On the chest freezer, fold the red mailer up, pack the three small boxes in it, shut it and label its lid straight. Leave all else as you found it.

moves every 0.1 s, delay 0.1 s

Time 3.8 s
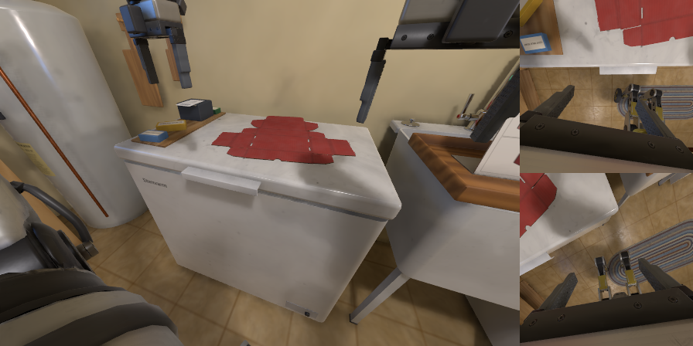C535 R549521304500600500584500445110e578479239 L450515357500600500584500445110e418480296 E533535

hold
R500498500 L500498500
R500493500e500493500 L500493500e500493500
R500486500e500485500 L500486500e500485500
R500480500e500480500 L500480500e500480500
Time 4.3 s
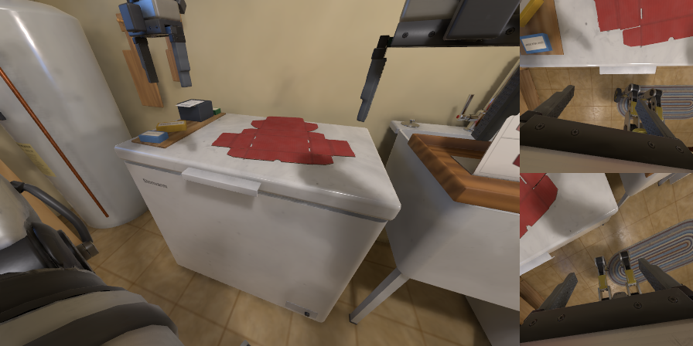C535 R549520304500600500584500445110e577479239 L450515357500600500584500445110e418480295 E533535

R500475500e499479500 L500475500e502478500
R500475500e499479500 L500475500e502478500
R500477500e499479500 L500477500e501479500
R500480500e500479500 L500480500e500480500
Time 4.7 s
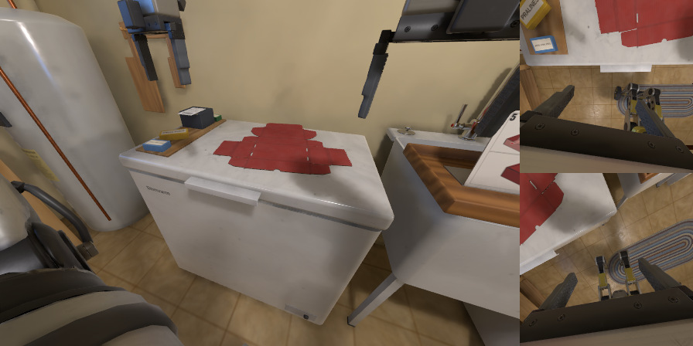C535 R549519304500600500584500445110e577479239 L450513357500600500584500445110e419479296 E533535

R500480500e500479500 L500480500e500480500
R500480500e500480500 L500480500e500480500
R500479500e500480500 L500480500e500480500
R500480500e500480500 L500480500e500480500
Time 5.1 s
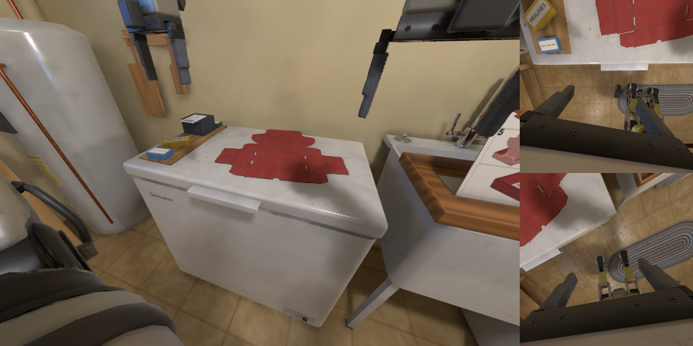C535 R549519304500600500584500445110e577479239 L450513357500600500584500445110e419479296 E533535

R500480500e500480500 L500480500e500480500
R500481500e501480500 L500480500e500480500
R500481500e501480500 L500481500e499480500
R500482500e501480500 L500482500e499480500
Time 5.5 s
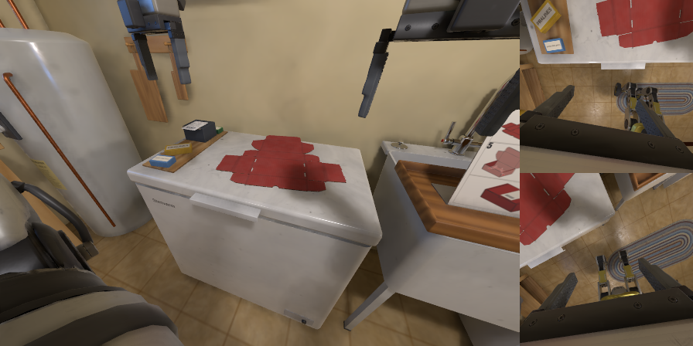C535 R549519304500600500584500445110e577479239 L450513357500600500584500445110e419479296 E533535

R500486500e502480500 L500486500e497481500
R500493500e502488500 L500493500e498488500
hold
hold
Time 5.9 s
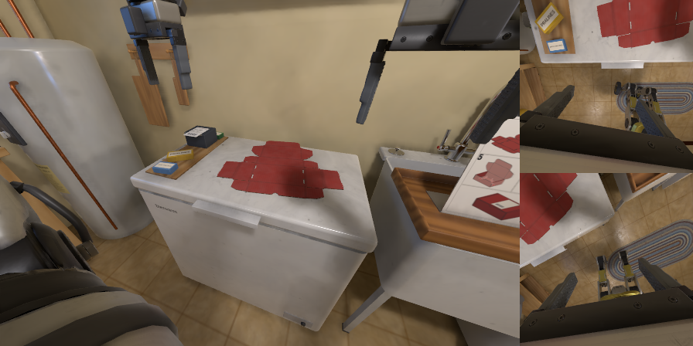C535 R549521304500600500584500445110e578479239 L450516357500600500584500445110e418480295 E533535

hold
hold
L500499500
E488503
E462510
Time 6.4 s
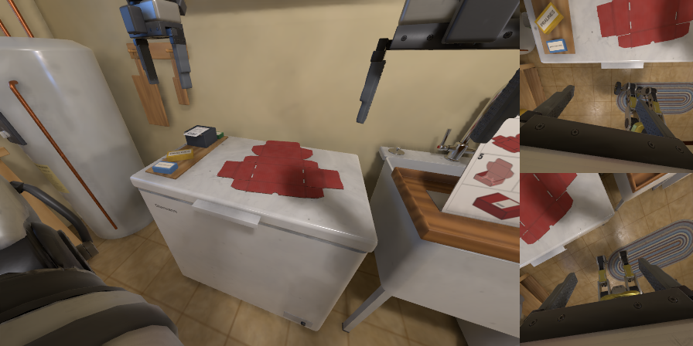C535 R549521304500600500584500445110e578479239 L450515357500600500584500445110e418480295 E533535

E430518
E409524
E409524
E432518
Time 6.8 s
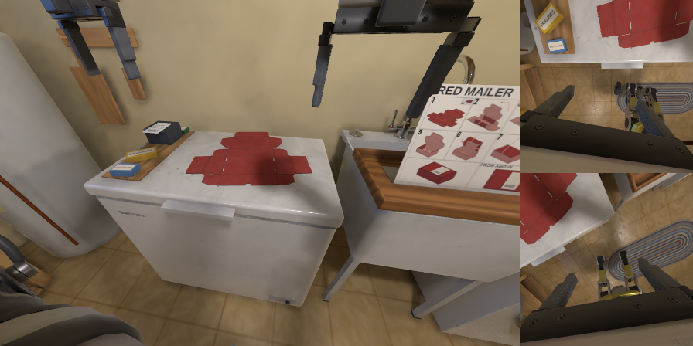C540 R526519315500600500596500470110e572478261 L416514339500600500596500471110e403478271 E517539

hold
hold
hold
hold
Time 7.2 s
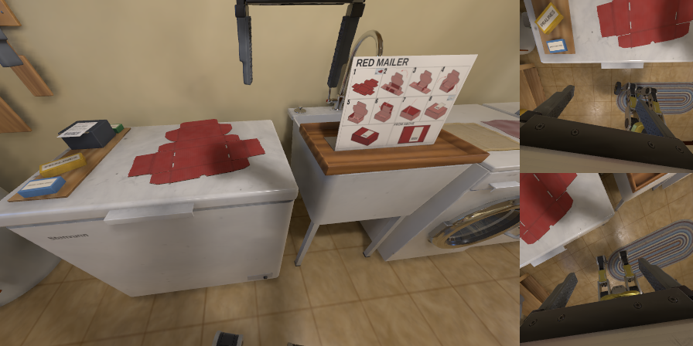C542 R510518319500600500599500488110e564477274 L397513323500600500599500488110e397477253 E507542

hold
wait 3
L497502499500499499500
L493505498501498499500
L489508496502497498500
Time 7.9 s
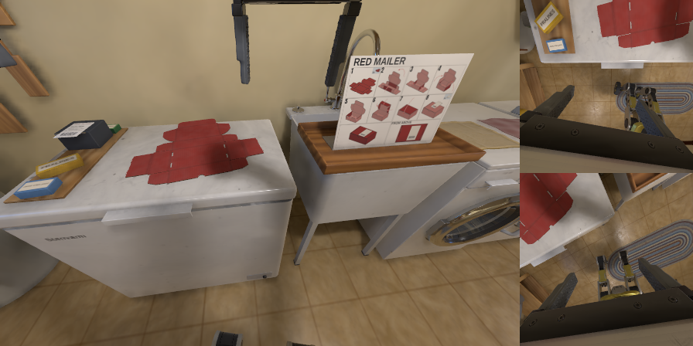C542 R510518319500600500599500488110e564477274 L395513322501600500599499490110e395478252 E506542

L486512495502496497500
L483516495502495496500
L482521495503494495500
L482526495503494494500
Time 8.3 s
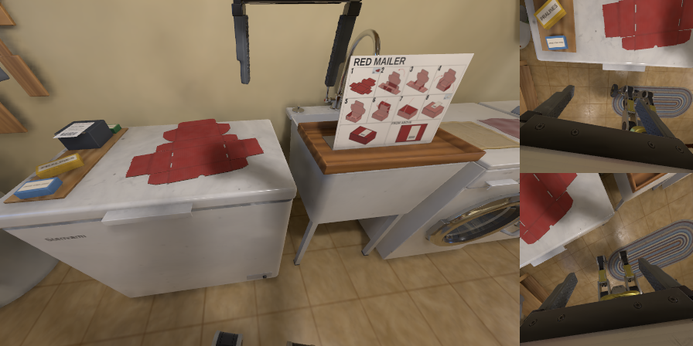C542 R510518319500600500599500488110e564477274 L389520320506600505600494497110e389484248 E506542

L484531495503494493500e476529487
L489536498504495492500e475535488
L495541501504496491500e476539491
L502544504503497491500e479541495
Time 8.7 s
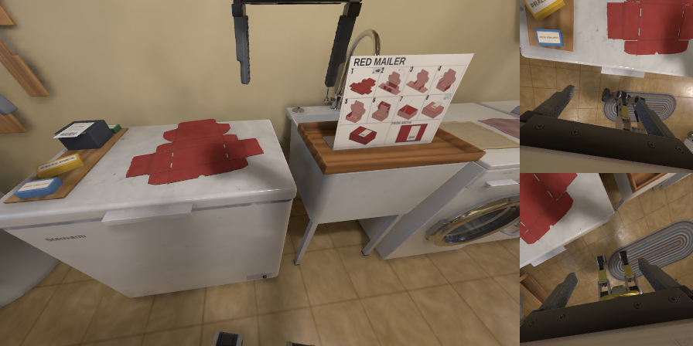C542 R510518319500600500599500488110e564477274 L384535319518598511598482504110e379498243 E506542

L508545506502496491500e482543498
L513545505500495491500e485543501
L520542504497495491500e489542505
L529538505496496490500e492543511
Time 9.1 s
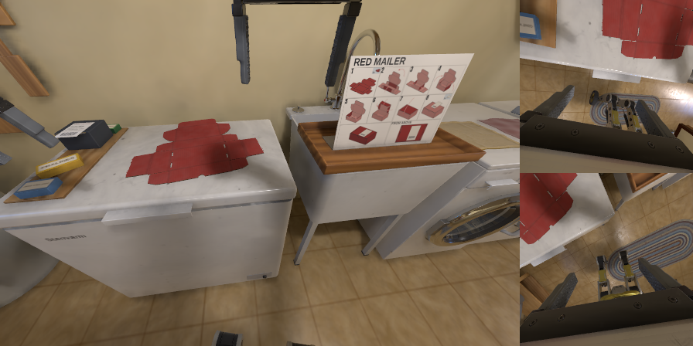C542 R510518319500600500599500488110e565477274 L389554321530595512594469510110e372516243 E506542

L538534507494498490500e495542517
L545528509494500491500e500537524
L549522509493502493500e503534528
L553516509493504495500e507532534
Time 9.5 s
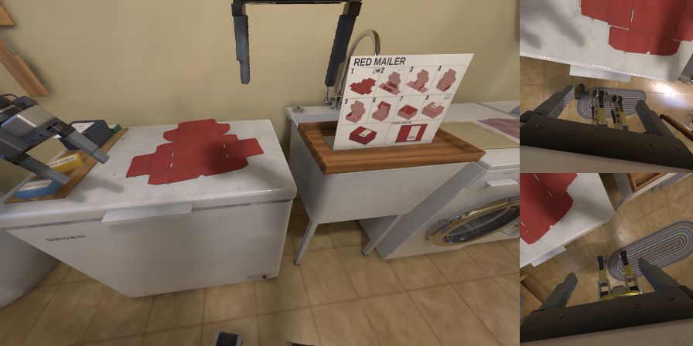C542 R510518319500600500599500488110e564477274 L408567324542591504590458514110e372533253 E506542

L555510509495506497500e510521536
L557505508496507500500e513514537
R500499500 L555500506497507503500e516507539
L553498504498508505500e518503538
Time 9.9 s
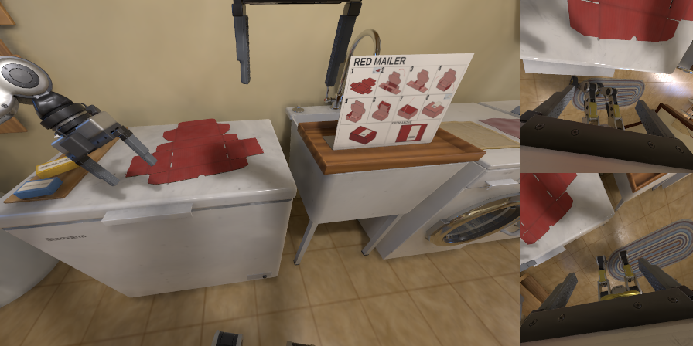C542 R510518319500600500599500488110e564477274 L429570327543590495590458510110e375539265 E506542

L548495502500508506500e520498537
L544493500501507507500e519493532
L539492499502506509500e520490530
L535491498503506509500e522486529
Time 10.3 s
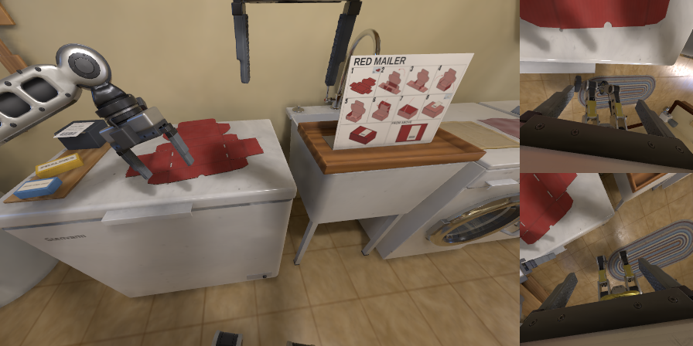C542 R510518319500600500599500488110e564477274 L449567328532594491595467500110e384538280 E506542

L529492498504505509500e520485524
L524493497504504509500e517484520
Re500501500 L520493497504503508500e516484516
L516494497504502507500e515484513
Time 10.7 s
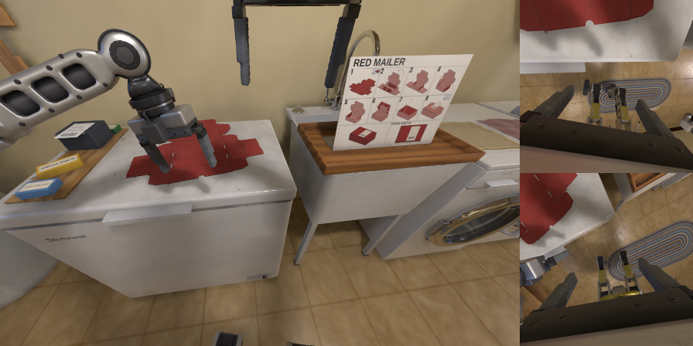C542 R510518319500600500599500488110e564477274 L460565327518598494598481492110e392533291 E506542

L511495498503502506500e511487509
L508496499503501505500e509491507
L505497499502501503500e507494505
L503499499501500502500
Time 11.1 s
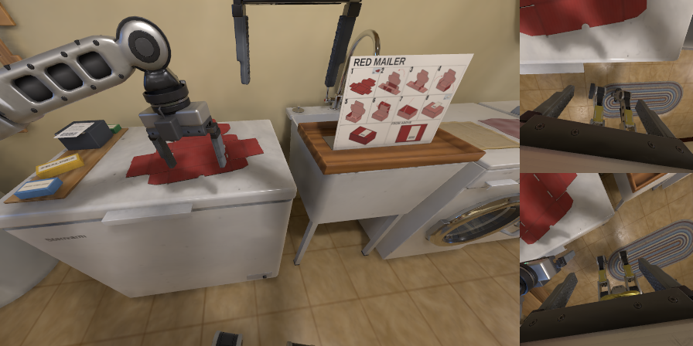C542 R510518319500600500599500488110e564477274 L465562326510600498599490489110e397527295 E506542

hold
hold
hold
B500500502
B500500508
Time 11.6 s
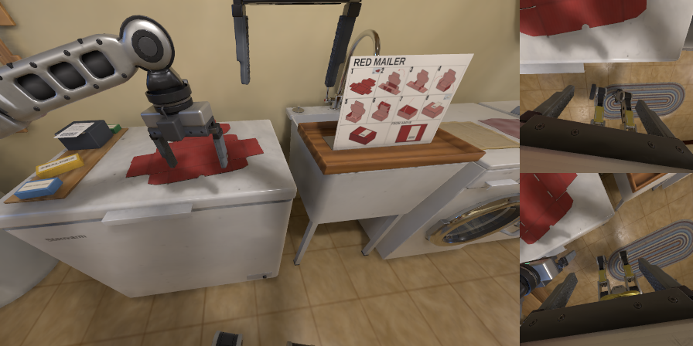C542 R510518319500600500599500488110e564477274 L466562326508600499599492489110e398526296 E506542

B500500516
B500500525
R499500500 B500500532
L499500500 B500500539
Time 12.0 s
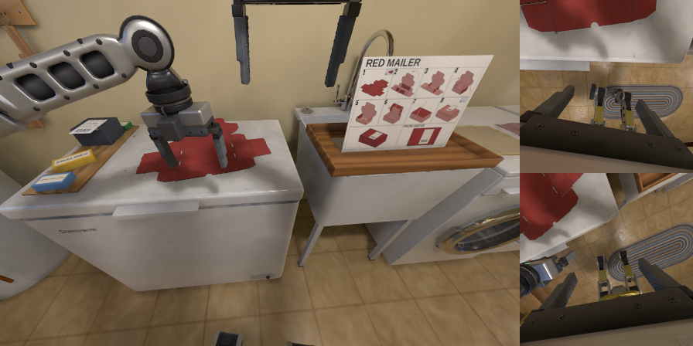C542 R510518319500600500599500488110e565477273 L465562326508600499599491489110e399526297 E506542

B500500545
B500500552
B500500558
R499500500 B500500564
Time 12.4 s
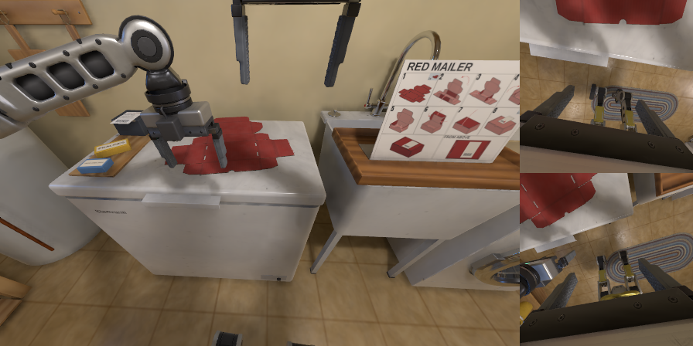C542 R510518319500600500599500488110e565477273 L465562326509600499599491489110e400526298 E506542

B500500569
L499500500 B500500574
B500500577
B500500580
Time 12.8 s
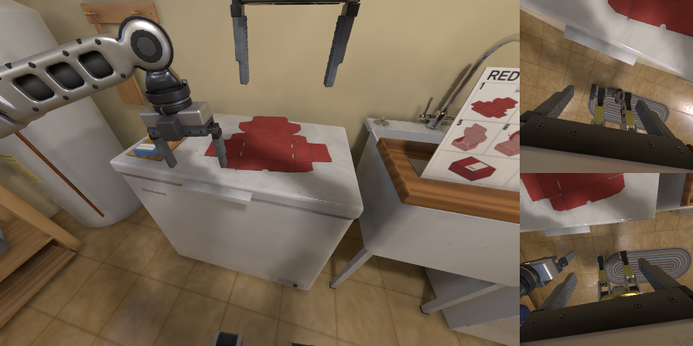C542 R509518319500600500599500488110e564477274 L465562326509600499599491489110e398526296 E506542

B500500582
B500500584
B500500585
B500500585
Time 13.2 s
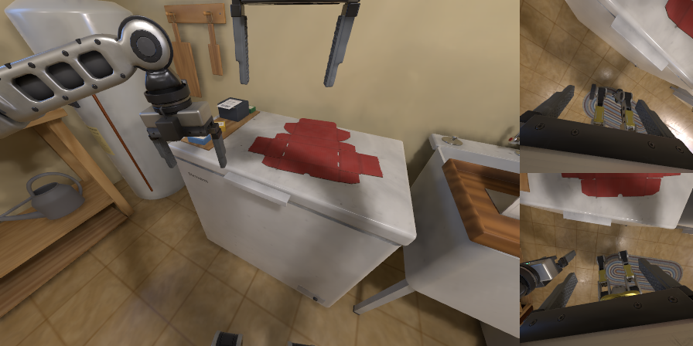C542 R509518319500600500599500488110e564477274 L465562326509600499599491489110e398526296 E506542

B500500585
B500500584
B500500581
B500500578
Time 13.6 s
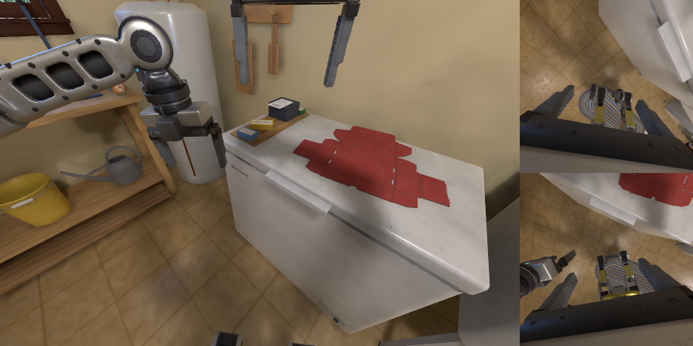C542 R509518319500600500599500488110e566477272 L465562326509600499599491489110e400526299 E506542

B500500575
B500500572
B500500567
B500500561
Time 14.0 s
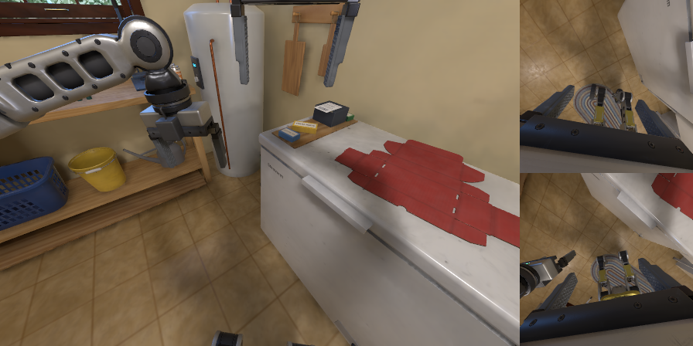C542 R509518319500600500599500488110e564477274 L465562326509600499599491489110e398526296 E506542

B500500555
B500500549
L501500500 B500500543
R501500500 B500500536
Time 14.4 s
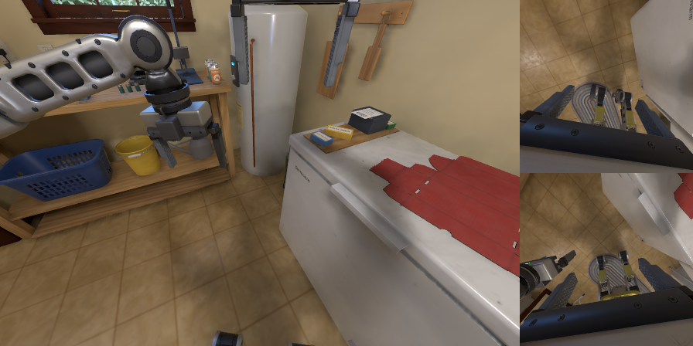C542 R509518319500600500599500488110e564477274 L465562326509600499599491489110e398526296 E506542

B500500529
B500500521
B500500513
R501500500 L501500500
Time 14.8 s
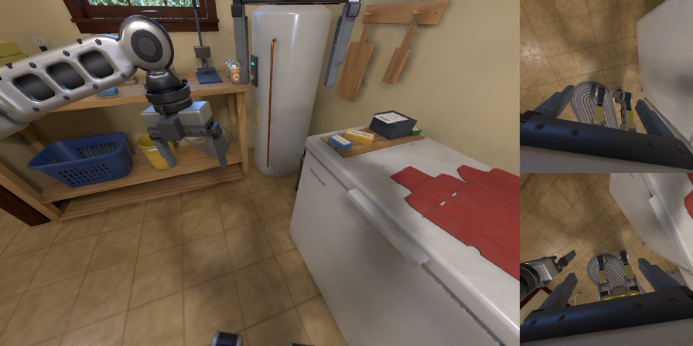C542 R510518319500600500599500488110e565477274 L465562326509600499599491489110e399526296 E506542

B505500501
B515500500
B526500500
B537500500
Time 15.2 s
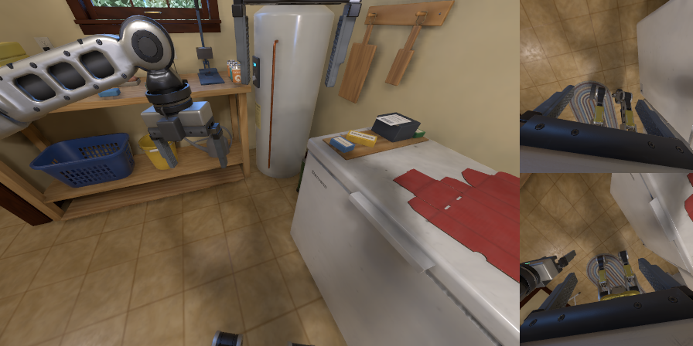C542 R510518319500600500599500488110e565477274 L466562326509600499599491489110e398526296 E506542

B546500500
L500500501 B553500501
B559500501
B564500501
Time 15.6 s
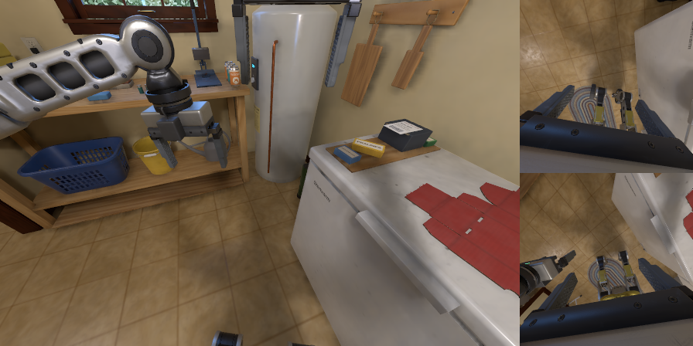C542 R510518319500600500599500488110e565477274 L465562326509600499599491489110e398526296 E506542

B567500500
B569500500
B569500500
B566500501
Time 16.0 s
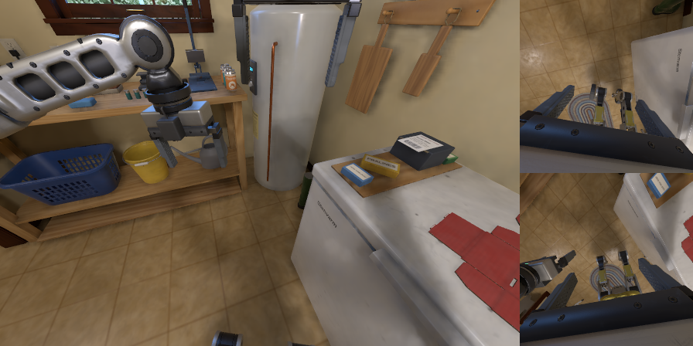C542 R510518319500600500599500488110e564477270 L465562326509600499599491489110e398526292 E506542

B562500501
B557500501
B550500500
B541500500
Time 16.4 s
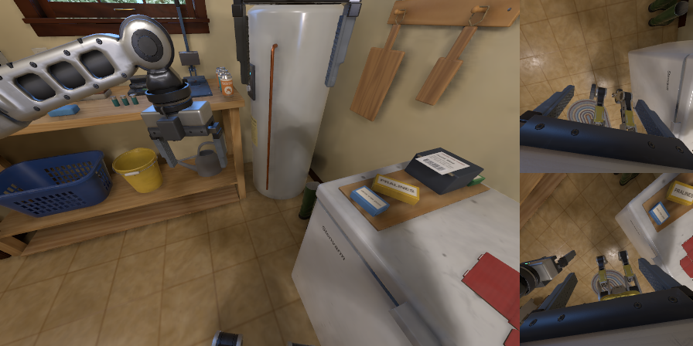C542 R510518319500600500599500488110e564477274 L465562326508600499599491489110e398526296 E506542

B532500500
B522500500
B511500500
B503500498
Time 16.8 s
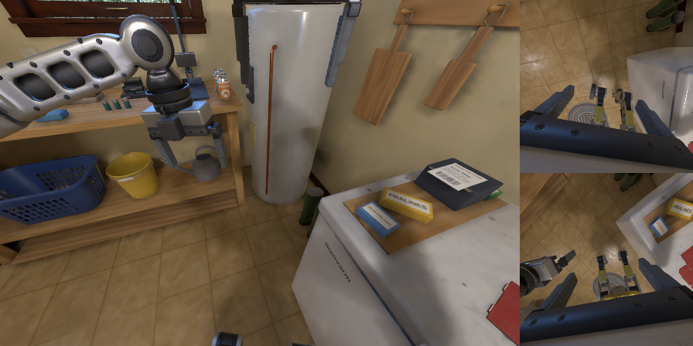C542 R510518319500600500599500488110e564477274 L465562326508600499599491489110e398526295 E506542

B499500492
B499500484
B500500475
R501500500 L501500501500501500500 B501500466
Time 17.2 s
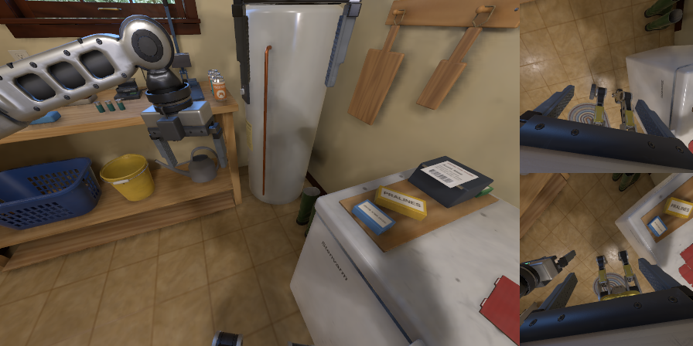C542 R510518319500600500599500488110e564477274 L466562326509600499599491489110e398526296 E506542

B501500459
L501500500 B501500452
B500500445
B500500438
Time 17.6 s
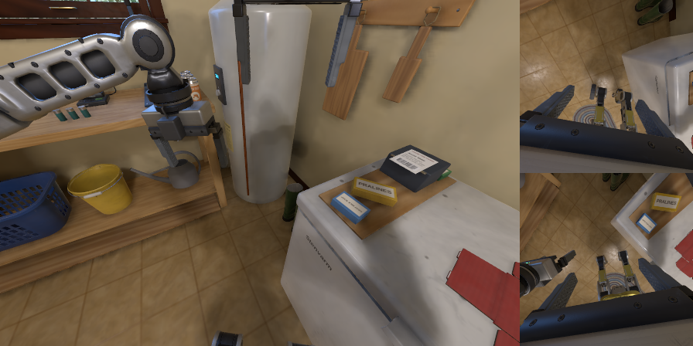C542 R510518319500600500599500488110e565477274 L466562326509600499599491488110e399526296 E506542

R501500500 L501500500 B500500433
L501500500 B500500428
B500500424
B500500421
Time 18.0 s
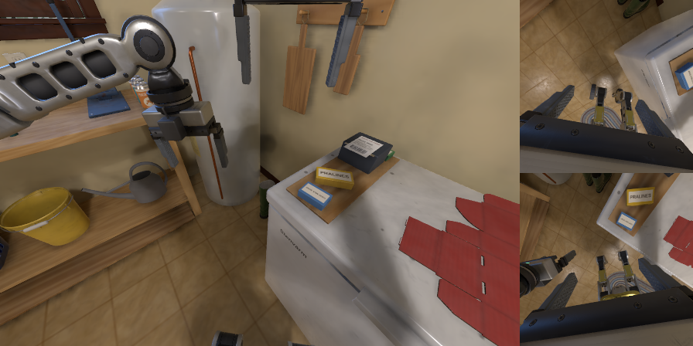C542 R510518319500600500599500488110e563477276 L466562326509600499599491488110e397526293 E506542

B500500418
B500500416
B500500415
B500500416
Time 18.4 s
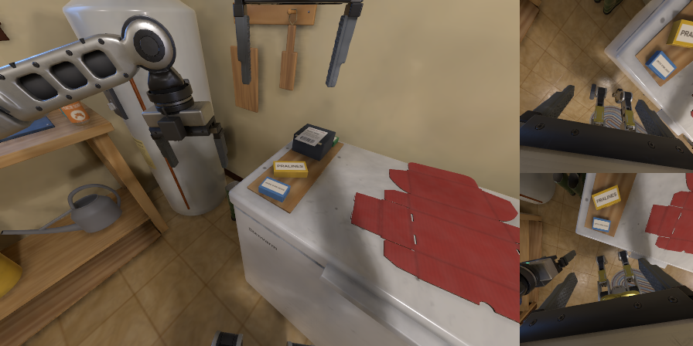C542 R510518319500600500599500488110e565477274 L466562326508600499599491488110e399526296 E506542

B500500417
B500500418
B500500420
B500500424
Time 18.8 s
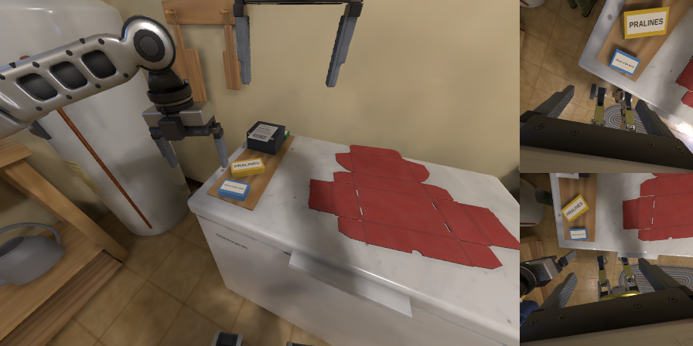C542 R510518319500600500599500488110e563477276 L466562326508600499599491488110e396526293 E506542

B500500429
B500500434
B500500439
B500500445
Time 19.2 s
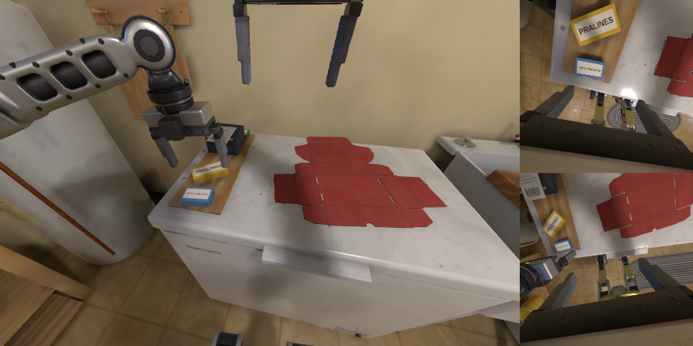C542 R510518319500600500599500488110e564477275 L466562326508600499599491488110e397526294 E506542

B500500452
B500500459
L499500500 B500500467
R499500500 B500500475
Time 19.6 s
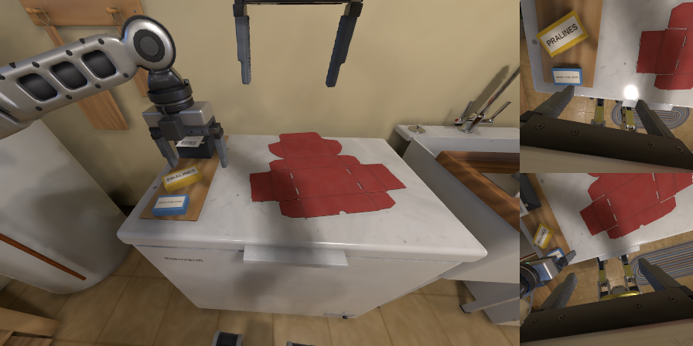C542 R510518319500600500599500488110e565477274 L466562326508600499599491488110e399526296 E506542

B500500483
L499500499
R499500500
hold
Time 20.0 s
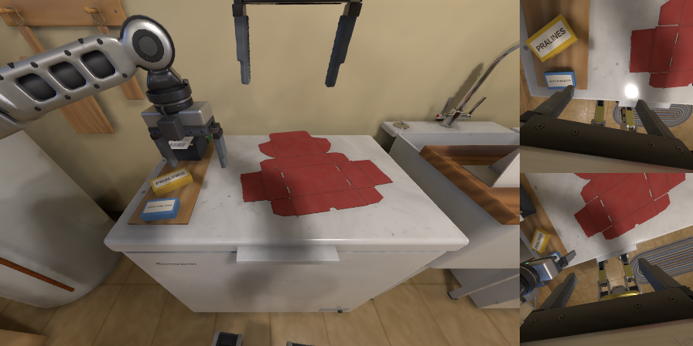C542 R510518319500600500599500488110e565477274 L466562326508600499599491488110e398526296 E506542

hold
hold
R519516505500498501460 L524512501500496500460
R538533510500496501460 L548524502500492500460
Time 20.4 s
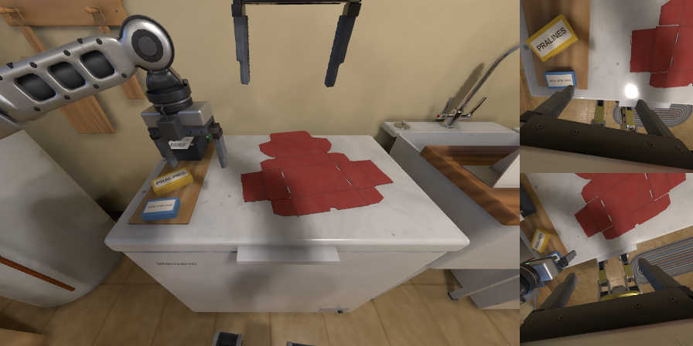C542 R512520320500600500599500490093e568478275 L469564326509600499599491490092e401527298 E506542

R550542513500496502467 L561529502500491501467
R548540512500496502500e541517499 L560528502500491500500
R545539510500495501500e537518497 L558528501500491499500
R545539511500495501500e535521498 L559529501501490499500
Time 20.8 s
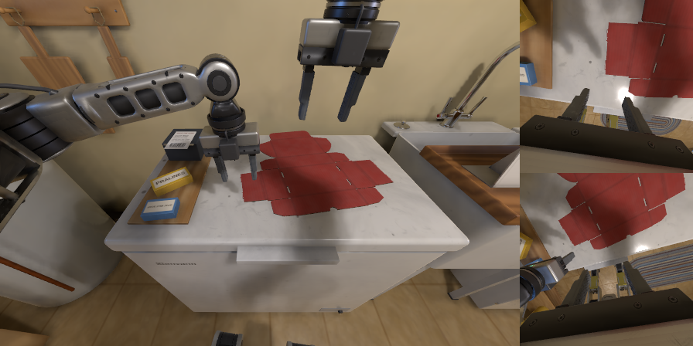C542 R530536324497600500600503495060e582483275 L491574326508600499600492502059e415530306 E506542

R546540512500496501500e533523498 L560529502501490500500
R546540512500496501500e530523496 L555527502500491500500
R546540511500495501500e528524495 L534517501
R546539511500495501500e526525495 L512506501501498499500
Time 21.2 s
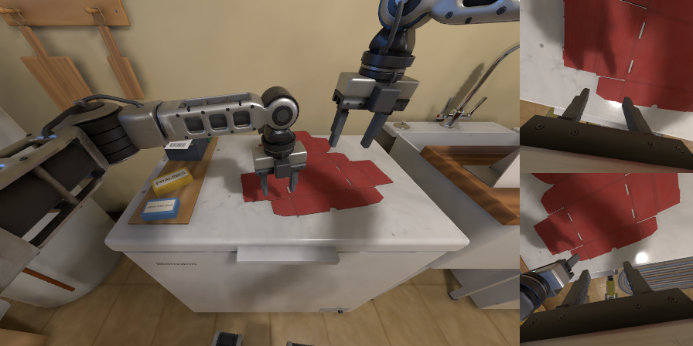C542 R552555330495600499600505503060e599495273 L515586327508600500599492515059e440535312 E506542

R545539511500496501500e523524495 L501500501
R546539512500496501500e520526496
R546540512500495502500e520532496
R545539511500495502500
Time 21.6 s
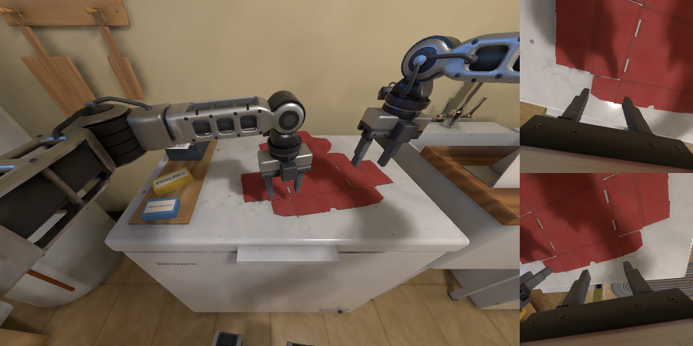C542 R572572334493600499599507510060e608507271 L516586327508600502598491515059e440535312 E506542

R541535510500496501500
R535530509501497500500
R525522506501498500500
R516513504
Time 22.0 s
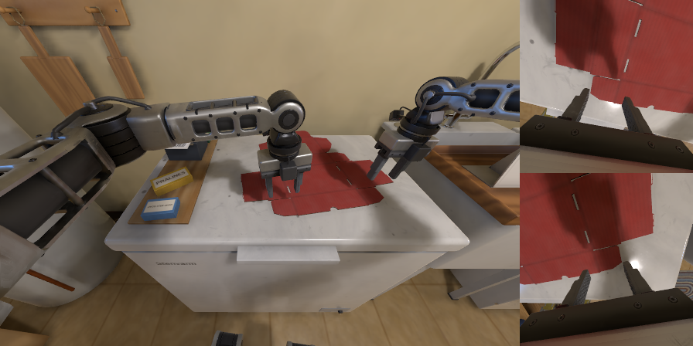C542 R587585338491600499599509515060e612516271 L516586327509600502598491515059e440535312 E506542

R507505502500499500500
hold
R499500500
hold
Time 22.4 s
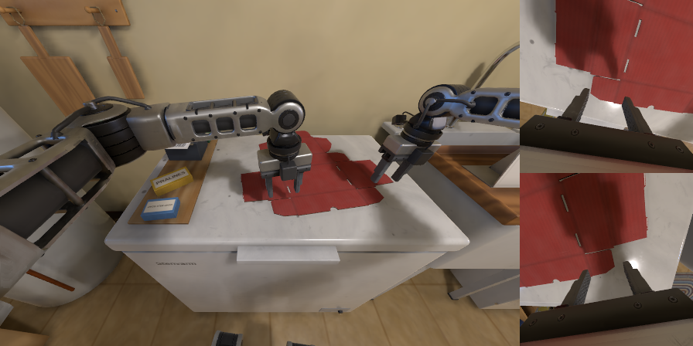C542 R588586338491600499598509516060e612517271 L516586327509600502598491515059e440535312 E506542

hold
hold
R495518497 L498518497
R490535495 L496535494500499500500
R492536496e501519503 L496536495e496515498
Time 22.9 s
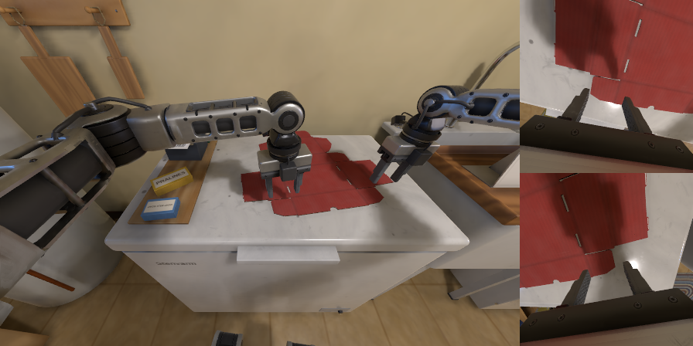C542 R587591338491600498598509516060e612520272 L515591326508600501598491515059e439539312 E506542

R496523499 L500523499
R500511499 L501510500
R500503500
hold
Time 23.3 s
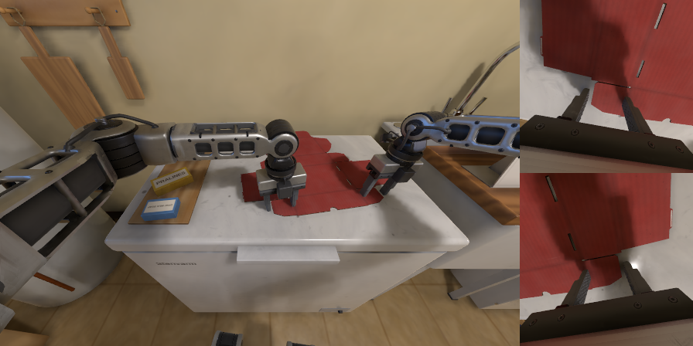C542 R585599337492600499598508516060e612524273 L515599326508600502598491516059e439541312 E506542

hold
R496502499 L504502500
R493501499 L507501501
R492501499 L508501501
R494500499 L506500501
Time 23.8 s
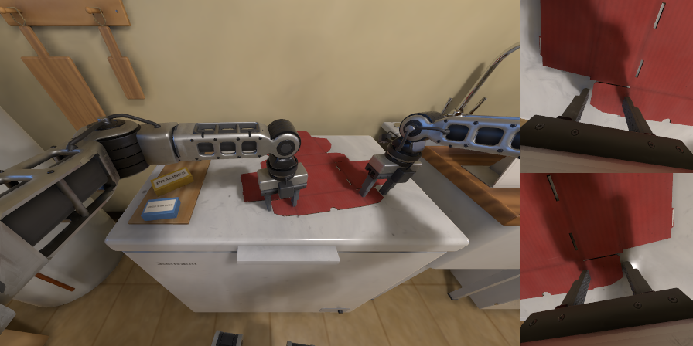C542 R584599337493600499598508516060e612523273 L516599326508600502598492516060e441541312 E506542

R495497499 L505497501
R495493499 L505493501
R494488499 L505488500
R493486499500499502500 L506486500
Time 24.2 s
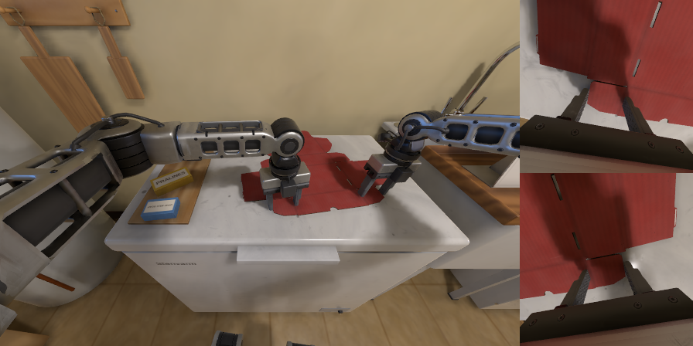C542 R584598337493600499599507515061e612523272 L516598326507600501598493516061e442541312 E506542

R491487499 L509486500
R490488499 L510486501
R488488498 L512486501500500497500
R488490498499499503500 L511489501
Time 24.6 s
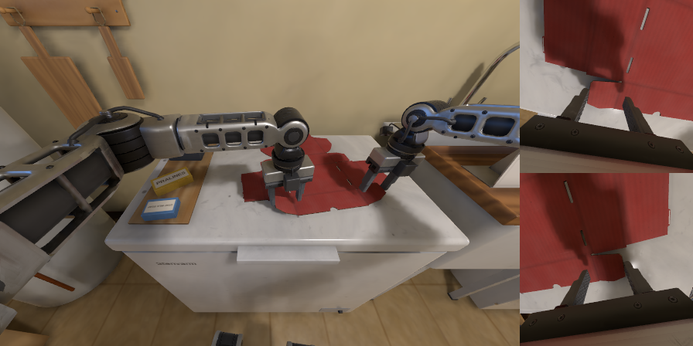C542 R582592337493600499599507516061e612520272 L518592326507600501598493516061e444538312 E506542

R500499500 L500498499
R512510502499500502500 L488508497
R512521502500500500500 L487520498500500499500
R505525501500500500500 L495525500
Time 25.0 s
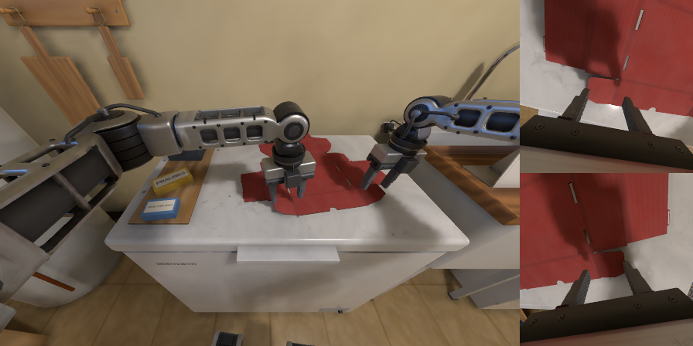C542 R583592337491600498598509516060e612521272 L517592326508600501598491516059e441538312 E506542

R498518500500500501500 L503519501
R494505499500500503500 L507506501501500498500
R493491499500500505500 L507492501501500495500e499494501
R492484498499500507500 L508483501501500493500e495491501
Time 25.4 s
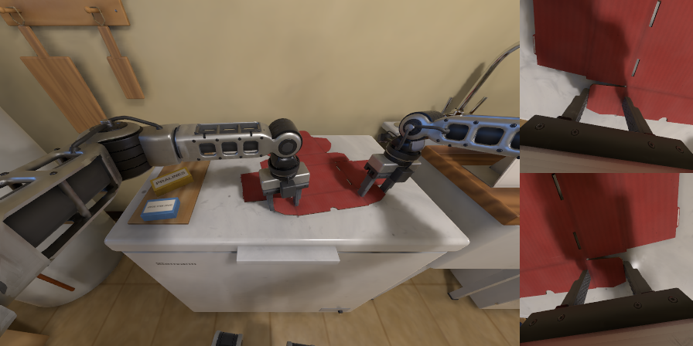C542 R583598337489599498598511516061e612524272 L517599326510599502598490516061e440541312 E506542

R487480498498500509500e501494497 L512478502502500491500e495493500
R483479497498500511500 L517478503502500488500
R478481497498500514500 L521481504502500485500
R477485496497500516482 L523485504503500485482
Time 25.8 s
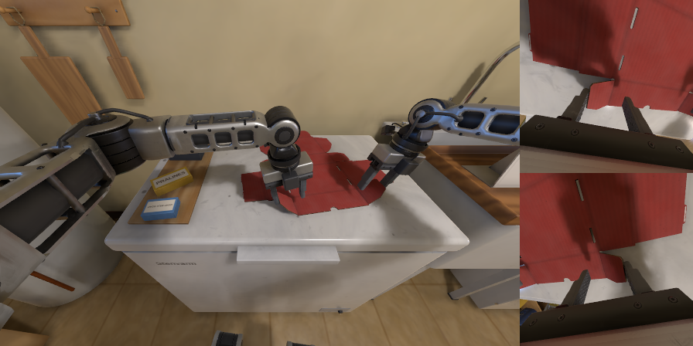C542 R579591336479598497596522516060e613522271 L521591327521598504596478516060e438539312 E506542

R481492497497499513500 L519491503502500487500
R486499497498500509482e502511499 L515498502501500491479
R484504497e501510500 L515504503501500495500
R482508497 L519509503
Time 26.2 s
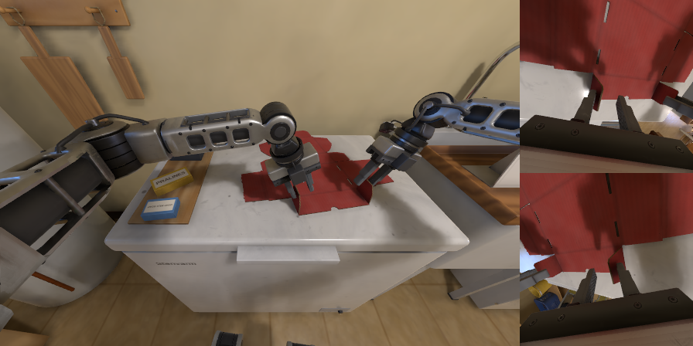C542 R570587334460592493590540514037e614526270 L530587328539592506590460515037e438542311 E506542

R482513497 L518514503
R486517498 L514516502
R492518499 L508517501
R497516499 L503516500
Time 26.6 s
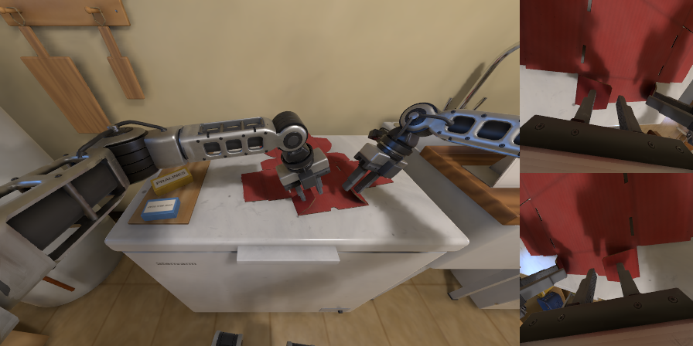C542 R564592333460591493590540515037e613528272 L536592329540591507590460515037e443545311 E506542

R500510500 L501510500
R501502500501500500507 L500503500501500501507
R501492500507501497500 L499492500505499506500
R505484500514503493506 L496483499511498511511
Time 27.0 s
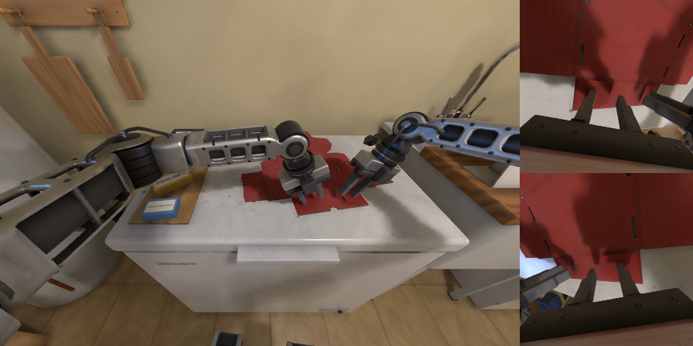C542 R563595334460591494590540515042e613529272 L537596329540591507590460515036e445547311 E506542

R512479501517503492500 L489479498514497513500
R519484502518503492494 L482484496514496513494
R520495503517503492500 L481494496514496513500e506480501
R516504501517504492494e506499487 L485504496513497513493e512484500
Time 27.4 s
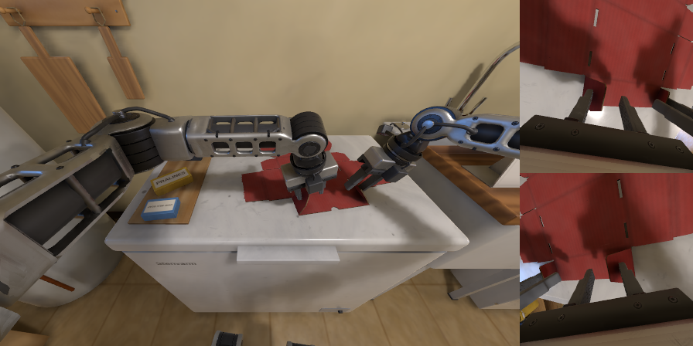C542 R569588334472594520595524519042e620525260 L532588328520594528596475513041e449535312 E506542

R513508500517504492500 L488508496513497514500
R513508499518503492494 L488508495514496514494
R513507499518503492500 L489507494514496514500
R511506499516503493500 L489507495513497513500
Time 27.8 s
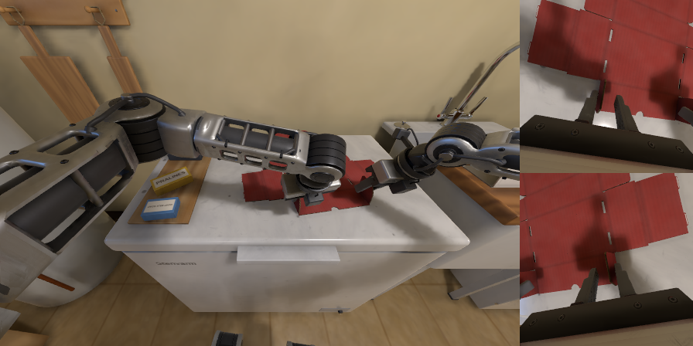C542 R574591334485588544598508518030e624526252 L526591326500588547599492514030e457532311 E506542

R507504500510502495500 L493504498508498508500
hold
hold
R500500500500500500470 L500500500500500500470
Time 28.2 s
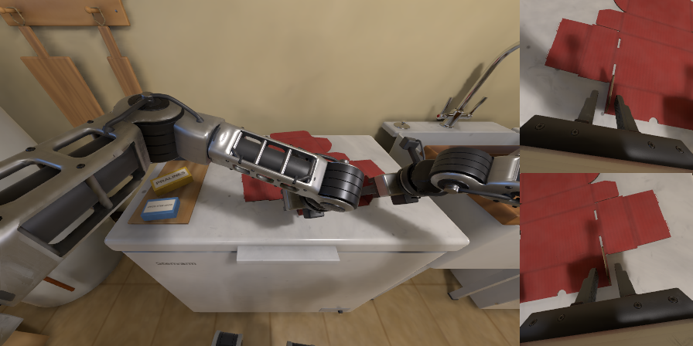C542 R577593334491583555599500516030e625528249 L524593325491583555599500517030e460531311 E506542

hold
hold
hold
hold
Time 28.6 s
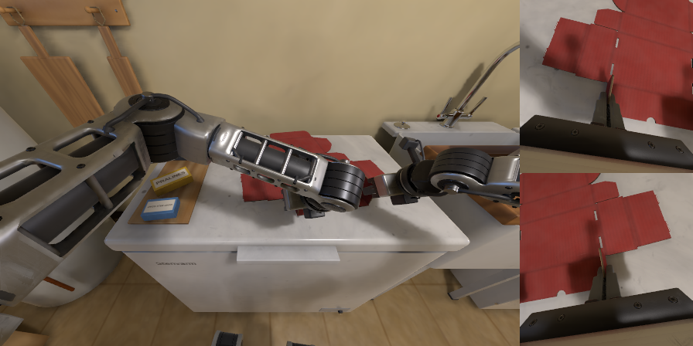C542 R576593334490583555599501516002e625528249 L524592325491583556599499516002e460531311 E506542

hold
R499498495494502498500 L494499497493502500500
R494497488487504497500 L489497494487504499500
R489495482481505497500 L484496491480505498500
R487495478477506497500 L481495490476507498500
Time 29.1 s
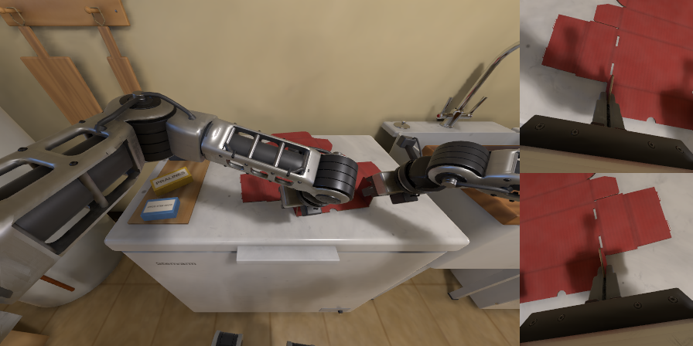C542 R574592330494589545599501513002e623525254 L522591323495589546599499513002e453532312 E506542

R485494475473507497500 L479495489472508499500
R483495474470508497500 L478496489469508500500
R483496474469508498500e477487533 L479497489468508501500
R484497474469508499500 L480498490468509501500
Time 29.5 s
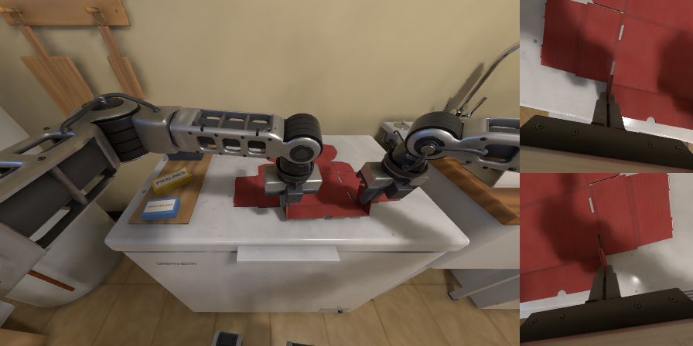C542 R568589321498599514600501503002e618521263 L515589320500599514600499503002e443534312 E506542

R485498475469508500500 L481499490469509502500
R485499476470507501500 L482500491470508503500
R487501478473506502500 L484501492473508504500
R489501482478505502526 L487502493477507503526
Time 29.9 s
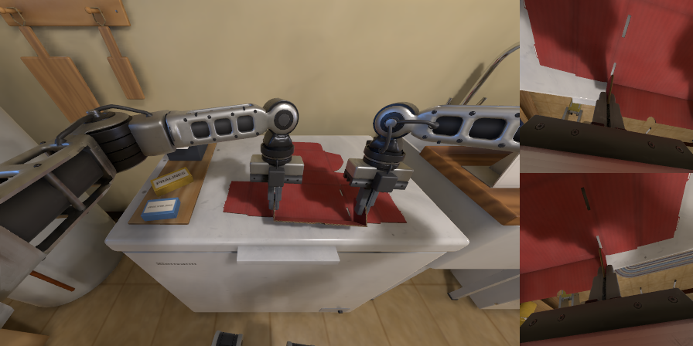C542 R560589310496594467599501489002e608521276 L507588316498594467600499490002e440540312 E506542

R495501489486503501500 L492502495486504502500
L497501498495502501500
L499499499499501501500
R500498502502500500500 L500498503502500500500
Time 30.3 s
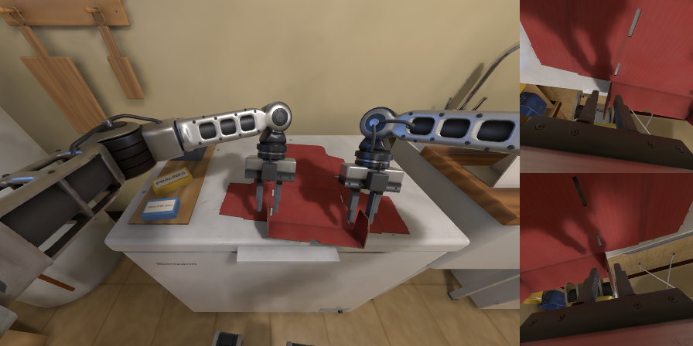C542 R558589306493587452599500485028e606523279 L504589314493588452599500485028e442542312 E506542

R506492515513500498500 L498492517513500498500e491485501
R514485528525500497532e513482482 L494486531525500496532e482476500
R527487527530500499500e524486469 L481487534529499493500e465480496
R539495519527500501500 L468495530525499492500e449491491
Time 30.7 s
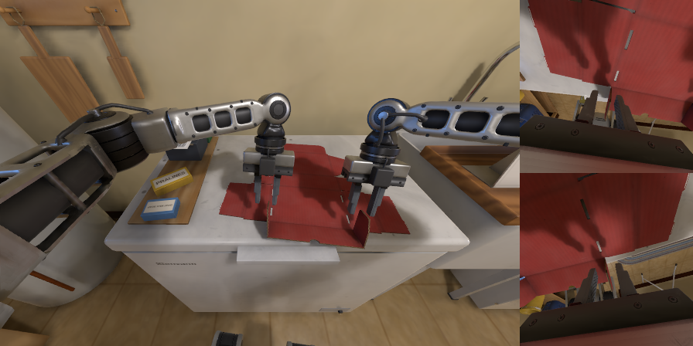C542 R560586312495595469599501485049e609519275 L503586321496595469599500485045e438536312 E506542

R549506509520501502500 L456505523518499492500e442500485
R552514502513501502500 L451514516512500494500e443505480
R544526498506500502500 L457526510506500496500
R531533497502500501500 L469533506
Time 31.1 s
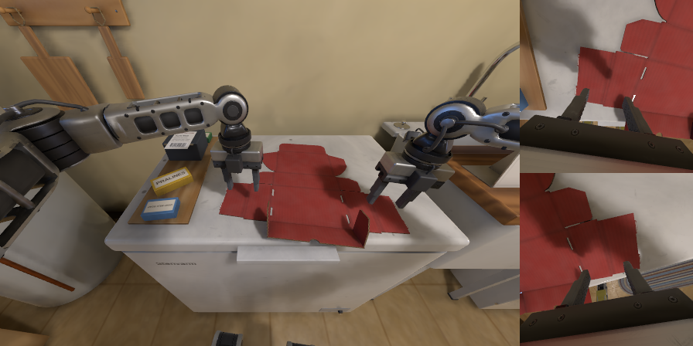C542 R582588317492600501599508485060e623523254 L484588332508600499599492485060e411537304 E506542

R516531498 L484531503
R505521499 L495521500
R500510500 L501510499
L501504500
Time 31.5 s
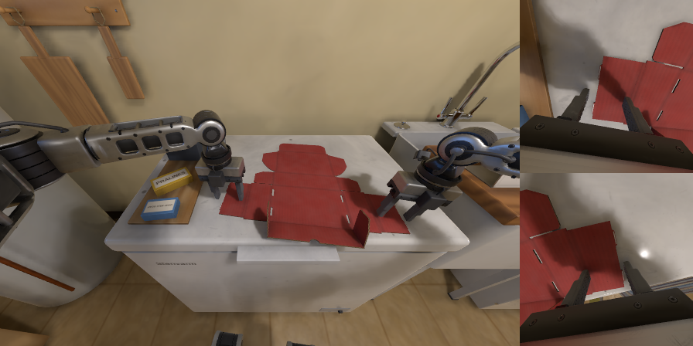C542 R588599316491600501599509485060e624526253 L478599333509600499599491485060e408541302 E506542

R500502500
hold
R499501500 L501501500
R499494500 L501494500
R500488501 L501488500
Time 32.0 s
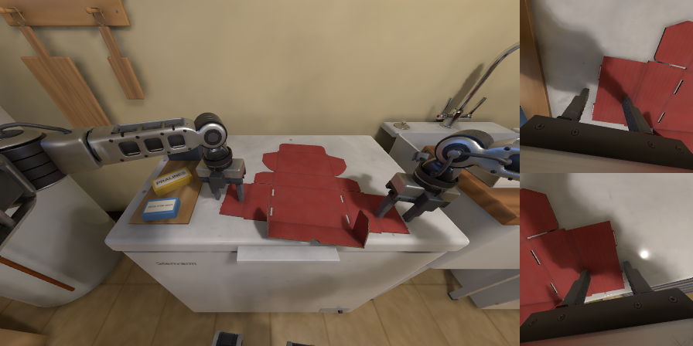C542 R588599316492600501599508485060e624526254 L478599333508600499599492485060e409541303 E506542

R503490507500499501500 L502490502500499499500
R506499512500498501500 L503499504500498499500
R504508510500498500500 L503508504500498500500
R501512504 L502512502
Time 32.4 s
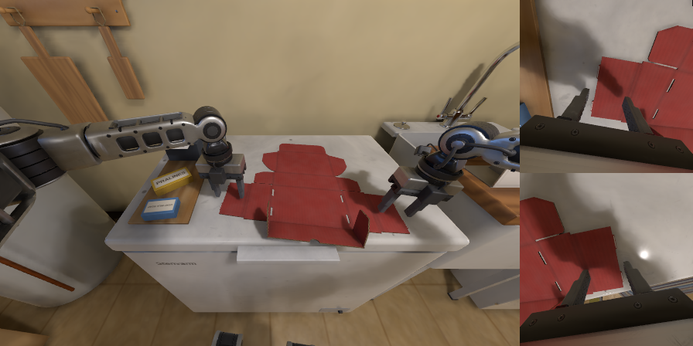C542 R589597320491600501599509487060e623526255 L479597334509600499599491487060e409540303 E506542

R499509500 L501508500
L500503500
hold
hold
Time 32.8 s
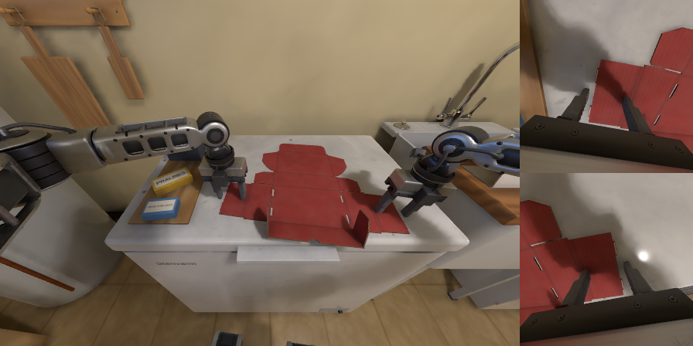C542 R589599320492600501599508488060e623526256 L479599334508600499599492487060e410541303 E506542

R496501500 L504501499
R493501501 L507501499
R492501501 L508501499
R494500501 L506500499
R496497500 L504496499
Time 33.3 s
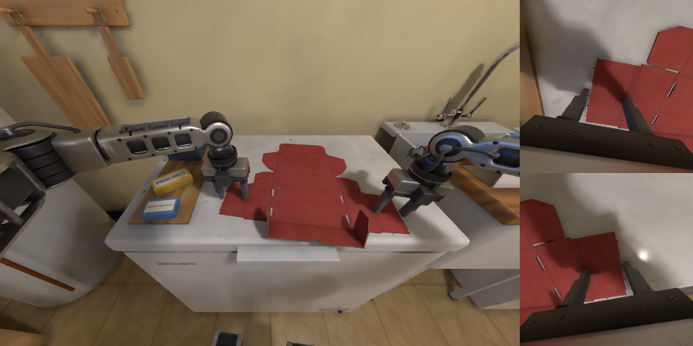C542 R588599320492600501599508488061e622526257 L481599334508600499599492487060e411541304 E506542

R497492500 L502492499
R497488500e500494499 L503488499
R495486500e499491500 L505487499
R493486501e499492500 L507486499
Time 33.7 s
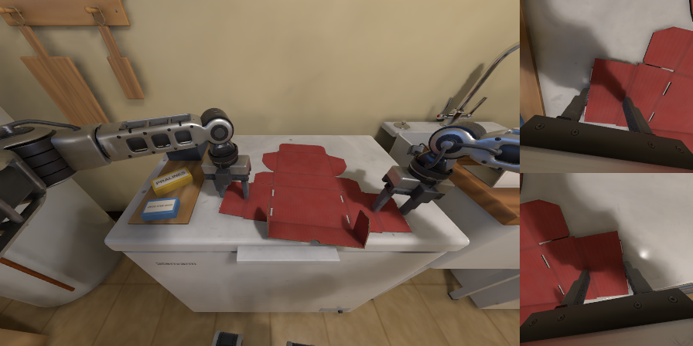C542 R587597320492600501599508487061e622525257 L482597333508600499599492488061e412540304 E506542

R492486501 L508486499
R490487501501500503500 L511486499500500497500
R488488502501500505500 L512488499499500495500
R488490502501500506500 L512489499499501494500
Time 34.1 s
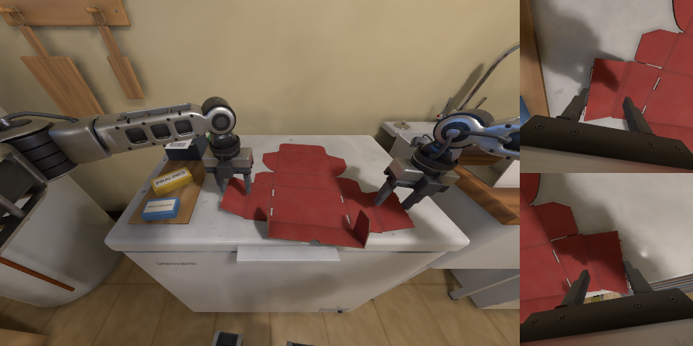C542 R585591320492600501599508487061e622523257 L484591333508600499599492488061e413538305 E506542

R491493501500500506478 L509493499499501494478
R509500499 L491500501
R525509497500499502500 L476509503500500498500e477500488
R524523498 L476523503
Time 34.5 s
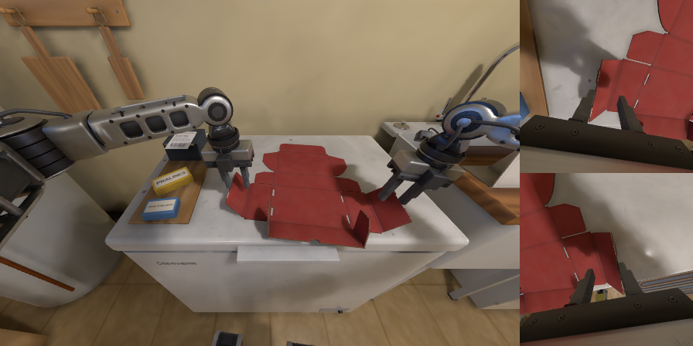C542 R585587321487599502598514487040e623522256 L484587334513599498598487488040e411538305 E506542

R511527498 L489526501
R498522500500501501500 L502522500500501499500
R491511501501501502500 L509511500500500498500
R490498501501500504500 L510499499500500495500
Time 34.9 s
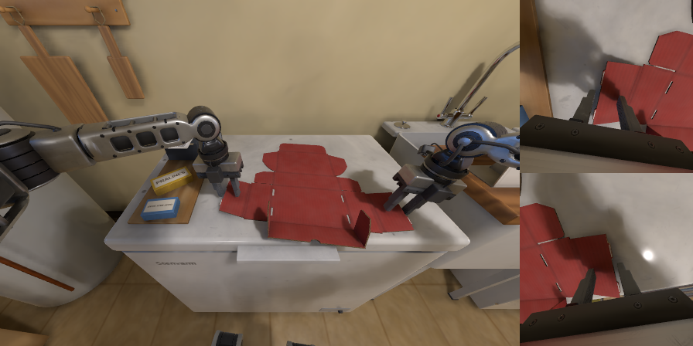C542 R590597320486599501598514487040e624526253 L479596334514599498598486487040e407540302 E506542

R491489501501500506500 L508490499499500493500
R488487502501500510500 L512486498499500490500
R486488502501499512489 L515488498499500488489
R487491501502499515500 L513491498498501486500
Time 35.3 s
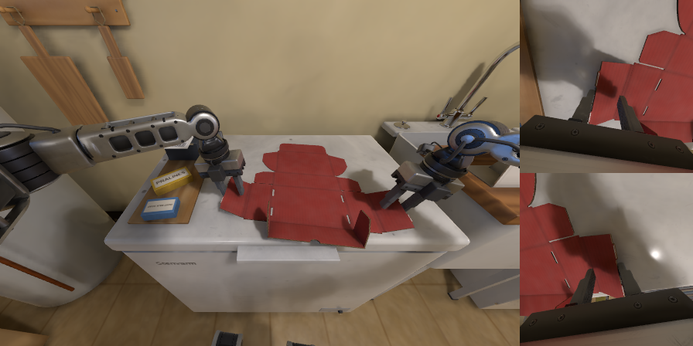C542 R586593320475597503596525487040e624527252 L483593334525597497596475488040e405542301 E506542

R491492501502500515500 L508493498498500485500
R496496500501500510500 L504495499499500490500
R498498501501500504500
L501500501500500499500
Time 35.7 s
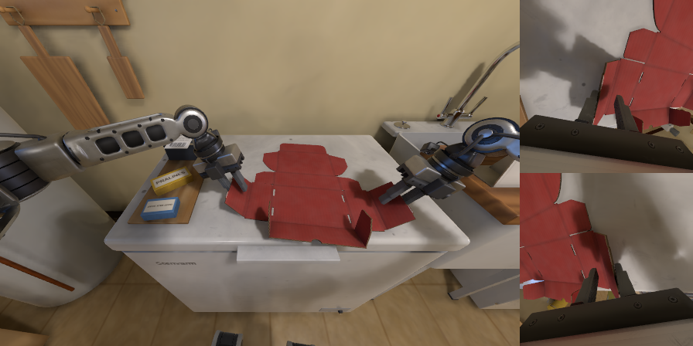C542 R583591321460592505591540489030e625528250 L485591333539592495591460488030e402544298 E506542

R500500500500500500470 L501500500500500500470
hold
hold
hold
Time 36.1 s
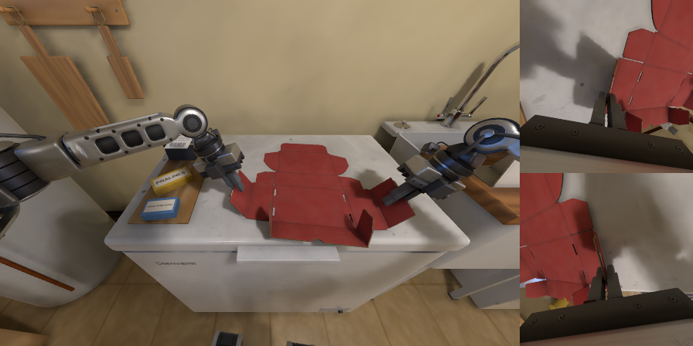C542 R582590321459591505590541489002e625528250 L487590333541591495590459488002e403544298 E506542

L496502501
hold
L496502501500500502500
hold
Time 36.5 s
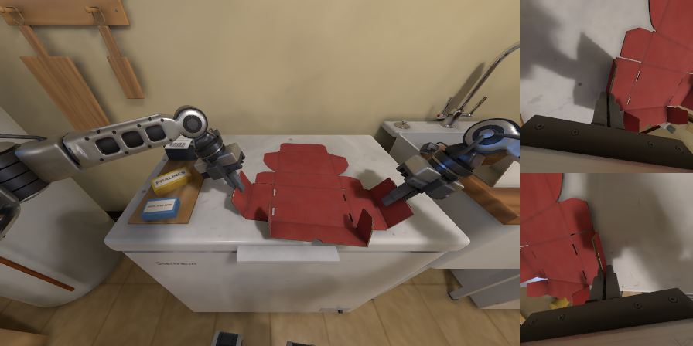C542 R582591321458591505590542489002e625528250 L487590333542591495590458488002e402544298 E506542

hold
R502494500499500497500e499494502 L497494501500500504500
R500485500499500494500e498490504 L500486500501500507500
R494475501499500489500e496484507 L506476499501500511500
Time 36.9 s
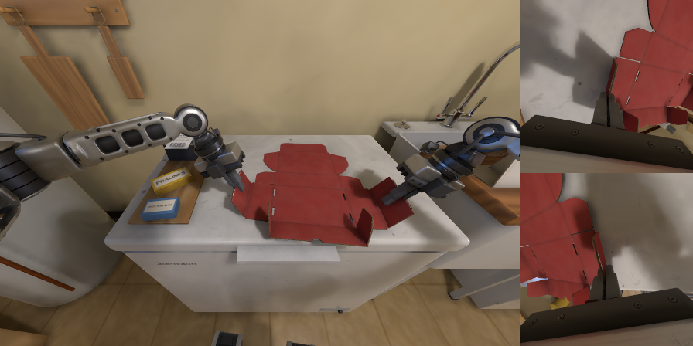C542 R582588321461592505591539489002e625527250 L487588333539592495591461489002e404542299 E506542

R485469502498500486500 L514470498502500514500
R471467504498500483500 L528467497502500517500
R460470505498500481500 L540470495502501519500
R455479506498500482500 L547479494502501519500
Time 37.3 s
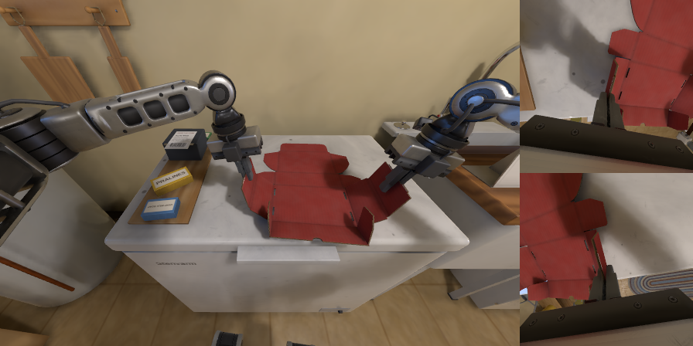C542 R574577322481598502597519487002e622520256 L495577332519598498597481488002e415535306 E506542

R455489506498500485500 L545489494502500516500e568478513
R471496504499500491500 L529496495501500509500e542486505
R492499501500500499500 L509500498500501501500
R516501498501500510500 L485503502499501489500
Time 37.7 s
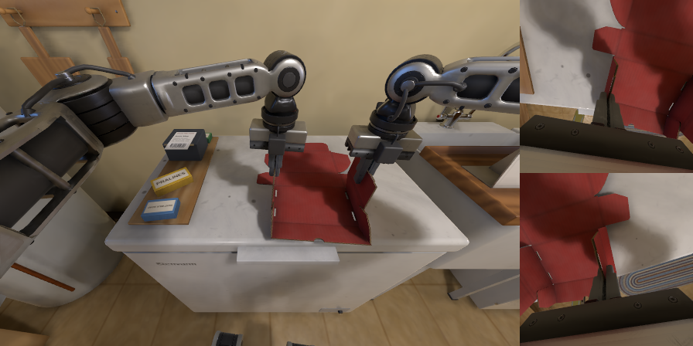C542 R560573324500600500599500488002e609512272 L509572330499600500599501488002e440525312 E506542

R532503497502500519500 L469505504498501481500
R536508496502500522500 L463509504497500478500
R532511496502501519532 L469511504498500481532
R519509497501501511500 L481508503499500489500
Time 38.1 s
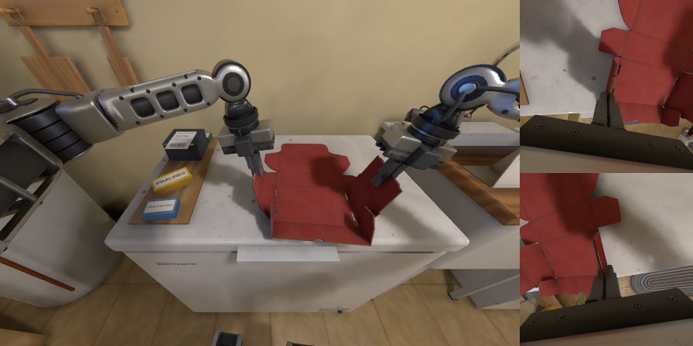C542 R573575322472596503595528488020e622521256 L496575332527596497595472488006e415535306 E506542

R507503499 L493503501
hold
R500500504 L500500503
R503501521500500501500e492495515 L501501522499500499500
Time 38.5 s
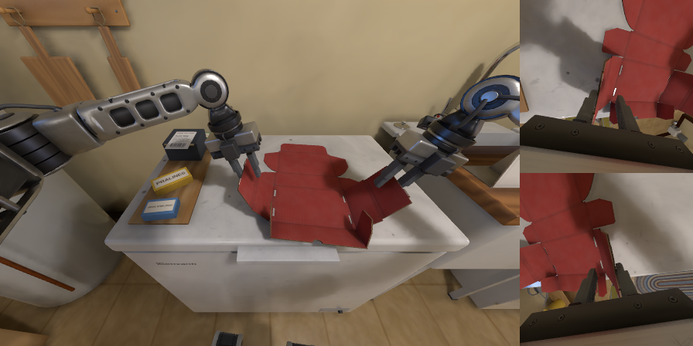C542 R575576322469595504594531488034e623522255 L494576332530595497594469488034e412536305 E506542

R507503540500500501526 L503503541499500498526
R506507547500500498500 L506507547500500502500
R501512542499500493500 L509512541501500507500
R496519532499500487500 L512519530502500513500
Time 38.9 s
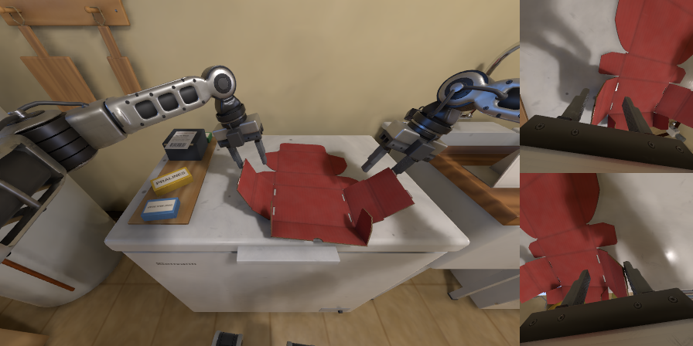C542 R577579339472596503595528488060e614521269 L496579350528596496595472488060e424536309 E506542

R492528523499500484500 L513528520503500516500
R491538513499500486500 L512538511503500513500e535503506
R493543507499500491500e483510518 L509543505502500509500
R495535503500500496500 L505535502
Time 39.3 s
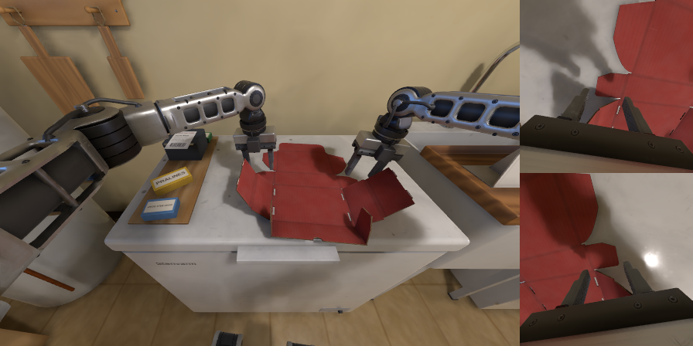C542 R574591346489599501599511488060e606522278 L501591355511599498599489487060e437536312 E506542

R498522501 L503523500
R499511499 L500511500
L500503500
hold
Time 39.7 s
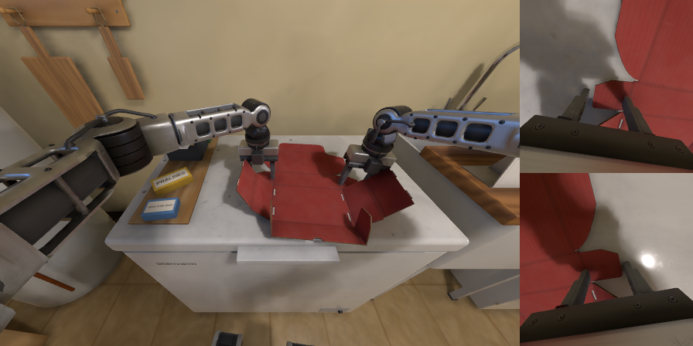C542 R573599347492600501599509488060e604526281 L502599356509600499599491487060e440540312 E506542

hold
R497501504500499500500 L505502501500499500500
R495501508500498501500 L509501501500498500500
R495501507 L510501501500498499500
R496500504500499501500 L508500500
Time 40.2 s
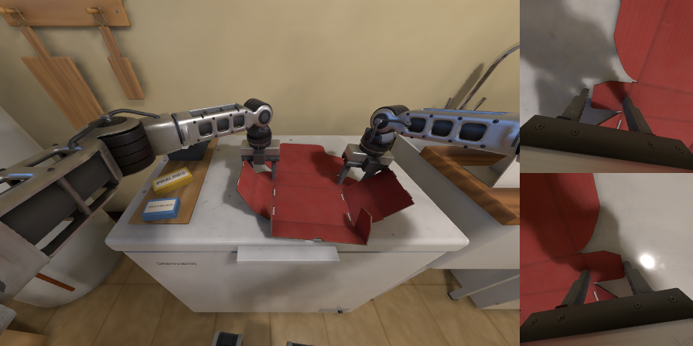C542 R572599348492600501599508489060e602526283 L504599356508600499599492489060e443540312 E506542

R497497502 L506497500
R496493502 L506492500
R495488501 L506488499
R493486500 L506486498
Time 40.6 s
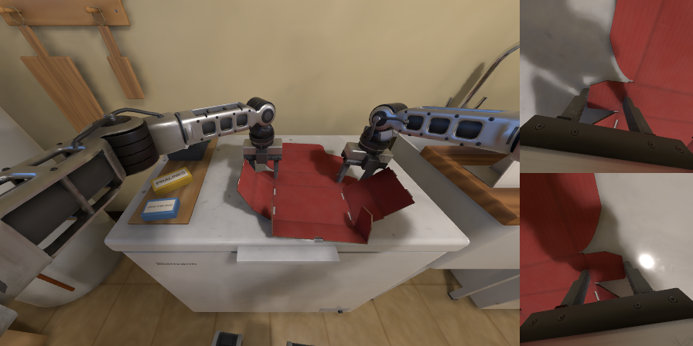C542 R572598349492600501599508490061e601525283 L504598356507600499599493490061e443539312 E506542

R491486500 L508486498
R490487501 L510487498
R488487501 L512487498
R489489501500500503500 L512489498499501497500
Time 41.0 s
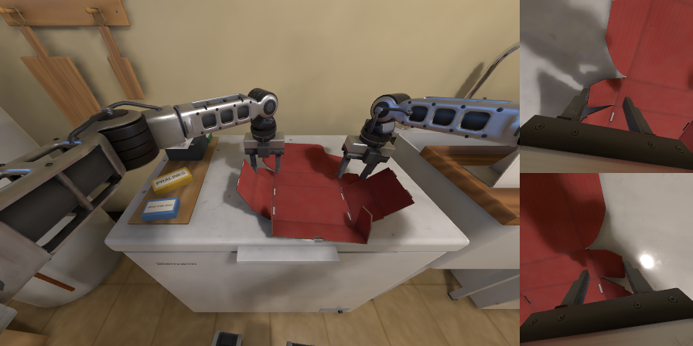C542 R571593349493600501599508489062e601523283 L506593356507600500599493490061e444537312 E506542

R500498500 L500498499
R513509499500500501500 L486509501500500499500
R515520499 L485519502
R505525499 L495525500500500500500
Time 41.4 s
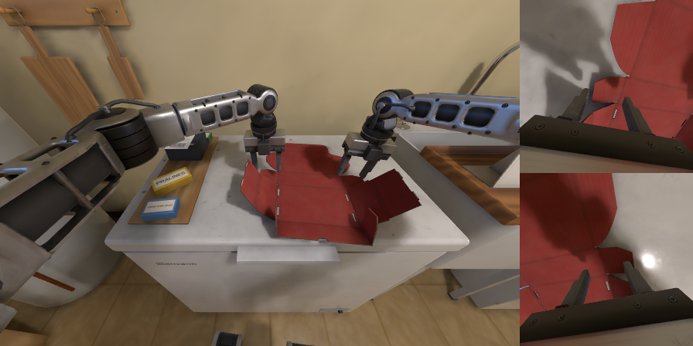C542 R572593349491600501599509489060e602525282 L504593356509600499599491490060e442538312 E506542

R498519500 L503519500
R493505501500500502500 L507506500500500498500
R492493500501500505500 L507492499500500495500
R492485501501500507500 L506484499499500493500
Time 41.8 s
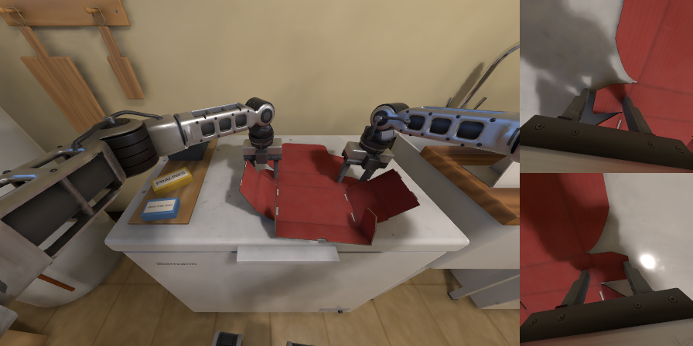C542 R572598349490600501599510489060e602527283 L505599356510600499599490490060e443541312 E506542

R490479501501500509500 L510478499499500491500
R486478501501500511500 L515478498499500489500
R481481502501500514500 L520482498499500487500e496498500
R478485503502500515482 L522486498498500486482e497502499
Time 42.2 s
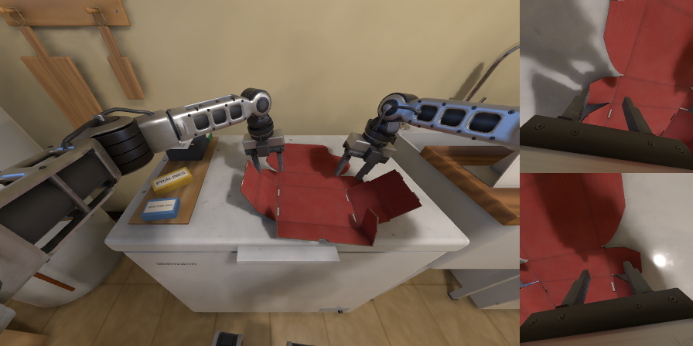C542 R567591349478597502597522489060e604526281 L509591355523597498597477490060e440540312 E506542

R481493502501500512500 L518492499499500487500e498506500
R486499501501500509478 L514499499499500491479e499507499
R484504502 L515504498e507504500
R482508502e493500506 L519508498
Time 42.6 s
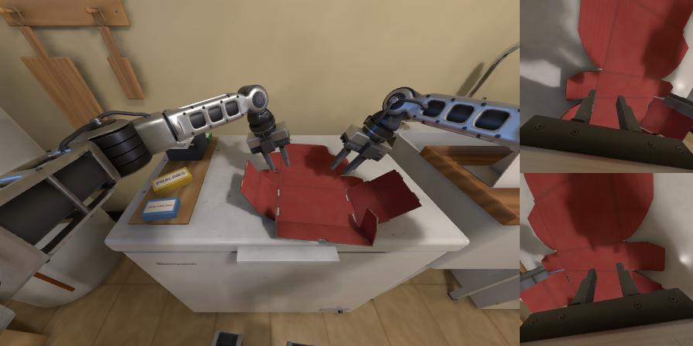C542 R559587350460592505591540490037e604529281 L518587354540592496591460491037e441542312 E506542

R482513502 L518513498
R486516501 L514517499500500499500
R492518500 L508518499
R496515500 L503515500
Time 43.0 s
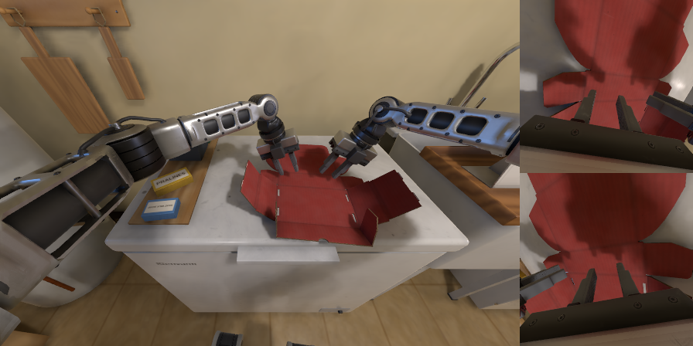C542 R552593351460591504591540490037e601530283 L525593354541591495591459491037e446545311 E506542

R499509500 L501509500
R500502500500500499507 L500501500500500501507
R502489500498500495500 L500489500500500506500
R503479500497499489509 L497480500500500512511
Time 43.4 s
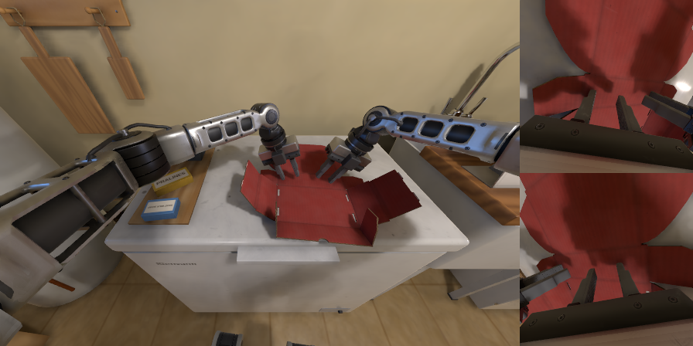C542 R551596351461592504591539490044e600530284 L525596354539592495591460491044e448544311 E506542

R511479499496499485500 L489479501499501515500
R519486498496499484496 L480486502499501517496
R524496498495500484500 L476496503499501517500
R524506499495500484483 L476505503499500517484
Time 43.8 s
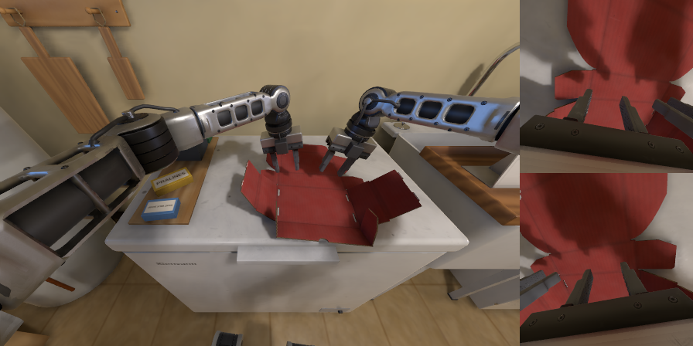C542 R556589350478598499597521490047e597524286 L521589354521598494597479490045e453538312 E506542

R521512504496499486500 L480512508499500514500
R516514509498499490500 L486514512499500510500
R509510507499500495500 L493510509500500506500
hold
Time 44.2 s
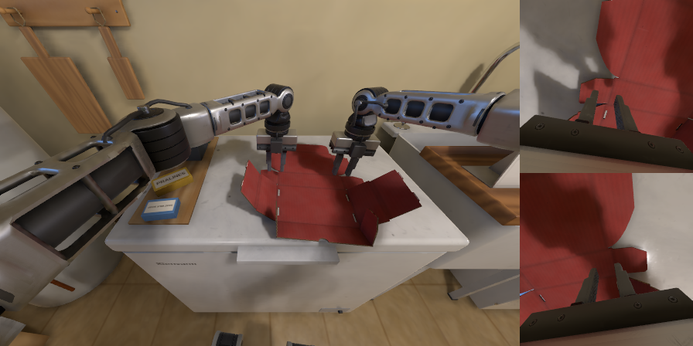C542 R564593352498600493599502490030e591524289 L512593357501600493599498490029e460536311 E506542

hold
R499500500500500500470 L500500500
hold
hold
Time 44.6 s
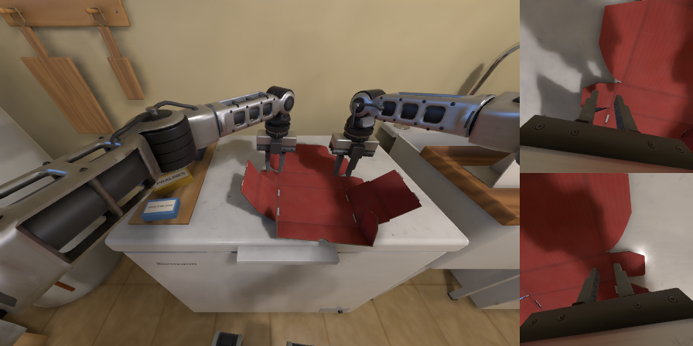C542 R565594353499600493599500489000e590525290 L512594358499600493599500490029e462537310 E506542

hold
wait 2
R514495496504500504540 L499494498503500495530
R526490491508500508540 L496489495506500490500
R530494489507501507540 L487488494505500492500e454497505
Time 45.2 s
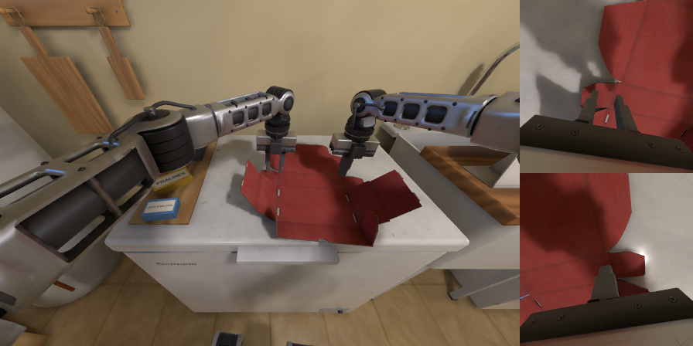C542 R569593351496600497599504489024e598524285 L511592357504600496599496490047e453537312 E506542

R523503491503500503521 L481494494e467496502
R514514495500500500500 L485507497
R506519497 L495517498
R499517499e498504502 L504517499
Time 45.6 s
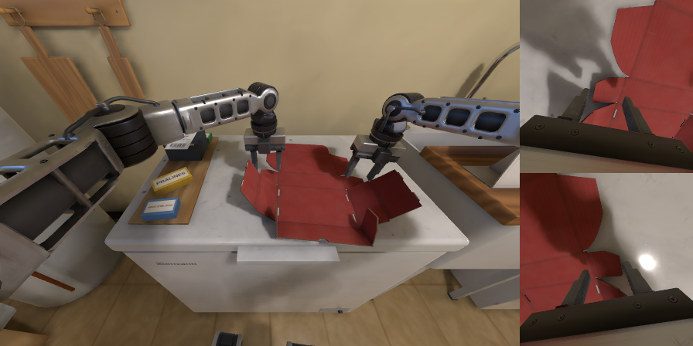C542 R577595348491600501599509489060e604526281 L506592356509600500599491489059e444537312 E506542

R495511500 L509512499
R493505501500500501500 L510507499500500499500
R492501501500500502500 L508504499500500498500
R492493501501500505500 L506499499499500495500
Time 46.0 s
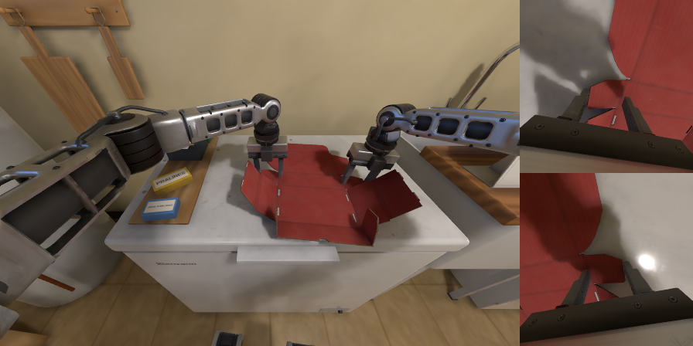C542 R575599348491600501599509489061e603526282 L508597355509600499599491490060e446539312 E506542

R489485501501500507500 L508494499499500492500
R484479502501499510500 L513487498499501490500
R479479502501499513500 L519482497499501487500
R473482503502499516500 L527482496499501484500
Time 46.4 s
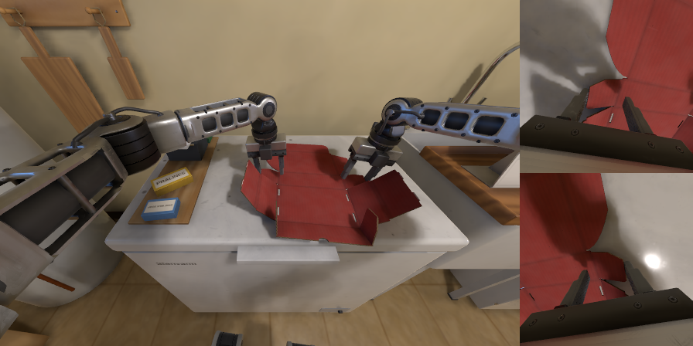C542 R574593349484599502598516489062e605525280 L509594356516599498598484490062e444539312 E506542

R475486503502500516482 L525486498498500484482
R480491502501500514500 L520490498498500487500
R485497501501500510493 L514495499499500491488
R485503502 L515501499500500495500
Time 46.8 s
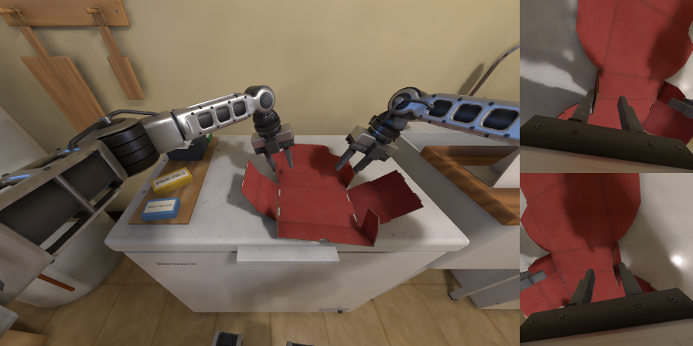C542 R564587349464593504593536490043e606527279 L519588354536593496593464490042e443541312 E506542

R481508501500500502500 L518507498
R481513501 L518513497e515502500
R486516502 L514517498
R492517501 L508517500
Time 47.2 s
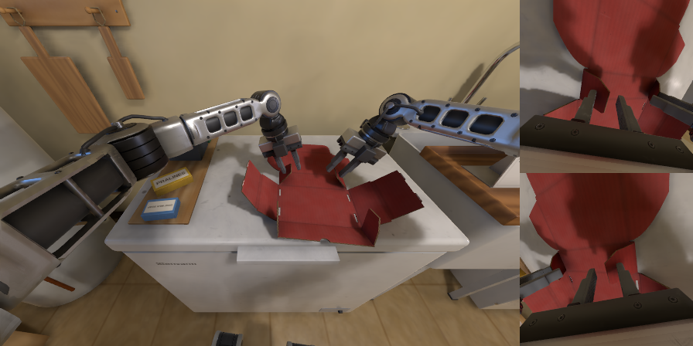C542 R556591350459591504591541490036e603530282 L527591353540592496591460490036e448543311 E506542

R497516500e497505503 L503516500
R500510500e498501502 L501510500
R501503500500500499508 L499503500500500501508
R501493500498500494500 L499492501500500506500
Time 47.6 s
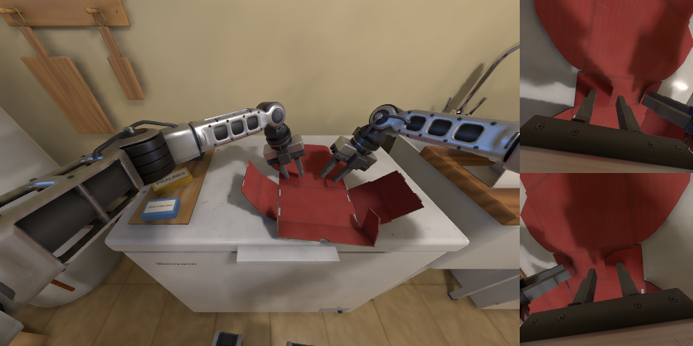C542 R554596351460591504591541490036e603531283 L528596353540591496591460490036e450545311 E506542

R504483500497500489514 L497482501499500511514
R511479500496499486500 L490479501499501515500
R520484498496499484509 L480484502499501517500
R524495498496499483500 L476496503499501517496
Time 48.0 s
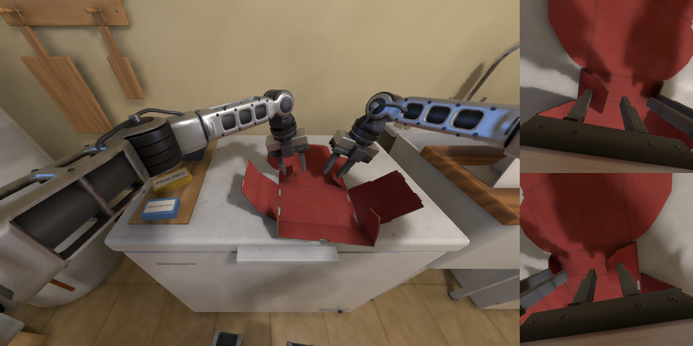C542 R556590350472596501595528489036e599525284 L526590353527596495596473490050e455539311 E506542

R524505498496500484484 L476505503499500516480
R521512504496500487500 L481512508499500514500
R516514509497500490500 L486514512499500510500
R509510507 L493510508500500506500
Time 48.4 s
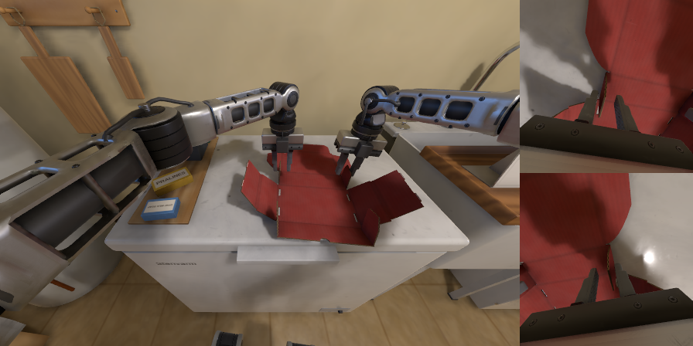C542 R567592351496600494599503489030e593523288 L516592356502600493599497490030e464536310 E506542

L497504503
R500500500500500499500
R499500500500500499470 L500500500500500500497
hold
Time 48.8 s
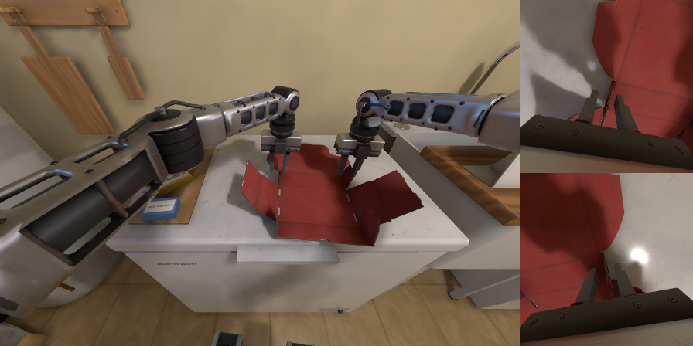C542 R568593352499600493599500489030e592524289 L515593358499600493599500490030e466536309 E506542

hold
hold
hold
hold
R502497498510500499500 L501497496499501500500
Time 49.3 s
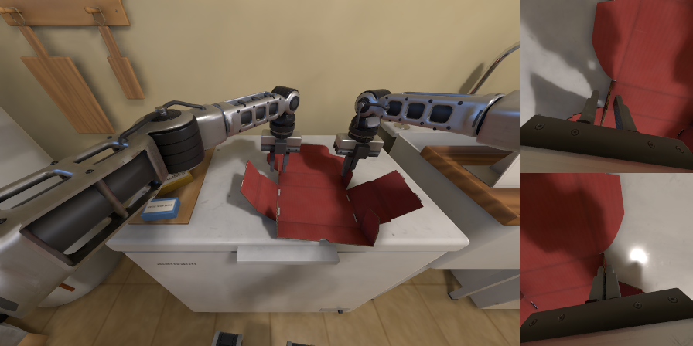C542 R568593352499600493599500489002e592524289 L515593358499600493599500490027e466536309 E506542

R503494495520500498500 L501493492498501500500
R502492492527500497500 L500491488496500500500
R500492491529500497500e533483467 L499492486493500501500
R499493490530499497500 L499493485489500501500
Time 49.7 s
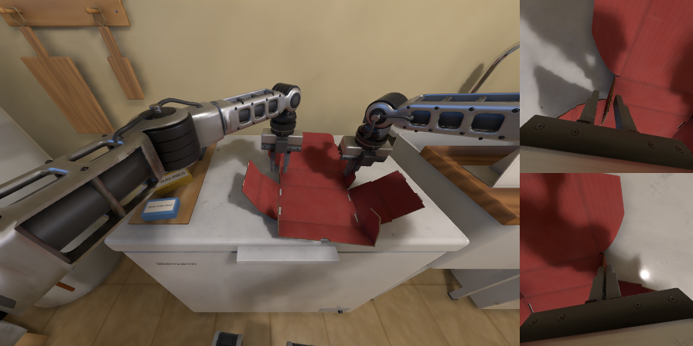C542 R569590349504596528599499488002e606517277 L515590353498599487599500489027e464535310 E506542

R498494489530499497500 L499494484487500501500
R498496489527499498500 L499496485486500501500
R498497491522499498500 L498498487487500502473
R498498495513500499500 L500499492492500501500
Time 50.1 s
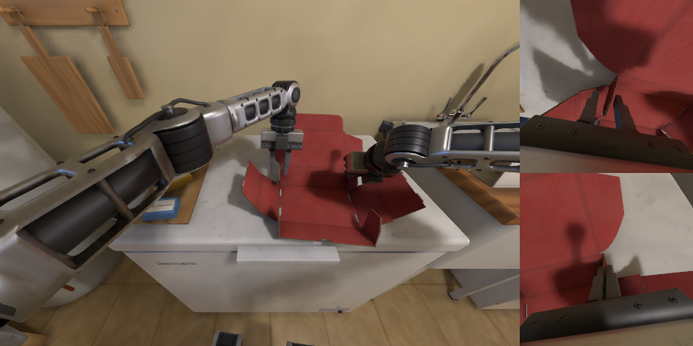C542 R568588345507578562599500489002e615518267 L514588347497595468599500489010e472535307 E506542

L500500497
R502500502502500499500
R502500501502500499528
R503500501
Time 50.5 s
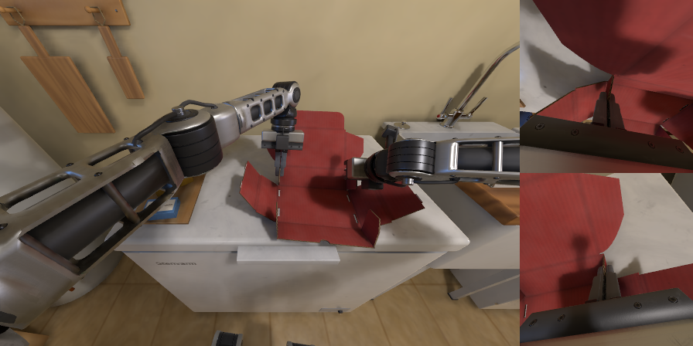C542 R568587344506576565600501490004e616519266 L515588346497594466599499489002e474535306 E506542

R502500501501501499500
hold
R500497498
R499483485500501500500 L501501501504500500500
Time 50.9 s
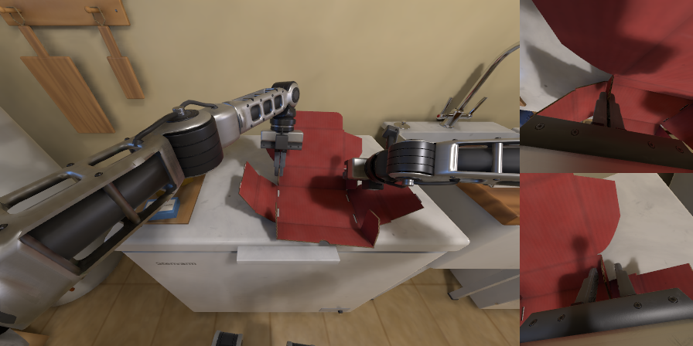C542 R568587344507576565599500489030e616519266 L514588346497594465599500489002e474535306 E506542

R497469473499503501494 L500501499507500500500
R497472473497508503500 L499501497511500499500e460498513
R499483480496512505500 L499502495514500499500
R500489484495515506500 L499503494517500498500
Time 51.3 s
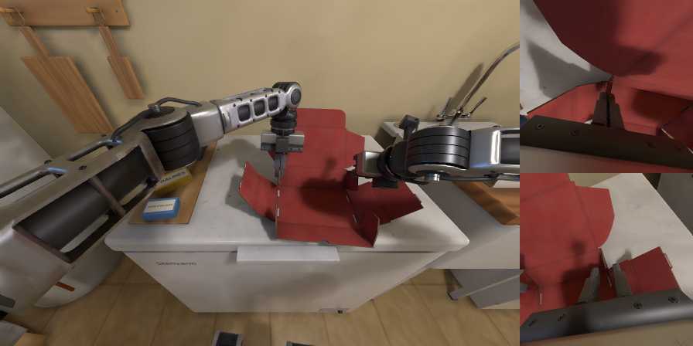C542 R567577334510578562598504479024e619515260 L514588345497598479599500489002e460535311 E506542

R500491485493519508500 L499504493521500498500
R500493485491523510500 L498505492524500498500
R501494485490527512500e494490505 L498507491527500498500
R500493484490529513500e494490504 L498508491529500497500
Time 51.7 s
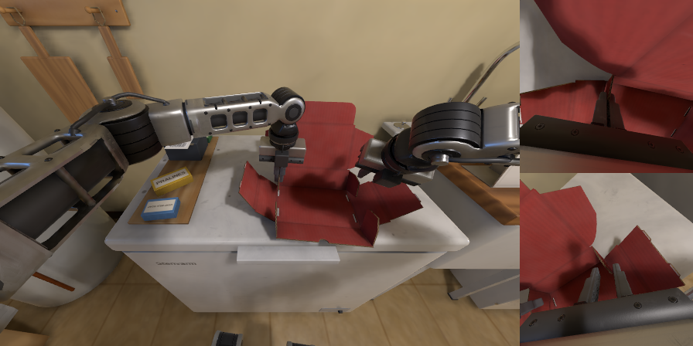C542 R567574327516586548584513448024e617512261 L514590341501599514599500490002e444533312 E506542

R499493483490530513500e496493503 L499509491527500497500
R499494482489529513483e497496502 L499509493523500498500
R499497480489529512500 L500507496514500499500
R498499478489529512500
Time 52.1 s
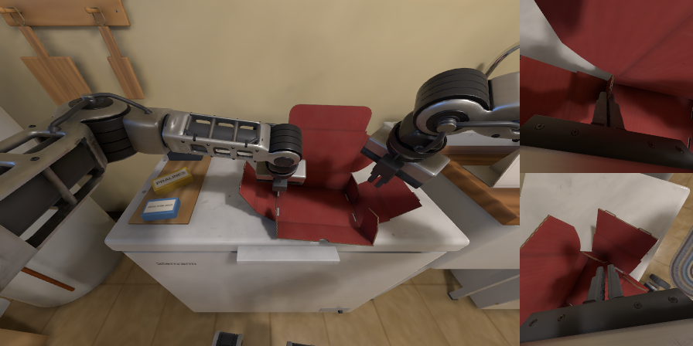C542 R567571321516594529556516419004e616510262 L513592338505589546599500490002e439533312 E506542

R497504476490529512500
R496507474490529513500
R496509472489529513500
R495509473489529513500e509507487
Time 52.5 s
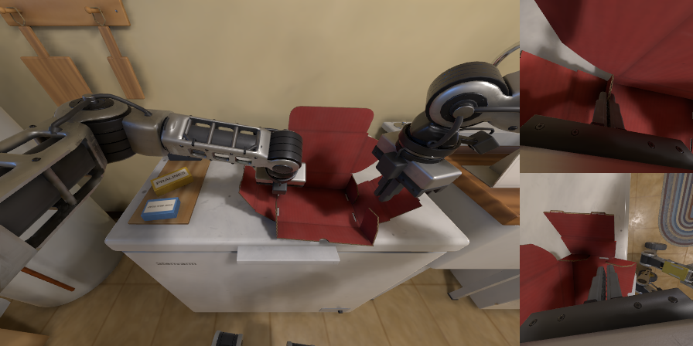C542 R565573308504600507508507401004e619512259 L513592338505588547599500490002e439533312 E506542

R496512481493521509500
R499517492497509504500
R500518499
R500514502
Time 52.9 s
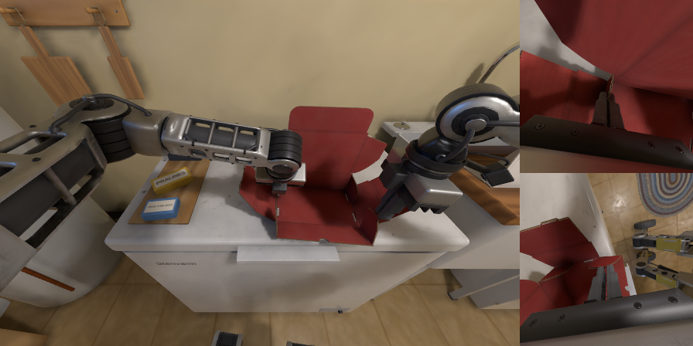C542 R564580303496600500489500401004e621515256 L513592338505588547599500490002e439533312 E506542

R501508509
R502502519
R503503525 L501503500
R503506527
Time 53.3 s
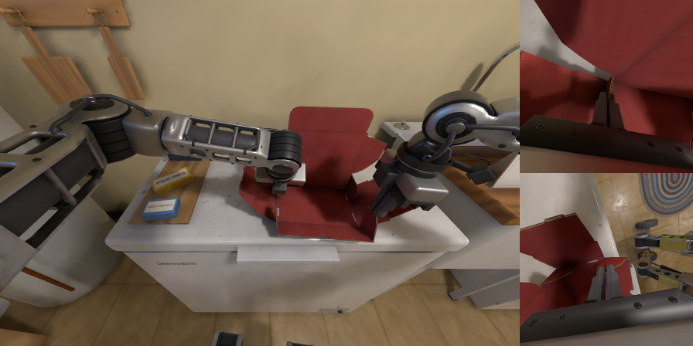C542 R565580310496600500489500401005e619515260 L513592338505588547599500490002e439533312 E506542

R503510525
R503513524
R503516522e491502514
R503518520
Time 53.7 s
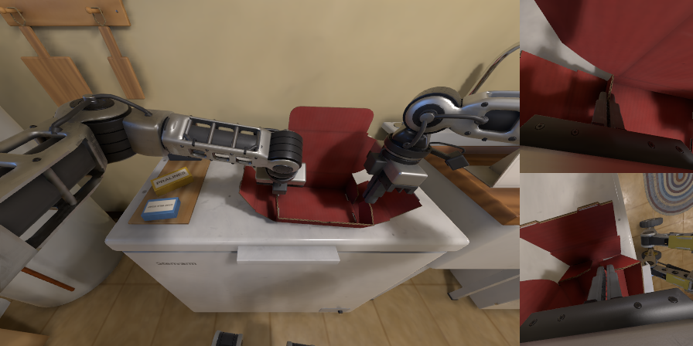C542 R566583319496600500489500401004e616516265 L513592338505588547599500490002e439533312 E506542

R503515513
hold
R500498489
R498487473500499499540
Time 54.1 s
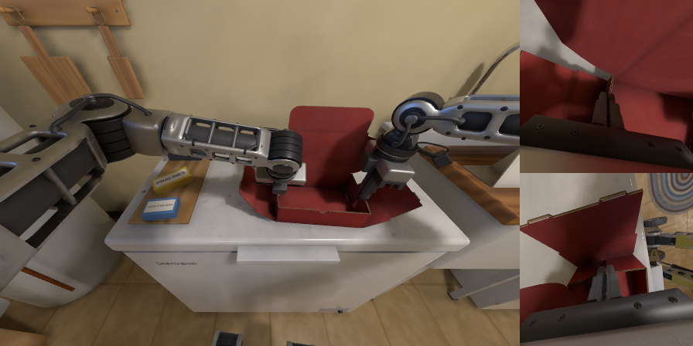C542 R566585322496600500489500401004e614516268 L513592338505588547599500489002e439533312 E506542

R497479467500500500540
R497479467499500500535
R497486478503500499500
R498495492509500499500
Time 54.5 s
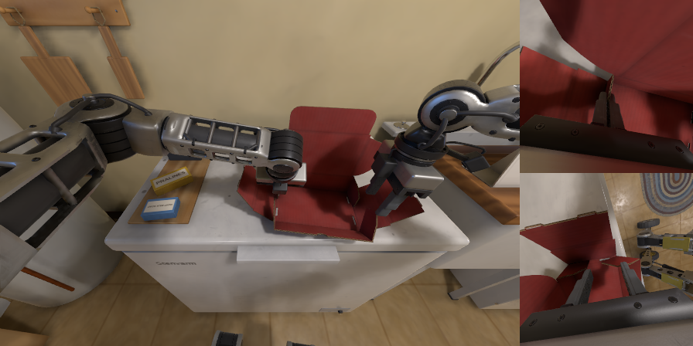C542 R565577310497600503489502401050e619514259 L513592338505588547599500489002e439533312 E506542

R499500500508500499500
R499500501504500500500
hold
hold
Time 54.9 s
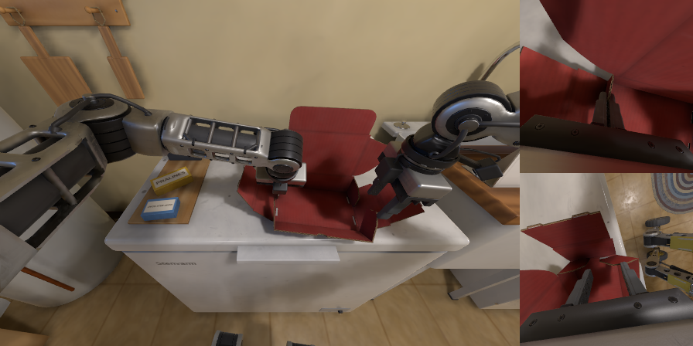C542 R564577310497599510489510401050e620515257 L513592338505588547599500489002e439533312 E506542

R497507495500502500500
R494513491500503500500
R495514493500503500500e499500502
R498510499
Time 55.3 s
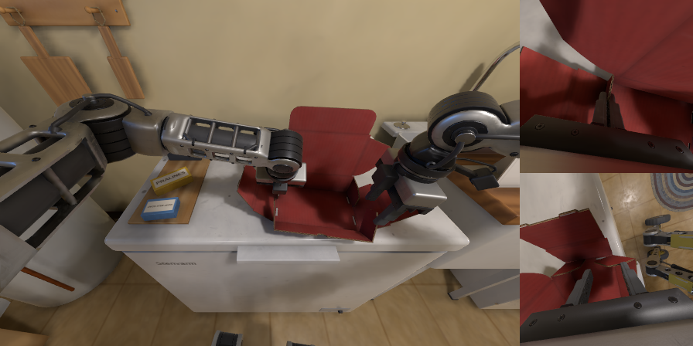C542 R563581307498599511486510402050e620515257 L513592338505588547599500489002e439533312 E506542

R500505507498500500500
R501502513497500500500
R502502517497500500500
R502504517497500501500
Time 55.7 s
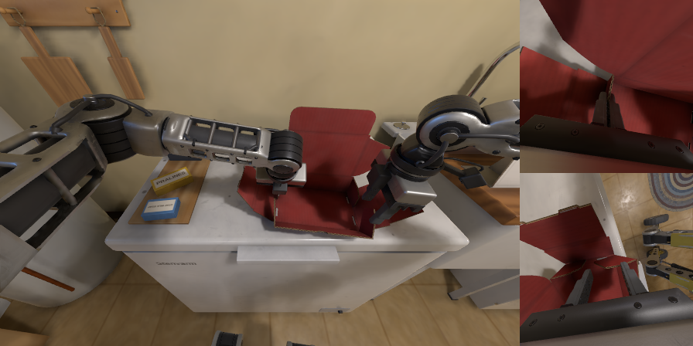C542 R563582310498600508485507401051e619515260 L513592338505588547599500489002e439533312 E506542

R502506517497500501500
R502507517497500500500
R502508516498500500500
R502509515498500500500
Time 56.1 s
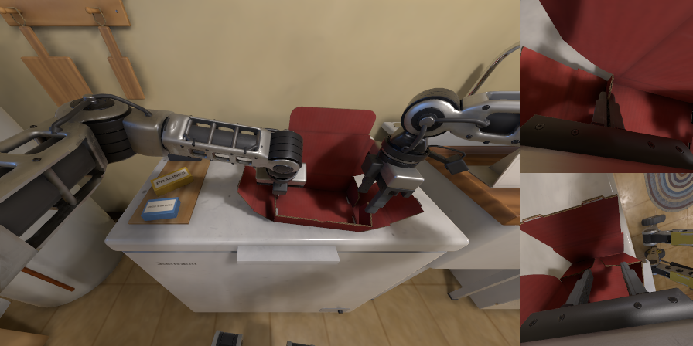C542 R564583318497600502485502401050e615515266 L513592338505588547599500489002e439533312 E506542

R502509512498500501500
R501509508
R501509504
R501510501
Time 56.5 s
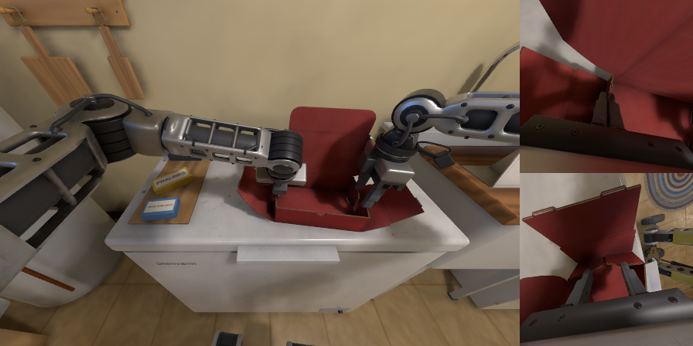C542 R564584322496600500485500401050e613516269 L513592338505588547599500489002e439533312 E506542

R501510500
hold
hold
hold
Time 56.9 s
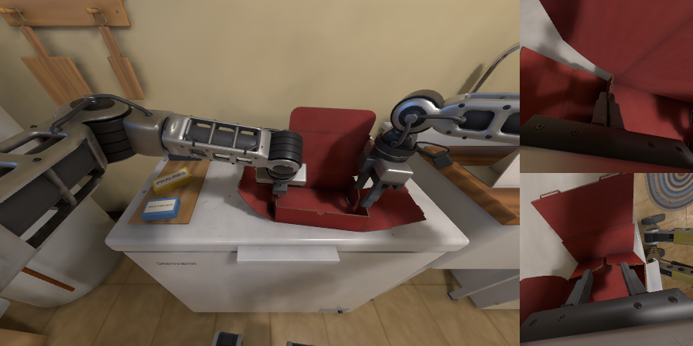C542 R564585322496600500485500401050e613516269 L514592338505588547599500489002e439533312 E506542

L500503501500500500528
hold
hold
hold
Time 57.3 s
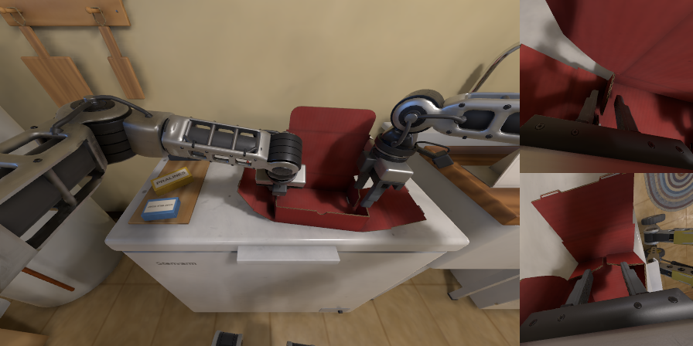C542 R564584322496600500485500401050e613516269 L513593338505588547599500489030e439533312 E506542

L499487495499500501500
L496466484497500500500
L488452480492501499500
L477452485485503499500
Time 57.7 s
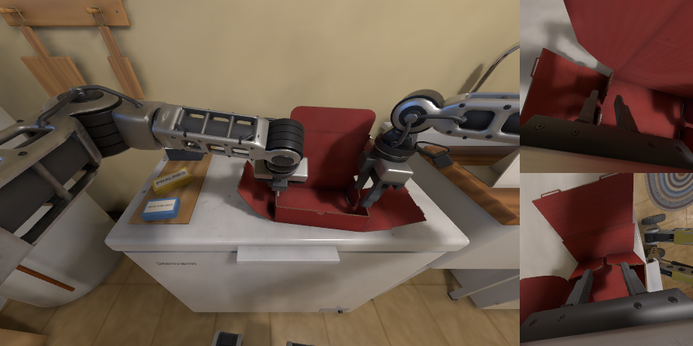C542 R564584322496600501485500401050e613516269 L512584334506589544599499489030e438530312 E506542

R500509499499500499500 L465461493480503498484e462483491
L454474500480503497500
L448489505484502494500
L445502508489502492500
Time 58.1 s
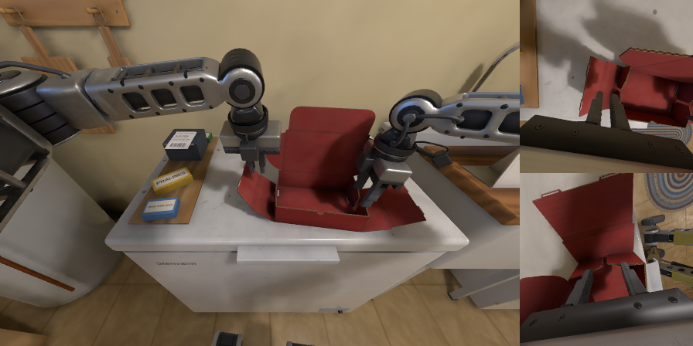C542 R564585322497600500485500401050e613516269 L493569331513598518598490486014e416525307 E506542

L454518507493501490500
L471533505495500488500
L492532502499500492536
L510515500503499500500
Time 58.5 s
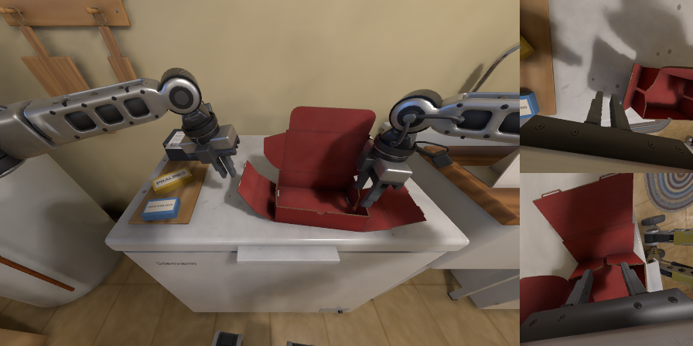C542 R564584322497600500485500401050e613516269 L480579333527596511596475486022e400534298 E506542

L527496497506499506500e524490517
L539485495510498509500
L545483496513498509500
L547486498514498508500
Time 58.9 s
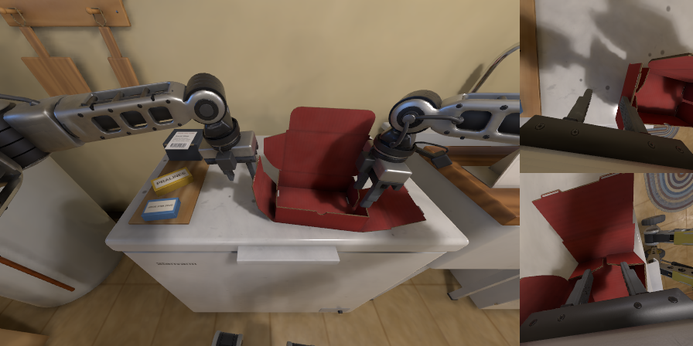C542 R564585322497600500485500401050e613516269 L494575331517596524598487485050e415529306 E506542

L544494500515498507500
L539503501515499507500
L533515502514500505500e540498508
L527525504513500502500e530507505
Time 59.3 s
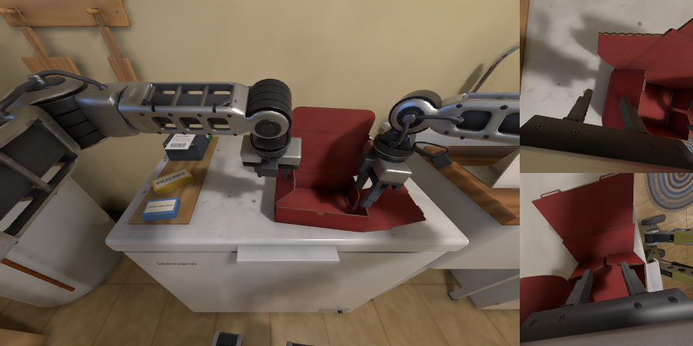C542 R564585322497600500485500401050e613516269 L511576331507589545599500486050e435526312 E506542

L518531507512500499500e518514503
L508532509510500498500e508515501
Re501503499 L499528510508500499500e499514500
R501509498 L493524509505500499500e494514499
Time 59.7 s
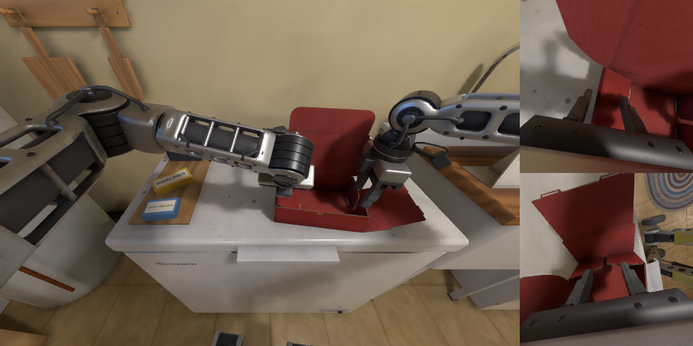C542 R564584322497600500485500401050e613516269 L515587334508581558599500486050e441531313 E506542

L491518507502500500476
L491515505
L494508503500500500465
L496504502
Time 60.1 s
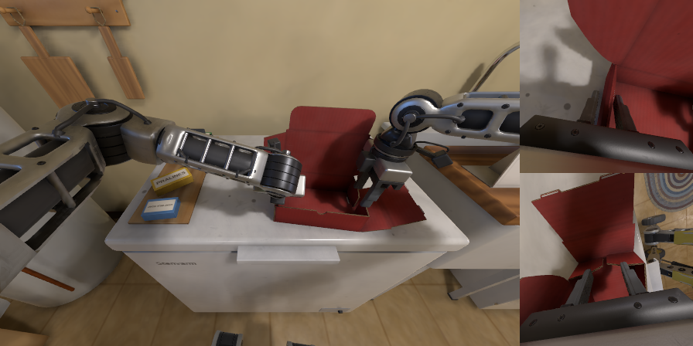C542 R564584322496600501485500401050e613516269 L513593336509580560599499485012e438534312 E506542

L497502502
hold
L498505502
L498510502
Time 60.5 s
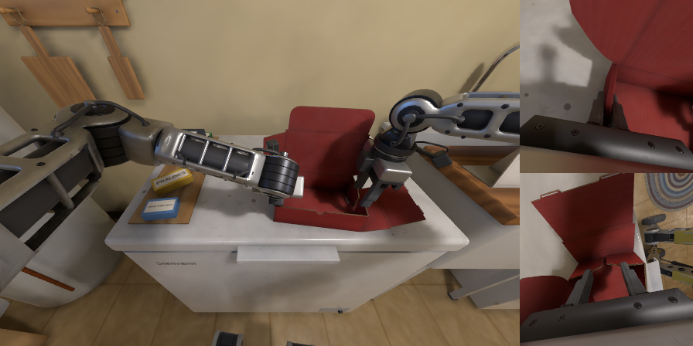C542 R564584322496600501485500401050e613516269 L513593336510579560599499485010e438535312 E506542

L498515502
L498520502
L498522501
L498521501
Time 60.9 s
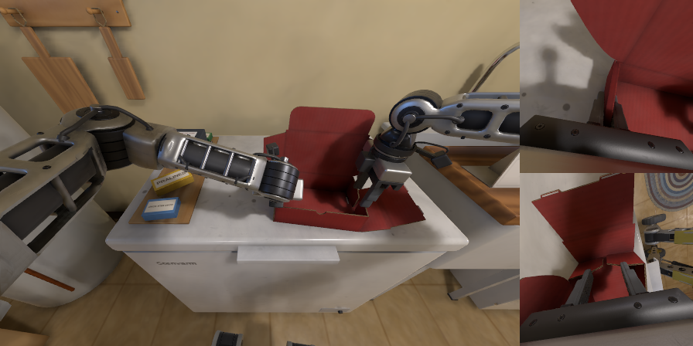C542 R564585323496600501485500401050e613516270 L513596337509579561599500486009e438537313 E506542

L498520501
L498518501
L498513501
L499506501
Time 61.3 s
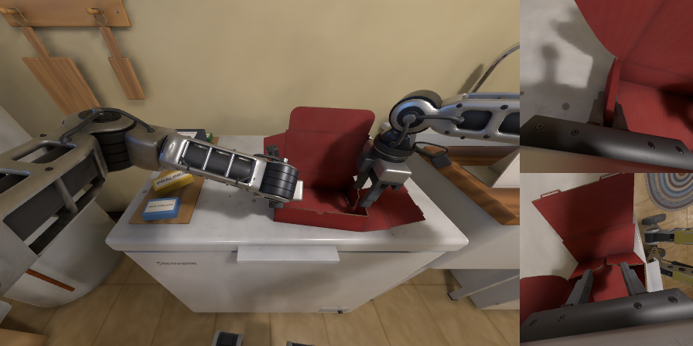C542 R564585323496600501485500401050e613516270 L513597336509580559599500486009e438537312 E506542

L499502502
hold
hold
R504487498500496500480
R507468498501492500500
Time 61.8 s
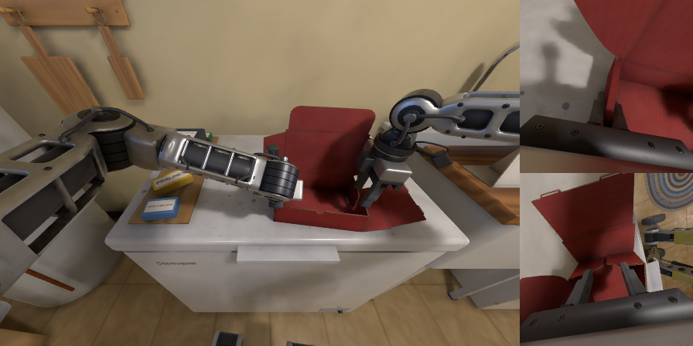C542 R564584322496600500485500401050e613515268 L513597336509580559599500486009e438537312 E506542

R512462499503483499500
R517472498504474499500
R520481497504468499500e511496481 L499502501
R522484497505466499500
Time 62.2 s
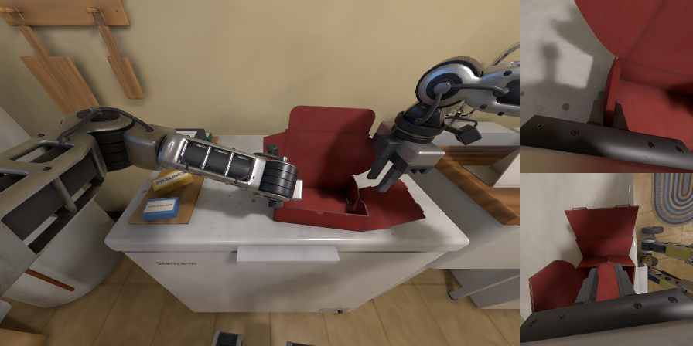C542 R570571321497600504515504401030e617513261 L513597336509580559599500486009e438537312 E506542

R523487497506465498500
R524490497506465499484
R528499497506465500500
R532510496507466502500
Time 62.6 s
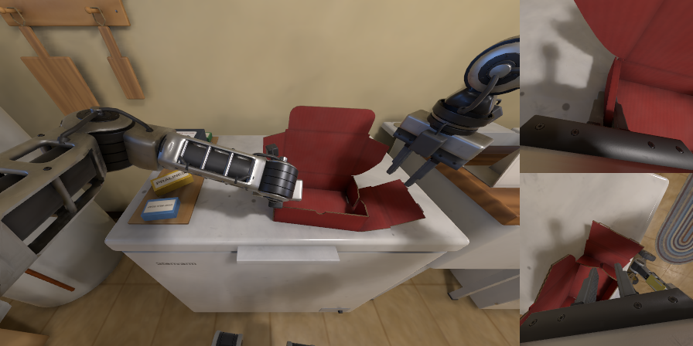C542 R580565319494599511561512422016e623516252 L512597336509580559599500486009e438537312 E506542

R535519495508466504500
R537524495509466505500
R536529495509468506500
R532532495508472507500
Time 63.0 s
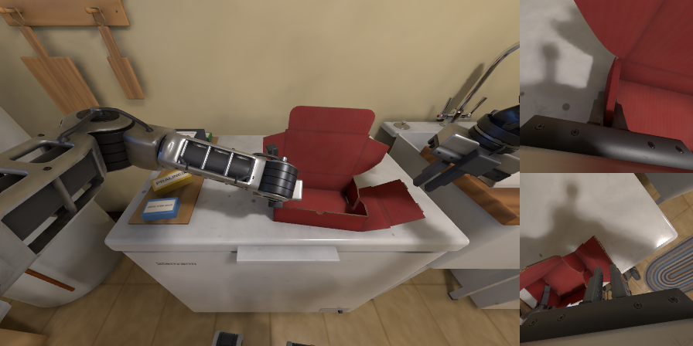C542 R595574317481597517589524462014e628526238 L512597336509580559599500486009e437537312 E506542

R518539497507481509500
R501541499505490510500
R484523502502496506500
R474497504501499499536e498494507
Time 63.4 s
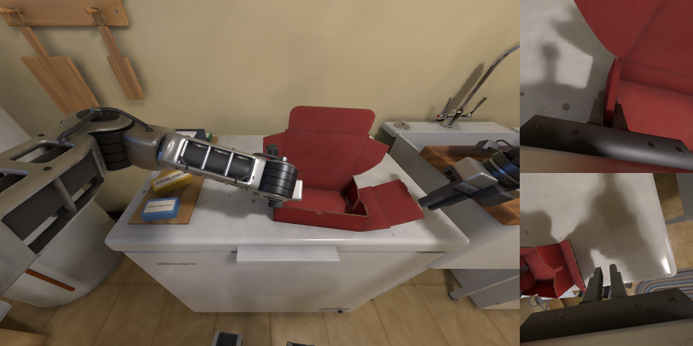C542 R600590316465592519591538486014e629530235 L512597336509580559599500485009e437537312 E506542

R475476504501500489500
R479467503502501481500
R471471504504502482500
R461477506508503486500
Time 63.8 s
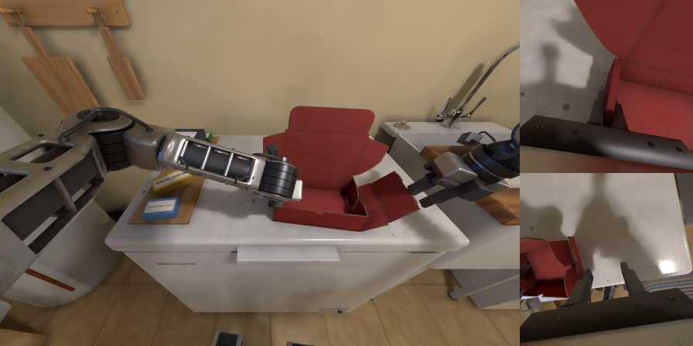C542 R591581317478595520596525487050e628526239 L512597336509580559599500486009e437537312 E506542

R456483509511502488500
R455489510512501489500e487482531
R459501511512501489500
R466511512512500490500
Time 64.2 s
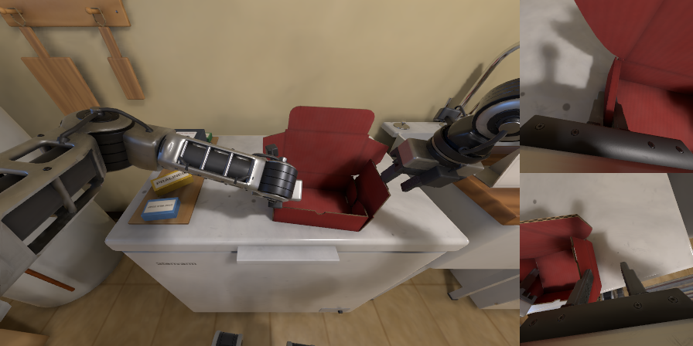C542 R572572321500593537599506485049e623518253 L512597336509580559599500486009e437537312 E506542

R470525512513499493500
R479531512513500497500
R490532510511499499500
R500530509509499499500
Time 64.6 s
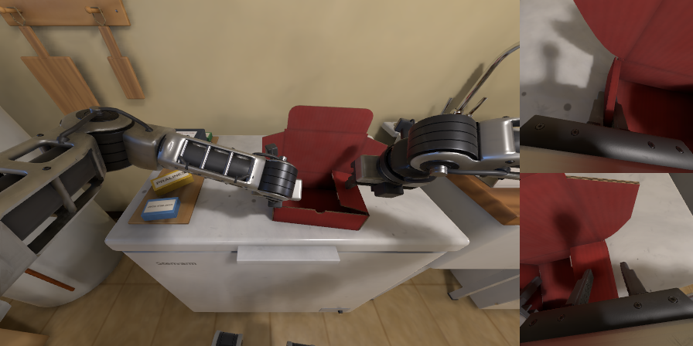C542 R561582326508585553599500486050e618521263 L512597336508580559599500486009e437537312 E506542

R507526508507500499500
R510521506504500500476
R511516503
R509510502500501499475
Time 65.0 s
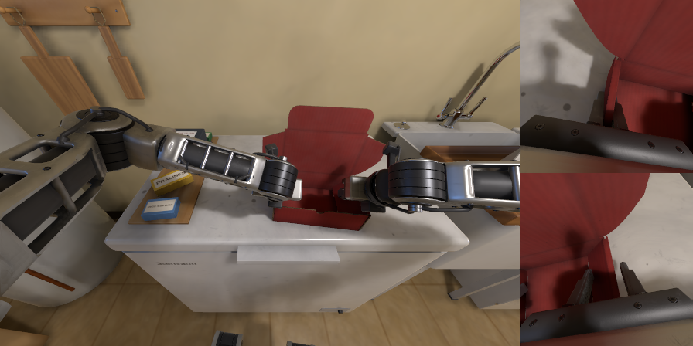C542 R563592328508580559599501487026e619526262 L512597336509580559599500486009e438537312 E506542

R506506500500501499500
R507507500
hold
hold
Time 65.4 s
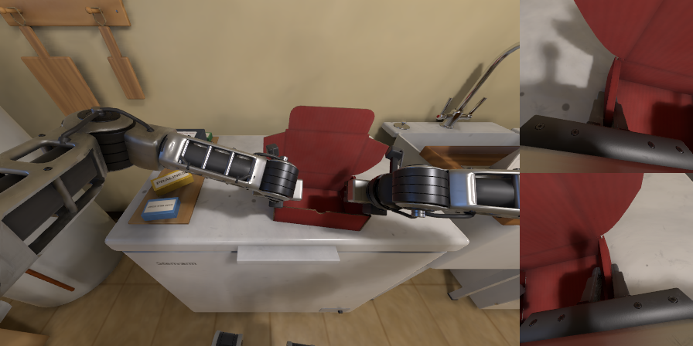C542 R563592329505579561599503487018e620527261 L513597336509580559599500486009e438537312 E506542

R505513500
R505518500
R505523500
R506529500
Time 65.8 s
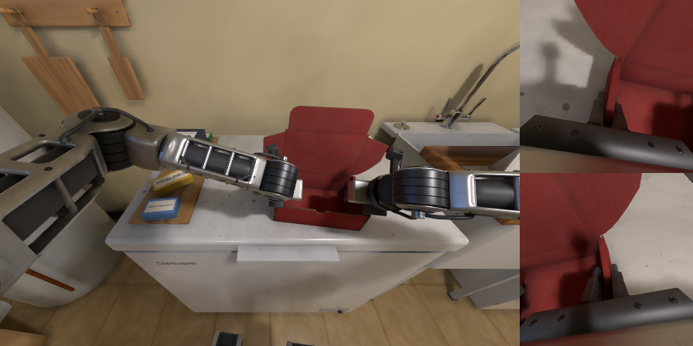C542 R564592329506578562599503487017e620527262 L513597337509580559599500486009e438537313 E506542

R506532500
R505533500
R504527499
R503519500
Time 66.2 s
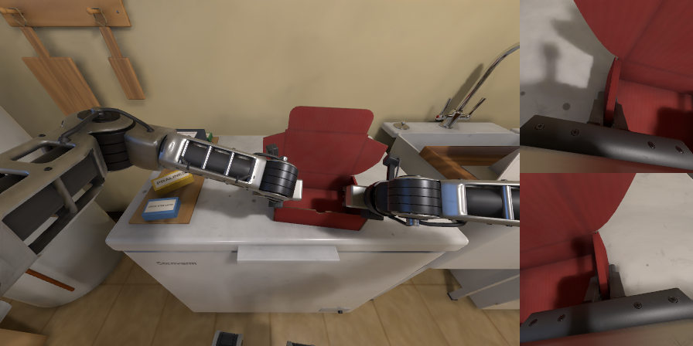C542 R564596329507578562599501487011e620529263 L512597337509580559599500486009e438537313 E506542

R503512500e498499504
R503506500497501499497e497496504
R503504500
R502504501
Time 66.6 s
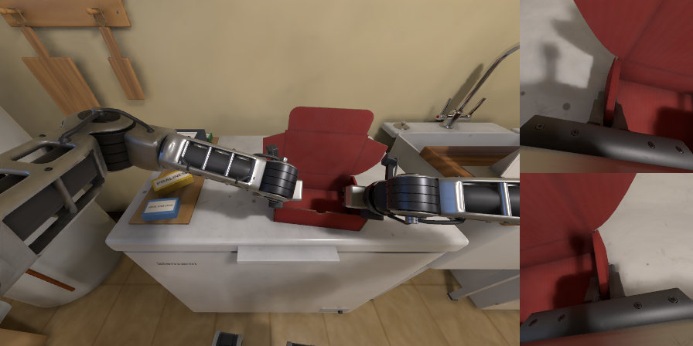C542 R564597329507580560599501487010e619528263 L512597336509580559599500486009e438537312 E506542

hold
hold
hold
hold
R499503516500501500497 L498501516501500500497e498496500
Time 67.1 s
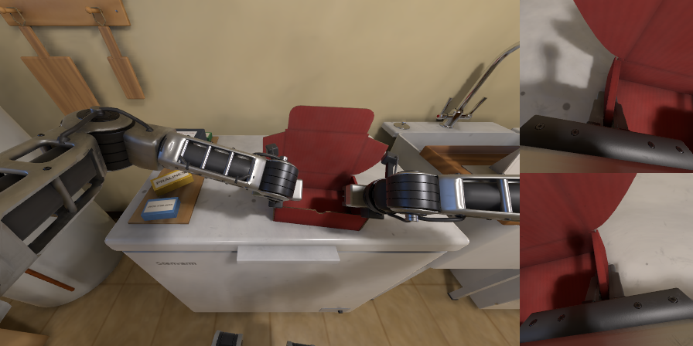C542 R564596329508580559599500487009e619527263 L512597336509580559599500486009e438537312 E506542

R497502531 L497500531501500500497e496493500
R495501539501501500504 L495499539501500500497
R496501536501501500531 L496499536501501500531
R498500523 L498498522
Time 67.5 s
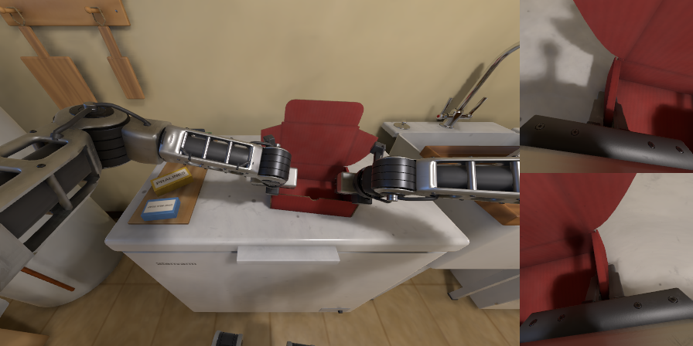C542 R563596342508580559599500486038e614526271 L511597350509580559599500485017e436535312 E506542

R499498509 L499497508
R500492502 L500492501
R500487501 L500488500
R500489500 L500491500
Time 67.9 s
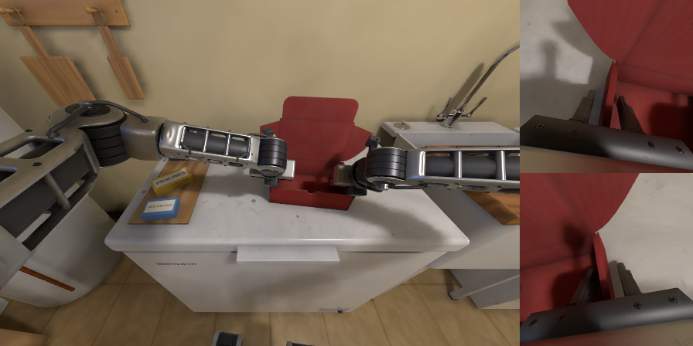C542 R562594344509580560599500485040e613526272 L511594352509580559599500485040e436535312 E506542

L500496500
hold
hold
R500491503 L501491503
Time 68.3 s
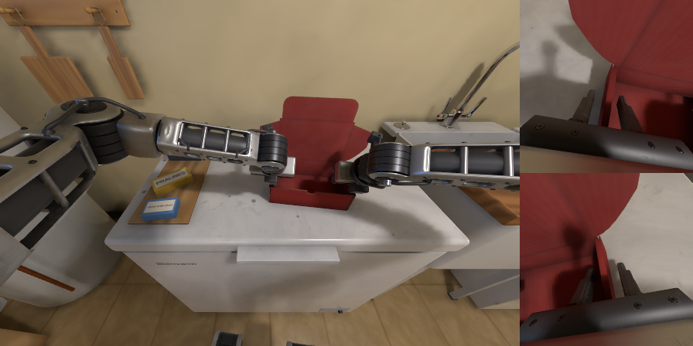C542 R562593344509580560599500485040e613525271 L510592352509580559599500485040e435534312 E506542

R501479505 L501479504500499500500
R500466499500499500500 L500466497e498481499
R502459491499499500494 L495461492500500500460e493477498
R518464490496499502500 L477470502498499500500e478483495
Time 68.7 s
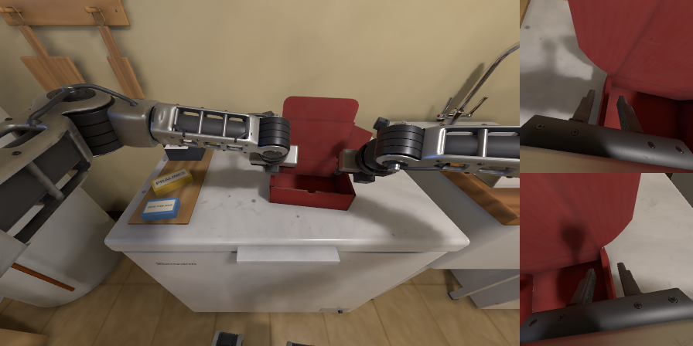C542 R563580343508580560599500486034e614519268 L510580351509580560599500486029e434527311 E506542

R537474493492499504500 L459486515495498501500e465492492
R547480495490499504500 L449496523493498501500e459499489
R548480494490499504500 L448496524494498500500e463500488
R548480494490499505500 L448496524494498500500e467498487
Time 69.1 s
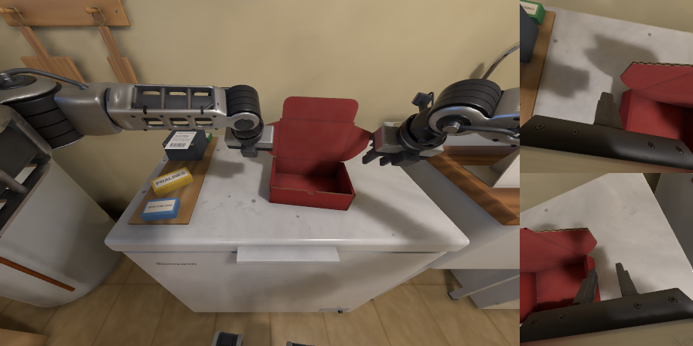C542 R578570341503586551599504487034e620517258 L493576358507584554599500488000e422525309 E506542

R548479495491499505500 L449495524494499501500
R548480494491498504500 L448496523494499501500
R544481494491498504500 L448496523494498501500
R528488496494499503500 L448496523494498501500
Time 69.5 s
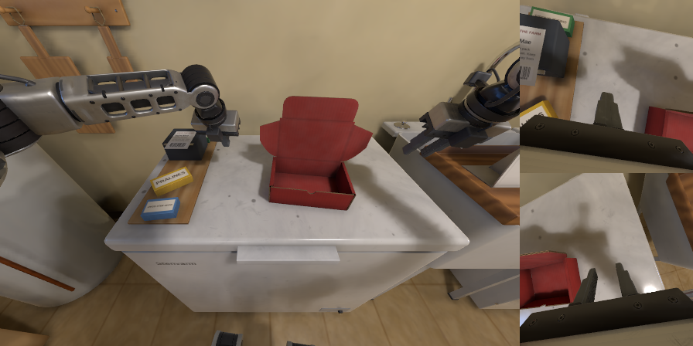C542 R600560338495593537599510489034e624518249 L468573369505589545600500490000e407525302 E506542

L449495523494498501500
L448495523494498501500e492496494
Re499496501 L448495523494498501500
L449495523494498501500
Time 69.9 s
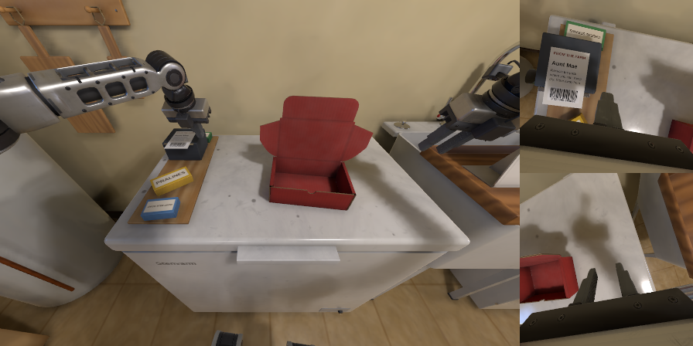C542 R603559337494593535599511489034e624517249 L446571379503593537600500493000e404524300 E506542

L450495523494498500500
L454496521495499500500
L460497518495499501500
L472498513
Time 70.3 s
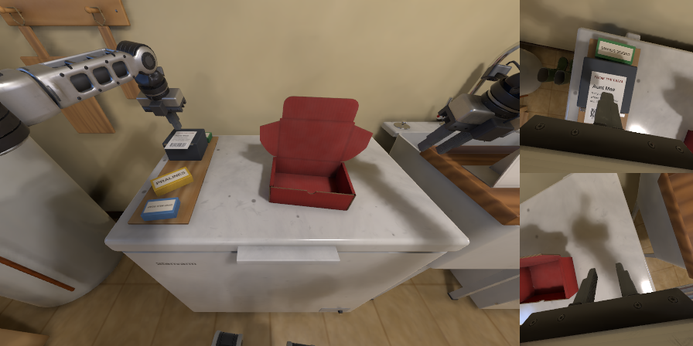C542 R603560337494593535599511489034e624517249 L427569388502596529600499495000e408524302 E506542

L483498508498499501500
L492499503
hold
hold
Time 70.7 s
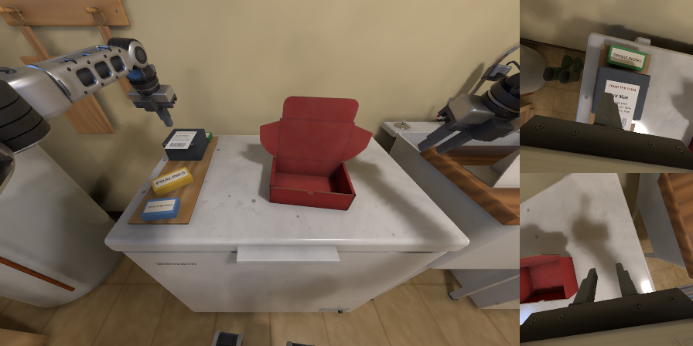C542 R603560337494593535599511489034e624517249 L423569390501596527600500496000e411524304 E506542

L499500501
hold
L500500500
hold
hold
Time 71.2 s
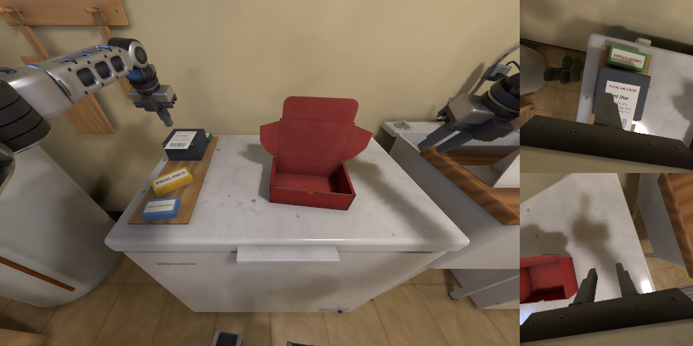C542 R603560337494593535599511489034e624517249 L422569390501596527600500496000e411524304 E506542

hold
L499500500
L498500499 B500500499
R501500499 L498500499 B500500497
R503500498500501500500 L498500499 B500500495
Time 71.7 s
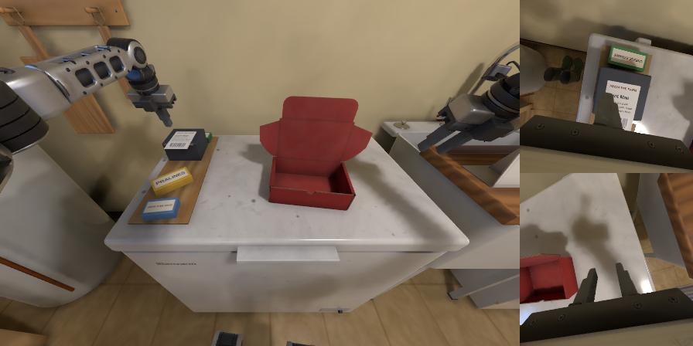C542 R603560337494593535599511489034e624517249 L422569390501596527600500496000e411524304 E506542

R504500497 L498500499500499500500 B500500494
L496500498 B500500494
R501499499 L493500497500499500500 B500500493
R502499498 L491500496500499500500 B500500491
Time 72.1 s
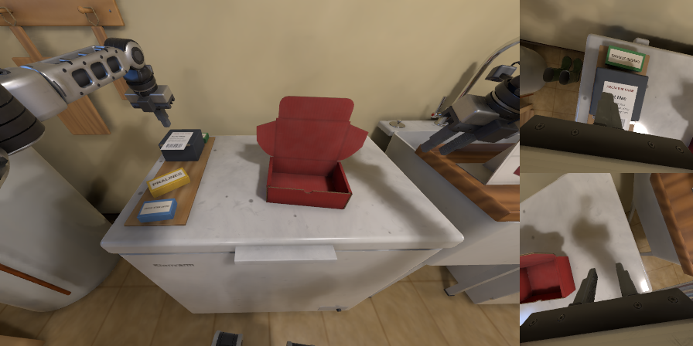C542 R604560337494593535599511488034e624518248 L420569389501596527600500497000e410524303 E506542

R503500497500501500500 L491500495500498500500 B500500489
R503500498 L491500495500498500500 B500500488
R502500498 L489500495500498500500 B500500488
R502500499 L486500494500498500500 B500500487
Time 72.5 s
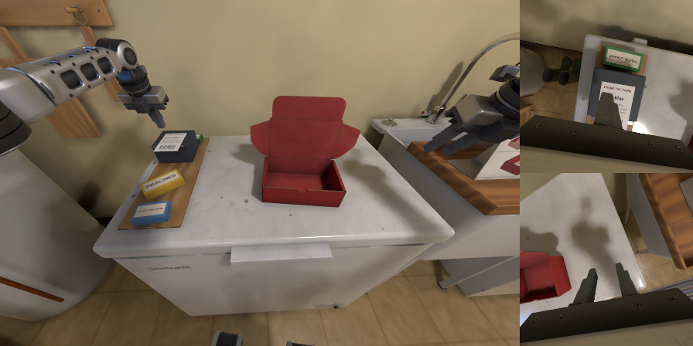C542 R605559335494593535599511487034e625518246 L415569387500596527600500500000e405524301 E506542

R502500498500501500500 L485500492500498500500 B500500486
R502500498 L484500491500497500500 B500500484
R502500498 L484500491500497500500 B500500483
R502500498 L483500491500497500500 B500500483
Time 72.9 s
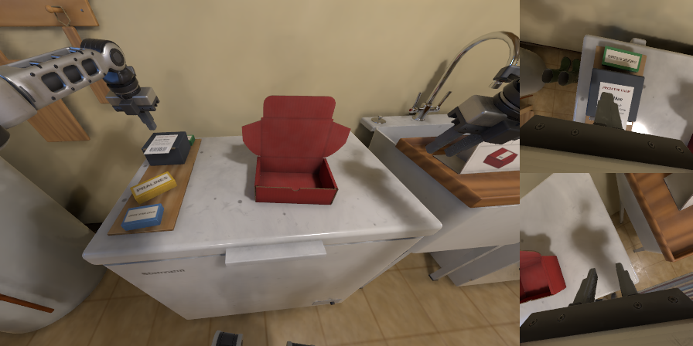C542 R606559335495593535598511486034e625518247 L410569384499596528600500503000e401525297 E506542

L481500489500497500500 B500500482
R501500499500501500500 L479500488500496500500e485498486 B500500481
R502500498 L479500488500496500500e486498487 B500500480
L479500487500496500500e486500487 B500500479
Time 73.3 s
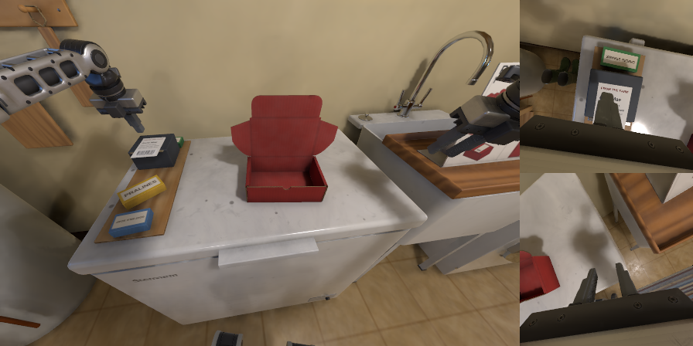C542 R607559334495593536598511485034e626519245 L400569379497596528600500509000e394525292 E506542

R502500498 L479500486500496500500e486500486 B500500478
L477500485500496500500 B500500478
R501500499 L477500484500496500500 B500500478
R501500499 L476500483500496500500 B500500477
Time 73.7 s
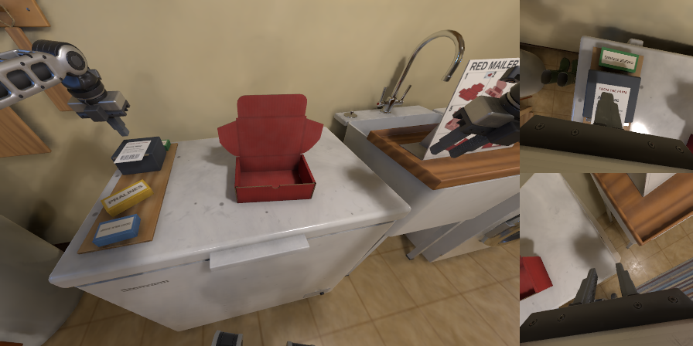C542 R607559334495593536598511485034e626519244 L391569372496596528599500515000e388525286 E506542

R501501499500501500500 L476500482500495500500 B500500476
R501500499 L476500481499495500500 B500500476
R501500499 L476500481499495500500 B500500476
R501500499 L475500480500495500500 B500500475
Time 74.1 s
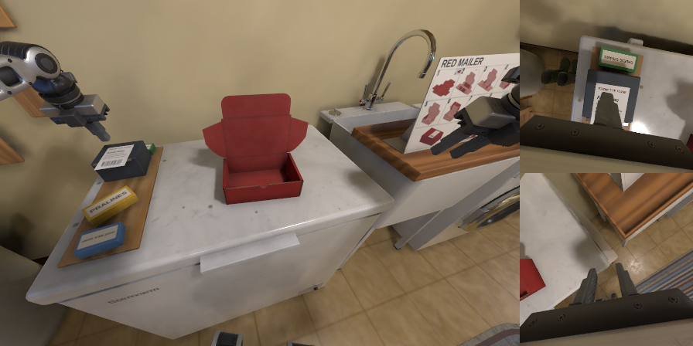C542 R608559333495593536598511484034e626519244 L380569364494596527597500522000e382526278 E506542

L475500479500495500500 B500500475
R501500499 L476499478500495500500 B500500475
L476500478500495500500 B500500474
L476500477500495500500 B500500474
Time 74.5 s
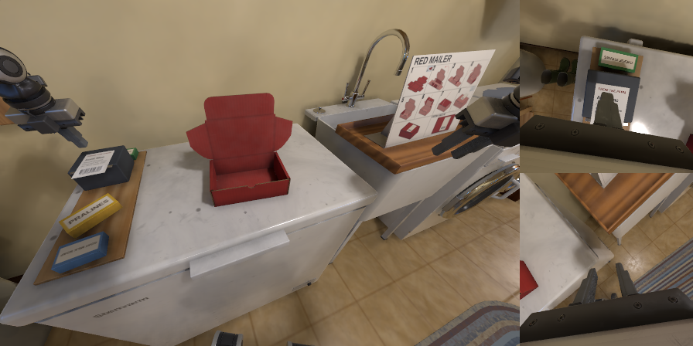C542 R608559333495593536598511484034e626519243 L370569355492596527596500529000e377528269 E506542

L476500476500495500500 B500500474
L476500476500495500500 B500500475
L477500475500495500500 B500500475
L477500475500495500500 B500500475
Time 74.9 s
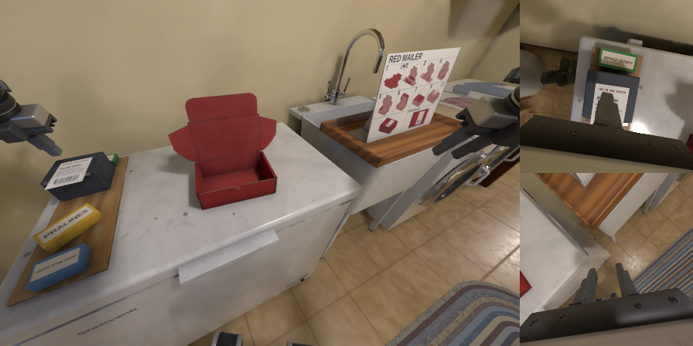C542 R608559333495593536598511484034e626519243 L360569345490596526593500537000e374529260 E506542

L478501474499495500500 B500500475
L479501474499495500500 B500500475
R499500501 L480500474500495500500 B500500475
L480500474500495500500 B500500476
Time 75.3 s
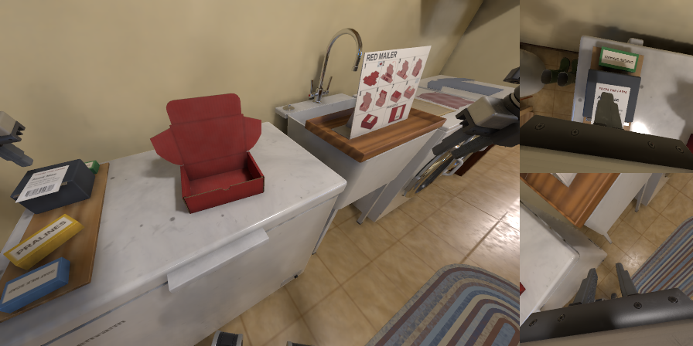C542 R608559333495593536598511484034e626519244 L351569334488596525590500543000e371531251 E506542

R499500501 L480500474500495500500 B500500477
R499500501 L481500474500495500500 B500500477
L483500474500495500500 B500500477
R499500501 L484500475500495500500 B500500478
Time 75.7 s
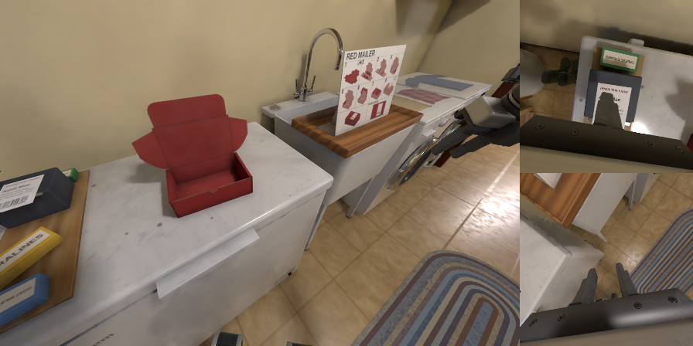C542 R608559333495593536598511484034e626519244 L343569323486596524587500550000e370533242 E506542

L484500475500495500500e500505484 B500500479
R498500501 L484500475500495500500e501509484 B500500480
R499500501500499500500 L485501475500496500500 B500500480
R499500501 L487501477500496500500 B500500481
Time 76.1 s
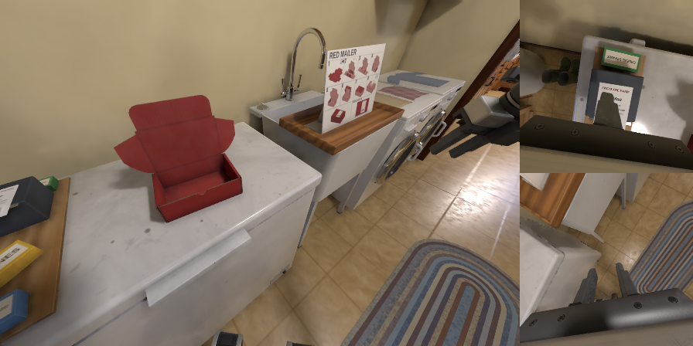C542 R607559334495593536598511485034e626519245 L337569313485596523583500555000e370535236 E506542

R499500501 L488500477499496500500 B500500482
R498500502 L488499478499496500500 B500500483
R498500502 L489500478500496500500 B500500484
R498500502 L490500480500496500500 B500500485
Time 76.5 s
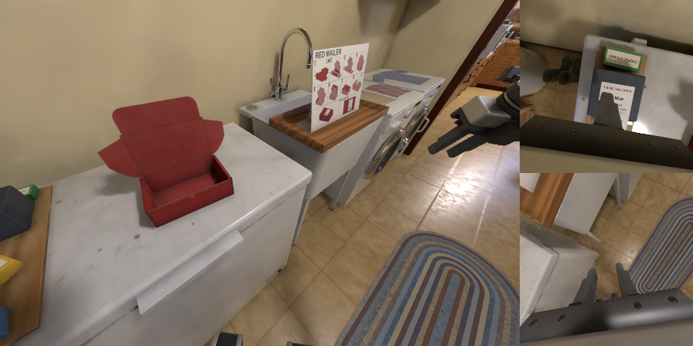C542 R607559334495593536598511485034e625519246 L331569304483596522580500560000e371537229 E506542

R498500502500499500500 L490500480500497500500 B500500486
R498500502 L491501482500497500500 B500500487
R498500501 L492500483500497500500 B500500488
R498500502 L493500484500497500500 B500500489
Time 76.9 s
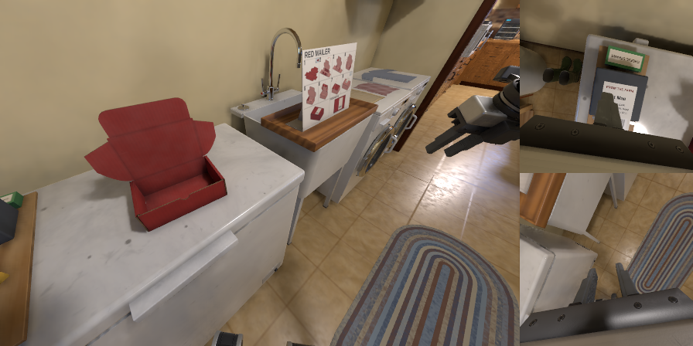C542 R606559335495593536598511486034e625518246 L327569295482596521577500564000e372538224 E506542

R498500502 L494500485 B500500490
R498500502500499500500 L495500486500498500500e501505495 B500500492
R498500502 L495500488500498500500 B500500493
R498500502 L496500490500498500500 B500500494
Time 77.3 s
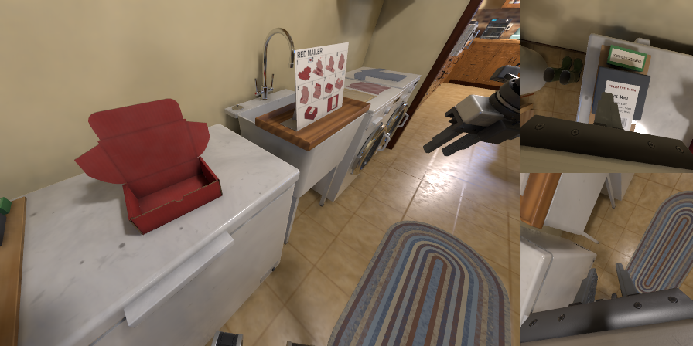C542 R605560336494593535599511487034e625518247 L325569289482596521575500566000e372539221 E506542

R498500502 L496500491 B500500495
R498500502 L497500492500499500500 B500500496
R498500502500499500500 L498500494500499500500 B500500497
R498500502 L498500495500499500500
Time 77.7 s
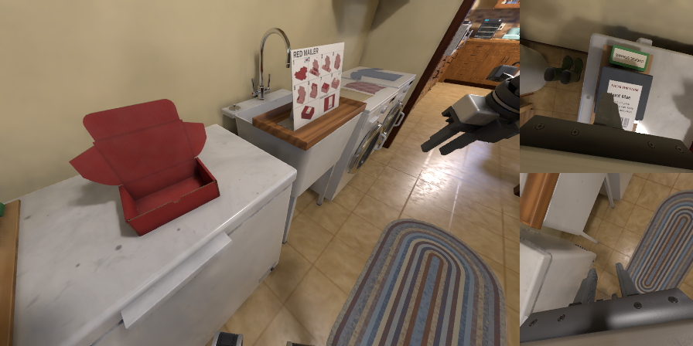C542 R604560337494593535599511488034e625518248 L323569285481596521574500568000e373540219 E506542

R497500502 L498500496500499500500
R497500502 L498500496
R498500502500499499500 L499500497
hold
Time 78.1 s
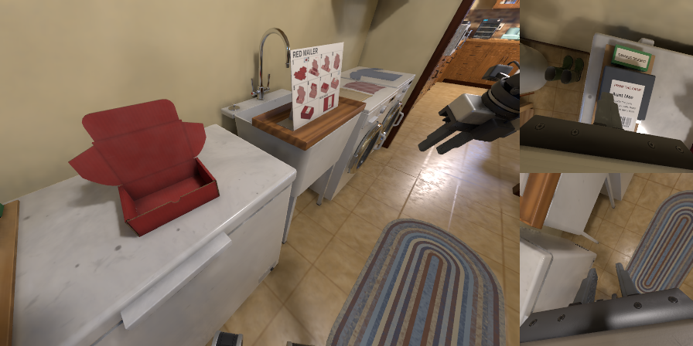C542 R603560338494593535599511488034e624517249 L323569284481596520573500568000e373540218 E506542

R500500500500500500500
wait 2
L497501502
L479505513
L461509525
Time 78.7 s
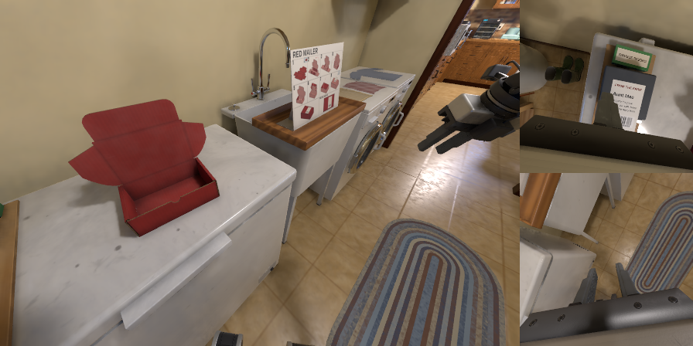C542 R603560338494593535599511489034e624517249 L321569285481596520573500568000e372539221 E506542

L457511528
L462510524
L472506517500499501500
L481503511
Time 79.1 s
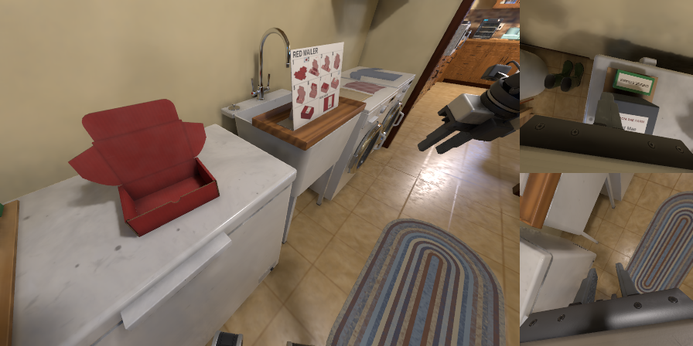C542 R603560338494593535599511489034e624517249 L305573295482596520573499568000e370533241 E506542

L490501505
hold
hold
L500500500
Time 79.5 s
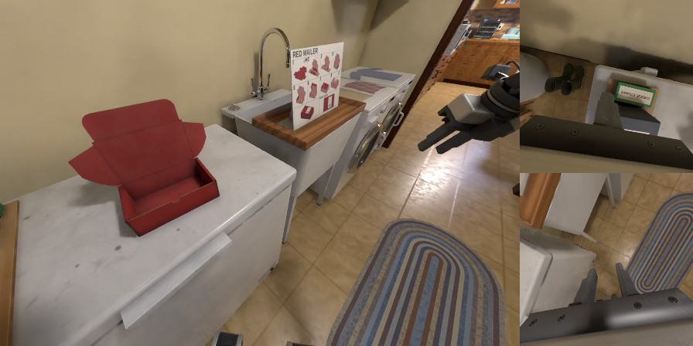C542 R603560338494593535599511488034e624517249 L301574297481596520572500569000e370532246 E506542

L500502501
L500516507500501500500
L500531514500503500500
L500538512
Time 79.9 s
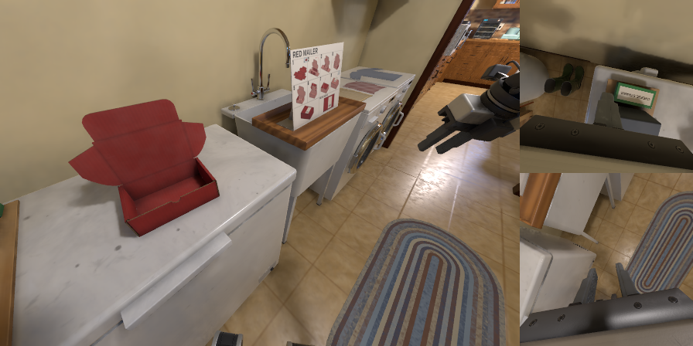C542 R603559338494593535599511488034e624517249 L301577298481596520573500569000e370532246 E506542

L501537505
L501531500
L501523501
L504513504
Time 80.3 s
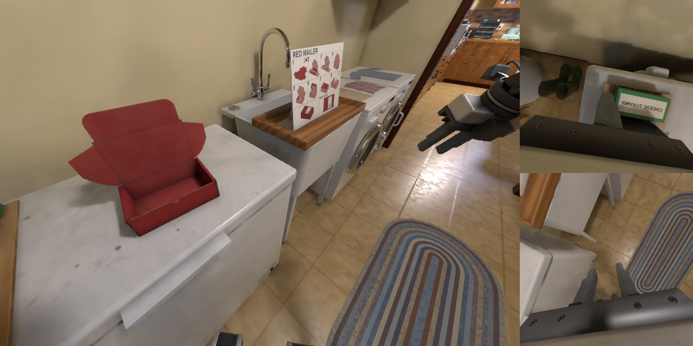C542 R603559338494593535599511489034e624517249 L302593301481596520574500567000e371533250 E506542

L508505506
L512500510
L515499514
L517500516
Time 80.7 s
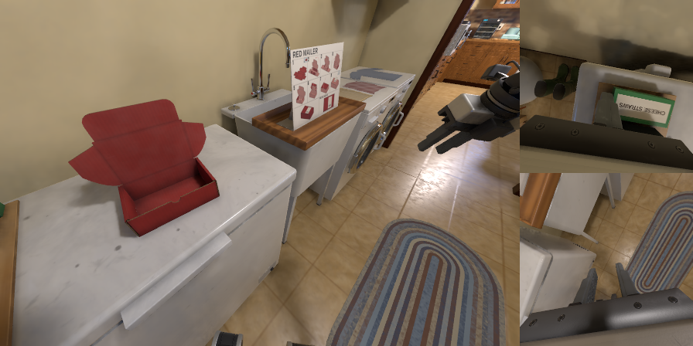C542 R603559338494593535599511488034e624517249 L305595305481596521574500567000e371533248 E506542

L517500515
L513500512
L509499507
L503493502
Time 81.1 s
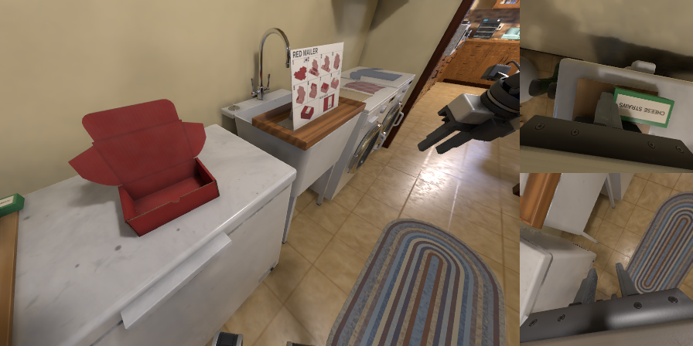C542 R603560338494593535599511488034e624517249 L312595310481596520574500567000e371533247 E506542

L498485499
L498474499
L502467501500499500516
L507474506500488499500
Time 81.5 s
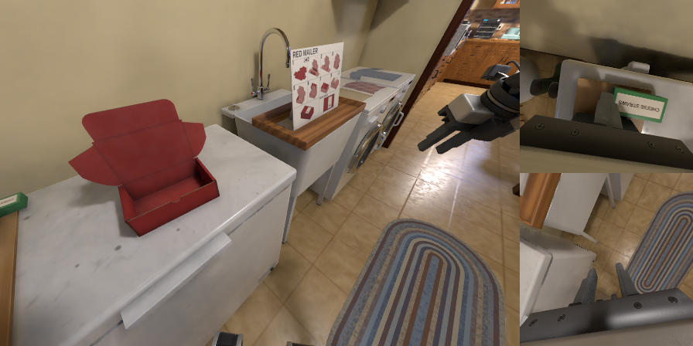C542 R603559338494593535599511488034e624517249 L312589310481596520574500567000e371533246 E506542

L511488511500475498500
L514495514500467498500
L514496513499464499500
L514496512499463498500
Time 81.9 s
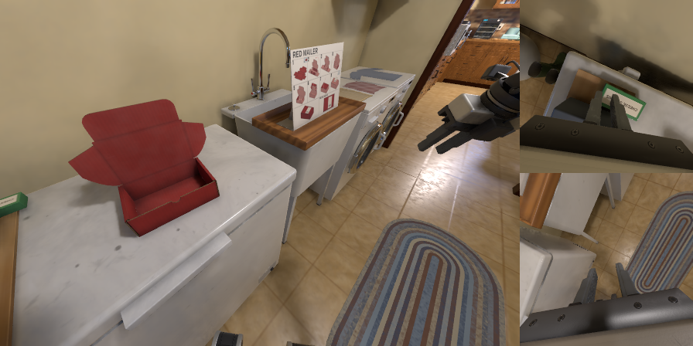C542 R603560338494593535599511488034e624517249 L316582314478596514551499586016e371532248 E506542

L515497513500463498500
L515497513500463498500
L516496512500463498500e508495526
Re500498499 L516496512500463498500e509493526
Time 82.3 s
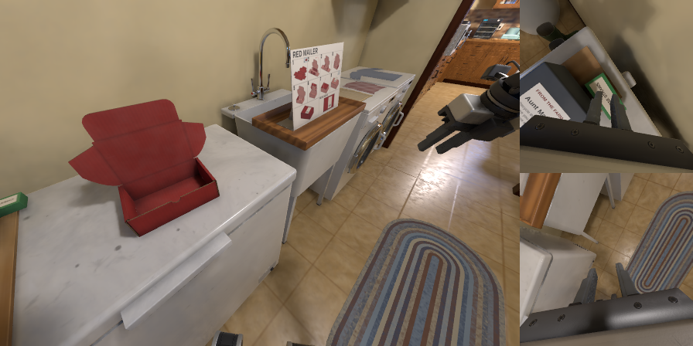C542 R603560338494593535599511488034e624517249 L323580320477597499492499600016e374531260 E506542

L516496513500464499500e511493528
L516496513500465499500
L516496513500468498540
L510500508500479499540
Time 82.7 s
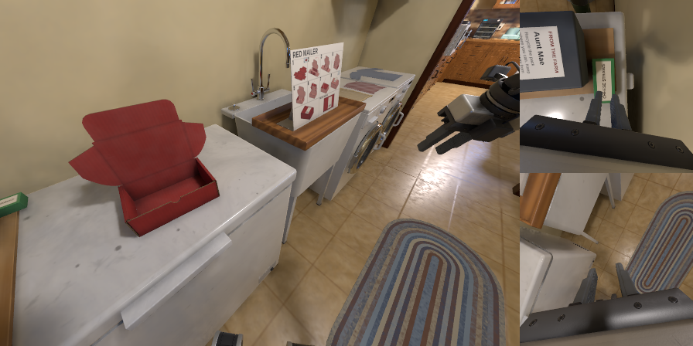C542 R603560338494593535599511488034e624517249 L329578325481598489448499585016e377529269 E506542

L503504503500492500540
L499504499500499500526
hold
hold
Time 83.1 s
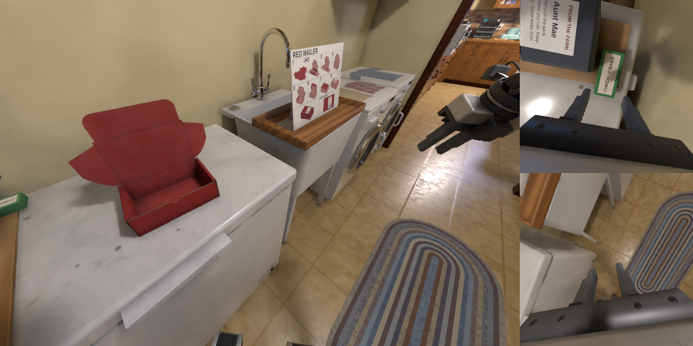C542 R603560338494593535599511488034e624517249 L331579327485598486433500574072e380529274 E506542

L500500500500500500500
hold
hold
L499508498
L497518496
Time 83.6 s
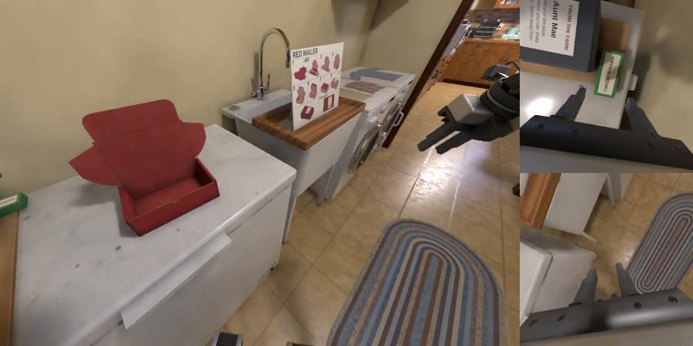C542 R603560338494593535599511488034e624517249 L331580327484598486433500574071e380529274 E506542

L495526494
L495530495
L496528496
L496522497
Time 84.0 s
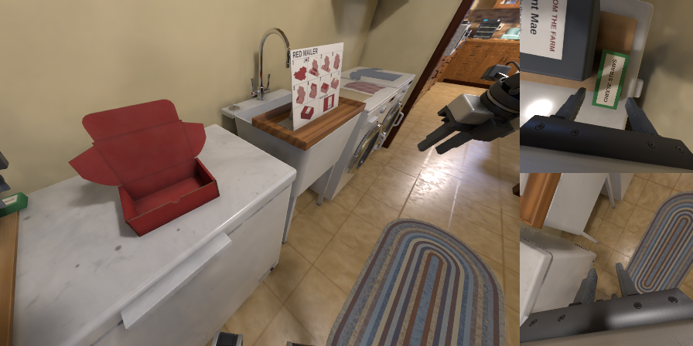C542 R603560338494593535599511489034e624517249 L329592324484598486433500574071e379533273 E506542

L498515499
L499509499500500500460
L499504500500500500460
L499501499500500500460
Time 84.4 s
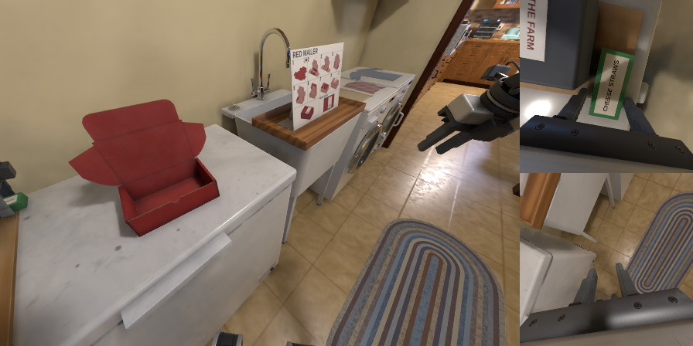C542 R603560338494593535599511488034e624517249 L328596324484598486433500574049e379535274 E506542

L500500500500500500490
L500499500500500500490
L502493503500500500490
L504486507
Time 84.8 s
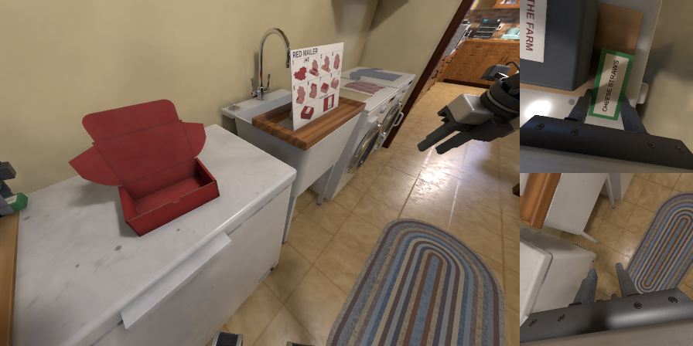C542 R603560338494593535599511488034e624517249 L329595324485598486433500574048e380535274 E506542

L510475518
L516467526
L518460521500502500500
L517460507500504500500
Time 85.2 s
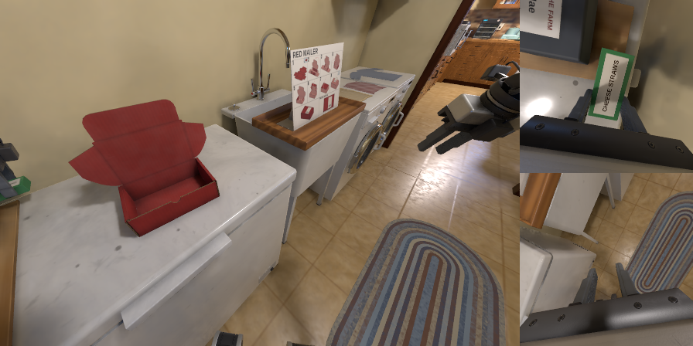C542 R603560338494593535599511488034e624517248 L334582332484598486434500575048e383530280 E506542

L518472492500507500500e483489469
L521487484500510500500
L523496480500511499500
L527497476500513499500
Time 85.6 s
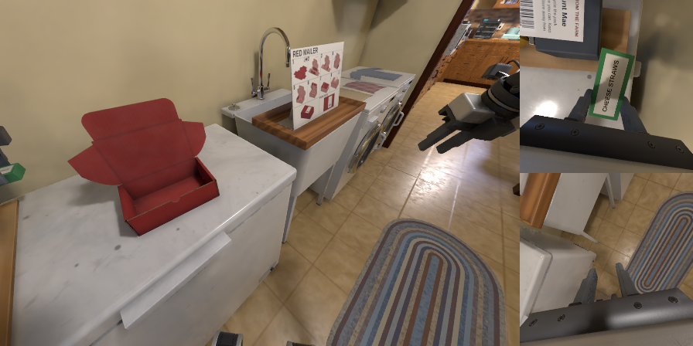C542 R603559338494593535599511488034e624517249 L343574327482598489444499583048e376528266 E506542

L533499471499515499500
L537500466499518500500
L541500463500520499500
L544500461500521499500
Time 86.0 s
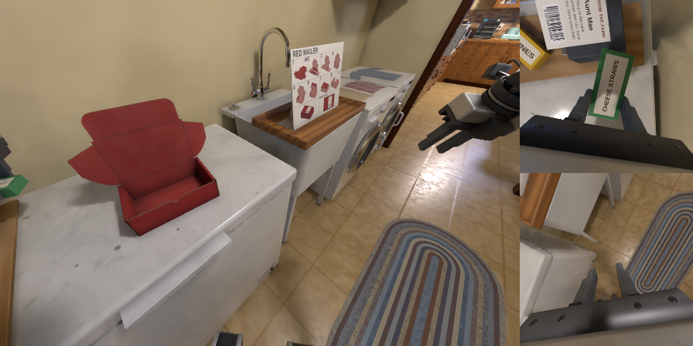C542 R603559338494593535599511489034e624517249 L358573314480598494467499594048e371532246 E506542

L546501462499523499500
L548501468499525499500
L551501478499528499500
L555501487499530499500
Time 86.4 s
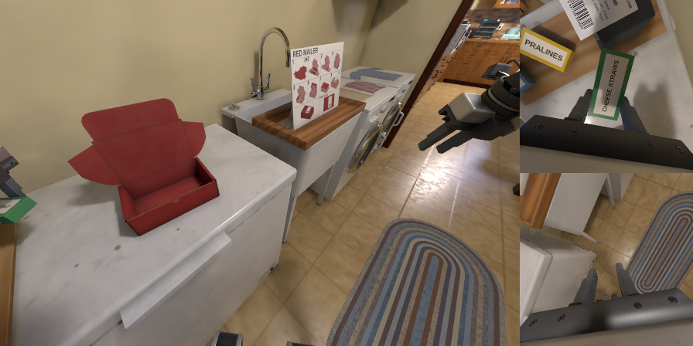C542 R603559338494593535599511488034e624517249 L378573301479598502503499600048e370536232 E506542

L558501494499533500500
L559501499499533499500
L558501506499530499500
L556502515499525499500
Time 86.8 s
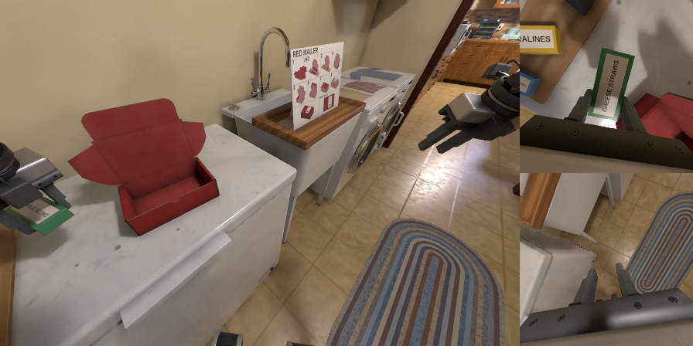C542 R603559338494593535599510488034e624517249 L402573300481598510547500588048e370534238 E506542

L553502525499519499500
L550502533500514499500e512485561
L549503536500512499500e518483562
L548503538500511500500e522484560
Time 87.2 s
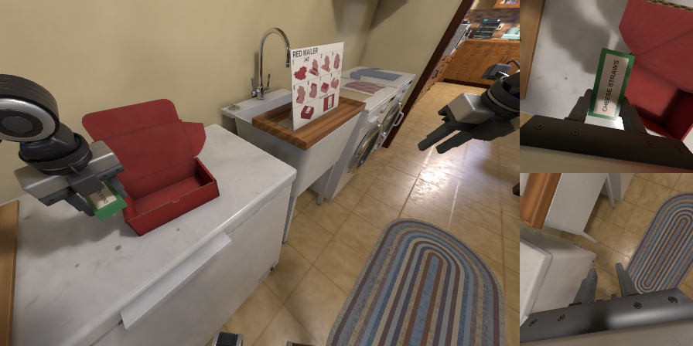C542 R603560338494593536599510489034e624517249 L424575312484598513566501575048e375528263 E506542

L548502538501510500500e529485557
L547502537501510499500
L542502533501509499500
L535502528500508499500
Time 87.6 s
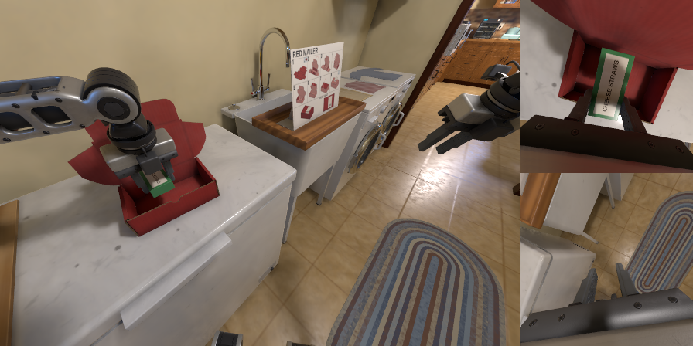C542 R603559338494593535599511488034e624517249 L441575326486598515575500566048e384524280 E506542

L524501520500506500500
L514501512
L506501505
hold
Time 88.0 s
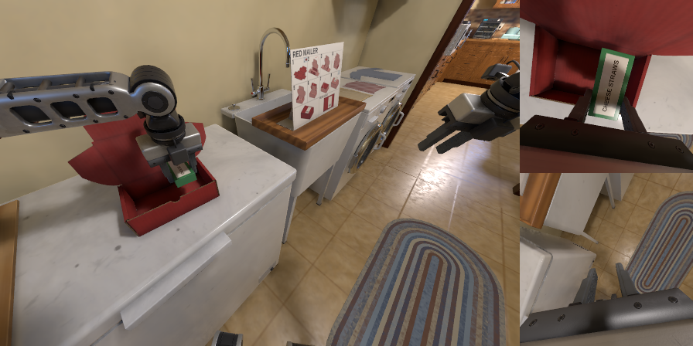C542 R603559338494593535599511488034e624517249 L450576333487598516580501561048e393523291 E506542

hold
L499512502
L499525505
L499535504
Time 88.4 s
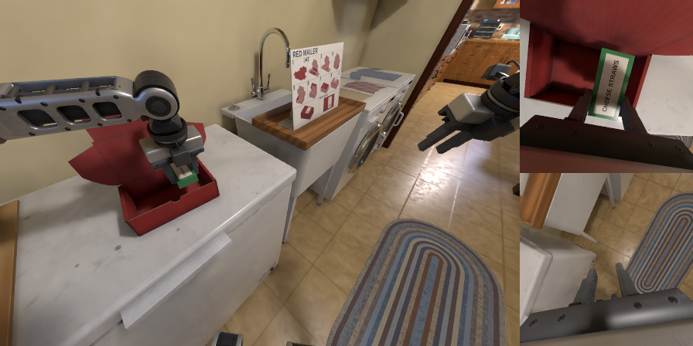C542 R603559338494593535599511489034e624517249 L450581334487598516579501561048e394525292 E506542

L500537501
L500533500
L500525500e500508501
L500515500e501503501
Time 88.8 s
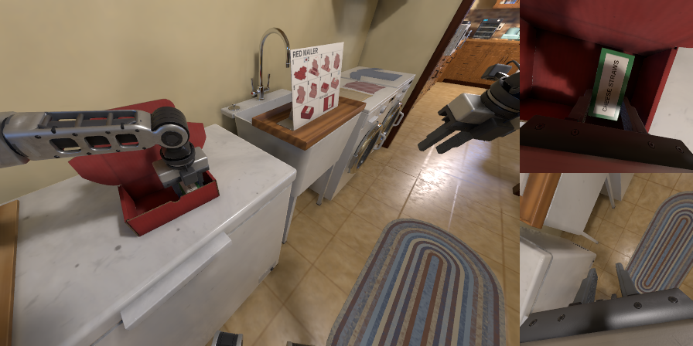C542 R603560338494593535599511489034e624517249 L450595335487598516580501561048e394530293 E506542

L500508500501500500514e500501500
L500504500
hold
hold
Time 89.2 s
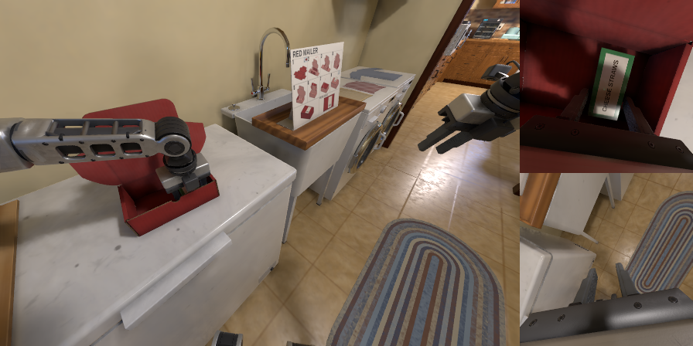C542 R603559338494593535599511488034e624517249 L450597335487598517580500561062e394531293 E506542

L500498500
L500490500
L500479500
L500467500
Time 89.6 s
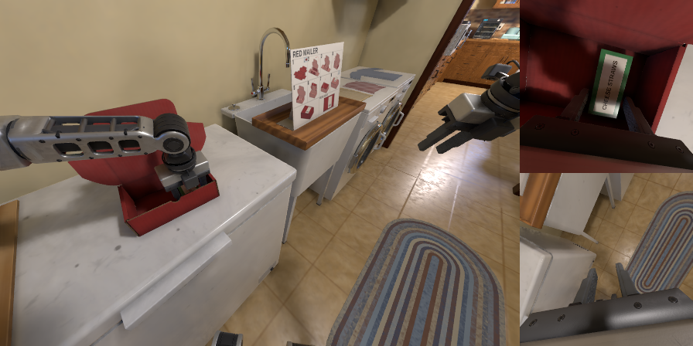C542 R603559338494593535599511488034e624517249 L450593335487598517579500561062e394529292 E506542

L500460500
L500462500
L499469500500502500500
L496480502501509500500e494490493
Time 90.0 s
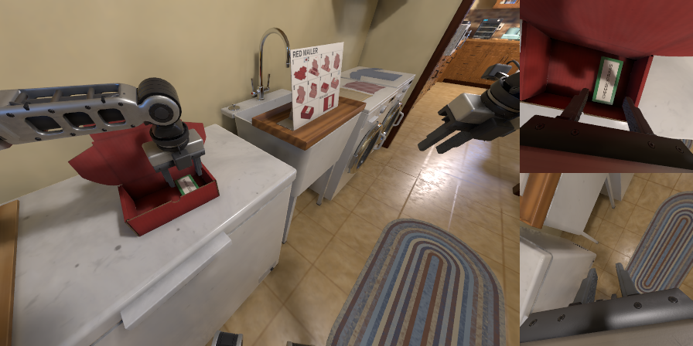C542 R603559338494593535599511488034e624517249 L450578335487598517580500560062e393524291 E506542

L492490504502517499500
L491496504502519499500
L492497503502517500500
L495497503502512500500
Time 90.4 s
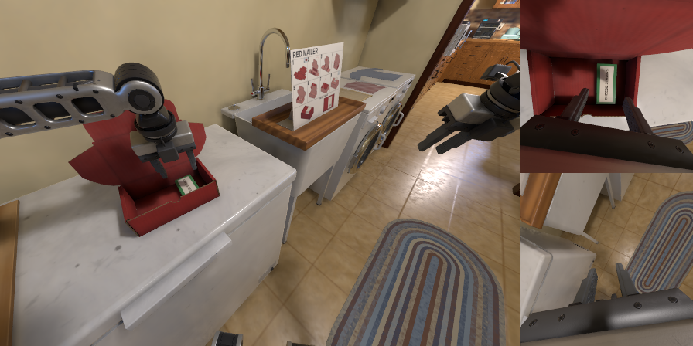C542 R603559338494593535599511489034e624517249 L447575336493597523592498538062e389523286 E506542

L497498502501507500500
hold
hold
hold
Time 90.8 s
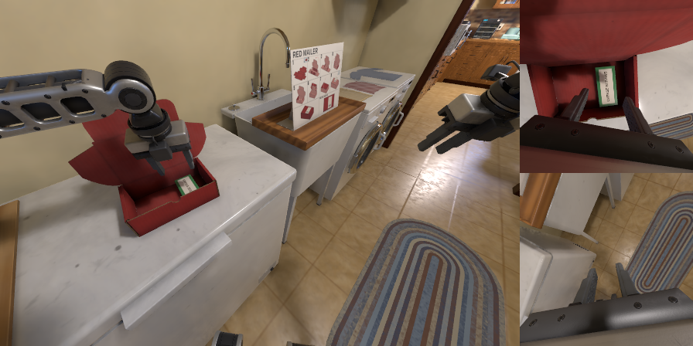C542 R603560338494593535599511488034e624517249 L446574337495597524595497532062e388524285 E506542

B500500503
B500500510
B500500522
R499500501 L499500500 B500500534
L498500500 B500500545
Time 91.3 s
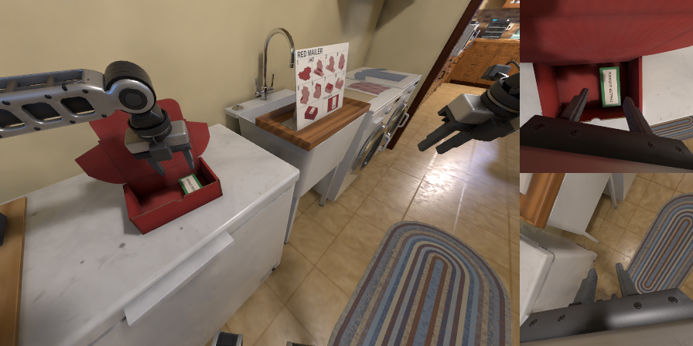C542 R603560338494593535599511488034e624517249 L446574337495597524595497532062e388524285 E506542

B500500554
R499500500 B500500562
B500500569
L499500499 B500500575
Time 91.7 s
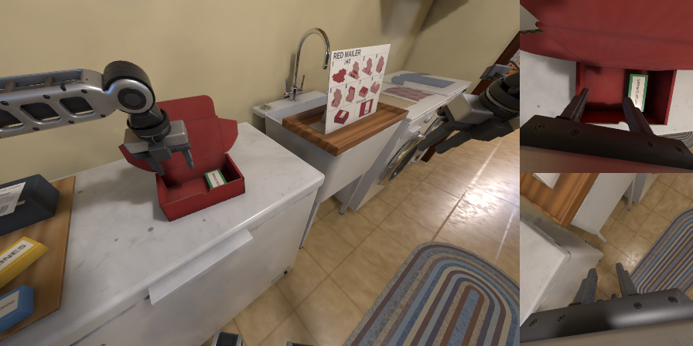C542 R603560338494593535599511488034e624517249 L446574337495597524595497532062e388524285 E506542

B500500578
R499500501 B500500579
B500500579
R500500500 B500500577
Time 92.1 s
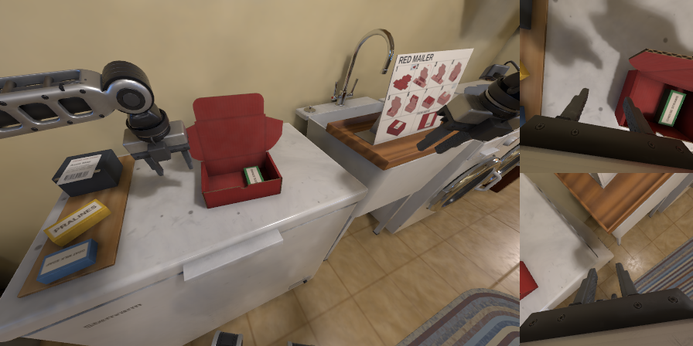C542 R602560338494593535599511489034e623517253 L445574336495597524595497532062e385524281 E506542

B500500573
B500500568
B500500561
B500500552
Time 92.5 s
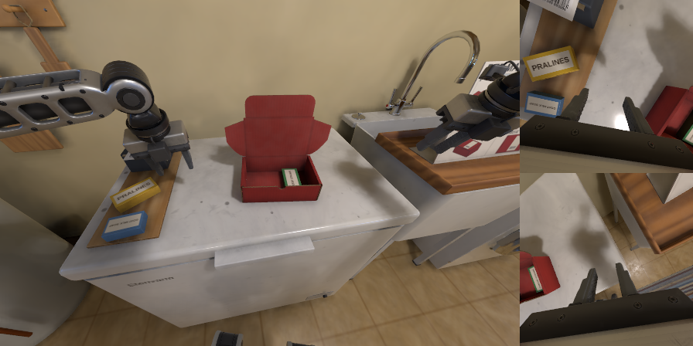C542 R602560338494593535599511488034e624517249 L445574336495597524595497532062e387524285 E506542

R501500499 L501500500 B500500542
B500500531
L501500501 B500500519
R501500500 L501500501 B500500508
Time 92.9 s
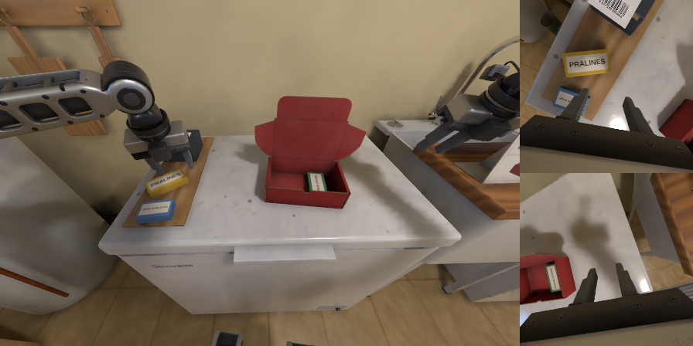C542 R603560338494593535599510488034e624517250 L446574336495597524595497532062e387524285 E506542

R502500499
R501500499
hold
L500500500
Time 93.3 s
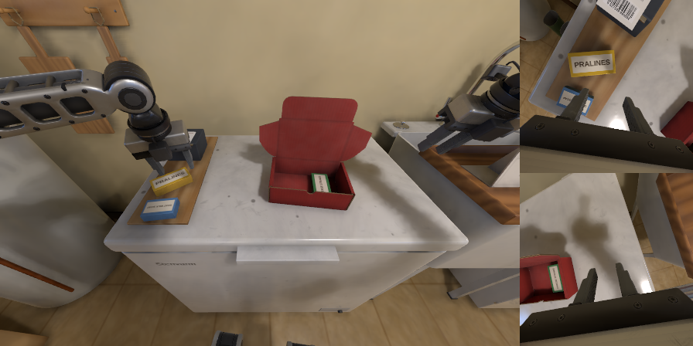C542 R603560338494593535599511488034e624517249 L446574337495597524595497532062e388524285 E506542

hold
hold
R500502500 L500502500
R500509500e500509500 L500509500e500509500
R500517500e500517500 L500517500e500517500
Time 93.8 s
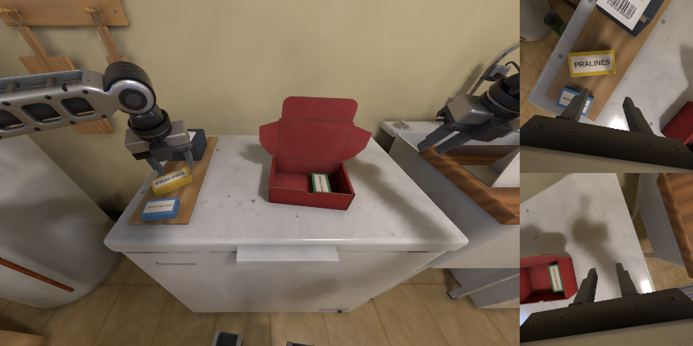C542 R603560338494593536599511489034e624517249 L446575337495597524595497532062e388524285 E506542

R500520500e500521500 L500520500e500521500
R500515500e500517500 L500515500e500516500
R500508500 L500508500e500509500
hold
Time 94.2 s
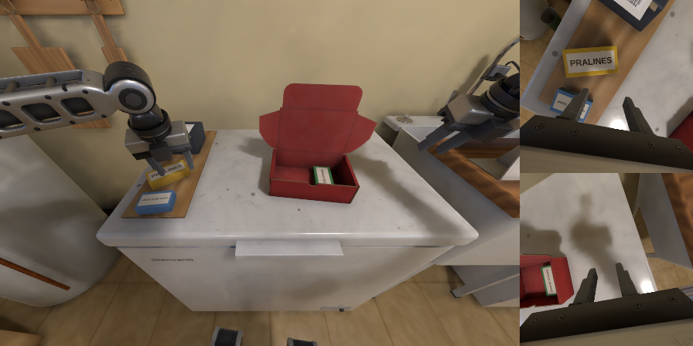C542 R603560338494593535599511488034e624517249 L446574337495597524595497532062e388524285 E506542

R500500500
hold
hold
L493497503502514500516
L486493505504528499500
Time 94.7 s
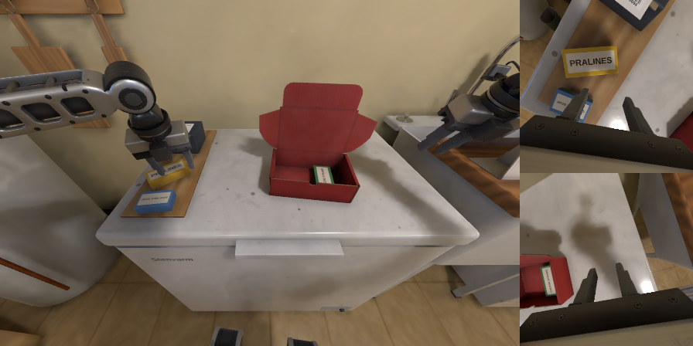C542 R603560338494593535599511488034e624517249 L445574337496597525597497525070e386524284 E506542

L483492506505534499500
L484492506505535499500
L485492506505535499500
L484492505506535499500
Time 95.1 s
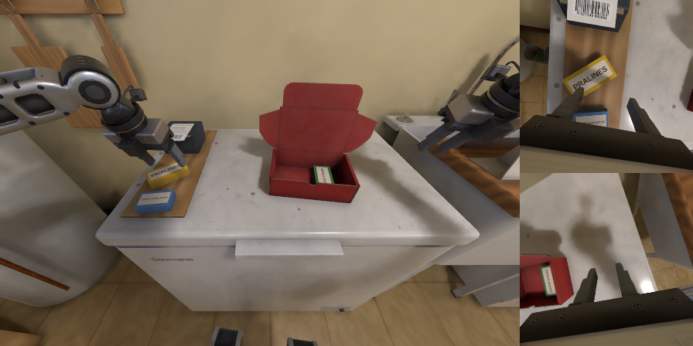C542 R603560338494593535599511489034e624517249 L438570340513595530597495475078e379527274 E506542

L484492505506536500500
L484492504505535500500
L486493504504531500500
L488494503504526499500
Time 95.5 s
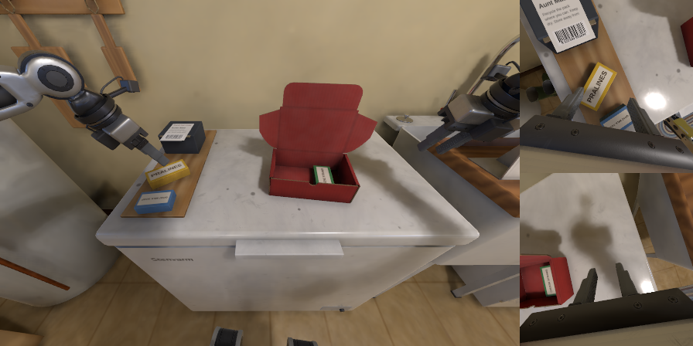C542 R603560338494593535599511489034e624517249 L432567341526593527576497435078e377528269 E506542

L491496502503519500500
L494497501502512500500
L498499501501506500500
hold
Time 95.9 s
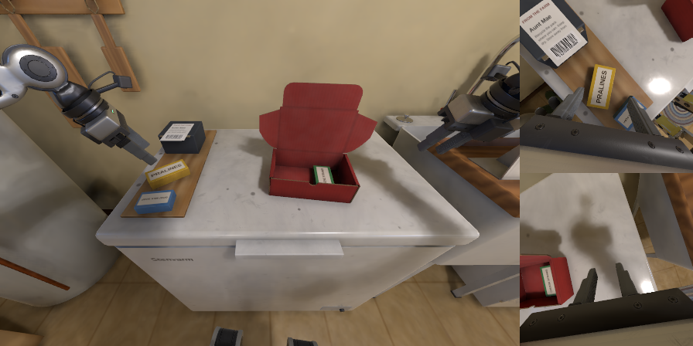C542 R603560338494593535599511488034e624517249 L429565342534591523558500418078e376529267 E506542

hold
L493505500
L488511501
L493518503
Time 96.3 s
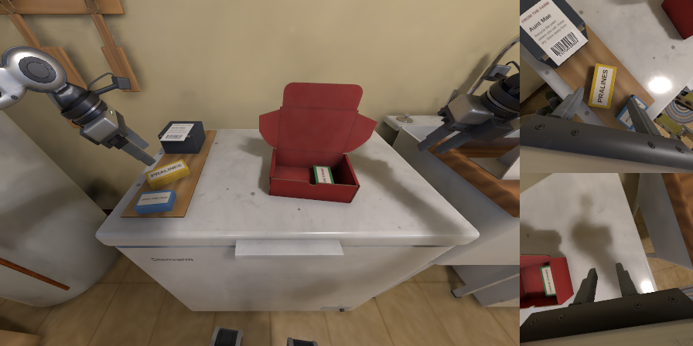C542 R603560338494593535599511489034e624517249 L426568342533591523558500418078e376529266 E506542

L504524506e502501503
L511531508e504501509
L513535510
L511532508
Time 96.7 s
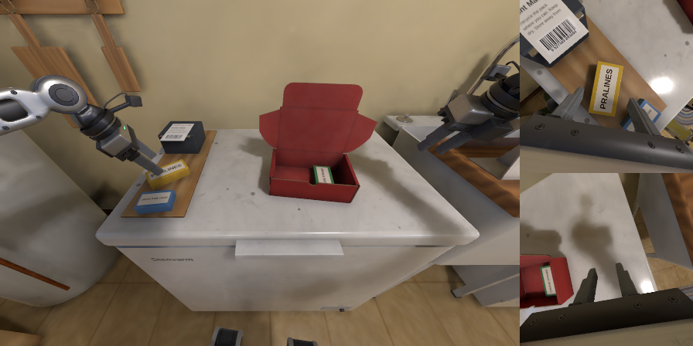C542 R603560338494593535599511488034e624517249 L430580346533591523558500418078e377530269 E506542

L509524506
L506515504
L504509502500499500460
L501504501500499500460
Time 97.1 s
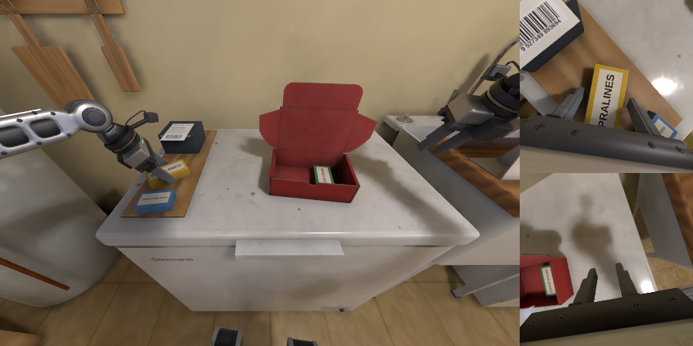C542 R603560338494593535599511488034e624517249 L433588347533591523558500419070e378532272 E506542

L500501500500500500460
L500501500500500500490
L500499500500500500490
L500494500500500500490
L500486500
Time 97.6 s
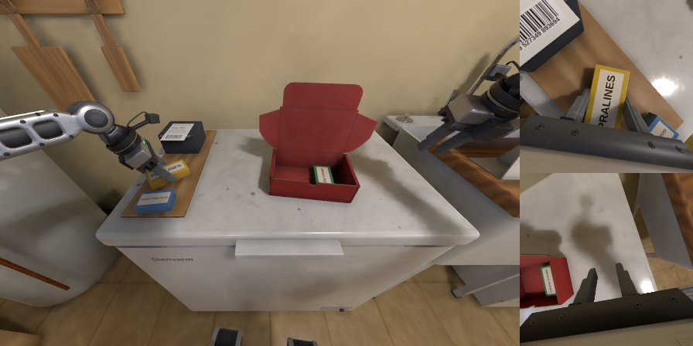C542 R603560338494593535599511489034e624517249 L433588347533591523558499419055e379532272 E506542

L500474500
L501465500
L507460500500499500500
L516459500500497500500
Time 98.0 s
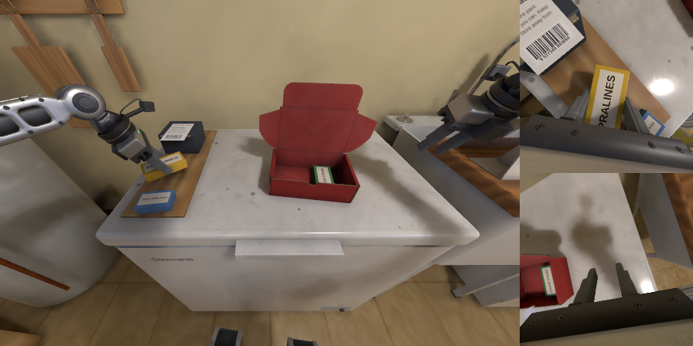C542 R603560338494593535599511488034e624517249 L433578347533591523558500419055e378530272 E506542

L532471499500493500500e508487513
L547486498500490500500
L556496497500488500500
L559500497500487500500
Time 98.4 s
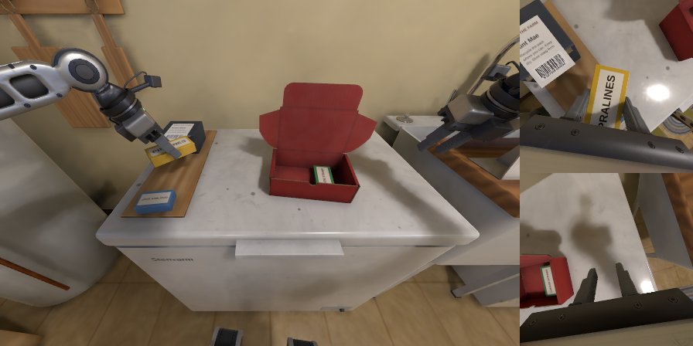C542 R603560338494593535599510488034e624517249 L448566347530592527567500426055e384525281 E506542

L561501497500486500500e530489534
L561501497500486500500e536486535
L561500497500486499500
L560501496500486499500
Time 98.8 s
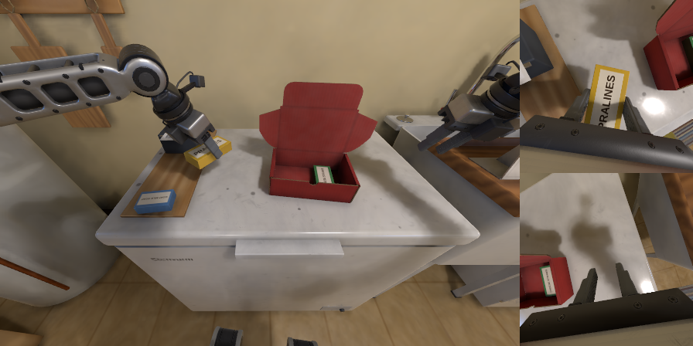C542 R603560338494593535599510488034e624517249 L474566345523592533581500441055e400520296 E506542

L560501496500486499500
L560501497500486500500e559489527
L560501497500486500500e562490522
L559501498501485500500e564492516
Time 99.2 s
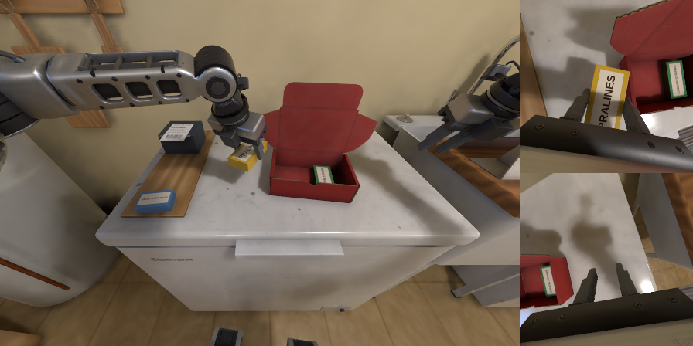C542 R603560338494593535599510488034e624517249 L500567344516592536591500459055e424516308 E506542

L554501500501484499500e562495510
L546501502501483499500
L532500503500487499500
L519500502500492500500
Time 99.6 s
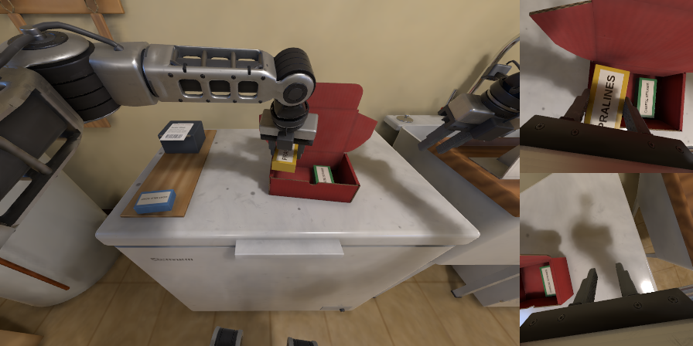C542 R603559338494593535599510488034e624517249 L521568344507591540598500481055e447515310 E506542

L508500501500496500500
hold
hold
hold
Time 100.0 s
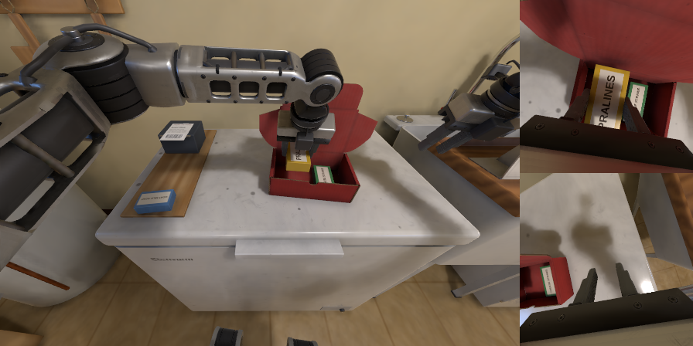C542 R603559338494593535599511489034e624517249 L525568345505591540599500487055e451515310 E506542

L501511500
L502525500
L502536500
L501538500
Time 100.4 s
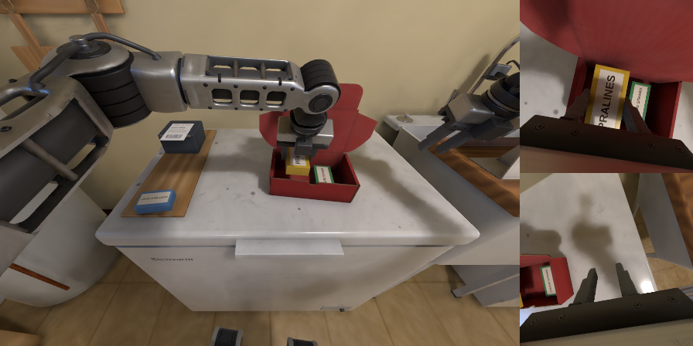C542 R603559338494593535599511489034e624517249 L525575345505591540599500487055e451520311 E506542

L500533500e502514502
L499524500
L500514500
L500509499500499500512
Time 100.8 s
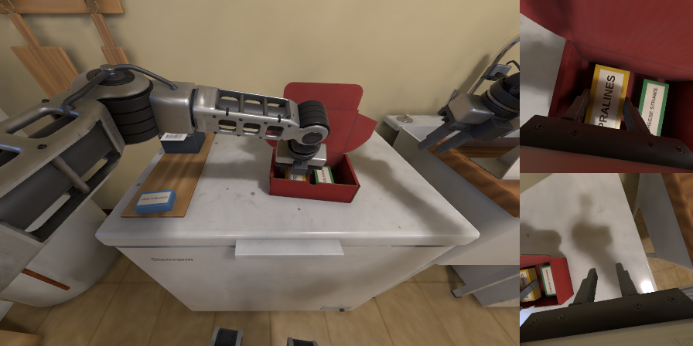C542 R603560338494593535599511488034e624517249 L525588345505591540599500486055e452525312 E506542

hold
L499501500500500500500
hold
L500499500
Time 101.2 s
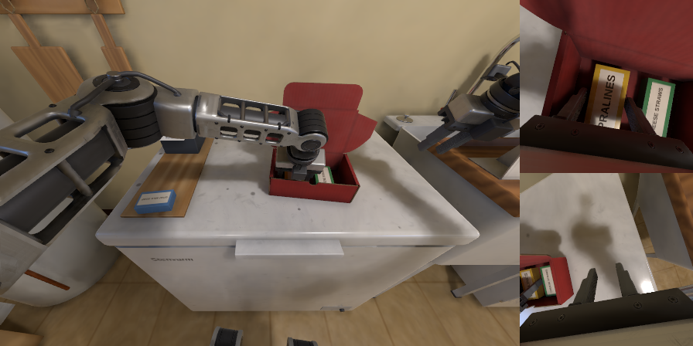C542 R603560338494593535599511488034e624517249 L525589345505591540599500487067e452525312 E506542

L500490500
L500478500
L500466500
L500460500
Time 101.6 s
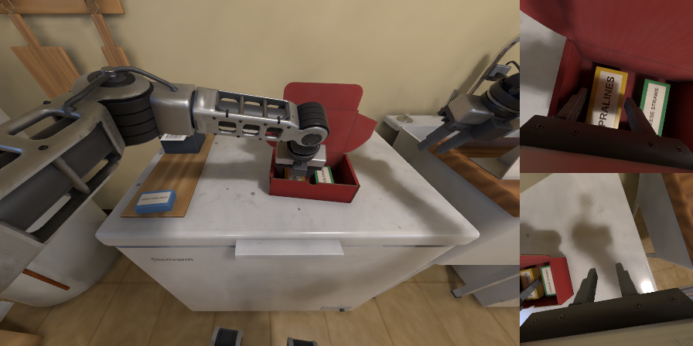C542 R603560338494593535599511488034e624517249 L525585345505591540599500487067e452523311 E506542

L500462500e498478496
L496469499500500500534
L475482492498498500500
L452494485497496500500
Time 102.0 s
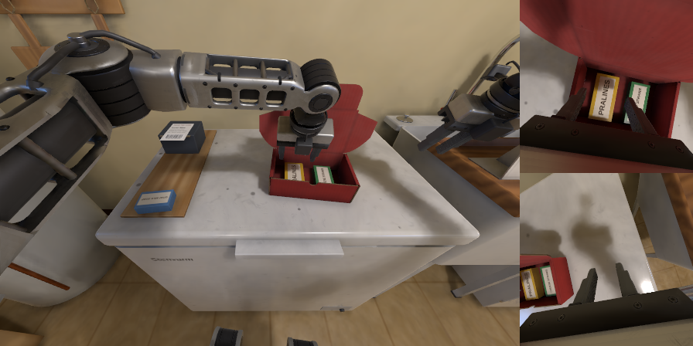C542 R603560338494593535599511488034e624517249 L523568344505591540599500487099e447514310 E506542

L440498482496495500500
L439499481496495500500e442497490
L439500480495495500500e443497485
L438500480495495501500
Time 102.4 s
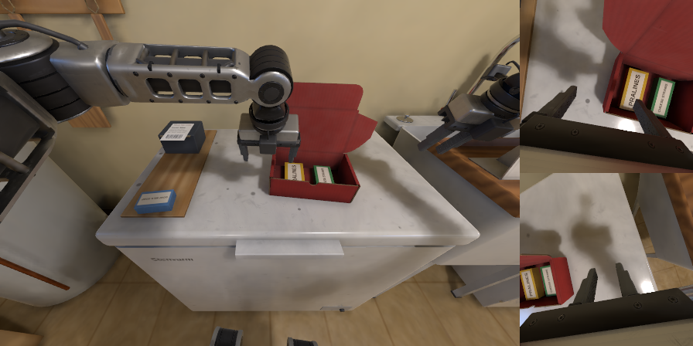C542 R603560338494593535599511489034e624517249 L499567337503593536600499494101e422513306 E506542

L438500480495495501500
L439500480495495500500
L438499481495495500500
L438499480496495501500e450506460
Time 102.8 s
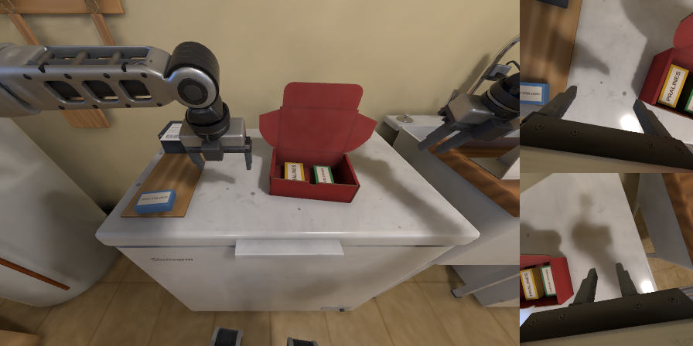C542 R603559338494593535599511489034e624517249 L473567328501596530600499501101e399516295 E506542

L439499480496495501500
L440499481495495501500
L445500482495496500500
L453500484496496500500
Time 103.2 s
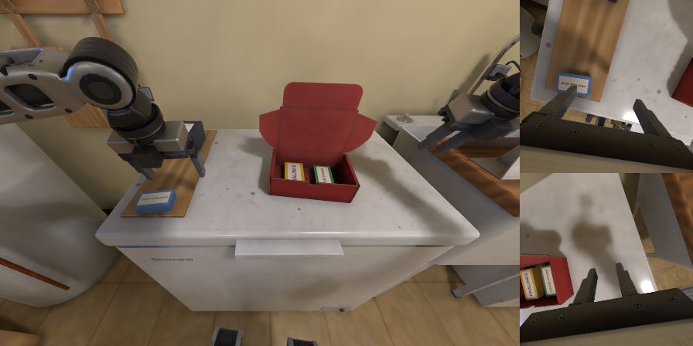C542 R603559338494593535599511489034e624517249 L447566320499597524600499508101e381521275 E506542

L466500489
L479500494499498501500
L490500497499499501500
hold
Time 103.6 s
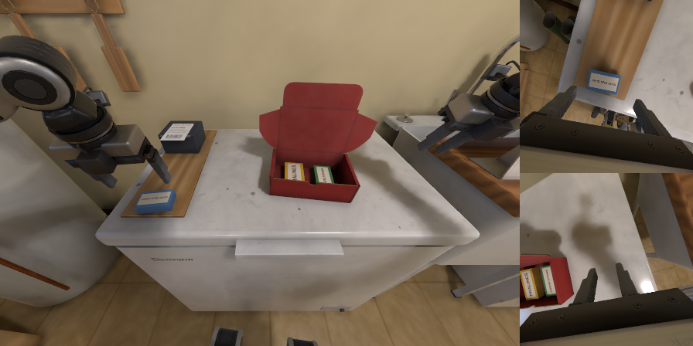C542 R603559338494593535599511489034e624517249 L435566316498598521599500511101e376525266 E506542

hold
hold
L498516503
L497532506
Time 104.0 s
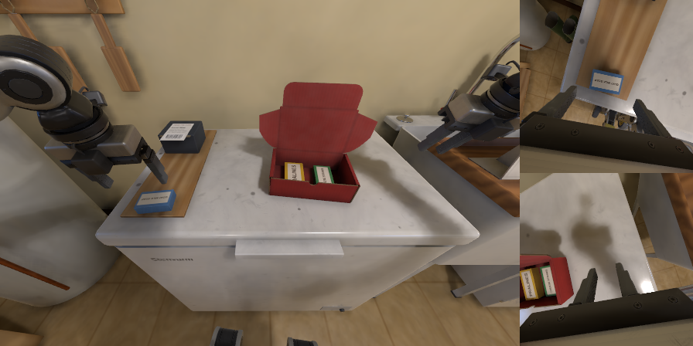C542 R603559338494593535599511488034e624517249 L434566316498598521599500511101e376525266 E506542

L497539507
L499538507
L499532506
L500524505
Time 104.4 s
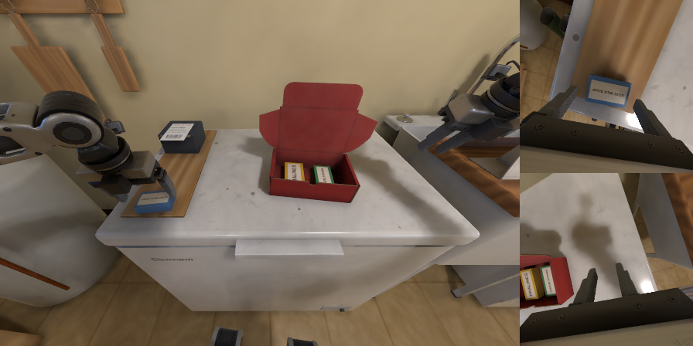C542 R603559338494593535599511488034e624517249 L433582319497598520599500511101e376528266 E506542

L500515504
L500509502500500500460
L500504501500500500460
L500501500500500500460
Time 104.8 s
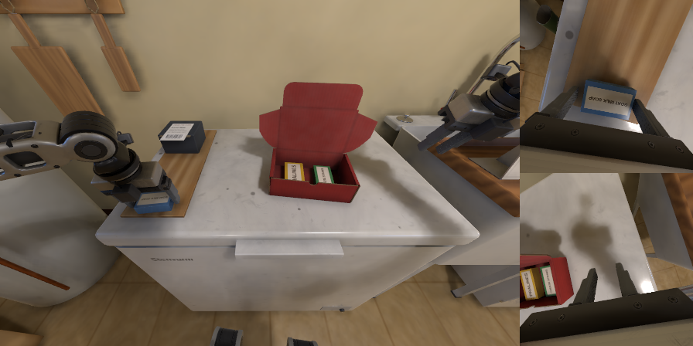C542 R603559338494593535599511488034e624517249 L433588320498598520599500511082e376530267 E506542

L499500500500500500490
L499499500500500500490
L500493500500500500490
L500485500e500494499
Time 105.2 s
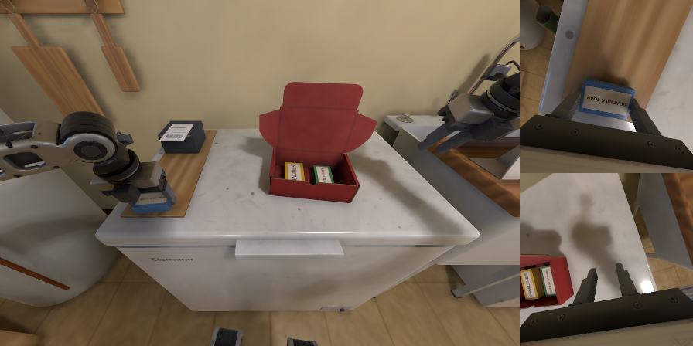C542 R603559338494593535599511488034e624517249 L433587320498598520599500511079e376530267 E506542

L501475500e501490500
L502466501
L507460502
L516459504500501500500
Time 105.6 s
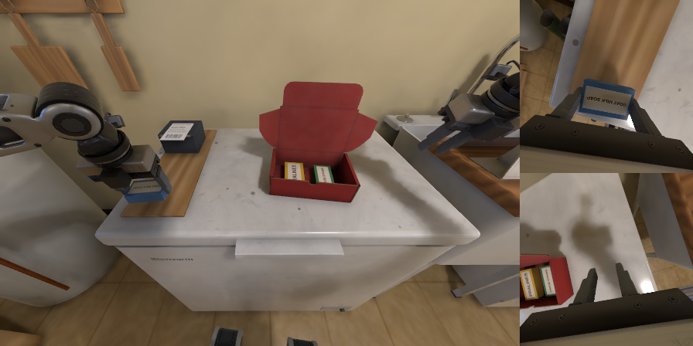C542 R603559338494593535599511488034e624517249 L435574321498598520599500511079e377525268 E506542

L533471508500502500500
L548486512500503500500
L558497515500505500500
L561501516500505500500
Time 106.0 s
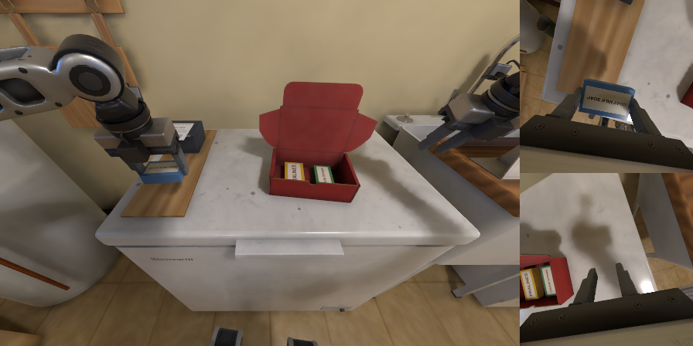C542 R603559338494593535599510488034e624517249 L453566325498598520600500507079e388519285 E506542

L562502515500505500500e547487543
L562502515501505499500e550488537
L562501516501505499500
L562501516501504499500
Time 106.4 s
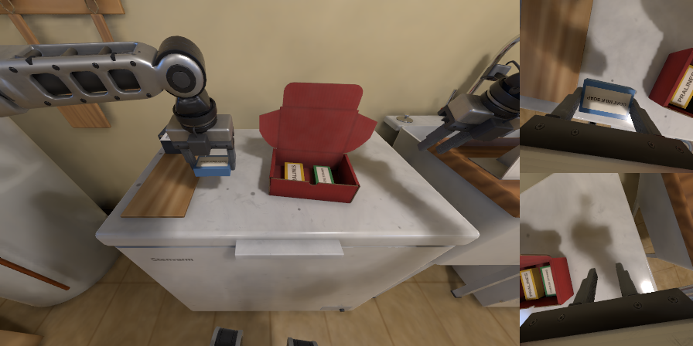C542 R603560338494593535599510488034e624517249 L479567332500598520600501500079e410514301 E506542

L562501516501504499500
L562502516500505500500
L562501516500505500500e560499513
L561501516501505499500e558499507
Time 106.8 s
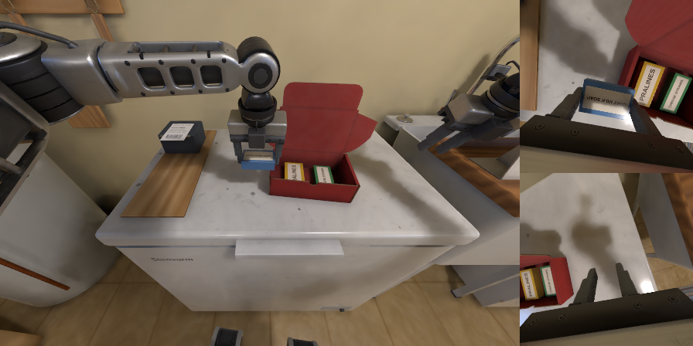C542 R603560338494593535599510488034e624517249 L506568338501598519600501493079e435514310 E506542

L555501515501504499500
L547501513501504499500
L533500510
L520500507501502500500
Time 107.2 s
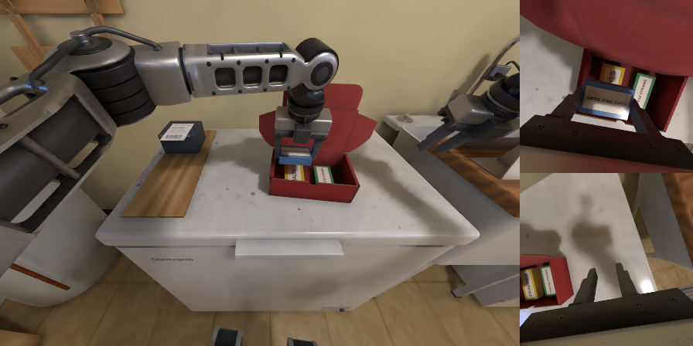C542 R603560338494593535599511488034e624517249 L526568343502598520599500488079e456516310 E506542

L509500504
hold
hold
hold
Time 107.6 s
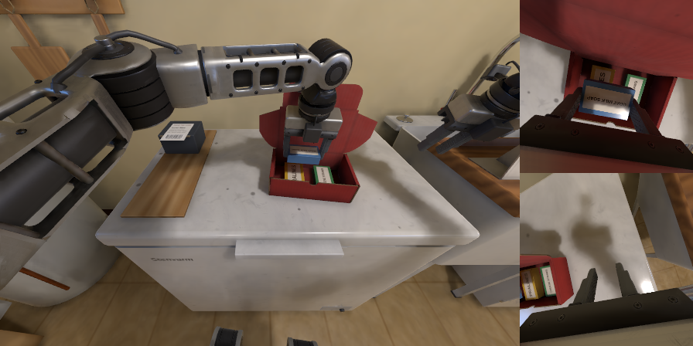C542 R603560338494593535599511489034e624517249 L528568344502598520599500487079e459516309 E506542

hold
R483487502495511506500 L498508500
R466474503489522511500 L497517500
R456467505487526513500 L497525501
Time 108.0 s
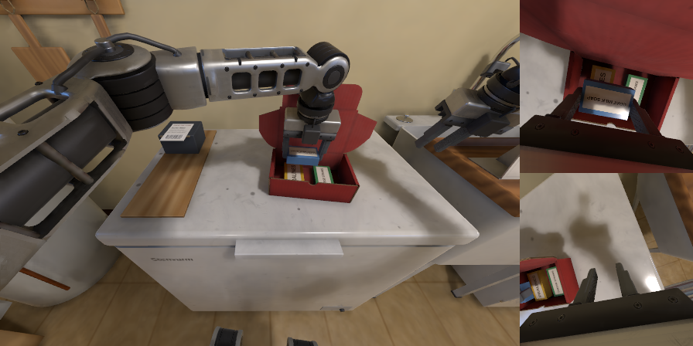C542 R598556338492595532596516478034e623516251 L528571344502598520599500487079e458517310 E506542

R457467504487527514500e478476527 L499526501
R458467504486528515500 L500522499
R457467504486528515500 L500516499
R456468505486528514500 L500510500
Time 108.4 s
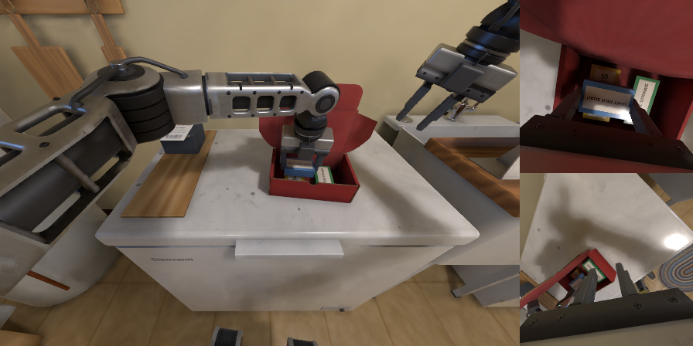C542 R578540340480597516571525434034e611505265 L527581344502598521599500487079e457523311 E506542

R457467505486528514500 L500507500500500500513e500501500
R457467505486528514500 L500503500e501499500
R457468507487528514500 L500499500e501498500
R458474514487527514500 L500493500e498495499
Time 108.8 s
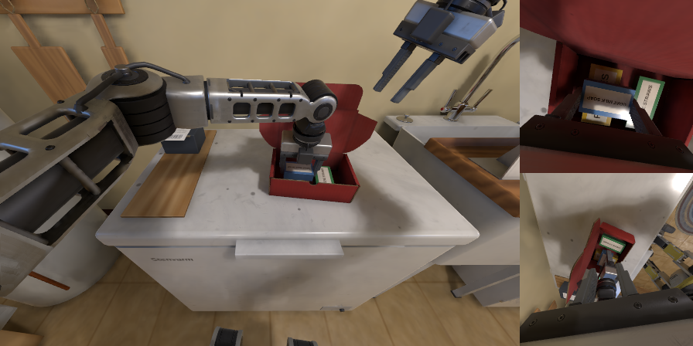C542 R562528342467594508538521410034e603500272 L527583344502598521599500487079e458524311 E506542

R460482522487527514500 L500485500
R463494533487527514500 L500477500
R468502538488525513500 L500472500
R481504527493516508500 L500474500
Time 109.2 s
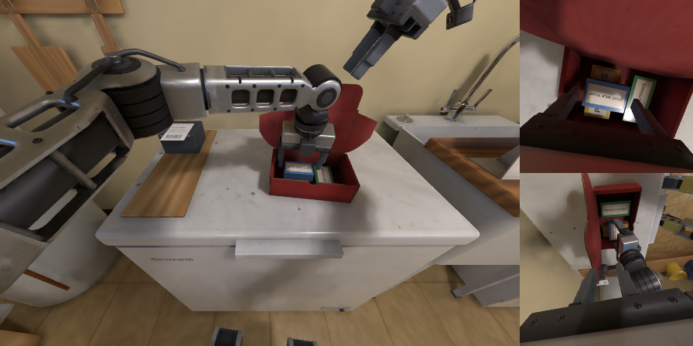C542 R544522355450586506492503400034e584499285 L527574344502598521599500487092e457519310 E506542

R493502510498506503500 L497477500500503499460
L479480501502515497460
L458480503505527494460e436493502
L446481503506533493474
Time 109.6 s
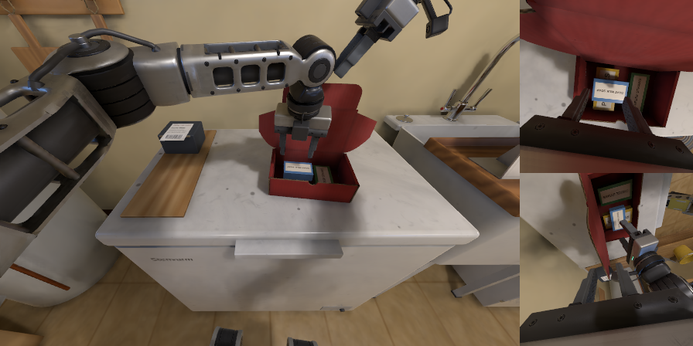C542 R542523358448585507487500401034e582500287 L519565344511597523594497467050e443515310 E506542

L447481501506535493500
L452482503505536493500
L457482507505535493500
L470481514505535493500
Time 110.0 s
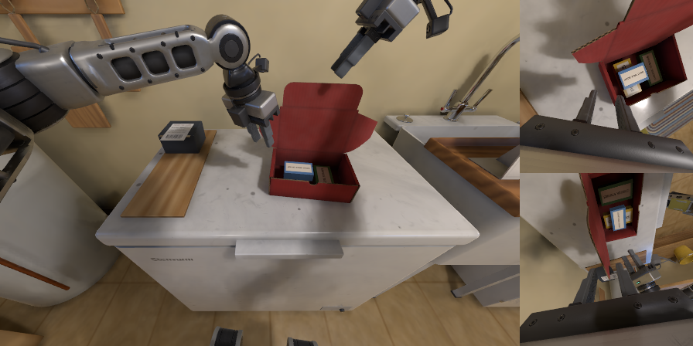C542 R542523358448585508487501401034e582500286 L500558346530593520570493429033e421518307 E506542

L484481522506535493500e490507497
L494481528506535494500
L498481530506535494500
L499483528506532494500
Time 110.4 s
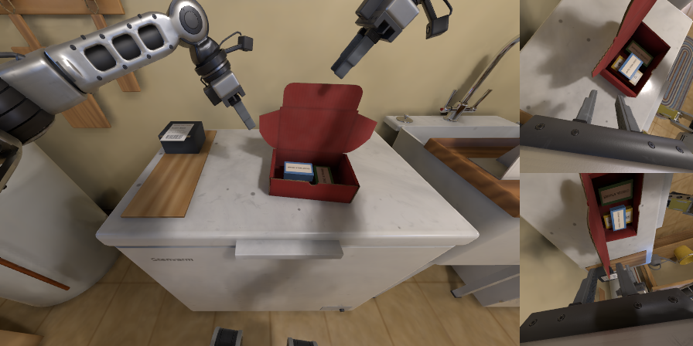C542 R542523358448585508487501401034e582500286 L494550355547588507525495403033e414522305 E506542

L499486524505527494500
R500500500 L500490517504519496500
L500494510503512498500
L500497505502506499500
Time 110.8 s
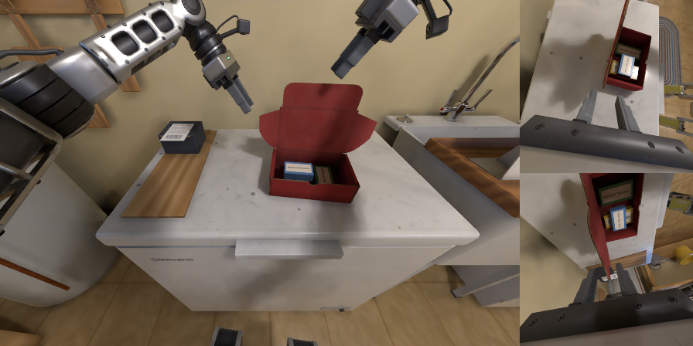C542 R542523358448585508487501401034e582500286 L493544364554584494488500401033e428521310 E506542

hold
hold
hold
R502513500 L510514499499500500500
R504526501499500500500 L521528497
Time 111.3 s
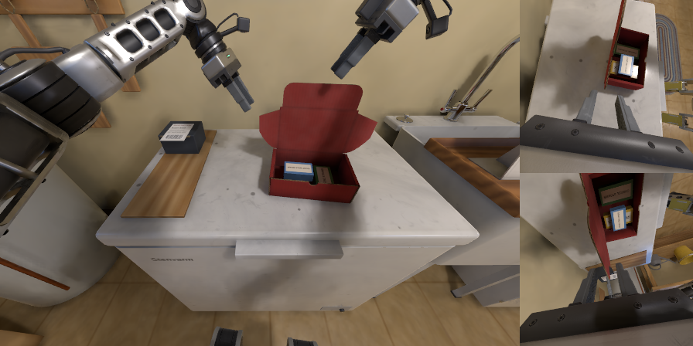C542 R542523358448585508487501401034e584501286 L494544365554584494487501401033e429522310 E506542

R504531501 L525534497
R501527500 L521529497e506511503
R500519499 L513521498
R500513500500500500466 L508512499500500500466
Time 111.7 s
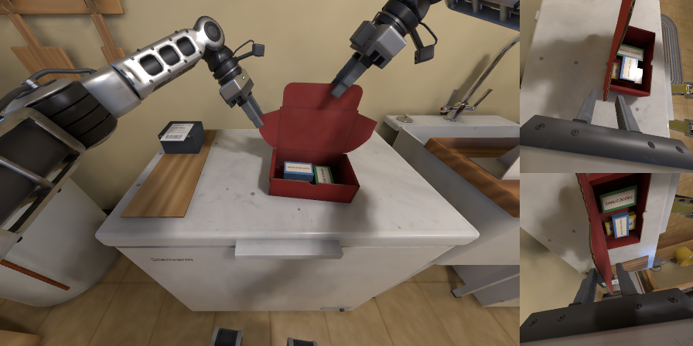C542 R543535358448585507487500401034e589505286 L503557363554584492486500401033e432528311 E506542

L504506500
hold
hold
R500500499501500500500e503496496
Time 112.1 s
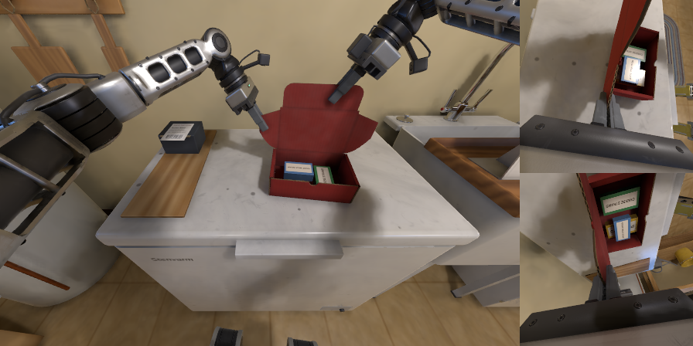C542 R543538358448585507487500401002e589506286 L504559363554584493486500401002e432528311 E506542

R500500498509500499500
R500501496519500498500
R500502495527500496500
R500502495531500496500
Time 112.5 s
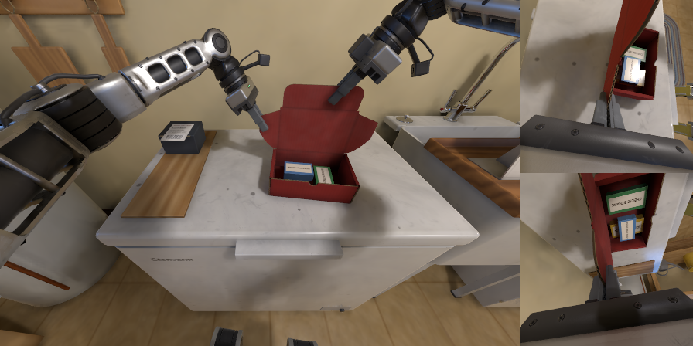C542 R543538357450583523486519403002e600504277 L504559363554584493486501401002e432528311 E506542

R501504495534500495500
R501505495535500495500
R500505496531500496500e520499472
R501504497525500497500e511494479
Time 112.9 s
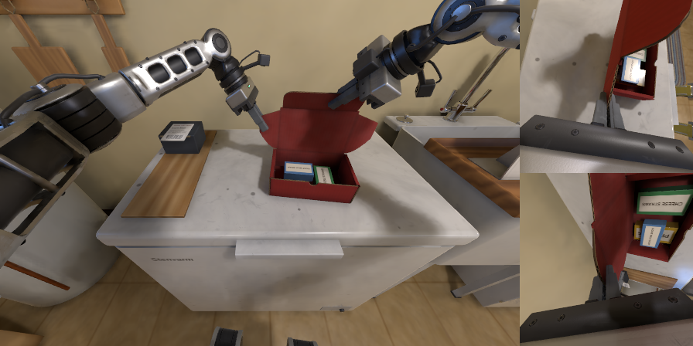C542 R542539355456565561489564424002e613504263 L504559363554584493486501401002e432529311 E506542

R501504498521499497500
R500505498520499497500e511513492
R500505498519499497500e514530497
R500505498519499498528e514541499
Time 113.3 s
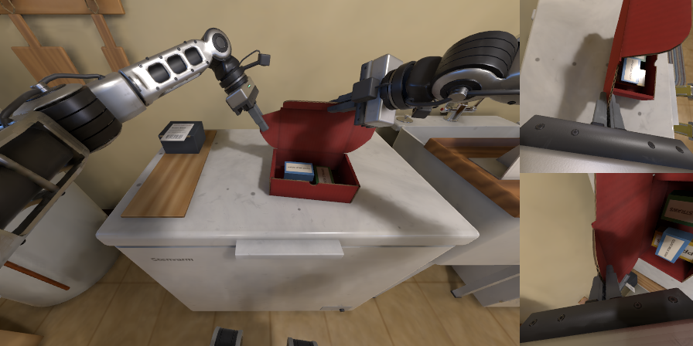C542 R542540353458544579493585448002e617509259 L505559363554584493486501401002e432528311 E506542

R500504499514499498500e510533499
R500503500506499499500
hold
hold
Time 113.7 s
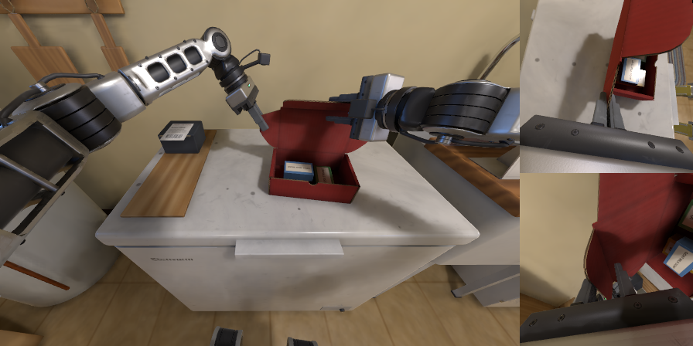C542 R542541352458532585495593463031e620517259 L505559363554584493486501401002e432528311 E506542

R500505497496500501500
R500512492491500501529
R499518486486500502500
R498521482483501502500
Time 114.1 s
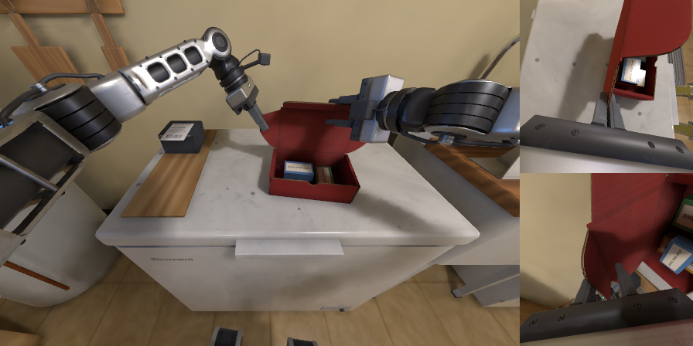C542 R542544350457538582494589455060e620515258 L505559363554584493486501401002e432528311 E506542

R498520483481501502500
R499519487480500502500
R500519494481500502500e494488505
R501519499485500501500e493490507
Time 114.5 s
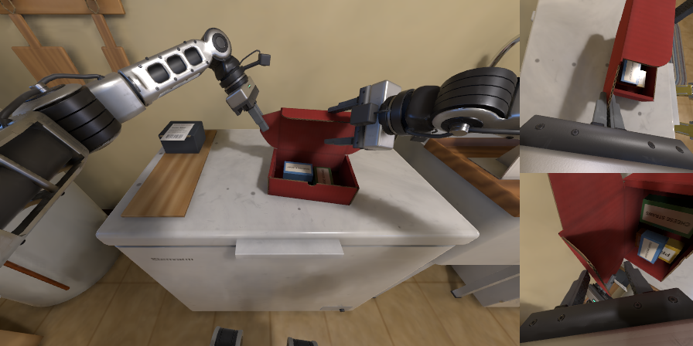C542 R541549344456556570491575435061e618511258 L505559363554584493486501401002e432528311 E506542

R501517503490500501500e495496507
R501516506e496502508
R502513508
R501512508499501499500
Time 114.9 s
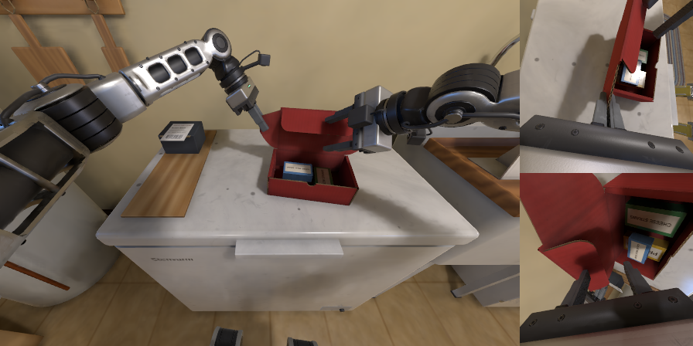C542 R541554346454561564490568428060e617510260 L505559363554584493486500401002e432528311 E506542

R501510506499501499500
R501507504499500499500
R500498496496500500500
R499490486490501501500
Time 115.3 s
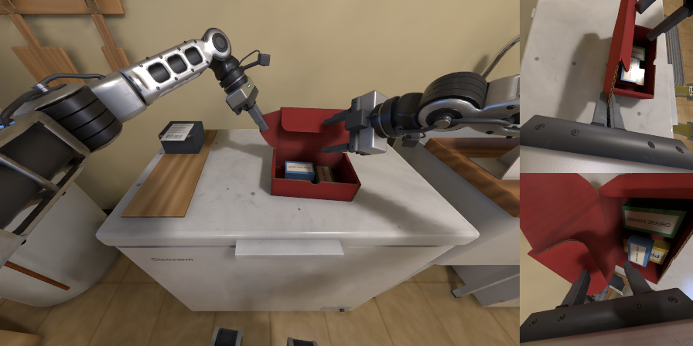C542 R541556347455562564490568428060e617511261 L504559363554584493487500401002e432528311 E506542

R498480481484501502500
R498472481480500502500
R509469484478500502500
R527469486477500503474
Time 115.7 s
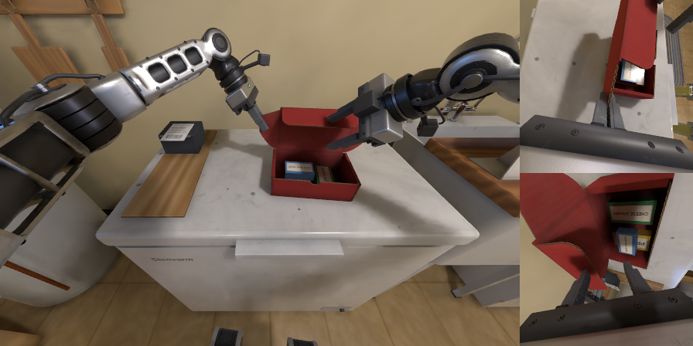C542 R541547339454574549488549414060e616506259 L504559363554584493486500401002e432528311 E506542

R541474493478500504500
R546482503481499503500
R547492514485499502500
R548499523488500502500e489501519
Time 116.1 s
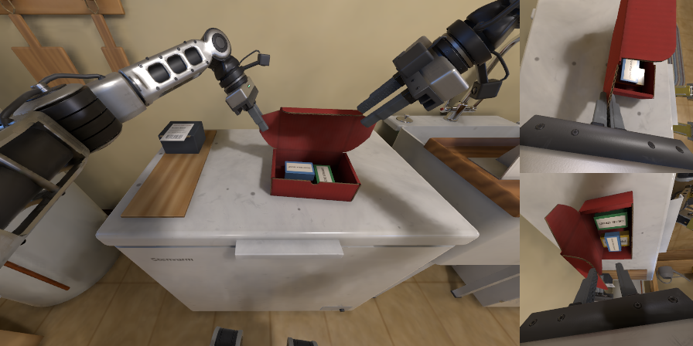C542 R558537337450583525487521403034e615507261 L504559363554584493486500401002e432528311 E506542

R546503526489500502500e484501524
R543505526490500502500e479502529
R536508523492501501500
R523513518494501500500
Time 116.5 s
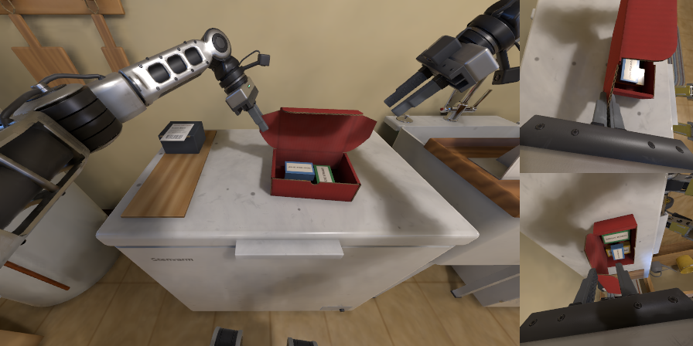C542 R577538348446584512487505401034e607508272 L504559363554584493486500401002e432528311 E506542

R511515513496500500500
R505513509
R503508505499501499500
hold
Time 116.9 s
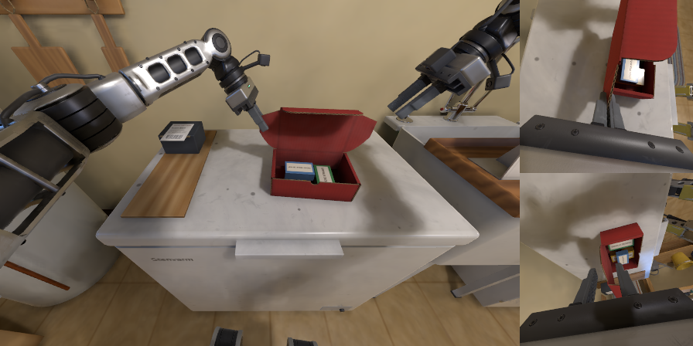C542 R581543352446584507487500401034e603510278 L504559363554584493486500401002e432528311 E506542

R501501501
R501500501500500500500
hold
hold
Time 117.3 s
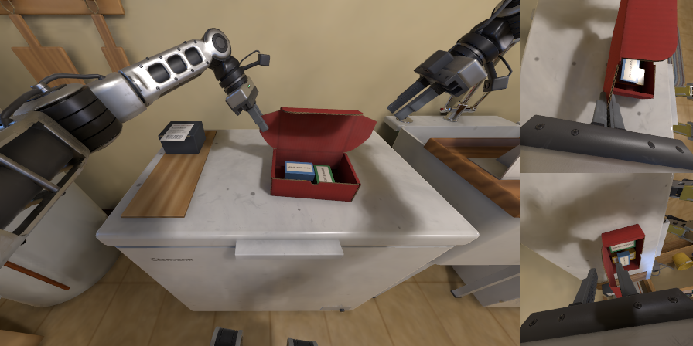C542 R582544353446584507486500401034e602511278 L504559363554584493486500401002e432528311 E506542

R491515501
R482529502
R479533503
R481529503
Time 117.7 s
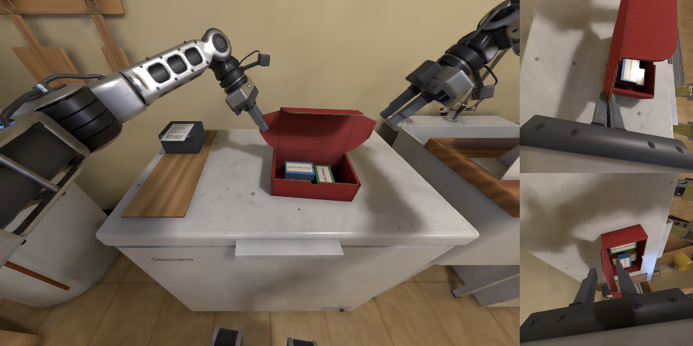C542 R577552353446584507487500401034e604514278 L504559363554584493486500401002e432528311 E506542

R486521502
R492513501500500500466
R496506501
hold
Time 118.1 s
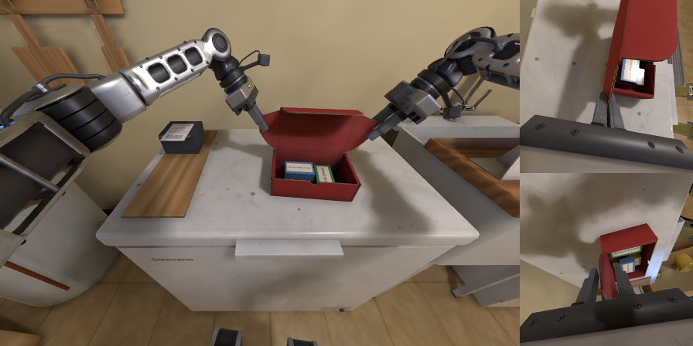C542 R572559354446584507486500401003e605516278 L504559363554584493486500401002e432528311 E506542

hold
R499502499500502500500 L500501499500498500500
R498502496500511500500 L500501496500488500500
R497502493500522500500 L500501493500477500500
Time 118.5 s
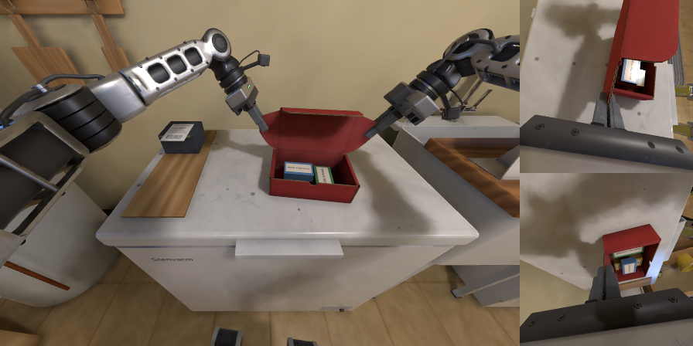C542 R572559354447584509483500401002e607516276 L504559363554584494489500401002e429529311 E506542

R495502490500531500500e524488467 L501501490499469500500
R494502489499536500500 L503501488499464500500
R492502490499538500500 L505501488499463500500e484484493
R491502491499538500500 L506501488499463501500
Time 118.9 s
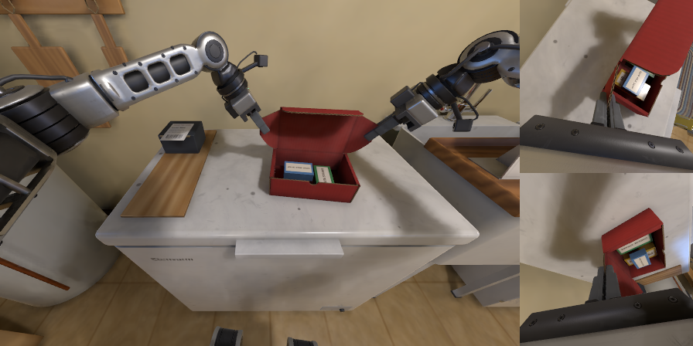C542 R570559350456584533441501419002e616510262 L505559359551583521536501407002e418525307 E506542

R490502492499537500500 L508501490498463501500
R489502494499536500500 L509501491498464500500
R489502495499535500500 L510501493498464500500
R489502497499535500500e480475511 L511501493499465500500
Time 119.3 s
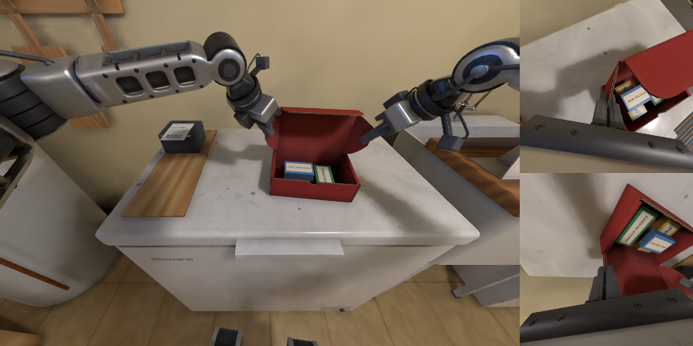C542 R566559347479583551407500462002e613500258 L508559355534583544579500439002e423518308 E506542

R490502498499533500500e481486517 L511501495499467501500
R491502500499530500500e484497521 L510502496499470500500
R493503499501522500500e490504517 L508502497501479499500
R496504498504513500500e496504509 L505503496504488499500
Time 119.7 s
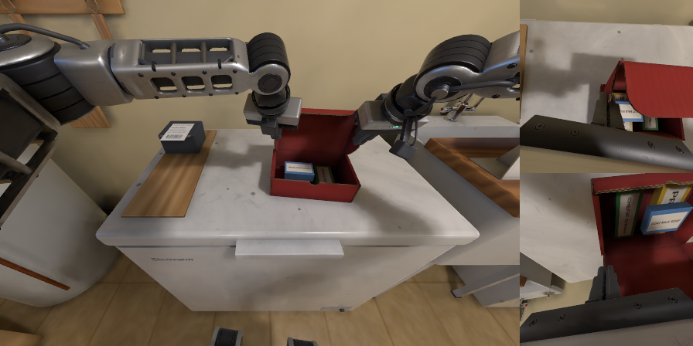C542 R562559346502583556400500503002e608496263 L511559353513583554597500477002e434515310 E506542

R499506495509506499500e504508501 L502506494509494499500
R500508493514502498500e510515498 L500508492514498498500
R500510491517501497500e512518498 L499510491517500498500
R500511491518501497500 L499511491518500498500
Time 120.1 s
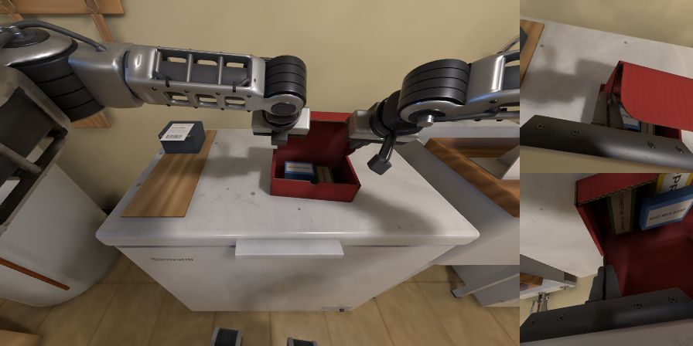C542 R560561344510574567401499515002e610500264 L512561350508574567599500488002e436514310 E506542

R500512492518500497500 L499512492518500498500
R500511493517500497520e508528505 L499511492517500498500
R500508495511500498500e506523504 L499508495511500498500
L500504498504500499500
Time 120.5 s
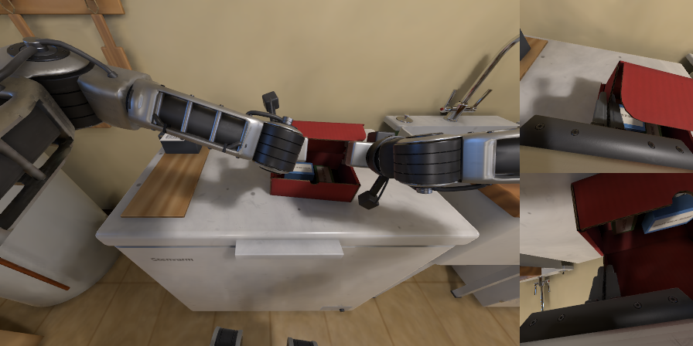C542 R560566339512550586401499515022e614512265 L512565346511549586599500488002e438518311 E506542

hold
R500500499
R505497486495496498500
R512493470489490496500e525506458
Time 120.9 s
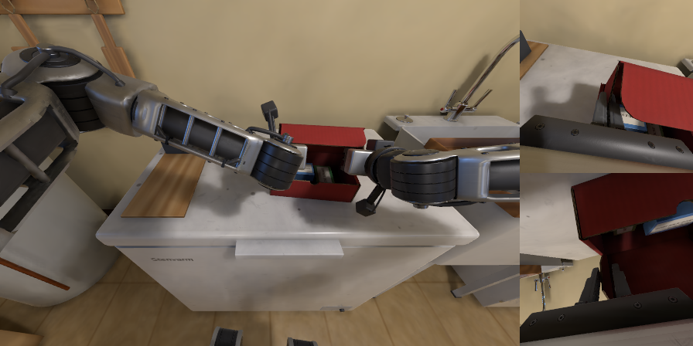C542 R560566339512548587401499515022e615512265 L512565346511548587599499488002e438518311 E506542

R521486467488484493500e535519437
R527480476490479492508
R522474488491476491500
R512471497490474490500
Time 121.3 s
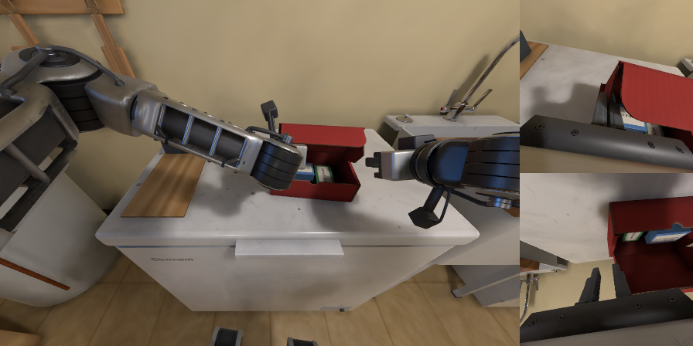C542 R569559327497562579401510489030e627519237 L512565346511548587599499488002e438518311 E506542

R501470504488473489500
R495470506486472488500
R490471507485472488500
R487473508485473489519
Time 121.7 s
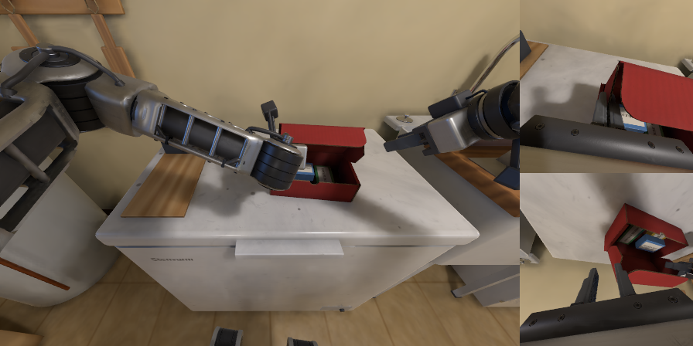C542 R569546328480576561416519449030e625511241 L512565346511548587599499488002e438518311 E506542

R482480509486473489500
R476488511486472489500
R471494513486472489500
R468497514486473489500e459478547
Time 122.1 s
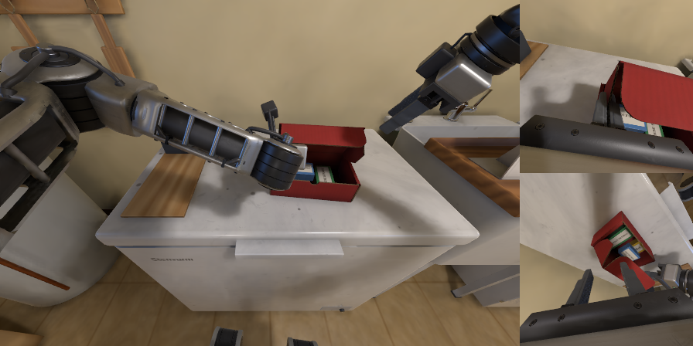C542 R561538333474591534447516417049e614500259 L512565346511548587599499488002e438518311 E506542

R470498512487475489500
R474499511489478490500
R481499509492484493500
R488499506495490496500
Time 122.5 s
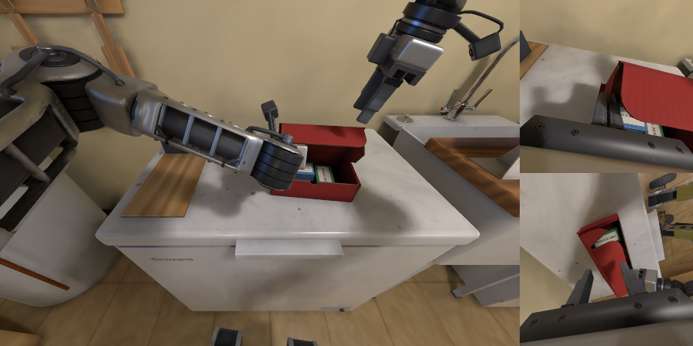C542 R549537338481598508480504402049e597495275 L512565346511548587599499488002e438518311 E506542

R495500502
R499500501
R501500501500500500500
hold
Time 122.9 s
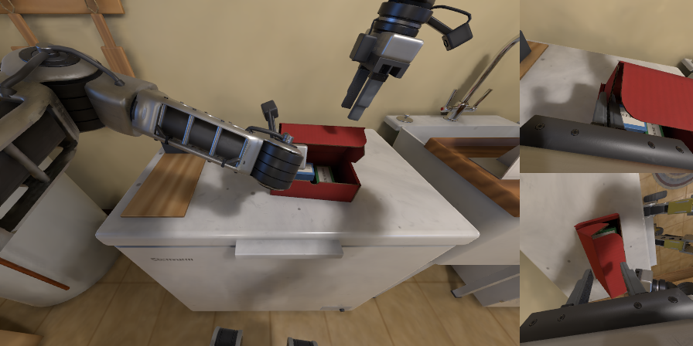C542 R547537339483598504486502401049e594495277 L512565346511548587599499488002e438518311 E506542

hold
R495517502499500500495 L500502500500500500500
R491532504499499500500 L500503499501500500500
R493533503500499500500 L500504499502500499500
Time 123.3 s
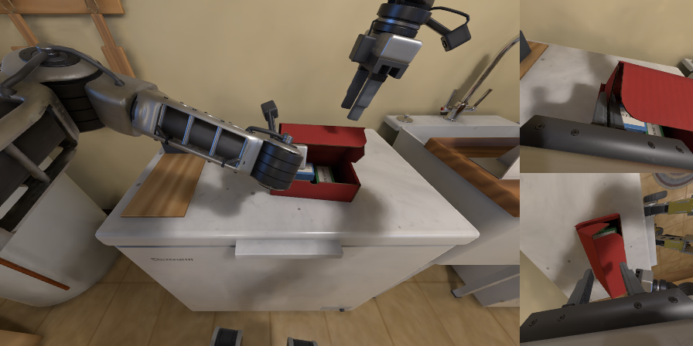C542 R546542339483599503487501401044e594498279 L512565346511547588599499488002e438518311 E506542

R498524500503500500495 L500504499503500499500
R500518499505500500500 L500504499503500499500e505501500
R500516500505500500491 L500504499503500499500
R500513502504500499500 L500504499502500500500
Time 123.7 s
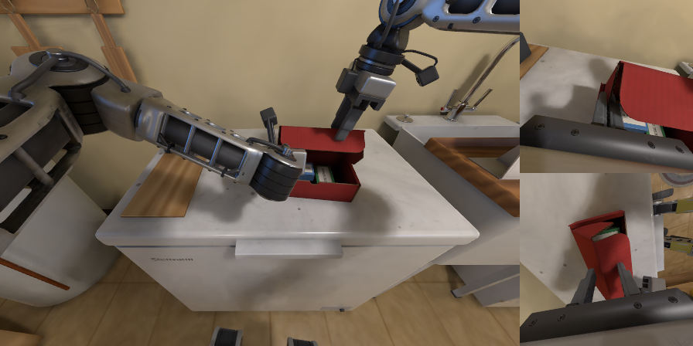C542 R544551340483598507488505401031e597500278 L512566345511541590599499488002e440519311 E506542

R501511503502500499500 L500503499502500500500
R501509502502500500500 L500503500501500499500
R501506501502500500500 L501502500501500499516
R500505500
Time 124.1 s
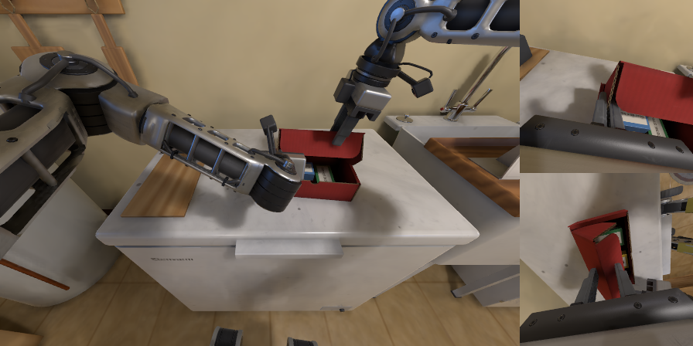C542 R544554340484598512488510401031e598501277 L512567345511537592599500488002e441520312 E506542

hold
hold
hold
hold
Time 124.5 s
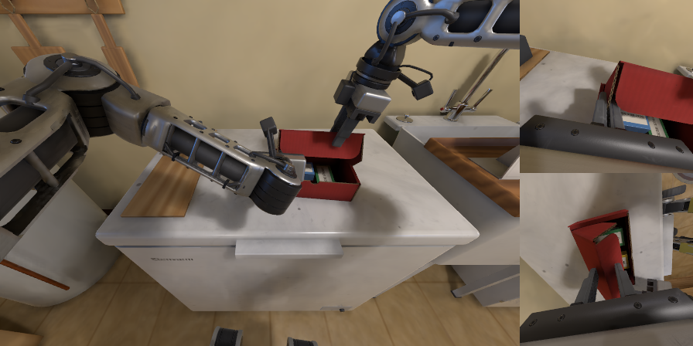C542 R545554340484598512487511401031e599501277 L511568345511537592599500488015e441520311 E506542

R499503500 L501499499
L499502491
L498505482499500500500
R499504500501500500500 L497507476497500501500
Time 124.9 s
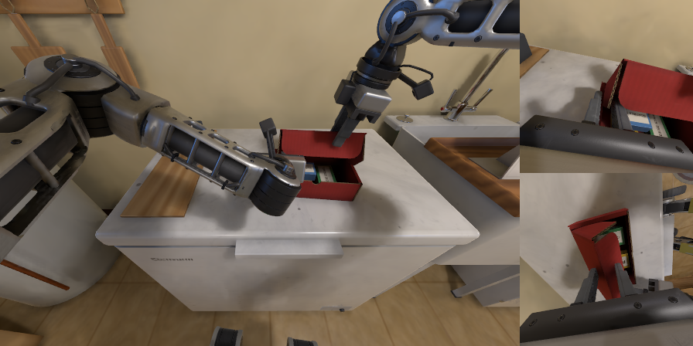C542 R545554340484598512487510401031e598501277 L511568342512537592599499488018e441521312 E506542

R499505498503500500500e503497496 L493506476494500501500e499499500
R499509494509500499500 L473502484488500501500e471493496
R499513491515500498500 L456498494485499501500e445488491
R499516489519500497500 L466498499489500501500
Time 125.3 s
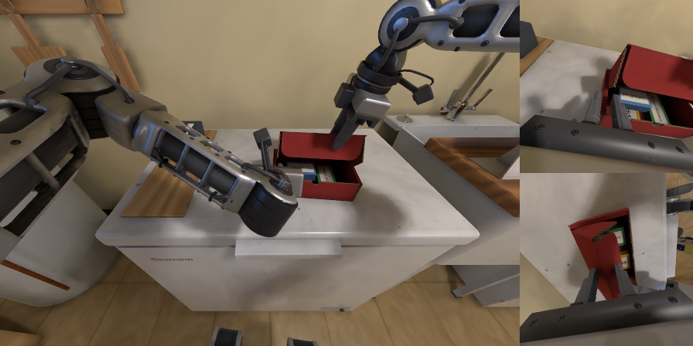C542 R544556339485597519487517402031e600500275 L506570334511546588599499487018e437521311 E506542

R499517488520500497500 L488499500
R499518489520500498500 L499500501
R499518491520500498500
R499517493518500498500
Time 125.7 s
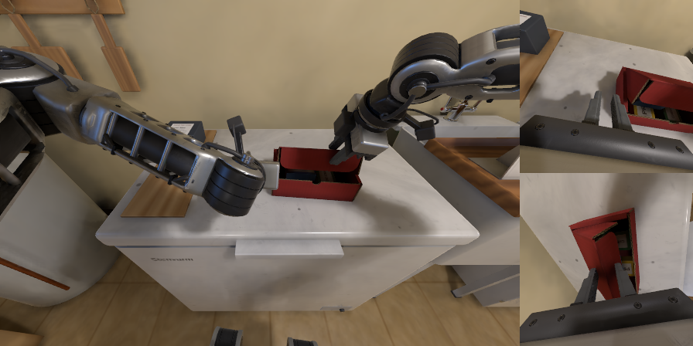C542 R544562334489588546489545412031e607500267 L498569334511554583599499487018e426518309 E506542

R499514494514499499500
R499509497508499499500
R500505498503500500512
R499504497497500500500
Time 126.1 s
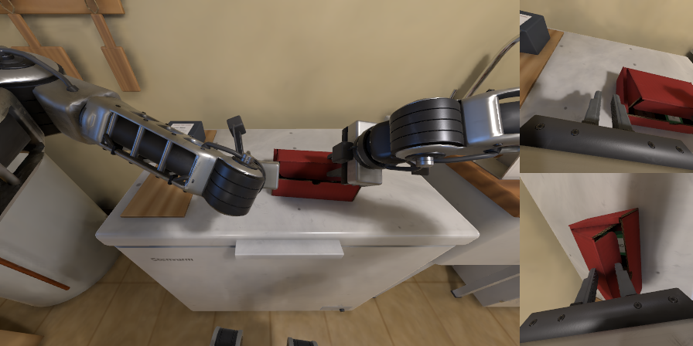C542 R543568332491576564491564423033e610503266 L498569334511554583599499488018e426518309 E506542

R500505496491500501512
R499507492484500502500e494493502
R499510490480500502500
R499511491480500502500
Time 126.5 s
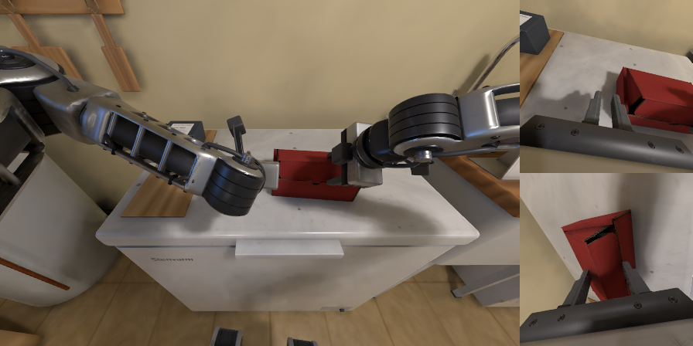C542 R543570329489585552489551414056e608501267 L498570334511554583599499488018e426518309 E506542

R499512493482500502500
R499512495485500502500
R500511497488500502500
R500509498491500501500
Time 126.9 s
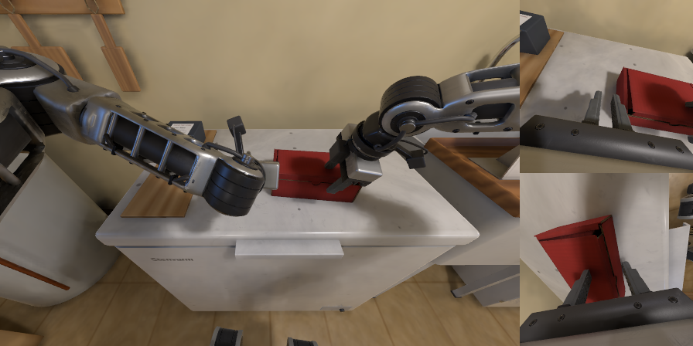C542 R543575327486594530488528405056e607503270 L498570334511554583599499488018e426518309 E506542

R500508499494500500500
R500505499496500500500
R500501500
R500492499
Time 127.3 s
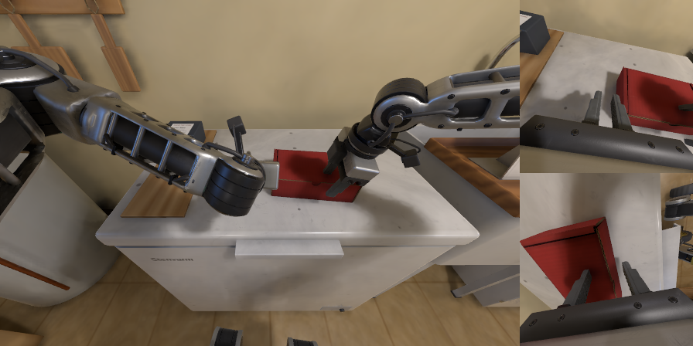C542 R543577326485596522488521403056e606504272 L498570334511554583599499488018e426518309 E506542

R500483499
R501484500
hold
hold
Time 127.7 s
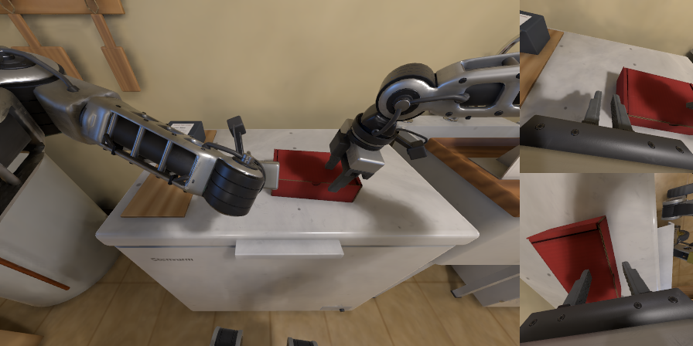C542 R543572326485596522488520403056e606503271 L498570334511554583599499488018e426518309 E506542

hold
R506491509501486500474 L478497507503504513506
R512482517501471500500e506506497 L455494515507508526500e470480485
R515478520501465500500e504507499 L445492518509510531500e463477480
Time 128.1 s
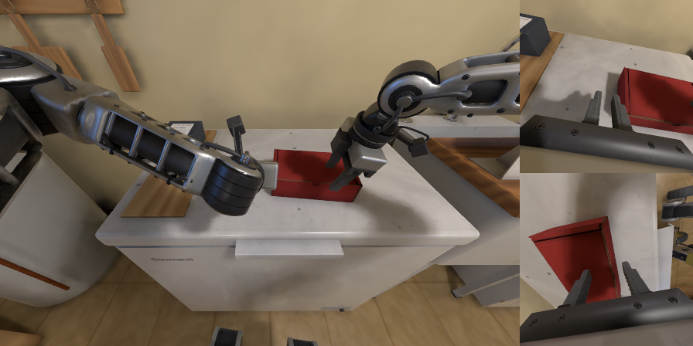C542 R544570328482596521501521402041e607504270 L492569336508553585598512484024e419514306 E506542

R515479519501464500500e501508503 L446492517509510532500e464480478
R516480519502464500500e498508507 L447491518509511534500e461490476
R516482519502464500500e494507510 L447491518509511534500e455506473
R516486518501464499500e490506514 L447492517509511534500e450518467
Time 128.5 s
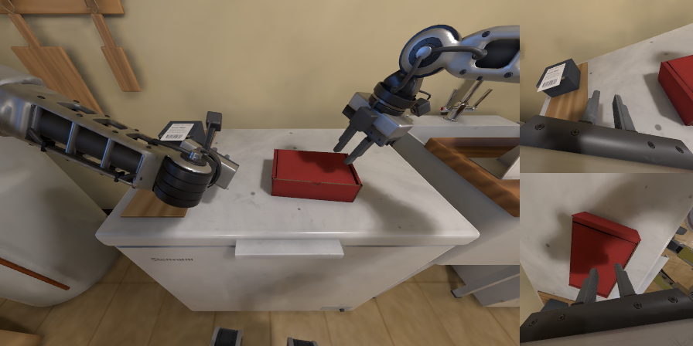C542 R551561337474596511550523416030e607508272 L469565344499542591577558474024e402511295 E506542

R517490518501464499500e487507516 L447492517509511535500e450525461
R517493519502464500500e484507518 L448491518509511534500e452528454
R517494519502465500500 L449491517509510533500e456530449
R515495517501468500500 L454492515509509530500e465528451
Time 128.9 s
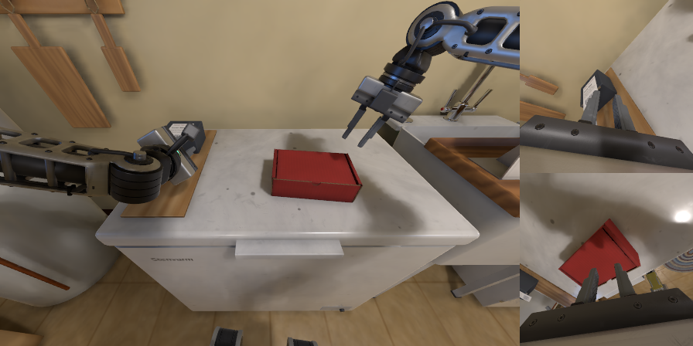C542 R558556344471596498585524453030e600510280 L447561351497528596536590475024e382522276 E506542

R513496514501473499500 L460493513507508525500e475524456
R510497510501480499500 L472495510505506517500e486516469
R507498506501488500500 L482497506503503511500
R503499503501494500500
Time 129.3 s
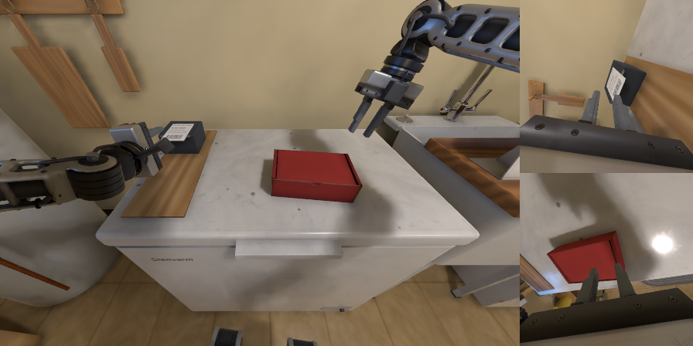C542 R563555349474596489596524484030e594511285 L433559356499519598505598481024e375529264 E506542

L498499500
L500500500
L500500500500500500500
L500503502
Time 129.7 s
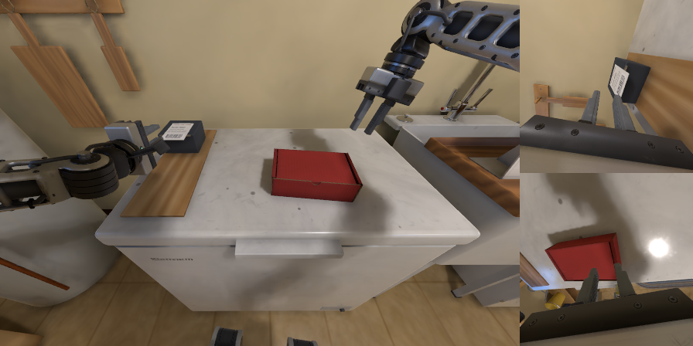C542 R564554350474596489596524489030e592511286 L431558357499518598500598482024e374529262 E506542

Re501500500 L502516512500501500500e504503512
L503529522500502500500
L503530528
L502522528
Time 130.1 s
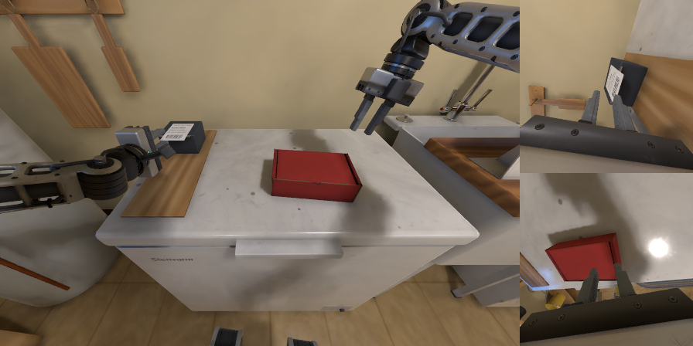C542 R564554350475596489596524489030e592512286 L431565362501518598500598482024e376531267 E506542

L501512524
R500500500 L500506518500500500476
L500502510
hold
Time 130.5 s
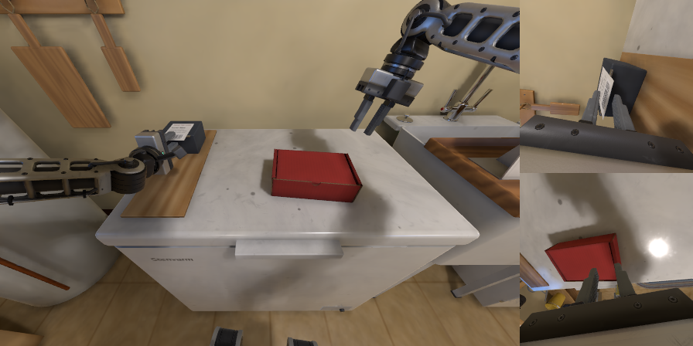C542 R564554350475596489596524489030e592512286 L432571372501517599499599483001e381531276 E506542

hold
L500503500
L500500500
L500495498
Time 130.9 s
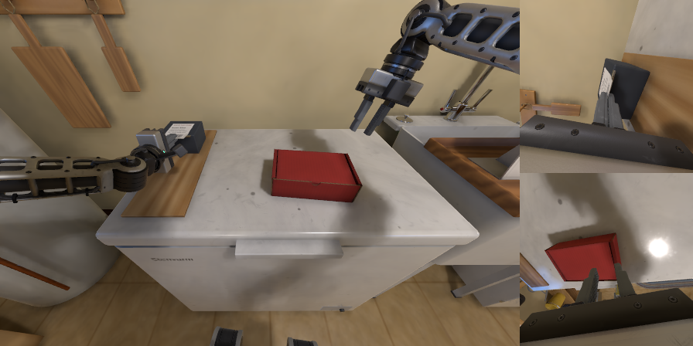C542 R564555350475596489596524489030e592512286 L432570373501517599500599483000e381531276 E506542

L500486494
L500477488
L499470483
L503469482499500500500
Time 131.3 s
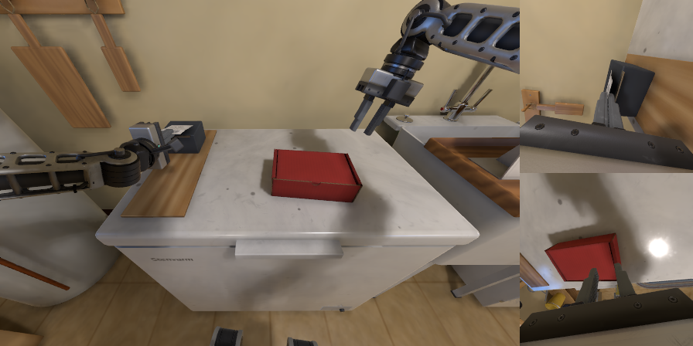C542 R564555350475596489596524489030e592512286 L432564369501517598500598483000e379530273 E506542

L524478484496500500500e502487504
L546489487493501500500
L557495489491502501500
L558497489491502501500e532480542
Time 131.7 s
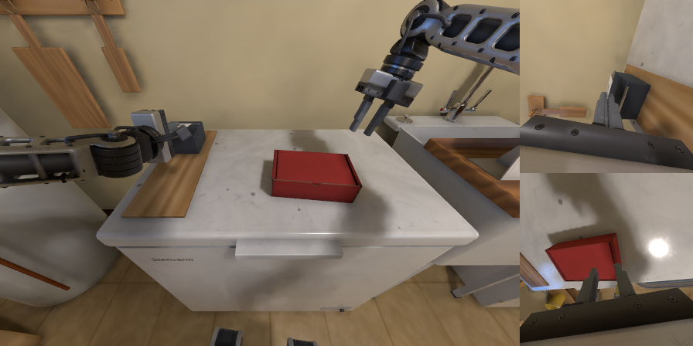C542 R564555350475596489596524489030e592512286 L444556363502524597499597476000e380526274 E506542

L558496489491501501500e539478543
L558496489491501501500e543479540
L558495489491502500500e546480535
L557496488491502500500e548481530
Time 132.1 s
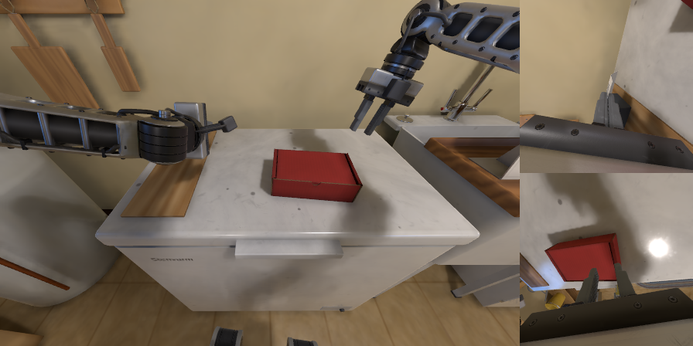C542 R564554350475596489596524489030e592512286 L472553357504539592497592462000e401515295 E506542

L557496488490502500500
L558496488490501501500
L558495488491502501500
L558495488491502500500e553490513
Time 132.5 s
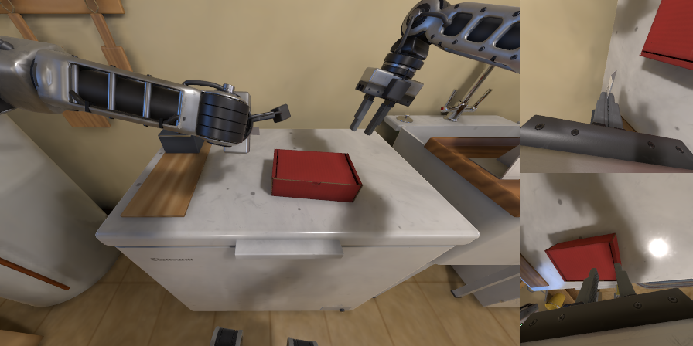C542 R564554350475596489596524489030e592512286 L497552352506551586495586449000e423509305 E506542

L557496488491502500500e553492509
L557497488491502500500e553495506
L557501488491502500500
L555505488491502500500
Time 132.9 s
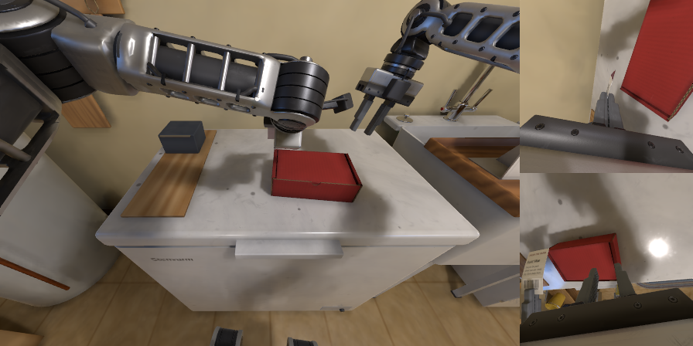C542 R564555350475596489596524489030e592512286 L521551347507562578494578438000e446507308 E506542

L550508489492502500500
L543508491494501500500
L531506493496501500500
L519504496497501500500
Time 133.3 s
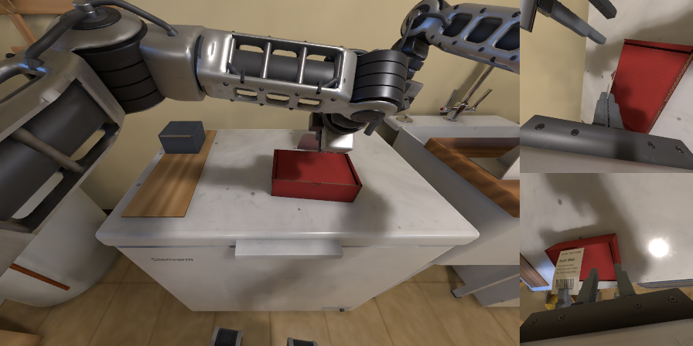C542 R564555350475596489596524489030e592512286 L538554343508569572492572431000e460510307 E506542

L508501499
R500500500
hold
L500500500
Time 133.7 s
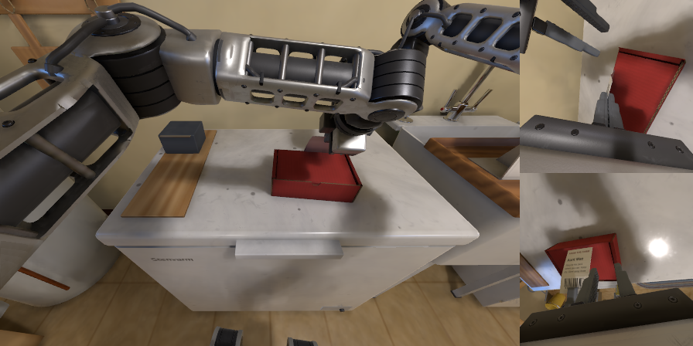C542 R564555350475596489596524489030e592512286 L541554342508571570492571430000e465511306 E506542

L500501500
L499505498
L498509496500499500500
L498511492e500501500
L499512488e502499499
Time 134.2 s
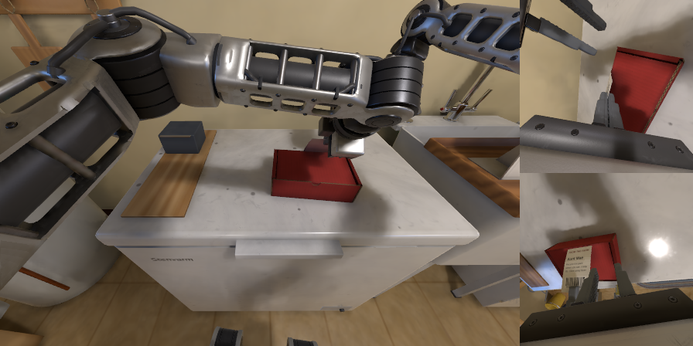C542 R564555350475596489596524489030e593512286 L541557341508571570493571430000e465512307 E506542

L499513487e502502500
L499515489
L499516491
L499517492
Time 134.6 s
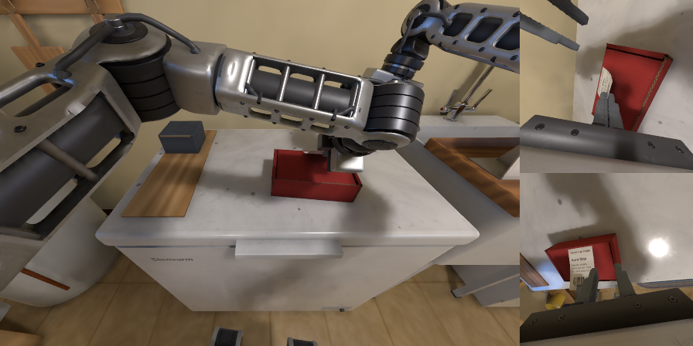C542 R564555350475596489596524489030e593512286 L541563336508571570492571430000e466513307 E506542

L499519494
L499521495500500500510
L500514497500500500508
hold
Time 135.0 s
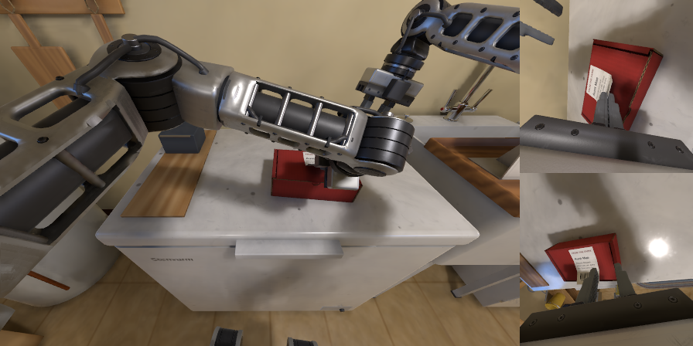C542 R564555350475596489596524489030e592512286 L540571333508570571493571430010e467517307 E506542

L500501500
R498501500500500499500 L500500501500500500508
R487507501500500495500 L500497503
R474514502501500491500 L500495504
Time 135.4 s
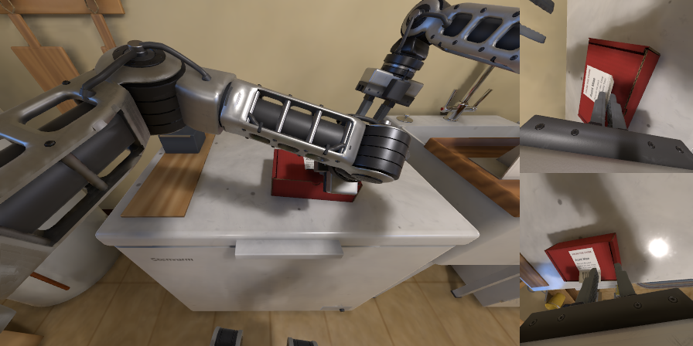C542 R563555350476596489597523489030e591512287 L540571333508571570493571430006e466517308 E506542

R467517502501501490500 L500492499
R468517502501501490500 L499490492
R471519502501500490500 L499484485
R474522501501500491500 L494479481500500500516
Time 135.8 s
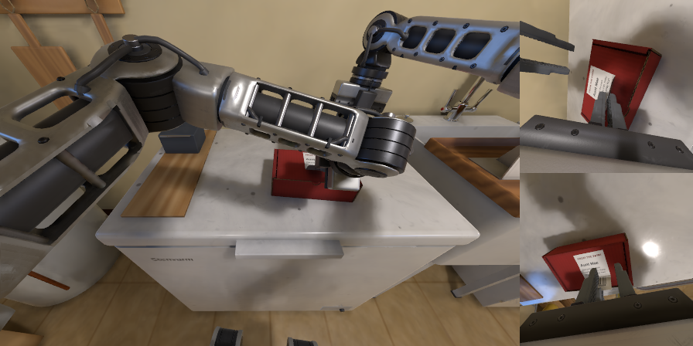C542 R550562351490599490599509488030e583512291 L540567332508571570493571430014e466515307 E506542

R480526500501500494500e486504506 L478472480e482479499
R487528498501500496500 L460468483500500500530
R493523498 L443467490
R498516500 L438472497
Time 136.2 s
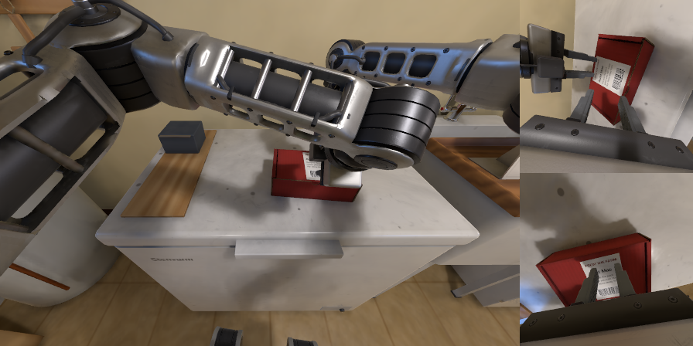C542 R542573351499600491599500489030e579514293 L528555324508570571493571430060e452506307 E506542

R500508501 L458483500
L484494500
R500500500
R500495498
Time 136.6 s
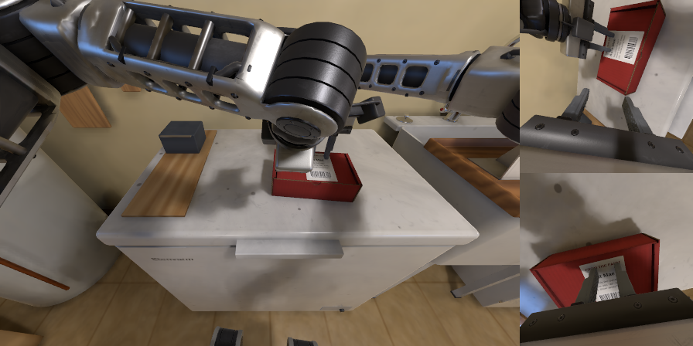C542 R542575351499600492599500488030e579515294 L514549324508570571493571430060e441504307 E506542

R499492486 L500501501
R498493475
R498498477
R498503486
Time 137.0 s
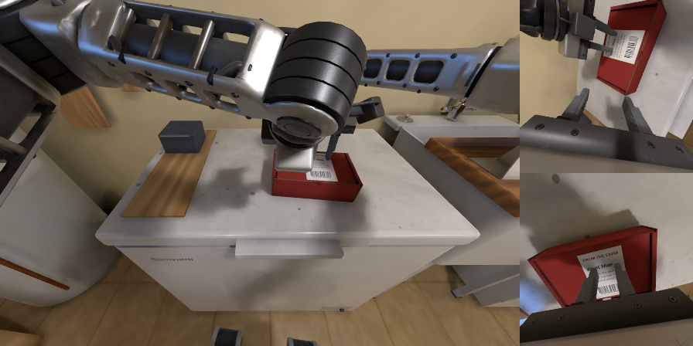C542 R542573345499600492599500489030e584512291 L514549324508571570493571430060e441504307 E506542

R499508494
R500512498
R501509500
hold
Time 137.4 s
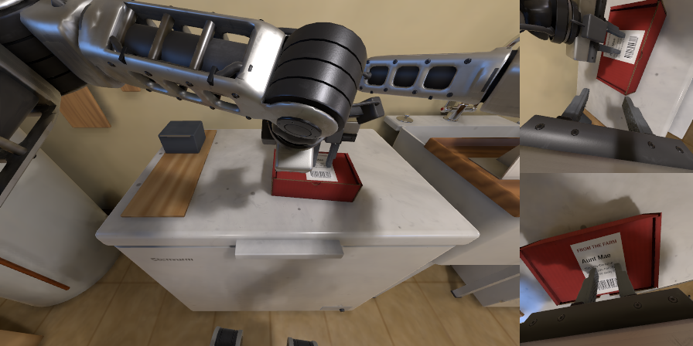C542 R541575341499600492599500489030e586513290 L514549324508571570493571430060e441504307 E506542

R501500501
R500495498
R499492486
R497492474e513488490
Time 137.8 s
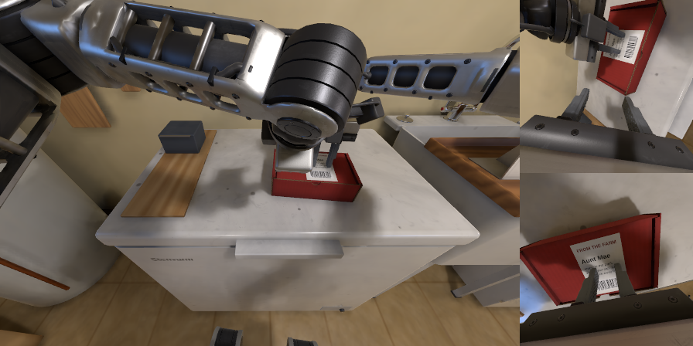C542 R541575341499600491599500489030e587513289 L514549324508571570493571430060e441504307 E506542

R498498476
R499504486
R499509494
R499511498
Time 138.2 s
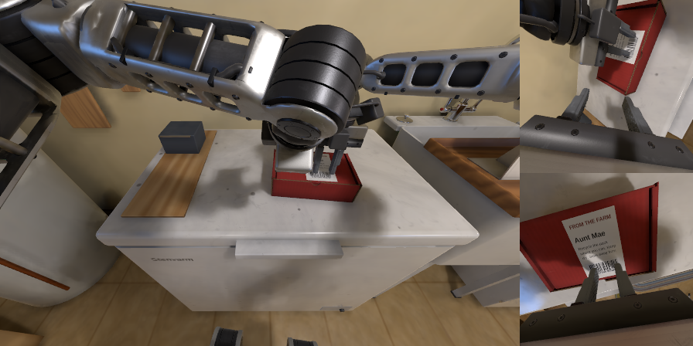C542 R540574332499600492599500489030e592510286 L514549324508571570493571430060e441505307 E506542

R500509500
hold
R500500500
R502491501499500500540
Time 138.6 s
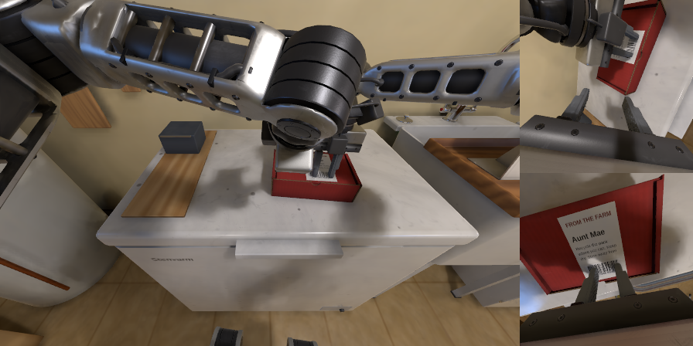C542 R540576332499600492599500488030e592511287 L514549324508570571493571430060e441505307 E506542

R510471502500500502540
R519452504500500505530
R524444504500500507500
R524445504499500506500e509484486
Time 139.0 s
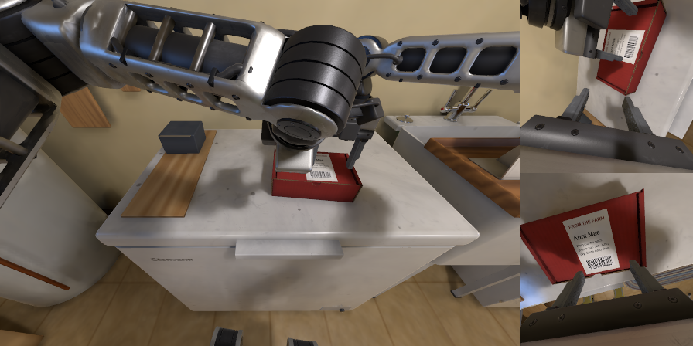C542 R546562333494599491599505488080e596506282 L514549324508571570493571430060e441505307 E506542

R521450504500500505500e504484489
R518457503500500505500e502488492
R513470502e500492495
R508482502500500502500
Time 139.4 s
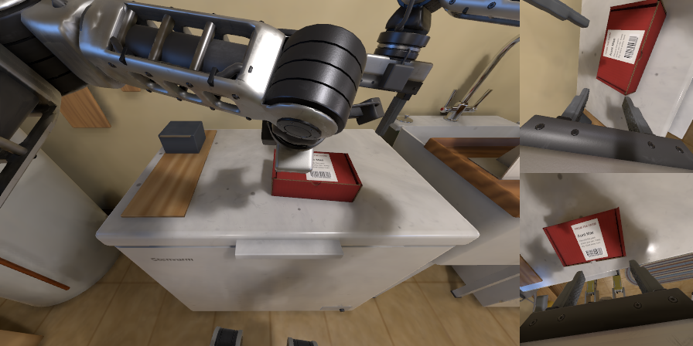C542 R554541335486599492598513488080e597501278 L514549324508571570493571430060e441505307 E506542

R503492501
hold
hold
hold
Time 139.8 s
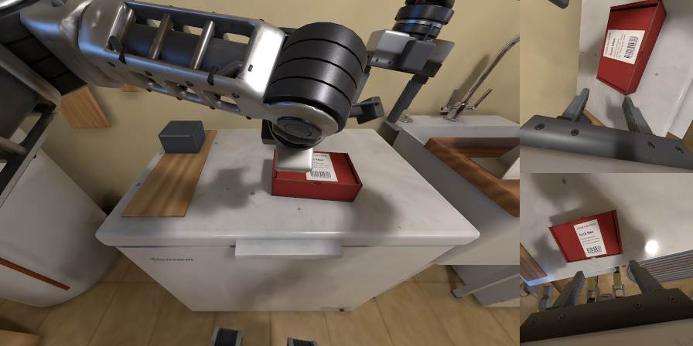C542 R556538335485598491598514488080e597500278 L514549324508571570493571430060e441504307 E506542

hold
hold
hold
hold
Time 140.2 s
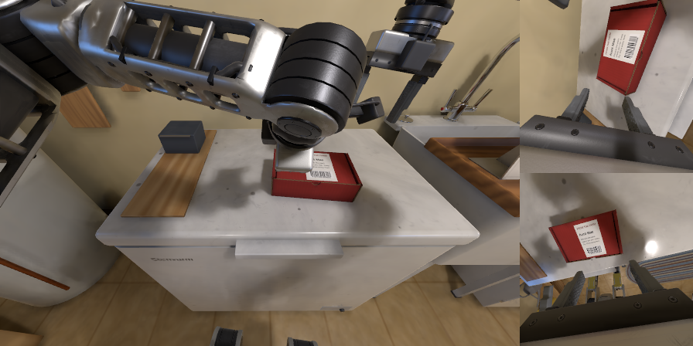C542 R556538335485599491598514488080e597500278 L514549324508571570493571430060e441504307 E506542

hold
hold
hold
hold
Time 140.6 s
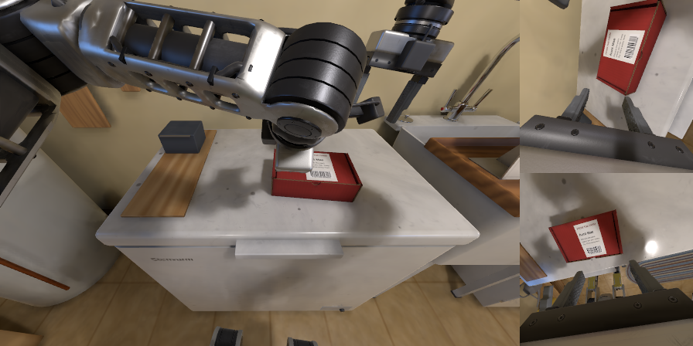C542 R556538335485599491598514488080e597500278 L514549324508571570493571430060e441504307 E506542

done
